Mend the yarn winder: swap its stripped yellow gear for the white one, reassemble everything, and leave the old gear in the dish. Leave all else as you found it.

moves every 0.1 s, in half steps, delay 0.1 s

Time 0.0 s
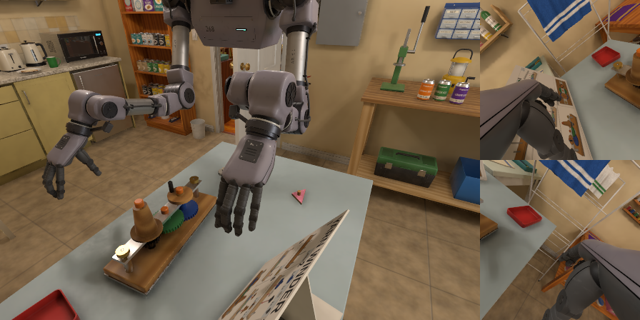C531 R386605396500600500450500413096t515488623i526605624m505606625r484606622l460602603e445570480 L501583345500600500550500587096t515512623i526395624m505394625r484394622l460398603e540573431

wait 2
Rr501490501l500498501
Rr504458494l505476507
Rr505437467l511447495
Rr504449447l512439467
Rr501477457l507461453
Rr500496479l502489465
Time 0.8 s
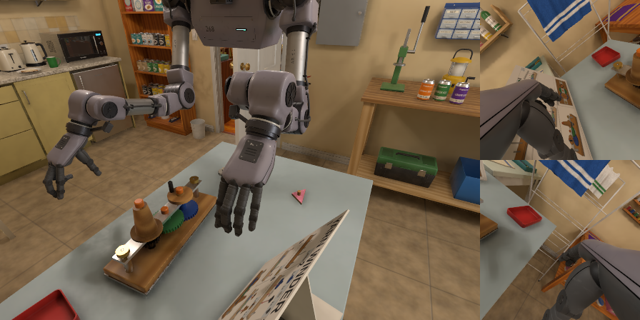C531 R386605396500600500450500413096t515488623i526605624m505606625r489543591l471549598e445570480 L501583345500600500550500587096t515512623i526395624m505394625r484394622l460398603e540573431

Rr500499493l499502485
Rr500500495l500501494
R500494500 L500494500
R500482500e500482500 L500482500e500482500
R500464500r500500499e500464500 L500464500e500464500
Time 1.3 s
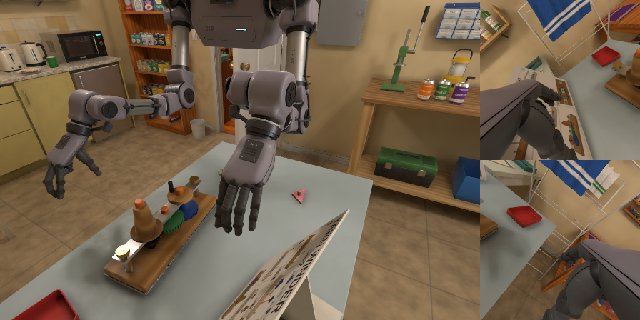C531 R386605396500600500450500413096t515488623i526605624m505606625r489540567l473538560e445570480 L501582345500600500550500587096t515512623i526395624m505394625r484394622l460398603e540573431

R500452498e500454500 L500452500e500454498
R500448500e500454498 L500448500e498454496
R500450500e500456498 L500450500e498456496
R500456500e500458500 L500456500e500458500
R500466500e500458502 L500466500e502460504
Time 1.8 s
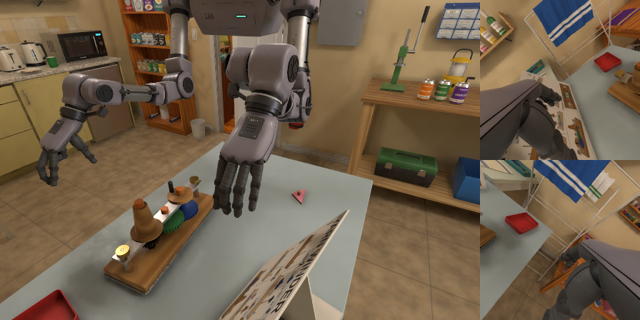C531 R386593396500600500450500413096t515488623i526605624m505606625r489540566l473537560e445559480 L501570345500600500550500587096t515512623i526395624m505394625r484394622l460398603e540562430

R500482500e500468504 L500482500e502470506
hold
hold
hold
hold
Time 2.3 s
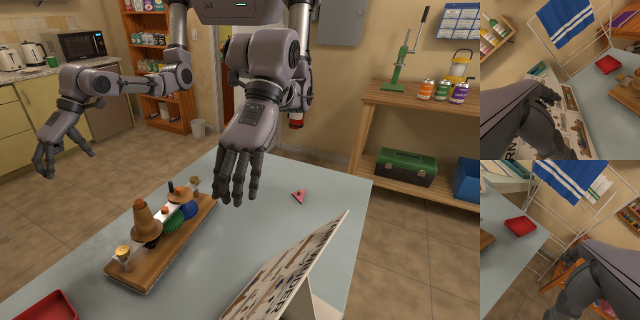C531 R386588396500600500450500413096t515488623i526605624m505606625r489540566l473537560e445553480 L501566345500600500550500587096t515512623i526395624m505394625r484394622l460398603e540556431

R491488511500504500500t500501500i500499500m500499500 L500496500
R482480529500508500500t500504501i500496501m500496500 L500496500
R464480553500516500500t500507501i499493501m500493500 L500492500
R450482574500522500500t500509501i499491501m500490500 L500490500
R439486589500526500500t500510500i499490500m500489500 L500484500
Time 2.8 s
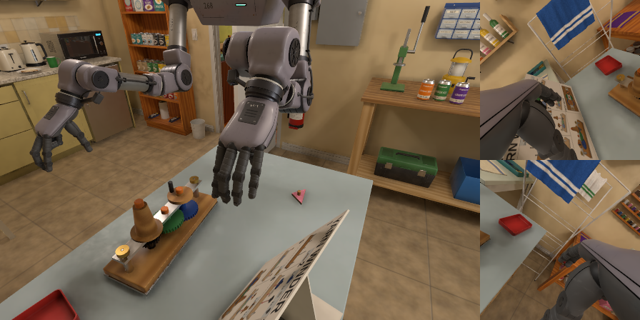C531 R382585401500600500445500416095t515492624i525601625m505602625r489540566l473537560e444555483 L501565345500600500550500587096t515512623i526395624m505394625r484394622l460398603e540556431

R437490591500526500500t500511500i499490500m500489500 L500482500
R439494591500526500500t500511500i499490500m500489500 L500478500
R439496591502528500500t500511500i499490500m500489500 L500478500
R439498591502528500500t500511500i499489500m500489500 L500476500
R437498591500528500500t500511500i499490500m500490500 L500474500
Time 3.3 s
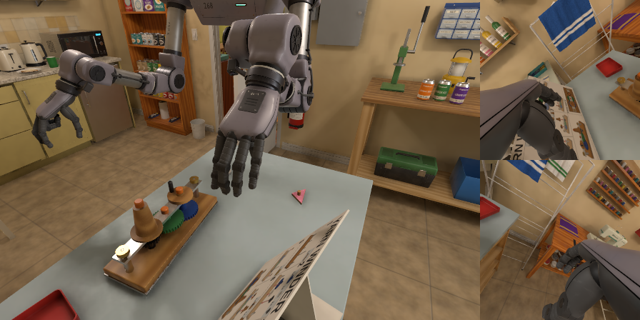C531 R366583425500600500427500432062t515508624i524585626m505585625r489540566l473537560e432560502 L501560345500600500550500587096t515512623i526395624m505394625r484394622l460398603e539555429

R437500591500526500500t500513499i500495499m500494499r500500499l500500499 L500472502
R437502593500528500500t500498500i500499500m500499500r500501500l500501500 L500472500
R437504591500528500500t500498500i500499500m500498500 L498474500
R437506593502528500500t500501500i500498500m500499500 L500476500
R437508591502526500500t501524495i499488498m500489497r500500498l500500498 L500480500
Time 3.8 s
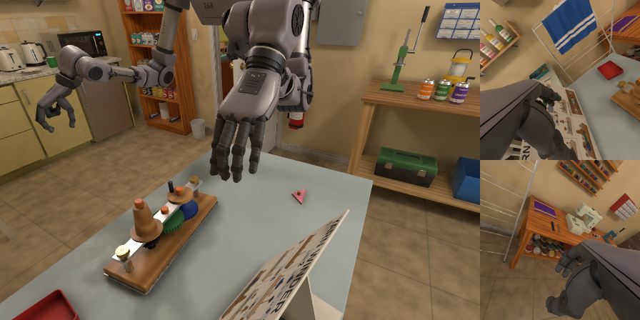C531 R348583451500600499411500455044t515516624i523576626m505576625r489541566l473538560e413555530 L501553345500600500550500587096t515512623i526395624m505394625r484394622l460398603e538553425

R441512588500526500500t500501500i500499500m500499500r500499500l500499500 L500480498
R450514574500522500500t500496501 L500482500
R461516557500516502500m500505502 L500486500
R477516534500510502500 L500490500
R491514517500506500500
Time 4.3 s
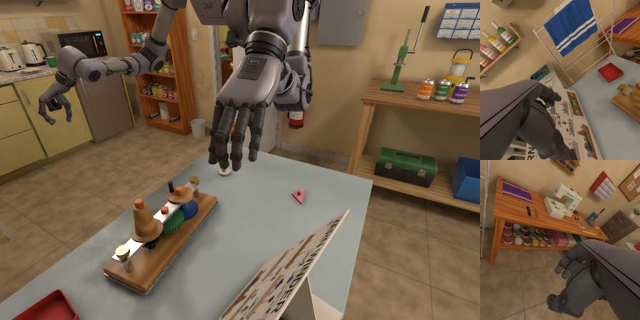C531 R335586469500600500404500472038t515521624i523574625m505574625r489540566l473537559e404547545 L501549345500600500550500587096t515512623i526395624m505394625r484394622l460398603e537552423

R496508506 L500498500
hold
R500500500
hold
hold
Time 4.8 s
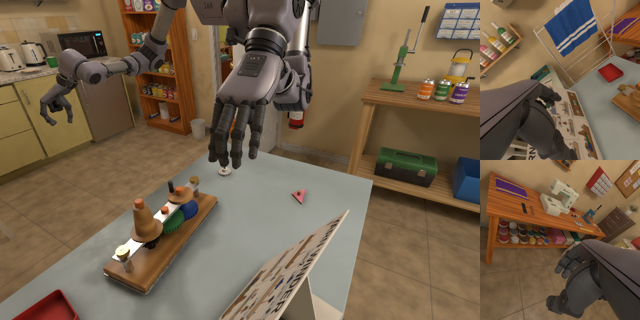C531 R334588472500600500403500474040t515519625i523574625m505574625r489540566l473537560e404546547 L501548345500600500550500587096t515512623i526395624m505394625r484394622l460398603e537552422

B499500504
B498499512
B496498522
B494497531
L500500500 B492496539
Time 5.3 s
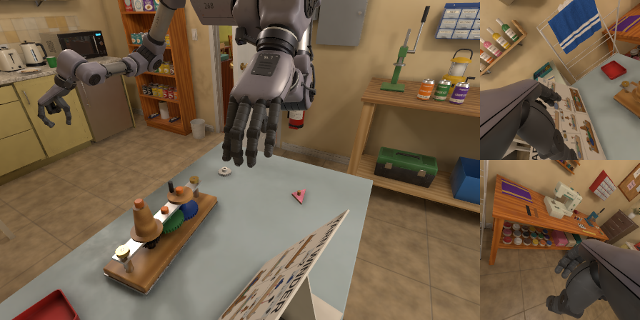C531 R335588466500600500405500470040t515519625i523574625m505574625r489540566l473537560e402546545 L508548347500600500546500589096t515512623i526395624m505394625r484394622l460398603e539552424

B491495546
B490494554
B489493562
B488493568
B487492572
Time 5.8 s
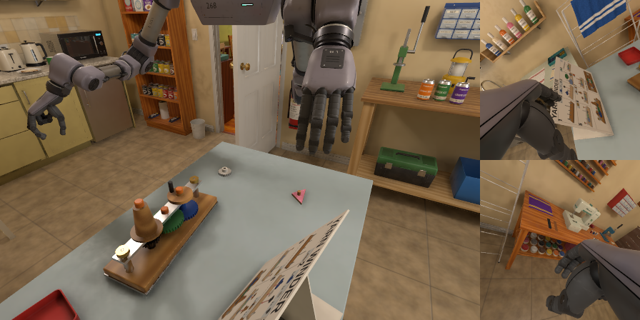C531 R345588441500600500412500452040t515519625i523574625m505574625r489540566l473537560e396546532 L537548357500600500528500596096t515512623i526395624m505394625r484394622l460398603e552552438

B486492577
B485491580
B484491583
B484490584
B485491585
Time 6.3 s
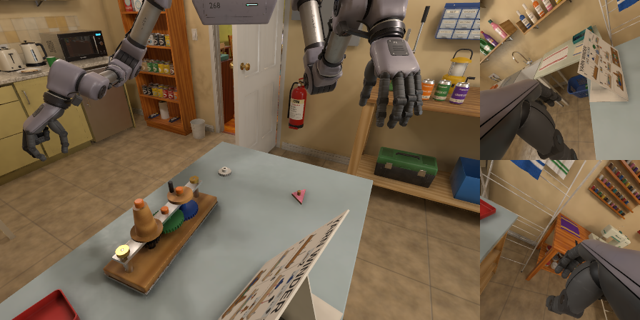C531 R371588405500600500431500427040t515519625i523574625m505574625r489540566l473537560e391546505 L579548385500600500497500600096t515512623i526395624m505394625r484394622l460398603e569552469

B485491586
B485491584
B484491583
B485491578
B486492574
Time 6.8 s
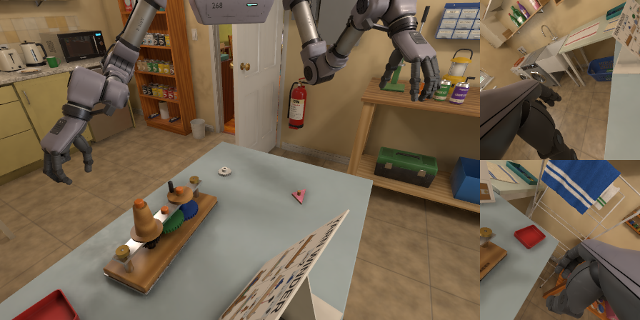C531 R401588381500600500454500411040t515519625i523574625m505574625r489540566l473537560e393546485 L607548419500600500470500595096t515512623i526395624m505394625r484394622l460398603e574552494

B487492570
B488493565
B490494557
B491495550
B492496543
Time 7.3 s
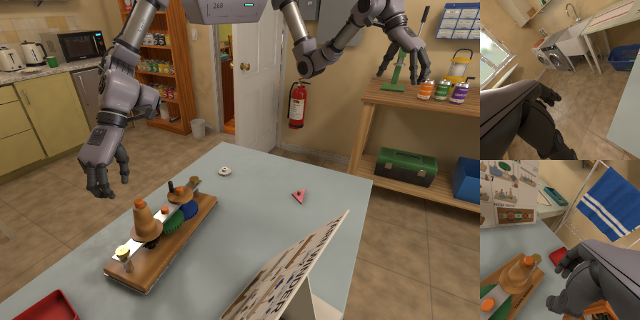C531 R434588368500600500477500403040t515519625i523574625m505574625r489540566l473537560e400546464 L624548456500600500447500585096t515512623i526395624m505394625r484394622l460398603e573552523

B494496533
B496497525
B497498516
hold
hold
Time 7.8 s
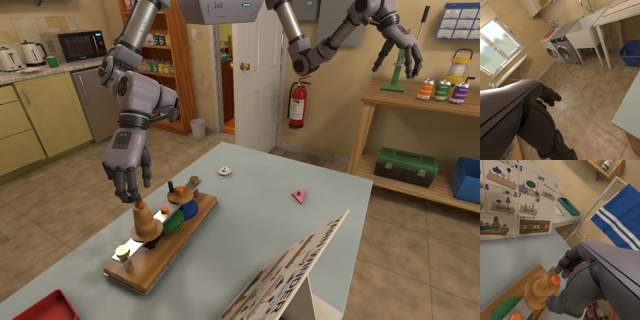C531 R445588365500600500485500401040t515519625i523574625m505574625r489540566l473537560e404546459 L627548468500600500440500580096t515512623i526395624m505394625r484394622l460398603e570552531

hold
hold
hold
R502484500t500497500i500502500m500502500
R502468498t500494500i501506500m500506500
R504456496t500494500
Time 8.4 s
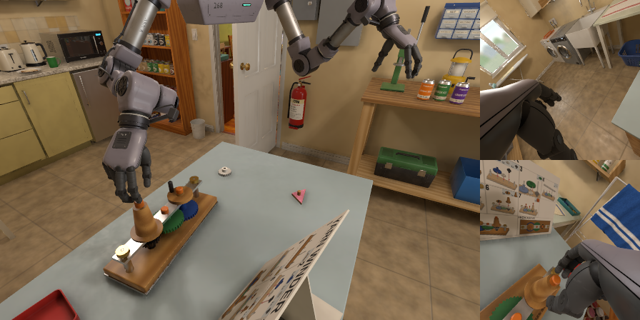C531 R445587365500600500485500401041t515519625i523575625m505575625r489540566l473537560e403546459 L627548468500600500440500580096t515512623i526395624m505394625r484394622l460398603e570552531

R506458496500498500500
R506472498
R504488498i500501500
hold
hold
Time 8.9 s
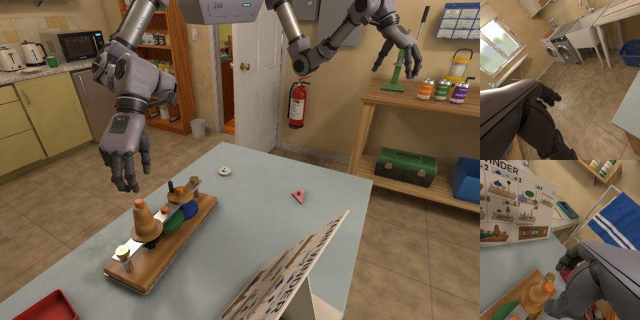C531 R446579364500600500486500401052t515513625i524580625m505580626r489540566l473537560e401543455 L627548468500600500440500580096t515512623i526395624m505394625r484394622l460398603e570552531

hold
R494512494t500502500i500498500m500498500
R491524485t500505500i500495500m500495500
R489536483t500505500m500495500
R491540487t500505500i500495500m500495500
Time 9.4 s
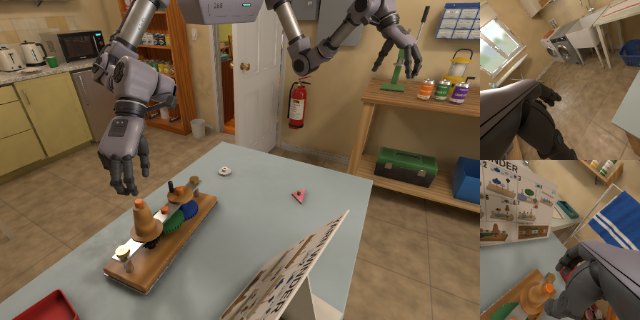C531 R445581363500600500486500401049t515515625i523579625m505578626r489540566l473537560e402543455 L627548468500600500440500580096t515512623i526395624m505394625r484394622l460398603e570552531

R494544494t500504500i500495500m500495500
R496540496t500504500i500495500m500495500
R500530498t500504500i500495500m500495500
R500516500t500504500i500495500m500495500
R500508500t500505500i500495500m500494500
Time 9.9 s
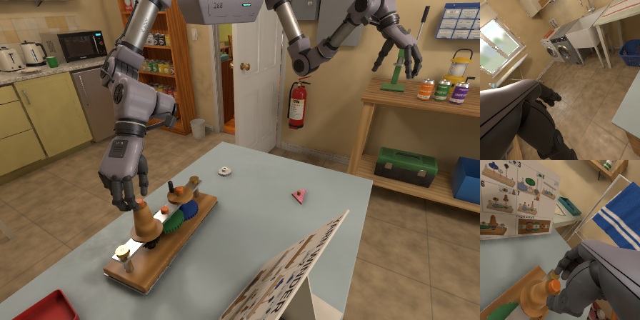C531 R444591361500600500486500401034t515521625i523571625m505570626r489540566l473537560e406547457 L627548468500600500440500580096t515512623i526395624m505394625r484394622l460398603e570552531

Rt500505500i500495500m500494500
Rt500505500i500495500m500494500
Rt500505500i499495500m500494500
Rt500505500i499495500m500494500
Rt500505500i499494500m500494500
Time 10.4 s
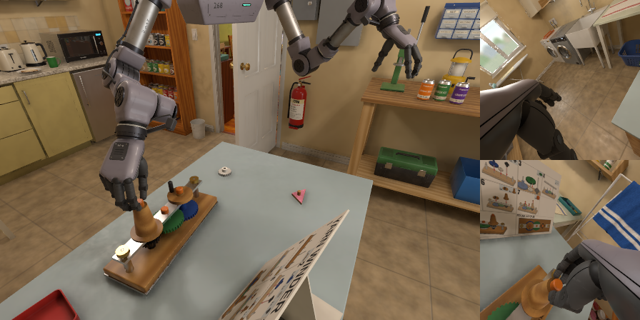C531 R444592361500600500486500401019t515528625i522563625m505561626r489540566l473537560e406547457 L627548468500600500440500580096t515512623i526395624m505394625r484394622l460398603e570552531

Rt500505500i500496500m500499500
Rt500505499i500497499m500496498
Rt501514495i499493497m500493496r500501498l500501498
Rt502520493i499490496m500489495r500500497l500500497
Rt502516495i499491497m500491496
Rr500500497l500500498
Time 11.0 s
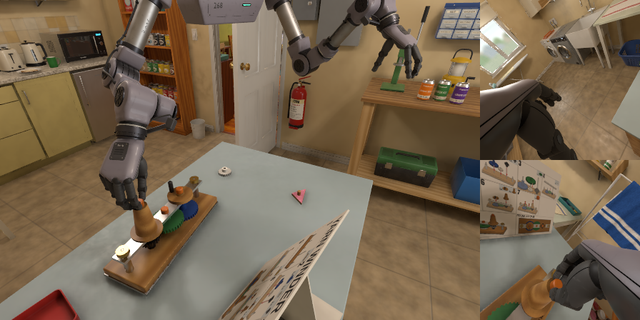C531 R444592361500600500486500401012t515532624i522560626m505559626r489540564l473538558e406547457 L627548468500600500440500580096t515512623i526395624m505394625r484394622l460398603e570552531

Rr500500497l500500498
Rl500500498
Rr500500497l500500498
R500496500
R500490500r500501497l500501498
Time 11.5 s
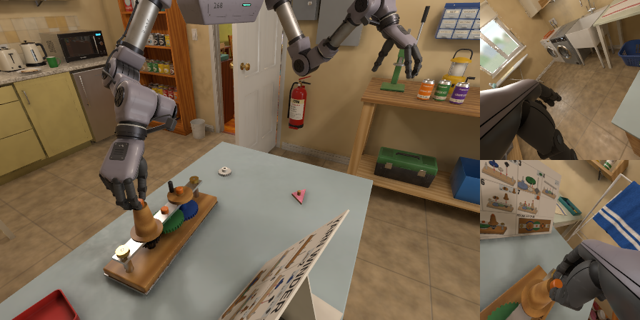C531 R444592361500600500486500401012t515532624i522560625m505559626r489540560l473537555e406547457 L627548468500600500440500580096t515512623i526395624m505394625r484394622l460398603e570552531

R500484500t501516495l500501498
R502476500t502518493i499489496m500490495r500501498
R512478505r500501499l500501498
R527482510i499490496r500501499
R551506520t501515495i499492497m500492496r500501499l500501499
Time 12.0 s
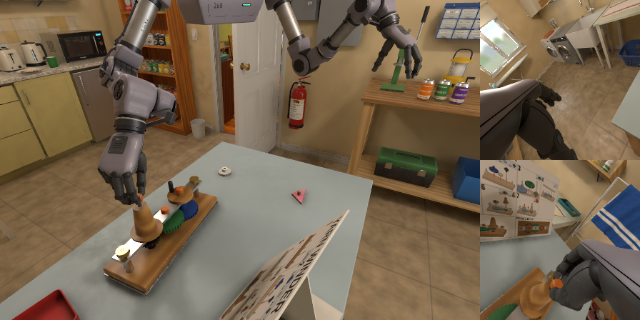C531 R444588361500600500486500401011t515533624i522560625m505558625r488541557l473539552e405546457 L627548468500600500440500580096t515512623i526395624m505394625r484394622l460398603e570552531

R570532528r500501499l500501499
R580556530t501516495
R576566528t501515496m500493497l500501500
R572574528t501515495
R570578528
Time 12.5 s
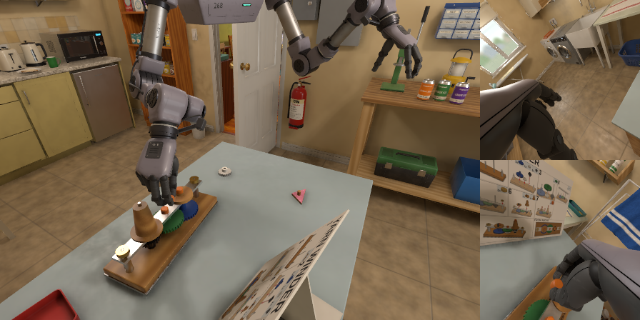C531 R461597368500600500486500401012t515532624i522560625m505558625r488543556l472540550e426557464 L627548468500600500440500580096t515512623i526395624m505394625r484394622l460398603e570552531

R566582525
R560584523500500500500
R554590522t502516495m500492497
R547588520t502519494i499491497m500491496
R533580515t502521492i499489496m500490495
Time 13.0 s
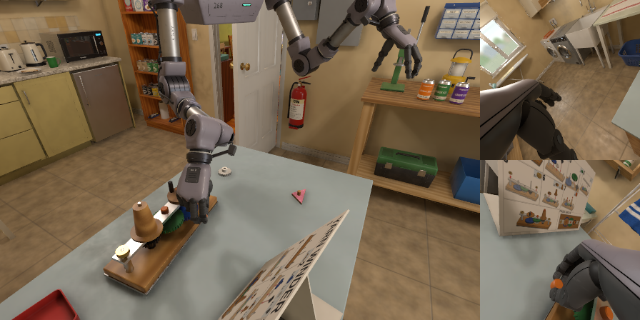C531 R479621375500600500486500401012t515532624i522560625m505558625r488543556l472540551e448561472 L627548468500600500440500580096t515512623i526395624m505394625r484394622l460398603e570552531

R519562508t502522492
R508540503
R502522500
R500510500t502518494i499490497m500491496
Rt501515495i499492497m500493497
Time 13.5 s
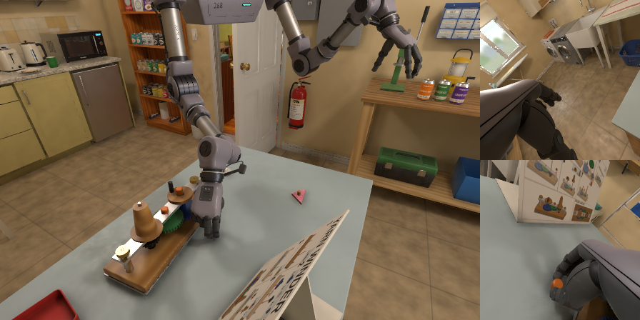C531 R483633376500600500486500401011t515533624i522560625m505558625r488543556l472540551e452561471 L627548468500600500440500580096t515512623i526395624m505394625r484394622l460398603e570552531

hold
hold
Rt501508498i500496499m500496499
R498500500500502500500t500501500i500500501m500499500
Rt500499500i500501500m500501500
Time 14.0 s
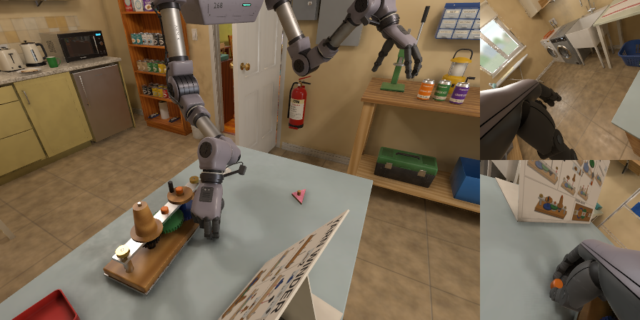C531 R483634376500600500486500401012t515532624i522560625m505558626r488543556l472540551e452561471 L627548468500600500440500580096t515512623i526395624m505394625r484394622l460398603e570552531

hold
R500500500t500500499i500501499m500501499
R500496500t500499500i500501500
R500482500t500496500i501505500m500505500r500500501
R498464500500498500500t500491500i501508500m500511500r500498505l500499504
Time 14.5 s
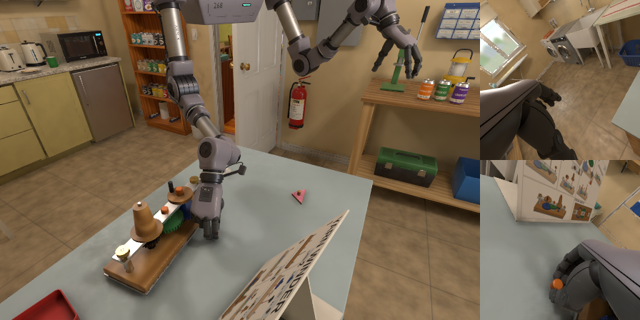C531 R483633376500600500485500401016t515530624i522562625m505560625r488543556l472540551e452561471 L627548468500600500440500580096t515512623i526395624m505394625r484394622l460398603e570552531

R490438495t500490500i501511500m500513500r500499505
R479418490t500489500i501511500m500512500r500499505l500499504
R463410485t500490500i501511500m500511500r500499505l500499504
R449410480t500489500i501511500m500511500r500499505l500499504
R436414475t500489500i501510500m500511500l500499503
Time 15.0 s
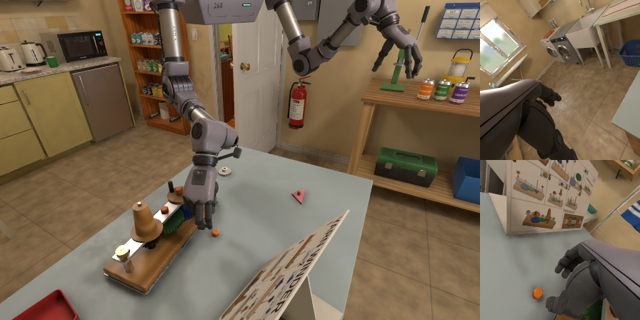C531 R479617375500600500486500401045t515516624i523576625m505576625r489541562l473539556e446561472 L627548468500600500440500580096t515512623i526395624m505394625r484394622l460398603e570552531

R432422473t500493500m500507500l500499502
R424426470t500497500r500500501
R422430470
R418434468i500501500
R420444470
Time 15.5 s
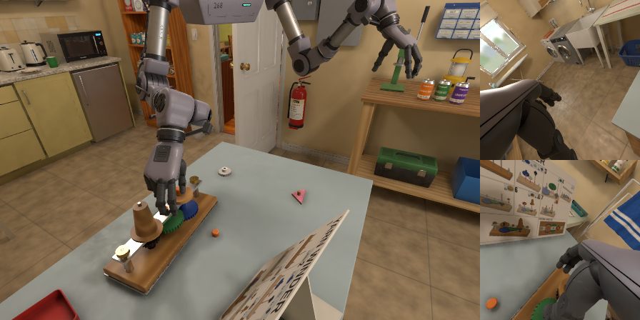C531 R461597368500600500486500401065t515507624i524586625m505587625r489540566l473538559e425557464 L627548468500600500440500580096t515512623i526395624m505394625r484394622l460398603e570552531

R430460472
R442476477
R467494487
R484506495
R494508498
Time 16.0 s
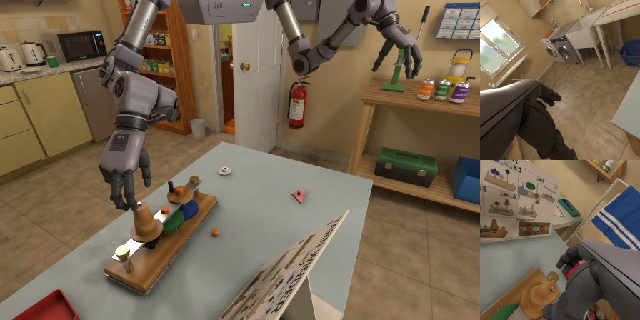C531 R444588361500600500486500401065t515507624i524587625m505587625r489540566l473538559e405546456 L627548468500600500440500580096t515512623i526395624m505394625r484394622l460398603e570552531

hold
hold
hold
R502518500t500502500i500498500m500498500
R500538500t500506500i499494500m500495500
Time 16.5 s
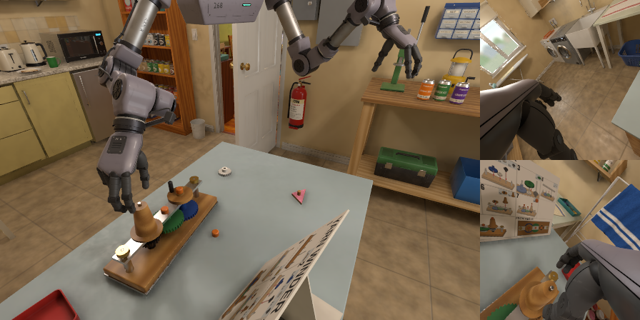C531 R444588361500600500486500401065t515507624i524587625m505587625r489540566l473538559e405546456 L627548468500600500440500580096t515512623i526395624m505394625r484394622l460398603e570552531

R502552502
R500552500t500505500i499495500m500495500
R500542500t500504500i500495500m500495500
R500524500t500504500i500495500m500495500
R500512500t500504500i500495500m500495500
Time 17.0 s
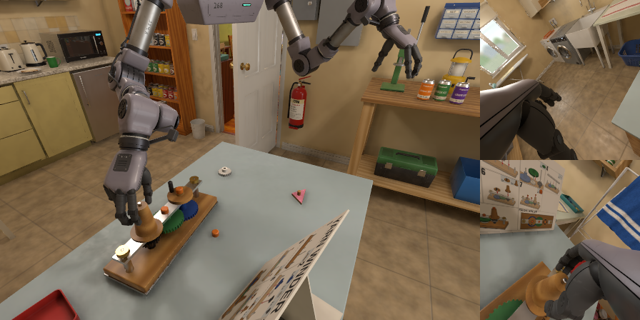C531 R444600361500600500486500401052t515513624i523580625m505580625r489540566l473538559e410550459 L627548468500600500440500580096t515512623i526395624m505394625r484394622l460398603e570552531

Rt500504500i500495500m500495500
Rt500504500i500495500m500495500
Rt500504500i500495500m500495500
Rt500504500i500495500m500495500
Rt500504500i500495500m500495500
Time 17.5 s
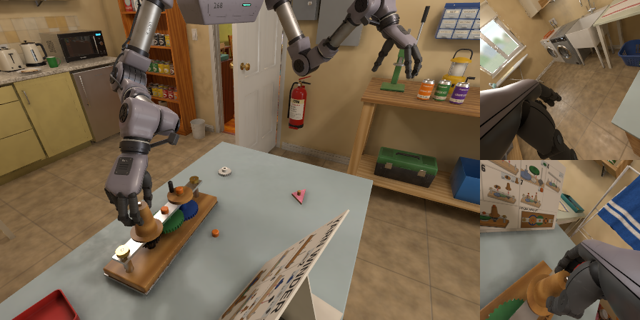C531 R444601361500600500486500401038t515519624i523572625m505572625r489540566l473538559e411550459 L627548468500600500440500580096t515512623i526395624m505394625r484394622l460398603e570552531

Rt500504500i500499500m500495500
Rt500503499i500498499m500498499
Rt501509498i500495499m500496498r500500498l500500499
Rt501512498i499493499m500494498r500500497l500500497
Rm500494498
Rm500494498r500500497
R500498500t501512498i499493498m500494498r500500497l500500498
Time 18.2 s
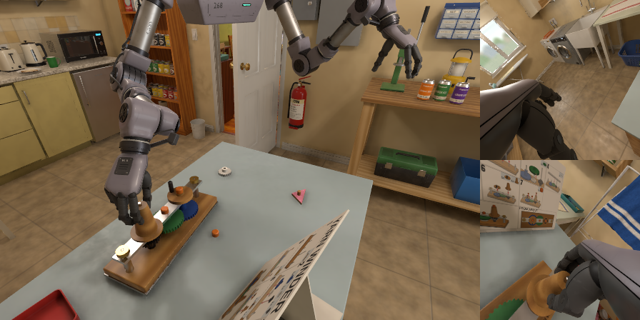C531 R444601361500600500486500401032t515522624i522569626m505569625r489540563l473538557e411550459 L627548468500600500440500580096t515512623i526395624m505394625r484394622l460398603e570552531

R500484500l500500498
R500466500t501513497m500493498r500500497l500500498
R500450500i499492498l500501498
R500442500t501514497r500501497l500501498
R500436500t501515496i499491498m500492497l500501498
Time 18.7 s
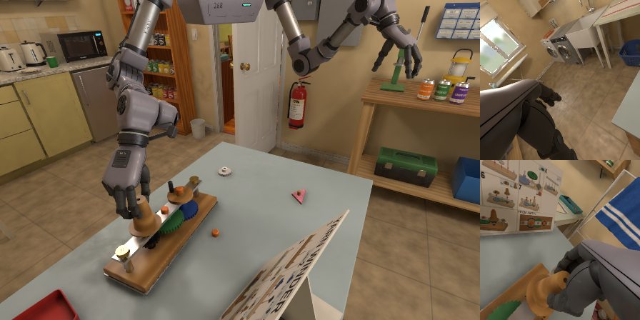C531 R444595361500600500486500401032t515523624i522569625m505569625r489540559l473538554e408548458 L627548468500600500440500580096t515512623i526395624m505394625r484394622l460398603e570552531

R500434500t501516496i499490498r500501498l500501498
R500436500r500501498
R496440502l500501499
R474450504r500501499l500501499
R449468510
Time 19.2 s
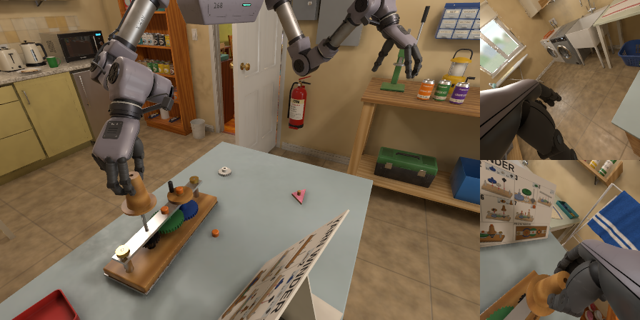C531 R443579361500600500486500401031t515523624i522569625m505569625r488542556l472539551e400541453 L627548468500600500440500580096t515512623i526395624m505394625r484394622l460398603e570552531

R421498514
R408534517
R414564517
R429584514
R445602512
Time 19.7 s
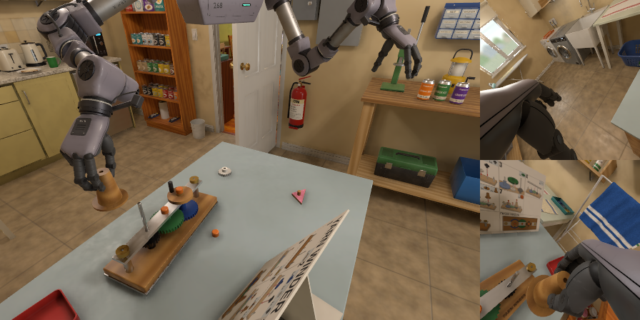C531 R425582364500600500486500401031t515523624i522569625m505569625r488543556l472540551e377513451 L627548468500600500440500580096t515512623i526395624m505394625r484394622l460398603e570552531

R457610509
R471614506
R482610505
R490602503
R496582502
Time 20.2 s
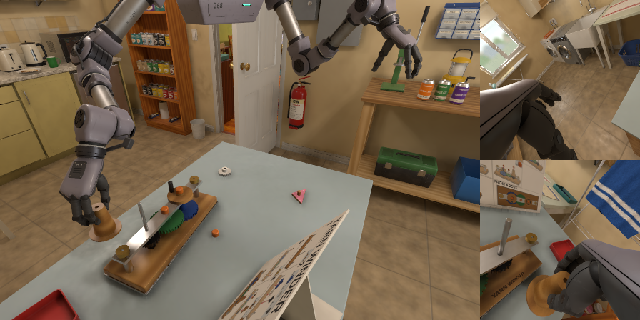C531 R414612366501600501486501401031t515523624i522569625m505569625r488543556l472540551e391539464 L627548468500600500440500580096t515512623i526395624m505394625r484394622l460398603e570552531

R500552500
R502528500
hold
hold
hold
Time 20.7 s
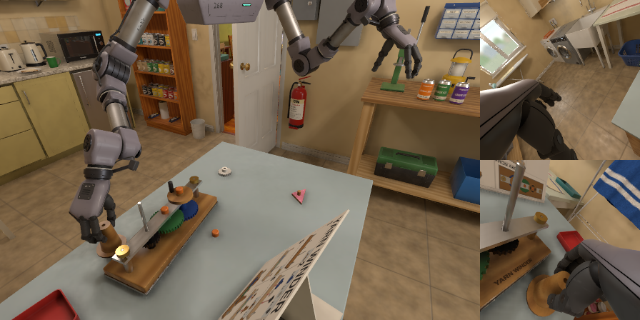C531 R414622367500600500486500401031t515523624i522569625m505569625r488543556l472540551e397544465 L627548468500600500440500580096t515512623i526395624m505394625r484394622l460398603e570552531

R500500500
Rt501513497i499493498m500494498
Rt500504499i500498499m500498499
R500500498500502500500t500499500i500501500m500501500
hold
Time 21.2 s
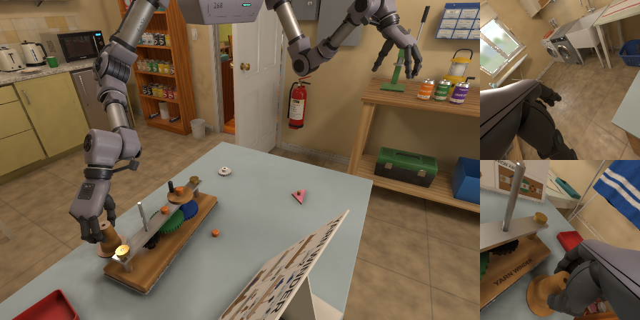C531 R414622367500600500486500401033t515522624i522569625m505569625r488543556l472540551e397544465 L627548468500600500440500580096t515512623i526395624m505394625r484394622l460398603e570552531

R500500500i500501500m500501500
Rt500499500i500501500m500501500
R500498500t500497500i500503500m500503500
R500486500t500493500i501508500m500507500r500499503l500499502
R500472500500498500500m500508500r500498506l500499504
R498458500t501497500r500498508l500499504
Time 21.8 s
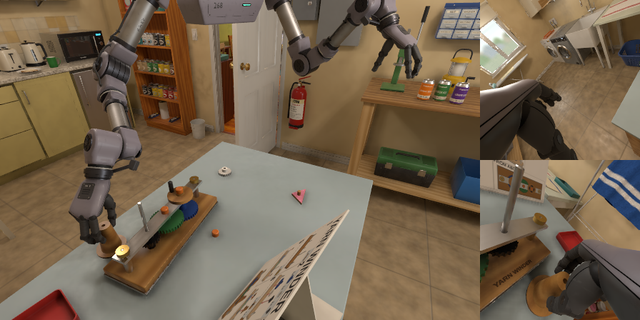C531 R414621366500600500485500401041t514518624i523574625m505573625r488542556l472540551e396543464 L627548468500600500440500580096t515512623i526395624m505394625r484394622l460398603e570552531

R502450502l500499505
R515450509r500500504l500499504
R533456519l500499504
R556458532r500500502
R573458544
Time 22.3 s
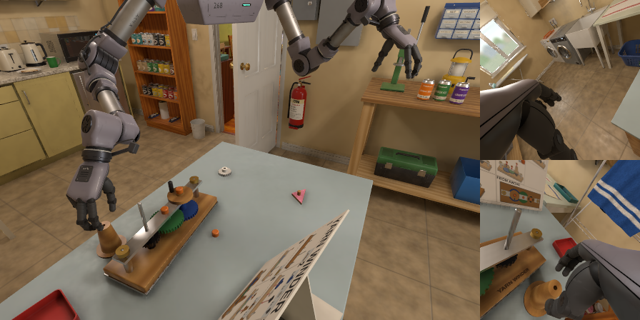C531 R418608369500600500486500401049t515515624i523579625m505579625r489540565l473538559e387536466 L627548468500600500440500580096t515512623i526395624m505394625r484394622l460398603e570552531

R582462551
R584468549
R586474549
R590478551
R588486553
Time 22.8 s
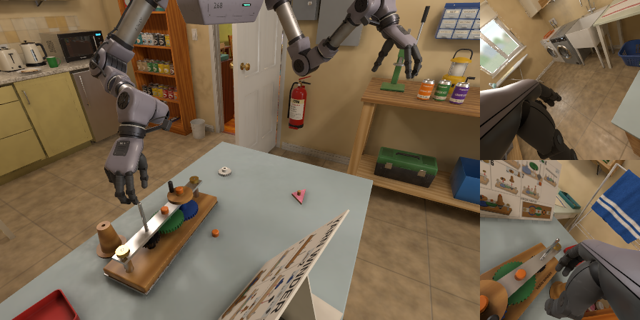C531 R437600381500600499486499401049t515515624i523579625m505579625r489540566l473538559e393544473 L627548468500600500440500580096t515512623i526395624m505394625r484394622l460398603e570552531

R584494551
R567508539
R548518526
R523522514
R508516505
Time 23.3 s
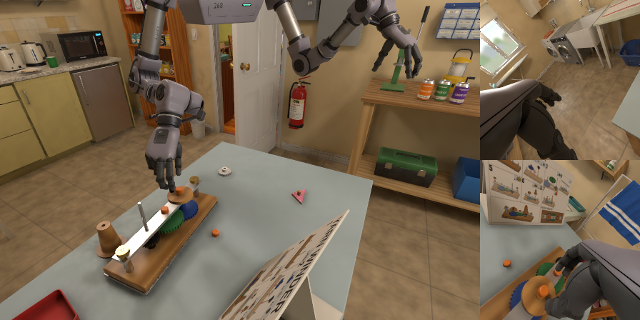C531 R456600392500600500486500401049t515515624i523579625m505579625r489540566l473538559e415558486 L627548468500600500440500580096t515512623i526395624m505394625r484394622l460398603e570552531

R500510500
hold
hold
hold
R502516500t500504500i500496500m500497500
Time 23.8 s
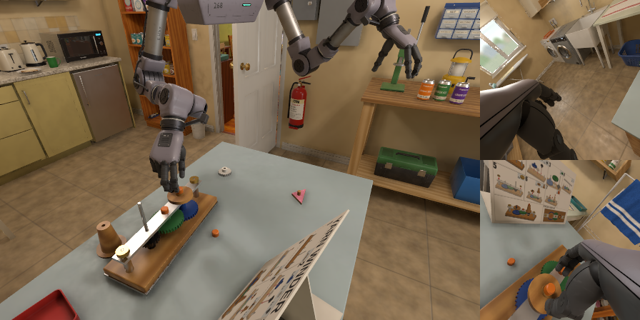C531 R457602393500600500486500401049t515515624i523579625m505579625r489540566l473538559e417558487 L627548468500600500440500580096t515512623i526395624m505394625r484394622l460398603e570552531

R502532502t500505500i500495500m500495500
R502532502i500495500m500495500
R500522500t500504500i500495500m500495500
R500510498t500504500i500495500m500495500
R500504500i500495500m500495500
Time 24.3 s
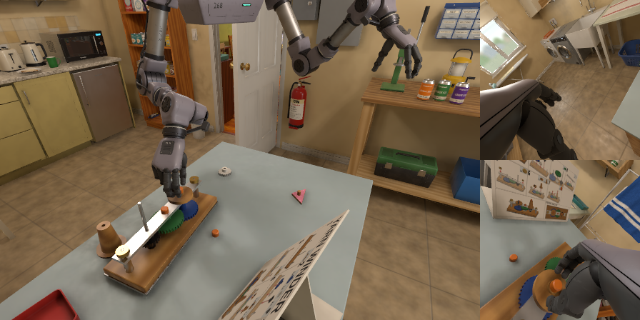C531 R458608393500600500486500401038t515520624i523572625m505573625r489540566l473538559e419559488 L627548468500600500440500580096t515512623i526395624m505394625r484394622l460398603e570552531

Rt500504500i500495500m500495500
Rt500504500i500495500m500495500
Rt500504500i500495500m500495500
Rt500504500i499495500m500495500
Rt500504500i499495500m500495500
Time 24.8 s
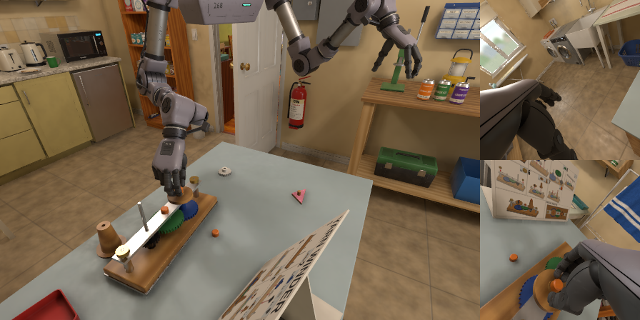C531 R458608393500600500486500401024t516526624i522565625m505565625r489540566l473538559e419559488 L627548468500600500440500580096t515512623i526395624m505394625r484394622l460398603e570552531

Rt499504500i499495500m500495500
Rt499505500i499494500m500495500
Rt500505500i500499500m500497500
Rt500505500m500500499
Rt501508498i499494498m500495498r500500499
Rt502515495i499488496m500491496r500500497l500500497
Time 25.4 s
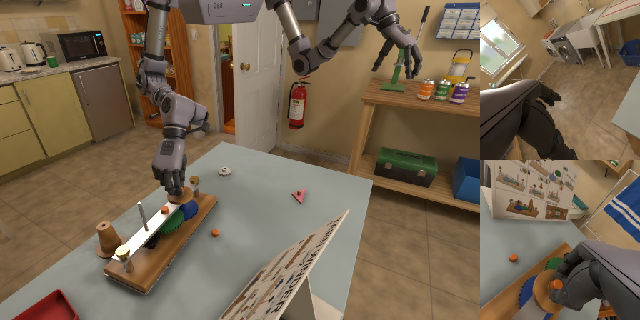C531 R458608393500600500486500401014t515532625i522561626m505561625r489540566l473538559e419559488 L627548468500600500440500580096t515512623i526395624m505394625r484394622l460398603e570552531

Rt502521492i499485495m500487495
Rt502521492r500500497
Rr500500497l500500498
Rl500500498
Rr500500497l500500498
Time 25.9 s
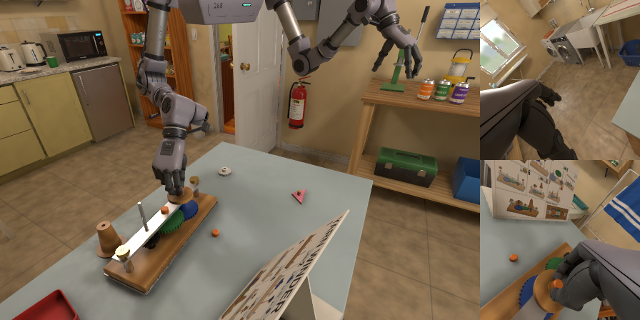C531 R458608393500600500486500401011t515533624i521559626m505559626r489540561l473538556e419559488 L627548468500600500440500580096t515512623i526395624m505394625r484394622l460398603e570552531

hold
R500496502r500501497l500501498
R500490502
R500484500
R498474500r500501498l500501498
R498456502
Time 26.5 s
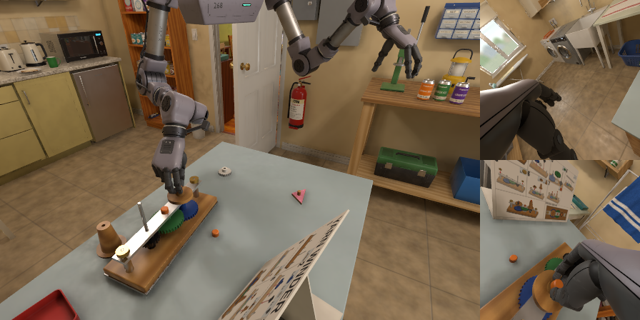C531 R458607393500600500486500401011t515533624i521559626m505559626r488541558l473539553e419559488 L627548468500600500440500580096t515512623i526395624m505394625r484394622l460398603e570552531

R494440506
R485438513
R474448522
R461488535
R450528544
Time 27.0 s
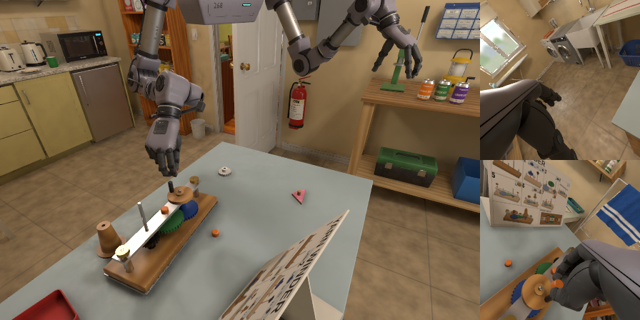C531 R455593396500600500486500401011t515533624i521558626m505559626r488542556l472540551e411556487 L627548468500600500440500580096t515512623i526395624m505394625r484394622l460398603e570552531

R448562548
R450580546
R455588543
R459592539
R463596535
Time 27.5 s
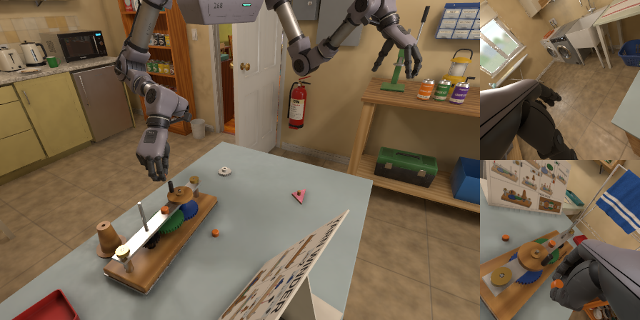C531 R441611408500600500486500401011t515533624i521558626m505559626r488542556l472540551e398548500 L627548468500600500440500580096t515512623i526395624m505394625r484394622l460398603e570552531

R468594530
R474582522
R483564517
R491542509
R498524504
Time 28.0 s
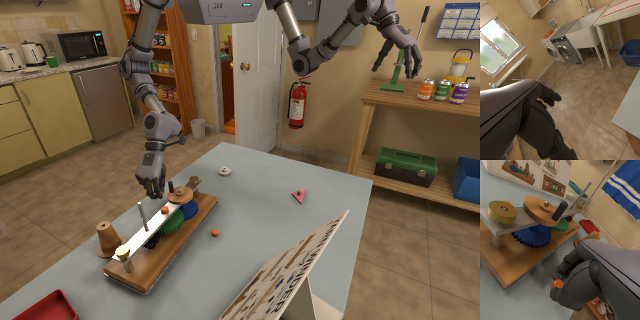C531 R434630414500600500486500401011t515533624i521558626m505559626r488542556l472540551e401549504 L627548468500600500440500580096t515512623i526395624m505394625r484394622l460398603e570552531

R500508498
hold
R498500500
hold
Rt502516495i499491497m500491496r500501500
Rt501505499i500497499m500497499r500501500
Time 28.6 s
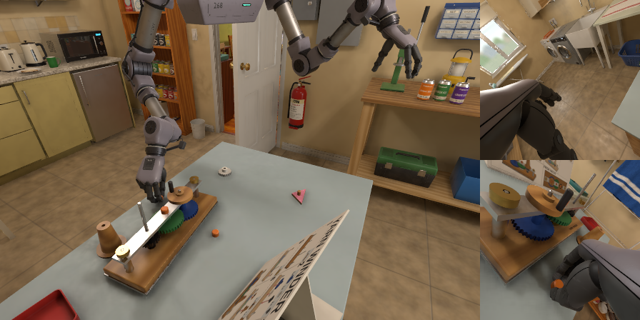C531 R434634415500600500486500401011t515533624i521558626m505559626r488542556l472540551e402550504 L627548468500600500440500580096t515512623i526395624m505394625r484394622l460398603e570552531

R500500500500502500500t500499500i500501500m500501500r500499500
Rr500499500
Ri500501500m500501500
Rt500500499i500501500m500501500
R500496500t500498500i500503500m500503500
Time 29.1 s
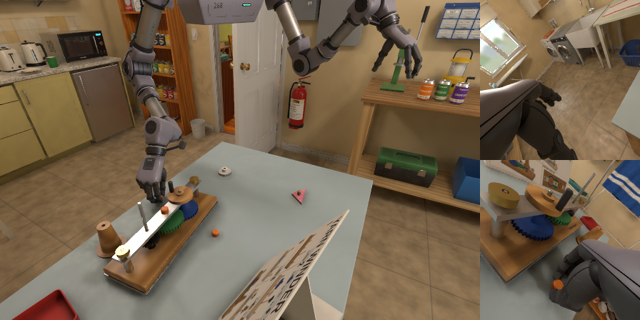C531 R434634415500600500485500401015t515530624i522561626m505561626r488542556l472540551e403550504 L627548468500600500440500580096t515512623i526395624m505394625r484394622l460398603e570552531

R500482500t500493500i501508499m500508499r500499503l500499502
R500462498500498500500t500490500i501511499m500511499r500499505l500499504
R502434496500496500500t500489500i501511499m500511499r500499507l501498505
R506412494500492500500t500489500i501510500m500510500r500499506l500499505
R515400487500486500500t500489500i501510500m500510500r500499505l500499504
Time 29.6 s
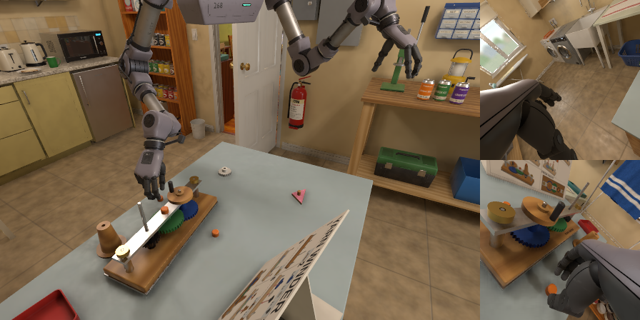C531 R434626414500600500487500401035t515521624i523571625m505572625r489541561l473538555e398547504 L627548468500600500440500580096t515512623i526395624m505394625r484394622l460398603e570552531

R524402478500478500500t500489500i501511500m500510500l500500503
R533412468500468500500t500489500i501511500m500511500
R539428465502462500500t500489500i501511500m500511500
R541448463502462500500t500489500i501511500m500511500
R543460461500462500500t500489500i501511500m500511500
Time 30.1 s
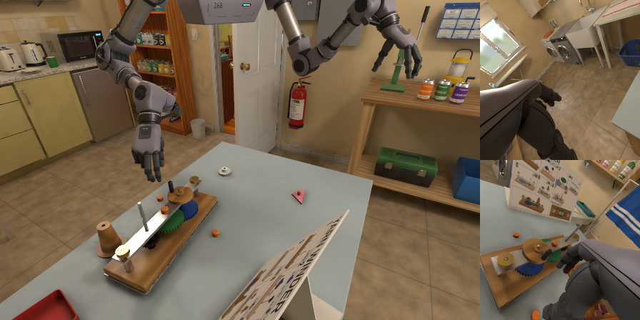C531 R441602408500600500509500400068t515504624i524588625m505588625r489540566l473538559e385538493 L627548468500600500440500580096t515512623i526395624m505394625r484394622l460398603e570552531

R541474463500462500500t501489499i501510500m500511500
R539484463500462500500t501492499i501508500m500509500
R539494463500462500500t500496500
R539500463500462500500t500499500
R535506469500468498500
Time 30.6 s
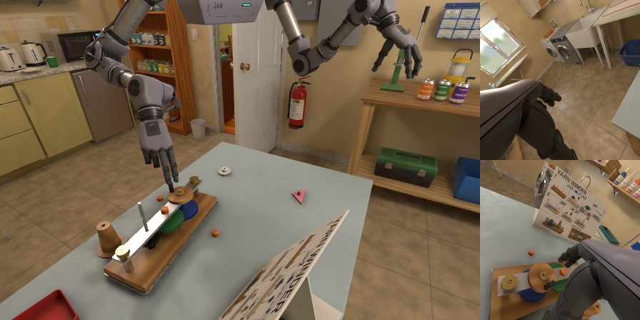C531 R451596399500600500542500409096t515490623i526603625m505603625r489540566l473538559e385538480 L627548468500600500440500580096t515512623i526395624m505394625r484394622l460398603e570552531

R526512476500476498500
R515514487500486500500
R509514493500492500500
hold
hold
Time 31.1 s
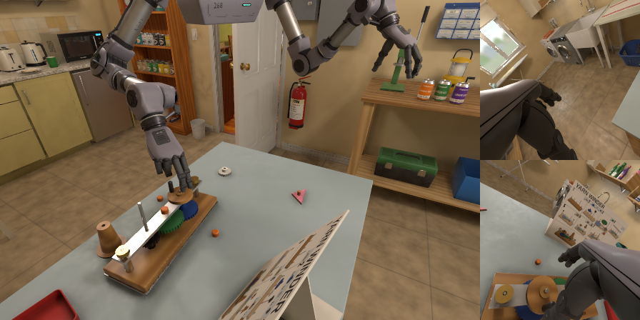C531 R457599393500600500560500420096t515490624i526603625m505603625r489540566l473538559e391542475 L627548468500600500440500580096t515512623i526395624m505394625r484394622l460398603e570552531

R500500500
hold
R500504500t500504501i500498500m500498500
R500518500t500507501i499495500m500495500
R500536500i499495500m500495500
R500550500t500505500i500495500m500495500
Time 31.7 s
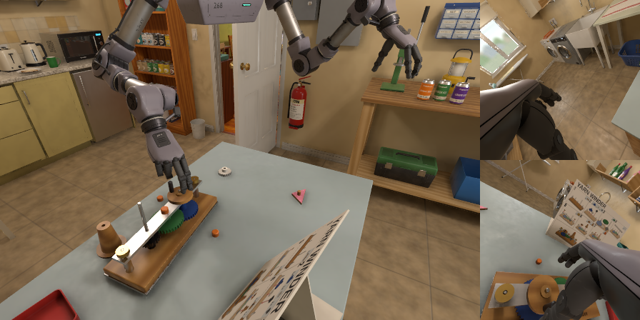C531 R457601393500600500560500420092t515493624i525600625m505601625r489540566l473538559e392543476 L627548468500600500440500580096t515512623i526395624m505394625r484394622l460398603e570552531

R500556500t500504500i500495500m500495500
R500542500t500504500i500495500m500495500
R500526500t500504500i500495500m500495500
R498512500t500504500i500495500m500495500
R500504500t500504500i500495500m500495500
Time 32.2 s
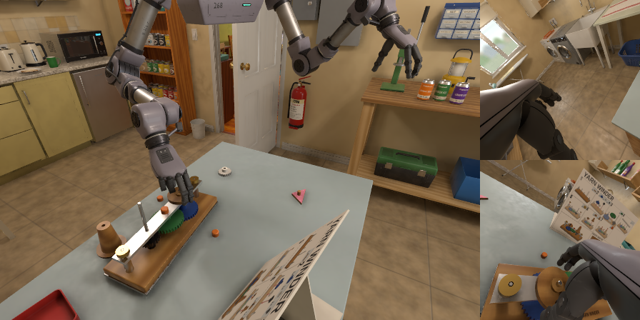C531 R457612393500600500560500420076t515502625i525591625m505593625r489540566l473538559e399549479 L627548468500600500440500580096t515512623i526395624m505394625r484394622l460398603e570552531

Rt500504500i500495500m500495500
Rt500504500i500495500m500495500
Rt500504500i500495500m500495500
Rt500499500i500500501m500495500
Rt500505500i500498500m500498500
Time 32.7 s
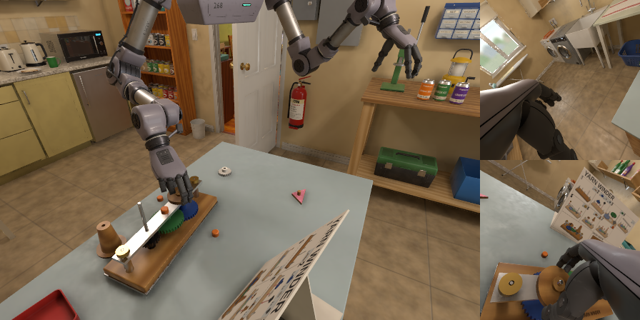C531 R458612393500600500560500420068t515504625i524587626m505586625r489540566l473538559e399549479 L627548468500600500440500580096t515512623i526395624m505394625r484394622l460398603e570552531

Rt500512500i500495500m500496500r500501498l500500498
Rt500518499i499492499m500494499r500500497
Rl500500497
Rt501517499i499491499m500491498r500500497
Rm500491499r500500497l500500498
R500498500t502517499l500500498
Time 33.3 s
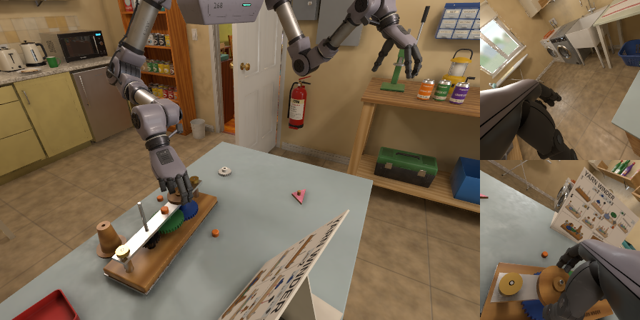C531 R458612393500600500559500420065t515506624i524586625m505586625r489540562l473538556e399549479 L627548468500600500440500580096t515512623i526395624m505394625r484394622l460398603e570552531

R500488500i499491500r500500497l500500498
R500476500
R500464500r500501497l500501498
R496460500
R482466501500506500500
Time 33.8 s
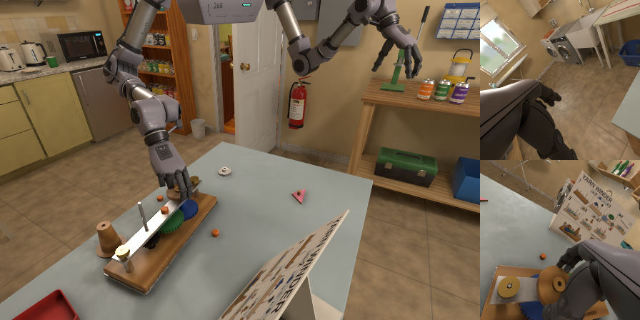C531 R458608393500600500559500420064t515506624i524585625m505586625r489540558l473538554e397547478 L627548468500600500440500580096t515512623i526395624m505394625r484394622l460398603e570552531

R464478501500514500500r500501499l500501498
R440496503500524500500
R424510502500532500500
R413528503500536500500r500501499l500501500
R411542503500536500500
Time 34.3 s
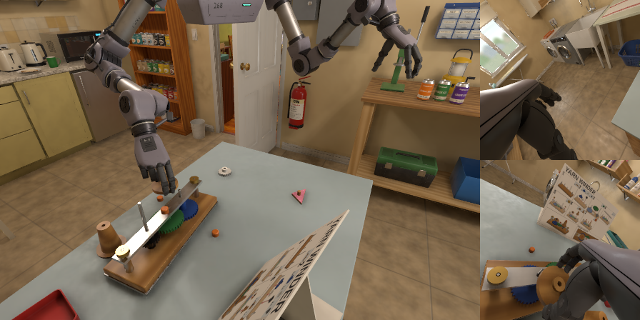C531 R446604393500600500546500411064t515506624i524585625m505586625r488542556l472539551e385537477 L627548468500600500440500580096t515512623i526395624m505394625r484394622l460398603e570552531

R415556503500534500500
R422568502500532500500
R438578503498526500500
R452586502498520502500
R470576502500512502500
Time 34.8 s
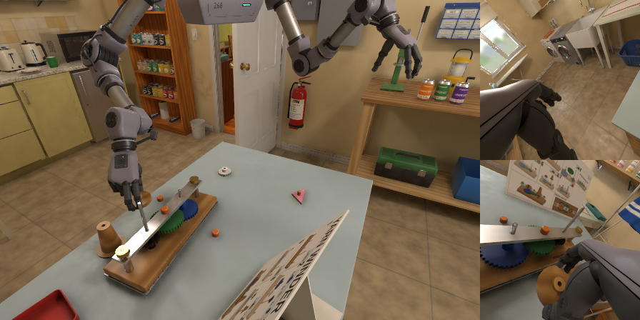C531 R425619394501600500518500402064t515506624i524585625m505586625r488543556l472540551e383536482 L627548468500600500440500580096t515512623i526395624m505394625r484394622l460398603e570552531

R486560501500506500500
R496538500
R500524500
hold
hold
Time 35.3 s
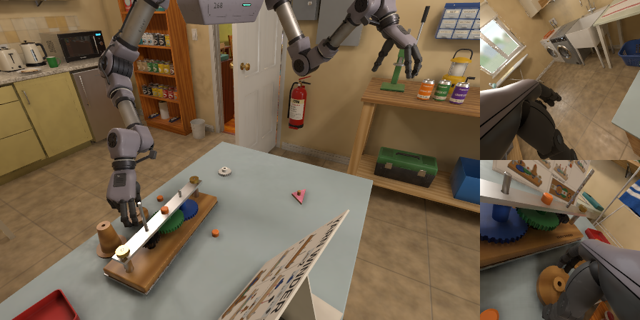C531 R421634394501600500513500401064t515506624i524585625m505586625r488543556l472540551e392545484 L627548468500600500440500580096t515512623i526395624m505394625r484394622l460398603e570552531

hold
hold
R500500500500502500500t501513500i499493500m500494499
Rt500504500i500498500m500498500
R500500500500502500500t500499500i500501500m500501500
hold
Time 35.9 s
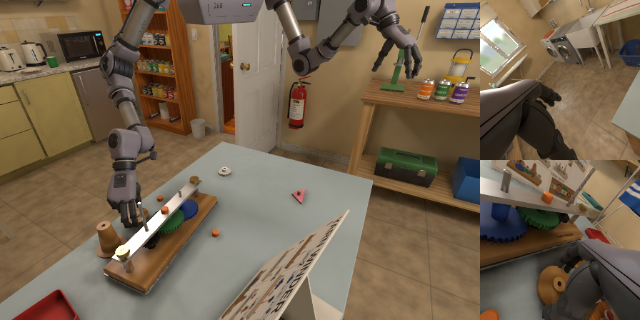C531 R421634394500600500512500401065t515506624i524586625m505586625r488543556l472540551e393545484 L627548468500600500440500580096t515512623i526395624m505394625r484394622l460398603e570552531

Ri500501500m500501500
R500498500t500499500i500501500m500501500
R500484500t500497500i500503500m500503500
R500466500500498500500t500493500i501507500m500507500r500499503l500499502
R498452500t500494500i501507500m500507500r500498506l500498505
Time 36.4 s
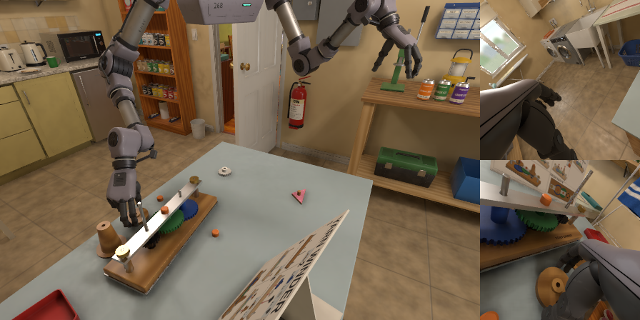C531 R421631394500600500511500401072t515502624i524589625m505589625r488543556l472540551e392544484 L627548468500600500440500580096t515512623i526395624m505394625r484394622l460398603e570552531

R498452500t500497500r500498508l501498506
R500462500l500499505
R502478500r500499504l500499503
Rl500500502
R500498502r500500502
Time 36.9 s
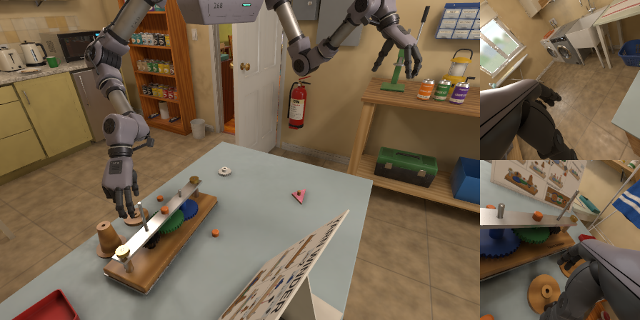C531 R421622394500600500512500401082t515498624i525595625m505595625r489540564l473538558e384537483 L627548468500600500440500580096t515512623i526395624m505394625r484394622l460398603e570552531

Rl500500501
hold
R500496498t500502500i500498500m500498500
R504484496500498500500t500505500i499494500m500495500
R513470493500496500500t500509500i499491500m500492500
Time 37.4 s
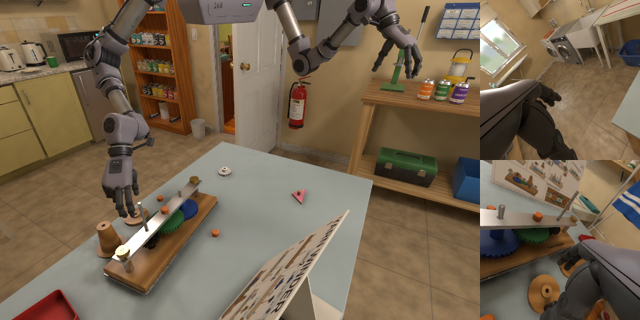C531 R421621394500600500512500401080t515499624i525594625m505594625r489540566l473538559e383536482 L627548468500600500440500580096t515512623i526395624m505394625r484394622l460398603e570552531

R532456480500492500500t500510500i499490500m500490500
R551448470500488500500t500511500i499490500m500489500
R567446459500484500500t500511500i499489500m500489500
R578454456500480500500t500510500i500495500m500495500
R582464454500480500500t500503500i500495500m500495500
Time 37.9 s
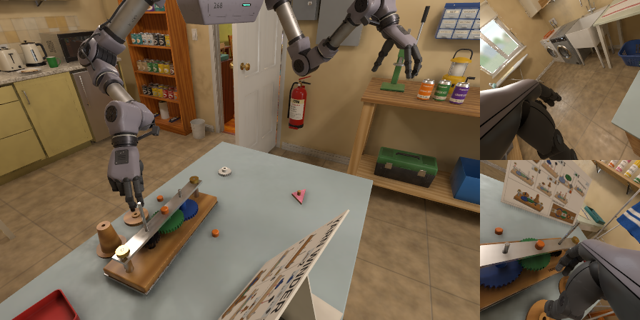C531 R433610387500600500522500403049t515514624i523578625m505579625r489540566l473538559e382534476 L627548468500600500440500580096t515512623i526395624m505394625r484394622l460398603e570552531

R578474456500482500500t500503500m500497500
R567484461500484500500t500501500i500498500m500498500
R550496472500488500500t500507499i500496499m500496499r500500498l500500499
R527504484500492500500t500501500i500499500m500499500r500500501l500500501
R513508493i500501500r500500501l500500501
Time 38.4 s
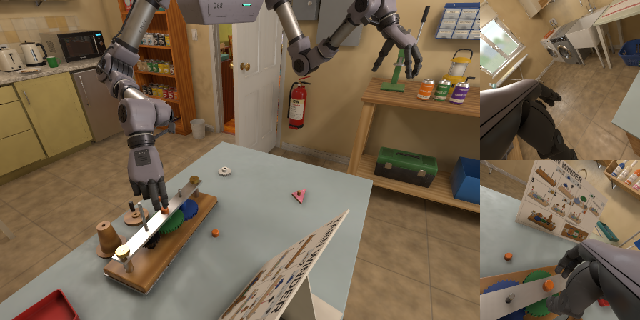C531 R450605377500600500537500407037t515521624i523573625m505573625r489540565l473537559e398546469 L627548468500600500440500580096t515512623i526395624m505394625r484394622l460398603e570552531

Rr500500501l500500501
Ri500501500
R500500500l500500499
hold
R500504500t500502500i500499500m500498500
R500518500t500505500i500496500m500495500
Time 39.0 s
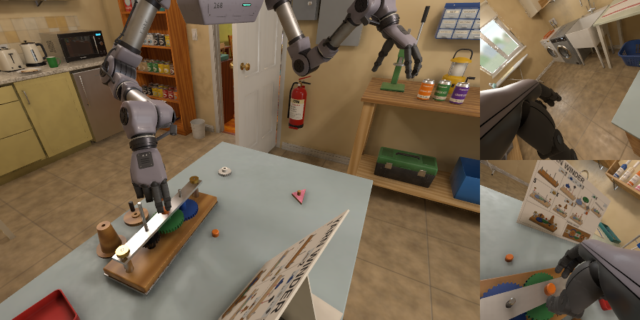C531 R451606377500600500537500407040t515519624i523575625m505574625r489540566l473538559e399547469 L627548468500600500440500580096t515512623i526395624m505394625r484394622l460398603e570552531

R500530500t500505500i500496500m500495500
R500530500t500505500i500496500m500495500
R500520500t500504500i500496500m500495500
R500512500t500504500i500496500m500495500
Rt500504500i500496500m500495500
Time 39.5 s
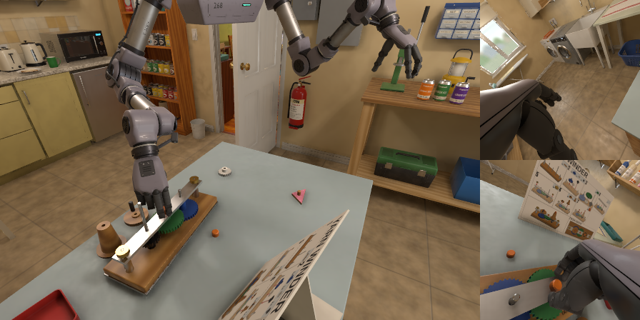C531 R451612377500600500537500407026t515526624i522568625m505566625r489540566l473537559e403550470 L627548468500600500440500580096t515512623i526395624m505394625r484394622l460398603e570552531

Rt500505500i500496500m500495500
Rt500505500i500496500m500495500
Rt500504500i500496500m500495500
Rt500500499i500496500m500495500
Ri500496500m500500499
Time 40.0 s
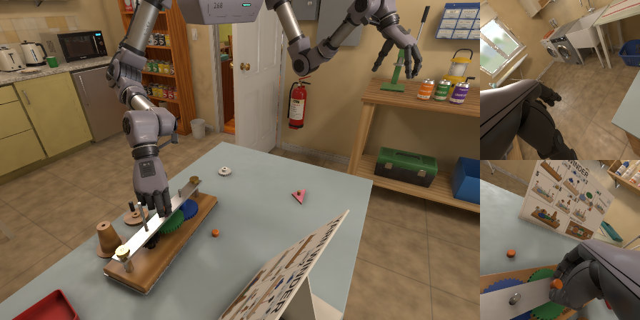C531 R451612377500600500537500407016t515530624i522562625m505560626r489540566l473537559e403550470 L627548468500600500440500580096t515512623i526395624m505394625r484394622l460398603e570552531

Ri500495500m500500499
Ri500495500
Rt501507499i500497499m500494499r500500499
Rt501516496i499493497m500490497r500500497l500500498
Rt502522493i499490496m500488495
Rt501518494i499491496m500490495r500500497l500500497
Rt501513496i499493497m500492496r500500497
Rl500500498
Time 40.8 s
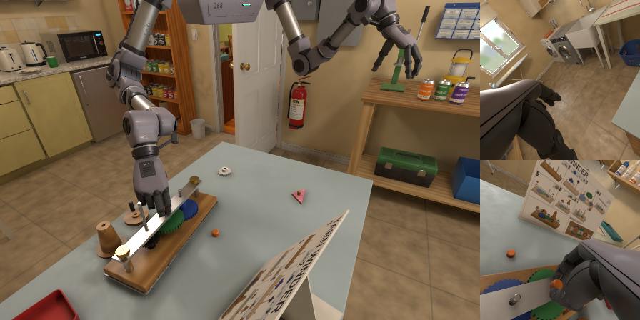C531 R451612377500600500537500407012t515532624i522559625m505558626r489540563l473538557e403550470 L627548468500600500440500580096t515512623i526395624m505394625r484394622l460398603e570552531

R498496500r500500497l500500498
R498492500l500500498
R500484500t501514496m500491496r500501497l500501498
R502478500t501516494i499491497m500490495r500501497l500501498
R519480508500492500500t501514496i499493498m500491496l500501498
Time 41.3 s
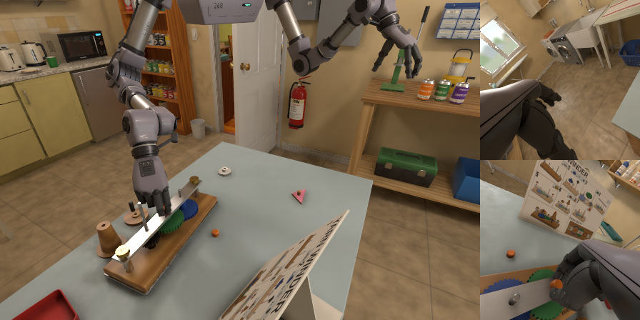C531 R451611377500600500537500407012t515532624i522560625m505559625r489540559l473538554e402549470 L627548468500600500440500580096t515512623i526395624m505394625r484394622l460398603e570552531

R541486515500484500500t501513496r500501498l500501498
R568496529500474500500m500492496
R581510542500468500500r500502499l500501499
R586520553500464500500
R582526561502462500500t501514496l500501499
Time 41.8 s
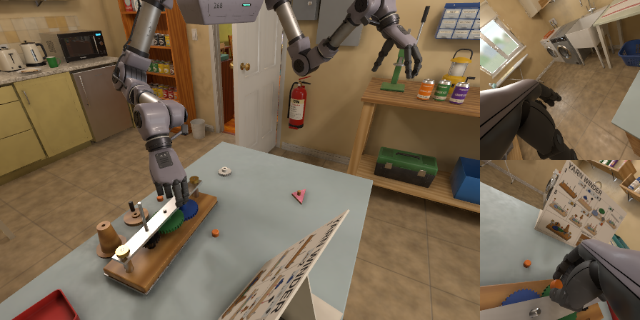C531 R463609383500600500552500414012t515532624i522559625m505558625r488542556l472539551e408553473 L627548468500600500440500580096t515512623i526395624m505394625r484394622l460398603e570552531

R575532568502462500500i500494498
R564536573500462500500t501516495i499493498m500491496
R556540581500462498500t501514495i500494498m500492496
R549544586500462498500
R541552589502462500500t501516494i499493497m500491496
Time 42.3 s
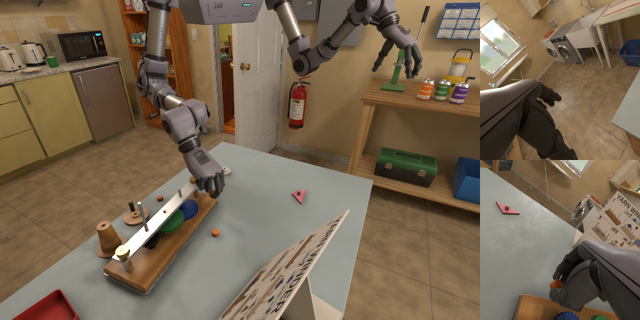C531 R481617401500600500578500437012t515532624i522559625m505558625r488543556l472540550e422560485 L627548468500600500440500580096t515512623i526395624m505394625r484394622l460398603e570552531

R531554585502466500500t501515495i500494498m500492496
R521554568500474498500t501514496m500492497
R510546547500484498500t501516495m500491496
R504534524500492500500t501514496m500492497
R501522512500496500500
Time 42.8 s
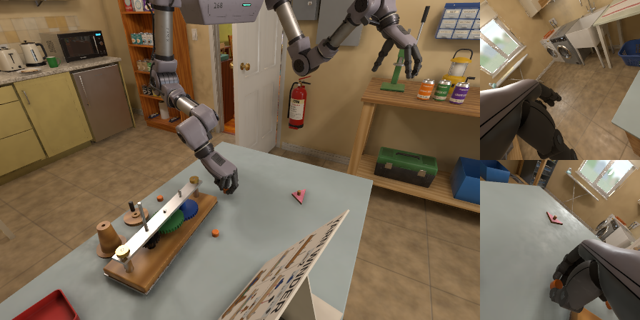C531 R489630420500600500591500459012t515532624i522560625m505558625r488543556l472540550e429561497 L627548468500600500440500580096t515512623i526395624m505394625r484394622l460398603e570552531

hold
R500502500
hold
hold
Rt500507498i500497499m500496498
R500500500500502500500t500500499i500499500m500499500
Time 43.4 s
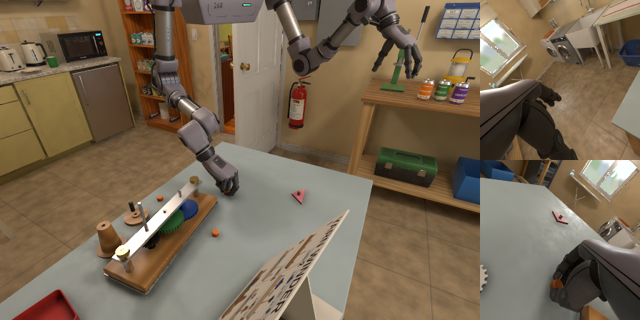C531 R489633422500600500592500461012t515532624i522560625m505558625r488543556l472540550e430561497 L627548468500600500440500580096t515512623i526395624m505394625r484394622l460398603e570552531

Rt500499500i500501500m500501500
Ri500501500
Rt501500500i500502500m500501500
R500498500t500499500m500501500
R500484500t500495500i500505500m500506500
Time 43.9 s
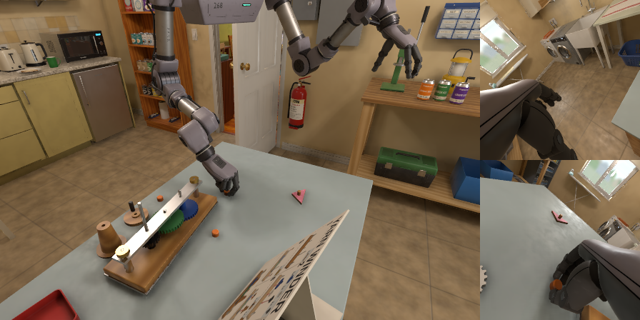C531 R489633422500600500592500460017t515529624i522562625m505560626r488543556l472540550e430561498 L627548468500600500440500580096t515512623i526395624m505394625r484394622l460398603e570552531

R496464498t500492500i501508500m500511499r500498504l500499504
R485442493500502500500t500492500i501509500m500511499r500499505l500499505
R471426486500508500500t500496500m500507500r500499505l500499505
R454422478502514500500r500499506l500499504
R438426471502520500500i500502500l500499504
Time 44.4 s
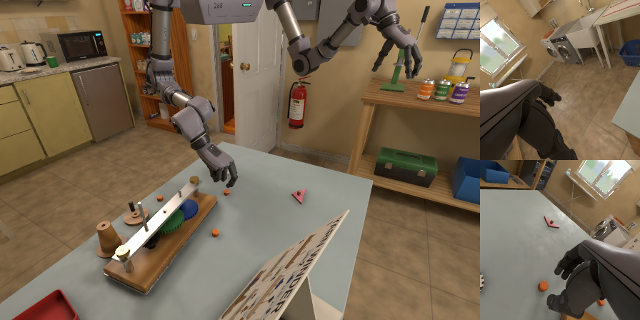C531 R483618419500600500589500455036t515521624i523571625m505572625r488542562l473539556e421559497 L627548468500600500440500580096t515512623i526395624m505394625r484394622l460398603e570552531

R428434466500522500500r500499504l500499503
R428444466500524500500r500499502
R438460471500520500500
R452476478500516500500
R471494486500510500500
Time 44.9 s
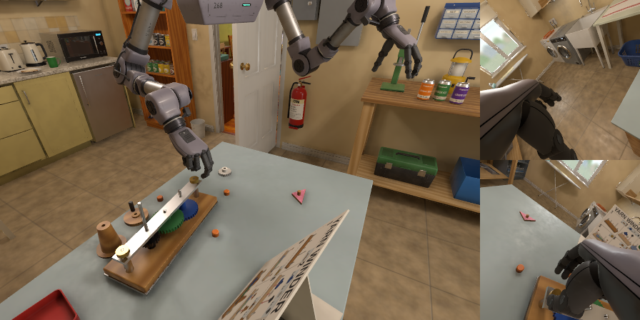C531 R467605411500600500580500440036t515521624i523573625m505572625r489540566l473538559e397548489 L627548468500600500440500580096t515512623i526395624m505394625r484394622l460398603e570552531

R485504493
R494506498
hold
hold
hold
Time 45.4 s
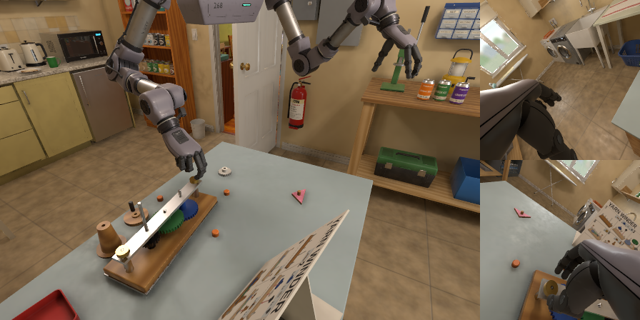C531 R465606411500600500579500438036t515521624i523573625m505572625r489540566l473538559e395547488 L627548468500600500440500580096t515512623i526395624m505394625r484394622l460398603e570552531

R500516500
R500530500
R500530500
R498520496
R486512479
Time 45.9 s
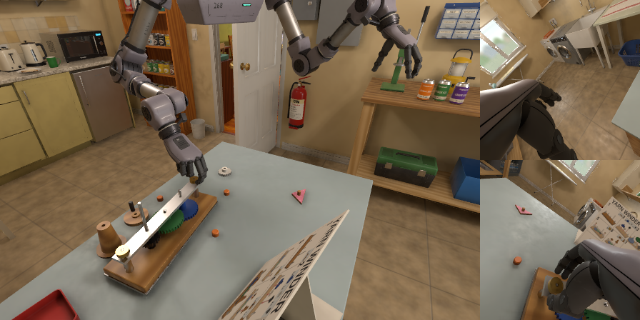C531 R465611411500600500579500438036t515521624i523573625m505572625r489540566l473538559e398549489 L627548468500600500440500580096t515512623i526395624m505394625r484394622l460398603e570552531

R474504468
R471498486
R482500521
R503502542
R523500540i500499500
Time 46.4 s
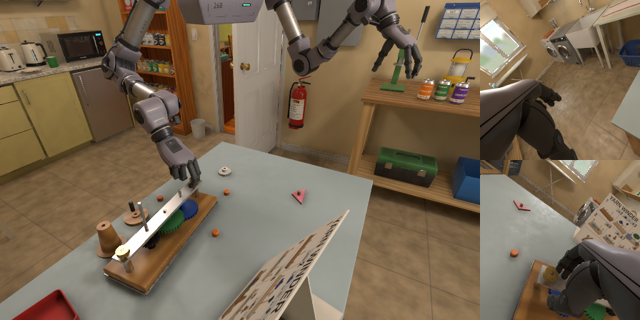C531 R460612409500600500579500438038t515521624i523576625m505572625r489540566l473538559e393545486 L627548468500600500440500580096t515512623i526395624m505394625r484394622l460398603e570552531

R533502541i499493500
R534502531i499493500
R538502507m500495499
R538500481i500500499m500495499
R519498463i500501500m500499500
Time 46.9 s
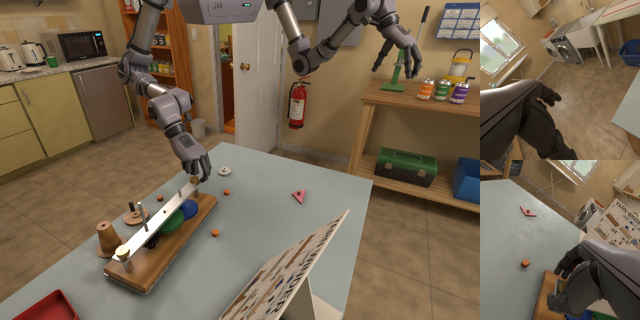C531 R469612415500600500579500438036t515521624i523571626m505573626r489540566l473538559e402551495 L627548468500600500440500580096t515512623i526395624m505394625r484394622l460398603e570552531

R495500461
R477500462
R469498459
R462498471498500500500t494506500
R462498493t495509500
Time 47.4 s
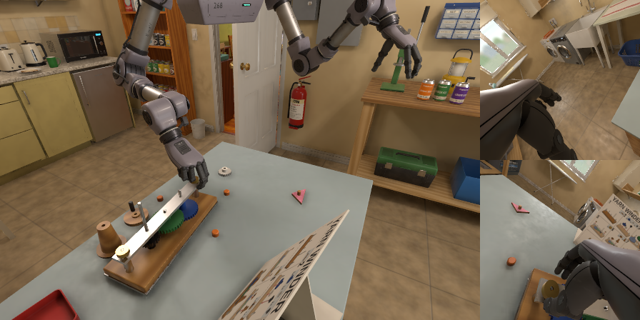C531 R465612405500600500579500438040t516517624i523572626m505572626r489540566l473538559e401551486 L627548468500600500440500580096t515512623i526395624m505394625r484394622l460398603e570552531

R468502522t499503500
R481500535t501500500
R503500540
R521500542
R531502541
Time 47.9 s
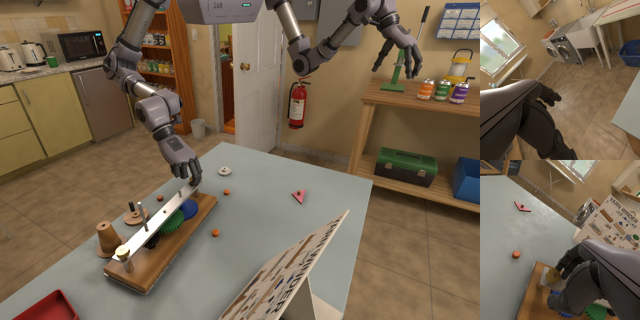C531 R461611411500600499578499438038t515522624i523578626m505572626r489540566l473538559e394546488 L627548468500600500440500580096t515512623i526395624m505394625r484394622l460398603e570552531

R534502531i499493499
R538504507i500498499m500494498
R538502481
R519498463i500501500
R495498461m500501500
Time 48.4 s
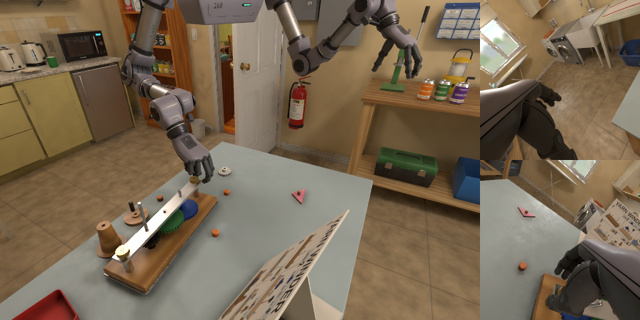C531 R470612413500600500578500438035t515522624i523571625m505572625r489540566l473538559e405553494 L627548468500600500440500580096t515512623i526395624m505394625r484394622l460398603e570552531

R477500462
R469498459
R462498469t494505499
R463498491t496508499
R468502522
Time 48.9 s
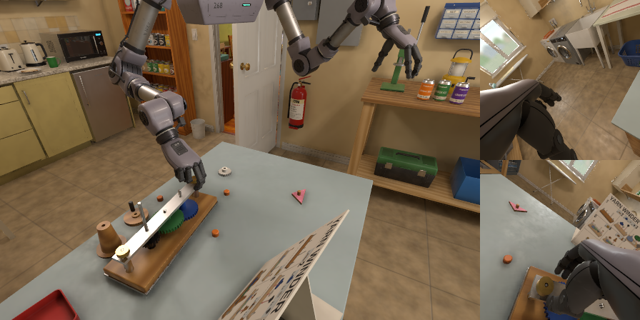C531 R464612405500600500578500438037t515520624i523572625m505573625r489540566l473538559e399549484 L627548468500600500440500580096t515512623i526395624m505394625r484394622l460398603e570552531

R479500536t501501500
R503500540t501499500
R523500540
R533502541
R534502531i499493499
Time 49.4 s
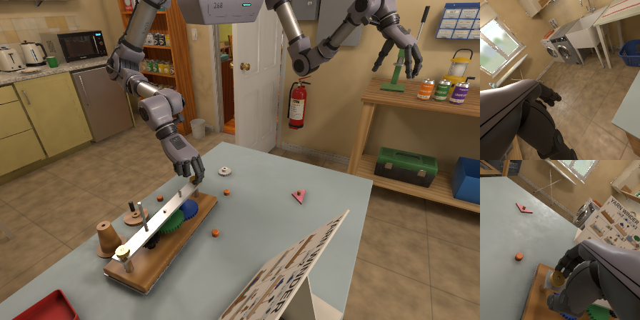C531 R463611413500600499578499438039t515521624i523575626m505576625r489540566l473538559e395547490 L627548468500600500440500580096t515512623i526395624m505394625r484394622l460398603e570552531

R536504507i500498500m500494500
R538500481
R519498463i500501500m500499500
R495500461i500501500
R477500460
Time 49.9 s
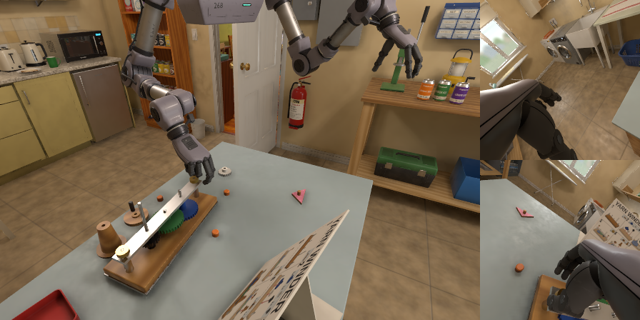C531 R470612411500600500578500438036t516521624i523572625m505572625r489540566l473538559e405553492 L627548468500600500440500580096t515512623i526395624m505394625r484394622l460398603e570552531

R469498459
R462498471t495506500
R462498493t496509499
R468502522t499503500
R481500535t501500500
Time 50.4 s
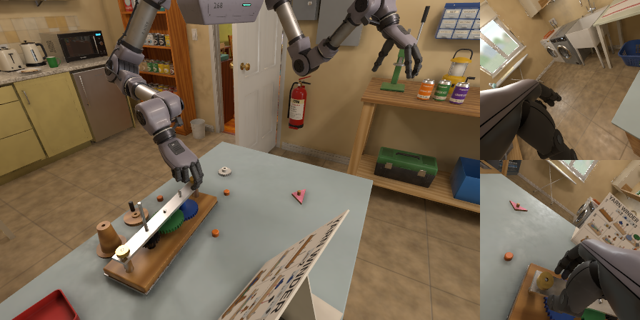C531 R461612406500600500578500438035t514522624i523572625m505572625r489540566l473538559e396548484 L627548468500600500440500580096t515512623i526395624m505394625r484394622l460398603e570552531

R503500540
R521500540
R531502541i499494499
R534502531i499493499
R537504509i500497500m500494499
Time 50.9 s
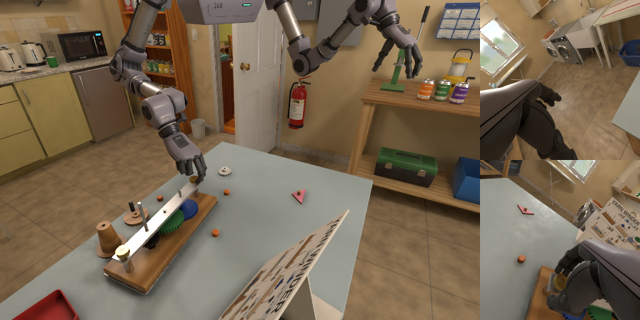C531 R465611414500600500578499438039t515521624i523573625m505577626r489540566l473538559e397548492 L627548468500600500440500580096t515512623i526395624m505394625r484394622l460398603e570552531

R538502481i500500501
R521498464i500501500m500499500
R497498460i500501500
R477500462
R469498459t497501500
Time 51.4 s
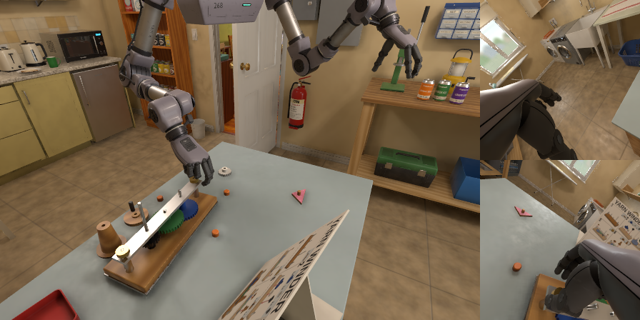C531 R469612409500600501578500438038t520518625i523572625m505572625r489540566l473538559e405553490 L627548468500600500440500580096t515512623i526395624m505394625r484394622l460398603e570552531

R462498471t494505499
R461498491t495509499
R468502522t499504500
R481500535t500501500
R503500540t501499500
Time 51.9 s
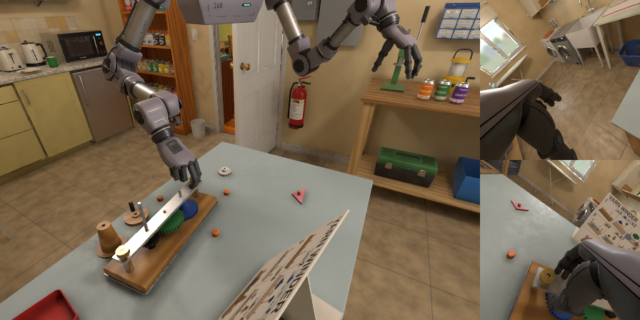C531 R460612407500600500578500438034t514523624i523572625m505572625r489540566l473538559e394546484 L627548468500600500440500580096t515512623i526395624m505394625r484394622l460398603e570552531

R521500540
R531502541i499494499
R534502531i499493499
R537504509i500498500
R538500481m500495499
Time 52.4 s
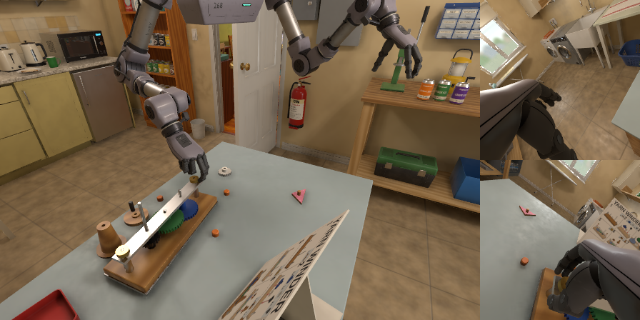C531 R466612416500600500578500438036t515522624i523571625m505574626r489540566l473538559e399549494 L627548468500600500440500580096t515512623i526395624m505394625r484394622l460398603e570552531

R519498463i500501500m500499499
R495500459
R477500462m500501500
R469498459
R462498471t495506499
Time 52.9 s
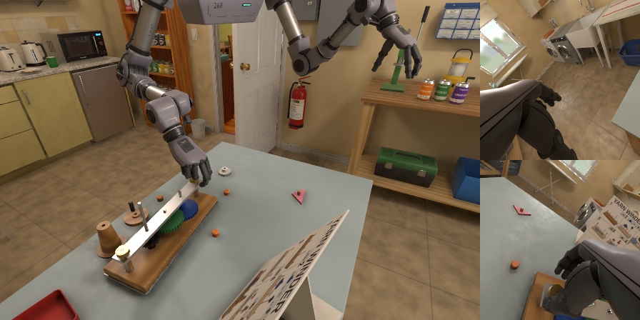C531 R467612408500600501578501438042t519515625i523572625m505572625r489540566l473538559e403552488 L627548468500600500440500580096t515512623i526395624m505394625r484394622l460398603e570552531

R465498489t496508499
R474502504t499503500
hold
R500500500t501499500
Rt501499500
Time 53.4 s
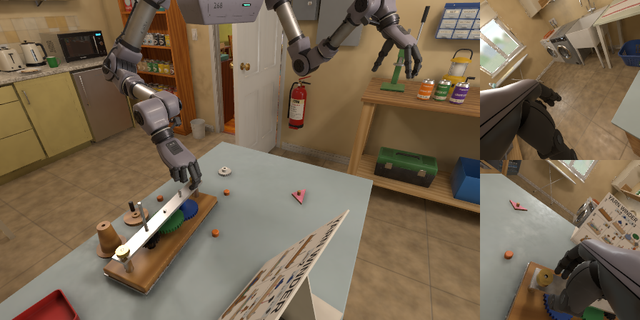C531 R461611405500600500578500438035t514522624i523572625m505572625r489540566l473538559e395547483 L627548468500600500440500580096t515512623i526395624m505394625r484394622l460398603e570552531

R500500504
R493500517
R490500531
R501500540
R523500540
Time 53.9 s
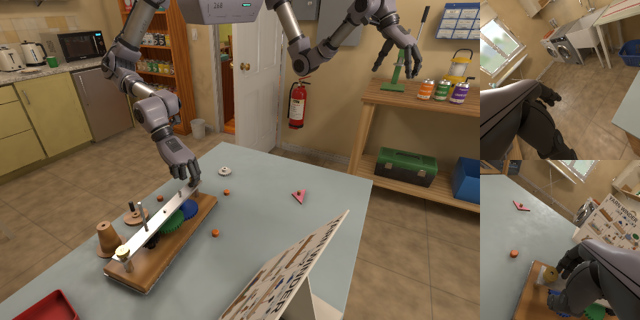C531 R460611409500600500579500438038t515521624i523576626m505572625r489540566l473538559e393545486 L627548468500600500440500580096t515512623i526395624m505394625r484394622l460398603e570552531

R533502541
R534502531i499493499
R538502507i500498500m500495499
R538500479m500495499
R519498463i500501500m500499500
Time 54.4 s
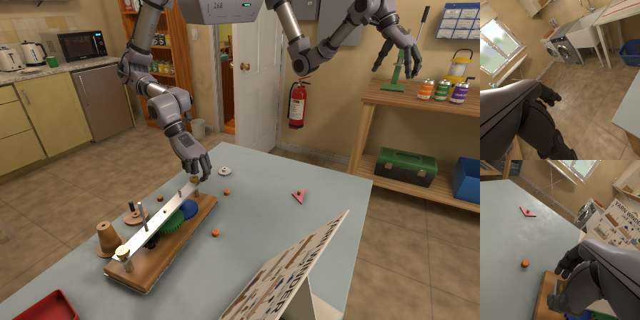C531 R469611415500600500578500438036t515521624i523571625m505573625r489540566l473538559e402551495 L627548468500600500440500580096t515512623i526395624m505394625r484394622l460398603e570552531

R495500461
R477500462
R469498459
R462498471t495506499
R463498491t496509499
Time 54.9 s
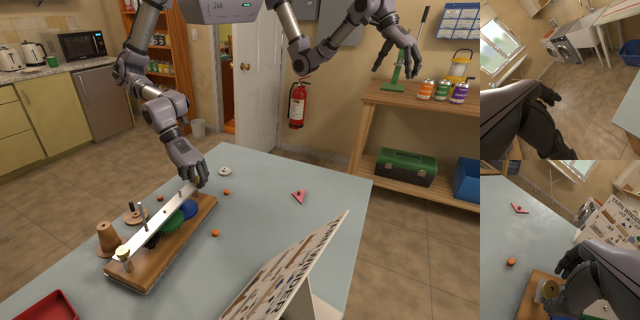C531 R465611405500600500578500438040t516517625i523572625m505572625r489540566l473538559e401551486 L627548468500600500440500580096t515512623i526395624m505394625r484394622l460398603e570552531

R468502522t499503500
R481500535
R503500540t501499500
R521500540t501499500
R531502541i499494500
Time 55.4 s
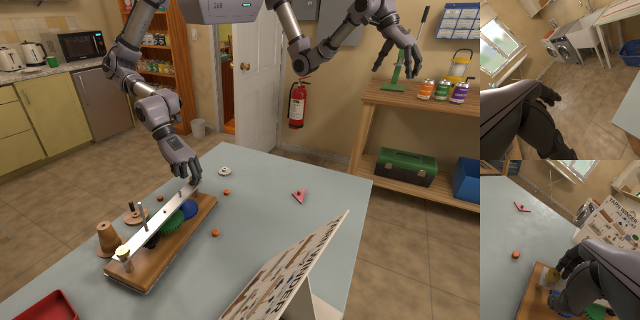C531 R462611412500600499578499438039t515522624i523577626m505574625r489540566l473538559e395547490 L627548468500600500440500580096t515512623i526395624m505394625r484394622l460398603e570552531

R534502531i499493500
R538504507i500497500m500494499
R538502481i500501500
R519498463i500501500m500499500
R497498462i500501500
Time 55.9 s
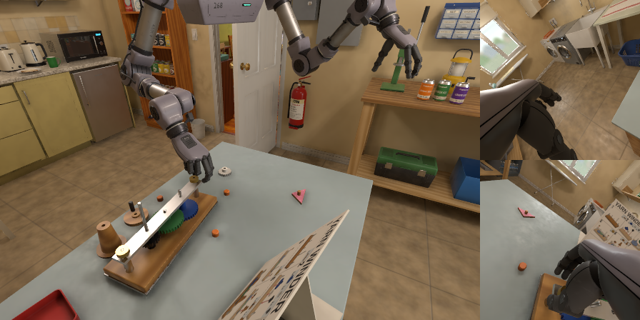C531 R470611413500600500578500438035t515521624i523572625m505572625r489540566l473538559e404552494 L627548468500600500440500580096t515512623i526395624m505394625r484394622l460398603e570552531

R477500460
R469498459
R462498471t494506500
R462498493t495509499
R468502522t499504500
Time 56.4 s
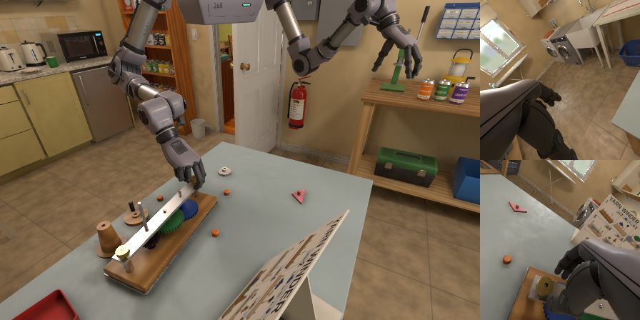C531 R463611405500600500578500438037t515520625i523572625m505572625r489540566l473538559e399549484 L627548468500600500440500580096t515512623i526395624m505394625r484394622l460398603e570552531

R479500534t501500500
R503500540
R523500540
R533504541
R534502531i499493499
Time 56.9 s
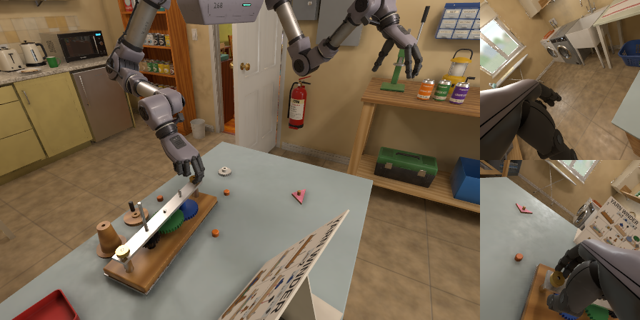C531 R463611413500600499578499438039t515521624i523575626m505576626r489540566l473538559e395547490 L627548468500600500440500580096t515512623i526395624m505394625r484394622l460398603e570552531

R536502507i500498500
R538500481m500495499
R521500464i500501500m500499500
R497500462
R477500462
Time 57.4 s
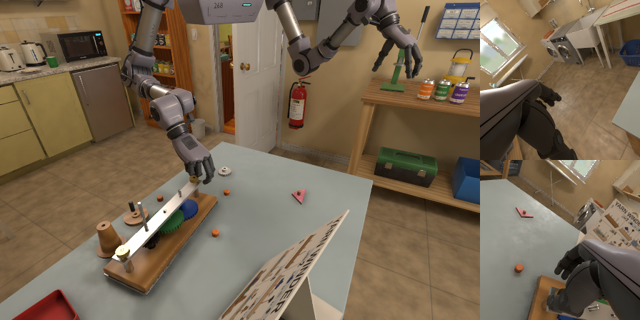C531 R470611411500600500578500438036t516521625i523572625m505572625r489540566l473538559e405553492 L627548468500600500440500580096t515512623i526395624m505394625r484394622l460398603e570552531

R467498459
R462496469t494506499
R463498491t495509499
R468502522t499503500
R479500536t501500500
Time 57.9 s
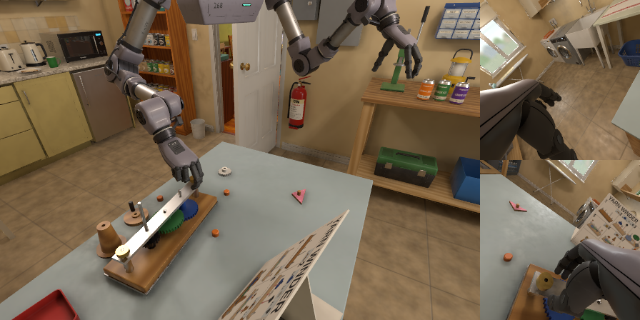C531 R462611406500600500578500438035t514522624i523572625m505572626r489540566l473538559e396548484 L627548468500600500440500580096t515512623i526395624m505394625r484394622l460398603e570552531

R503500540
R521502540
R533502541i499494499
R534502531i499493499
R538502507i500498500
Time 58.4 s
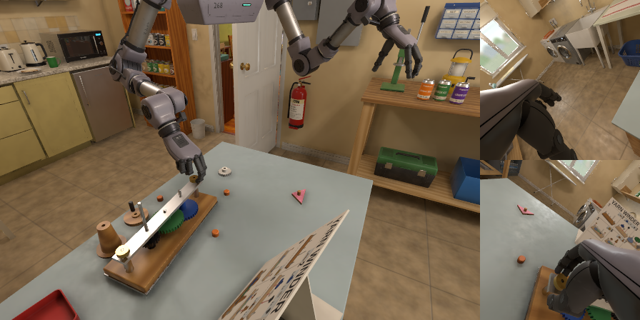C531 R465611414500600500578499438038t515522624i523573625m505577627r489540566l473538559e397548492 L627548468500600500440500580096t515512623i526395624m505394625r484394622l460398603e570552531

R538500481m500495498
R519498463i500501500m500499499
R497500462i500501500
R477500462
R469500459
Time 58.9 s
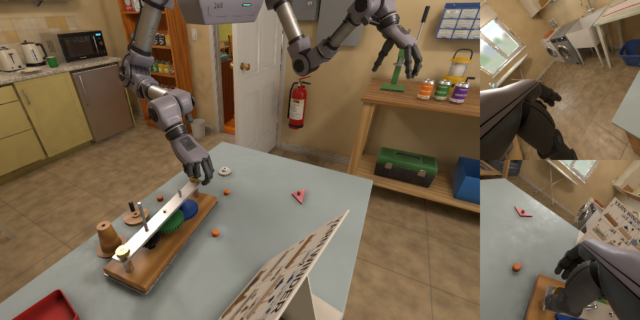C531 R469611410500600501578500438038t519519625i523572625m505572625r489540566l473538559e404553490 L627548468500600500440500580096t515512623i526395624m505394625r484394622l460398603e570552531

R462498469t494505499
R463498491t495508499
R466500521t499503500
R479500536
R503500540t501499500
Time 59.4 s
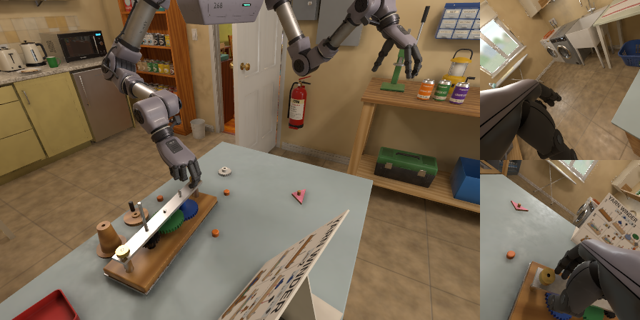C531 R460611408500600500579500438036t514522624i523574625m505572625r489540566l473538559e393545486 L627548468500600500440500580096t515512623i526395624m505394625r484394622l460398603e570552531

R523502540
R531504541i499494499
R534502531t501500500i499493499m500499500
R538502507i500498500
R538500481m500495499
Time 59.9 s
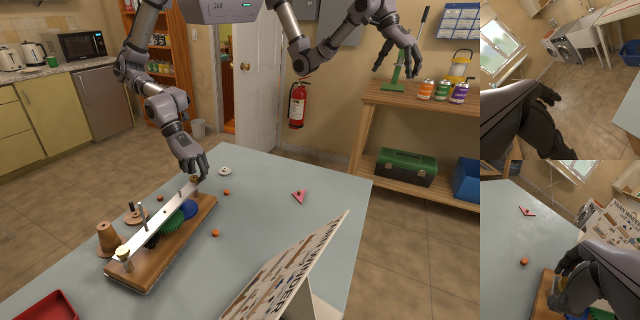C531 R466611416500600500578500438037t515521624i523571625m505574625r489540566l473538559e399549494 L627548468500600500440500580096t515512623i526395624m505394625r484394622l460398603e570552531

R519500463m500499500
R495500461i500501500
R477498462
R471498462
R466498473t497507499
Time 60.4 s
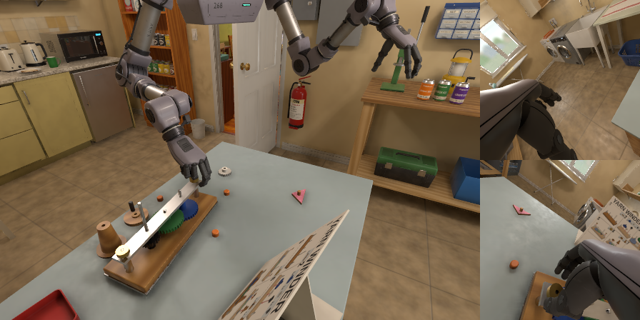C531 R467611407500600501578501438042t517515625i523573625m505572625r489540566l473538559e403552488 L627548468500600500440500580096t515512623i526395624m505394625r484394622l460398603e570552531

R464500495t498508499
R466502521t499503500
R479500532t500500501
R510500529
R535500517t501499500i500499500
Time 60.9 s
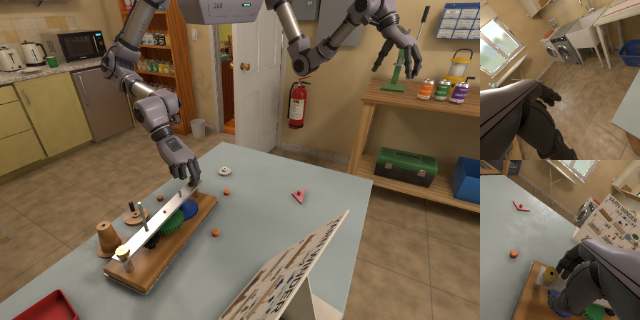C531 R461611409500600500578500438037t514522625i523576626m505572625r489540566l473538559e394546487 L627548468500600500440500580096t515512623i526395624m505394625r484394622l460398603e570552531

R531502508
hold
hold
hold
hold
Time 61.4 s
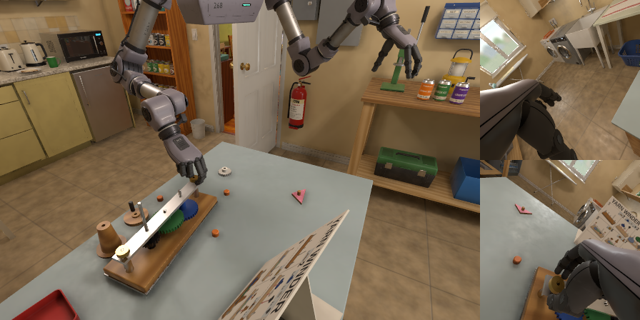C531 R465611410500600500578500438036t515522624i523572625m505572625r489540566l473538559e398549489 L627548468500600500440500580096t515512623i526395624m505394625r484394622l460398603e570552531

Rt500503500i500497500m500497500
Rt500505500i500495500m500495500
hold
Rt500504500i500495500m500495500
Rt500504500i500495500m500495500
Rt500504500i500495500m500495500
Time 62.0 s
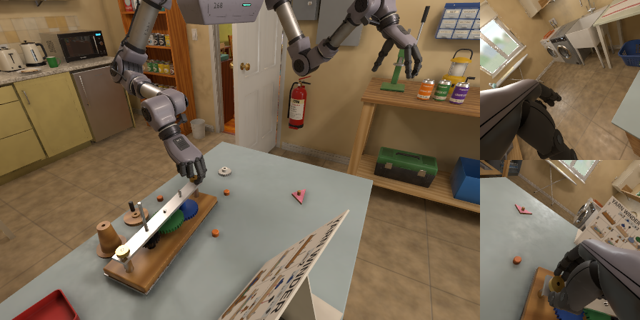C531 R465611410500600500578500438026t515526624i522567625m505567625r489540566l473538559e398549489 L627548468500600500440500580096t515512623i526395624m505394625r484394622l460398603e570552531

Rt500502499i500499499m500499499
Rt501510497i500496498m500496498r500500498l500500499
Rt502518495i499492498m500493497r500500497l500500497
Rt502519494i499491497m500491496
R500498500i499490497r500500497
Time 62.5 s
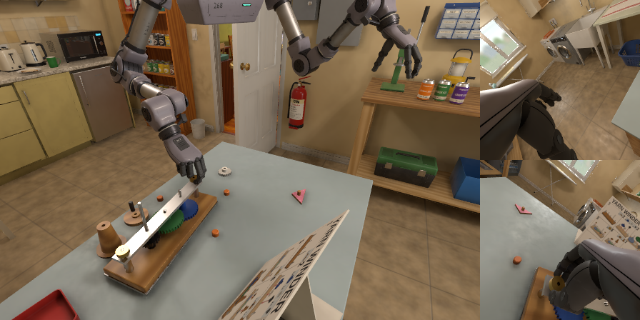C531 R465611410500600500578500438021t515529624i522565625m505565625r489540564l473538558e398549489 L627548468500600500440500580096t515512623i526395624m505394625r484394622l460398603e570552531

R500494500t502518495i499489497m500490497r500500497l500500498
R500492500l500500498
R500492500r500500497l500500498
R500494500t502519494i499490497m500491496l500501498
hold
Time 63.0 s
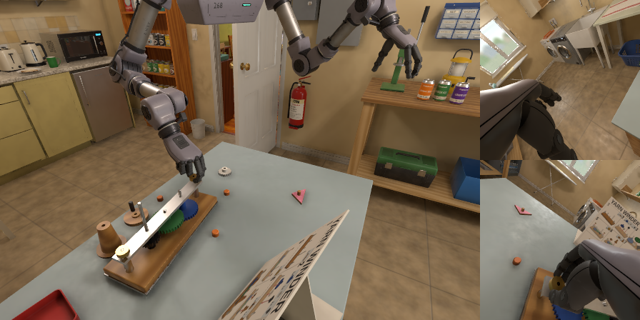C531 R465610410500600500578500438020t515529624i522564625m505564625r489540560l473538554e398549489 L627548468500600500440500580096t515512623i526395624m505394625r484394622l460398603e570552531

Rr500501498l500501498
hold
hold
R500488500r500501499l500501499
R504480498
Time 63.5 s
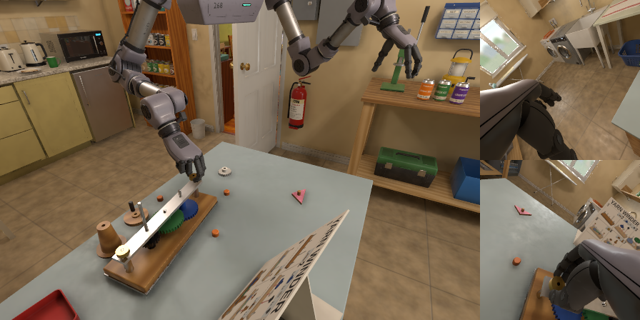C531 R465609411500600500578500438020t515529624i522564625m505564625r488541557l472539552e397548489 L627548468500600500440500580096t515512623i526395624m505394625r484394622l460398603e570552531

R517478491
R537488483r500501499
R562504471
R581518462
R594528457
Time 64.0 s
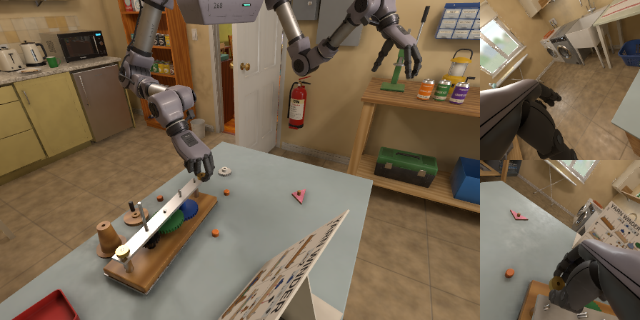C531 R476608405500600500578500438020t515529624i522564625m505564625r488543556l472540551e412556486 L627548468500600500440500580096t515512623i526395624m505394625r484394622l460398603e570552531

R598534458
R596538457
R594542457
R591544459
R589546459
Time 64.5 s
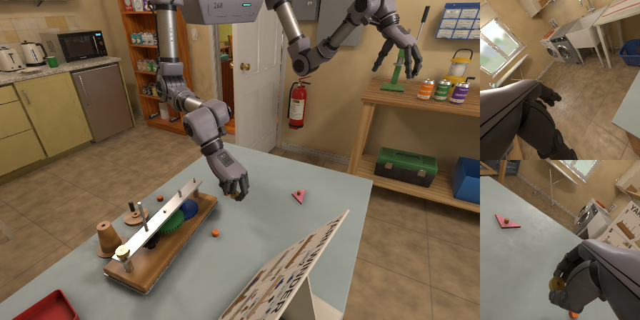C531 R499617395500600501579500438020t515529624i522564625m505564625r488543556l472540551e439562481 L627548468500600500440500580096t515512623i526395624m505394625r484394622l460398603e570552531

R587548459
R581550462
R566546471
R548542478498500500500
R523530486
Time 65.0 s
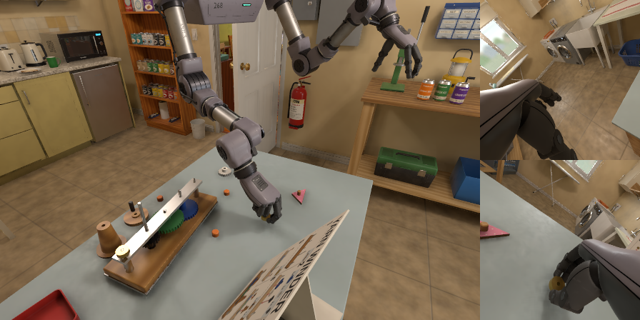C531 R520629386500600501579500438020t515529624i522564625m505564625r488543556l472540551e462559469 L627548468500600500440500580096t515512623i526395624m505394625r484394622l460398603e570552531

R511520493
hold
hold
hold
hold
hold
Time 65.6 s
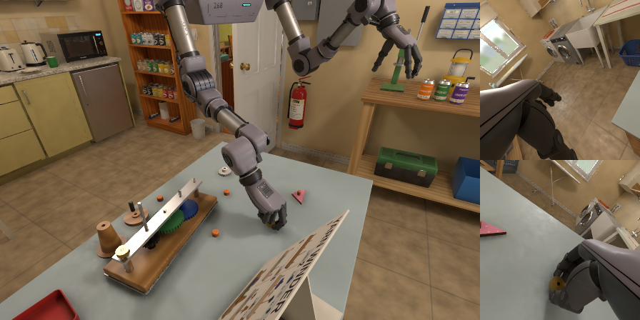C531 R522633385500600500579500438020t515529624i522564625m505564625r488543556l472540551e467557465 L627548468500600500440500580096t515512623i526395624m505394625r484394622l460398603e570552531

Rt501510498i500495499m500496499
R500502500500502500500t500499500i500499500m500499500
Ri500501500m500501500
R500500500
Rt500500499i500501500m500501500
R500496500i500501500m500501500
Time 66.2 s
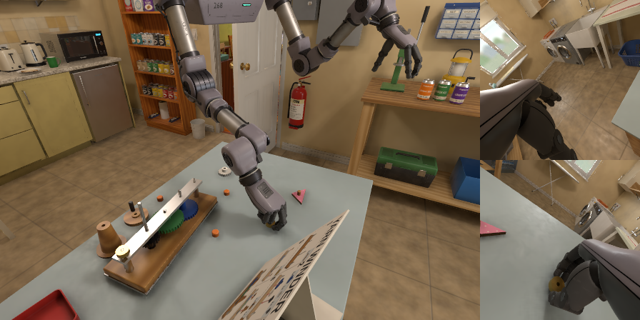C531 R522633385500600500578500438024t515527624i522566625m505565625r488543556l472540551e467557465 L627548468500600500440500580096t515512623i526395624m505394625r484394622l460398603e570552531

R500482500t500496500i501505500m500505500
R498466498500498500500t500493501i501507500m500508500r500498505l500499504
R483460485500500500500t500494501r500499505
R466460467500506500500r500500506l500499505
R444460447500512500500m500501500r500499506l500499504
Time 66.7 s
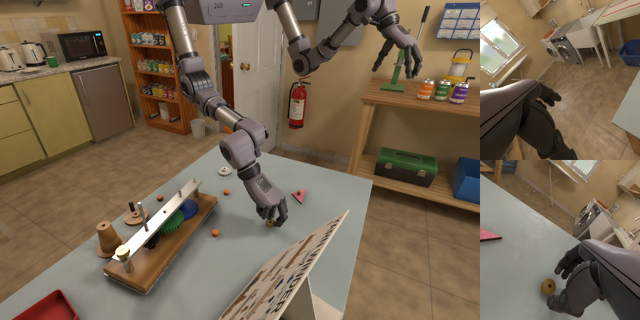C531 R520627383500600500578500437037t515520625i523573625m505573625r488541560l473539555e465558466 L627548468500600500440500580096t515512623i526395624m505394625r484394622l460398603e570552531

R427462436500516500500l500499504
R413462431500516500500r500499503
R411466435500516500500
R407468437500518500500r500500501
R406470442502518500500
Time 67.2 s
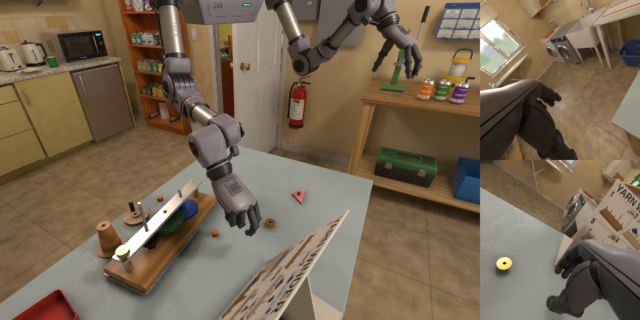C531 R497616365500600500567499426039t514520625i523573625m505574625r489540566l473538559e449556455 L627548468500600500440500580096t515512623i526395624m505394625r484394622l460398603e570552531

R400470444500518500500
R396472448500518500500
R395474454500518500500
R397476460500518502500
R393476463500518502500
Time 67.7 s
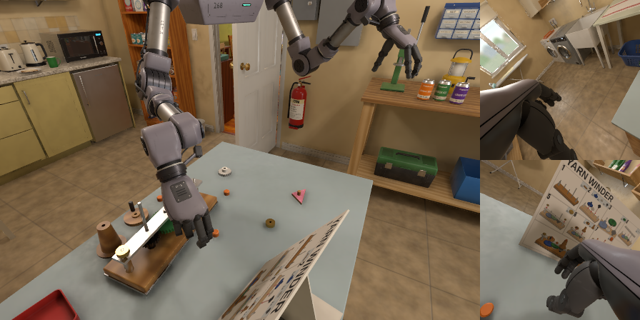C531 R471609352500600500554500416039t514520625i523573625m505574625r489540566l473538559e431551447 L627548468500600500440500580096t515512623i526395624m505394625r484394622l460398603e570552531

R390480469500518500500
R386482473500520500500
R391486477500518500500
R403492484500516500500
R425500490500512500500
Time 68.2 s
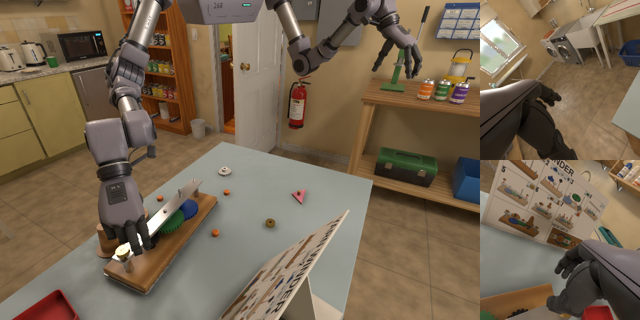C531 R445605345500600500541500409039t514520625i523573625m505574625r489540566l473538559e415545445 L627548468500600500440500580096t515512623i526395624m505394625r484394622l460398603e570552531

R454508494
R476508496498504502500
R494506500
R500504502500500500500
hold
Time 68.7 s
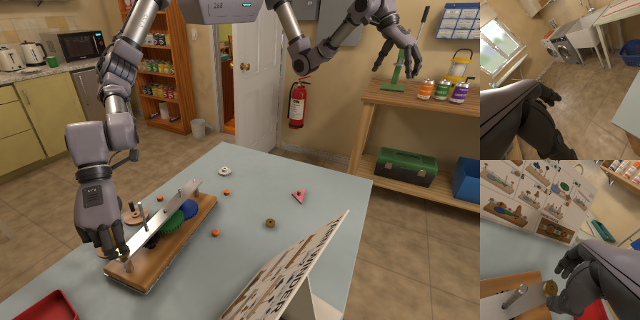C531 R436606344500600500537500407039t514520625i523573625m505574625r489540566l473538559e410542444 L627548468500600500440500580096t515512623i526395624m505394625r484394622l460398603e570552531

hold
R500516500t501502500i500499500m500499500
R500530500
R502532500
R496520498
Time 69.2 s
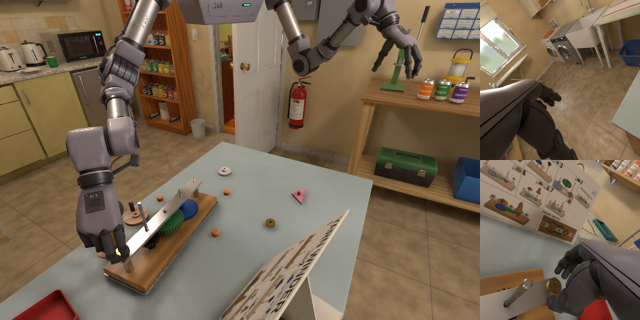C531 R436610344500600500537500407036t515521625i523572625m505573625r489540566l473538559e412542444 L627548468500600500440500580096t515512623i526395624m505394625r484394622l460398603e570552531

R477510488
R461504485
R470498502
R494498528
R521502534
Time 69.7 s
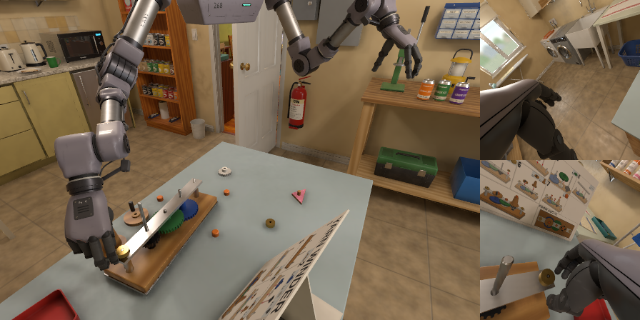C531 R431612344500600500537500407037t515521625i523573626m505573625r489540566l473538559e410542444 L627548468500600500440500580096t515512623i526395624m505394625r484394622l460398603e570552531

R538502523
R551504518
R545504510i499493499
R537504489m500495499
R523500466i500499500m500495499
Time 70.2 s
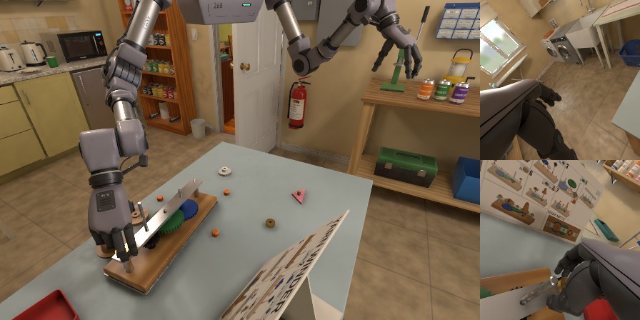C531 R440612348500600500537500407036t515521625i523572625m505574626r489540566l473538559e412545447 L627548468500600500440500580096t515512623i526395624m505394625r484394622l460398603e570552531

R499496458i500501500m500499499
R478498468
R462500479m500501500
R451498482t496501499
R448498494t495504499
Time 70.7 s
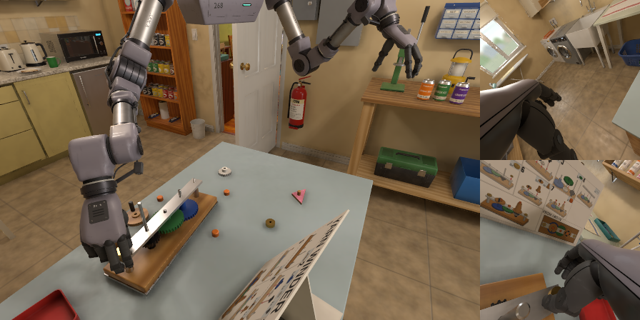C531 R436612340500600501537501407043t520514625i523572625m505572625r489540566l473538559e418542439 L627548468500600500440500580096t515512623i526395624m505394625r484394622l460398603e570552531

R459496511t494509498
R483500533t498504499
R501502542t499501500
R521500534
R538500523t501499501
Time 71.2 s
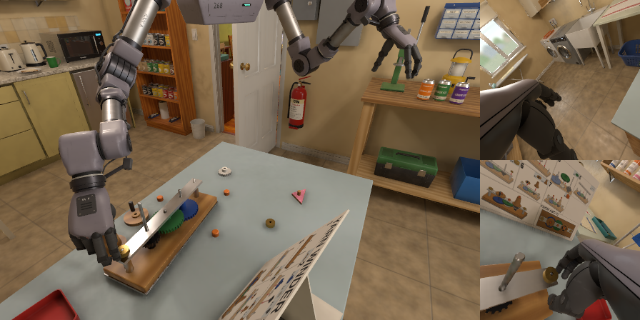C531 R431611345500600499537500407037t514522624i523576626m505572625r489540566l473538559e410542444 L627548468500600500440500580096t515512623i526395624m505394625r484394622l460398603e570552531

R549504518
R545504510i499493499
R537504489m500495499
R523502464i500499500m500495499
R499498458i500501501m500499500
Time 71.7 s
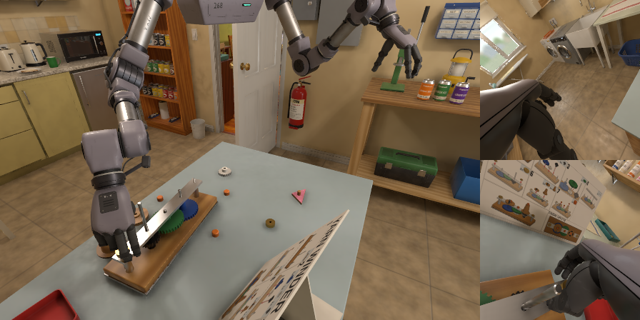C531 R441612346500600500537500407036t515521625i523571625m505572625r489540566l473538559e414545446 L627548468500600500440500580096t515512623i526395624m505394625r484394622l460398603e570552531

R478498468
R460500479i500501500
R453498482
R450498496t495505499
R459496511t495510499
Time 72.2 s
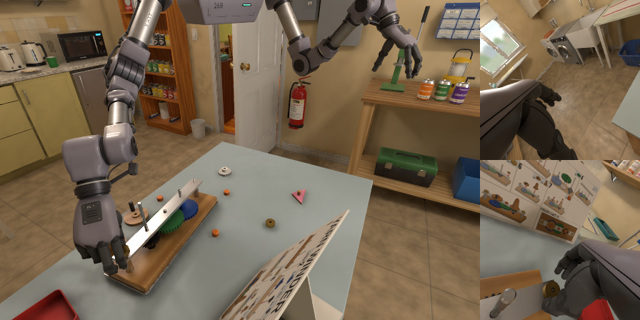C531 R434612339500600500537500407041t517516625i523572625m505572625r489540566l473538559e418542439 L627548468500600500440500580096t515512623i526395624m505394625r484394622l460398603e570552531

R481500533t498504499
R501502540t499501500
R523500534t500499500
R538500525
R549504520i499494499
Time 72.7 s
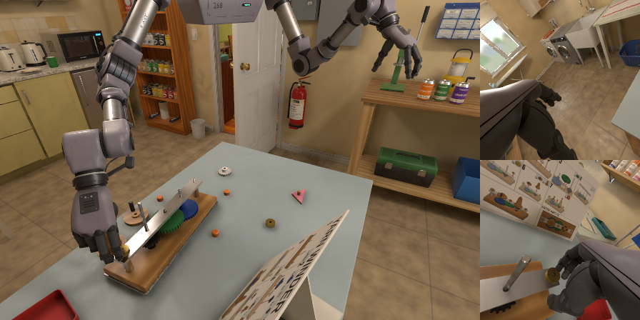C531 R433611346500600499537499407038t515522624i523578626m505572625r489540566l473538559e409542445 L627548468500600500440500580096t515512623i526395624m505394625r484394622l460398603e570552531

R545504510i499493499
R535506487i500498500m500495499
R523502464m500495499
R499498458m500499500
R478498470i500501500
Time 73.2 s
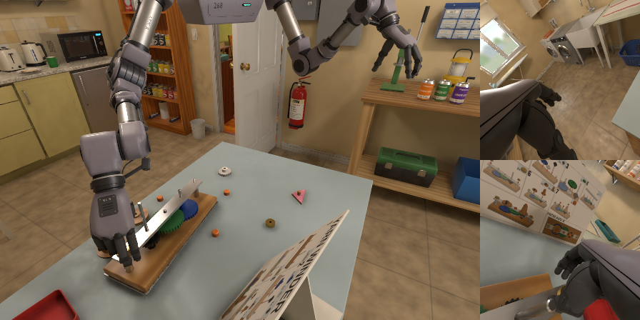C531 R442612343500600500537500407035t515521624i523572625m505572625r489540566l473538559e417545444 L627548468500600500440500580096t515512623i526395624m505394625r484394622l460398603e570552531

R462500479m500501500
R451498482
R448498494t495505500
R459496511t495510499
R483500533t498504499
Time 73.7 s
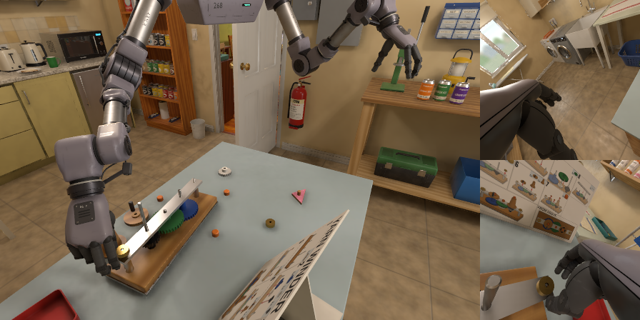C531 R431611340500600500537500407036t515521625i523573625m505572625r489540566l473538559e414541440 L627548468500600500440500580096t515512623i526395624m505394625r484394622l460398603e570552531

R501502542t499500500
R521500534t500499500
R538500523i500499500
R549504518i499494499
R545504510t501500500i499493499
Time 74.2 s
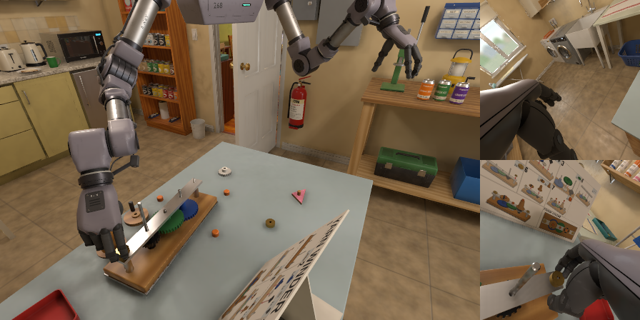C531 R436611347500600499537499407039t514522624i523576626m505576626r489540566l473538559e410543446 L627548468500600500440500580096t515512623i526395624m505394625r484394622l460398603e570552531

R535504489m500495499
R523500464i500500501m500495499
R499498458m500499500
R478498468i500501500
R460500479
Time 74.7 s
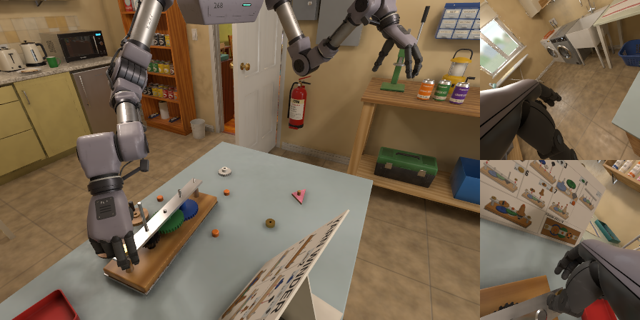C531 R440612341501600500537500407036t518521624i523572626m505572625r489540566l473538559e419543441 L627548468500600500440500580096t515512623i526395624m505394625r484394622l460398603e570552531

R451498480t497501500
R448498494t495504500
R459496511t495509499
R483500533t498504499
R501502542t499501500
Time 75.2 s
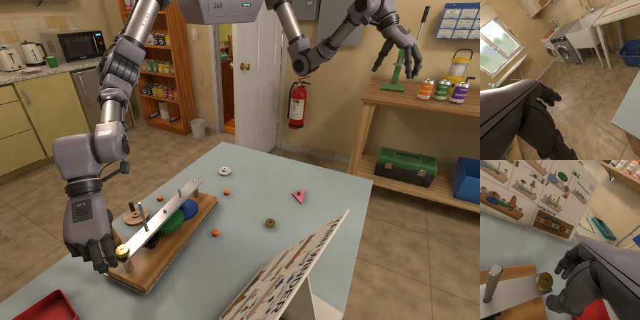C531 R431611341500600500537500407036t515521624i523572625m505572625r489540566l473538559e414541440 L627548468500600500440500580096t515512623i526395624m505394625r484394622l460398603e570552531

R523500534
R538500525
R549504518i499494499
R545504510i499493500
R535504487i500498500m500495499
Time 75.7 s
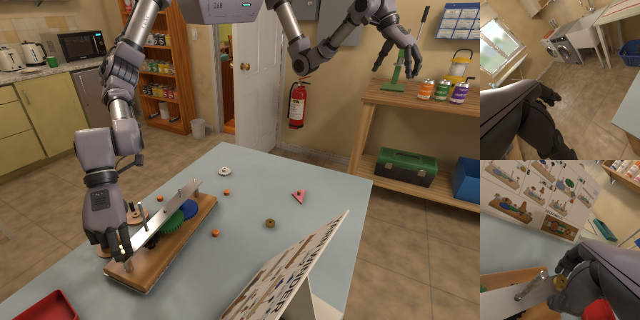C531 R439611348500600500537500407037t515521625i523572625m505575626r489540566l473538559e412545447 L627548468500600500440500580096t515512623i526395624m505394625r484394622l460398603e570552531

R521502464m500496499
R499498458i500501500m500499500
R478498470
R460500479m500501500
R451498480
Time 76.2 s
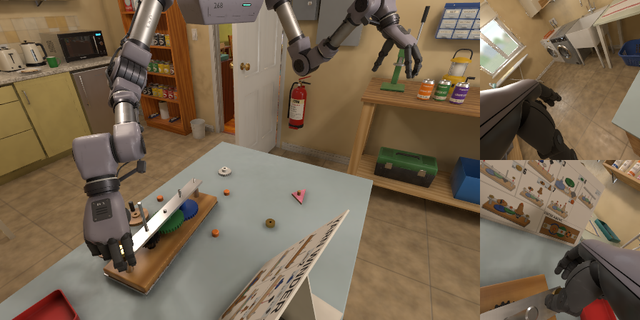C531 R440612341501600501537500407038t520519625i523572625m505572625r489540566l473538559e419543441 L627548468500600500440500580096t515512623i526395624m505394625r484394622l460398603e570552531

R450498496t495506499
R461496509t495510499
R481500517t498504499
Rt499500500
Rt501499500
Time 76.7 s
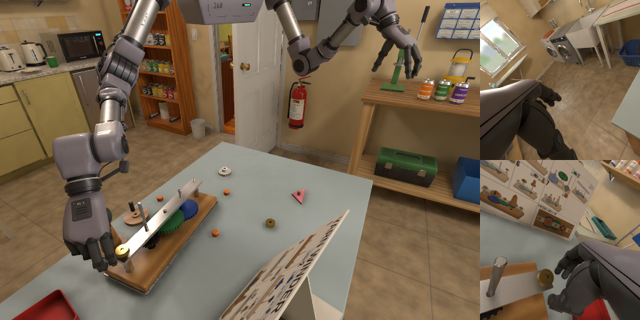C531 R430611341500600500537500407035t514523624i523572625m505573625r489540566l473538559e413541441 L627548468500600500440500580096t515512623i526395624m505394625r484394622l460398603e570552531

hold
R500502504
R503500516
R508500531
R523500534
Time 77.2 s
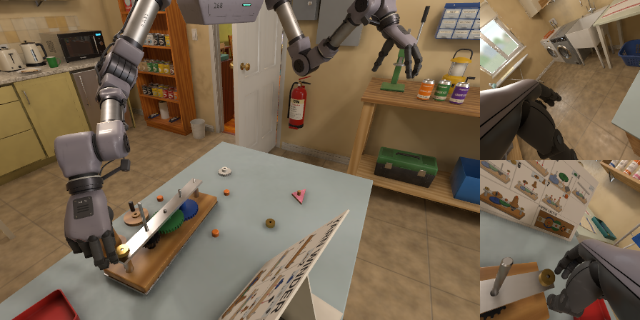C531 R431611343500600500537500407036t515522624i523572625m505573625r489540566l473538559e411541442 L627548468500600500440500580096t515512623i526395624m505394625r484394622l460398603e570552531

R538500525
R549504518
R545504510i499493499
R535504487i500498500m500495500
R523500464m500496500
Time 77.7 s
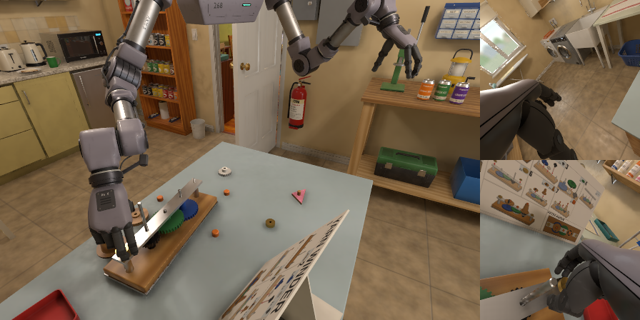C531 R441612347500600500537500407035t515522624i523571625m505573625r489540566l473538559e414545446 L627548468500600500440500580096t515512623i526395624m505394625r484394622l460398603e570552531

R499496458i500501500m500499500
R478498470
R460500479
R451498482t496501500
R446498494t495503500
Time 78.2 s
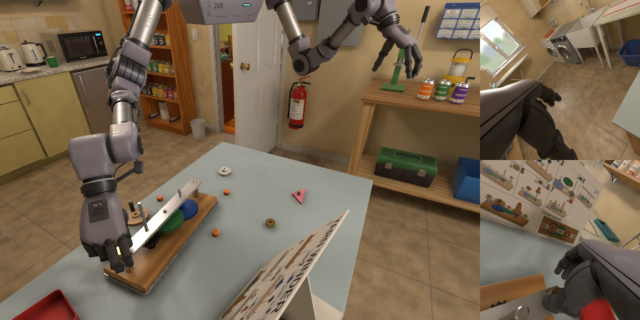C531 R438612340501600501537500407042t522515625i523572625m505572625r489540566l473538559e419543440 L627548468500600500440500580096t515512623i526395624m505394625r484394622l460398603e570552531

R457496511t494509499
R483500533t498505499
R501502540t499501500
R524500532
R538500523
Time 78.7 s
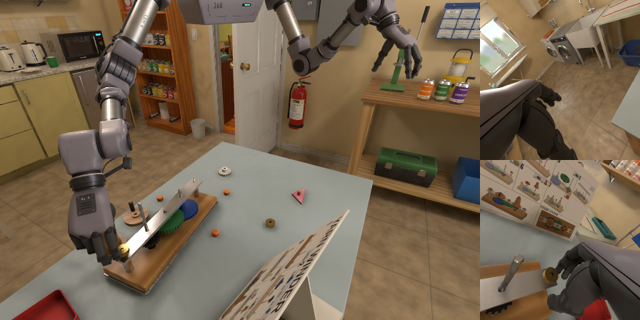C531 R431611345500600500537500407037t515522624i523575626m505572625r489540566l473538559e410541444 L627548468500600500440500580096t515512623i526395624m505394625r484394622l460398603e570552531

R549504518
R543504509i499494500
R535504487i500498500
R525502466m500496499
R501498458i500501500m500499500
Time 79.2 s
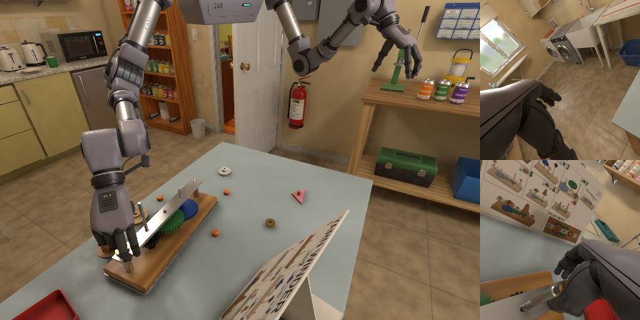C531 R441611345500600500537500407036t515521625i523571626m505572625r489540566l473538559e414545446 L627548468500600500440500580096t515512623i526395624m505394625r484394622l460398603e570552531

R478498470
R460498479m500501500
R451498480
R448498494t495505499
R459496511t495510499
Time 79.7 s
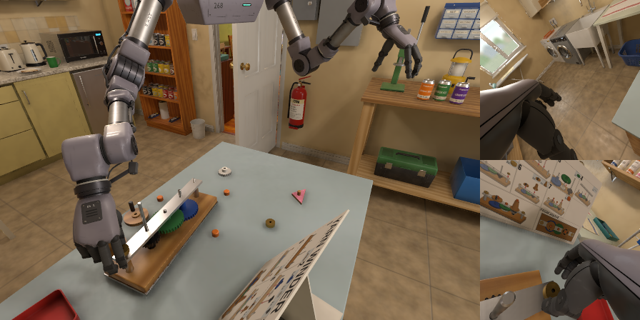C531 R435612339500600500537500407043t517515625i523572626m505572625r489540566l473538559e418542439 L627548468500600500440500580096t515512623i526395624m505394625r484394622l460398603e570552531

R481500533t498505499
R501502542t499501500
R523500534t500499500
R538500523
R549504518i499494499
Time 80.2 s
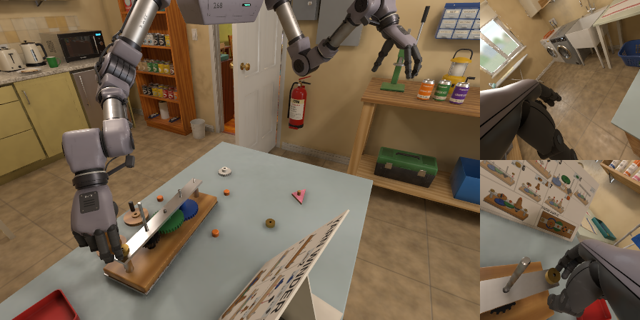C531 R435611346500600499537499407039t515522624i523577626m505574625r489540566l473538559e409543446 L627548468500600500440500580096t515512623i526395624m505394625r484394622l460398603e570552531

R543504509i499494499
R535504487m500495499
R523500464i500501500
R501498458i500501500m500499500
R478500470
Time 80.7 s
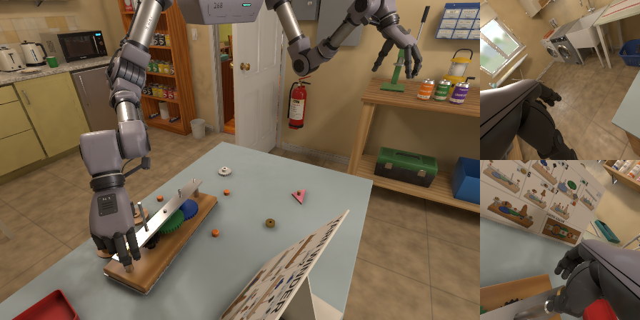C531 R442611343500600500537500407035t515521624i523572625m505572625r489540566l473538559e417545444 L627548468500600500440500580096t515512623i526395624m505394625r484394622l460398603e570552531

R460500479
R451498480
R448498494t495505499
R459496511t495510499
R481500533
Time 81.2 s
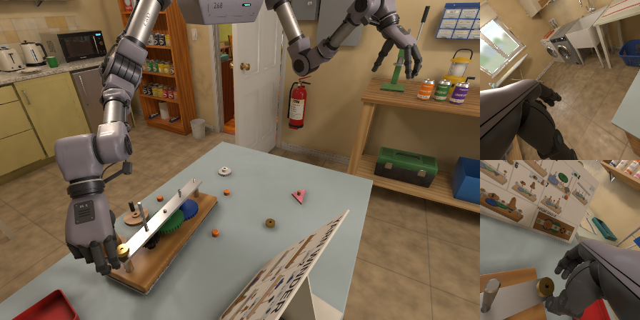C531 R431611340500600500537500407036t515521624i523572625m505572625r489540566l473538559e414541440 L627548468500600500440500580096t515512623i526395624m505394625r484394622l460398603e570552531

R501500542t499501500
R523500534t500499500
R538500523
R549504518
R545504510i499494499m500499500
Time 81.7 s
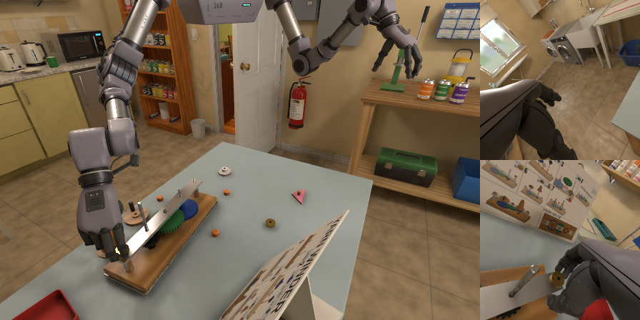C531 R436610347500600499537499407039t515521624i523575625m505575626r489540566l473538559e409543446 L627548468500600500440500580096t515512623i526395624m505394625r484394622l460398603e570552531

R535504487i500498500m500496499
R523500464m500496499
R499498458i500501501m500499500
R478500470i500501500
R460500479
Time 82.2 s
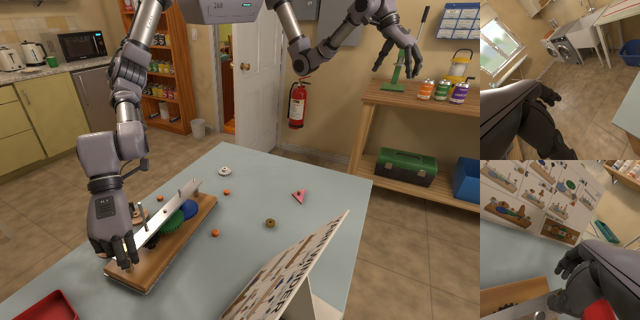C531 R441611341501600500537500407037t518520624i523572626m505572625r489540566l473538559e419543441 L627548468500600500440500580096t515512623i526395624m505394625r484394622l460398603e570552531

R451498480t497501500
R448498494t495505500
R459496511t495510500
R481500533t498505500
R501502542t499501500
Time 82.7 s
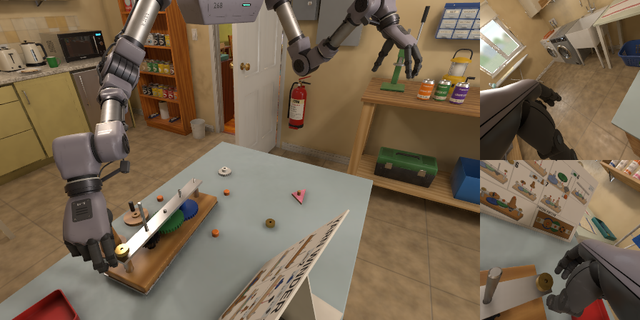C531 R431611341500600500537500407035t515522625i523573625m505572625r489540566l473538559e414541440 L627548468500600500440500580096t515512623i526395624m505394625r484394622l460398603e570552531

R523500534t500499500
R538500523
R549502518t501499500i499494500
R543504509i499494500
R537504487i500498500
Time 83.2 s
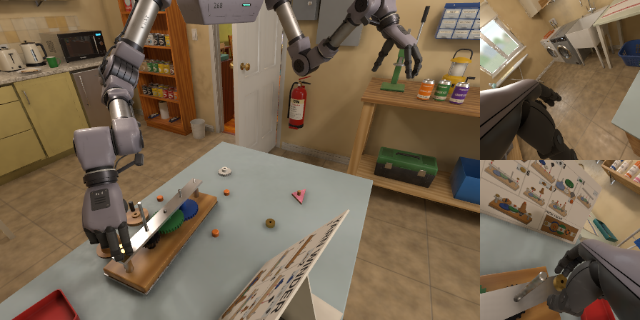C531 R438610347500600499537499407038t515521625i523573626m505576626r489540566l473538559e410544447 L627548468500600500440500580096t515512623i526395624m505394625r484394622l460398603e570552531

R523502464m500496499
R499498458i500501500m500499500
R476498470
R460500479m500501500
R451498480
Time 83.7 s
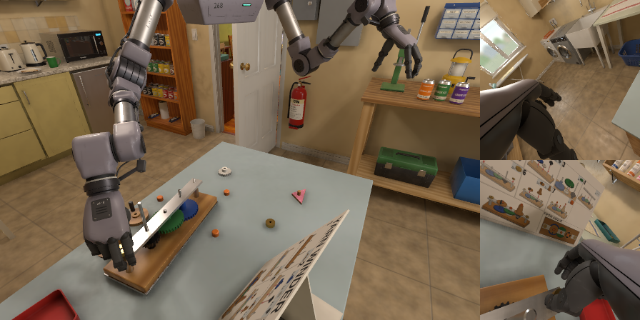C531 R440611341501600501537500407038t519519625i523572626m505572625r489540566l473538559e418543441 L627548468500600500440500580096t515512623i526395624m505394625r484394622l460398603e570552531

R452496494t495506499
R465496513t497510499
R483502535t499504499
R499502538t500501500
R523500518t501499500
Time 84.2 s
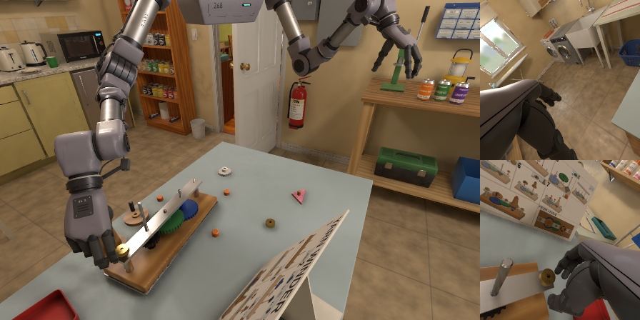C531 R431611343500600500537500407035t514523624i523572626m505573625r489540566l473538559e411541442 L627548468500600500440500580096t515512623i526395624m505394625r484394622l460398603e570552531

R536500497
R531502492
hold
R500500500
hold
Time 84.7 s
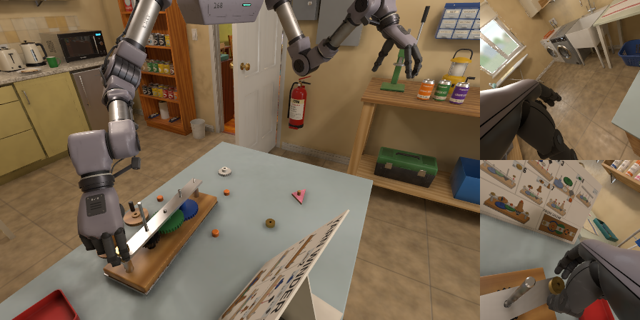C531 R436611344500600500537500407036t515522624i523573626m505573625r489540566l473538559e413543444 L627548468500600500440500580096t515512623i526395624m505394625r484394622l460398603e570552531

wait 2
Rt500501500i500497500m500498500
Rt500504500i499494500m500495500
Ri499494500
Rt500504500i499494500m500495500
Rt500504500i499494500m500495500
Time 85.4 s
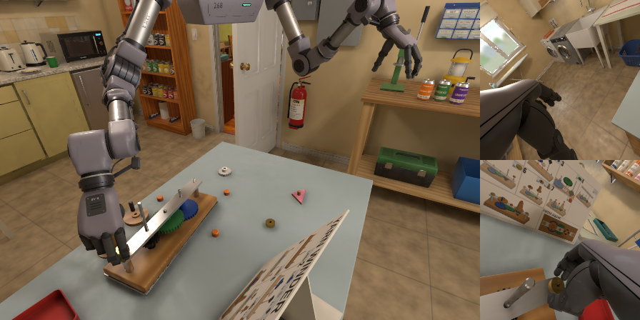C531 R436611344500600500537500407029t515524624i522568626m505569625r489540566l473538559e413543444 L627548468500600500440500580096t515512623i526395624m505394625r484394622l460398603e570552531

Ri499494500m500495500
Rt500499500i500498499m500495500
Rm500497500
Rt501509498i499494498m500497498r500500499
Rt501517496i499490498m500495497r500500497l500500497
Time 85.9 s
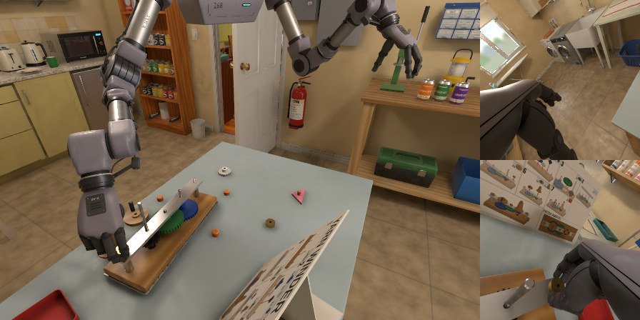C531 R436611344500600500537500407024t515525624i522564625m505563626r489540566l473538559e413543444 L627548468500600500440500580096t515512623i526395624m505394625r484394622l460398603e570552531

hold
R500498500r500500497
R500494500m500494498r500500497l500500498
R498492500l500500498
R498492500r500500497l500500498
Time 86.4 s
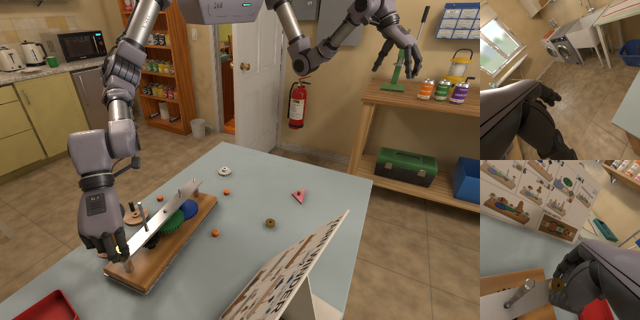C531 R437610344500600500537500407020t515527624i522563626m505563625r489540562l473538556e413543444 L627548468500600500440500580096t515512623i526395624m505394625r484394622l460398603e570552531

hold
Rr500501497l500501498
hold
hold
R500488500r500501498l500501498
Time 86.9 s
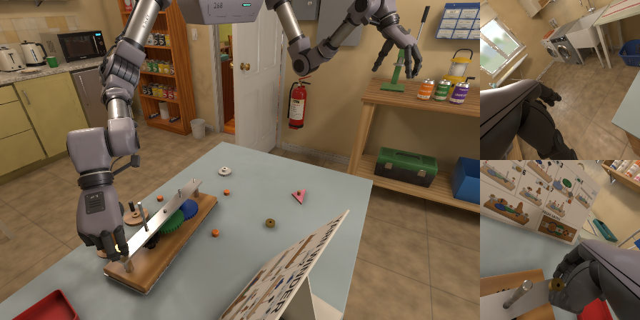C531 R436609344500600500537500407020t515527624i522563626m505563625r488541558l473539553e412543444 L627548468500600500440500580096t515512623i526395624m505394625r484394622l460398603e570552531

R502478500
R518476503500504500500
R539484509500508500500
R569500513500512500500
R587518517500514500500
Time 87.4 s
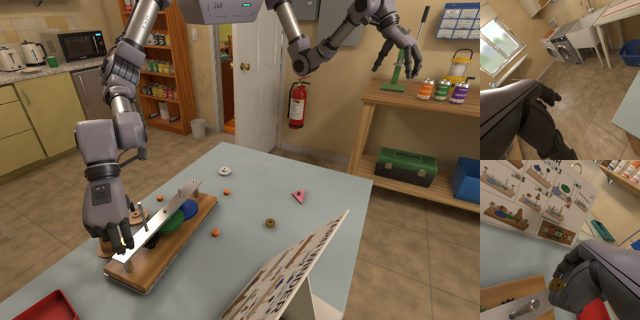C531 R442605345500600500533500406020t515527624i522562626m505563625r488542556l472540551e412543445 L627548468500600500440500580096t515512623i526395624m505394625r484394622l460398603e570552531

R601530520500514500500t502516496i499490497r500501500l500501500
R601540522500516500500
R595546519500516500500
R589554517500514500500
R581564514500514500500
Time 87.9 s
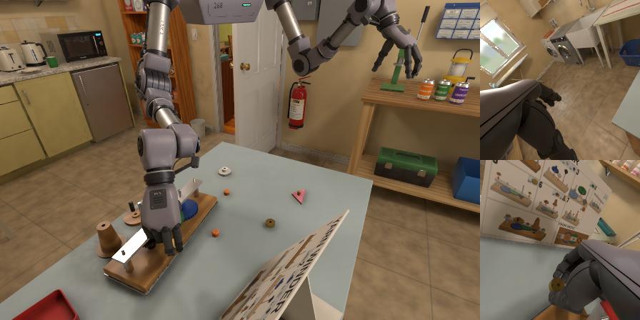C531 R466615350500600500520500402020t515527624i522562626m505563625r488543556l472541551e434553450 L627548468500600500440500580096t515512623i526395624m505394625r484394622l460398603e570552531

R571572514500512500500t503517495m500493497
R549568510500508500500t503519494i499488496m500492496
R528556506t503520494
R512538503t502520494m500492497
R504522502
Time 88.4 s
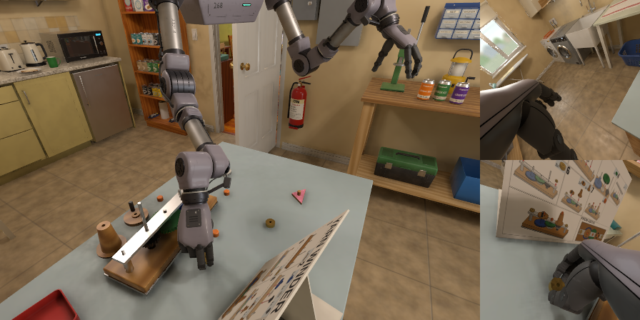C531 R480632353500600501513501401020t516528624i522562626m505562625r488543556l472541551e454552448 L627548468500600500440500580096t515512623i526395624m505394625r484394622l460398603e570552531

R500508500
hold
hold
hold
R498502500500502500500t501515496i499491497m500494498
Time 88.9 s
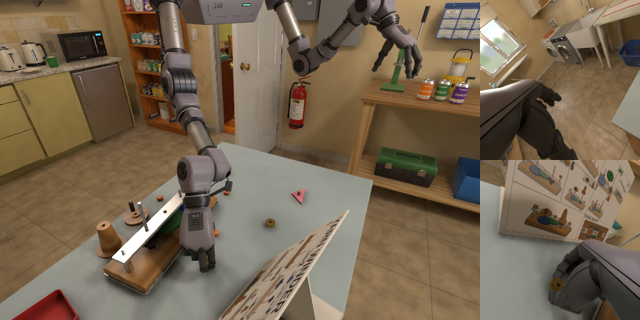C531 R481633353500600500513500401020t515528624i522562626m505563625r488543556l472541551e455552448 L627548468500600500440500580096t515512623i526395624m505394625r484394622l460398603e570552531

R498502500500504500500t500505499i500497499m500498499
Rt500499500i500501500m500501500
hold
Ri500501500m500501500
R500498500t500499500i500501500m500501500
R500482500500498500500t500497500i500503500m500503500
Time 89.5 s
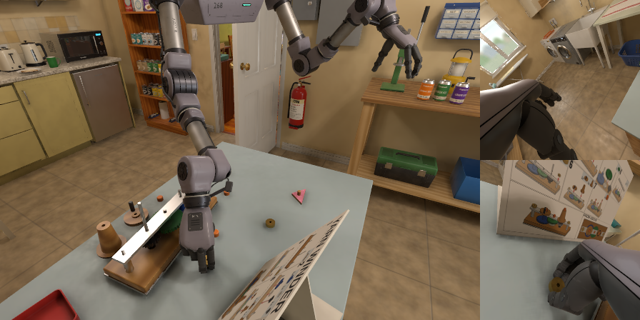C531 R480633353500600500511500401024t515526624i522564626m505564625r488543556l472541551e455552448 L627548468500600500440500580096t515512623i526395624m505394625r484394622l460398603e570552531

R498466502500496500500t500493500i501508500m500508500r500499503l500499502
R489456507500488500500t500491500i501511499m500510500r500499505l501498505
R479454516500480500500t500490500i501512499m500511500r500499505l501498506
R468454524500470500500t500490500i501511500m500510500r500499505l500498505
R464458529500464500500m500508500r500499505l500499504
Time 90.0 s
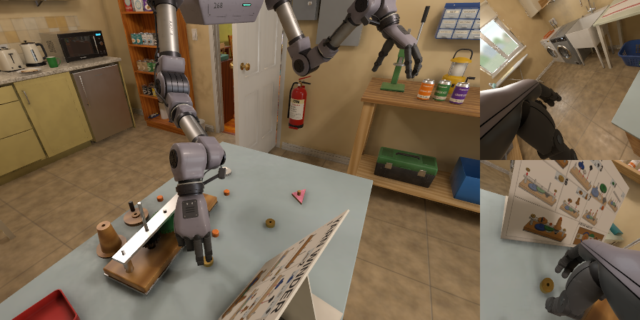C531 R477624355500600500521500402047t515515624i523577625m505576625r488542561l473538556e447555452 L627548468500600500440500580096t515512623i526395624m505394625r484394622l460398603e570552531

R461460531500460500500t500497500r500499504
R461462531500460500500
R461466531502460500500r500499501
R461468531502460498500
R461470531502460498500
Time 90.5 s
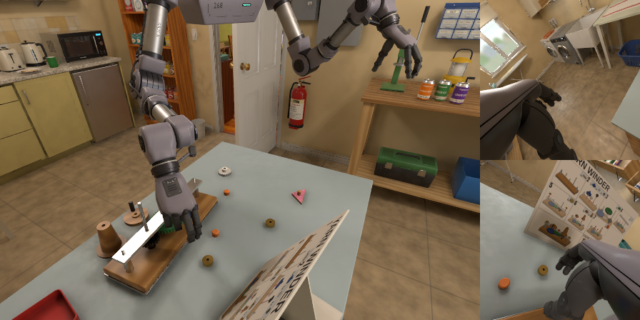C531 R468614363499600499554500416057t515511624i524582626m505583625r489540566l473538559e426555458 L627548468500600500440500580096t515512623i526395624m505394625r484394622l460398603e570552531

R459470531502460500500
R459474531500460500500
R461478531500462498500
R459482531502462498500
R460486529502462498500
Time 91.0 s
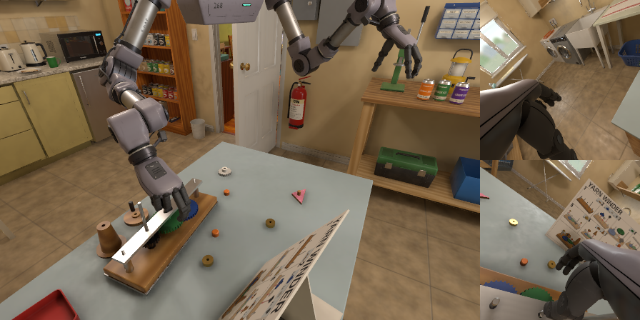C531 R458607372500600499580500440057t515511624i524582626m505583625r489540566l473538559e404546457 L627548468500600500440500580096t515512623i526395624m505394625r484394622l460398603e570552531

R466496523502466498500
R472508520502474500500
R483514511500486500500
R492514505500494500500
R496510500
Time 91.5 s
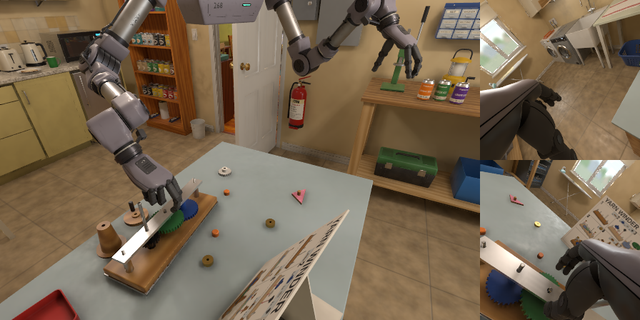C531 R451608377500600499592500460057t515511624i524582626m505583625r489540566l473538559e394537455 L627548468500600500440500580096t515512623i526395624m505394625r484394622l460398603e570552531

hold
hold
hold
R500518500t500504500i500497500m500497500
R500536500500498500500t500505500i500496499m500495500
R502536502t500505500m500495500
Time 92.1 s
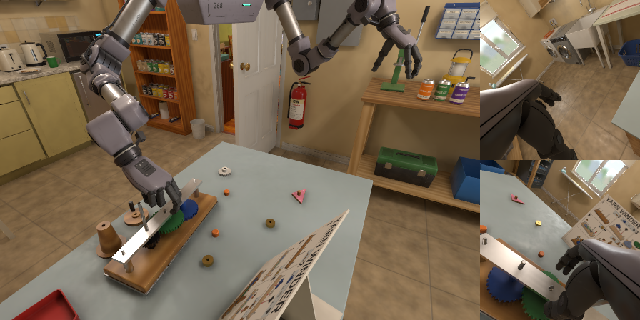C531 R450610377500600500592500460056t515511624i524582626m505582625r489540566l473538559e395538455 L627548468500600500440500580096t515512623i526395624m505394625r484394622l460398603e570552531

R500526500t500504500i500495500m500495500
Rt500504500i500495500m500495500
R500504500t500504500m500495500
Rt500504500i500495500m500495500
Rt500504500i500496500m500495500
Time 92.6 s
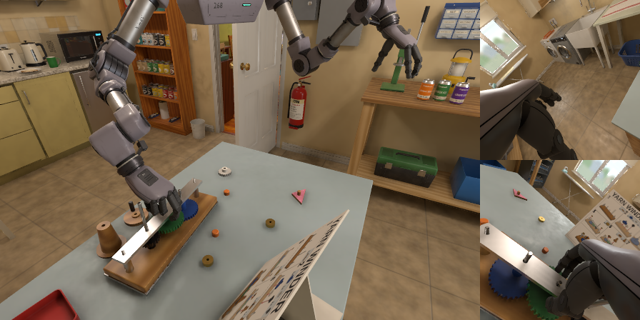C531 R450616377500600500592500461041t515518625i523574625m505574625r489540566l473538559e399542456 L627548468500600500440500580096t515512623i526395624m505394625r484394622l460398603e570552531

Rt500504500i500496500m500495500
Rt500505500i500495500m500499500
Rt499500500m500501500
Rt500505499i500499500m500497499
Rt501514497i500495499m500492498r500501498l500500498
Rt502522494i499491497m500489496r500500497
Rt502523494i499489497m500489496r500500497l500500497
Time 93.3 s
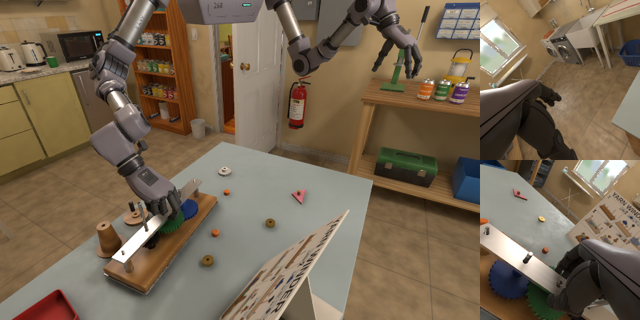C531 R451616377500600500592500461032t515523624i523570626m505569625r489540565l473538558e399542456 L627548468500600500440500580096t515512623i526395624m505394625r484394622l460398603e570552531

Rt502523494i499488497m500487496r500500497
Rr500500497l500500498
Rm500488496r500500497l500500498
Rt502523493r500500497l500500498
hold
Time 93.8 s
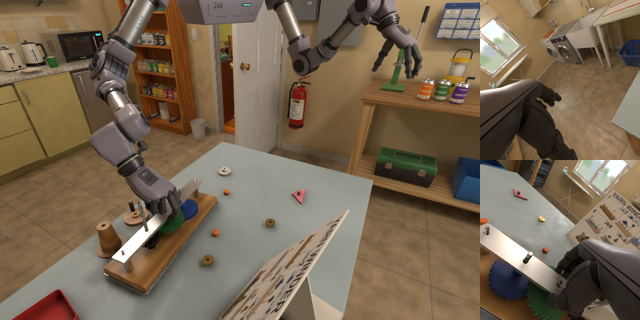C531 R451616377500600500592500461031t515523624i522569625m505569625r489540560l473538555e399542456 L627548468500600500440500580096t515512623i526395624m505394625r484394622l460398603e570552531

Rr500501497l500501498
R500496498
R500492498
R500490498r500501499l500501498
R500490498
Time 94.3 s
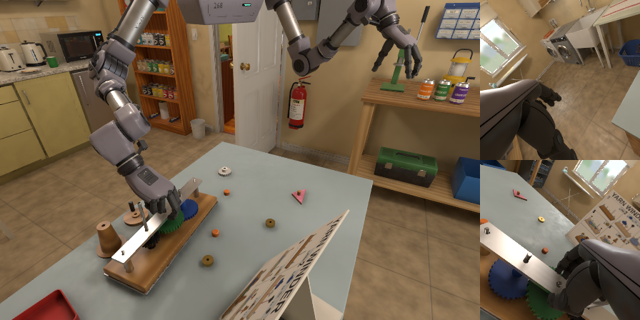C531 R451615377500600500592500461030t515524624i522569625m505569625r488541557l473539553e399541456 L627548468500600500440500580096t515512623i526395624m505394625r484394622l460398603e570552531

R500490500
R500488500
R500488500
R500490498
R500490500
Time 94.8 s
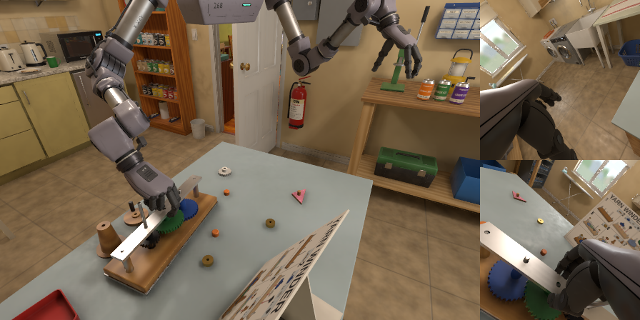C531 R451612377500600500592500461030t515524624i522569625m505569625r488542556l472539551e397540455 L627548468500600500440500580096t515512623i526395624m505394625r484394622l460398603e570552531

R500490500
R500490500
R500490498
R500488498
R500488500
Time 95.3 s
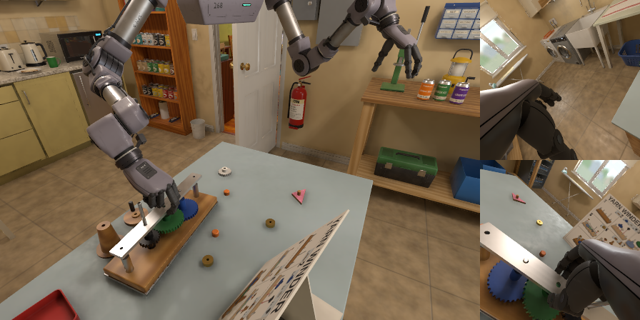C531 R451610377500600500592500461030t515524624i522569625m505569625r488542556l472539551e396539455 L627548468500600500440500580096t515512623i526395624m505394625r484394622l460398603e570552531

R500484500
R500478500
R500468498
R498460500
R500450500
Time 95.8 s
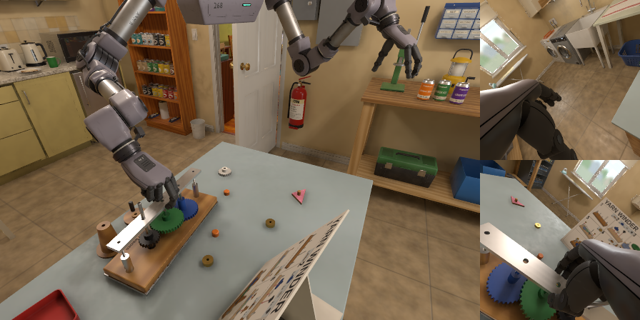C531 R451604377500600500592500461030t515524624i522569625m505569625r488542556l472539551e393536454 L627548468500600500440500580096t515512623i526395624m505394625r484394622l460398603e570552531

R500444498
R500442498
R500446500
R500460500t503523494r500501500l500501500
R500476500
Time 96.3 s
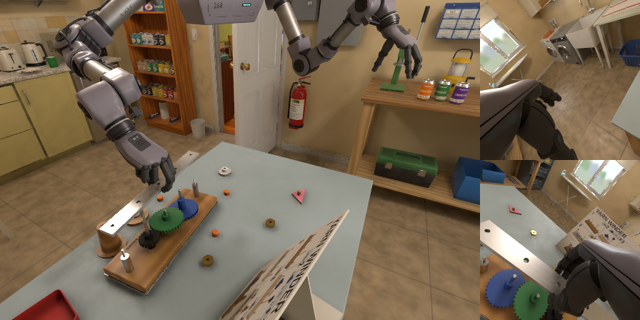C531 R451591377500600499592500461030t515524624i522569625m505569625r488542556l472539551e384524450 L627548468500600500440500580096t515512623i526395624m505394625r484394622l460398603e570552531

R500490500
hold
hold
R506488498500502500500
R514480497500504500500
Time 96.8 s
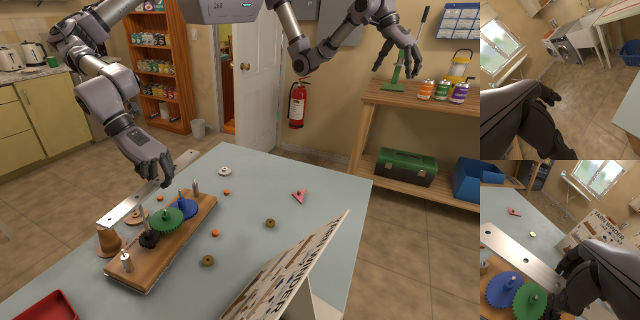C531 R451589377500600500592500461030t516523624i522569625m505569625r488543556l472540551e382520449 L627548468500600500440500580096t515512623i526395624m505394625r484394622l460398603e570552531

R535486493500510500500
R555504490500516500500
R575524488500522498500
R587540485500524500500
R593554485500526500500
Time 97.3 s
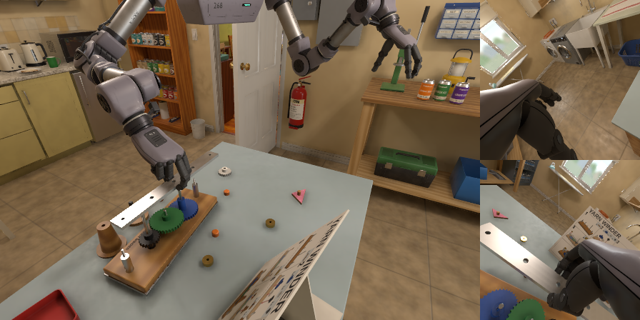C531 R463590375501600500586500449030t516524624i522569625m505569625r488543556l472540551e393534452 L627548468500600500440500580096t515512623i526395624m505394625r484394622l460398603e570552531

R595562485500526500500
R589568487500526502500
R585570487498524502500
R583578486498522500500
R577582488498520500500
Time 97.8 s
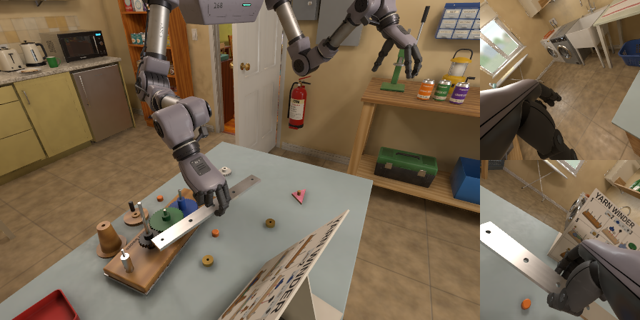C531 R486607371500600501572500431030t516524624i522569625m505569625r488543556l472540551e430556459 L627548468500600500440500580096t515512623i526395624m505394625r484394622l460398603e570552531

R567582491498518502500
R555578494498516502500
R539568495498510500500
R522552496498506500500
R508536499
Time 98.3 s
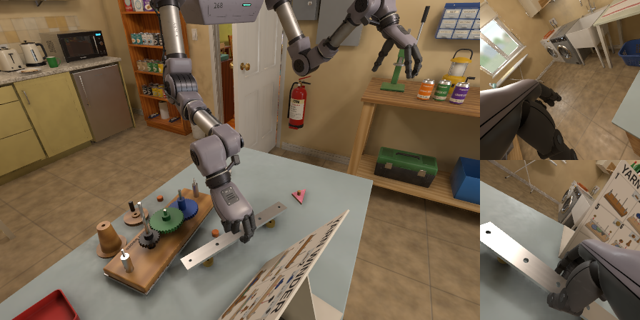C531 R501627369500600500563500422030t516524624i522569625m505569625r488543556l472540551e453557459 L627548468500600500440500580096t515512623i526395624m505394625r484394622l460398603e570552531

R502522500
R500510500
hold
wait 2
R500502500t501512497i500494498m500494498
Rt501500500i500499500m500499500
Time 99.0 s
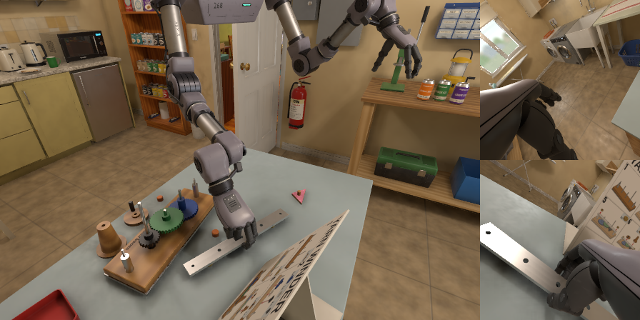C531 R501631369500600500562500422031t516523624i522569625m505569625r488543556l472540551e456556457 L627548468500600500440500580096t515512623i526395624m505394625r484394622l460398603e570552531

Rt500499500i500501500m500501500
R500502500
Rt499500500i500501500m500501500
Ri500501500m500501500
Rt500496500i500505500m500506500
R500496500t500492500i501508500m500508500r500498504l500499504
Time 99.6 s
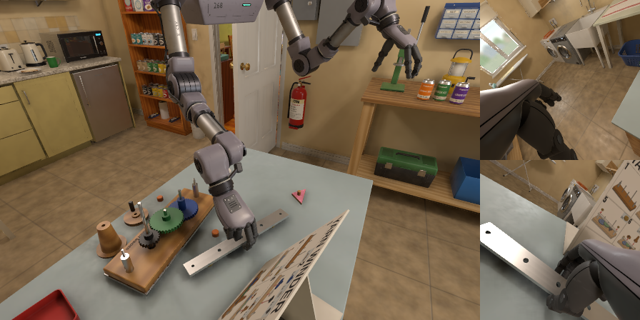C531 R501632369500600500562500422035t515521625i523571625m505571626r488543556l472540551e456556457 L627548468500600500440500580096t515512623i526395624m505394625r484394622l460398603e570552531

R500482500t500493500i501506500r500497506l501498505
R496464500t500497500r500497507l501498506
R482456503500504500500r500499506l500499504
R463454507500506500500l500499503
R437454513502510500500t500501500
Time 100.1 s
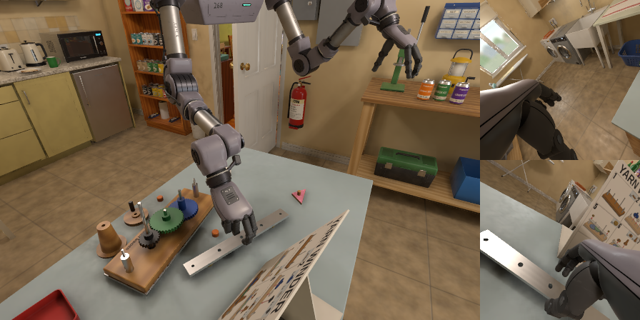C531 R499624369500600500561499421049t515514625i523578625m505578626r489540564l473538558e453557459 L627548468500600500440500580096t515512623i526395624m505394625r484394622l460398603e570552531

R417454514502514500500r500500501l500500501
R407456515500516500500
R407462515500514500500
R404464517500514500500
R403468514500516500500
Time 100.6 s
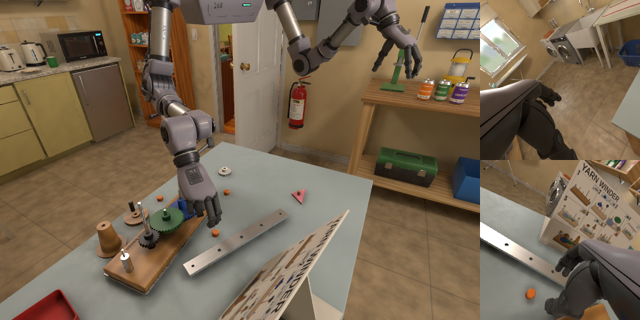C531 R474612373500600499549499413048t515515625i523578625m505579626r489540566l473538559e426558467 L627548468500600500440500580096t515512623i526395624m505394625r484394622l460398603e570552531

R402472516502516500500
R407478515502516500500
R423488512500512500500
R445498510500508500500
R467504507500506500500
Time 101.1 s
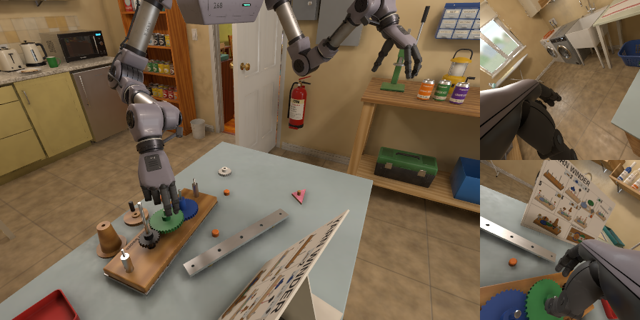C531 R454607376500600500539500408048t515515625i523578625m505579626r489540566l473538559e405550469 L627548468500600500440500580096t515512623i526395624m505394625r484394622l460398603e570552531

R482508503
R494508502
hold
hold
R500514500t500504500i500496500m500496500
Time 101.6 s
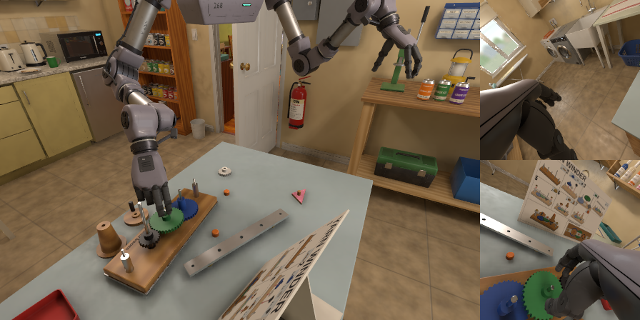C531 R451609377500600500537500407048t515515625i523578625m505579626r489540566l473538559e401548470 L627548468500600500440500580096t515512623i526395624m505394625r484394622l460398603e570552531

R500530500t500505500i500495500m500494500
R500538500t500505500i500495500
R500536500t500505500i500495500m500494500
R500530500t500505500i500495500m500494500
R500520500t500505500i500495500m500494500
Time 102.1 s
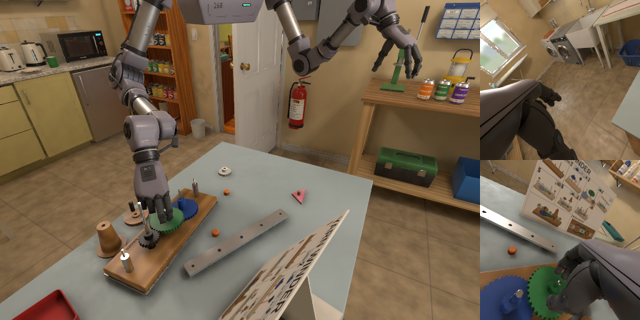C531 R450616377500600500537500407035t515521625i523572625m505571626r489540566l473538559e405551471 L627548468500600500440500580096t515512623i526395624m505394625r484394622l460398603e570552531

Rt500505500i499495500m500494500
Rt500505500i500495500m500494500
Rt500506500i499495500m500494500
Rt500506500i499494500m500494500
Rt500505500i499494500m500494500
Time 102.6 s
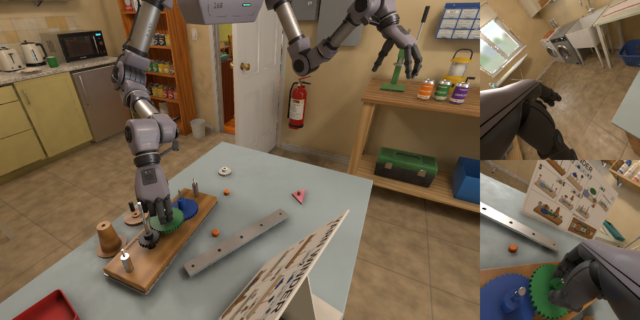C531 R450618377500600500537500407019t515529625i522564626m505562626r489540566l473538559e406552471 L627548468500600500440500580096t515512623i526395624m505394625r484394622l460398603e570552531

Rt500501500i499494500m500499500
Rt500506498i500498499m500497498
Rt501515495i500495497m500494496r500501498l500500498
Rt502522492i499492496m500490495r500500497
Rt502522493i499490497l500500497
Rt502520493m500490496r500500497
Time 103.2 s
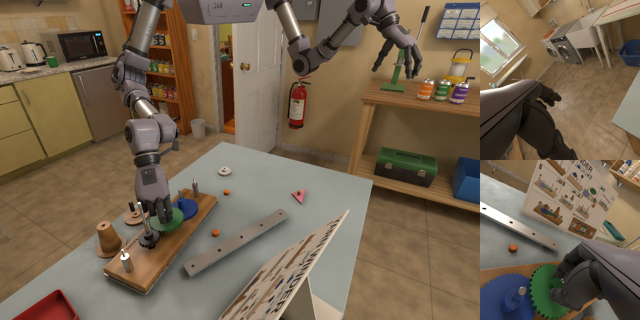C531 R450618377500600500537500407014t515532624i522561625m505560625r489540564l473538558e406552471 L627548468500600500440500580096t515512623i526395624m505394625r484394622l460398603e570552531

Rr500500497l500500498
R500498500i499489496l500500498
R500482500m500489495r500500497l500500498
R500462500
R500444500r500501497l500501498
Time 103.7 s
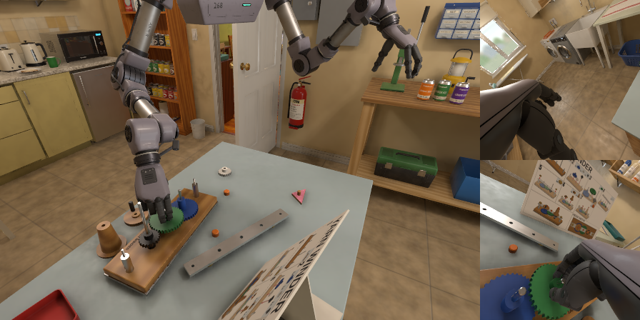C531 R451616377500600500537500407013t516532624i522561625m505560626r489540559l473538554e404550471 L627548468500600500440500580096t515512623i526395624m505394625r484394622l460398603e570552531

R504438498
R520450496502498500500
R543466493502494500500t501520493r500501499l500501498
R575494496500490500500
R596518500500486500500
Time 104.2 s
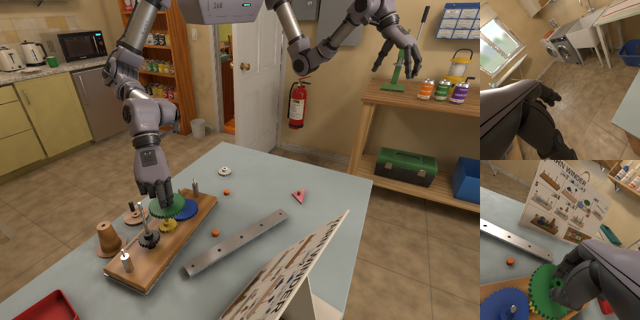C531 R455604376500600500539500408013t515532624i522561625m505560625r488541557l473539552e403549468 L627548468500600500440500580096t515512623i526395624m505394625r484394622l460398603e570552531

R605538512500484500500r500501499l500501500
R598546524500484500500
R591554539500486500500
R586558549500486500500
R574560558500486500500
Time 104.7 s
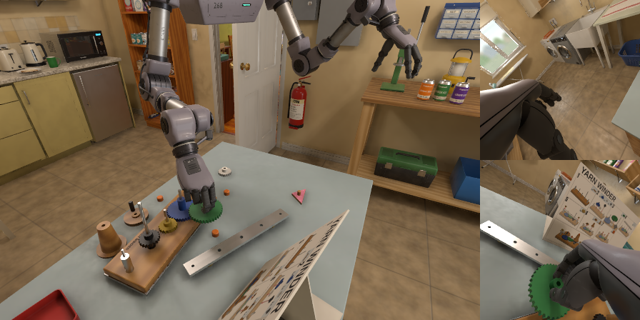C531 R482615382500600500552500414013t515532624i522561625m505560625r488543556l472540551e434561476 L627548468500600500440500580096t515512623i526395624m505394625r484394622l460398603e570552531

R565562563500486498500
R550556558500490498500
R534548547500492500500
R518532527
R507520513
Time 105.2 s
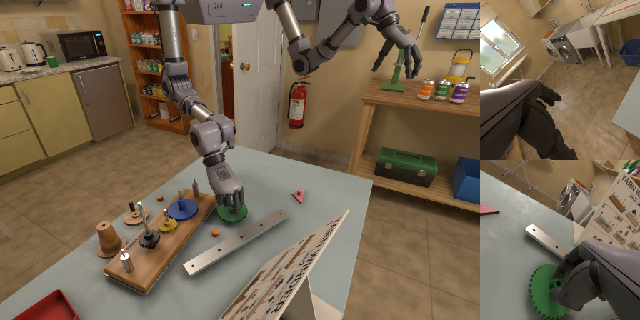C531 R495629396500600500560500420013t515532624i522561625m505560625r488543556l472540551e445563485 L627548468500600500440500580096t515512623i526395624m505394625r484394622l460398603e570552531

hold
R500502500
hold
R500500500500498500500
hold
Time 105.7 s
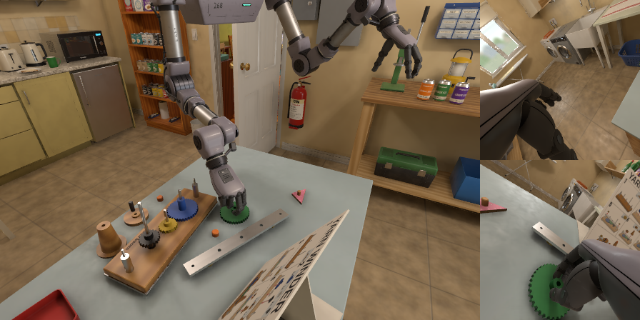C531 R496631397500600500560500420013t515532624i522561625m505560625r488543556l472540551e445563486 L627548468500600500440500580096t515512623i526395624m505394625r484394622l460398603e570552531

hold
R500500500500502500500t502515496i499492498m500492497
Rt501505499i500497499m500497499
R500500500500502500500t500499500i500501500m500501500
hold
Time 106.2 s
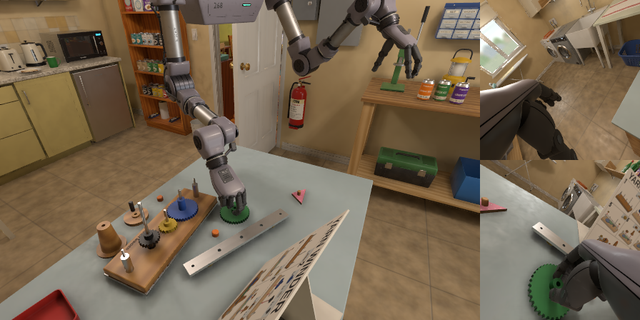C531 R496631397500600500560500420016t515530625i522561625m505560626r488543556l472540551e445563486 L627548468500600500440500580096t515512623i526395624m505394625r484394622l460398603e570552531

Ri500501500m500501500
R500496500t500500499i500501500m500501500
R500482500t500498500i500503500m500503500
R498466498500498500500t500494500i501506500m500508500r500499503l500499502
R489460483500494500500t500491500i501509500m500510499r500498506l500499504
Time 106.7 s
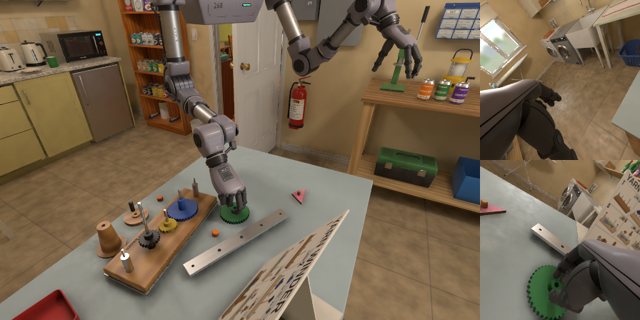C531 R496628397500600500560500420020t515529624i522564626m505563626r488543556l472540551e445563486 L627548468500600500440500580096t515512623i526395624m505394625r484394622l460398603e570552531

R477458466500488500500t500489500i501511500m500511500r500498508l500499504
R458456447500482500500t500489500i501511500m500511500l500499505
R443454435500476500500t500491500i501509500m500509500r500499504l500499504
R429456436500474500500l500499503
R420458444500472500500r500500502l500499502
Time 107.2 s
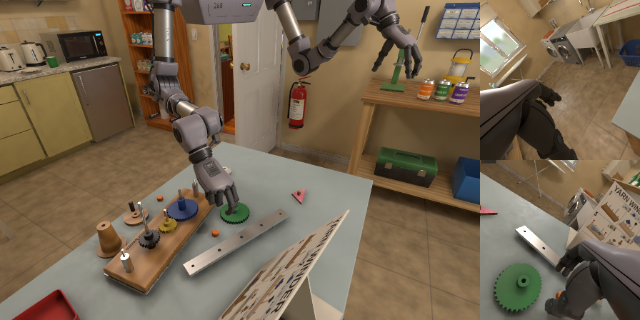C531 R486617386500600500571500430051t515514624i523579626m505580625r489540565l473538558e434561476 L627548468500600500440500580096t515512623i526395624m505394625r484394622l460398603e570552531

R411462455500470500500m500501500
R404466464502470498500
R401472480502470498500
R402480492500472500500
R418490502500478500500
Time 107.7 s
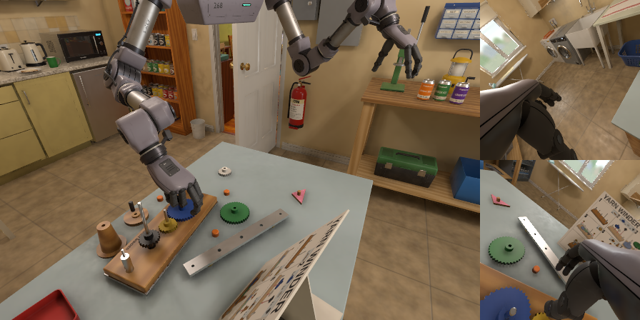C531 R462608376500600500587500451054t515512624i524581626m505581625r489540566l473537559e407548459 L627548468500600500440500580096t515512623i526395624m505394625r484394622l460398603e570552531

R437498505502484500500
R463504505
R482508505500496498500
R494508504
hold
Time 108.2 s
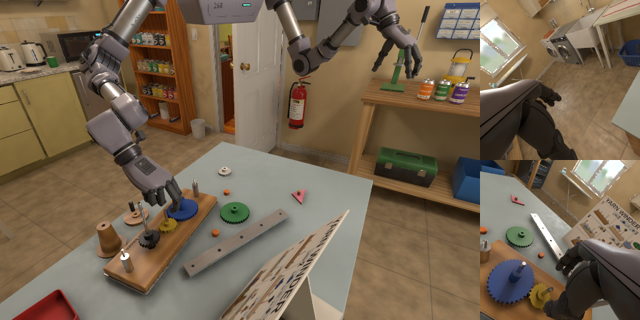C531 R451608377501600500592499461054t515512624i524581626m505581625r489540566l473537559e394537455 L627548468500600500440500580096t515512623i526395624m505394625r484394622l460398603e570552531

hold
hold
R500516500t500502500i500498500m500498500
R500530498t500505500i500495500m500495500
R502542500t500505500m500495500
R500546500t500505500i500495500m500495500
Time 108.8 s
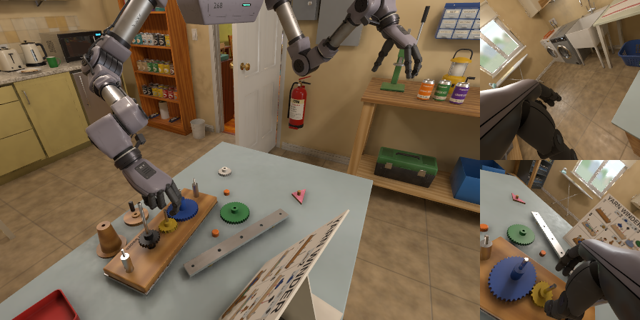C531 R450612377501600500592500461050t515514624i523579626m505579625r489540566l473537559e396539455 L627548468500600500440500580096t515512623i526395624m505394625r484394622l460398603e570552531

R500548502t500504500i499495500m500495500
R500542500t500504500i499494500m500495500
R500530498t500504500i499494500m500495500
R500520500t500504500i499494500m500495500
Rt500504500i499494500m500495500
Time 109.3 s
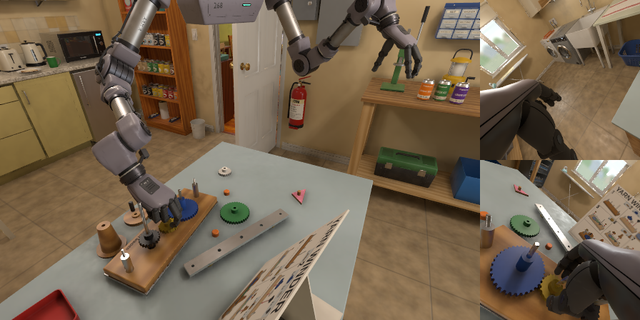C531 R450622377501600500592499461035t515520624i523570626m505571625r489540566l473537559e403545456 L627548468500600500440500580096t515512623i526395624m505394625r484394622l460398603e570552531

Rt500504500i499494500m500495500
Rt500505500i499494500m500495500
Rt500505500i499494500m500495500
Rt500505500i499494500m500495500
Rt500505500i500498500m500495500
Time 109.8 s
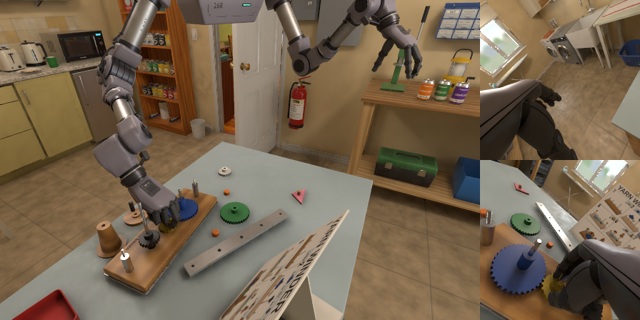C531 R450623377500600500592499461021t515527625i522561626m505563625r489540566l473537559e404545456 L627548468500600500440500580096t515512623i526395624m505394625r484394622l460398603e570552531

Rt500505500i500499499m500495500
Rt500502500i500496499m500499500
Rt501509498i499491498m500496498r500500499l500500499
Rt501515495i499488497m500493496r500500497l500500497
Rt501518494i499488496m500491496
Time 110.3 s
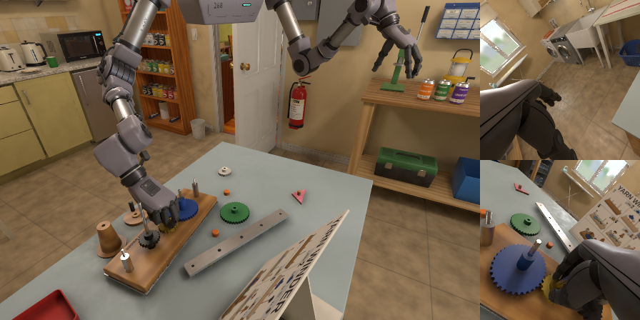C531 R451623377501600500592499461014t515530625i521559626m505560626r489540565l473538558e404545456 L627548468500600500440500580096t515512623i526395624m505394625r484394622l460398603e570552531

Rt502519493i499487495m500491495r500500497
R498498500t502519493r500500497l500500498
R498484498l500500498
R498466498m500491496r500500497l500500498
R498450500r500501497l500500498
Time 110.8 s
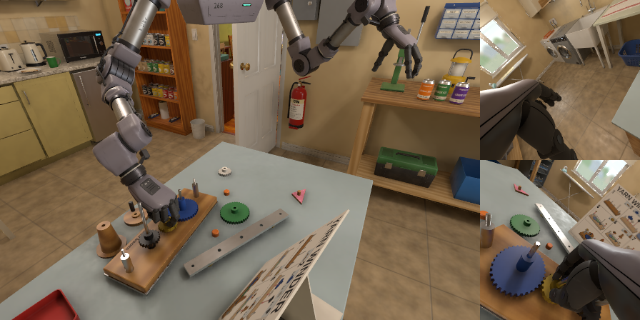C531 R451620377501600500592499460013t515531624i521558626m505559625r489540561l473538555e402544456 L627548468500600500440500580096t515512623i526395624m505394625r484394622l460398603e570552531

R498440500
R498434500r500501497l500501498
R500434498
R505436490502506500500
R510438481502512500500r500501499l500501499
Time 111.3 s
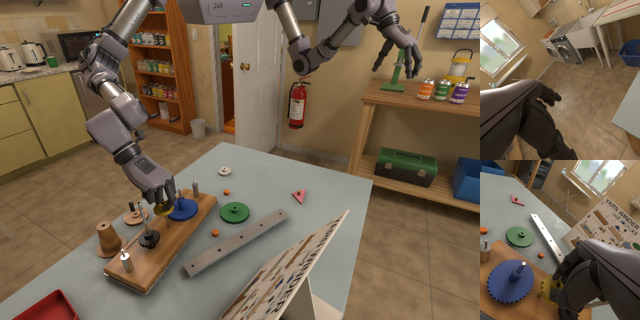C531 R451606377500600500592500460013t515531624i521558626m505559625r488541557l473538552e393537455 L627548468500600500440500580096t515512623i526395624m505394625r484394622l460398603e570552531

R519430467500518500500
R525422458500524500500
R528424454500528500500
R528432456500528500500r500501500l500501499
R523450464500524500500
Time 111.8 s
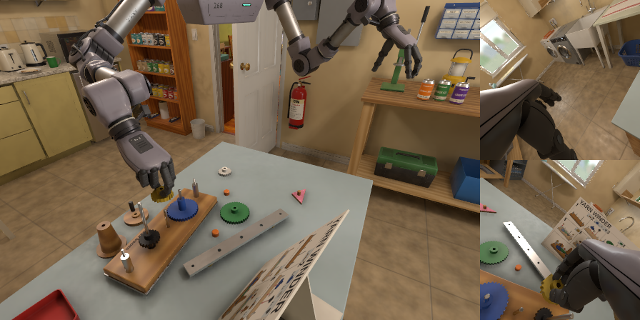C531 R456588368500600500582500443013t515531624i521558626m505559625r488542556l472539552e392532449 L627548468500600500440500580096t515512623i526395624m505394625r484394622l460398603e570552531

R518468471498518500500
R509488483498510500500
R505500492500504500500
R502502496500502500500
hold
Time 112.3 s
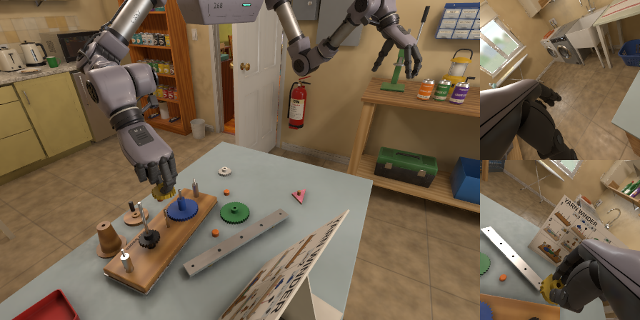C531 R459582362500600500575500433013t515531624i521558626m505559625r488543556l472540551e398535447 L627548468500600500440500580096t515512623i526395624m505394625r484394622l460398603e570552531

hold
hold
B502497498
B507490494
B514479489
B521468483
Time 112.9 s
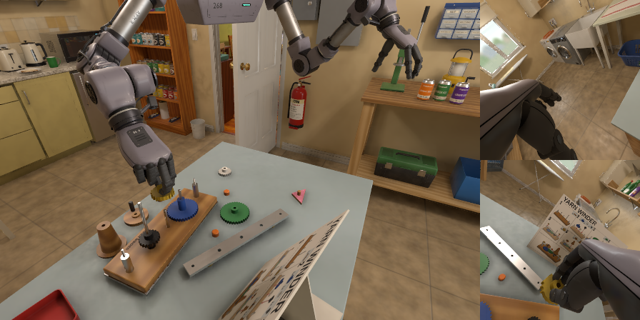C531 R458582361500600500574500433013t515531624i521558626m505559625r488543556l472540551e397535445 L626548466500600500441500581096t515512623i526395624m505394625r484394622l460398603e570552529

B526459478
B531451474
Rt504519494 B534447472
B535445471
B535446471
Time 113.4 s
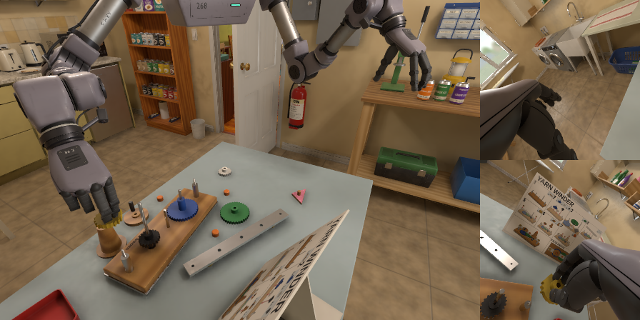C531 R434582339500600500568500427013t515531624i521558626m505559625r488543556l472540551e380535429 L611548430500600500448500585096t515512623i526395624m505394625r484394622l460398603e560552498

B533449473
B529455476
B524462480
B518472485
B511484491
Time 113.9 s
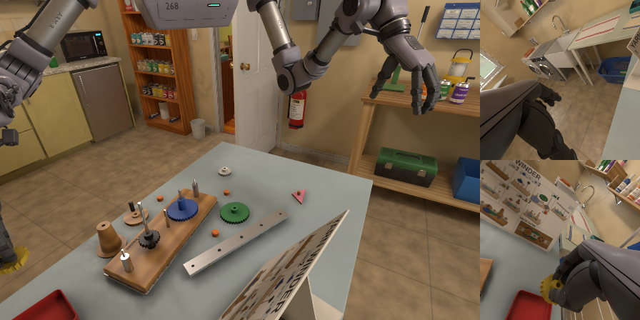C531 R403582315500600500561500421013t516531624i521558626m505559625r488543556l472540551e358535409 L588548388500600500456500590096t515512623i526395624m505394625r484394622l460398603e543552459

hold
hold
R502522504 B500500500
R500544500
R500576500t501520494
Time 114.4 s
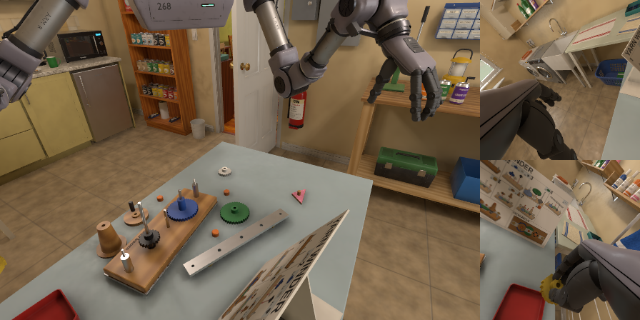C531 R401583313500600500560500420013t516531624i521558626m505559625r488543556l472540551e357536408 L586548384500600500457500590096t515512623i526395624m505394625r484394622l460398603e542552457

R502600502
R504614504
R502612502
R502598502
R502580502
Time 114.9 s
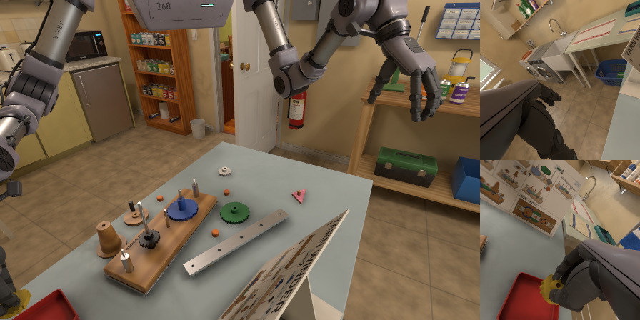C531 R401608314500600500560500420013t514530624i521558626m505559625r488543556l472540551e371547410 L585548384500600500457500590096t515512623i526395624m505394625r484394622l460398603e542552457

R500550500
R500528500
R498512500
hold
R500500500
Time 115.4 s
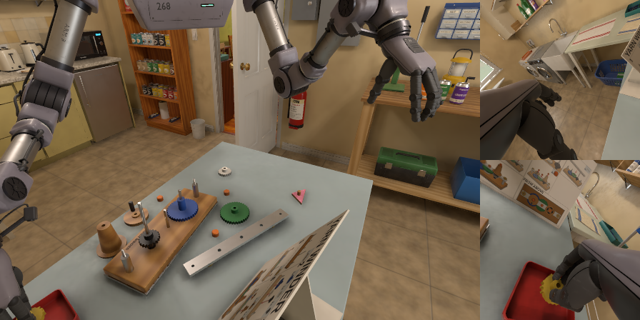C531 R401621314500600500560500420013t514530624i521558626m505559625r488543556l472540551e378550409 L585548384500600500457500590096t515512623i526395624m505394625r484394622l460398603e542552457

Rt504520493
R500502500
R496512498
R494524498
R494534498
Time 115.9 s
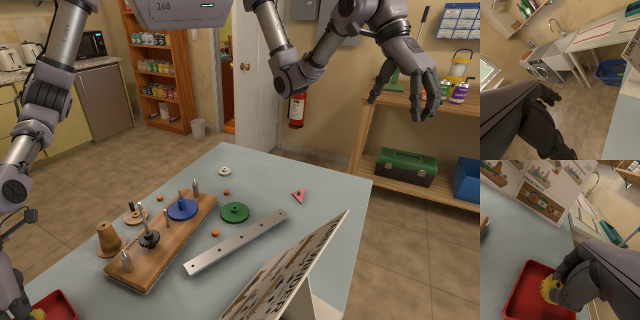C531 R400623314500600500560500420013t516531624i521558626m505559625r488543556l472540551e378550409 L585548384500600500457500590096t515512623i526395624m505394625r484394622l460398603e542552457

R496536500
R498528500
R498518500
hold
R500502500
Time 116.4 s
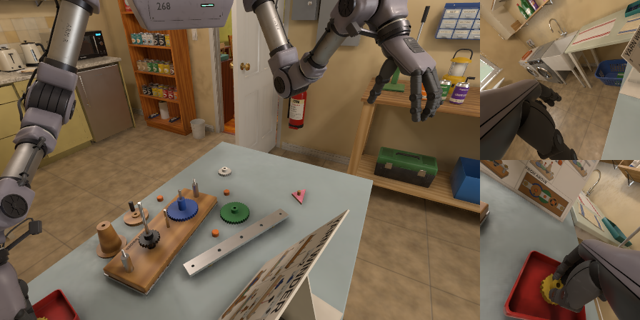C531 R399630313500600500560500420013t516531624i521558626m505559625r488543556l472540551e382550406 L585548384500600500457500590096t515512623i526395624m505394625r484394622l460398603e542552457

hold
hold
R500500500500502500500t501510497i500494498m500496498
R500500500500504500500t500501500i500499500m500499500
Rt500499500i500501500m500501500
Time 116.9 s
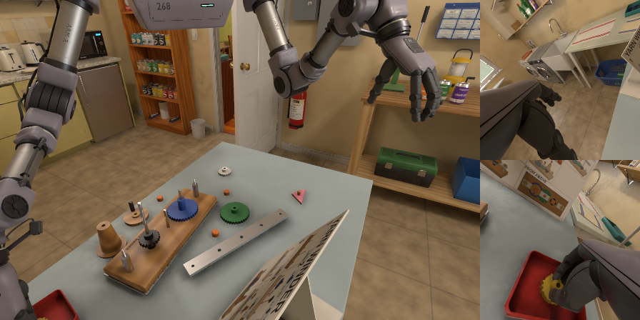C531 R399630313500600500559500419014t515530624i521558626m505559625r488543556l472540551e382551406 L585548384500600500457500590096t515512623i526395624m505394625r484394622l460398603e542552457

hold
Ri500501500m500501500
R500496500t500500499i500501500m500501500
R500482500500498500500t500496500i501505500m500506500
R502466502500496500500t500491500i501512499m500510500r500498504l500499504
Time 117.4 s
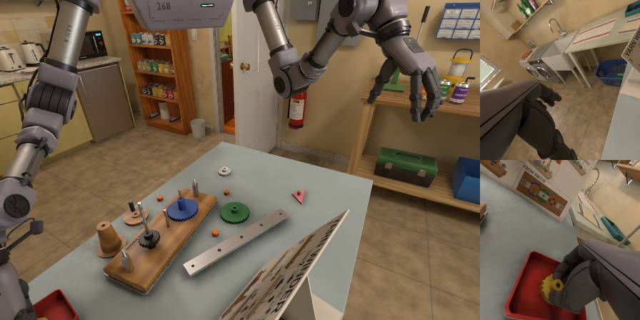C531 R400629313500600500559500419018t515528624i522561626m505561625r488543556l472540551e382551407 L585548384500600500457500590096t515512623i526395624m505394625r484394622l460398603e542552457

R509460519500494500500t500490500i501513499m500512500r500499505l501497505
R521460540502492500500t500491500i501511499m500510500r500499505l501498506
R533462567502488500500t500496500r500499505l500499505
R543460586500484500500t500499500r500499504
R549464596500482500500t500501500r500499504l500500502
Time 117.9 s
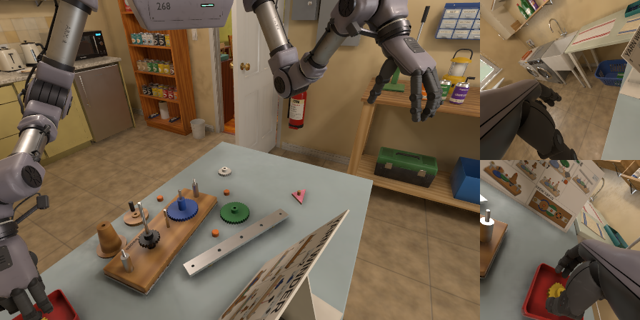C531 R404619323499600500565500424044t515517624i523575625m505575625r489541563l473538558e374551416 L585548384500600500457500590096t515512623i526395624m505394625r484394622l460398603e542552457

R550464598500480498500
R552466600502480498500
R550470598502480498500
R550472598502480498500
R550472600502480498500
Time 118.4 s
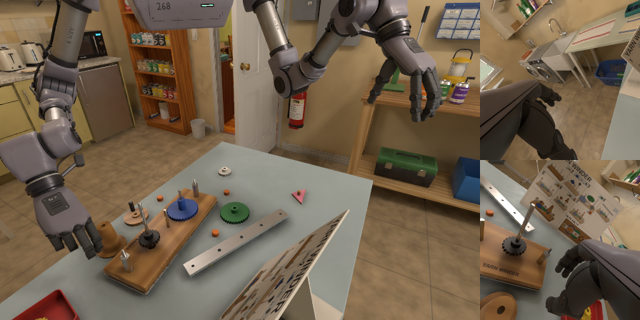C531 R418610349500600500577500436043t515518624i523576625m505576625r489541566l473538559e367550435 L585548384500600500457500590096t515512623i526395624m505394625r484394622l460398603e542552457

R552474600500480500500
R552476600500480500500
R552478600502480498500
R552478600502480498500
R554482603502478500500
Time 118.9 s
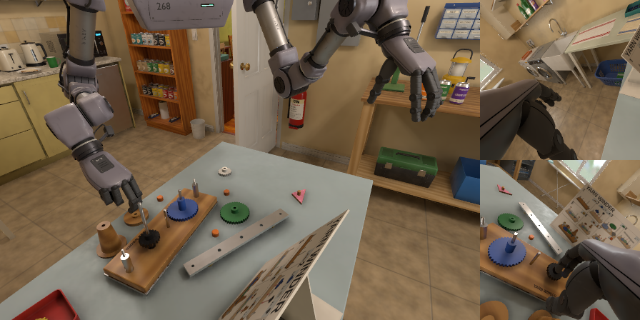C531 R430603376500600500587500451043t515518624i523576625m505576625r489541566l473538559e373552456 L585548384500600500457500590096t515512623i526395624m505394625r484394622l460398603e542552457

R552486598502480500500
R545492586502482500500
R537500569502486500500
R523506542502490500500
R512508521
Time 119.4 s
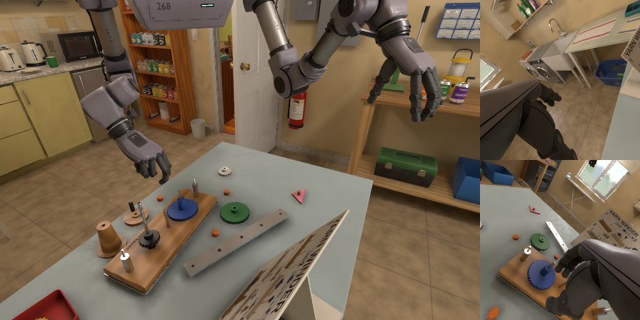C531 R442600398500600500593500464043t515518624i523576625m505576625r489541566l473538559e397552480 L585548384500600500457500590096t515512623i526395624m505394625r484394622l460398603e542552457

R504506506
hold
hold
hold
B498502501
B493510505
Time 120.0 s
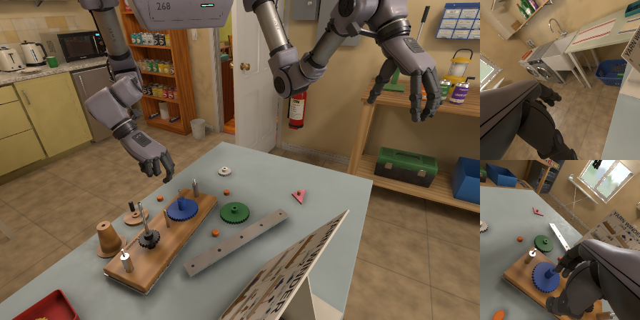C531 R442601399500600500594500466043t515518624i523576625m505576625r489541566l473538559e401551482 L585548384500600500457500590096t515512623i526395624m505394625r484394622l460398603e542552457

B486521511
B478532518
B471540522
B466547526
B463552528
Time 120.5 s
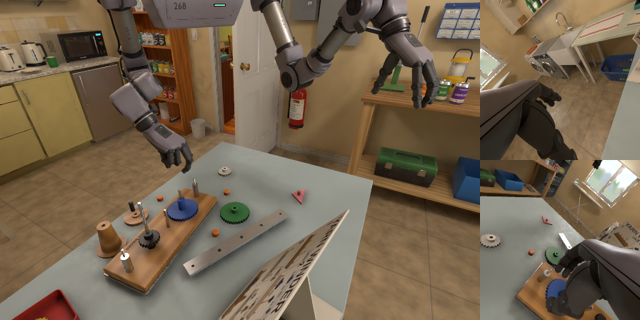C531 R455601414500600501596501471043t515518624i523576625m505576625r489541566l473538559e408551493 L598548406500600500452500588096t515512623i526395624m505394625r484394622l460398603e550552474

B462553529
B462552529
B465548527
B470542523
B475535519
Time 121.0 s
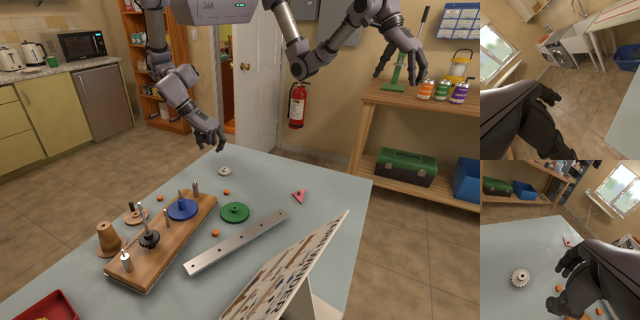C531 R477601444500600501598501481043t515518624i523576625m505576625r489541566l473538559e421551517 L620548451500600500444500583096t515512623i526395624m505394625r484394622l460398603e565552513

B482525514
B490515508
hold
hold
hold
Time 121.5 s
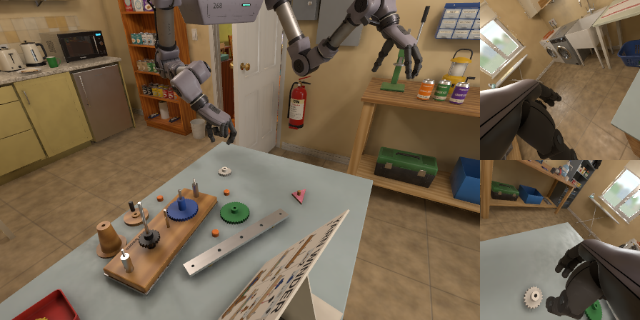C531 R483601454500600500599500484043t515518624i523576625m505576625r489541566l473538559e426551528 L626548466500600500441500581096t515512623i526395624m505394625r484394622l460398603e570552530

hold
hold
hold
R500518500
R502540502
R504568502500498500500
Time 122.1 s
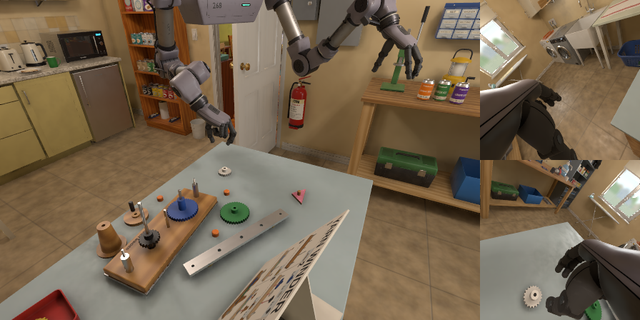C531 R483604454499600501599501484043t515518624i523576625m505576625r489541566l473538559e426551527 L626548466500600500441500581096t515512623i526395624m505394625r484394622l460398603e570552530

R506586502
R504582502498498500500
R502566504
R502542502
R500524500
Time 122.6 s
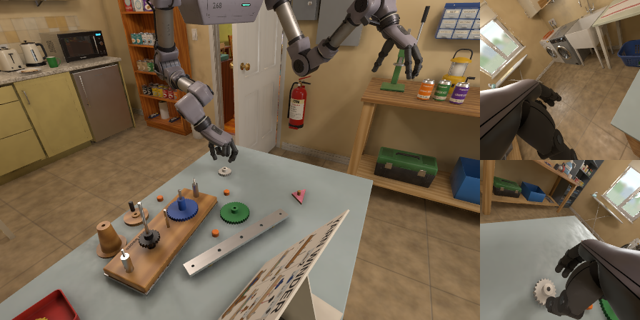C531 R484622454500600500599500486043t515518624i523576625m505576625r489541566l473538559e426552525 L626548466500600500441500581096t515512623i526395624m505394625r484394622l460398603e570552530

R500510500
hold
hold
R504516496t500502500i500499500m500498500
R506530494t500505500i500496500m500495500
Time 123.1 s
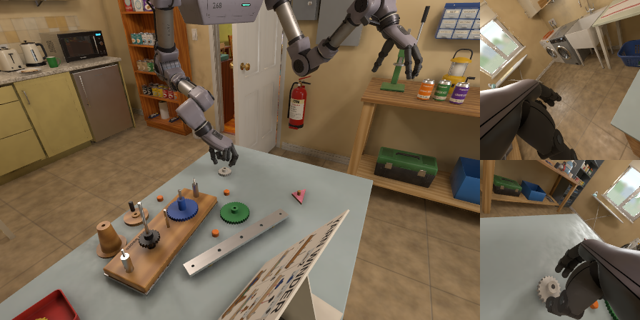C531 R484625454500600500599500486043t515518624i523576625m505576625r489541566l473538559e426553524 L626548466500600500441500581096t515512623i526395624m505394625r484394622l460398603e570552530

R504530496
R500520500t500504500i500496500m500495500
R500510500t500504500i500497500m500495500
Ri500497500m500495500
Rt500504500i500497500m500495500
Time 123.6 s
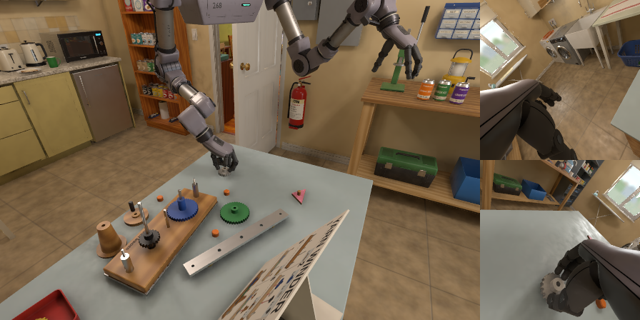C531 R485631454500600500599500486032t515523624i523571625m505569625r489541566l473538559e427554522 L626548466500600500441500581096t515512623i526395624m505394625r484394622l460398603e570552530

Rt500504500i500497500m500495500
Rt500504500i500497500m500495500
Rt500504500i500497500m500495500
Rt500504500i500497500m500495500
Rt500504500i500497501m500495500
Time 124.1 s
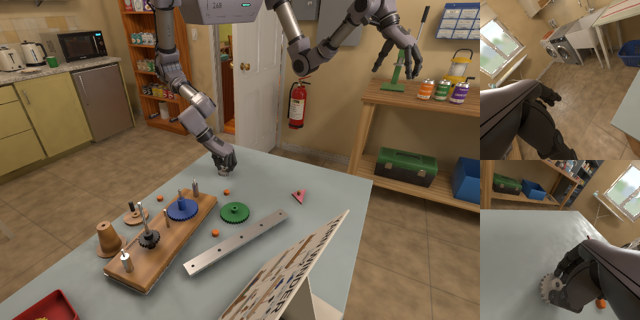C531 R485631454500600500599500486020t515529624i522566625m505561625r489541566l473538559e427554522 L626548466500600500441500581096t515512623i526395624m505394625r484394622l460398603e570552530

Rt500499500i500497501m500500499
Ri500496500m500501499
Ri499494500
Ri499493500
Rt500508498i500497499m500497499
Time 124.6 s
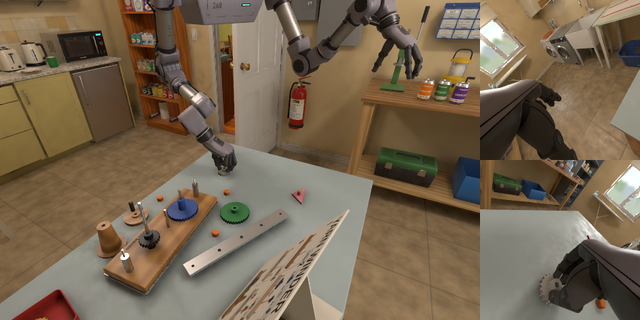C531 R485631454500600500599500486018t515528625i522562626m505561625r489541566l473538559e427554522 L626548466500600500441500581096t515512623i526395624m505394625r484394622l460398603e570552530

Rt501515496i500496497m500494498r500500497l500500498
Rt502518495i500495497m500493497
R500494500t502515496i499492497m500495498r500500497l500500497
R500484498t502513497r500500497
R495464488l500500498
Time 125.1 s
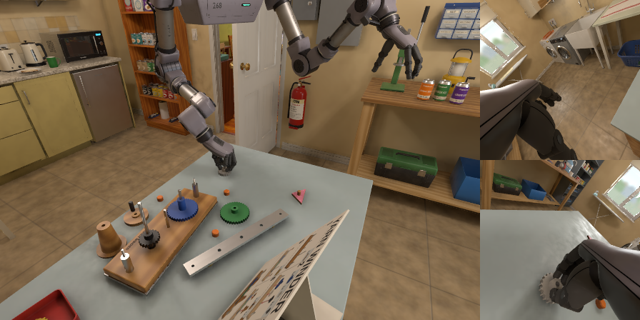C531 R485630454500600500599500486013t515532624i522562625m505559624r489541563l473538557e427554522 L626548466500600500441500581096t515512623i526395624m505394625r484394622l460398603e570552530

R488444475500502500500r500500497l500500498
R476430450500506500500r500501497l500500498
R467432431500508500500
R461438415500508500500t502515495i499491497m500494497r500501497l500501498
R461448413500508498500t501513496m500495498l500501498
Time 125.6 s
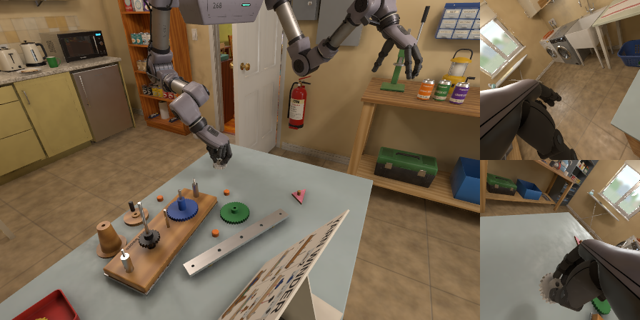C531 R481616444500600500598500482014t515532624i522562625m505559624r488541558l473538554e418554515 L626548466500600500441500581096t515512623i526395624m505394625r484394622l460398603e570552530

R459452409500508498500r500501498
R457458406500508500500l500501499
R455462404500510500500
R453468404500510500500
R455472404500510500500t502512496l500501499
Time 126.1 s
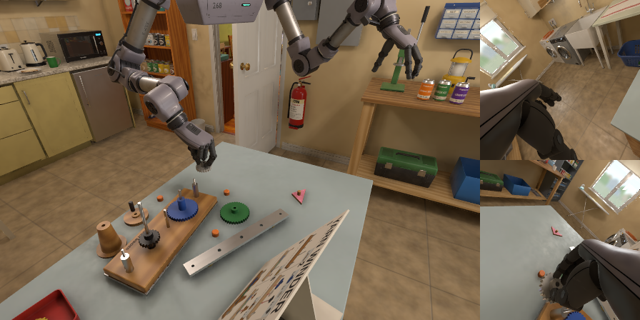C531 R469603418500600500596500474013t515532624i522562625m505559624r488543556l472539552e391544480 L626548466500600500441500581096t515512623i526395624m505394625r484394622l460398603e570552530

R456476400500510500500
R454482398500510500500
R454488400500510500500
R454498400498510500500t502514496
R457510406498510500500
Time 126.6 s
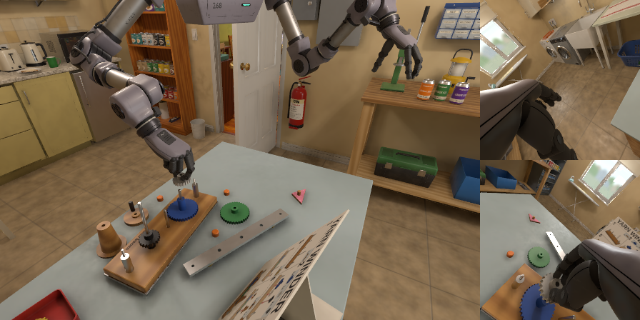C531 R458599394500600501594500466013t515532624i522561625m505559624r488543556l472540551e384532461 L626548466500600500441500581096t515512623i526395624m505394625r484394622l460398603e570552530

R466526427498508500500t502516495i499490497m500494497
R478534452t502517495i499489497m500493497
R490532477500502502500t502518494m500492497
R497522492i499489496
hold
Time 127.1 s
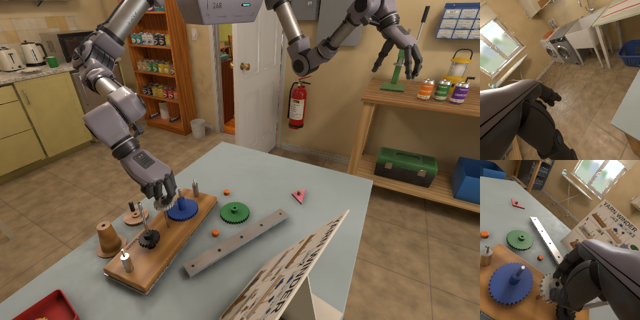C531 R451604377500600500592500461013t515532624i522561626m505558624r488543556l472540551e391535454 L626548466500600500441500581096t515512623i526395624m505394625r484394622l460398603e570552530

R500504500t502512496i499492497m500495498
hold
hold
hold
R500502498
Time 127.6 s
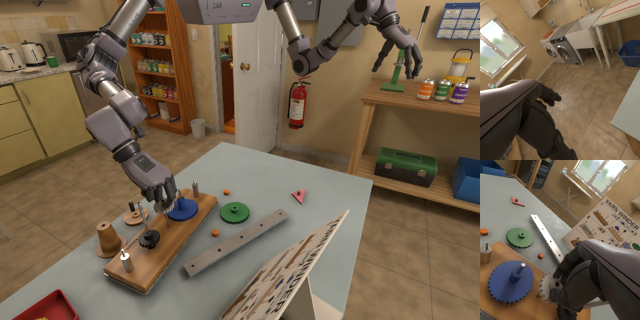C531 R450606377500600500592500461013t516531624i522561625m505558624r488543556l472540551e392536454 L626548466500600500441500581096t515512623i526395624m505394625r484394622l460398603e570552530

R500504496
R500506496
R498506498
R500506500
R500508500
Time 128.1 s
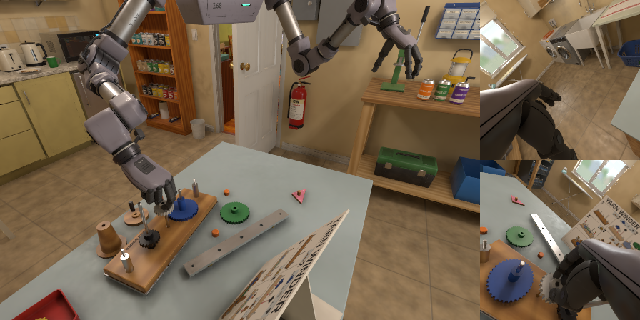C531 R450607377500600500592500461013t516531624i522561625m505558624r488543556l472540551e393537454 L626548466500600500441500581096t515512623i526395624m505394625r484394622l460398603e570552530

R500510500
R500510500
R500506500
hold
R500500500
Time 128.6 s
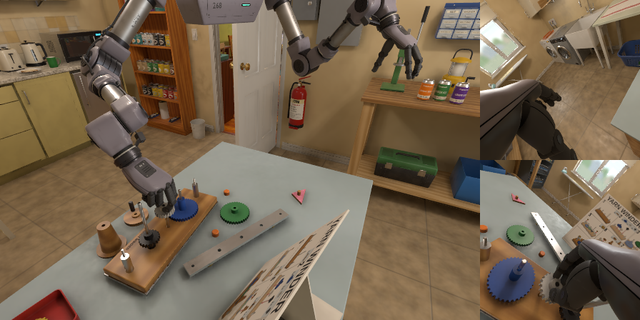C531 R450609377500600500592500461013t516531624i522561625m505558624r488543556l472540551e395539455 L626548466500600500441500581096t515512623i526395624m505394625r484394622l460398603e570552530

hold
R500504500
R500520500t500513497
R500540500
R500554502
R500558500
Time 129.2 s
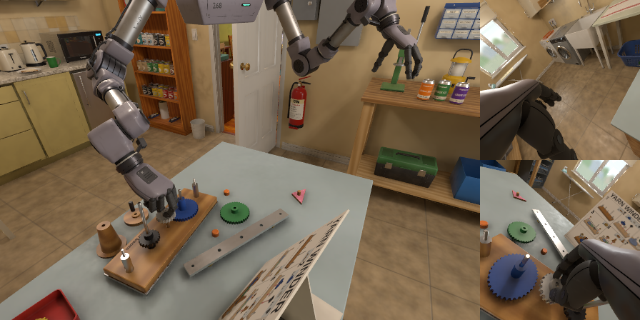C531 R450615377500600500592500461013t515531624i522561625m505558625r488543556l472540551e397541455 L626548466500600500441500581096t515512623i526395624m505394625r484394622l460398603e570552530

R500546500
R500528500t502513496
R500510500t502515495m500494497
R500504500t502513496m500495497
R500500500
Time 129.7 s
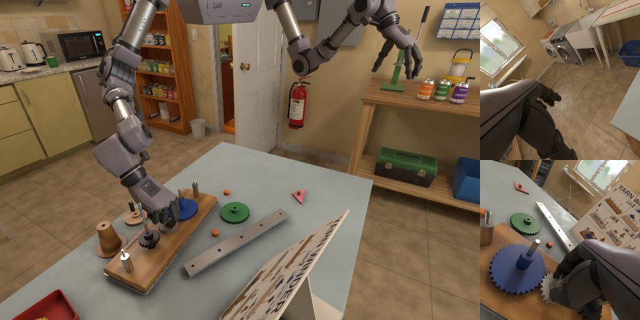C531 R451623377500600500592500461013t515531624i522561625m505558624r488543556l472540551e404546456 L626548466500600500441500581096t515512623i526395624m505394625r484394622l460398603e570552530

hold
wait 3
R498500498
hold
hold
hold
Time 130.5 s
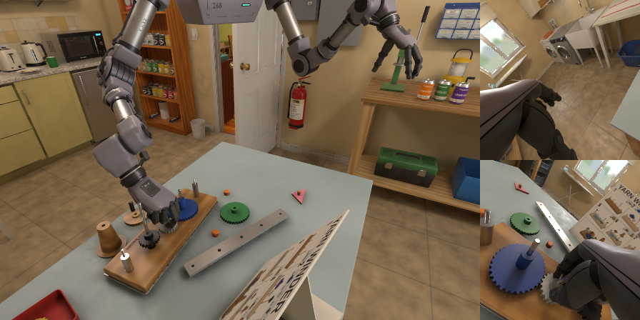C531 R450623377500600500592500461013t515531624i522561625m505558624r488543556l472540551e404546455 L626548466500600500441500581096t515512623i526395624m505394625r484394622l460398603e570552530

R500500500500502500500t501506498i500496499m500498499
Rt499500500i500499500m500499500
R500500500500502500500t500499500i500501500m500501500
hold
Rt500499500i500501500m500501500
R500496500i500501500m500501500
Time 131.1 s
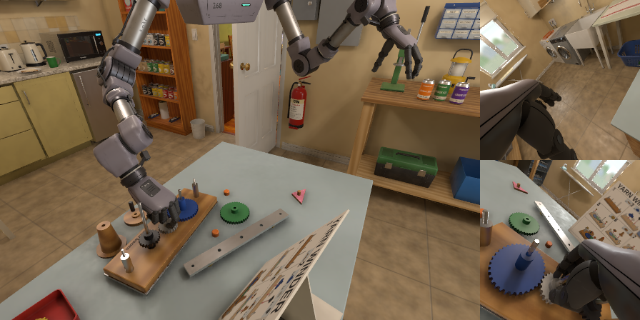C531 R450623377500600500591500459017t515529624i522563625m505560624r488543556l472540551e404546456 L626548466500600500441500581096t515512623i526395624m505394625r484394622l460398603e570552530

R500478500t500495500i500505500m500506500
R500458500500498500500t500493500i501508500m500511501r500498505l500499504
R498440500t500490500i501510500m500513501r500499505
R502432500i501508500m500510501r500500506l500499504
R517438507500504498500r500499505l500499504
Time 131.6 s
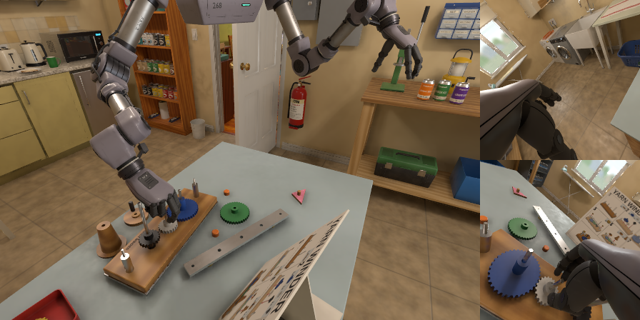C531 R450614377499600500592501460036t515521625i523572626m505572625r488541560l473539554e396540455 L626548466500600500441500581096t515512623i526395624m505394625r484394622l460398603e570552530

R539456517500512498500r500499505l500499504
R566480529500520500500i500501500m500501500l500499504
R585498539500528500500
R595512542500532500500
R593520541500530500500
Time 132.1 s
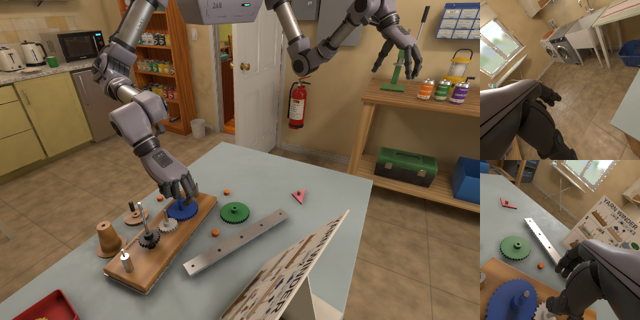C531 R463606382500600500585500448042t515518624i523575626m505575625r489540566l473538559e400546462 L626548466500600500441500581096t515512623i526395624m505394625r484394622l460398603e570552530

R595530542500530500500
R593538541500530500500
R587546539500528500500
R581552536498524500500
R560552527498518502500
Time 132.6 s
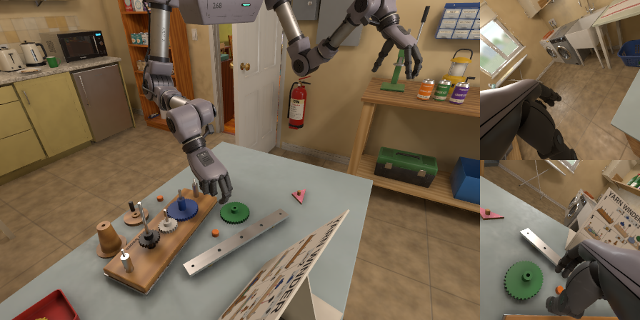C531 R486614393501600501568500427043t515518624i523576626m505575625r489541566l473538560e431562481 L626548466500600500441500581096t515512623i526395624m505394625r484394622l460398603e570552530

R539546517500512502500
R519532510500506500500
R508520505
hold
R500504500
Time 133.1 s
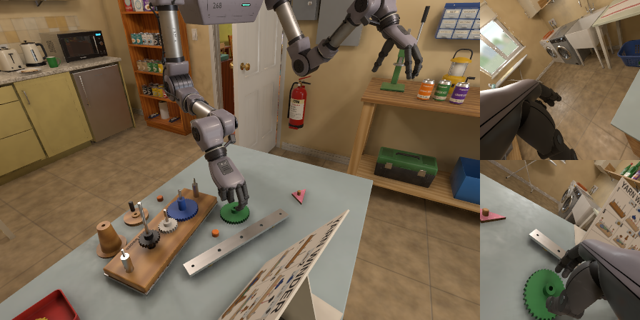C531 R496624397500600500561500420043t515518624i523576626m505575625r489541566l473538560e444563487 L626548466500600500441500581096t515512623i526395624m505394625r484394622l460398603e570552530

R500500500
hold
R500502500t500502500i500498500m500498500
R500516500500502500500t500506500i499495500m500495500
R500530500i499495500m500495500
R500530500t500505500i499494500m500495500
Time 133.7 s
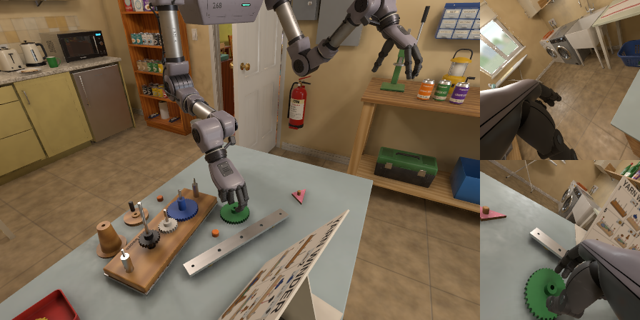C531 R496627397500600500560500420036t515521625i523572626m505572625r489541566l473538560e445563486 L626548466500600500441500581096t515512623i526395624m505394625r484394622l460398603e570552530

R500520500t500504500i499494500m500495500
R500510500t500504500i499494500m500495500
Rt500505500i499494500m500495500
Rt500505500i499494500m500495500
Rt500505500i499494500m500495500
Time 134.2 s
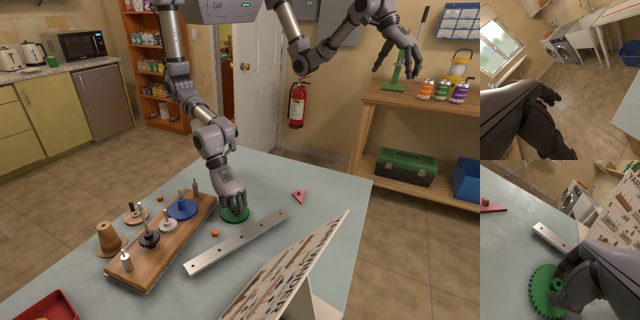C531 R496631397500600500560500420023t515527625i522564626m505565625r489541566l473538560e445563486 L626548466500600500441500581096t515512623i526395624m505394625r484394622l460398603e570552530

Rt500505500i499494500m500495500
Rt500500499i500499500m500494500
Rt500503499i500496499m500499499
Rt501511497i499493498m500497498r500500499l500500499
Rt502519495i499490497m500495497r500500497l500500497
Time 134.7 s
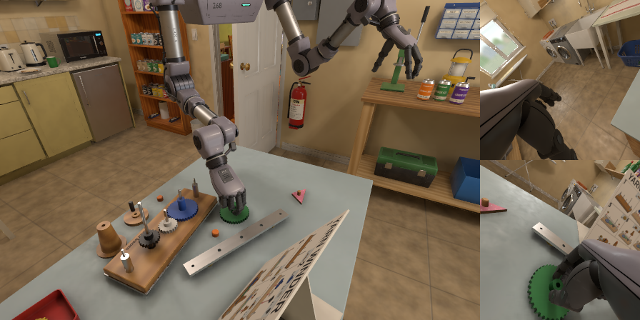C531 R496631397500600500560500420017t515528625i522560626m505560626r489541566l473538560e445563486 L626548466500600500441500581096t515512623i526395624m505394625r484394622l460398603e570552530

Rt502517495i499491497
Rm500493497r500500497
Rt502516495r500500497l500500498
R500498500t502517495i499490497l500500498
R500494500r500500497l500500498
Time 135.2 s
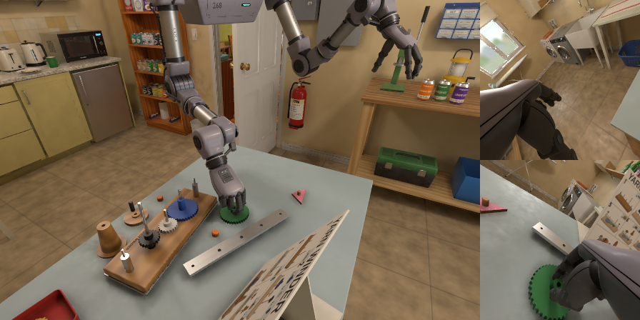C531 R496631397500600500560500420014t515531624i522559626m505560625r489541562l473538556e445563486 L626548466500600500441500581096t515512623i526395624m505394625r484394622l460398603e570552530

R498486498l500500498
R489470483500502500500i499490496m500492497r500501497l500501498
R479454466500504500500t502518494i499489496r500501497l500501498
R460442445500508500500t502519494l500501498
R445438435500512500500t503521493i499488496m500491496r500501498l500501498
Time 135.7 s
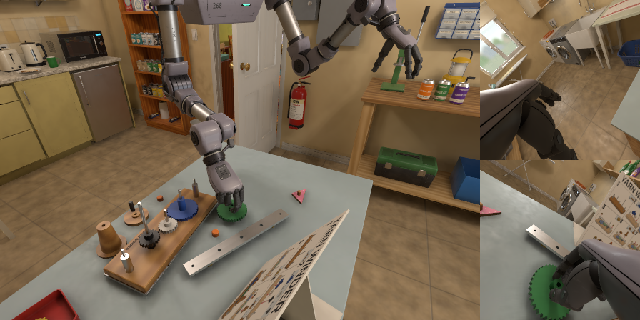C531 R494625394500600500559500419013t515531624i521559626m505560625r488541557l473539553e443563484 L626548466500600500441500581096t515512623i526395624m505394625r484394622l460398603e570552530

R431440436500514500500
R424442444500514500500r500501499l500501499
R415446455500514502500r500501500
R406450465500516502500
R399460480500516500500
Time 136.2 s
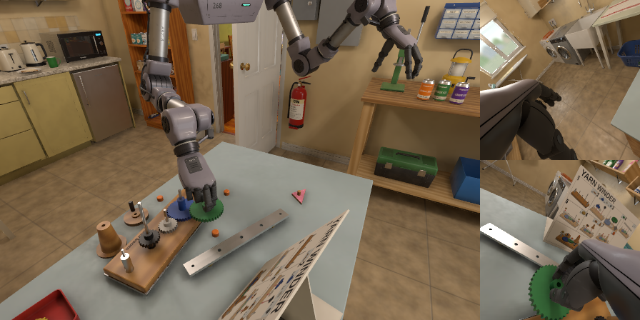C531 R473608378500600500548500412013t514531624i521559626m505560625r488543556l472540551e420558470 L626548466500600500441500581096t515512623i526395624m505394625r484394622l460398603e570552530

R398468492500514500500
R414486501500512500500
R433504505500510500500
R461514505
R486514503
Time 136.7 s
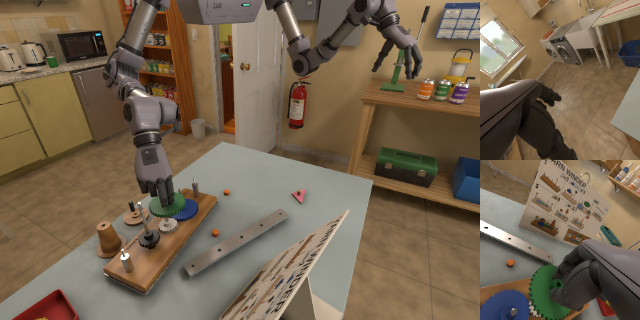C531 R453604377500600500538500407013t514531624i521559626m505560625r488543556l472540551e400548469 L626548466500600500441500581096t515512623i526395624m505394625r484394622l460398603e570552530

R498508500
hold
hold
hold
hold
R502504500
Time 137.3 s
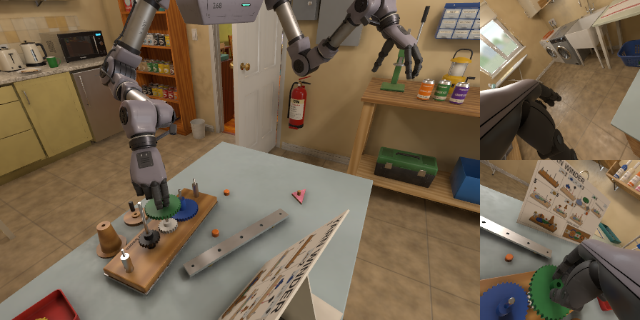C531 R451606377500600500537500407013t514531624i521559626m505560625r488543556l472540551e399548469 L626548466500600500441500581096t515512623i526395624m505394625r484394622l460398603e570552530

R504506498
R502506498
R500504498
R500506500
R502510502
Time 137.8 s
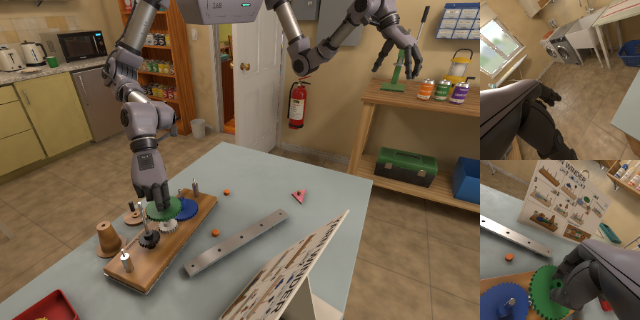C531 R451607377500600500537500407013t514531624i521559626m505560625r488543556l472540551e400548469 L626548466500600500441500581096t515512623i526395624m505394625r484394622l460398603e570552530

R500510500
R498510500
hold
R500502500
hold
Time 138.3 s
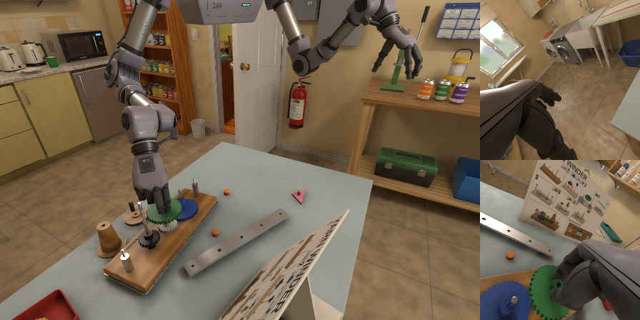C531 R451609377500600500537500407013t514531624i521559626m505560625r488543556l472540551e402549470 L626548466500600500441500581096t515512623i526395624m505394625r484394622l460398603e570552530

hold
R500512500
R500526500
R500534502
R500532502
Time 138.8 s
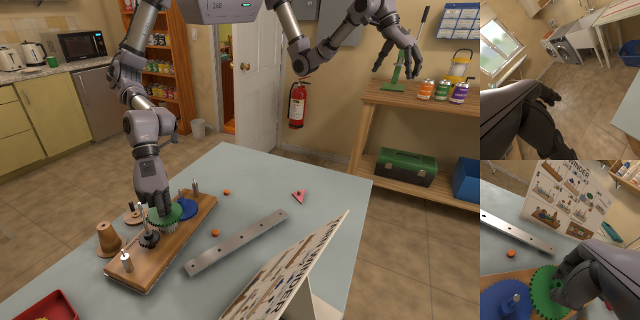C531 R451613377500600500537500407013t514531624i521559626m505560625r488543556l472540551e403550470 L626548466500600500441500581096t515512623i526395624m505394625r484394622l460398603e570552530

R500524500t504521493
R500516500
hold
R500502500
hold
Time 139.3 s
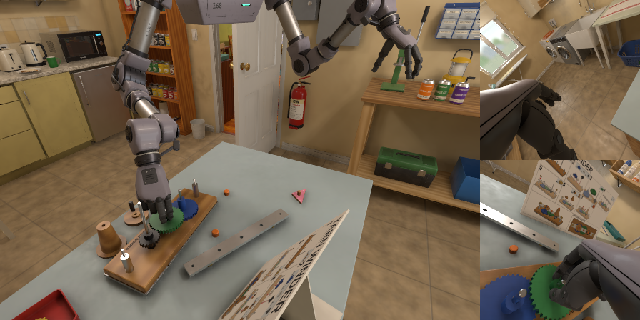C531 R451618377500600500537500407013t515531624i521559626m505560625r488543556l472540551e407552471 L626548466500600500441500581096t515512623i526395624m505394625r484394622l460398603e570552530

hold
R500500500500502500500t503516495i499491497m500493497
Rt501505499i500497499m500498499
R500500500500502500500t500499500i500501500m500501500
hold
Ri500501500m500501500
R500498500t500500499m500501500
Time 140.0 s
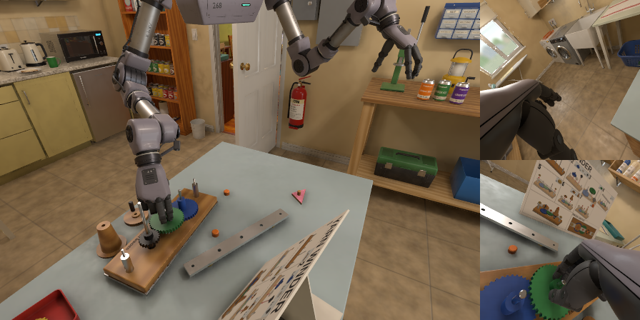C531 R451618377500600500536500407017t515529625i522561626m505561626r488543556l472540551e407553471 L626548466500600500441500581096t515512623i526395624m505394625r484394622l460398603e570552530

R500488500t500498500i500503500m500503500
R498476500500498500500t500494499i501508499m500506499r500499503l500499502
R498464500t500491500i501511499m500509500r500498506l500498505
R504460500t500490500i501511499m500510500r500497507l501498506
R520466498500496500500t500490500i501510500m500511500r500498506l500499505
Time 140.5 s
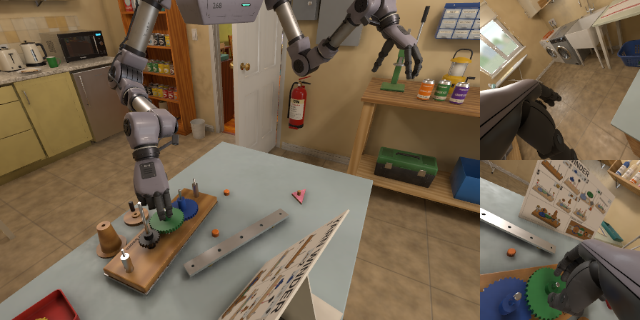C531 R451612377500600500537500407032t515522624i523570625m505569625r488541560l473538554e404551471 L626548466500600500441500581096t515512623i526395624m505394625r484394622l460398603e570552530

R539480493502494500500t500489500i501510500m500511500r500499504l500500504
R565496489500490500500i501508500m500509500r500500503
R585508485500488500500t500496500m500505500
R598520484500486500500
R602524482500484500500
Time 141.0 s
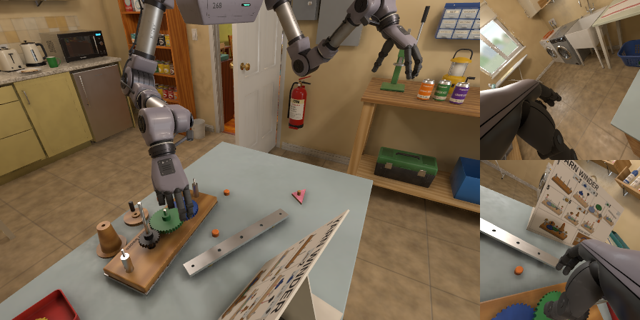C531 R469611374500600500545500411057t515511624i524582625m505583625r489540566l473538559e420557468 L626548466500600500441500581096t515512623i526395624m505394625r484394622l460398603e570552530

R600530484500484500500
R598532484500486500500
R598536484500486500500
R589538485500486500500
R571536490498488500500
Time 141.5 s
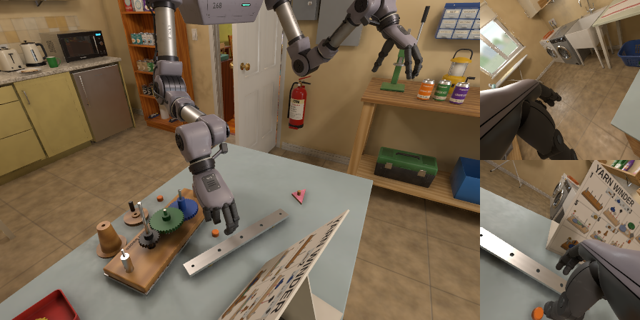C531 R492619370500600501556501417057t515511624i524582625m505583625r489540566l473538559e442559463 L626548466500600500441500581096t515512623i526395624m505394625r484394622l460398603e570552530

R551532492498492500500
R526524496
R512516497
R502508498
R500504500
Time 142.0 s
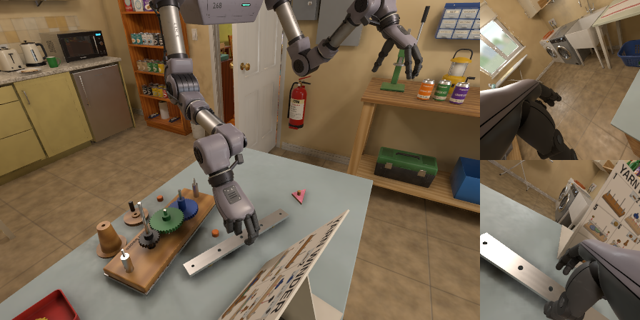C531 R501625369500600500560500420057t515511624i524582625m505583625r489540566l473538559e454557459 L626548466500600500441500581096t515512623i526395624m505394625r484394622l460398603e570552530

hold
hold
R498516500t500503500i500498500m500498500
R498530500t500507500i500495500m500495500
R500532502
R500520502t500505500i500495500m500495500
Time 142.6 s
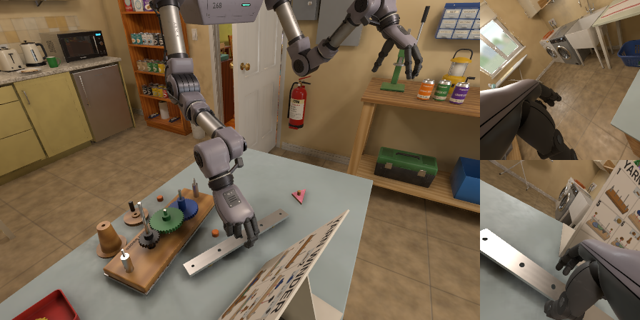C531 R501629369500600500560500420050t515515624i523579625m505580625r489540566l473538559e455557458 L626548466500600500441500581096t515512623i526395624m505394625r484394622l460398603e570552530

R500510500t500504500i500495500m500495500
Rt500503500i500495500m500495500
Rt500503500i500495500m500495500
Rt500503500i500495500m500495500
Rt500504500i500495500m500495500
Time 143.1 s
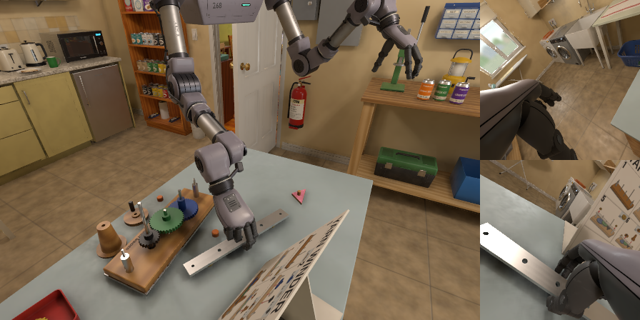C531 R501631369500600500560500420038t515520624i523573625m505573625r489540566l473538559e456557458 L626548466500600500441500581096t515512623i526395624m505394625r484394622l460398603e570552530

Rt500504500i500495500m500495500
Rt500501500i500499500m500499500
Rt501509498i500496499m500496498r500500499l500500499
Rt501518496i499492498m500492497r500500497l500500497
Rt502523494i499489497m500489496
Rr500500497
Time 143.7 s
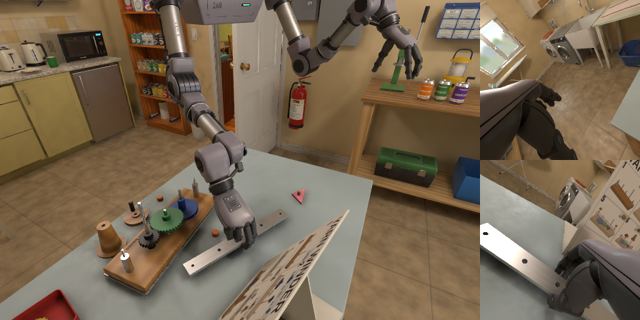C531 R501631369500600500560500420031t515523624i522569625m505569625r489540564l473538557e456557458 L626548466500600500441500581096t515512623i526395624m505394625r484394622l460398603e570552530

Rt502522494i499487497m500488496r500500497l500500498
Rl500500498
Ri499488497r500500497l500500498
Rt502523494r500501497l500501498
hold
Rr500501498l500501498
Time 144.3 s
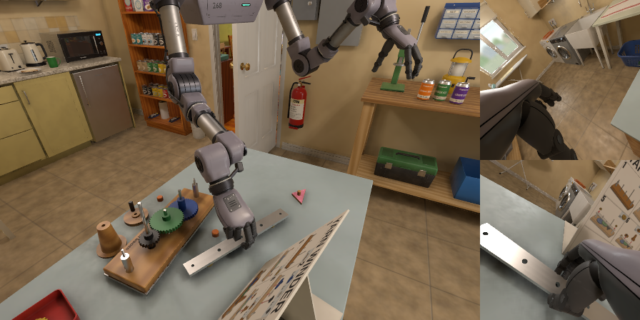C531 R501631369500600500560500420031t515523624i522569625m505569625r488541559l473539554e456557458 L626548466500600500441500581096t515512623i526395624m505394625r484394622l460398603e570552530

R500496500
R500488500r500501498l500501498
R500470500
R500454498
R500446498
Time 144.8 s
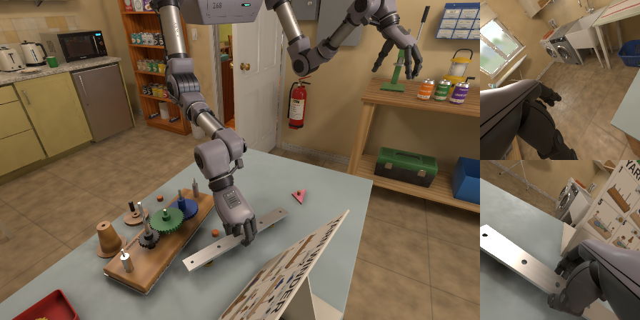C531 R501626369500600500560500420031t515523624i522569625m505569625r488542556l472540551e454558459 L626548466500600500441500581096t515512623i526395624m505394625r484394622l460398603e570552530

R500450498
R500468500
hold
R500498500
hold
hold
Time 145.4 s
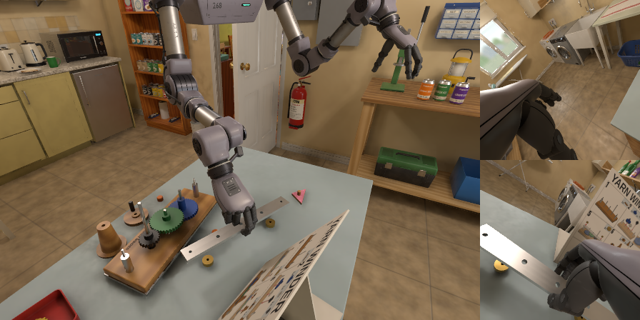C531 R501619369500600500560500420031t515523624i522569625m505569625r488542556l472540551e453558460 L626548466500600500441500581096t515512623i526395624m505394625r484394622l460398603e570552530

hold
R496486500500498500500
R490470501500496500500
R476454502500492500500
R459442507500488500500
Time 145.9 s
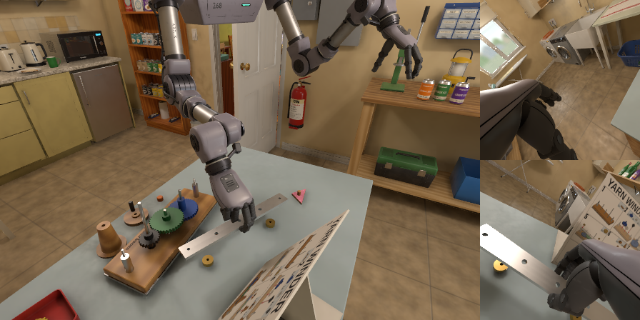C531 R499614370500600500562500422031t515523624i522569625m505569625r488542556l472540551e449558461 L626548466500600500441500581096t515512623i526395624m505394625r484394622l460398603e570552530

R437432509500482500500
R421430512502478498500
R409430513502474500500
R407434513502472500500
R403438514502470500500
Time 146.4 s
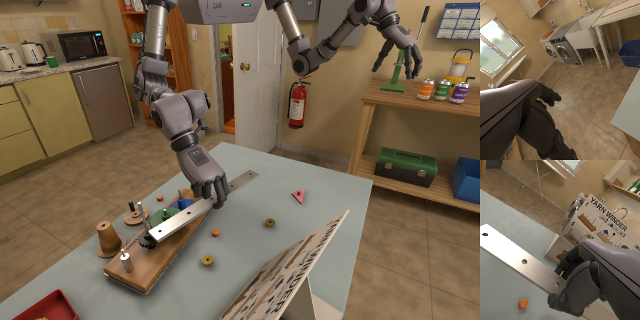C531 R479597372500600499577500436031t515523624i522569625m505569625r488542556l472540551e420554458 L626548466500600500441500581096t515512623i526395624m505394625r484394622l460398603e570552530

R400446516502470498500t504523493r500501500
R400454516502470498500
R407466515502472500500
R425484510500478500500
R443502508500484498500
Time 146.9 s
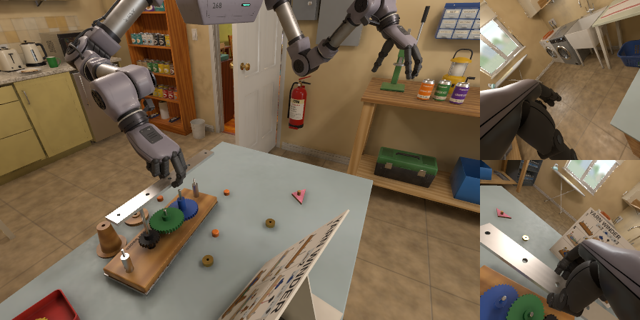C531 R457587376499600500589501455030t516523624i522569625m505569625r488543556l472540551e389531451 L626548466500600500441500581096t515512623i526395624m505394625r484394622l460398603e570552530

R467512505502490498500
R486512503
R498508500t501523494
hold
hold
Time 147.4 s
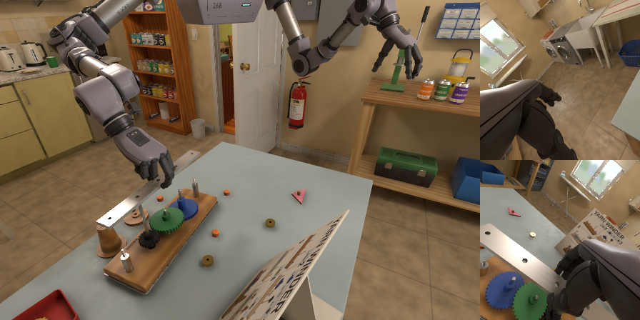C531 R451590377500600500592500461030t516523624i522569625m505569625r488543556l472540551e382521449 L626548466500600500441500581096t515512623i526395624m505394625r484394622l460398603e570552530

R500498500
hold
R500500498500498500500
R500504498502496500500
R500506498
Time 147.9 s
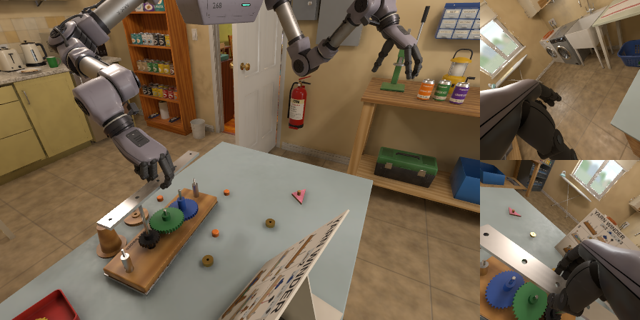C531 R451590377500600500592500461031t515523624i522569625m505569625r488543556l472540551e382521449 L626548466500600500441500581096t515512623i526395624m505394625r484394622l460398603e570552530

R498506498500498500500
R498504498
R500504498
hold
R502502500
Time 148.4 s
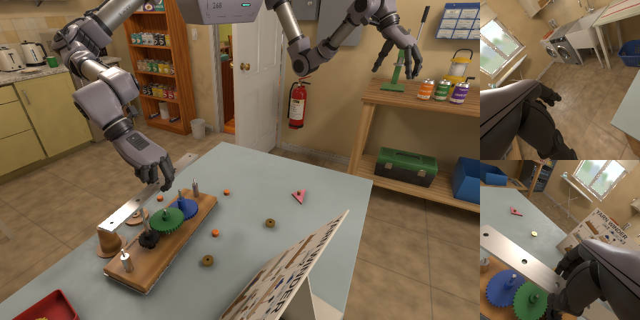C531 R450592376500600501593500463031t515523624i522569625m505569625r488543556l472540551e384524449 L626548466500600500441500581096t515512623i526395624m505394625r484394622l460398603e570552530

R500502500
R500504502
hold
R498502500
R498502498
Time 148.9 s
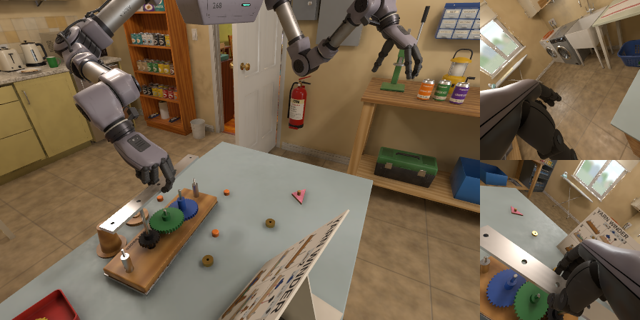C531 R451592377500600501593500463031t515523624i522569625m505569625r488543556l472540551e384525449 L626548466500600500441500581096t515512623i526395624m505394625r484394622l460398603e570552530

R500502498
hold
hold
hold
R500518498
R500540500
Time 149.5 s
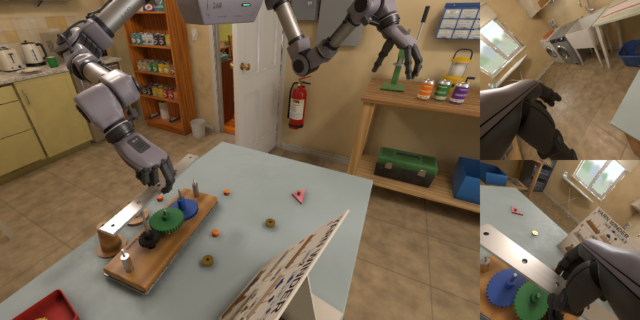C531 R450593377500600501593500463030t515523624i522569625m505569625r488543556l472540551e384525450 L626548466500600500441500581096t515512623i526395624m505394625r484394622l460398603e570552530

R502556500
R502556500500502500500
R500552504t501523493m500491498
R502528502t500510497i499489497m500495499
R496522504i499489497m500496499
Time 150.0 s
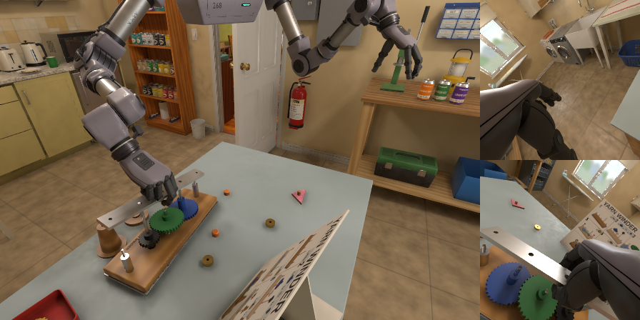C531 R451604376501600500592499462006t516540620i522562624m505558622r488543555l472540551e392536453 L626548466500600500441500581096t515512623i526395624m505394625r484394622l460398603e570552530

R494522504t501509497i499492498
R494522506t501511497i499492499m500497500
R496524506t501512496
R495526508i499491498m500498500
R493528508i499490497
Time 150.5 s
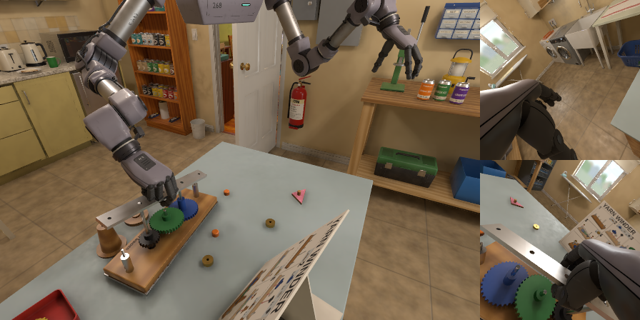C531 R452605376501600497593498462004t517538621i522561625m505553621r488543554l472540551e392536454 L626548466500600500441500581096t515512623i526395624m505394625r484394622l460398603e570552530

R491528509
R491530509
R491532507
R491534507
hold
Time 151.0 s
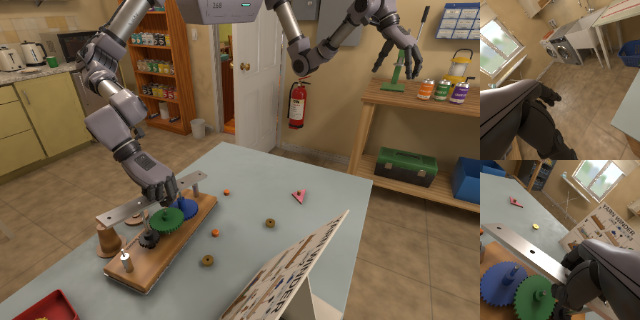C531 R452605375502600495593497463004t517538621i522561624m505552621r488543554l472540551e392536454 L626548466500600500441500581096t515512623i526395624m505394625r484394622l460398603e570552530

hold
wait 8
R491526507
R494518506
R496512504
R498506502
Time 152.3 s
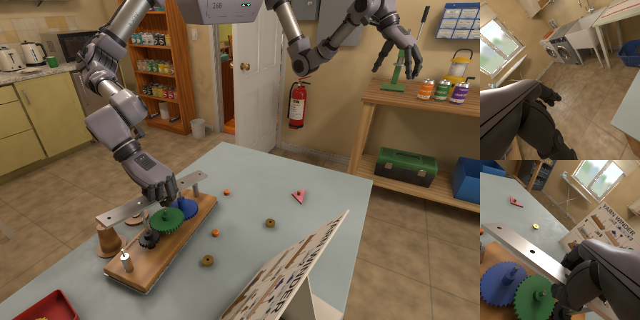C531 R452605375501600496593497462004t517538621i522561624m505552621r488543554l472540551e392536454 L626548466500600500441500581096t515512623i526395624m505394625r484394622l460398603e570552530

R498502500
R500498498
R500496498
hold
hold
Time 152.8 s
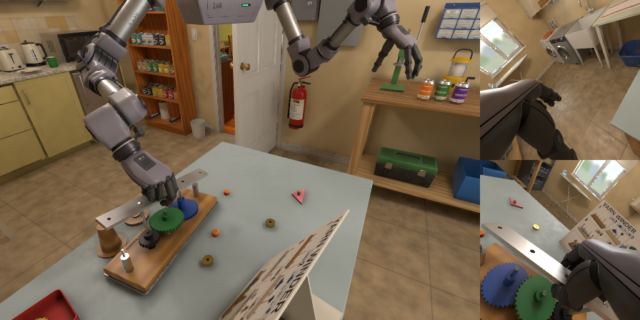C531 R452604376501600499592499462004t517538621i522561625m505552621r488543555l472540551e392536453 L626548466500600500441500581096t515512623i526395624m505394625r484394622l460398603e570552530

R500498498
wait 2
R500498498498502504500t500506498i500495499
R500496500491506507500t499500500i500499500r500500499
R502492500485510509500t500499500i500501500m500501500r500500499
R504490502481512511500
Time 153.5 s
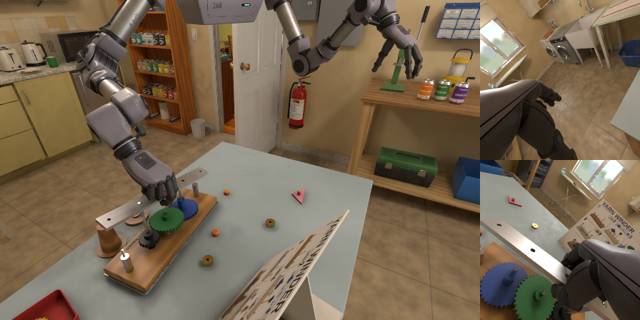C531 R452604375498600495591500459006t516537622i522562625m505552621r488543555l472540551e392537456 L626548466500600500441500581096t515512623i526395624m505394625r484394622l460398603e570552530

R504490502481514513500t501500500i500501500m500502500
R504492504481512511500t500499500m500502500r500500501
R502494502485510509500t500495500i500504500m500506501
R502496502487508507500t499491501i501506500m500513502r500499505l500499504
Rt499489502i501507500m500515503r500498508l501498505
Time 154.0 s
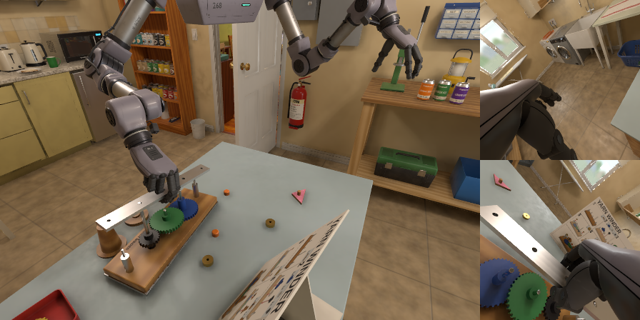C531 R452601375489597481586500450013t516533622i522565625m505557622r488543555l472540551e393541463 L626548466500600500441500581096t515512623i526395624m505394625r484394622l460398603e570552530

Rt499490502m500514503l501498506
Rt499496501m500506502r500498506l500499504
Rt500501500m500499500l500500503
Rt500503500i500499500m500496500r500499503l500500502
hold
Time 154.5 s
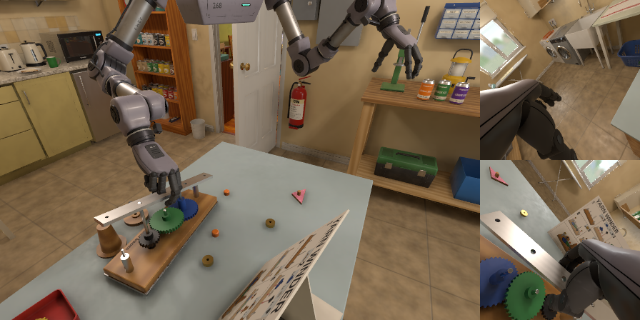C531 R452601375487597478586500448035t515522624i523572625m505572625r489540565l473538558e394542464 L626548466500600500441500581096t515512623i526395624m505394625r484394622l460398603e570552530

R500500500t500498500i500501500m500502500
R502496500500502498500i500502500
R502490500500504494500
R504488500499506490500
R504486500499506488500
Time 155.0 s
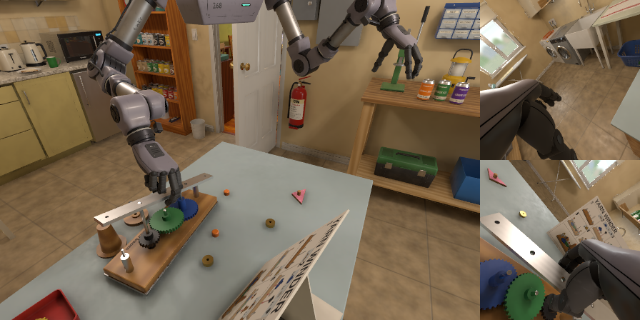C531 R453600375488597478585498447036t515522624i523574625m505572625r489540566l473538559e393542464 L626548466500600500441500581096t515512623i526395624m505394625r484394622l460398603e570552530

R504488500499506490500i500499500
R502490500498504494500
R502496500500502496500
Ri500499500
hold
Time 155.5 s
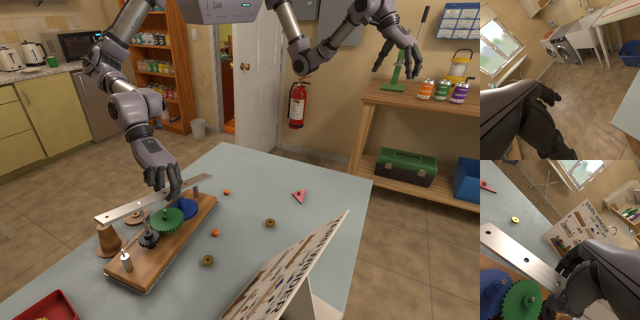C531 R454598375494597478582492444036t515522624i523573625m505573625r489540566l473538559e390539464 L626548466500600500441500581096t515512623i526395624m505394625r484394622l460398603e570552530

hold
Rt500501500i500499500m500498500
Rt500504500i500495500m500495500
hold
Rt500499500i500499500m500499500
Rt501508498i500497499m500497498r500501499l500500499
Rt501517496i499493498m500493497r500500497l500500497
Rt502523494i499490497m500490496
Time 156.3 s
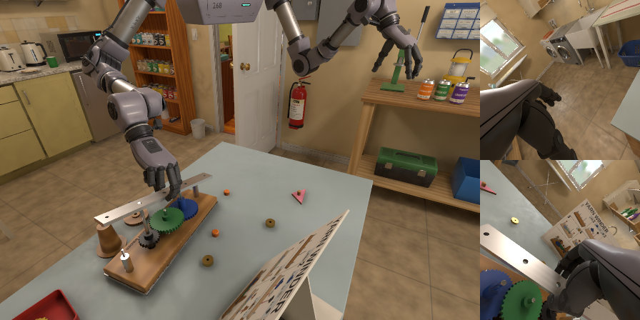C531 R454598375495597478582492444033t515522624i523571625m505571625r489540566l473538559e390539464 L626548466500600500441500581096t515512623i526395624m505394625r484394622l460398603e570552530

Rm500490497r500500497
Ri499489497m500489496r500500497l500500498
R500498500r500500497l500500498
Rt502521494m500489497r500500497l500500498
Ri499489498r500501497l500501498
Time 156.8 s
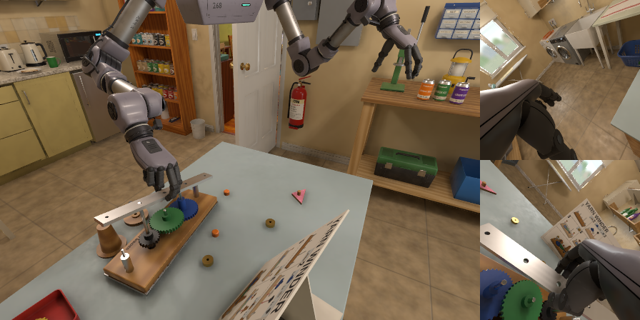C531 R454598375495597478582492444031t515525624i523570625m505570625r489540561l473538555e390539464 L626548466500600500441500581096t515512623i526395624m505394625r484394622l460398603e570552530

hold
Rr500501498l500501498
hold
hold
R498498500502498500500r500501499l500501499
R498496502504496498500
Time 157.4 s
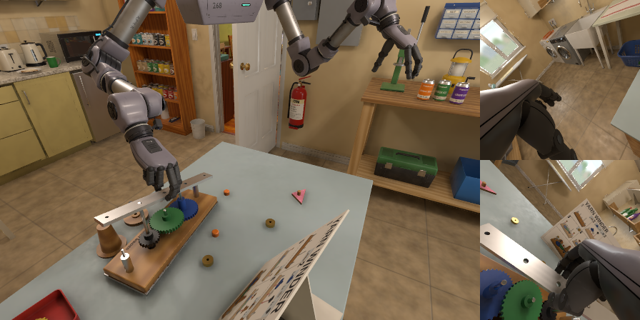C531 R454598375495597478582492444031t515525624i523570625m505570625r488541557l473539552e390539464 L626548466500600500441500581096t515512623i526395624m505394625r484394622l460398603e570552530

R496494502508492499500
R494492502512490499500
R492490501514488497500
R492490501514486497500
R492490501514486497500
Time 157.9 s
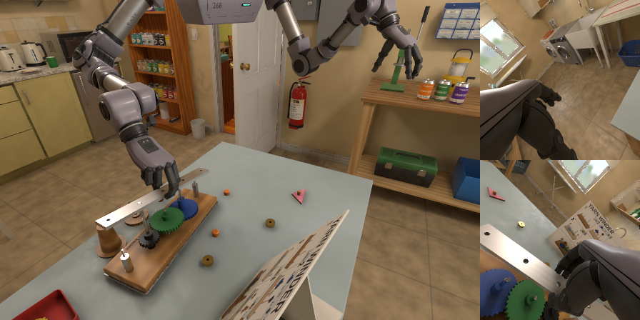C531 R453596376497599486586495449031t515524624i523570625m505570625r488542557l472540552e387534459 L626548466500600500441500581096t515512623i526395624m505394625r484394622l460398603e570552530

R492492501514486497500
R492494501512488497500
R494496502510492499500
R496496500508494499500
R498500498
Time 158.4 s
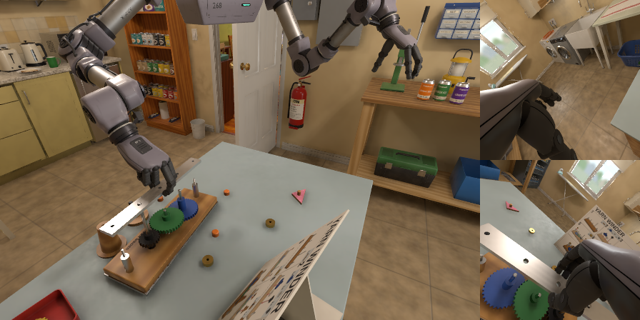C531 R451595377500600497591499459031t515524624i523570625m505570625r488542557l472540551e384527452 L626548466500600500441500581096t515512623i526395624m505394625r484394622l460398603e570552530

R500502500
R500504500
R500502500
hold
R500500500
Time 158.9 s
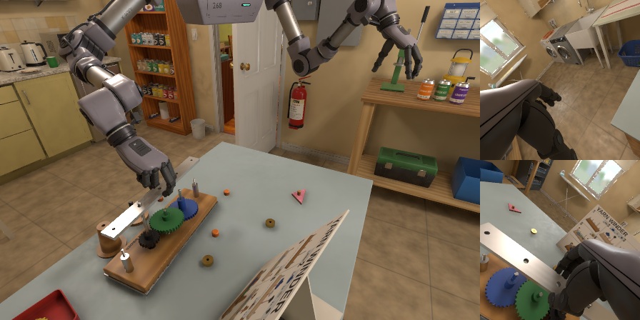C531 R450596377501600499592499460031t515524624i523570625m505570625r488542557l472540551e385527452 L626548466500600500441500581096t515512623i526395624m505394625r484394622l460398603e570552530

hold
hold
R500500500
R500506500
R500510500
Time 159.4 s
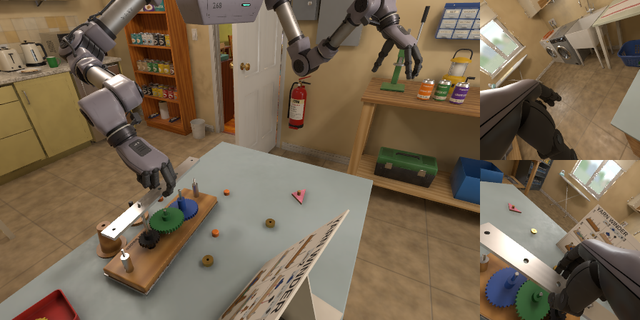C531 R450596377501600499592499460031t515524624i523570625m505570625r488542557l472540551e385528452 L626548466500600500441500581096t515512623i526395624m505394625r484394622l460398603e570552530

R500510498500498500500
R500508498
R500510500
R500510500
R500510500
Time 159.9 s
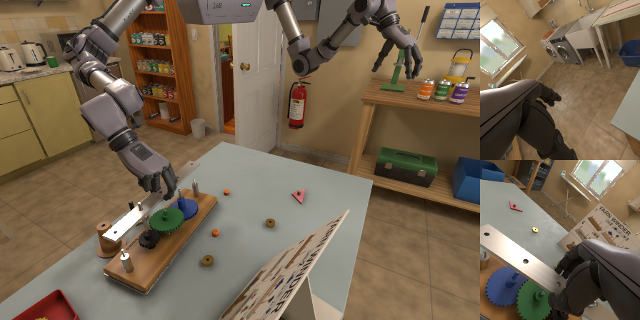C531 R450599377501600499592499461031t515524624i523570625m505570625r488542557l472540551e387530453 L626548466500600500441500581096t515512623i526395624m505394625r484394622l460398603e570552530

R500510500
R500510500
R500510498
R500510498
R500510500
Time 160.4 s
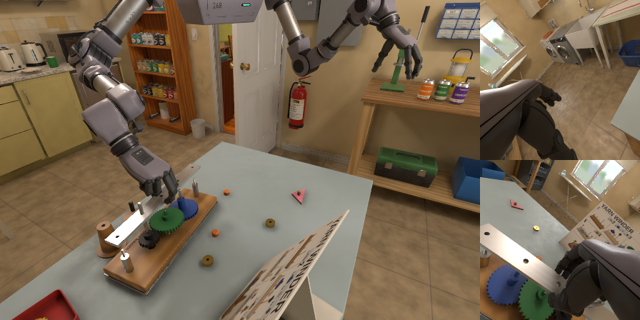C531 R451602377501600499592499461031t515524624i523570625m505570625r488542557l472540551e389533454 L626548466500600500441500581096t515512623i526395624m505394625r484394622l460398603e570552530

R500510500
R500510500t503522494r500501499l500501499
R500510500
R500510500
R500510500
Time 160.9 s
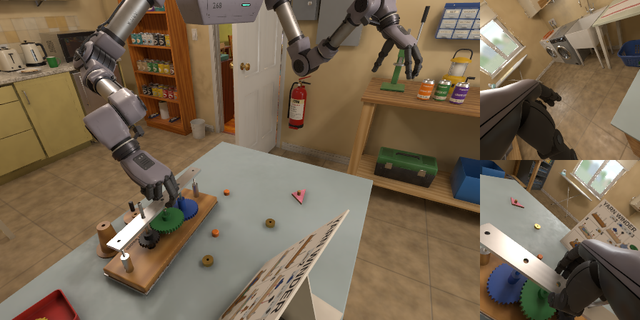C531 R450605377501600499592499461031t515525624i523570625m505570625r488543556l472540551e391535454 L626548466500600500441500581096t515512623i526395624m505394625r484394622l460398603e570552530

R500508500
R500506498
hold
R500502498
R500504500
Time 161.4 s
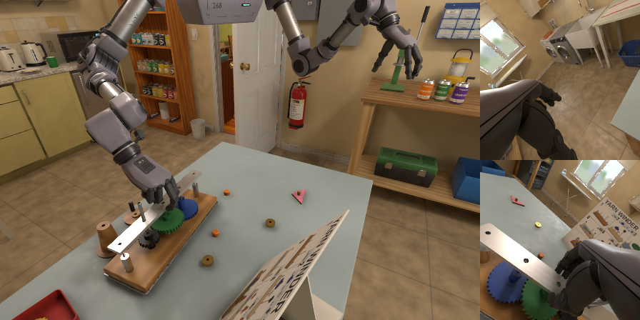C531 R451607377501600499592499461031t515525624i523570625m505570625r488543556l472541551e392537455 L626548466500600500441500581096t515512623i526395624m505394625r484394622l460398603e570552530

R500504502
R500502502
R498502500
R498504498
R500504498
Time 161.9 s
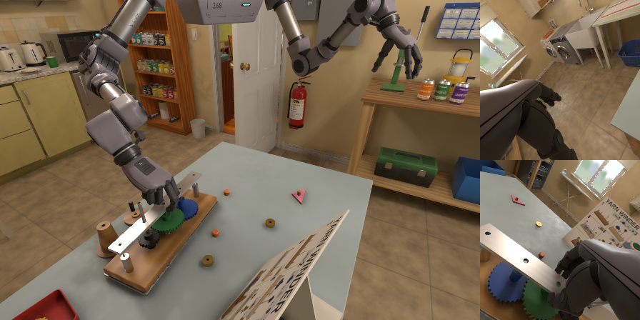C531 R450609377501600499592499461031t515525624i523570625m505570625r488543556l472541551e393538455 L626548466500600500441500581096t515512623i526395624m505394625r484394622l460398603e570552530

hold
hold
hold
R500500500
R500502498
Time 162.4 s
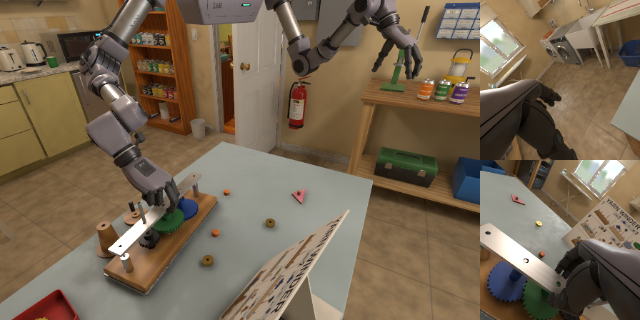C531 R450609377501600499592499461031t515525624i523570625m505570625r488543556l472541551e394538455 L626548466500600500441500581096t515512623i526395624m505394625r484394622l460398603e570552530

R500504498
R500504500
R500504500
R500504500
R500504500
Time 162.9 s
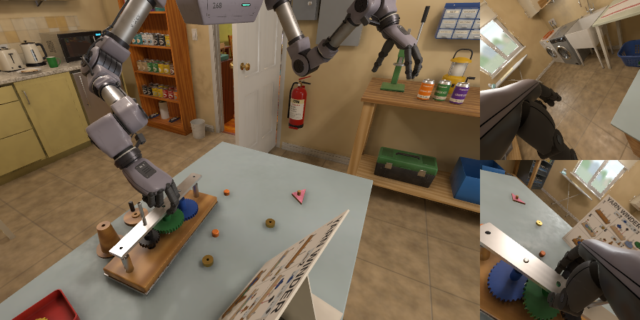C531 R450611377501600499592499461031t515525624i523570625m505570625r488543556l472541551e395539455 L626548466500600500441500581096t515512623i526395624m505394625r484394622l460398603e570552530

R500504500
R500506500
R500506498
R500508498
R500508498
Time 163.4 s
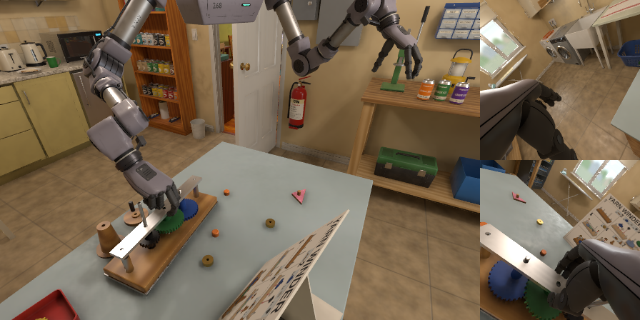C531 R450612377501600499592499461031t515525624i523570625m505570625r488543556l472541551e396540456 L626548466500600500441500581096t515512623i526395624m505394625r484394622l460398603e570552530

R500506500
R500506502
R500508500
R500508500
R500506498
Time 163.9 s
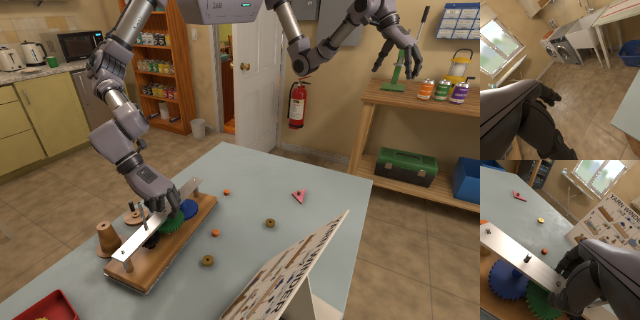C531 R450615377501600499592499461031t515525624i523570625m505570625r488543556l472541551e397541456 L626548466500600500441500581096t515512623i526395624m505394625r484394622l460398603e570552530

hold
R500500500
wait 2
R500502500t501511498i500494499m500495499
Rt500499500i500499500m500499500
Ri500501500m500501500
Ri500501500
Rt500500499i500501500m500501500
Rt500499500i500501500m500501500
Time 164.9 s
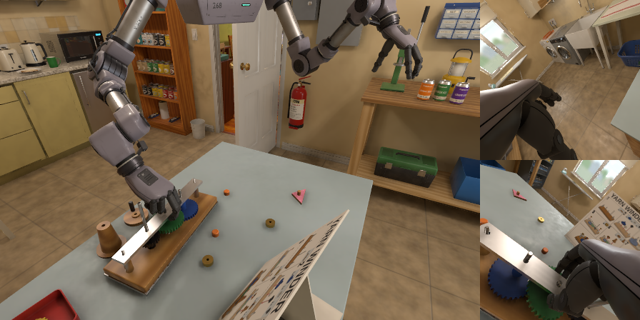C531 R450616377501600499592499461035t515522624i523572626m505572626r488543556l472541551e398542456 L626548466500600500441500581096t515512623i526395624m505394625r484394622l460398603e570552530

Rt500495500i500505500m500505500
Rt500492501i501508500m500508500r500498505l500498504
R500492500t500494500i501506500m500506500r500499505l501497505
R500482500i500502500r500499505l501498506
R500472500t500499500r500499505l500499505
R500470500r500499505
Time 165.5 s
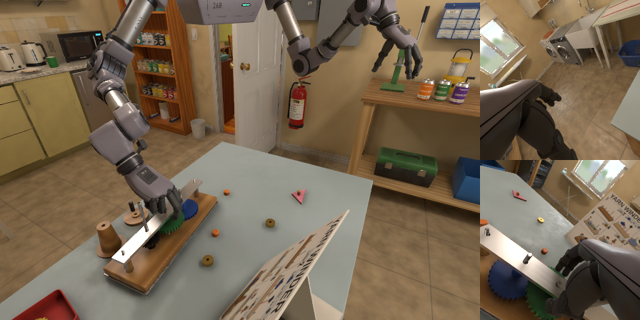C531 R450613377501600499592499461049t515515624i523579626m505579626r488542561l473538556e396540456 L626548466500600500441500581096t515512623i526395624m505394625r484394622l460398603e570552530

R506474494500506500500r500499504l500500502
R515480487500514500500l500500501
R526486480500524500500
R532492474500532500500
R534498473500536500500
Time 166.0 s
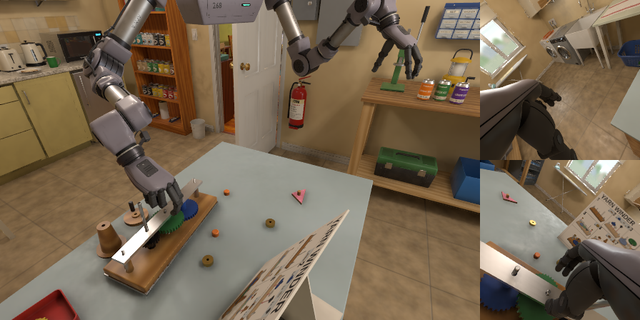C531 R454608374500600499586499449049t515515624i523578626m505579626r489540566l473538559e399543456 L626548466500600500441500581096t515512623i526395624m505394625r484394622l460398603e570552530

R536504473500536500500
R536506471500536500500
R536508471500536502500
R536512471500538502500
R538514471500538500500
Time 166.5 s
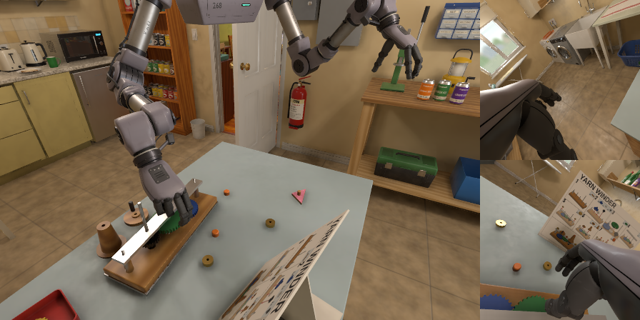C531 R462609367500600500568500427049t515515624i523578626m505579626r489540566l473538559e411550458 L626548466500600500441500581096t515512623i526395624m505394625r484394622l460398603e570552530

R536516471500536500500
R536518471498536502500
R536524471498536502500
R538530471500538500500
R536536471500536500500
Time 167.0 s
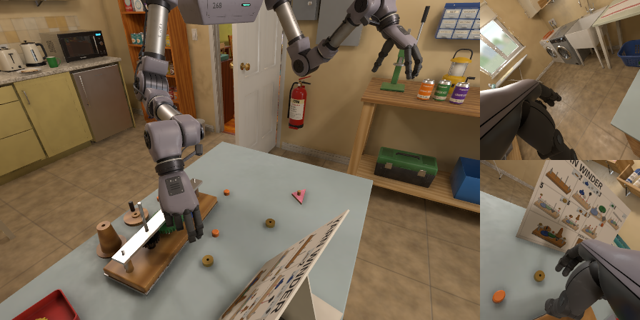C531 R472613360500600500540500408049t515515624i523578626m505579626r489540566l473538559e431556457 L626548466500600500441500581096t515512623i526395624m505394625r484394622l460398603e570552530

R534542473500534502500
R528550480500528502500
R521550486498518502500
R511540493498510502500
R502522498
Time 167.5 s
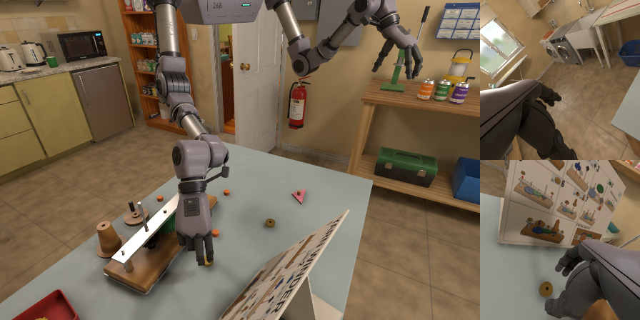C531 R480624353500600500514500401049t515515624i523578626m505579626r489540566l473538559e450555451 L626548466500600500441500581096t515512623i526395624m505394625r484394622l460398603e570552530

R500510500
R498504502500500500500
hold
hold
R500516500t500502500i500498500m500498500
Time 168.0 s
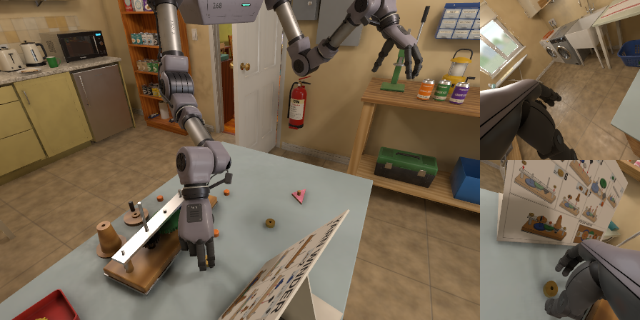C531 R480627353500600500512500401049t515515624i523578626m505579626r489540566l473538559e451554451 L626548466500600500441500581096t515512623i526395624m505394625r484394622l460398603e570552530

R500532500t500505500i499495500m500495500
R502532502t500505500i499495500m500494500
R500522500t500505500i499494500m500494500
R500510500t500504500i499494500m500494500
R500502500t500504500i499494500m500494500
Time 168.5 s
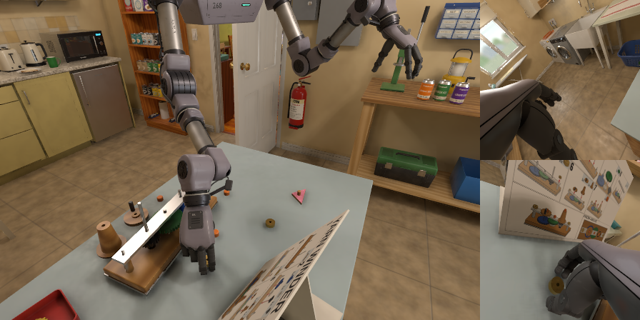C531 R480633353500600500512500401038t515520625i523573626m505573626r489540566l473538559e454553449 L626548466500600500441500581096t515512623i526395624m505394625r484394622l460398603e570552530

Rt500504500i499494500m500494500
Rt500505500i499494500m500494500
Rt500505500i499494500m500494500
Rt500505500i499493500m500494500
Rt500501499i500498499m500499499
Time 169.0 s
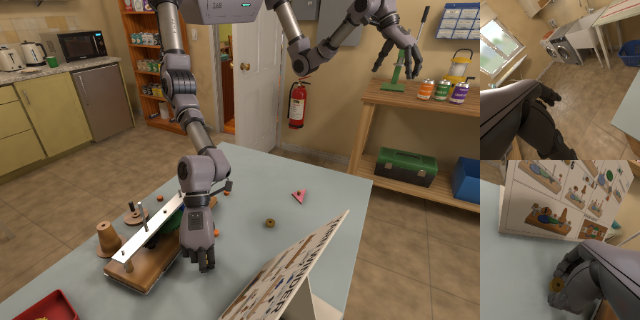C531 R480633353500600500512500401024t515526625i522564626m505564626r489540566l473538559e454553448 L626548466500600500441500581096t515512623i526395624m505394625r484394622l460398603e570552530

Rt501509498i500495498m500497498r500500499
Rt501517495i499493497m500494497r500500497l500500498
Rt502522493i499490496m500491496
Rt502521494r500500497l500500497
Ri499489496m500490496r500500497
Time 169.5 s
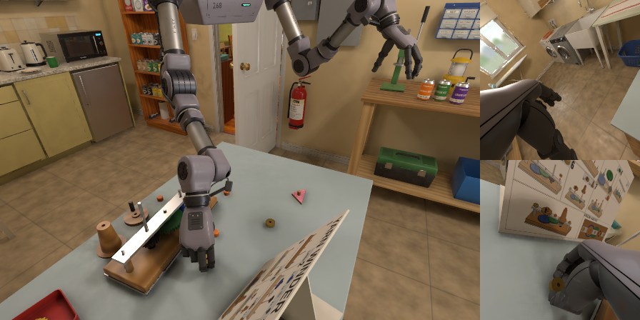C531 R480633354500600500512500401020t515528624i522563625m505563625r489540563l473538558e454553448 L626548466500600500441500581096t515512623i526395624m505394625r484394622l460398603e570552530

Ri499489497l500500498
R500494498r500500497l500500498
R498484498
R488464497500498500500r500501497l500501498
R472448496500496500500
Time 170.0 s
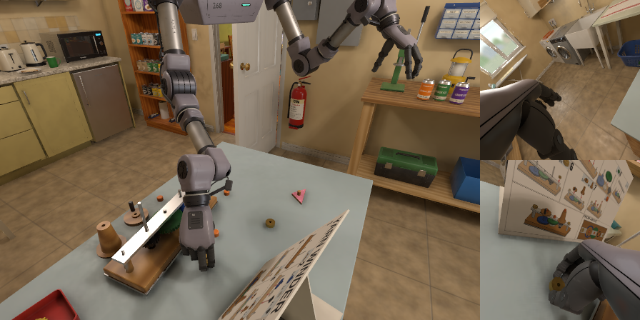C531 R480632353500600500512500401020t515528624i522562625m505563625r489540559l473538555e453553449 L626548466500600500441500581096t515512623i526395624m505394625r484394622l460398603e570552530

R451436490500492500500r500501498l500501498
R433430485500488500500
R421432482502486500500
R417440481502486500500r500501499l500501499
R413446481500486500500
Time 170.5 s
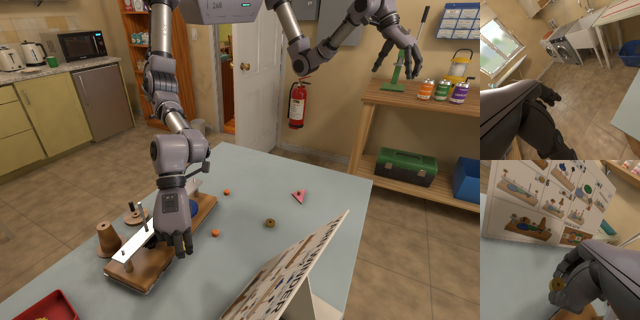C531 R467616350500600500520500402020t515528624i522562625m505562625r488542557l473539552e436554450 L626548466500600500441500581096t515512623i526395624m505394625r484394622l460398603e570552530

R411452481500484500500
R407460481500484500500
R409470481500486500500
R425488484500488498500
R445506488500490498500
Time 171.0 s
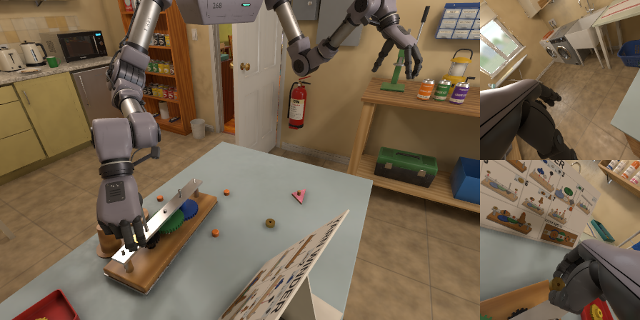C531 R444605345499600499533500406020t515528624i522562625m505562625r488543556l472540551e413545446 L626548466500600500441500581096t515512623i526395624m505394625r484394622l460398603e570552530

R470514494
R488514499
R498508500
hold
hold
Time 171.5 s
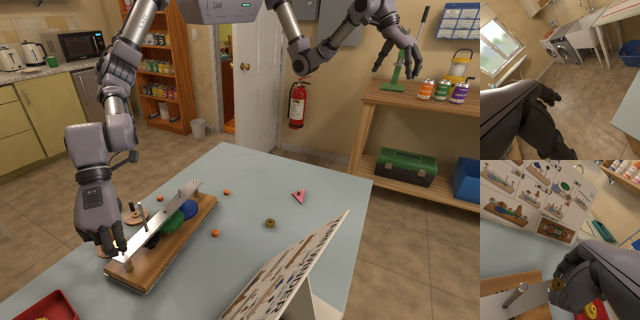C531 R436607344500600500537499407020t515528624i522562625m505562625r488543556l472540551e409542444 L626548466500600500441500581096t515512623i526395624m505394625r484394622l460398603e570552530

R502500500
R502504500
R502506498
R502506498
R500504498
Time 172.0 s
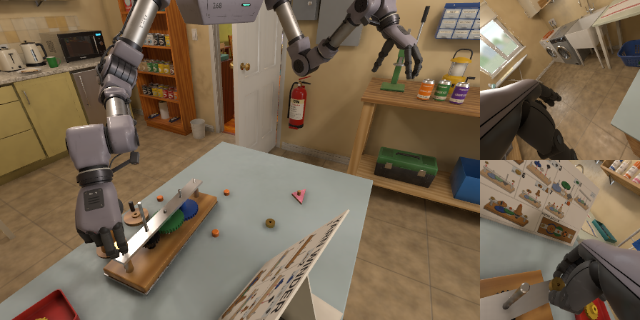C531 R437608344500600500537499407020t515528624i522562625m505562625r488543556l472540551e411543444 L626548466500600500441500581096t515512623i526395624m505394625r484394622l460398603e570552530

R500506500
R500508500
R502510500
R500510500
R500510500
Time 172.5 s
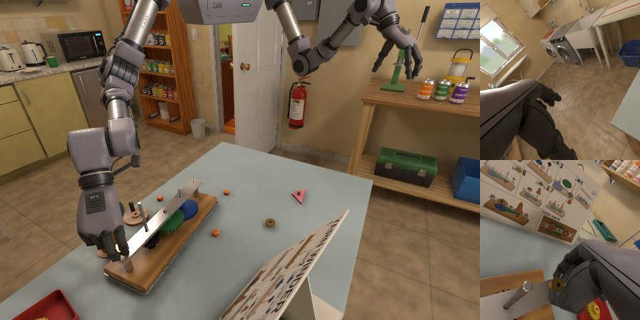C531 R437610344500600500537499407020t515528624i522562625m505562625r488543556l472540551e412543444 L626548466500600500441500581096t515512623i526395624m505394625r484394622l460398603e570552530

R500508500
hold
R500502500
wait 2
Rt502515496i499492498m500493498
R500500500502502500500t500505499i500497499m500498499
Rt500499500i500501500m500501500
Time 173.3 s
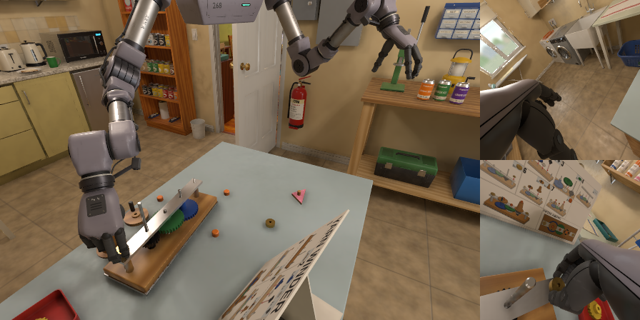C531 R436611344500600499537499407020t515527624i522562625m505562625r488543556l472540551e413544444 L626548466500600500441500581096t515512623i526395624m505394625r484394622l460398603e570552530

hold
Ri500501500m500501500
Rt500499500i500501500
Rt500497500i500503500m500503500
R496500498t500493500i501508500m500508500r500499503l500499502
R477500490t500494500m500509500r500498506l500499504
R461498481t500498500m500505500r500498507l501498505
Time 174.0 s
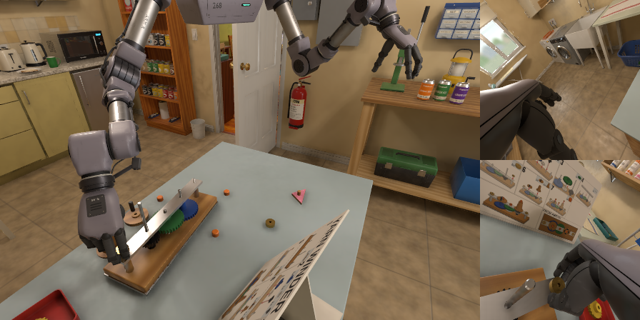C531 R436611343500600500536500407033t515521624i522569626m505569625r488542557l472539553e413543443 L626548466500600500441500581096t515512623i526395624m505394625r484394622l460398603e570552530

R482496477t500501500r500499506l500499505
R516498477r500500504l500499504
R539500491r500500503
R543502509
R547502520t504504500
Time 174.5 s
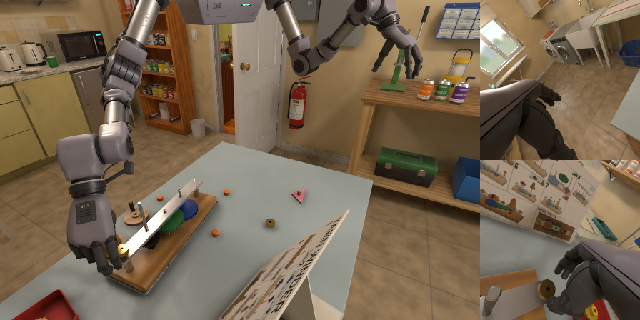C531 R435611339500600500536500407040t511518624i523572626m505572625r489540565l473538559e416542439 L626548466500600500441500581096t515512623i526395624m505394625r484394622l460398603e570552530

R544500524t506507500
R519498534t506510500
R489502543t502504500
R471502532t499500500
R463500505
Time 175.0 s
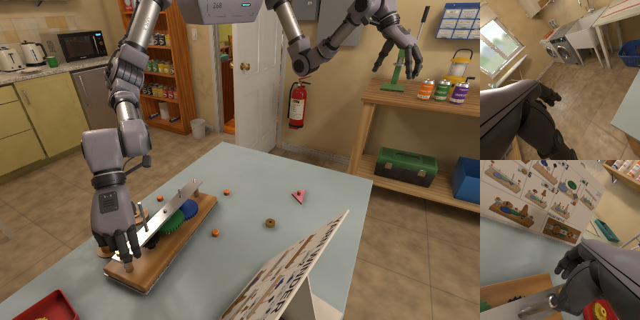C531 R440611348500600500536500407034t517523625i523572626m505573625r489540566l473537559e411545447 L626548466500600500441500581096t515512623i526395624m505394625r484394622l460398603e570552530

R455500490500500500500
R449502484m500495499
R464502475
R481502466i500494499
R507500464m500500499
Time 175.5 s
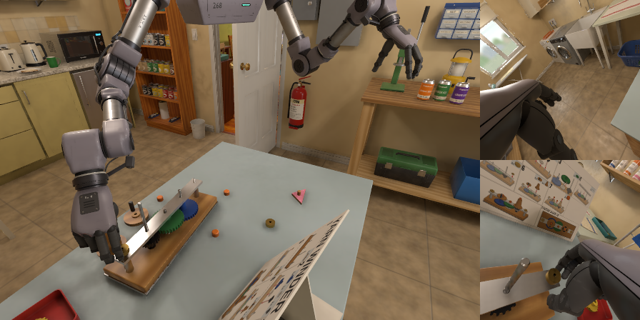C531 R431611344500600500536500407037t515522625i523575626m505572625r489540566l473537559e409542444 L626548466500600500441500581096t515512623i526395624m505394625r484394622l460398603e570552530

R528500470i500499500m500501500
R539500489
R544500507i500501500
R547500520
R544500524t506507500
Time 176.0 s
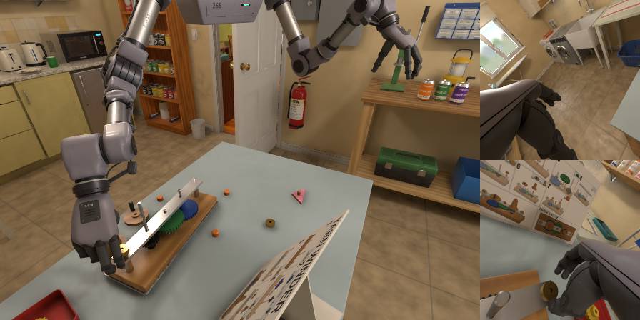C531 R436611340499600500536501407041t510516625i523572625m505572625r489540566l473537559e417543440 L626548466500600500441500581096t515512623i526395624m505394625r484394622l460398603e570552530

R521500534t506509499
R491500543t502504499
R469502532t500500499
R461500507t499498500
R455500490
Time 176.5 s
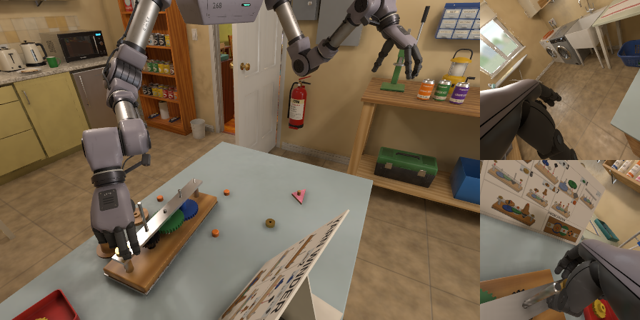C531 R440611348500600500536500407035t516523624i523572625m505574626r489540566l473537559e411545447 L626548466500600500441500581096t515512623i526395624m505394625r484394622l460398603e570552530

R449502484m500495499
R462502475m500494499
R481502464i499494499
R509500463m500500499
R528498470i500499500m500501500
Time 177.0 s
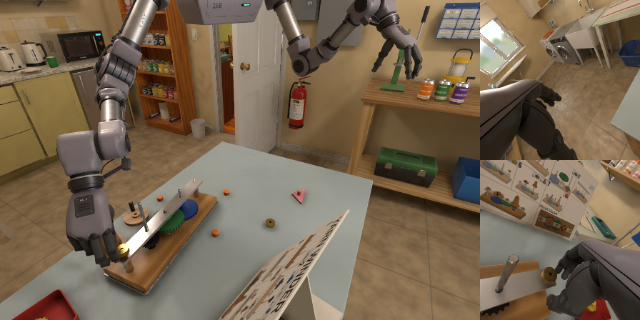C531 R431611342500600500536500407036t515521624i523573625m505571625r489540566l473537559e411542442 L626548466500600500441500581096t515512623i526395624m505394625r484394622l460398603e570552530

R539500491
R543500509
R547500520t503504500
R542500523t505508500
R517500533t505510500
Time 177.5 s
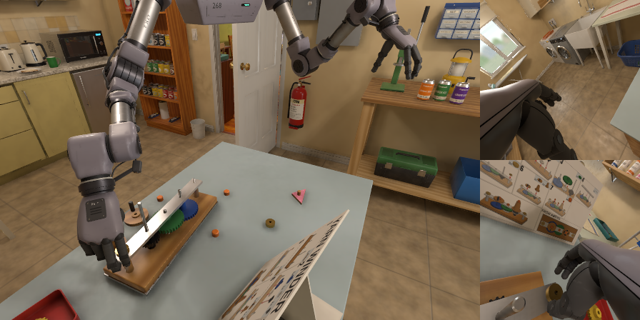C531 R439611341500600500536501407043t512514624i523572625m505572625r489540566l473537559e417544441 L626548466500600500441500581096t515512623i526395624m505394625r484394622l460398603e570552530

R491502543t502504500
R472502530t499500500
R463500507t499498500
R455500490
R449502484m500496499
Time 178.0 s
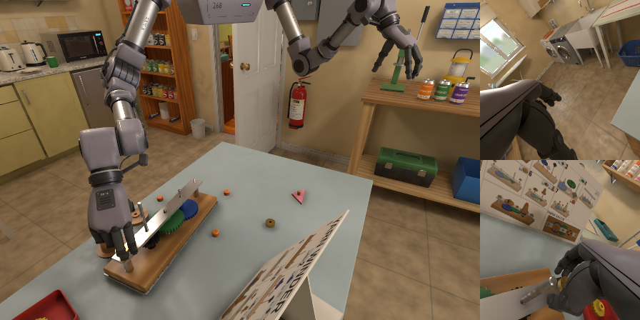C531 R437611347500600500537500407038t515522624i523572625m505577626r489540566l473537559e409544447 L626548466500600500441500581096t515512623i526395624m505394625r484394622l460398603e570552530

R462502475i500499500m500494499
R481500466
R507500464i500496500m500499500
R529500468i500499500m500501500
R539500489
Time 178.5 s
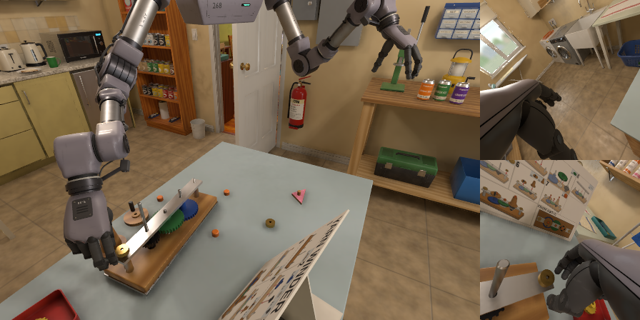C531 R431611341500600500536500407035t515521624i523572625m505571625r489540566l473537559e413542441 L626548466500600500441500581096t515512623i526395624m505394625r484394622l460398603e570552530

R544500507
R547500520
R544500526t505507500
R519500534t505510499
R489502541t501504500
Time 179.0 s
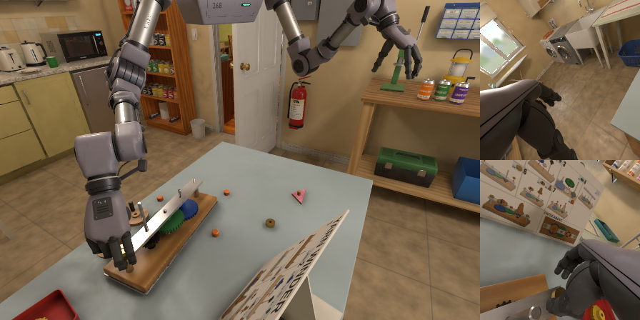C531 R442611342500600500536500407038t514519625i523572625m505573625r489540566l473537559e417545442 L626548466500600500441500581096t515512623i526395624m505394625r484394622l460398603e570552530

R472500530t499500500
R463500507t499498500
R457500491
R449502486m500495499
R464502475i500499500m500494499
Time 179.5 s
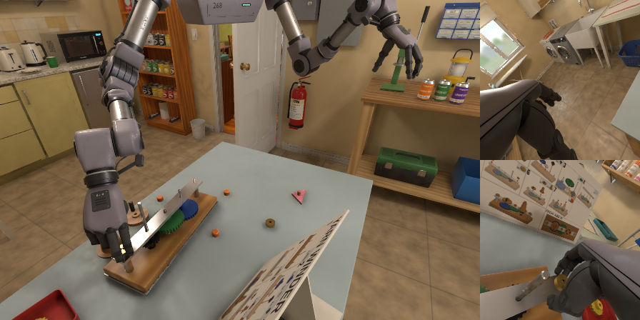C531 R436611347500600500537500407039t515521624i523573626m505577626r489540566l473537559e409544446 L626548466500600500441500581096t515512623i526395624m505394625r484394622l460398603e570552530

R479502464i500495499
R507500464i500496499m500500501
R528498472i500499500m500501500
R541500489
R546500508
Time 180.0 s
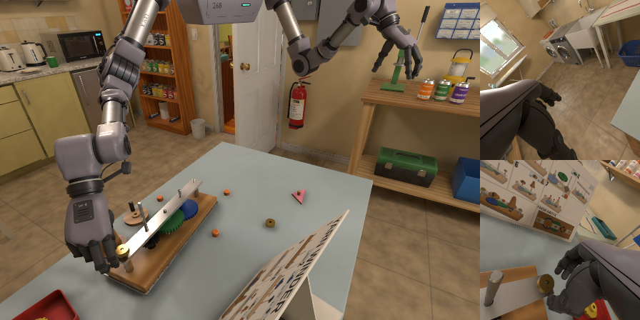C531 R433611339500600500536500407036t515521624i523572625m505572626r489540566l473537559e415542439 L626548466500600500441500581096t515512623i526395624m505394625r484394622l460398603e570552530

R545500520t504504500
R542500525t506508500
R520500532t505509500
R491502541t501503500
R469502532t499500500
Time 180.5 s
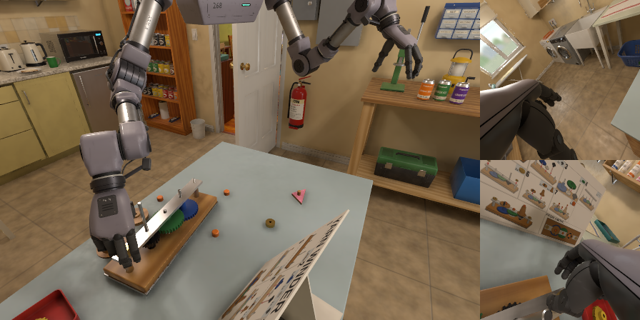C531 R442611344500600500536500407035t516522624i523572625m505572625r489540566l473537559e416545444 L626548466500600500441500581096t515512623i526395624m505394625r484394622l460398603e570552530

R461500507
R455498490t499499500
R451500484m500495499
R462502475m500494499
R479502466
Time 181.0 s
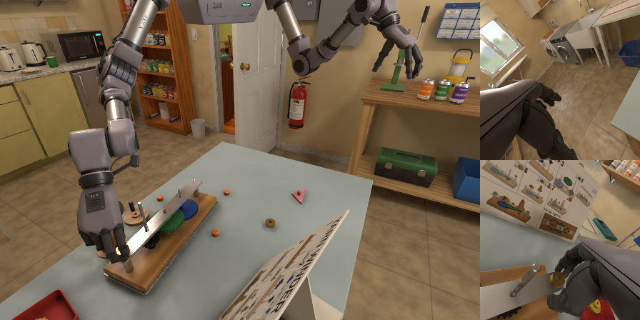C531 R434611346500600500537500407039t515522624i523577626m505574625r489540566l473537559e409543446 L626548466500600500441500581096t515512623i526395624m505394625r484394622l460398603e570552530

R494500475i500496499m500500501
R501500490m500501500
hold
Ri500501501
R502498496i500501500
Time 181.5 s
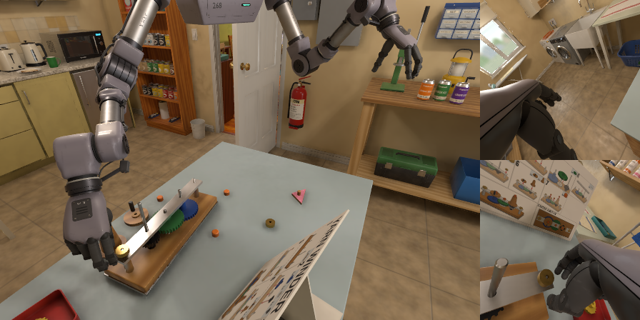C531 R431612341500600500536500407035t515522624i523571625m505572625r489540566l473537559e412541441 L626548466500600500441500581096t515512623i526395624m505394625r484394622l460398603e570552530

R513500489
R525500482
R539500491
R544500507
R544500522
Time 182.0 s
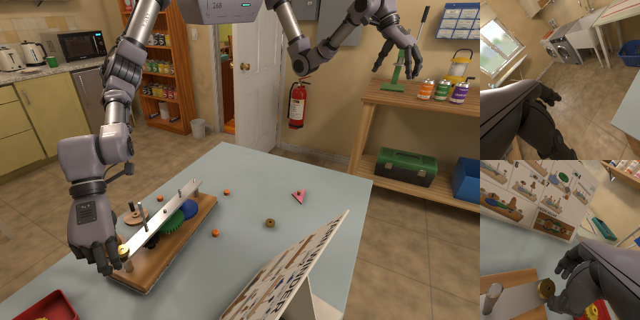C531 R435611339499600500536500407040t511517625i523572625m505572625r489540566l473537559e417543440 L626548466500600500441500581096t515512623i526395624m505394625r484394622l460398603e570552530

R544500526t506506499
R519500534t506509499
R489502541t502503500
R469502532t499500500
R463500507
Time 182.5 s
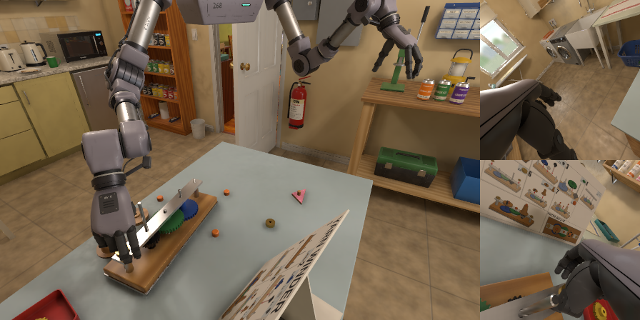C531 R441612347500600500536500407035t516523624i523572625m505572625r489540566l473537559e413546446 L626548466500600500441500581096t515512623i526395624m505394625r484394622l460398603e570552530

R455500490t499499500
R449502486m500494499
R462502475i500498500m500493499
R479502466i499494500m500497500
R507500462i499494500m500501500
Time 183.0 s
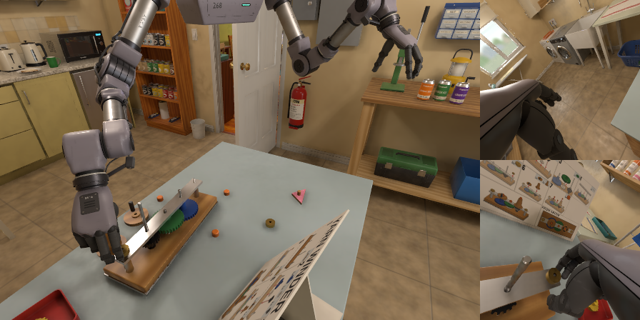C531 R431612345500600500536500407038t515521624i523576625m505572625r489540566l473537559e409542444 L626548466500600500441500581096t515512623i526395624m505394625r484394622l460398603e570552530

R528500470i500499500
R541500489m500501500
R543500509
R544500522
R544500526t505506500
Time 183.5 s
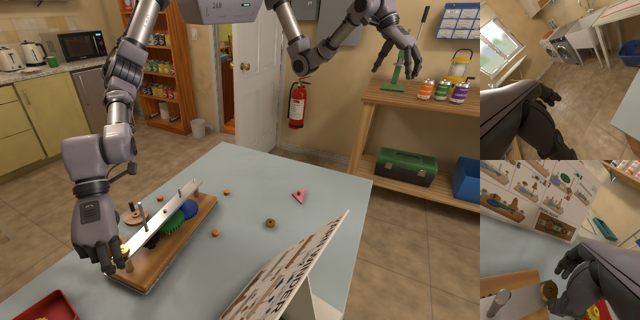C531 R436612340499600500536500407041t511516624i523572625m505572625r489540566l473537559e417543440 L626548466500600500441500581096t515512623i526395624m505394625r484394622l460398603e570552530

R520498532t505508500
R489502541t502503500
R470502530t499500500
R463500507t499499500
R455500490
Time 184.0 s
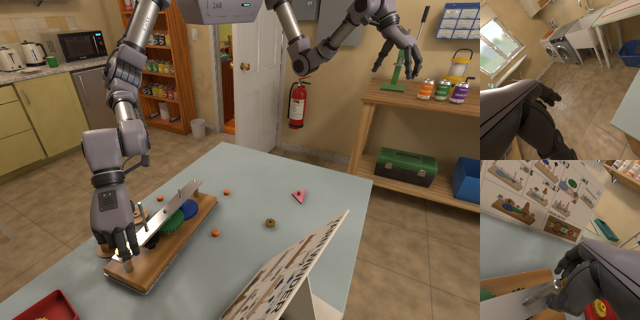C531 R439612348500600500536500407037t516522624i523572625m505576626r489540566l473537559e410545447 L626548466500600500441500581096t515512623i526395624m505394625r484394622l460398603e570552530

R447502486m500495499
R462502475m500493498
R481502466m500497499
R507500462i499494499m500501500
R526498470i500499500m500501501
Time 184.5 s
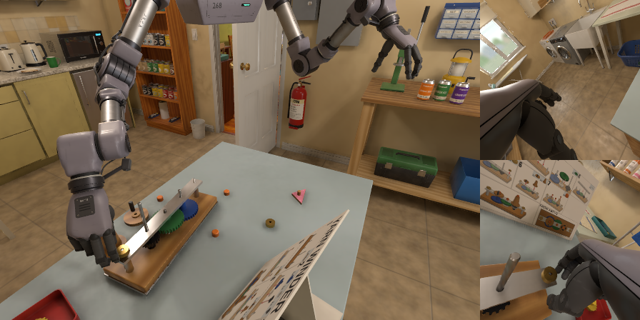C531 R430612343500600500536500407035t515522624i523573625m505571625r489540566l473537559e411542442 L626548466500600500441500581096t515512623i526395624m505394625r484394622l460398603e570552530

R539500489
R543500509
R547502520
R544502526t505506500
R521500534t505508500
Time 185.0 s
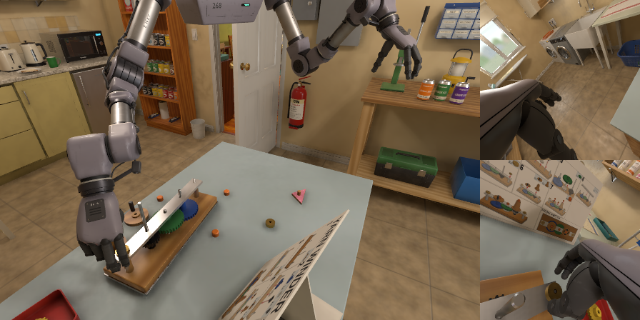C531 R439612341500600500536501407042t512515625i523572625m505572626r489540566l473537559e417544441 L626548466500600500441500581096t515512623i526395624m505394625r484394622l460398603e570552530

R491500541t501503500
R470502530
R461500507t499499500
R455500490m500498499
R449500486m500495498
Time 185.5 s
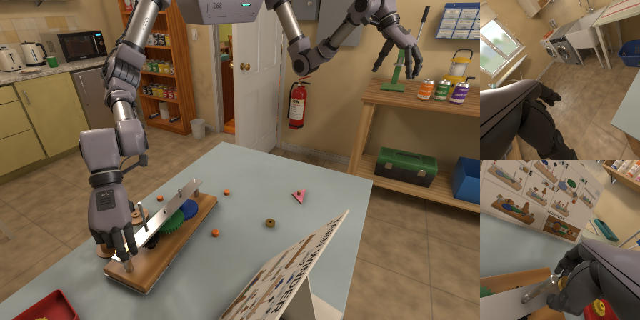C531 R438612348500600500537499407037t516522625i523572625m505577627r489540566l473537559e410545447 L626548466500600500441500581096t515512623i526395624m505394625r484394622l460398603e570552530

R462502475m500493498
R479502466m500497499
R507500462i499494499m500500501
R528500470i500499500m500501501
R539500489
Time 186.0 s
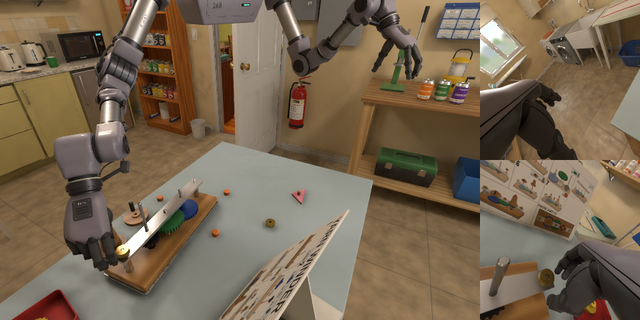C531 R432612340500600500536500407035t515522625i523571625m505572625r489540566l473537559e415542439 L626548466500600500441500581096t515512623i526395624m505394625r484394622l460398603e570552530

R544500507i500501500
R547500520
R542500525t506506500
R519500534t505509499
R489502541t502503499
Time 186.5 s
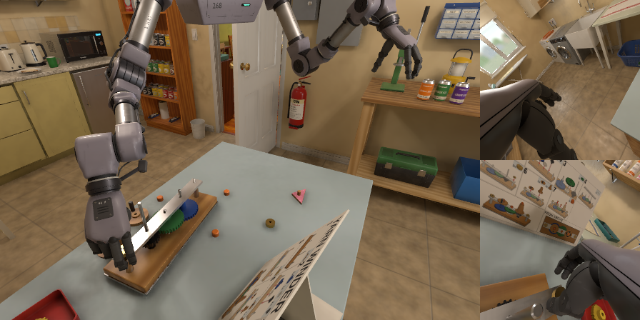C531 R442612342500600500536500407038t514519625i523572625m505572626r489540566l473537559e417545442 L626548466500600500441500581096t515512623i526395624m505394625r484394622l460398603e570552530

R472502530t499500500
R463498507
R455500490m500498499
R449502486m500495498
R462502475m500493498
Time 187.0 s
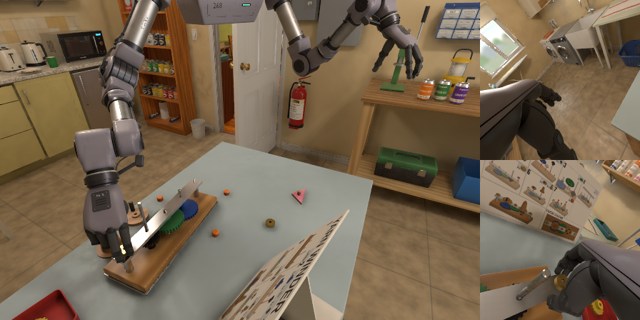C531 R436612347500600500537499407039t515522625i523574625m505577627r489540566l473537559e409544447 L626548466500600500441500581096t515512623i526395624m505394625r484394622l460398603e570552530

R479502466m500497500
R507500462i499494500m500500501
R528500470i500499500m500501500
R539500489
R544500507
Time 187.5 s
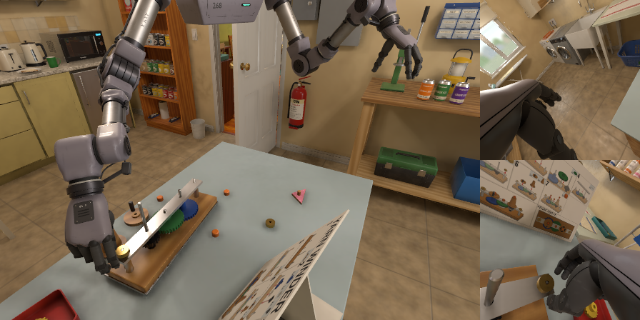C531 R433612339500600500536500407035t515521625i523571625m505572626r489540566l473537559e415542439 L626548466500600500441500581096t515512623i526395624m505394625r484394622l460398603e570552530

R547500520
R542500525t506506499
R519500534t506509499
R489502541t502503499
R471502532t499500500
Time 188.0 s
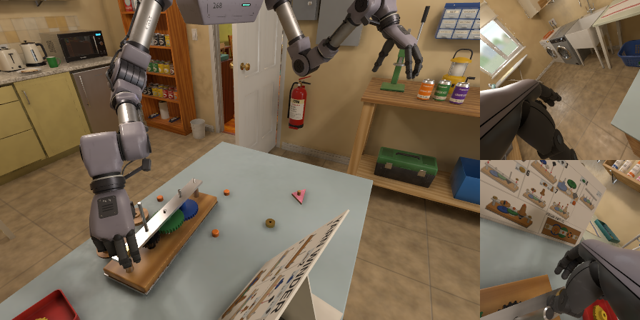C531 R442612345500600500536500407035t516522624i523572625m505572625r489540566l473537559e414546446 L626548466500600500441500581096t515512623i526395624m505394625r484394622l460398603e570552530

R463498509
R455500490
R447502484
R462502475m500493499
R479502466
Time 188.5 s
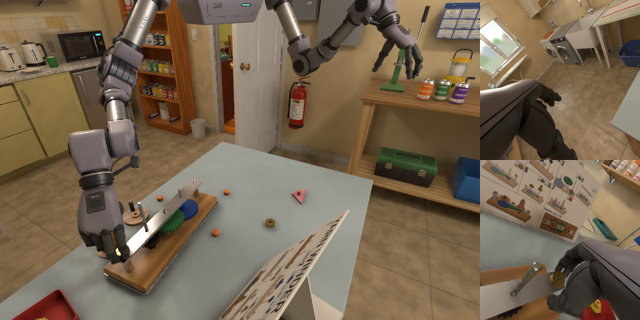C531 R432612345500600500537500407039t515522624i523578626m505573625r489540566l473537559e409542444 L626548466500600500441500581096t515512623i526395624m505394625r484394622l460398603e570552530

R507500464i500495499m500499500
R528500470i500499500m500501500
R539500489
R544500507
R544500522
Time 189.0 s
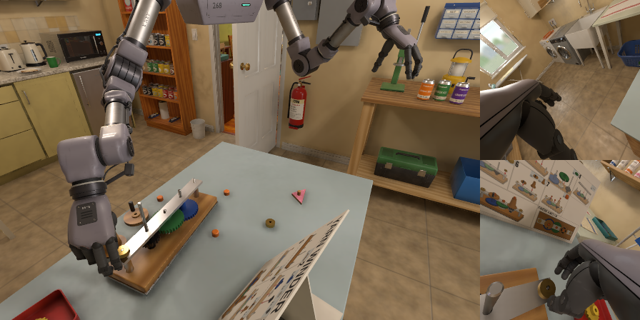C531 R435612339500600500536500407038t512519624i523572625m505572625r489540566l473537559e417542439 L626548466500600500441500581096t515512623i526395624m505394625r484394622l460398603e570552530

R546500528t507504500
R523500534t508508500
R489500537t503504500
R469502516t500501500
R467500483t498499500
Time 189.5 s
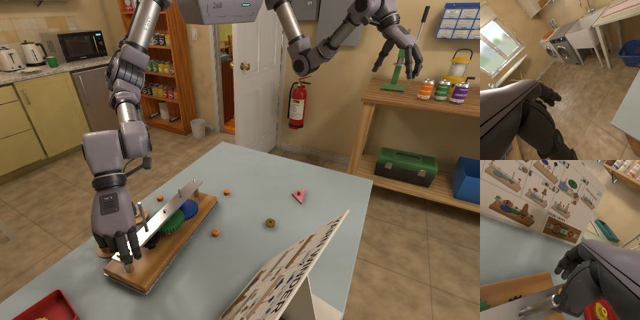C531 R440612347500600500536500407035t517523624i523572625m505572625r489540566l473537559e413545446 L626548466500600500441500581096t515512623i526395624m505394625r484394622l460398603e570552530

R476498476
hold
hold
hold
Rt500501500i500498500m500499500
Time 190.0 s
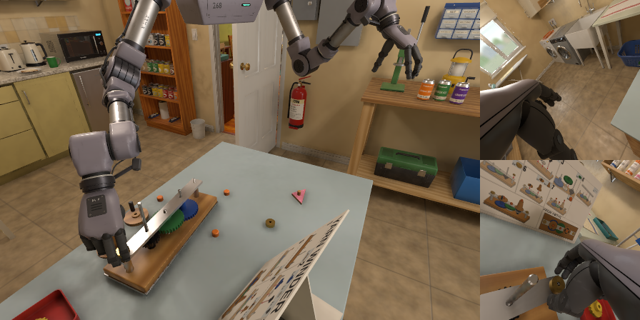C531 R436612344500600500536500407035t515522624i523572625m505572625r489540566l473537559e413544444 L626548466500600500441500581096t515512623i526395624m505394625r484394622l460398603e570552530

Rt500505500i500495500m500495500
hold
Rt500504500i500495500m500495500
Rt500504500i500495500m500495500
Ri500495500m500495500
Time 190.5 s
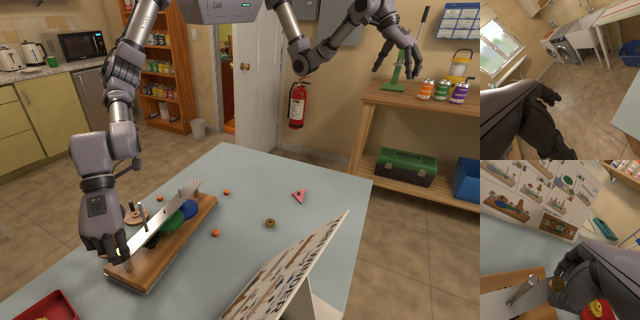C531 R436612344500600500536500407025t515527624i522567625m505567625r489540566l473537559e413544444 L626548466500600500441500581096t515512623i526395624m505394625r484394622l460398603e570552530

Rt500504500i500500499m500500499
Rt501509498i500495498m500496498r500500499
Rt502519494i499490497m500491496r500500497l500500498
Rt503526490i499484496m500486495
R498500500500504500500r500500497l500500497
R498500498500516500500t502525490i499485495m500486494r500500497
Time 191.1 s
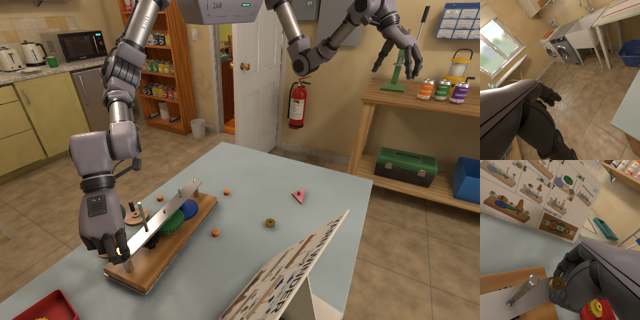C531 R436612344500600500536500407020t515530624i522565625m505565625r489540563l473538557e413544444 L626548466500600500441500581096t515512623i526395624m505394625r484394622l460398603e570552530

R498500498500530500500t502522492i499487496m500487495l500500498
R498500500500536502500t502524491i499486495r500500497l500500498
R498500500500538502500t503526490r500501497l500500498
R498500500500528500500t505526490m500486494l500501498
R498500500500518500500r500501498l500501498
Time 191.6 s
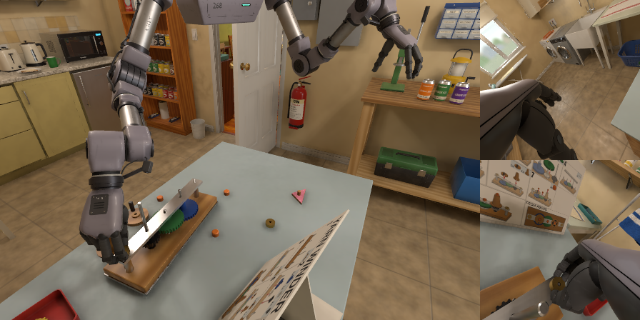C531 R437612344500600500510500400019t512530624i522563625m505565625r488541559l473538554e416547446 L626548466500600500441500581096t515512623i526395624m505394625r484394622l460398603e570552530

R498500500500514502500
R498500500500496500500r500501498l500501498
hold
hold
hold
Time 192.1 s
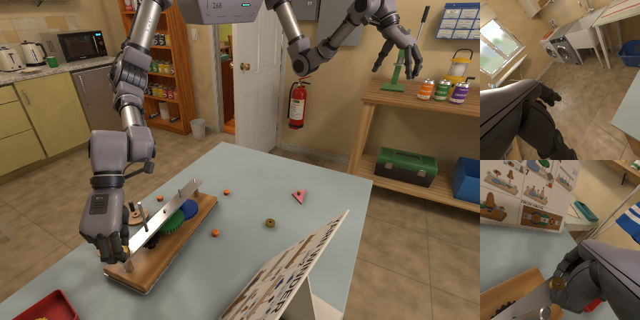C531 R436612344500600500507500400019t514530624i522564625m505565625r488542556l472539551e417547446 L626548466500600500441500581096t515512623i526395624m505394625r484394622l460398603e570552530

hold
R500500500500502500500t503516495i499492498m500492497l500501500
Rt501503500i500499500m500498500l500501500
R498500500500502500500t500499500i500501500m500501500l500499500
Rl500499500
Rt500500499i500501500m500501500
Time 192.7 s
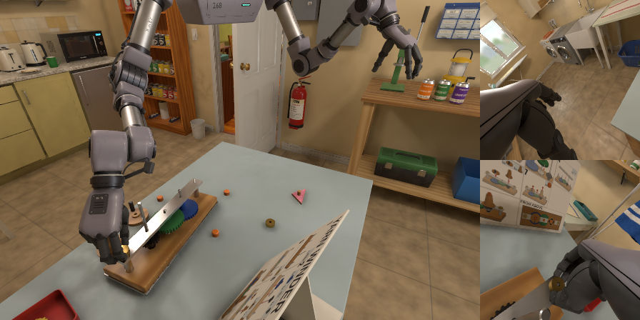C531 R436612344500600500506500400024t513527624i522566625m505566625r488542556l473539551e417547446 L626548466500600500441500581096t515512623i526395624m505394625r484394622l460398603e570552530

Rm500501500
Rt500497500i500504500m500504500
R502496500t501492501i501508500m500507500r500499504l500499503
R502482500t501488501i501512500m500510500r500498506l500499505
R504468500500496500500m500509500r500498507
R522468502500492500500r500499506l500499505
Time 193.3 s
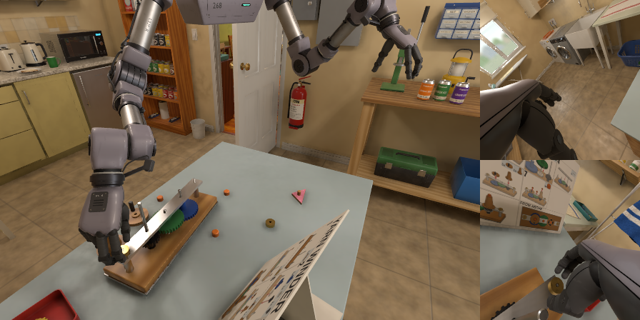C531 R437610344500600500507500400042t514518625i523576626m505575625r489541561l473538555e416547447 L626548466500600500441500581096t515512623i526395624m505394625r484394622l460398603e570552530

R548480506500488500500m500502500
R579494512500482500500l500500503
R599504516500476500500t501500500r500500501
R611510523500472500500
R614514527500470500500
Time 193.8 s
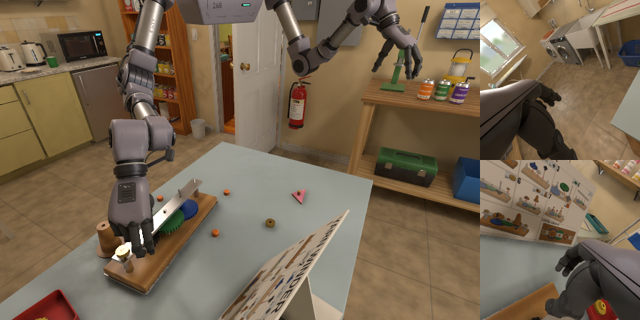C531 R454607347500600500522500402049t515515625i523579626m505579625r489540565l473538559e421549448 L626548466500600500441500581096t515512623i526395624m505394625r484394622l460398603e570552530

R612518533502470500500
R607520537502472500500
R605520542500472500500
R603522546500472498500
R600526552500472498500
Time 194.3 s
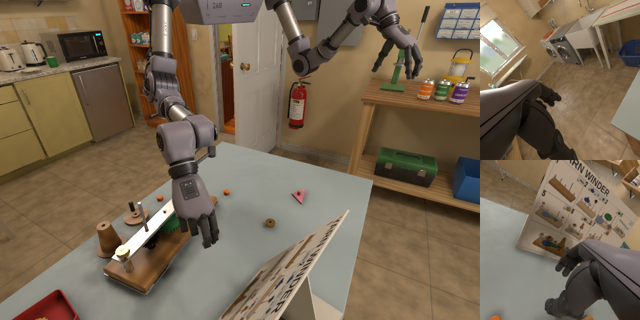C531 R483612357500600500547500412049t515515625i523579626m505579625r489540566l473538559e439555452 L626548466500600500441500581096t515512623i526395624m505394625r484394622l460398603e570552530

R598526554500472500500
R596528560500472500500
R593530563500472500500
R587532569500472500500
R581534569500474500500
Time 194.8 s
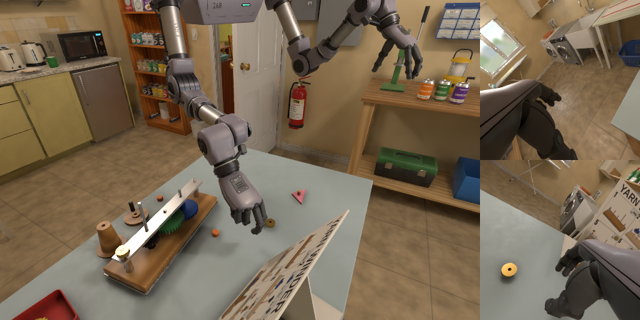C531 R510620374499600500570500428049t515515625i523579626m505579625r489540566l473538559e458558462 L626548466500600500441500581096t515512623i526395624m505394625r484394622l460398603e570552530

R568534559500478498500
R552532548500482498500
R530524528500490500500
R515516515502496500500
hold
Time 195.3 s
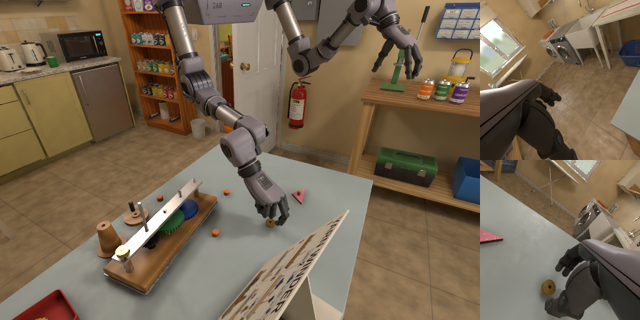C531 R521627385500600500578500438049t515515625i523579626m505579625r489540566l473538559e465558467 L626548466500600500441500581096t515512623i526395624m505394625r484394622l460398603e570552530

R500502500500498500500
hold
hold
R500516500t500502500i500498500m500498500
R500532500t500505500i500495500m500495500
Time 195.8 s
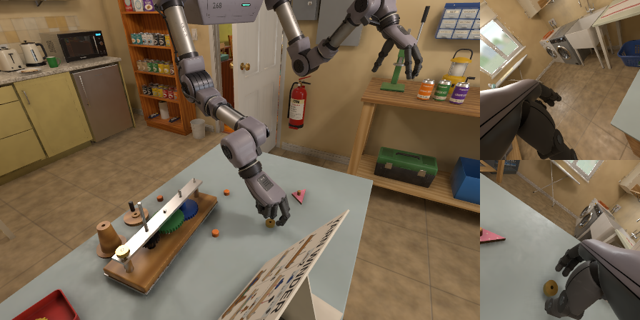C531 R522628385500600500579500439048t515515625i523579626m505578625r489540566l473538559e465558467 L626548466500600500441500581096t515512623i526395624m505394625r484394622l460398603e570552530

R500532500t500505500m500495500
R500520498t500505500i500495500m500495500
R500508498t500505500i499494500m500495500
R500504500t500505500m500495500
Rt500505500i499494500m500495500
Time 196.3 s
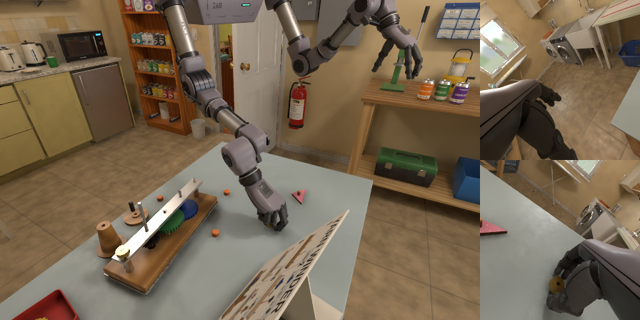C531 R522633385500600500579500439034t515522625i523571626m505571625r489540566l473538559e466557465 L626548466500600500441500581096t515512623i526395624m505394625r484394622l460398603e570552530

Rt500505500i499494500m500495500
Rt500505500i499494500m500495500
Rt500505500i499494500m500495500
Rt500501500i500499500m500495500
Rt500506498i500496499m500498499
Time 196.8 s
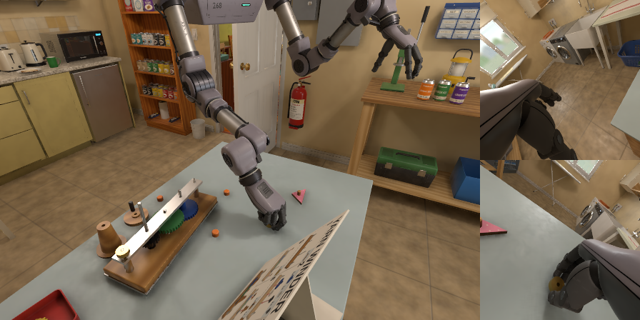C531 R522633385500600500579500439022t515527625i522564626m505564626r489540566l473538559e466557465 L626548466500600500441500581096t515512623i526395624m505394625r484394622l460398603e570552530

Rt501514496i499493498m500496498r500500498l500500498
Rt502520494i499490497m500494497r500500497
Rt501515496i499492497m500494497l500500497
Rt502515496i499491497m500493497r500500497
Rt502516496r500500497l500500498
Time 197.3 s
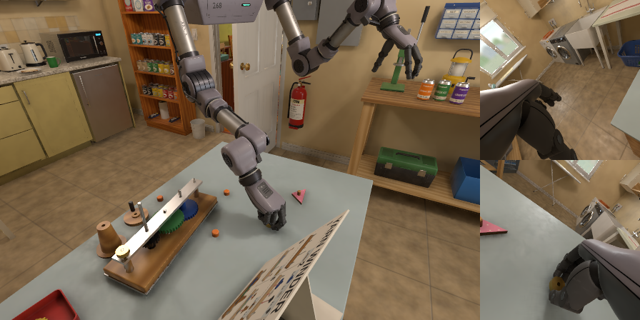C531 R522633385500600500579500439020t515528624i522564626m505564625r489540563l473538557e466557465 L626548466500600500441500581096t515512623i526395624m505394625r484394622l460398603e570552530

Rl500500498
Rt502517495i499491497r500500497l500500498
R502500500i499490497m500493497l500500498
Rm500492497r500501497l500501498
Rt502518495l500501498
Rl500501498
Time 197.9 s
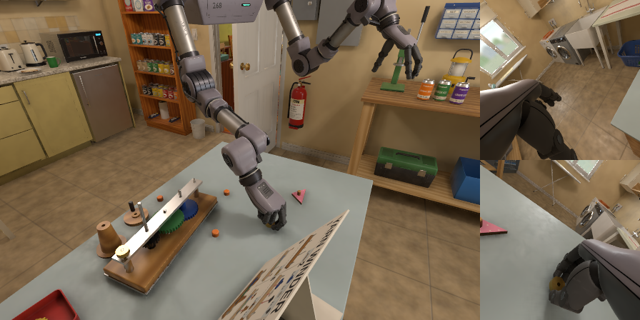C531 R522633385500600500579500439020t515529624i522563625m505564625r488541557l473538553e467557465 L626548466500600500441500581096t515512623i526395624m505394625r484394622l460398603e570552530

Rt503519494r500501499
R500496500i499489497l500501499
R500490500m500491497r500501499
R490478503t503520494r500501499l500501499
R475464512
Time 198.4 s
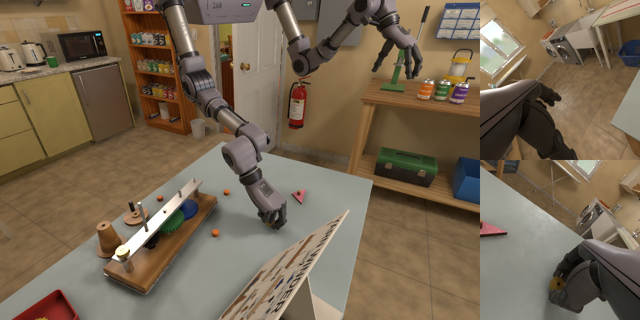C531 R522631385500600500579500439020t515529624i522564626m505564625r488542556l472540551e466558466 L626548466500600500441500581096t515512623i526395624m505394625r484394622l460398603e570552530

R452456520i499488496m500491496
R431450531
R421452536
R415454539
R413456541
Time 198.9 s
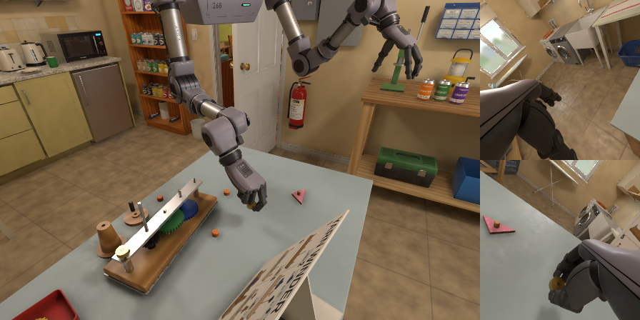C531 R507620392500600499579500439020t515529624i522563626m505563625r488543556l472540551e453562476 L626548466500600500441500581096t515512623i526395624m505394625r484394622l460398603e570552530

R409458541502502500500
R411462541
R409464541
R409468541
R407472541
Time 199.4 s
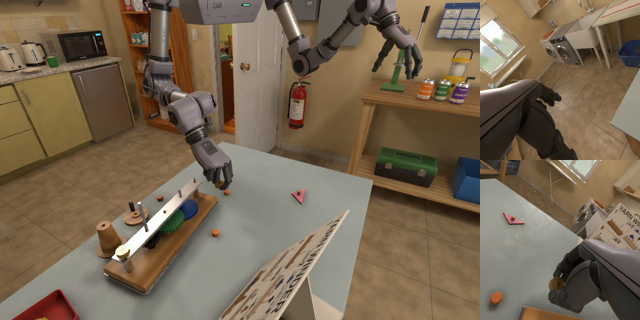C531 R483609403499600500578500438020t516529624i522563626m505563625r488543556l472540551e426561486 L626548466500600500441500581096t515512623i526395624m505394625r484394622l460398603e570552530

R415478539
R435490531
R456500521
R477506510
R490506505
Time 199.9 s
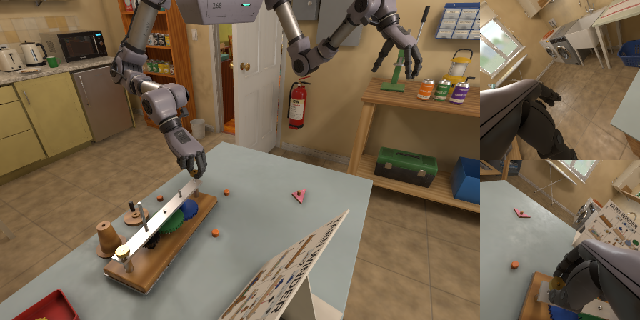C531 R465606410499600500578500438020t516529624i522563626m505563625r488543556l472540551e398550489 L626548466500600500441500581096t515512623i526395624m505394625r484394622l460398603e570552530

hold
hold
hold
R500502498
R502504498
R502506496
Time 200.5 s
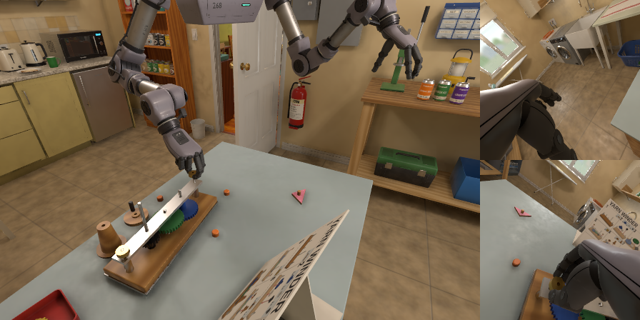C531 R465607411500600500578501438020t516529624i522563626m505563625r488543556l472540551e397549489 L626548466500600500441500581096t515512623i526395624m505394625r484394622l460398603e570552530

R502506498t501521493
R500506500
R500506500
R500508500
R500510500
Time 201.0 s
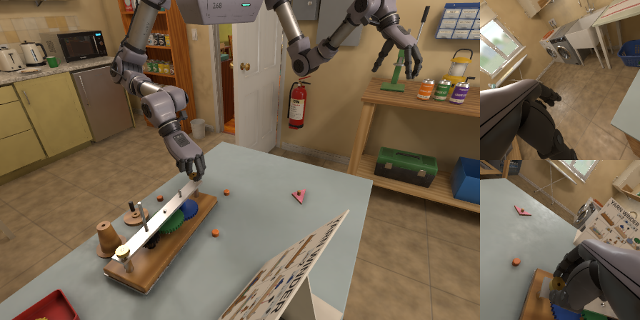C531 R465609410499600500578501438020t514529624i522563626m505564625r488543556l472540551e398549489 L626548466500600500441500581096t515512623i526395624m505394625r484394622l460398603e570552530

R500510502
R500510500t504520493
R500510500
hold
hold
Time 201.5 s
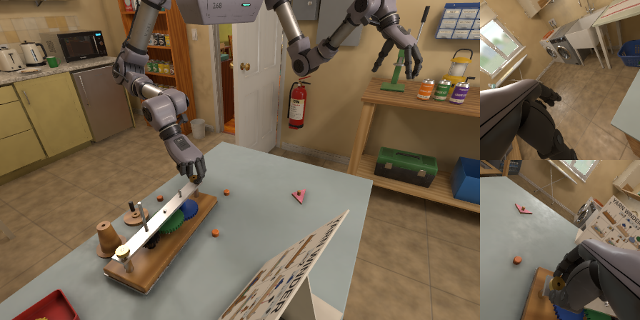C531 R465611410500600500578500438020t515529624i522563625m505563625r488543556l472540551e400550490 L626548466500600500441500581096t515512623i526395624m505394625r484394622l460398603e570552530

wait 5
R500502500500502500500t502512497i499494498m500495498
Rt500501500i500499500m500499500
R500500500500502500500t500499500i500501500m500501500
hold
Rt500500499i500501500m500501500
Rt500499500i500501500m500501500
Rt500496500i500505500m500505500
R498500496t500494500i501509499m500509500r500498504l500499504
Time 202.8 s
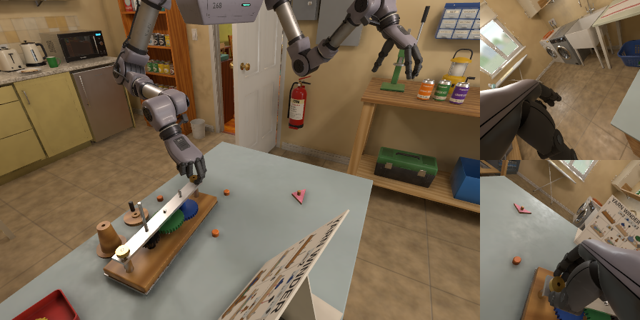C531 R465611410500600500578500437025t515526624i522566626m505566625r488543556l472540551e400550490 L626548466500600500441500581096t515512623i526395624m505394625r484394622l460398603e570552530

R485498481t500496500i501507500m500506500r500499505l501498505
R475496466i500503500r500500507l501498507
R494498469r500499506
R525500486r500499505l500500503
R539500511l500500502
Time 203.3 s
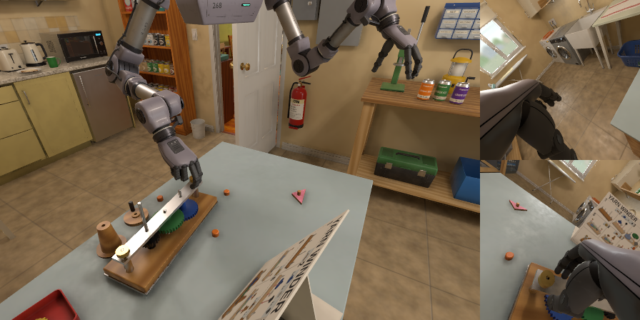C531 R462611405499600500578501437037t515521624i523573625m505573625r489541563l473538558e397549485 L626548466500600500441500581096t515512623i526395624m505394625r484394622l460398603e570552530

R534500529
R529500540t504503500
R525500542t506507500
R499500538t505509500
R471500532t501503500
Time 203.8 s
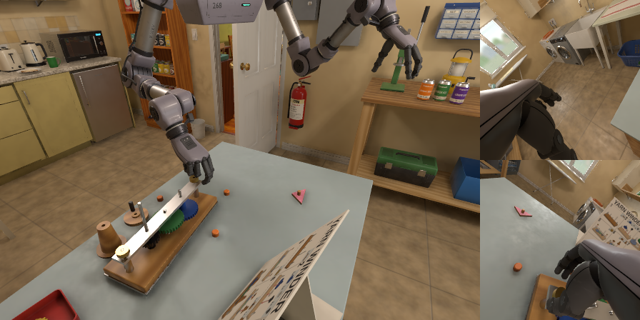C531 R470611412500600500578500437038t515519624i523572625m505573625r489541565l473538560e406554493 L626548466500600500441500581096t515512623i526395624m505394625r484394622l460398603e570552530

R459502511t499500500
R463500487
R464500469
R465500463t500499500m500494499
R481502460m500493499
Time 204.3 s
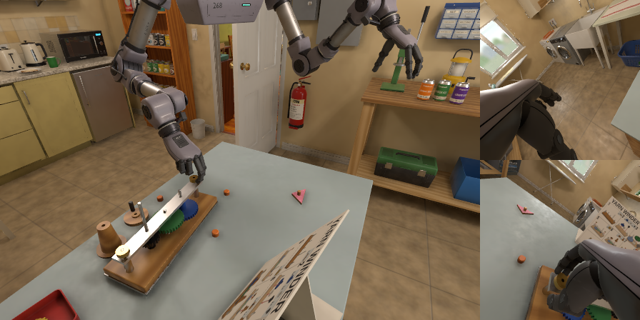C531 R462611412500600500578500437039t515522624i523577626m505576626r489541565l473538560e394547489 L626548466500600500441500581096t515512623i526395624m505394625r484394622l460398603e570552530

R501502460i499493499m500497500
R524500474m500501500
R537500487i500499500m500501500
R539500511i500501500m500501500
R536500529
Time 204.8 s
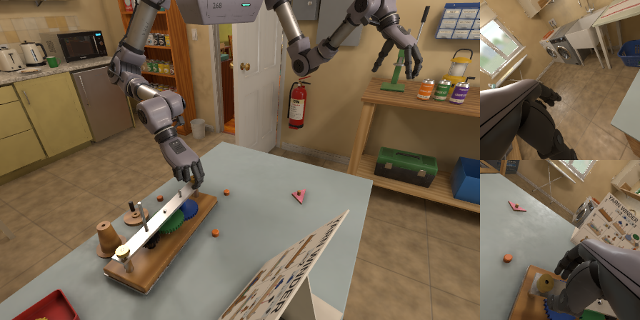C531 R464611405500600500578500437035t515521624i523571625m505572625r489541565l473538560e399550485 L626548466500600500441500581096t515512623i526395624m505394625r484394622l460398603e570552530

R529500540t503503500
R525500542t505507500
R499500536t505509499
R471500532t501503499
R457500513t499500500
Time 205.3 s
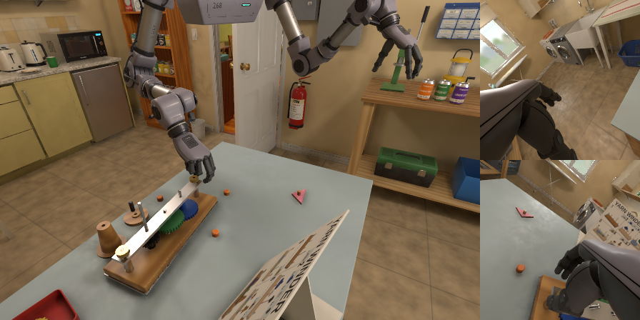C531 R470611414500600500578500437036t516522624i523572625m505572625r489541565l473538560e406553495 L626548466500600500441500581096t515512623i526395624m505394625r484394622l460398603e570552530

R463500487
R464500469
R465502463m500494499
R481502460m500493499
R501502460i499493499m500497499
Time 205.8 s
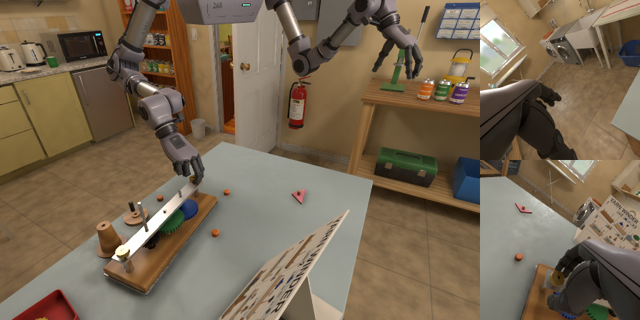C531 R461611411500600500578500437040t515522624i523578626m505574626r489541565l473538560e394547489 L626548466500600500441500581096t515512623i526395624m505394625r484394622l460398603e570552530

R524500472i499494500m500500499
R539500489i500499500m500501500
R539500511
R534500529m500501501
R529500538t504503500
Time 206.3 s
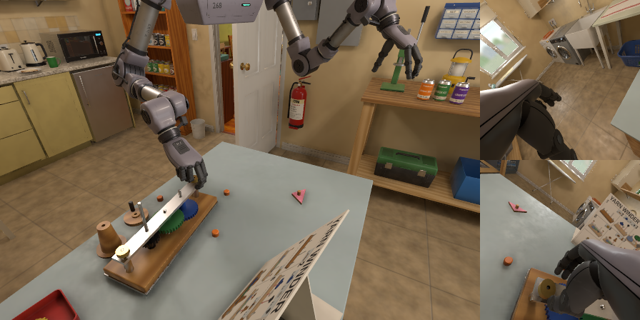C531 R467611406499600500578501437040t510517625i523572625m505572625r489541565l473538560e404553488 L626548466500600500441500581096t515512623i526395624m505394625r484394622l460398603e570552530

R525500542t506507500
R499500536t506509499
R469500532t502503499
R459500511t499500500
R465500487
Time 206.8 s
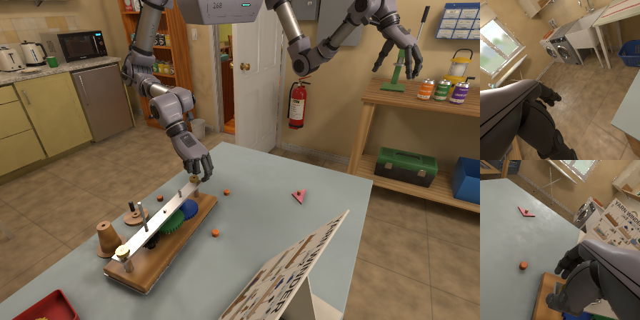C531 R466611416499600500578500437035t517523624i523572625m505573626r489541565l473538560e400550495 L626548466500600500441500581096t515512623i526395624m505394625r484394622l460398603e570552530

R464500469m500497499
R463502463t500499500m500494498
R479502460m500493498
R501502460i499493500
R526500472i500495500m500500501
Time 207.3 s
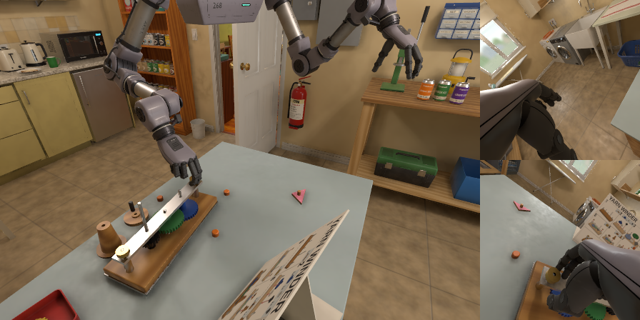C531 R460611408500600500578500437036t515521624i523574625m505571625r489541565l473538560e395547485 L626548466500600500441500581096t515512623i526395624m505394625r484394622l460398603e570552530

R539500487i500499500m500501501
R539500511
R532500529i500501500m500501500
R529500540t503503500
R525500540t505507500
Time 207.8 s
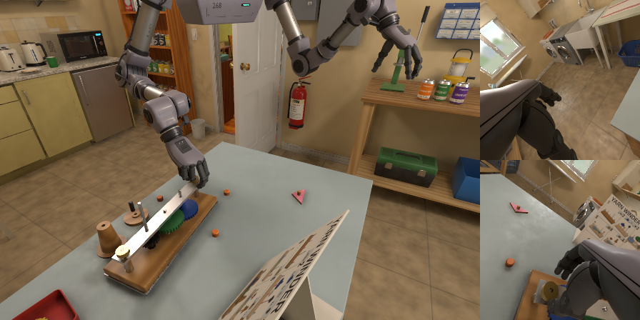C531 R468611409499600500578501437042t511515625i523572625m505572626r489541565l473538560e405553491 L626548466500600500441500581096t515512623i526395624m505394625r484394622l460398603e570552530

R499500538t504509500
R471500532t501503500
R459500511
R463500487t499499500
R464500469t499499500
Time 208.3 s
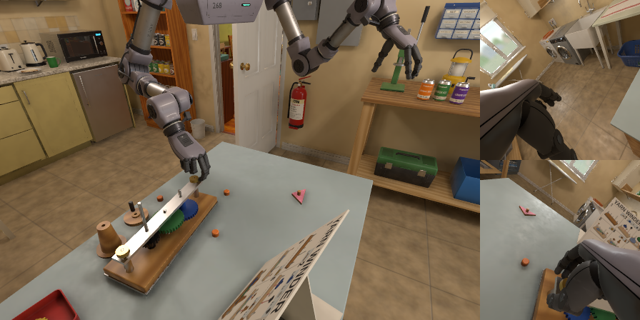C531 R466611416500600500578500437036t516523625i523572626m505575626r489541565l473538560e400550495 L626548466500600500441500581096t515512623i526395624m505394625r484394622l460398603e570552530

R465502463m500494499
R481502460m500493498
R501502462i499493499m500498499
R524500472
R539500487i500499500
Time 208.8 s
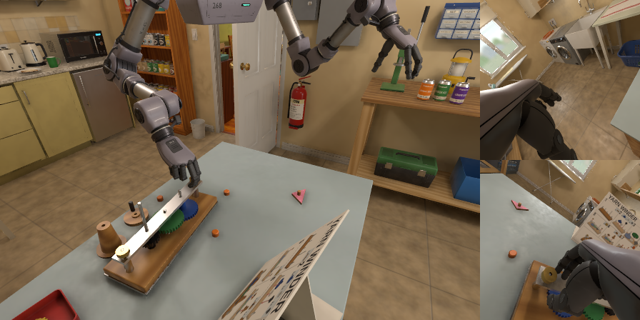C531 R460611407500600500578500437035t515522625i523573626m505571625r489541565l473538560e395547485 L626548466500600500441500581096t515512623i526395624m505394625r484394622l460398603e570552530

R539500511
R534500529i500501500
R529500538
R523500542t506507500
R499500538t506509499
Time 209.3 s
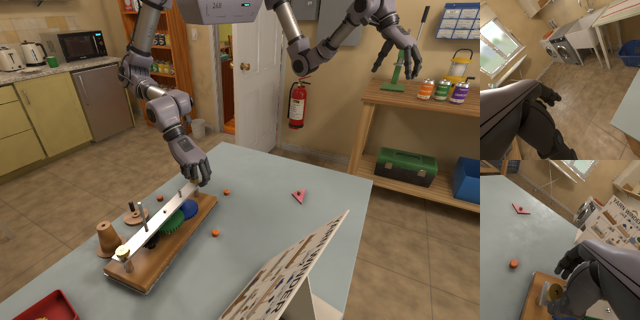C531 R469611410499600500578501437042t511515625i523572625m505572625r489541565l473538560e405553491 L626548466500600500441500581096t515512623i526395624m505394625r484394622l460398603e570552530

R471500532t502503499
R459500511t499500500
R465500487
R464500469m500498500
R463502463m500495499
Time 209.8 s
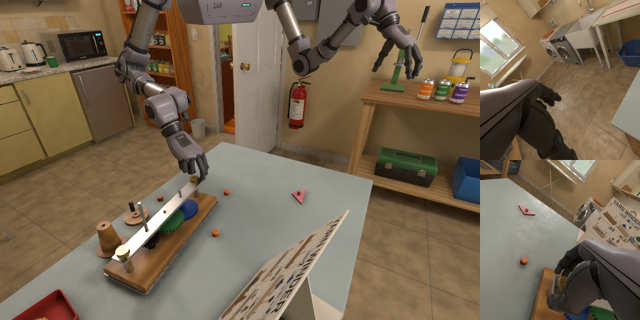C531 R465611414500600500578500437038t515522624i523572625m505577626r489541565l473538560e398549494 L626548466500600500441500581096t515512623i526395624m505394625r484394622l460398603e570552530

R481502460m500493499
R499502462i499493500m500497500
R508500475i499494500m500500501
Ri500499500m500501500
Rm500501500
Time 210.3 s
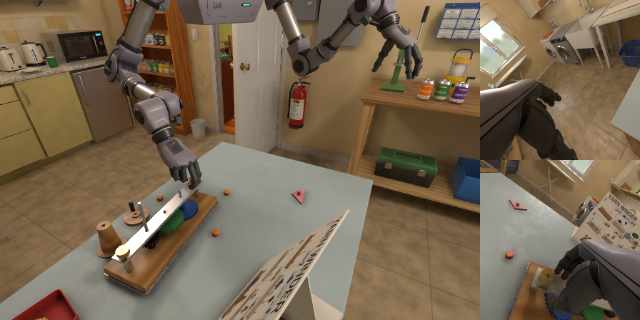C531 R461611405500600500578500437035t515522625i523571626m505571626r489541565l473538560e396548484 L626548466500600500441500581096t515512623i526395624m505394625r484394622l460398603e570552530

hold
R502500498
R516500497
R534500499
R539500511
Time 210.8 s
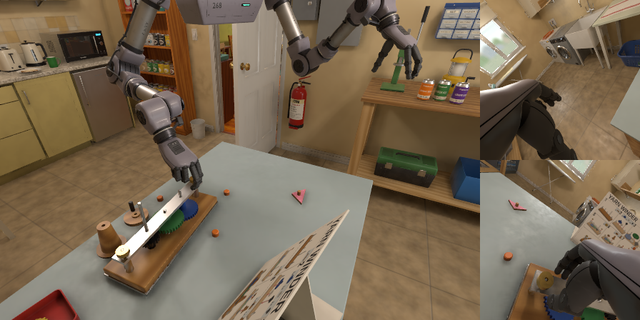C531 R465611405500600500578500437035t515522625i523572625m505572625r489541565l473538560e400550485 L626548466500600500441500581096t515512623i526395624m505394625r484394622l460398603e570552530

R534500527
R529500540t504503500
R525500544t506507500
R499500538t506509499
R471500532t501503499
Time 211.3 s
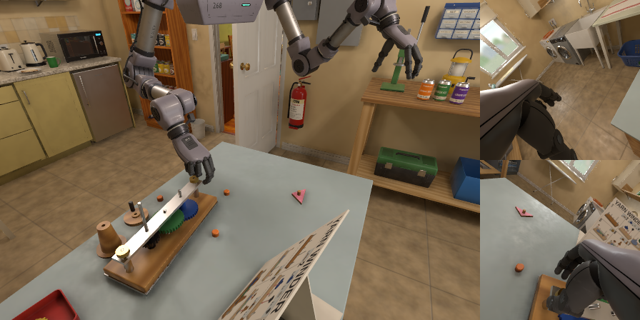C531 R470611414500600500578500437035t516522625i523572625m505572625r489541565l473538560e406553495 L626548466500600500441500581096t515512623i526395624m505394625r484394622l460398603e570552530

R459500511t499500500
R463500487
R464500469t499499500
R465502463
R481502458m500493498
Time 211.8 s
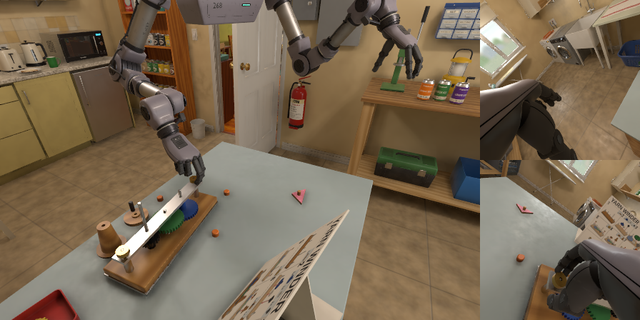C531 R461611411500600500578500437039t515522624i523578626m505574626r489541565l473538560e395547489 L626548466500600500441500581096t515512623i526395624m505394625r484394622l460398603e570552530

R499502460i499493499
R524500472m500499500
R539500489i500499500m500501500
R539500511i500501500
R534500529m500501500
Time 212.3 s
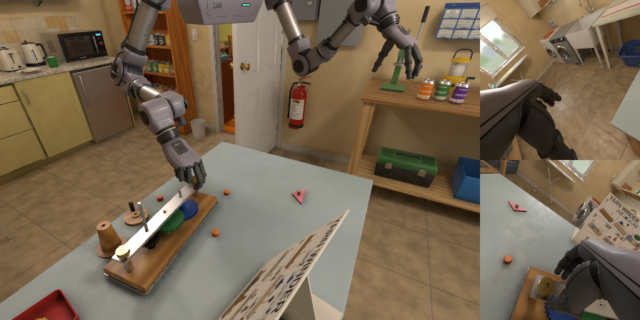C531 R465612405500600500578501437036t514520624i523572625m505572625r489541565l473538560e400550485 L626548466500600500441500581096t515512623i526395624m505394625r484394622l460398603e570552530

R529500538t504503500
R525500542t506507500
R499500538t505509500
R471500532t501503500
R459500511t499500500
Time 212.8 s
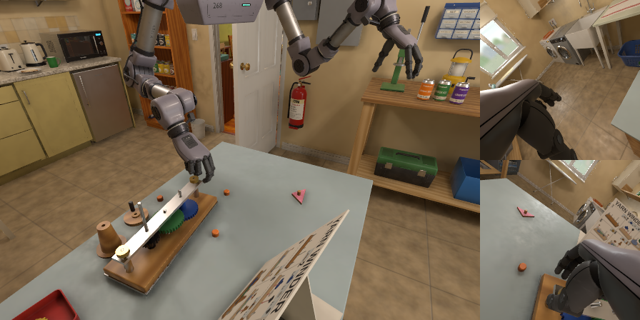C531 R468612415499600500578500437034t516523624i523572625m505572625r489541565l473538560e403552496 L626548466500600500441500581096t515512623i526395624m505394625r484394622l460398603e570552530

R463500487
R464500469
R463502463t500499500m500495499
R481502460m500493499
R501502460i499493500m500498500
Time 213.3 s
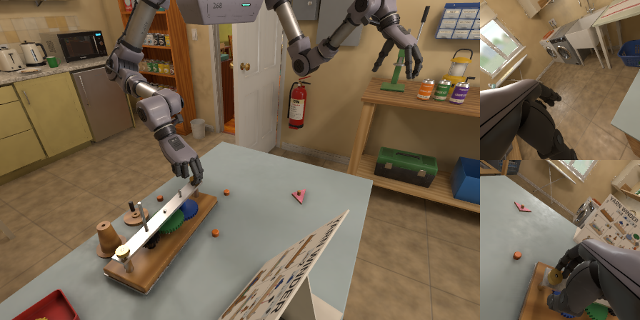C531 R460612409500600500578500437038t515522624i523576626m505572625r489541565l473538560e394547487 L626548466500600500441500581096t515512623i526395624m505394625r484394622l460398603e570552530

R524500472i499494500
R539498489i500499500m500501500
R539500511
R532500527
R529500538t503503500
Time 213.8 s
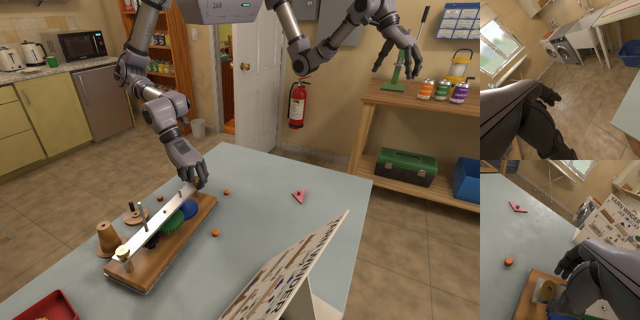C531 R467612407499600500578501437042t511515625i523572625m505572625r489541565l473538560e404553488 L626548466500600500441500581096t515512623i526395624m505394625r484394622l460398603e570552530

R525500542t505507500
R499500538t505509499
R471500532t502504500
R459502513t499500500
R465500487t499499500
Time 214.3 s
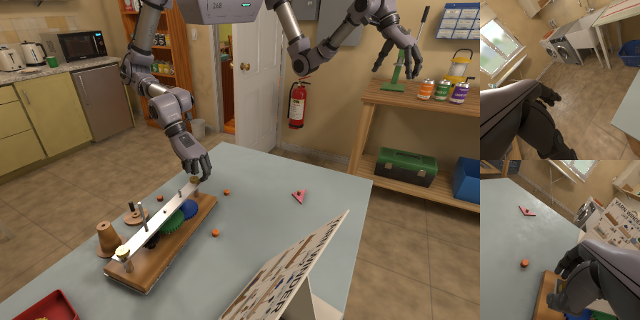C531 R466612416499600500578500437034t516523624i523572625m505573625r489541565l473538560e403552496 L626548466500600500441500581096t515512623i526395624m505394625r484394622l460398603e570552530

R464500469
R463502463t500499500m500494499
R479502460
R501502460i499493499
R524500472m500501500
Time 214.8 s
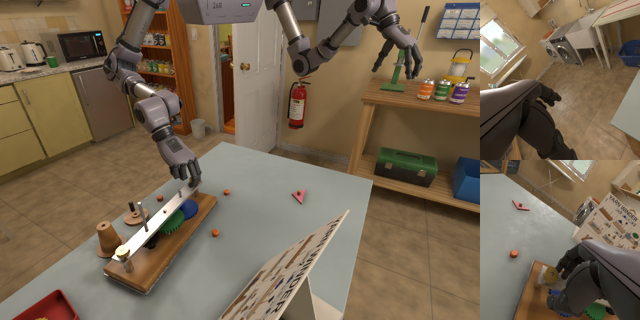C531 R460612408500600500578500437036t515521624i523574626m505571625r489541565l473538560e394547487 L626548466500600500441500581096t515512623i526395624m505394625r484394622l460398603e570552530

R539500487i500499500m500501500
R537500511i500501500
R534500529
R531500541t503503500
R525500542t505507500
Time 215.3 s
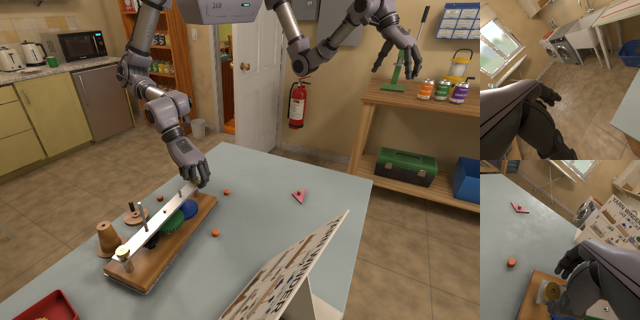C531 R469612410499600500578501437043t512515625i523572625m505572625r489541565l473538560e406554491 L626548466500600500441500581096t515512623i526395624m505394625r484394622l460398603e570552530

R499498538t504509499
R469500532t501503500
R459502513t499500500
R463500487t499499500
R464500469
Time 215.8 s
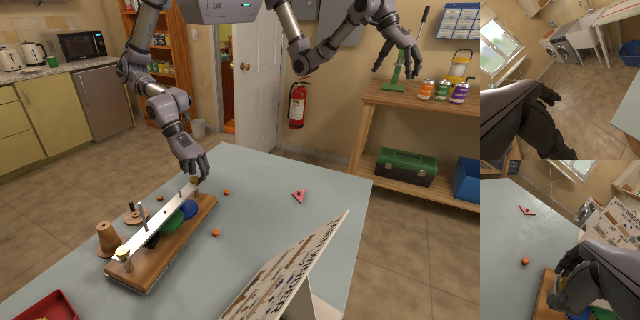C531 R465612415500600500578500437037t515522624i523572625m505576626r489541565l473538560e401551495 L626548466500600500441500581096t515512623i526395624m505394625r484394622l460398603e570552530

R465500463t500499500m500494499
R481502460m500493499
R501502460i499493499m500497499
R524502472m500501500
R539500489i500499500m500501500
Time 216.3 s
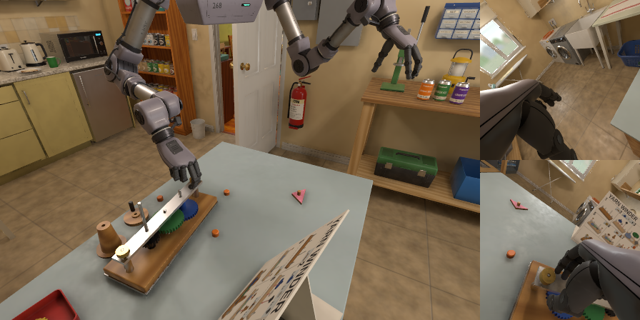C531 R462612405500600500578500437035t515521624i523572625m505571625r489541565l473538560e397549485 L626548466500600500441500581096t515512623i526395624m505394625r484394622l460398603e570552530

R539500511
R534498529
R529500538
R525500542t506507499
R499498538t505509499
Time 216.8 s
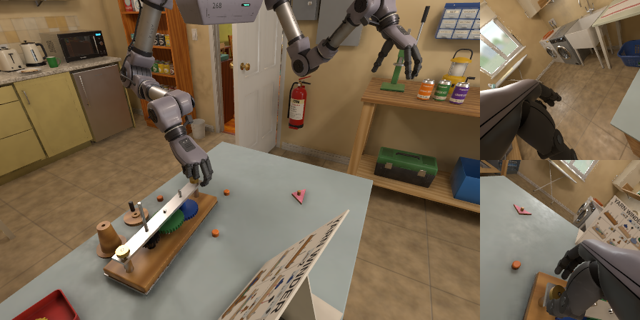C531 R470612411500600500578500437040t513517625i523572625m505572625r489541565l473538560e406554491 L626548466500600500441500581096t515512623i526395624m505394625r484394622l460398603e570552530

R469500532t502504500
R459502511t499500500
R463500487
R464500469
R465502463m500494499
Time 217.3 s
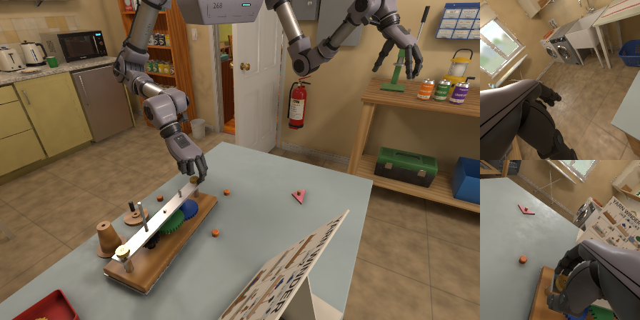C531 R464612414500600500578500437038t515522624i523572625m505578626r489541565l473538560e398549494 L626548466500600500441500581096t515512623i526395624m505394625r484394622l460398603e570552530

R481502460m500493499
R501500462i499493500m500498500
R524500474
R539500487i500499500m500501500
R539500509m500501500
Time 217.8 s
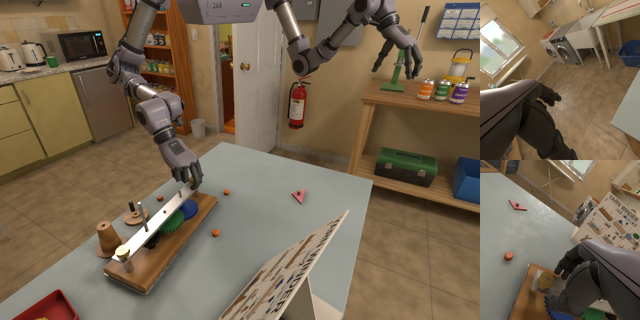C531 R463612405500600500578500437035t515522624i523572626m505571625r489541565l473538560e397549485 L626548466500600500441500581096t515512623i526395624m505394625r484394622l460398603e570552530

R534500529i500501500
R529500540
R525502544t508506501
R501500540t507509500
R474500530t502504500
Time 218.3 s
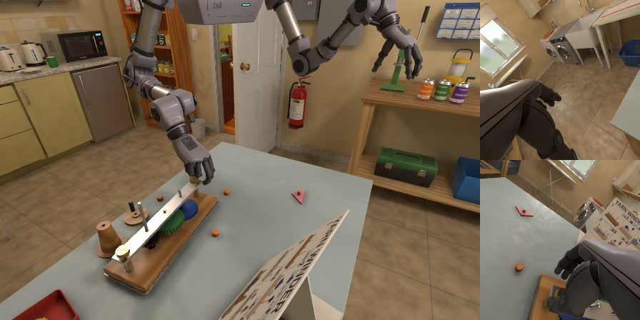C531 R470612414500600500578500437036t516522625i523572626m505572625r489541565l473538560e406554495 L626548466500600500441500581096t515512623i526395624m505394625r484394622l460398603e570552530

R466500499t499500500
R478500468
R489498465
hold
hold
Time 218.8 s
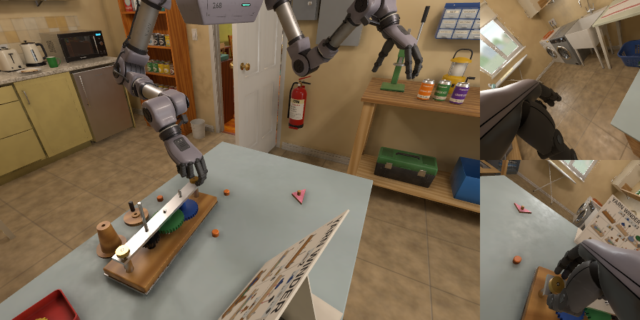C531 R465612410500600500578500437035t515522625i523572626m505572625r489541565l473538560e400550490 L626548466500600500441500581096t515512623i526395624m505394625r484394622l460398603e570552530

hold
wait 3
R500502502
hold
hold
hold
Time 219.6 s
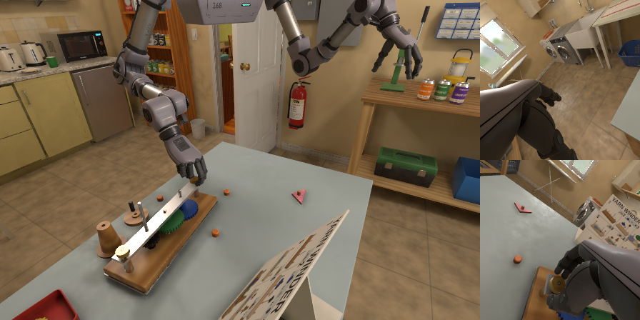C531 R465612411500600500578500437035t515522625i523572626m505572625r489541565l473538560e400550491 L626548466500600500441500581096t515512623i526395624m505394625r484394622l460398603e570552530

Rt500502500i500497500m500498500
Rt500505500i499494500m500495500
Rt500505500m500495500
Rt500505500i499494500m500495500
Rt500505500i500498500m500495500
R500500500t500505500m500494500
Rt500501499i500497499m500499499
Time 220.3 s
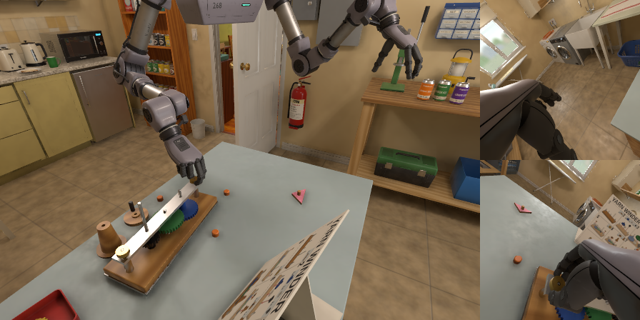C531 R465612411500600500578500437023t515528625i522567626m505566626r489541565l473538560e400550491 L626548466500600500441500581096t515512623i526395624m505394625r484394622l460398603e570552530

Rt501511497i499491498m500495497r500500499l500500499
Rt502521493i499486496m500490495r500500497l500500497
Rt503528490i499484495m500486494
R500500500500502500500t503524491i499486495m500488495r500500497
R500500500500516500500t503522492i499487496m500489496r500500497l500500498
R500500500500530500500t503523491m500488495l500500498
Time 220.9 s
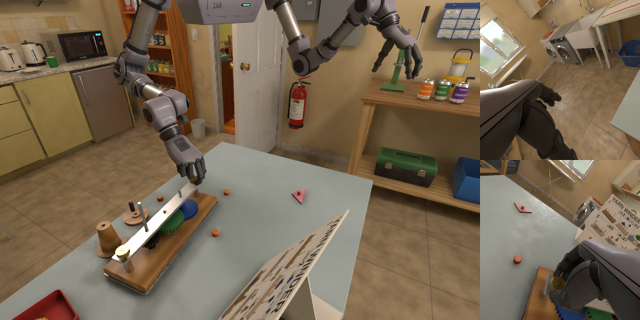C531 R465612411500600500577500436020t515530624i522564625m505565625r489541562l473538557e400551491 L626548466500600500441500581096t515512623i526395624m505394625r484394622l460398603e570552530

R500500500500538500500t504526490i499485495m500487495r500500497l500500498
R498500498498538500500l500500498
R498500498498528500500m500486494r500501497l500501498
R498500498500518502500l500501498
R496498498500514502500
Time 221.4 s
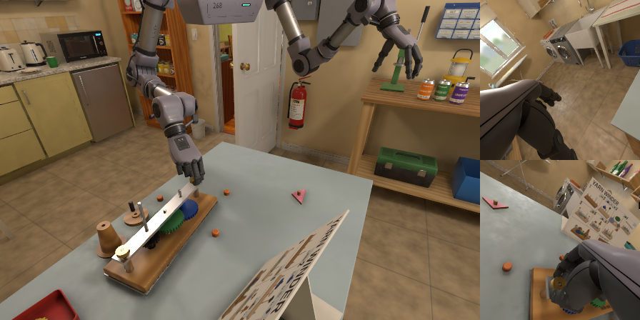C531 R465612411501600500556500417019t515530624i522563625m505565625r488541558l473538553e407554498 L626548466500600500441500581096t515512623i526395624m505394625r484394622l460398603e570552530

R498500500500496500500r500501499l500501498
hold
hold
hold
hold
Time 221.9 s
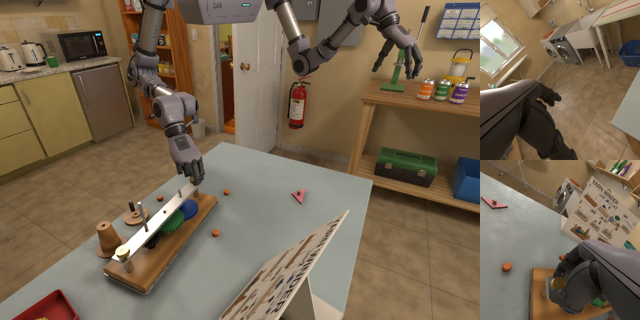C531 R465612411501600500556500417019t515531624i522563625m505565625r488542556l472539551e408554499 L626548466500600500441500581096t515512623i526395624m505394625r484394622l460398603e570552530

R498500498500502500500t502517494i499491497m500491496l500501500
Rt500504499i500498499m500498499l500501500
R498500500500502500500t500499500i500501500m500501500l500499500
Rl500499500
Ri500501500m500501500
Rt500499500
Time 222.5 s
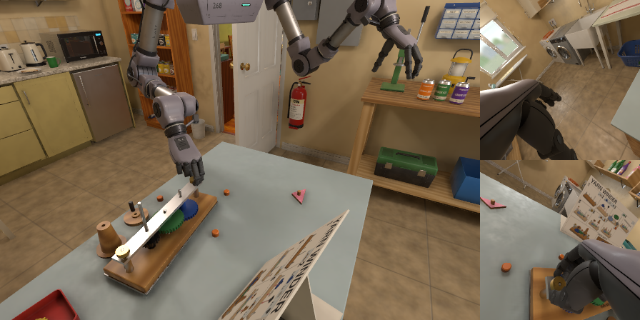C531 R465612411501600500555500416024t515528624i522566625m505568625r488542556l472539551e408554499 L626548466500600500441500581096t515512623i526395624m505394625r484394622l460398603e570552530

Rt500497500i500503500m500503500
R500496500t500492500i501508500m500508500r500499503l500499503
R500482500500498500500t500491500i501510500m500509500r500498506l500499505
R502468500500496500500i501506500m500505500r500498507l500498505
R508466503500492500500t500497500m500501500r500499506l500499505
R519476510500486500500m500499500
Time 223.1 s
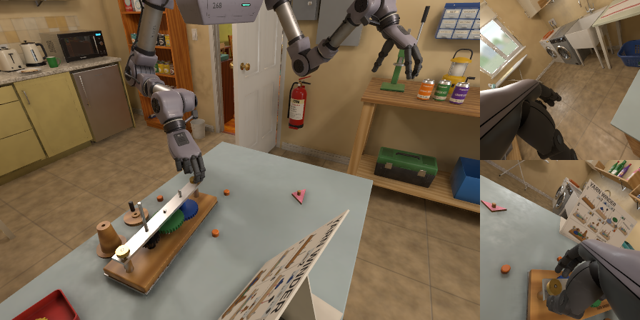C531 R466607411501600500557500418042t515519624i523575625m505576625r489540564l473537557e406553498 L626548466500600500441500581096t515512623i526395624m505394625r484394622l460398603e570552530

R535496515500476500500r500500502l500500503
R549518520500468500500
R554538524500462500500r500500501
R554546524500460500500
R554556526500460500500
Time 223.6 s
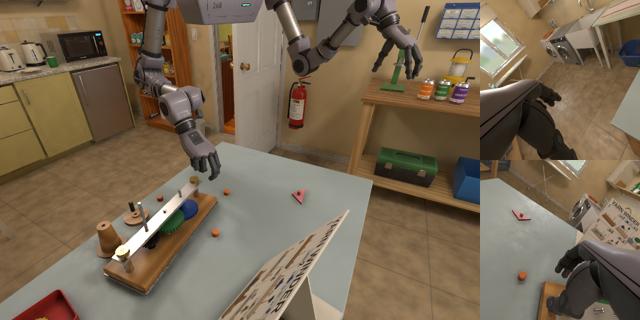C531 R476611416500600500576500435042t515519624i523575625m505575625r489540566l473537560e414556499 L626548466500600500441500581096t515512623i526395624m505394625r484394622l460398603e570552530

R554558524500462500500
R546558522500468498500
R535550515500474498500
R519536510500484500500
R510522505
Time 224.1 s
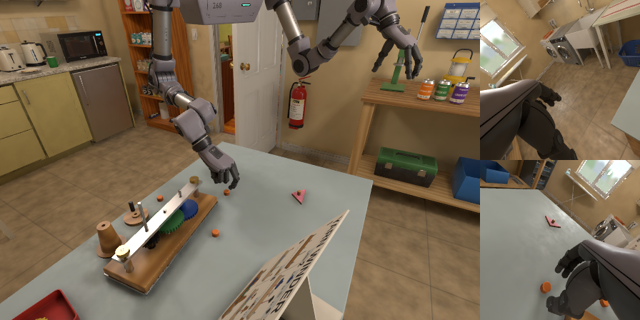C531 R488626421500600500592500460042t515519624i523575625m505575625r489540566l473537560e428561498 L626548466500600500441500581096t515512623i526395624m505394625r484394622l460398603e570552530

R504510502500498500500
hold
hold
R498500500
hold
hold
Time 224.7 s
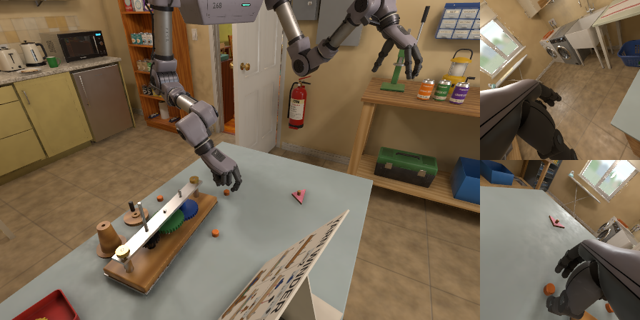C531 R488627422500600500592500461042t515519624i523575625m505575625r489540566l473537560e428561498 L626548466500600500441500581096t515512623i526395624m505394625r484394622l460398603e570552530

hold
R498500500
hold
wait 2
R500516500t500503500i500496500m500497500
R500530500t500504500i500495500m500495500
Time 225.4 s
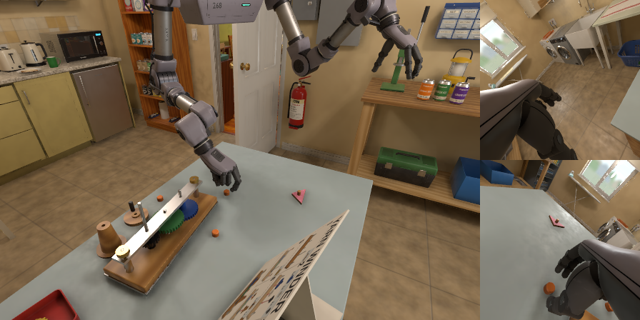C531 R488627422500600500592499461041t515519624i523575625m505575625r489540566l473537560e428561498 L626548466500600500441500581096t515512623i526395624m505394625r484394622l460398603e570552530

R502530500t500504500i500495500m500495500
R502520500t500504500i500495500m500495500
R500512500t500503500i500495500m500495500
Rt500503500i500495500m500495500
Rt500503500i499495500m500495500
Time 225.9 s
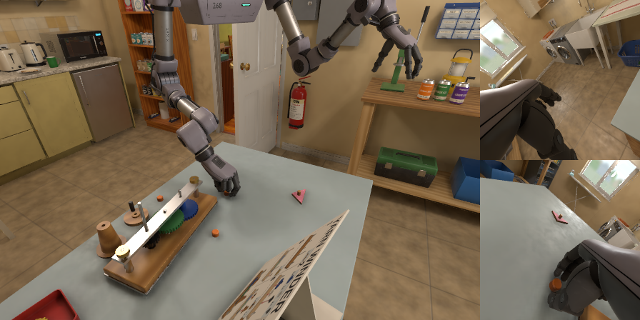C531 R488633422500600500592500461028t515524624i522567625m505567625r489540566l473537560e430561497 L626548466500600500441500581096t515512623i526395624m505394625r484394622l460398603e570552530

Rt500504500i499495500m500495500
Rt500504500i499495500m500495500
Rt500504500i499494500m500495500
Rt500504500i499494500m500495500
Rt500499500i500499500m500495500
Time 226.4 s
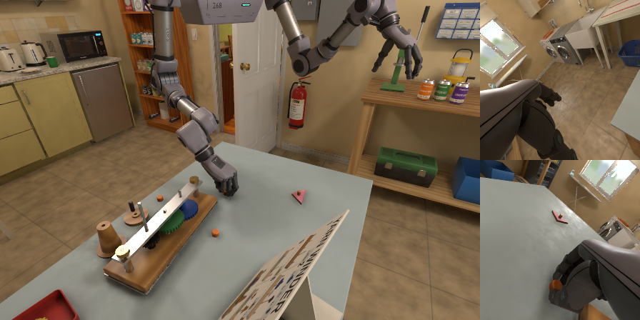C531 R488633422500600500592500461016t515529624i522560626m505559625r489540566l473537560e429561497 L626548466500600500441500581096t515512623i526395624m505394625r484394622l460398603e570552530

Rm500495500
Rt501506499i500495499m500498499
Rt501516496i499491497m500496497r500500497l500500498
Rl500500497
Rt501516496i499491497m500495497r500500497
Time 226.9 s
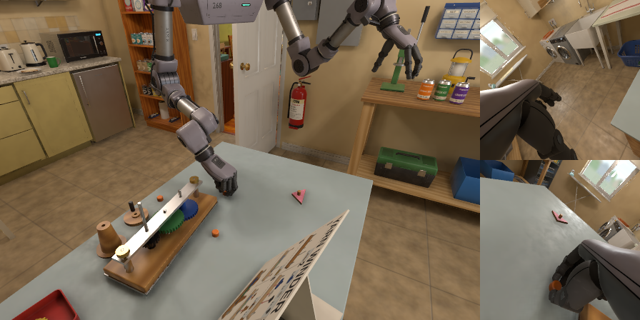C531 R488633422500600500592500461013t515529624i521558626m505557625r489540565l473537559e429561497 L626548466500600500441500581096t515512623i526395624m505394625r484394622l460398603e570552530

Rt502516495r500500497l500500497
R500498500
R500494500m500494497r500500497l500500498
R500486498i499490496r500500497l500500498
R497468484500506500500
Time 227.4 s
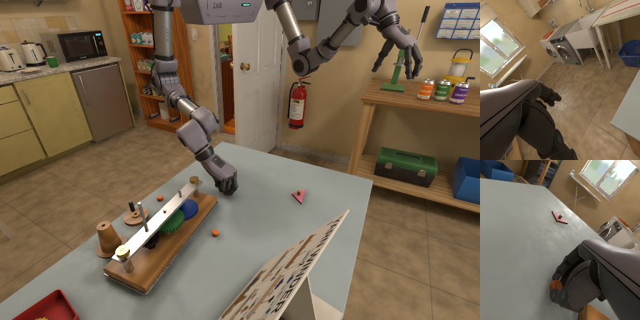C531 R488633422500600500592500461012t514531624i521558626m505557625r489540560l473537555e429561497 L626548466500600500441500581096t515512623i526395624m505394625r484394622l460398603e570552530

R493450463500514500500t503515496r500501497l500501498
R483440438500522500500
R474442422500528500500
R465448413500534500500r500501499l500501499
R459452413500536500500
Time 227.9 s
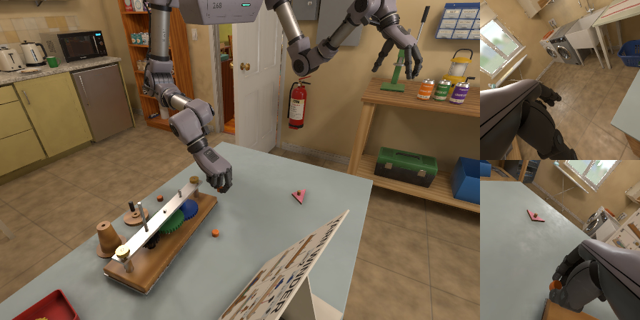C531 R484620408500600500584500446012t515530624i521558626m505557625r488541557l473538553e425561491 L626548466500600500441500581096t515512623i526395624m505394625r484394622l460398603e570552530

R450460418500536500500t502517495r500502499l500501499
R442464423500538500500i499489496l500501499
R433468431500538500500t502519494m500493497
R427472436498538502500i499488496l500501499
R422478444498536502500t503520493m500492497
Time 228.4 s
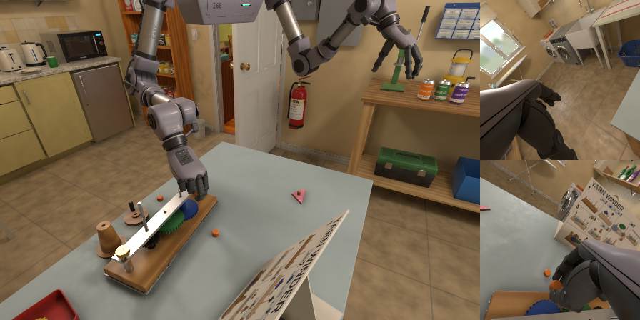C531 R469610388501600500561500421012t514530624i521558626m505557625r488543556l472540551e414557477 L626548466500600500441500581096t515512623i526395624m505394625r484394622l460398603e570552530

R418484451500536500500t504521493i499487495
R427492464500530500500t503518494i499488495m500493497
R442500475500522500500t503514496i499490496m500495498
R465508487500514502500t502515496
R483510493
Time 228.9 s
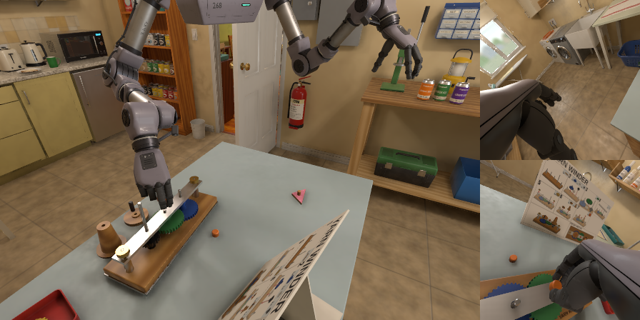C531 R451607377501600500538500408012t515530624i521558626m505557625r488543556l472540550e401549470 L626548466500600500441500581096t515512623i526395624m505394625r484394622l460398603e570552530

hold
hold
R500500500
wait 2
R502504498
R502508498
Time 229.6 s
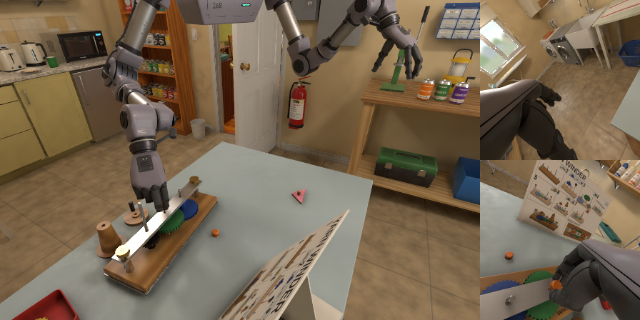C531 R450608377500600500537500407012t514530624i521558626m505557625r488543556l472540550e401549469 L626548466500600500441500581096t515512623i526395624m505394625r484394622l460398603e570552530

R502508498
hold
R500506500
R500508500
R500510500
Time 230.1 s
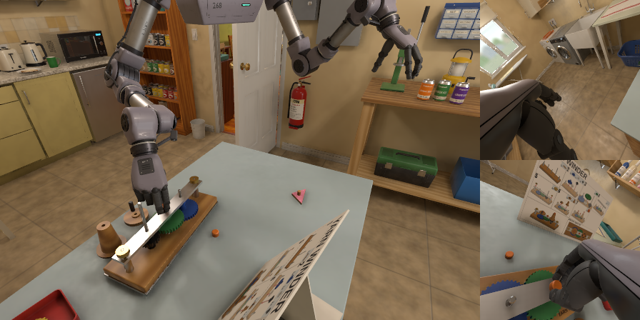C531 R450610376500600500537500407012t514530624i521558626m505557625r488543556l472540550e402549469 L626548466500600500441500581096t515512623i526395624m505394625r484394622l460398603e570552530

R500510500
hold
hold
hold
R500500500500502500500t501508498i500495499m500497499
Rt499500500i500499500m500499500
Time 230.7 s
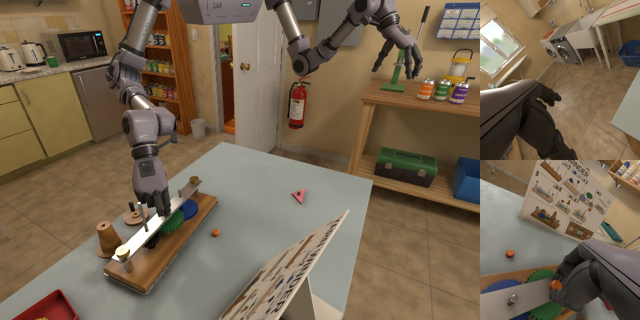C531 R451612376500600500537500407012t515530624i521558626m505557625r488543556l472540550e403550470 L626548466500600500441500581096t515512623i526395624m505394625r484394622l460398603e570552530

R500500500500502500500t500499500i500501500m500501500
hold
Rt501500500i500501500m500501500
Rt500499500i500501500m500501500
Rt500495500i501505500m500506500
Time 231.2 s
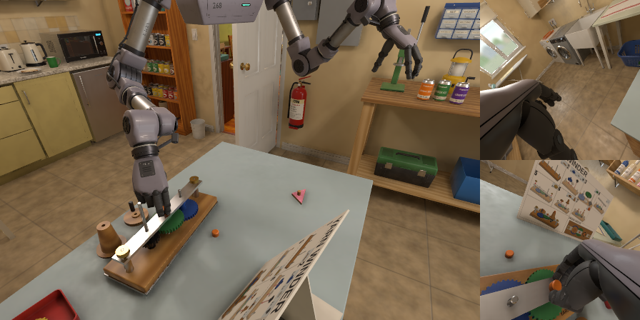C531 R451612376500600500536500407016t515528625i522560626m505558626r488543556l472540550e403550470 L626548466500600500441500581096t515512623i526395624m505394625r484394622l460398603e570552530

R500498500t500493499i501510499m500510499r500498504l500499504
R498490502t500496500i501507500m500508500r500499505l501498506
R498480504500498500500t501500500i500504500m500504500r500499505l501498506
R500480502t500503500r500499506l500499504
R500486500t500503500i500499500l500499503
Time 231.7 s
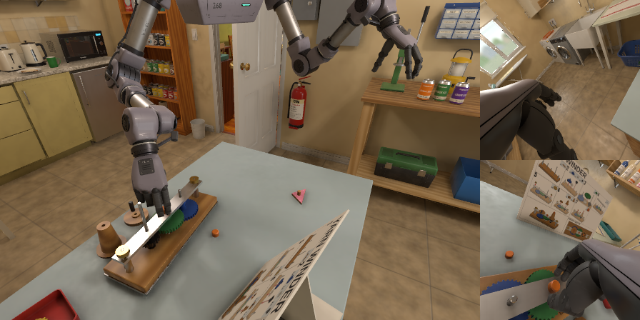C531 R450609377500600500537500407030t515523624i522568626m505567625r488542561l473538557e401549470 L626548466500600500441500581096t515512623i526395624m505394625r484394622l460398603e570552530

R502492500r500499504
Rt500501500r500499502
Rl500500501
hold
Rt500502500i500497500m500498500
Rt500505500i499493500m500495500
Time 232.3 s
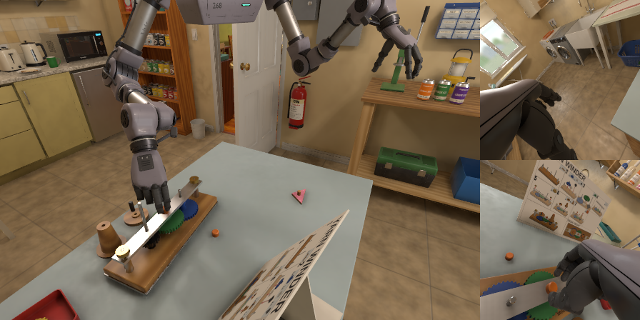C531 R450608377500600500537500407026t515526624i522567626m505567625r489540566l473537559e401549469 L626548466500600500441500581096t515512623i526395624m505394625r484394622l460398603e570552530

R498502500
Rt500505500i499493499m500495500
R500502500t500504500i499493499m500495500
R500502500t500504500i499494500m500495500
R500504500t500504500i500495500m500495500
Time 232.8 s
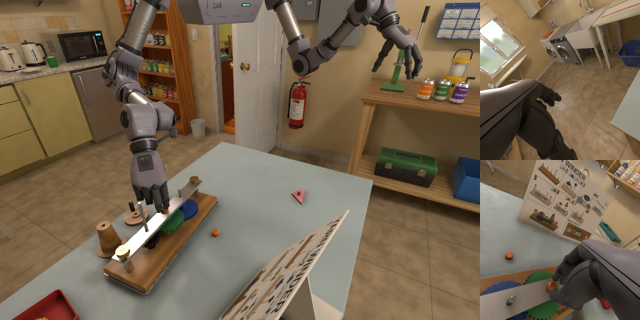C531 R450608377500600500537500407011t515533624i521557625m505560625r489540566l473537560e401549470 L626548466500600500441500581096t515512623i526395624m505394625r484394622l460398603e570552530

R500504500t500505500i500495500m500495500
R502506500t500505500m500495500
R500508500t500505500m500495500
R500510502t500505500m500496500
R500514504t500503500m500499500
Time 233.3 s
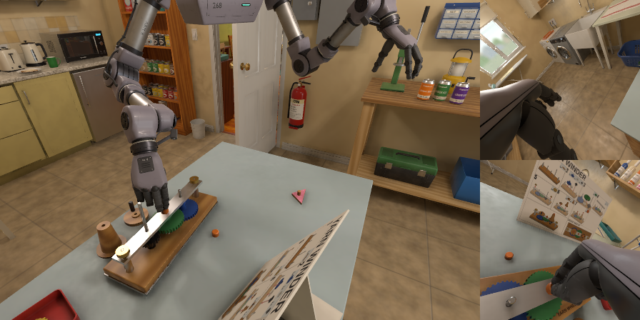C531 R450609376500600500537500407000t515539625i521551625m505553626r489540566l473537560e402549470 L626548466500600500441500581096t515512623i526395624m505394625r484394622l460398603e570552530

R500516504t501508497i500496499m500496498r500500499l500500499
R500516506r500500498l500501498
R498516506r500500497l500500498
R498516506l500500498
hold
R498508506
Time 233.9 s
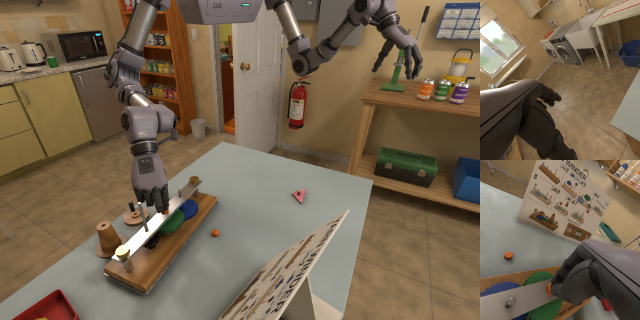C531 R451609376500600499537499407000t515538625i521550625m505552625r489540563l473538557e402550470 L626548466500600500441500581096t515512623i526395624m505394625r484394622l460398603e570552530

R497500508
R498488506r500501499l500501499
R500480504
R500482500t501507498i500496498m500498499
Rt501508497i500495498r500500499l500500499
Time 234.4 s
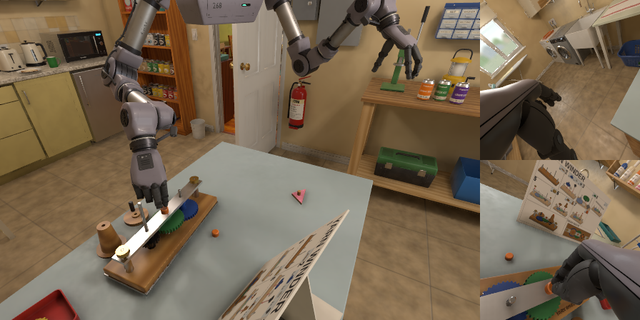C531 R450607377500600500537500407000t515541624i521550626m505550624r489541562l473538556e400548469 L626548466500600500441500581096t515512623i526395624m505394625r484394622l460398603e570552530

Rt501510497m500497499
Rt502510496i500494497m500497498r500500498l500500499
Rt502511496i499493497m500496498r500501498l500501499
Rt502508498i500495498m500498499r500501497l500501498
R494498502t501503500i500499500m500503501r500500499l500500499
R483494509500504500500t500481504i502521504m500523505r500499502l500499502
R466498519500508500500t500456502i504539503m500541504r500499506l500499504
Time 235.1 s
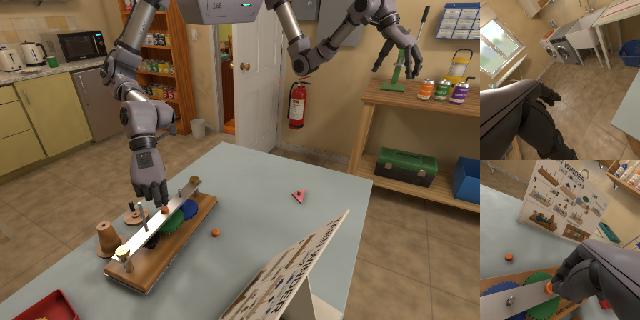C531 R450606377500600500537500407000t515542624i521552626m505550624r488542559l473539554e399547469 L626548466500600500441500581096t515512623i526395624m505394625r484394622l460398603e570552530

R445510532500514500500t500450499i504543500m500542501l500499505
R429522541500518500500i503533496m500532496r500500505
R420532546500520500500m500517496
R422538544500518500500m500508498l500500501
R426542542500518500500t500499500
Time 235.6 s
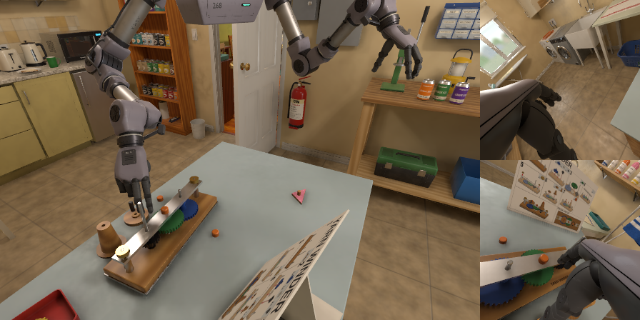C531 R433610387500600500523500403096t515491624i526602626m505602625r489540566l473538559e384537477 L626548466500600500441500581096t515512623i526395624m505394625r484394622l460398603e570552530

R439540535500514500500
R456536527500510500500
R473528516500508500500
R485520507
R494512504
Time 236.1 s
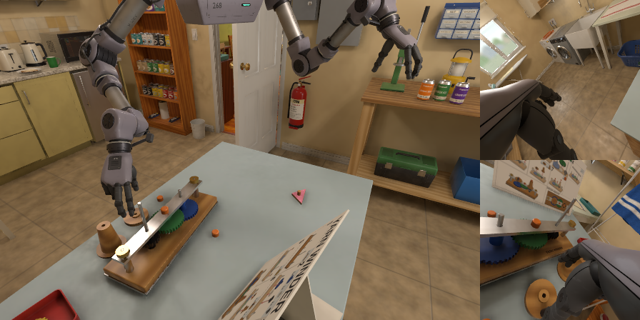C531 R421619393500600500513500401096t515490624i526603625m505603625r489541566l473538559e381535481 L626548466500600500441500581096t515512623i526395624m505394625r484394622l460398603e570552530

hold
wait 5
R502500500
hold
hold
hold
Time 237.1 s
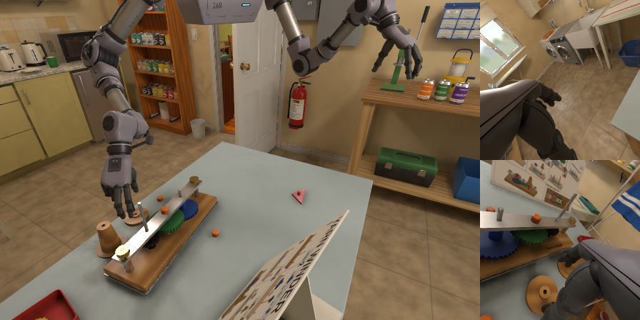C531 R421620394500600500512500401096t515490624i526603625m505603625r489541566l473538559e382536482 L626548466500600500441500581096t515512623i526395624m505394625r484394622l460398603e570552530

R500518500t500503501i500499500m500498500
R500540500t500506501i500496500m500495500
R502552500i500496500
R502554500i500495500m500495500
R500542500t500502499i500495500m500495500
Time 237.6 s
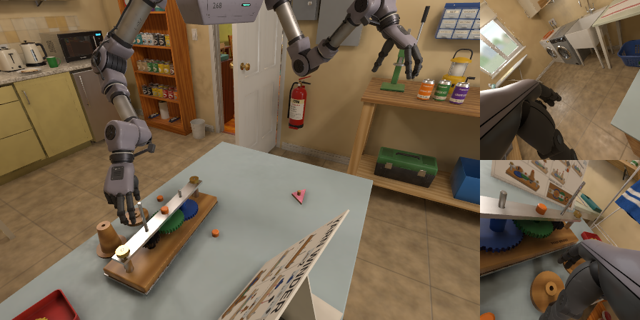C531 R421628394500600500512500401087t515496625i525599625m505599625r489541566l473538559e387541483 L626548466500600500441500581096t515512623i526395624m505394625r484394622l460398603e570552530

R502528502t500503500i500495500m500495500
R500512500t500503500i500496500m500495500
Rt500504500i500496500m500495500
Ri500495500m500495500
Rt500503500m500495500
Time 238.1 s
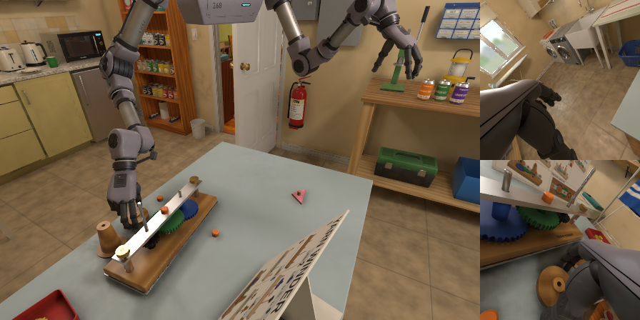C531 R421634394500600500512500401074t515501625i524590626m505590625r489541566l473538559e392545484 L626548466500600500441500581096t515512623i526395624m505394625r484394622l460398603e570552530

Rt500504500i500495500m500495500
Rt500504500i500495500m500495500
Ri500495500m500495500
Rt500499500i500501500m500499500
Rt500506500i500498500m500498499r500500499l500500499
Rt500513500i500496500m500496499r500500497l500500497
Rt501518500i499492500m500493499
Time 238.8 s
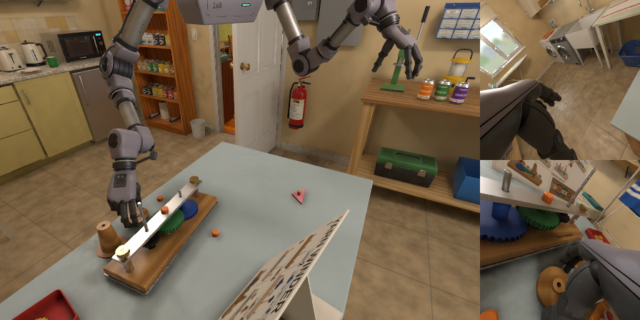C531 R421634394500600500512500401068t515503625i524586625m505586625r489541566l473538559e392545484 L626548466500600500441500581096t515512623i526395624m505394625r484394622l460398603e570552530

Rt501516500r500500497
Rt501516499i499491499m500491499r500500497l500500498
R500494500m500490499l500500498
R500484500r500500497l500500498
R502464500500498500500m500492499l500500498
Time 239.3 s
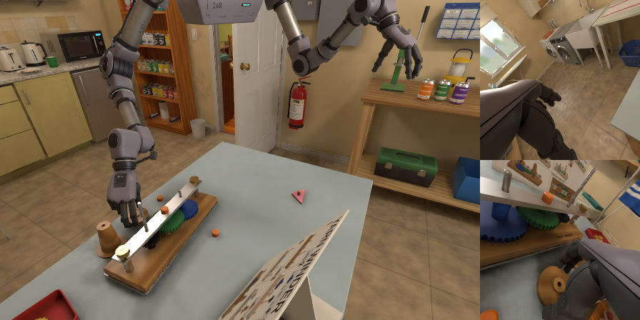C531 R421633394500600500512500401064t515505624i524584625m505585625r489541561l473538555e392545484 L626548466500600500441500581096t515512623i526395624m505394625r484394622l460398603e570552530

R508442501500496500500t501517499r500501497l500501498
R524422498500490500500
R540414497500484500500
R558418497500476500500r500501498l500501498
R568432497500472500500
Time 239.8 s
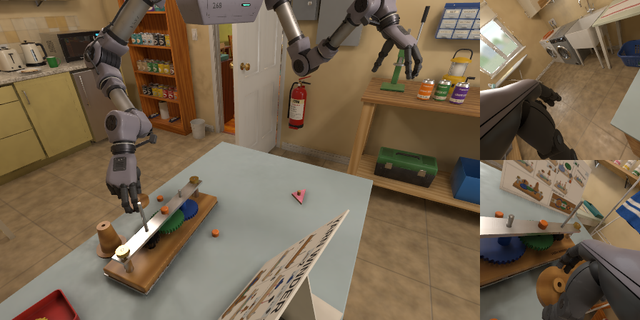C531 R426617394500600499519500402064t515505624i524584625m505585625r488542558l473539553e382536482 L626548466500600500441500581096t515512623i526395624m505394625r484394622l460398603e570552530

R578444498500468498500
R583456496502466498500
R587468497502464500500
R583480496500468500500
R568492497500474500500
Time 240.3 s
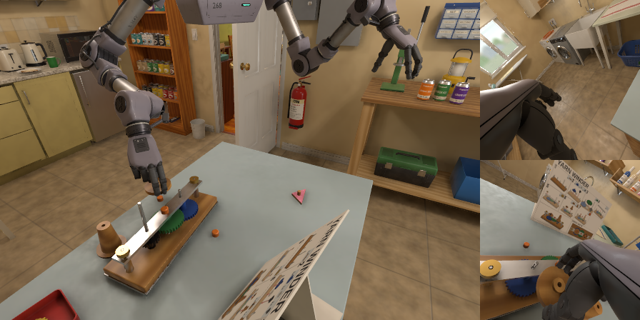C531 R446604393500600500546500411064t515505624i524584625m505585625r488542556l472539551e384537477 L626548466500600500441500581096t515512623i526395624m505394625r484394622l460398603e570552530

R548502498500480500500
R526508498500488498500
R512512501500494498500
hold
hold
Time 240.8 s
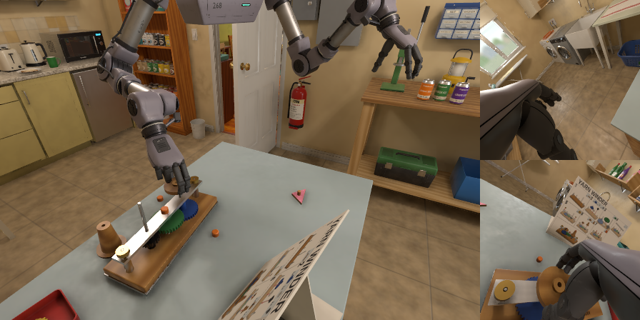C531 R457604393500600500560499420064t515505624i524584625m505585625r488542556l472539551e394546477 L626548466500600500441500581096t515512623i526395624m505394625r484394622l460398603e570552530

hold
Rt502517500r500501500l500501500
hold
R502502498500500502500
R504506498500500504500
R504508500498500504500
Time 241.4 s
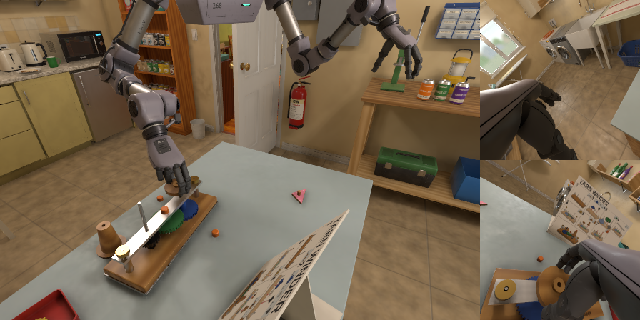C531 R457605393499600499560500420064t515505625i524584625m505585625r488543556l472540551e396547478 L626548466500600500441500581096t515512623i526395624m505394625r484394622l460398603e570552530

R502506500
R500506500
R500508498
R500510500
R500510500
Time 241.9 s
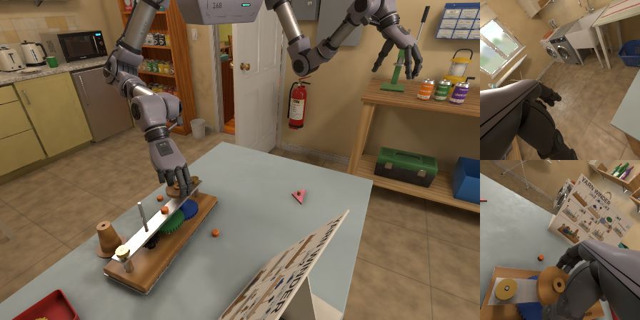C531 R458607393498600499560500420064t515505625i524584625m505585625r488543556l472540551e398549479 L626548466500600500441500581096t515512623i526395624m505394625r484394622l460398603e570552530

R500508500
R500504500
hold
hold
R500512500
R500522502
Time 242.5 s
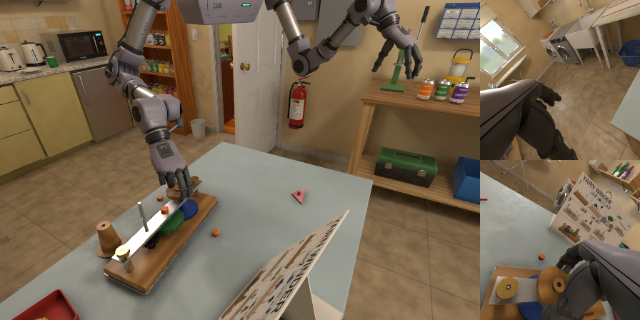C531 R458608393498600498560500420064t516505625i524584625m505585625r488543556l472540551e398549479 L626548466500600500441500581096t515512623i526395624m505394625r484394622l460398603e570552530

R500522502
R500514500
hold
R500502500
hold
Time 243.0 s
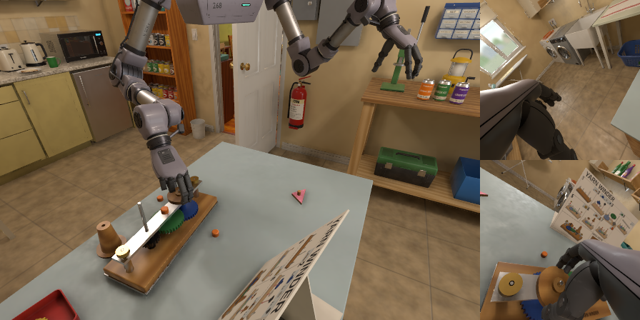C531 R458612393498600499560500420064t516505625i524584625m505585625r488543556l472540551e401551480 L626548466500600500441500581096t515512623i526395624m505394625r484394622l460398603e570552530

hold
R500500500500502500500t500509500i500496500m500496499
Rt500499500i500499500m500499500
Ri500501500m500501500
hold
Rt500499500i500501500m500501500
R500498500i500501500m500501500
R500484500t500495500i501506500m500506500
R500466500500498500500t500493500i501510500m500509500r500498504l500498504
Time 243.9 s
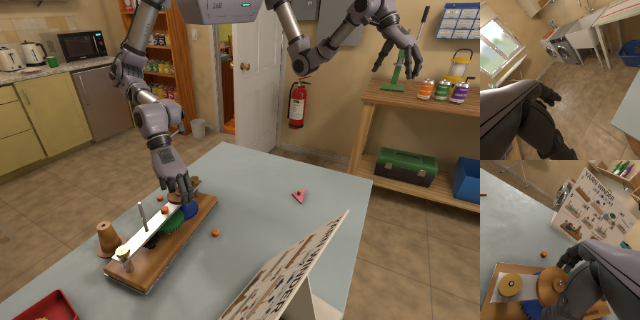C531 R458612393498600499559500419069t516502624i524586625m505587625r488543556l472540551e401551481 L626548466500600500441500581096t515512623i526395624m505394625r484394622l460398603e570552530

R500454500t500495500i501508500r500499505l501497505
R500450500t500499500r500499505l501498506
R500462500t500502500r500499505l500499504
R500478498r500499504l500500503
R500490500r500499504l500500502
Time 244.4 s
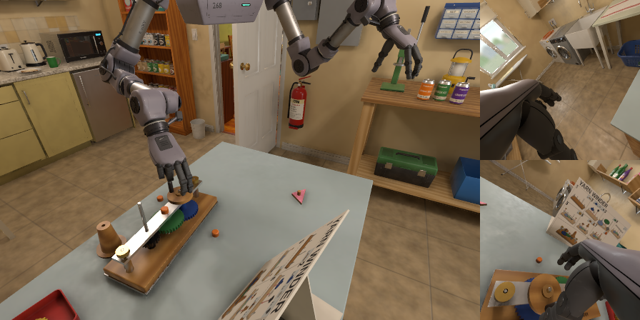C531 R458602393498600498560500420083t515497625i525595625m505595625r488542562l473537557e395546477 L626548466500600500441500581096t515512623i526395624m505394625r484394622l460398603e570552530

Rr500499502
hold
hold
R492492499500504500500t499501500i500497500m500498500
R480486498500510500500t499505500i499493500m500495500
R462492499500520500500t500508500i499490500m500491500
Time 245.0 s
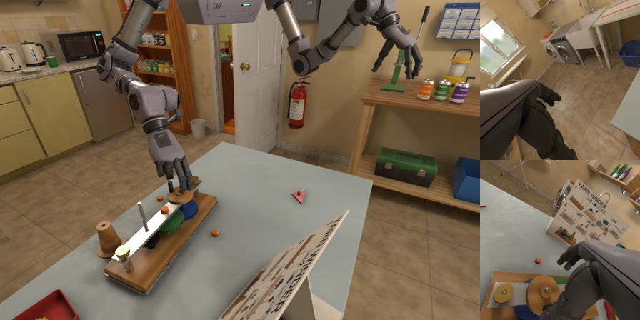C531 R457600393498600499559500419081t515499624i525595625m505595625r489540566l473537559e393545477 L626548466500600500441500581096t515512623i526395624m505394625r484394622l460398603e570552530

R450508502500528500500t500510500i499489500m500490500
R441526509500534500500t500511500i499490500m500489500
R441536515500536498500t500511500m500489500
R448542524500536498500t500510500i500495500m500495500
R455546531500536500500t500503500i500495500m500495500
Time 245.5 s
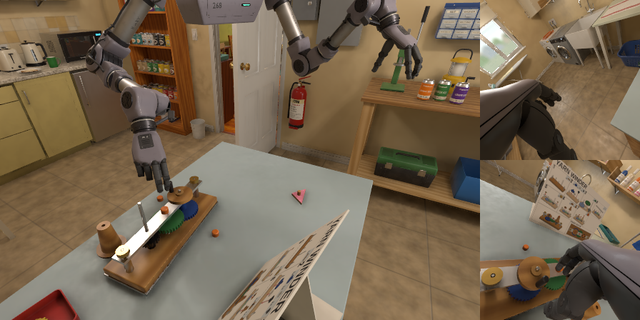C531 R445603394499600499537500407052t515513625i523580625m505580625r489540566l473538559e385539480 L626548466500600500441500581096t515512623i526395624m505394625r484394622l460398603e570552530

R463550539500538500500t500502500m500497500
R468552546500538500500t500501500i500499500m500498500
R476556552500536500500t500508499i500497500m500496499r500500499l500500499
R483560557500536500500t500502500i500499500m500499500r500500501l500500501
R490556551500530498500t500505499i500497500m500497500r500500499l500500499
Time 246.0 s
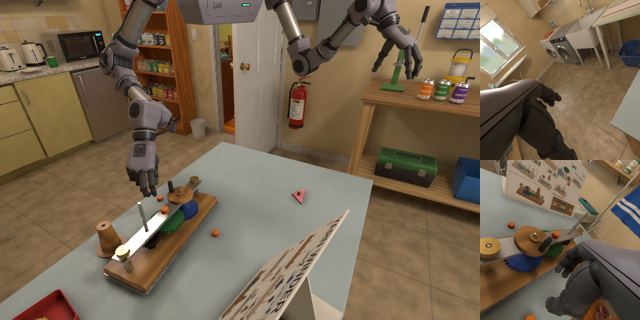C531 R435616405499600500504500400041t515519624i523575625m505575625r489540566l473538559e390544494 L626548466500600500441500581096t515512623i526395624m505394625r484394622l460398603e570552530

R495546542500522500500t500497500i500501500m500501500r500500501l500500501
R496532526500512500500t500498500m500501500
R501520512500506500500
hold
hold
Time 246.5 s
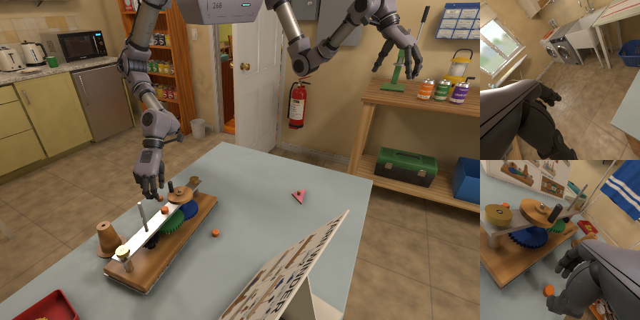C531 R433627414500600500486500401040t515520624i523575625m505574625r489540566l473537560e399548504 L626548466500600500441500581096t515512623i526395624m505394625r484394622l460398603e570552530

hold
R500516502t500502500i500499500m500499500
R500532504t500505500i500496500m500496500
R502532504
R500522500t500504500i500496500m500496500
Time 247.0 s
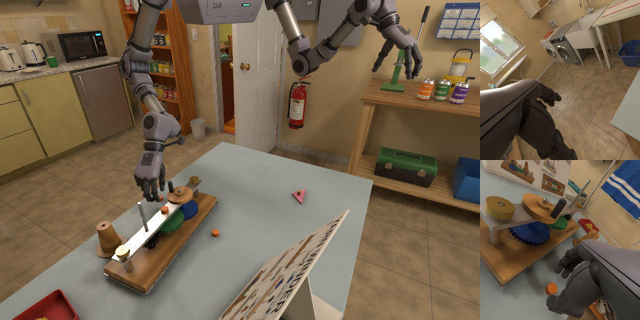C531 R433631415500600500486500401035t515522624i523573625m505572625r489540566l473537560e402550504 L626548466500600500441500581096t515512623i526395624m505394625r484394622l460398603e570552530

R500510498t500503500i500496500m500496500
Rt500503500i500496500m500496500
Rt500503500i500496500m500496500
Rt500504500i500496500m500496500
Rt500504500i500496500m500496500
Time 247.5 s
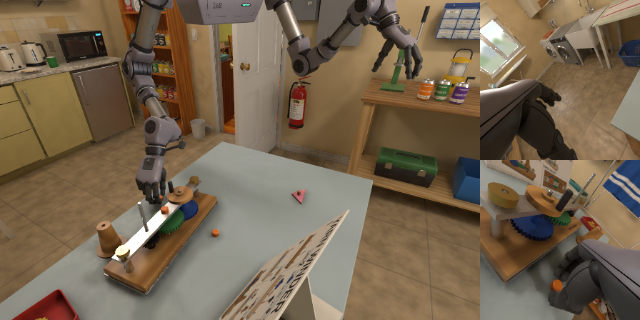C531 R434633414500600500486500401025t515527624i522567625m505567625r489540566l473537560e402550504 L626548466500600500441500581096t515512623i526395624m505394625r484394622l460398603e570552530

Rt500504500i500496500m500496500
Rt500504500i500496500m500496500
Rt500504500i500496500m500496500
Rt500499500i500496500m500495500
Rt500503499i500499499m500499499
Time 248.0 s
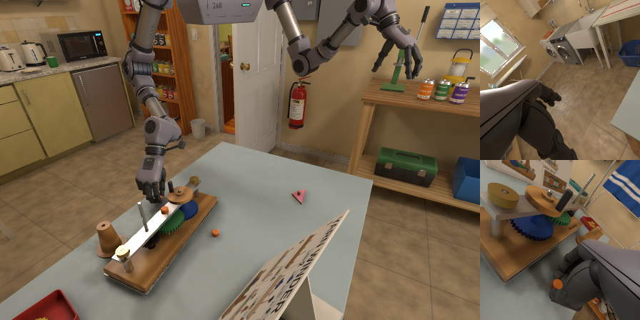C531 R434633414500600500486500401015t515531624i522562625m505561625r489540566l473537560e402550504 L626548466500600500441500581096t515512623i526395624m505394625r484394622l460398603e570552530

Rt501512496i500496498m500496497r500500498l500500498
Rt502521493i499493497m500494496r500500497
Rt502521492i499491497m500491496l500500497
R500494500t502519493r500500497
R502484500i499490497r500500497l500500498
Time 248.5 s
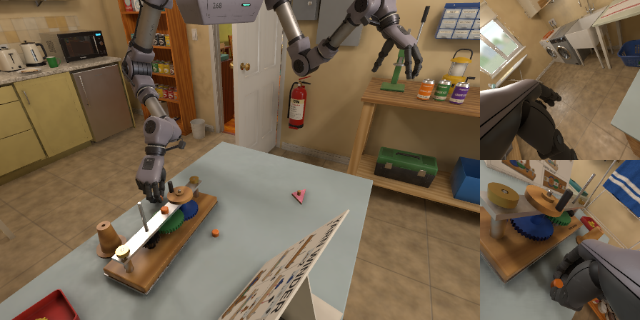C531 R433633414500600500486500401012t515534623i522561625m505560624r489540564l473538558e402550504 L626548466500600500441500581096t515512623i526395624m505394625r484394622l460398603e570552530

R507464492l500500498
R515442485r500500497l500500498
R524422476
R532412470r500501497l500501498
R539406465
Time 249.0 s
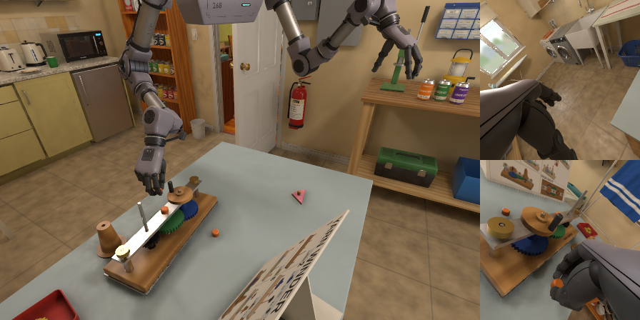C531 R436622412500600500486500401011t515534623i522561625m505561625r489540559l473538555e399549503 L626548466500600500441500581096t515512623i526395624m505394625r484394622l460398603e570552530

R541408461
R543412459r500501498l500501498
R546418455
R550432454
R550454456
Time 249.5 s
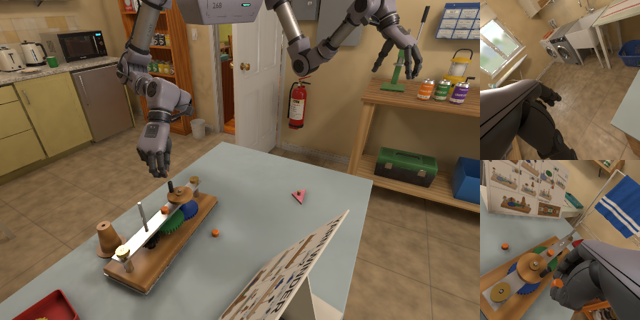C531 R447598402500600500486500401011t515534623i522561625m505561625r488542556l472539552e402552493 L626548466500600500441500581096t515512623i526395624m505394625r484394622l460398603e570552530

R543492461500502500500r500501500l500501499
R530528470
R519550483
R509552493
R502542498
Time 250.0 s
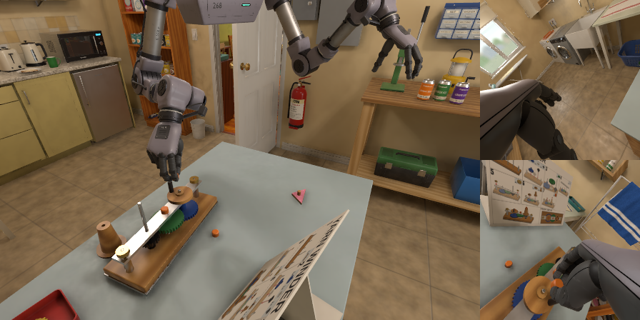C531 R457599393500600500485500401011t515534623i522561625m505561625r488543556l472540551e418559487 L626548466500600500441500581096t515512623i526395624m505394625r484394622l460398603e570552530

R500524500
R500510500
hold
hold
Rt501517494
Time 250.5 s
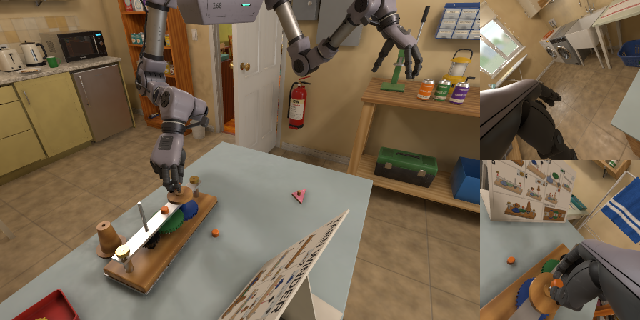C531 R457604393500600500485500401011t515534623i522561625m505561625r488543556l472540551e419559488 L626548466500600500441500581096t515512623i526395624m505394625r484394622l460398603e570552530

hold
R500500502496500500500
R502502504494500500500
R502504506494500500500
R502506504
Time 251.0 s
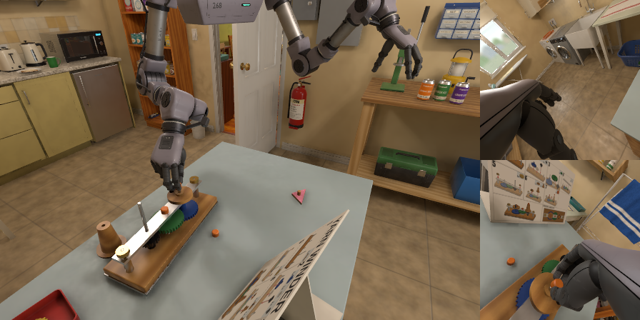C531 R458604393500600497485497401012t515534623i522561625m505561625r488543556l472540551e419559489 L626548466500600500441500581096t515512623i526395624m505394625r484394622l460398603e570552530

hold
R500506500
R500506498
R500508500
R500510500
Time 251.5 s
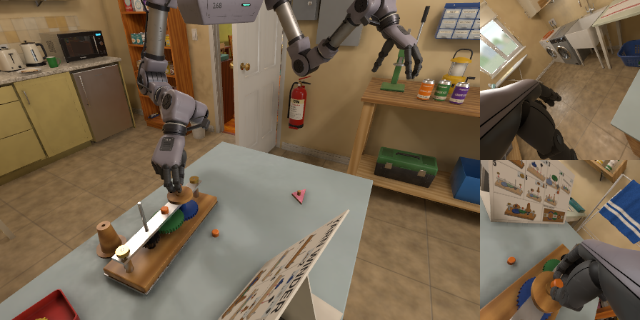C531 R458606393500600496485496401012t515534623i522561625m505561625r488543556l472540551e420559490 L626548466500600500441500581096t515512623i526395624m505394625r484394622l460398603e570552530

R500510500
R500506500
hold
hold
hold
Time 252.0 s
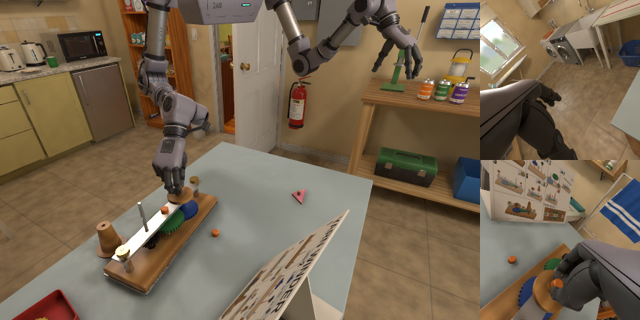C531 R458608393500600496485496401012t515534623i522561625m505561625r488543556l472540551e420559491 L626548466500600500441500581096t515512623i526395624m505394625r484394622l460398603e570552530

Rt501513496i499492497m500493497
R500500500500502500500t500504499i500497499m500497499
Rt500499500i500501500m500501500
hold
Ri500501500m500501500
Rt500500499i500501500m500501500
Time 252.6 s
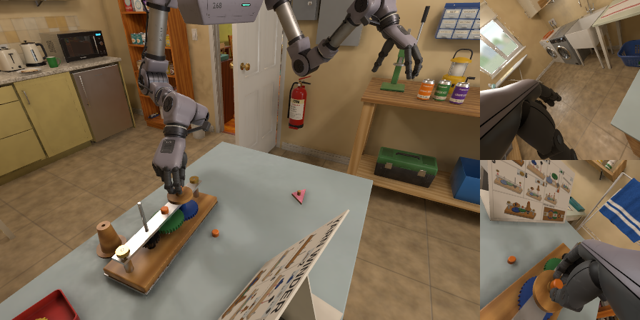C531 R458608393500600496484496401015t515532624i522562625m505562625r488543556l472540551e420559491 L626548466500600500441500581096t515512623i526395624m505394625r484394622l460398603e570552530

Rt500498500i500503500m500503500
Rt500496500i500504500m500504500
R498492498504498500500
R498482496506498500500r500498504l500498504
R498478494506498500500t500498500i500501500m500501500r500497506l500499504
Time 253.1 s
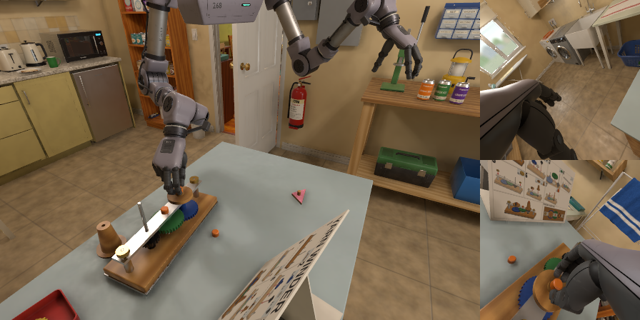C531 R457607393500600498485498401023t515528624i522566625m505566625r488543556l472540551e419559489 L626548466500600500441500581096t515512623i526395624m505394625r484394622l460398603e570552530

R500484498t500498501r500497507l500499505
Rr500499506l500499505
hold
R500500500l500499503
hold
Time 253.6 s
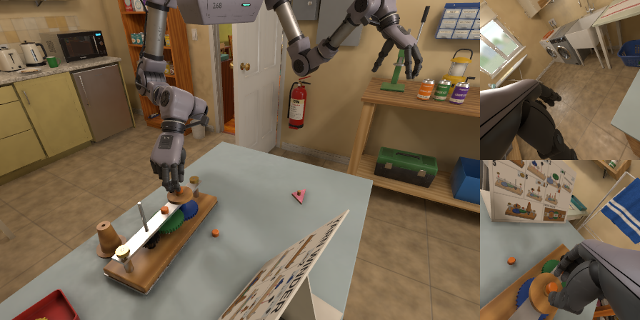C531 R458604393500600500486500401026t515526625i522567625m505567625r489540565l473538558e419559488 L626548466500600500441500581096t515512623i526395624m505394625r484394622l460398603e570552530

Rt500503500i500499500m500499500r500500501
Rt500506500i500496500m500496500
hold
Rt500505500i500496500m500495500
Rt500505500i500496500m500495500
Rt500505500i500496500m500495500
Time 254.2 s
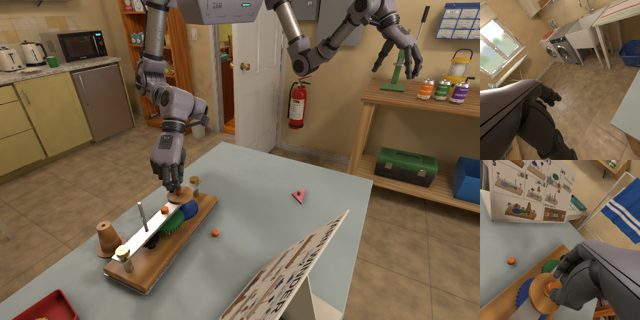C531 R457604393500600500486500401015t515533625i522563625m505562625r489540566l473537559e419559488 L626548466500600500441500581096t515512623i526395624m505394625r484394622l460398603e570552530

Rt500505500i500495500m500495500
Rt500505500i500495500m500495500
Rt500505500i500495500m500495500
Rt500505500i500495500m500495500
Ri500495500m500495500
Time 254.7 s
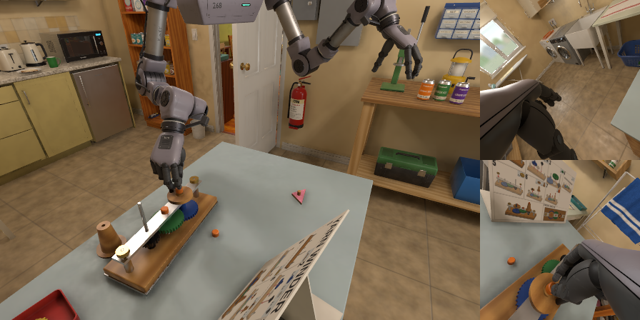C531 R457604393500600500486500401001t515539625i521556625m505555625r489540566l473537559e419559488 L626548466500600500441500581096t515512623i526395624m505394625r484394622l460398603e570552530

R500502500t501504499i500499500m500499500
Rt501511496i500495498m500496498r500501498l500500499
R500502500t502519493i499492497m500493496r500500497l500500497
R500502500t501510497i500495498m500496498r500500497
R500504500t501503499i500498499m500499499r500500497
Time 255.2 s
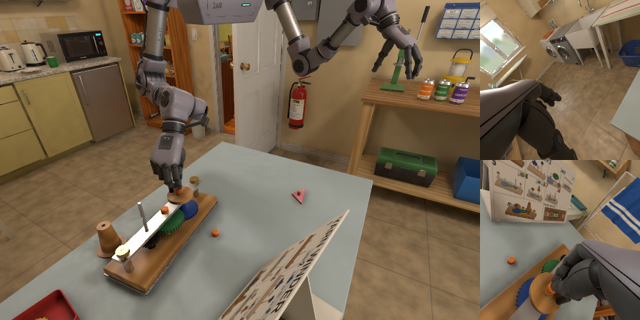C531 R457604393500600500486500401000t515545624i521553625m505551625r489540564l473538558e419559488 L626548466500600500441500581096t515512623i526395624m505394625r484394622l460398603e570552530

R500506500i500497499r500500497l500500498
R500508500r500501498l500501498
R500510500t501507498i500495499m500497499
R500514502t502515494i499491497m500493497r500501499
R498514502t503522490i499489495m500491495r500501498l500501498
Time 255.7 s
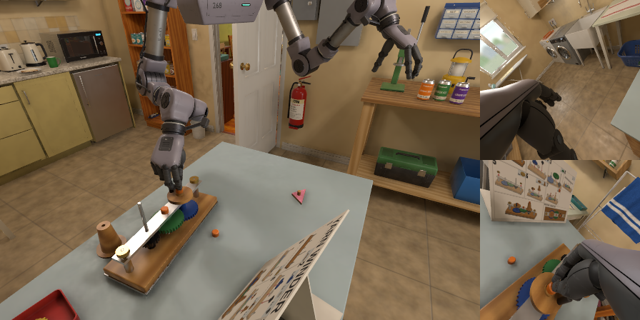C531 R458605393500600500486500401000t515543624i521553626m505551624r489541561l473538555e419559488 L626548466500600500441500581096t515512623i526395624m505394625r484394622l460398603e570552530

R498516502i499489495r500501497
Rt503520491m500492496l500501498
R498516502t502515494i499493497m500496498r500501498
Rt502509497i500496498m500498499
R498508502t501507498i500497499m500499500r500499502l500500501
R498500502m500498499r500499503l500499502
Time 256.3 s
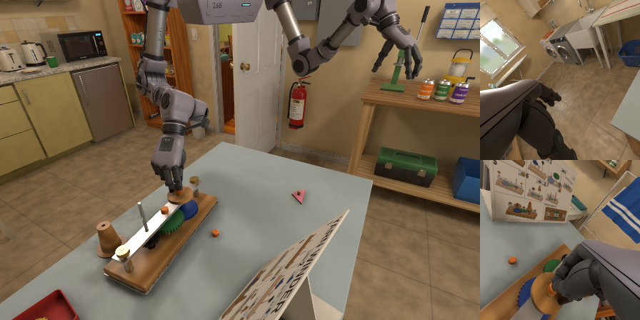C531 R458605393501600500486500401000t515544624i521553625m505550624r488543557l472540552e419559488 L626548466500600500441500581096t515512623i526395624m505394625r484394622l460398603e570552530

R498488502t501509497i500495498
R498480500t501510497i499494498m500496498
R500482500t502511496i499493498
Rt502512495i499493497m500495497
Rt501509497i499494498m500496499
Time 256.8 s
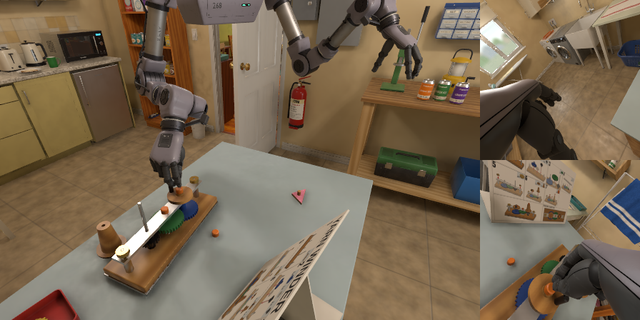C531 R457602393500600500486500401000t515545624i521554626m505550625r488542560l473539554e419559488 L626548466500600500441500581096t515512623i526395624m505394625r484394622l460398603e570552530

Rt501510496i499493497m500496498
R498498498t502514494i499492497m500494497r500500499
R491486493t501502498i500501499m500504499r500499501l500500501
R479476486t500479502i502519502m500521502r500499504l500499503
R452478472t500463501i503530501m500533502r500499506l500499505
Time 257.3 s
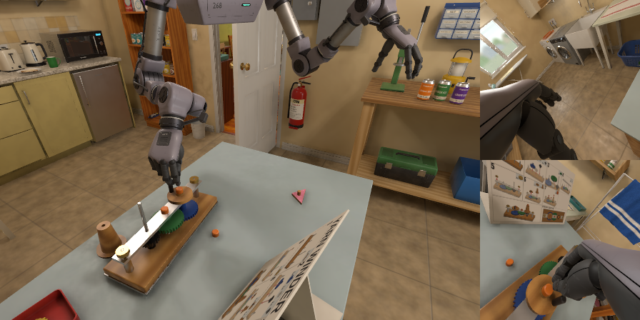C531 R456600392500600500486500401000t515542624i521558626m505556625r489541561l473538555e415558485 L626548466500600500441500581096t515512623i526395624m505394625r484394622l460398603e570552530

R427488458t500464501m500528501r500499505
R410498449i502517498m500518499
R408510447m500508499r500500501
R408520447
R410526447
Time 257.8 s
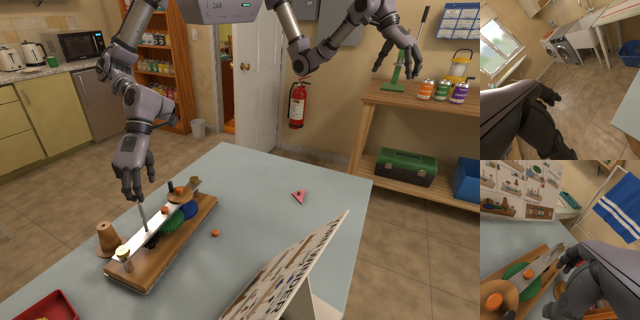C531 R436600380500600500486500401064t515507625i524586625m505586626r489540566l473538559e394545473 L626548466500600500441500581096t515512623i526395624m505394625r484394622l460398603e570552530

R412532449
R416536451
R433536461
R450534470
R473526484
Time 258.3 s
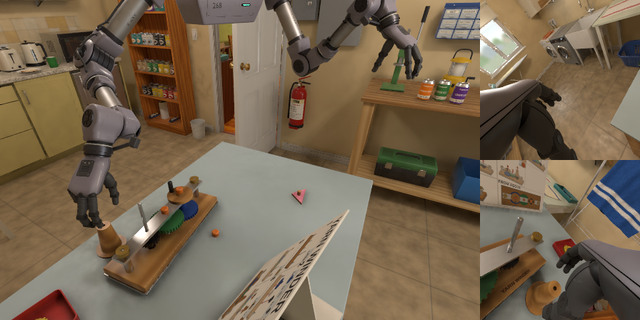C531 R416608368500600501486501401066t515506625i524587625m505587626r489540566l473538559e386535464 L626548466500600500441500581096t515512623i526395624m505394625r484394622l460398603e570552530

R489518493
R498510500
R500504500
hold
hold
R502516500500498500500t500501500i500498500m500498500
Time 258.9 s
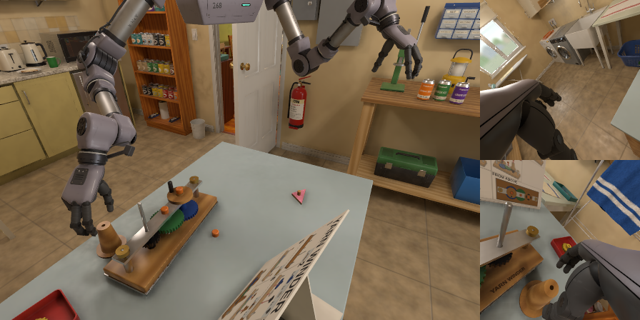C531 R413611367500600500486500401066t515506625i524587625m505587626r489540566l473538559e388537463 L626548466500600500441500581096t515512623i526395624m505394625r484394622l460398603e570552530

R502532500t500505500i499494500m500495500
R502544500
R500544500i499495500m500495500
R500536500t500504500i500495500m500495500
R500522500t500504500i500495500m500495500
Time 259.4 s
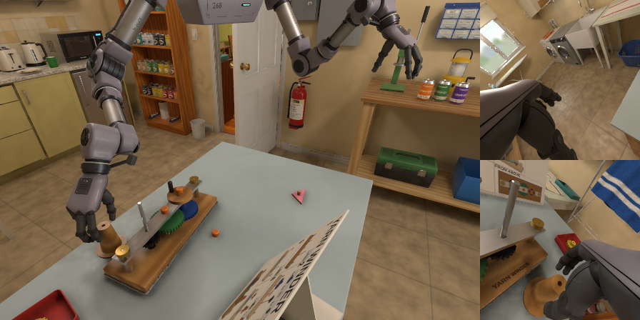C531 R414619367500600500487500401056t515511625i524581625m505582626r489540566l473538559e394542464 L626548466500600500441500581096t515512623i526395624m505394625r484394622l460398603e570552530

R500510500t500504500i500495500m500495500
Rt500504500i500495500m500494500
Rt500504500i500495500m500494500
Rt500504500i500495500m500494500
Rt500505500i500495500m500494500
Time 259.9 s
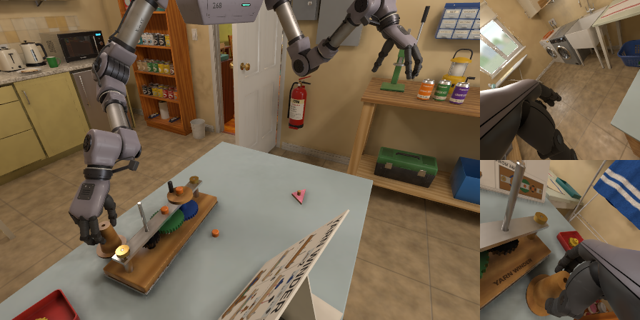C531 R414622367500600500487500401042t515516625i523573625m505573626r489540566l473538559e396544464 L626548466500600500441500581096t515512623i526395624m505394625r484394622l460398603e570552530

Rt500505500i500495500m500494500
Rt500505500i500495500m500494500
Rt500503499i500499500m500498499
Rt500510498i500497499m500496498r500500498l500500499
Rt501517496i500494498m500493497r500500497l500500497
Rt501518496i499492498m500492497
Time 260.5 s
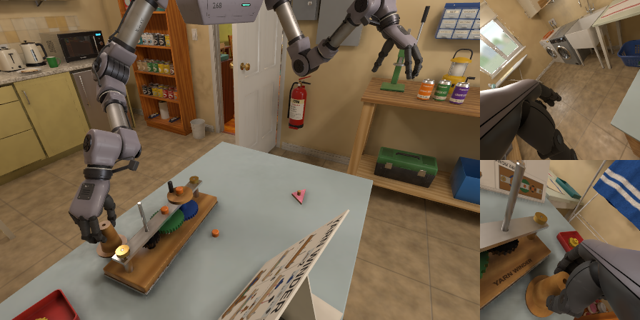C531 R414622367500600500486500401032t515521624i522569625m505568625r489540565l473538559e396544465 L626548466500600500441500581096t515512623i526395624m505394625r484394622l460398603e570552530

Rt502518496i499491498m500491497r500500497
R500498500r500500497l500500498
R500494500l500500498
R500484500r500500497l500500498
R500456498l500501498
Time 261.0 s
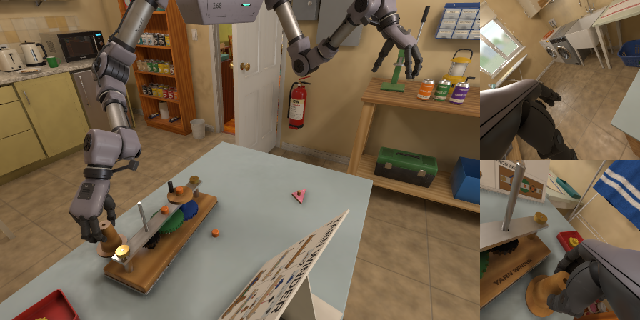C531 R414622367500600500486500401031t515522624i522568625m505567625r489540561l473538555e396544465 L626548466500600500441500581096t515512623i526395624m505394625r484394622l460398603e570552530

R502428496
R506404496t502518496r500501498l500501498
R512390497
R523386494500500500500
R533390493r500501498l500501499
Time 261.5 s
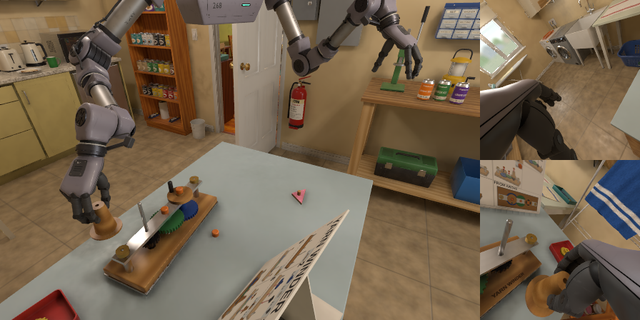C531 R415600366500600499486499401031t515522624i522568625m505567625r488541557l473539552e379525459 L626548466500600500441500581096t515512623i526395624m505394625r484394622l460398603e570552530

R549398492
R561406487
R576426482502502500500
R588446481
R587478485
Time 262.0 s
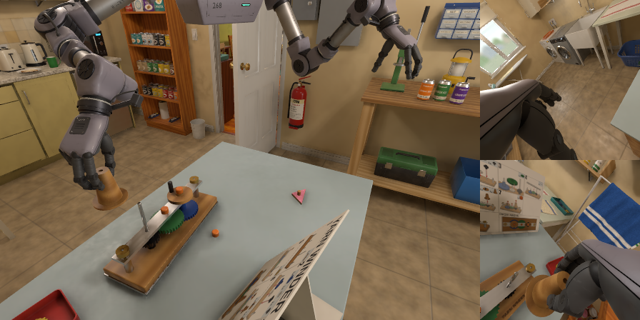C531 R430576363500600500485500401031t515522624i522568625m505567625r488542556l472540552e383524450 L626548466500600500441500581096t515512623i526395624m505394625r484394622l460398603e570552530

R573502486
R543516491
R520516496
R504510498
hold
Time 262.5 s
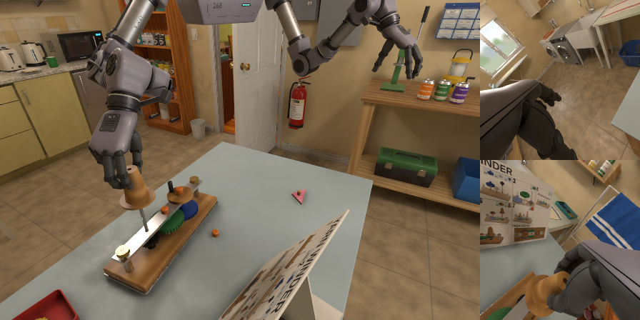C531 R443577361500600500485500401031t515522624i522568625m505567625r488542556l472540552e400541452 L626548466500600500441500581096t515512623i526395624m505394625r484394622l460398603e570552530

hold
hold
hold
R500504500
R498508498
R498512498
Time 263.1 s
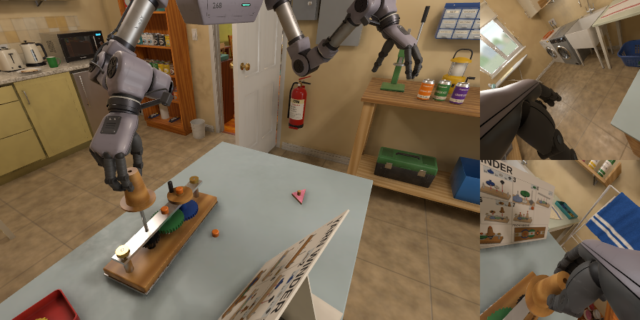C531 R443578360500600500485500401031t515522624i522568625m505567625r488542556l472540552e401542452 L626548466500600500441500581096t515512623i526395624m505394625r484394622l460398603e570552530

R498510498
R500510500
R500510500
hold
R500502500
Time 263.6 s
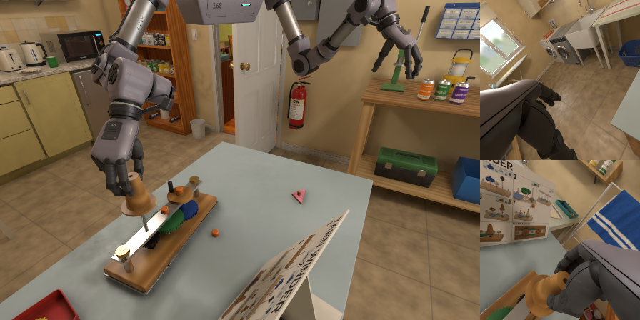C531 R443581360500600500485500401031t515522624i522568625m505567625r488542556l472540552e402543453 L626548466500600500441500581096t515512623i526395624m505394625r484394622l460398603e570552530

hold
hold
R500520500
R500540500
R502556502
R500562500
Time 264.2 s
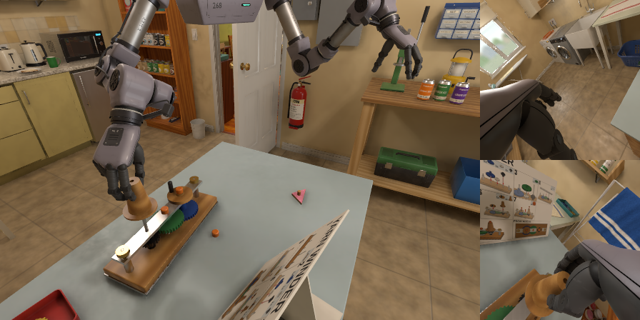C531 R443585360500600500485500401031t515522624i522568625m505567625r488542556l472540552e404545455 L626548466500600500441500581096t515512623i526395624m505394625r484394622l460398603e570552530

R500564500
R500558500
R500542500
R500526500
hold
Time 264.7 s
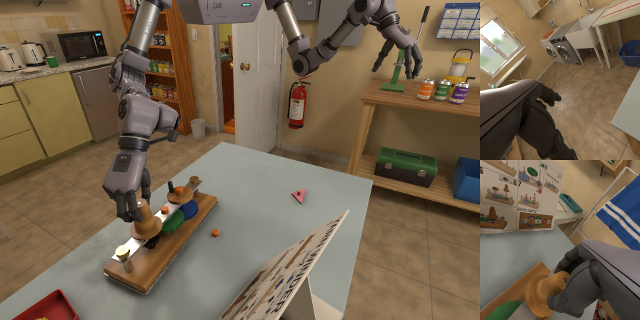C531 R444600360500600500485500401031t515522624i522568625m505567625r488542556l472540552e411550459 L626548466500600500441500581096t515512623i526395624m505394625r484394622l460398603e570552530

hold
R500500500
hold
Rt502514497i499493498m500494498r500501500
Rt501505499i500498499m500498499
R500500500500502500500t500499500i500501500m500501500r500499500
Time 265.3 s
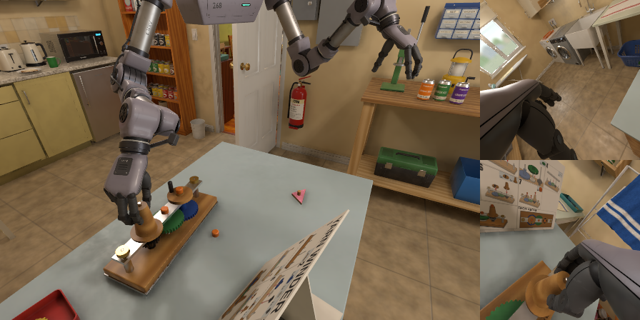C531 R443601360500600500485500401032t515521624i522569625m505567625r488543556l472540552e411551459 L626548466500600500441500581096t515512623i526395624m505394625r484394622l460398603e570552530

Rr500499500
Rt500499500i500501500m500501500
Ri500501500m500501500
R500498500t500497500i500503500m500503500
R500482500t500493500i501507500m500508500r500499503l500499502
R500464500500498500500i501508500m500509500r500499505l500499504
R500448500t500497500m500507500r500499508l501498505
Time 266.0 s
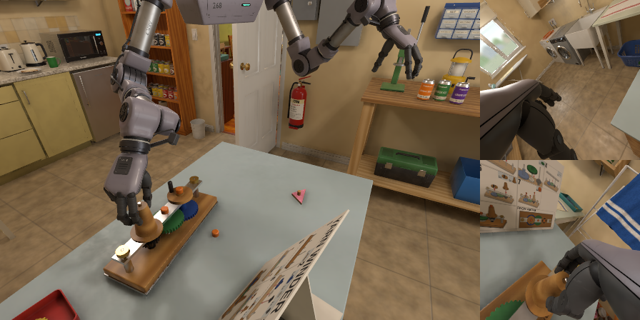C531 R444600360500600500485500401041t515517624i523573625m505572626r488541556l472539552e411551459 L626548466500600500441500581096t515512623i526395624m505394625r484394622l460398603e570552530

R502446500t500501500r500499506l500499505
R518462495r500500505l500499504
R537490489
R563524489
R583546492r500500501
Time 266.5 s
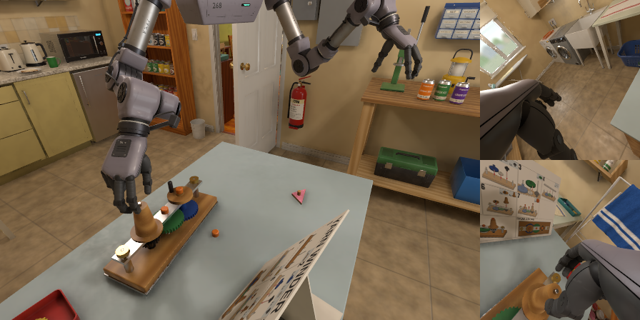C531 R448591359500600500485500401049t515515624i523579625m505579626r489540565l473537559e416552456 L626548466500600500441500581096t515512623i526395624m505394625r484394622l460398603e570552530

R592562503
R587570515
R582576530
R575578542
R564578551
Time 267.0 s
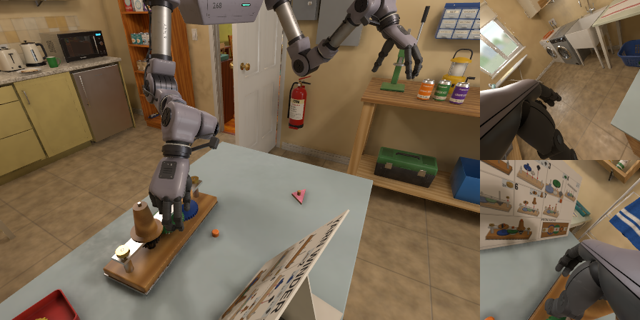C531 R469606362500600500485500401049t515515624i523579625m505579626r489540566l473537559e438558460 L626548466500600500441500581096t515512623i526395624m505394625r484394622l460398603e570552530

R554576556
R540568551500498500500
R529558542
R514536523
R507522513
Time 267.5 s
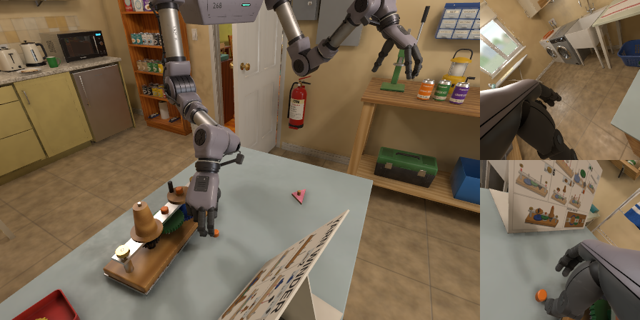C531 R482624374499600500486500401049t515515624i523579625m505579626r489540566l473537559e450561471 L626548466500600500441500581096t515512623i526395624m505394625r484394622l460398603e570552530

R502510504
hold
hold
hold
R500516500t500502500i500498500m500498500
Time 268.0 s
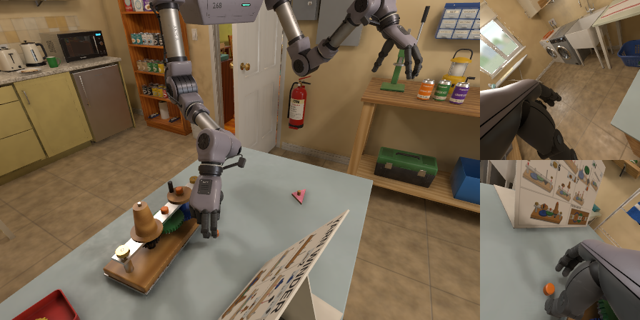C531 R482627376500600500486500401049t515515624i523579625m505579626r489540566l473537559e450561472 L626548466500600500441500581096t515512623i526395624m505394625r484394622l460398603e570552530

R502530500t500505500i500495500m500495500
R502530500m500495500
R502520498t500505500i500495500m500494500
R500510500t500504500i500495500m500494500
Rt500504500i500495500m500494500
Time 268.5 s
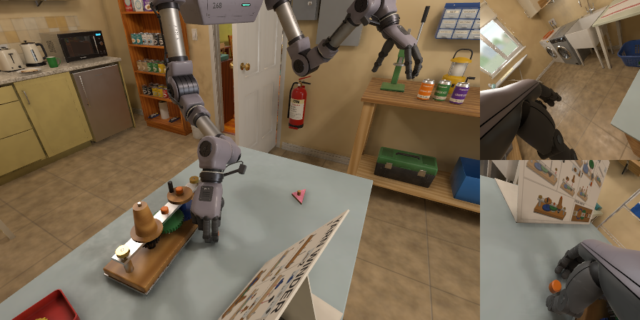C531 R483633376500600500486500401036t515521624i523572625m505571626r489540566l473537559e452561470 L626548466500600500441500581096t515512623i526395624m505394625r484394622l460398603e570552530

Rt500504500i500495500m500494500
Rt500504500i500495500m500494500
Rt500504500i500495500m500494500
Rt500505500i500495500m500494500
Rt499505500i500495500m500494500
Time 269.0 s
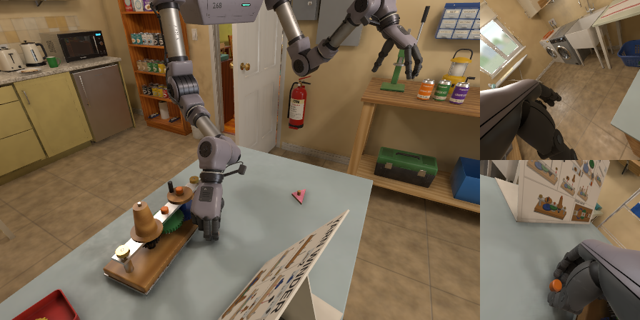C531 R483633376500600500486500401023t516526625i522565625m505563626r489540566l473537559e452561470 L626548466500600500441500581096t515512623i526395624m505394625r484394622l460398603e570552530

Rt499505500i500495500m500494500
Rt500505500i500495500m500494500
Rt500500499i500495500m500499499
hold
Rt501511497i500497498m500494497r500500499
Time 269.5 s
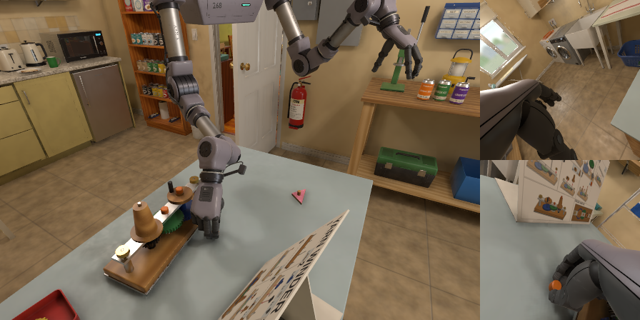C531 R483633376500600500486500401015t515528624i521558626m505558626r489540566l473537559e452561470 L626548466500600500441500581096t515512623i526395624m505394625r484394622l460398603e570552530

Rt502519495i500495497m500491496r500500497l500500498
Rt502519495i500494498m500491497
Ri499493498r500500497l500500497
Rt501515496m500491496r500500497
Rt501516496i499491497m500490496l500500498
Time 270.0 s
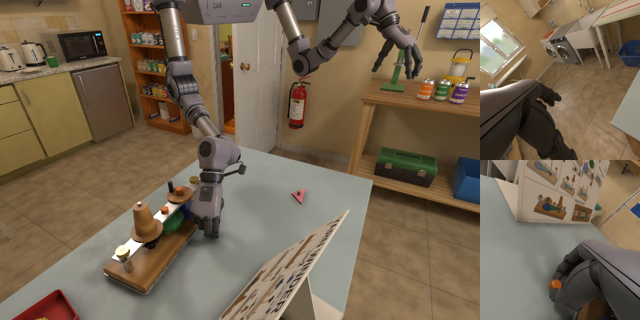C531 R483633376500600500486500401012t515532624i522560625m505557626r489540563l473537557e452561470 L626548466500600500441500581096t515512623i526395624m505394625r484394622l460398603e570552530

R500496500t501516495m500490495r500500497l500500498
R498486498t501517495l500500498
R488460495t501518494r500501497l500501498
R477432490r500501497l500501498
R459414485m500490495l500501498
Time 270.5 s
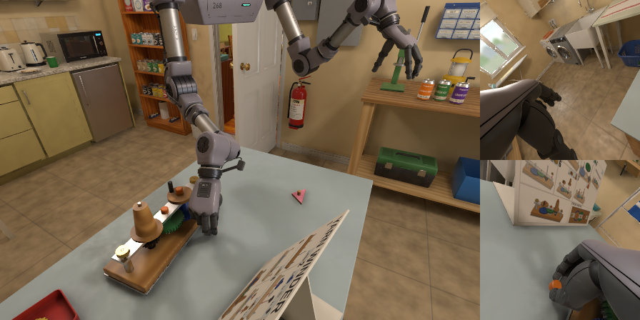C531 R481627375500600500486500401012t515531624i522559625m505557626r488541558l473538553e450561471 L626548466500600500441500581096t515512623i526395624m505394625r484394622l460398603e570552530

R445408480500500500500t502520493i499490496m500489494r500501498
R436408475t502522492i499489496m500488494l500501499
R432410473r500502499l500501499
R428412470
R426418470l500501499
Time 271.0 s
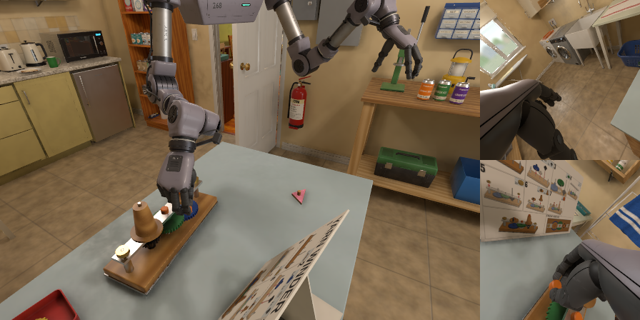C531 R466604370500600499486499401011t515532624i521559625m505556625r488543556l472539551e434560468 L626548466500600500441500581096t515512623i526395624m505394625r484394622l460398603e570552530

R422422470500502500500
R420430470
R426450470
R442474477
R465498487
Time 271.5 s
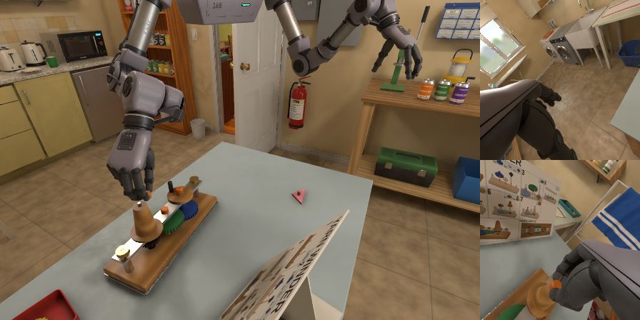C531 R447587362500600499485499401011t515532624i521559625m505556625r488543555l472540551e410550457 L626548466500600500441500581096t515512623i526395624m505394625r484394622l460398603e570552530

R484510495
R498510498
hold
hold
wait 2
R498502502496500498500
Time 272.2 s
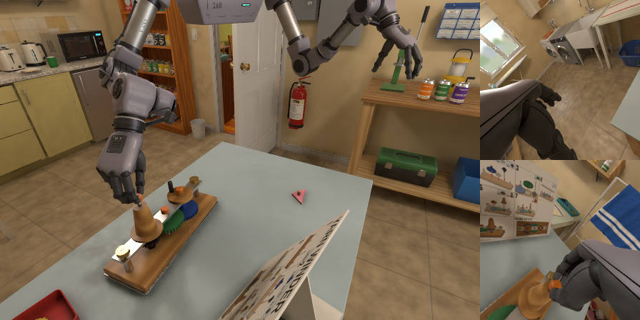C531 R444588360500600499485499401011t515532624i521559625m505556625r488543555l472540551e405547456 L626548466500600500441500581096t515512623i526395624m505394625r484394622l460398603e570552530

R498504502494500498500
R498506502496500498500
R500506500498500498500
R500504500
R500506500
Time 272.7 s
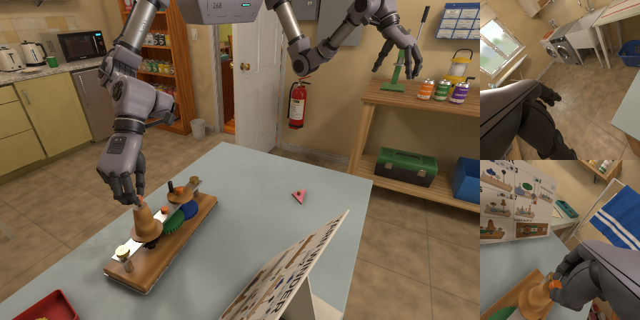C531 R443589361502600497485497401011t515532624i521559625m505556625r488543556l472540551e404546457 L626548466500600500441500581096t515512623i526395624m505394625r484394622l460398603e570552530

R500508500
R500510500
R500510500
R500508500
hold
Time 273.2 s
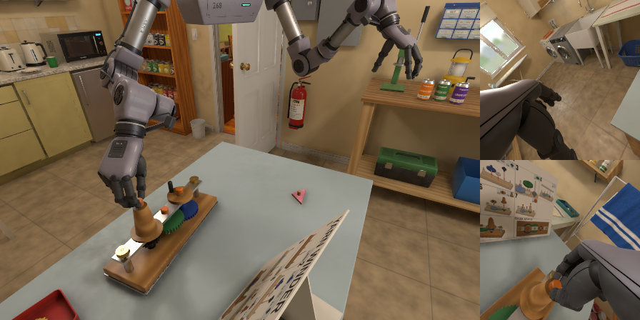C531 R443591361502600497485497401011t515532624i521559625m505556625r488543556l472540551e405547458 L626548466500600500441500581096t515512623i526395624m505394625r484394622l460398603e570552530

hold
R500500500
hold
Rt501511497i500495498m500494497
R500500500500502500500t500501500i500499500m500499500
Rt500499500i500501500m500501500
hold
Rt500500499i500501500m500501500
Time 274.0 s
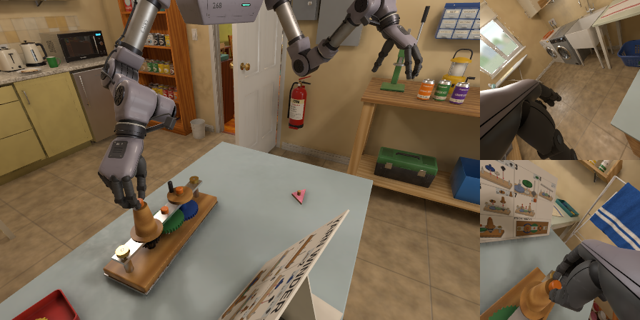C531 R443591361502600496484497401014t515530625i522560626m505558626r488543556l472540551e405548458 L626548466500600500441500581096t515512623i526395624m505394625r484394622l460398603e570552530

Rt500500499i500501500m500501500
Rt500496500i501505500m500505500
Rt500494500i501507500m500511499r500498504l500499504
R502496500502500500500t500495500m500509499r500497506l501497505
R502486500506498502500t500499500i500503500m500504500r500498507l501498506
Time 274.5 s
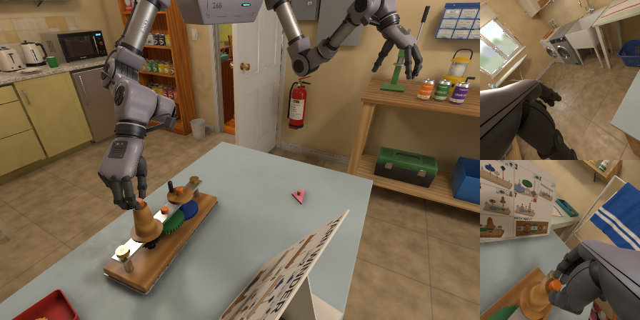C531 R443592361502600497484497401023t515526624i522565625m505563626r488543556l472540551e405548458 L626548466500600500441500581096t515512623i526395624m505394625r484394622l460398603e570552530

R502480498506498504500t500502500r500499506l500499505
R502482498m500499500r500499504
R502488500r500499503l500500502
Rl500500501
Rr500500501
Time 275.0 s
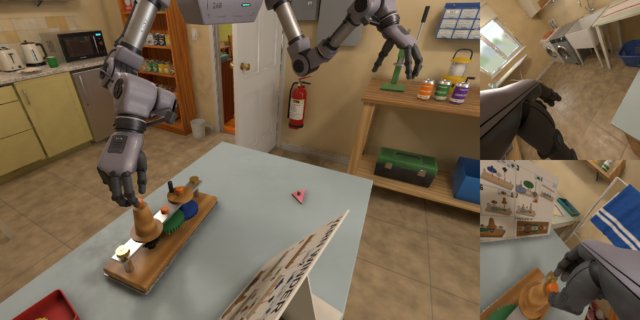C531 R444588361500600500485500401027t515526624i522568625m505567625r489540565l473538559e405547456 L626548466500600500441500581096t515512623i526395624m505394625r484394622l460398603e570552530

hold
hold
Rt500503500i500496500m500497500
R500502500t500504500i499495500m500495500
Rt500504500i499494500
R500502502t500504500i499494500m500495500
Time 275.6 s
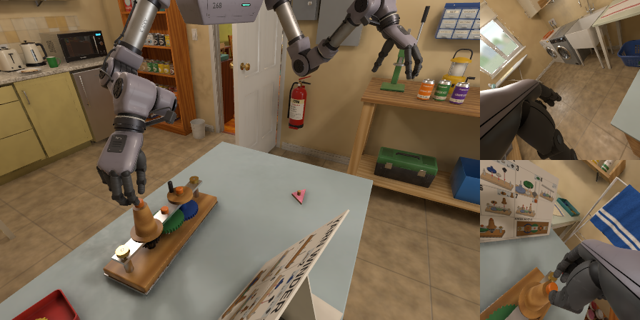C531 R444588361500600500485500401020t515529624i522564626m505564625r489540566l473538559e405547456 L626548466500600500441500581096t515512623i526395624m505394625r484394622l460398603e570552530

R500502500t500504500i499494500m500495500
R500504500t500504500i499494500m500495500
R500504500t500504500i499494500m500495500
R500506500t500504500i499494500m500495500
R500508500t500504500i500495499m500495500
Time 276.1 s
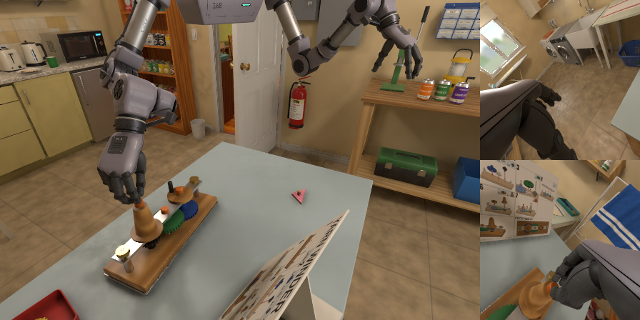C531 R444589361500600500485500401006t515535624i521555626m505557625r489540566l473538559e406547456 L626548466500600500441500581096t515512623i526395624m505394625r484394622l460398603e570552530

R500510500t500504500m500497500
R500512502t500504500m500501500
R502514504t500505500
R502514504t501507498i500497499m500496499r500500499
R500516504r500501498l500500498
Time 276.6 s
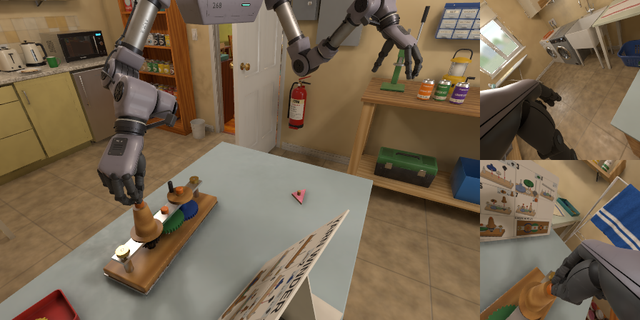C531 R444589360500600499485499401000t514538625i521551625m505555625r489540566l473538559e406547457 L626548466500600500441500581096t515512623i526395624m505394625r484394622l460398603e570552530

Rr500500497
Rr500500497l500500498
R500508506r500500498l500500498
R500500506
R500488506m500496498
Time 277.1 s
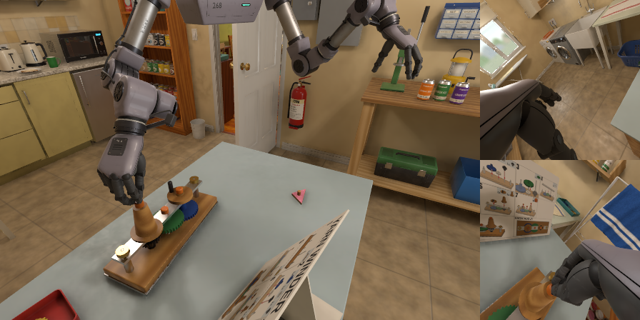C531 R444589360500600499485499401000t514539624i521550625m505554626r489540562l473538556e406547456 L626548466500600500441500581096t515512623i526395624m505394625r484394622l460398603e570552530

R500480504
R500482500t501506498i500496499m500497499
Rt501507498r500501499l500501500
Rt501508497i500495498m500497499l500501499
Rt501510497i500494498r500501498
R500498502l500500499
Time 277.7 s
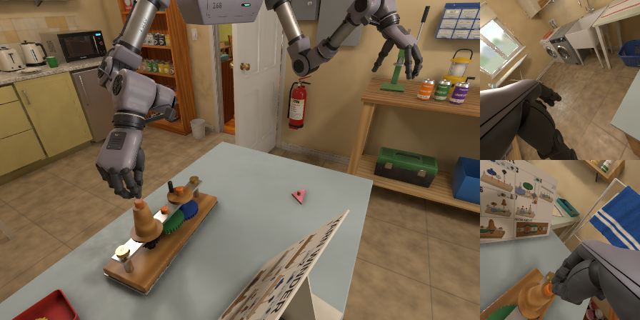C531 R444586361500600500485500401000t515541624i521550625m505550624r488541561l473538556e405546456 L626548466500600500441500581096t515512623i526395624m505394625r484394622l460398603e570552530

R503482508t501500500i500504501m500506501r500499500l500500501
R504464520t501482501i501515501m500522502r500499504l500499503
R509442541t501469501i503528501m500532501r500499505l500499504
R513430561t500471500i503528499m500527500r500499505
R517434566i502520499m500515499l500500502
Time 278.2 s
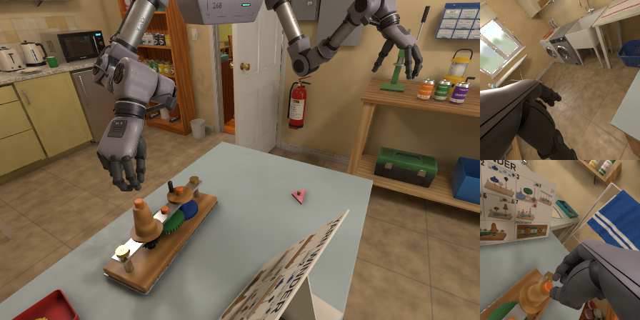C531 R445577367500600499485499401037t515521625i523570627m505575626r489540564l473538558e397541456 L626548466500600500441500581096t515512623i526395624m505394625r484394622l460398603e570552530

R516450557r500500501
R511474539m500502500
R504494520
R501502508
hold
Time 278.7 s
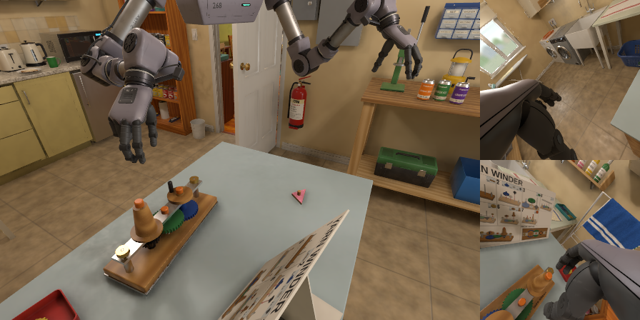C531 R448569377500600499485499401060t515509624i524584625m505584625r489540566l473538559e393539458 L626548466500600500441500581096t515512623i526395624m505394625r484394622l460398603e570552530

hold
hold
hold
hold
hold
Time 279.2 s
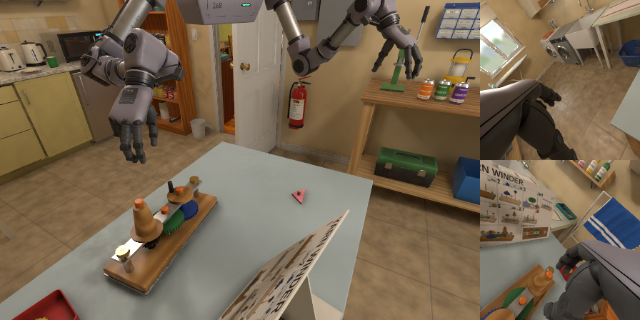C531 R448569378500600500485500401060t515509624i524584625m505584625r489540566l473538559e393539458 L626548466500600500441500581096t515512623i526395624m505394625r484394622l460398603e570552530

hold
hold
hold
hold
hold
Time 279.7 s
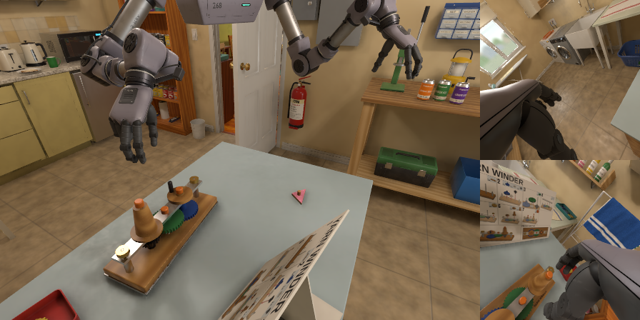C531 R448569378500600500485500401060t515509624i524584625m505584625r489540566l473538559e393539458 L626548466500600500441500581096t515512623i526395624m505394625r484394622l460398603e570552530

done
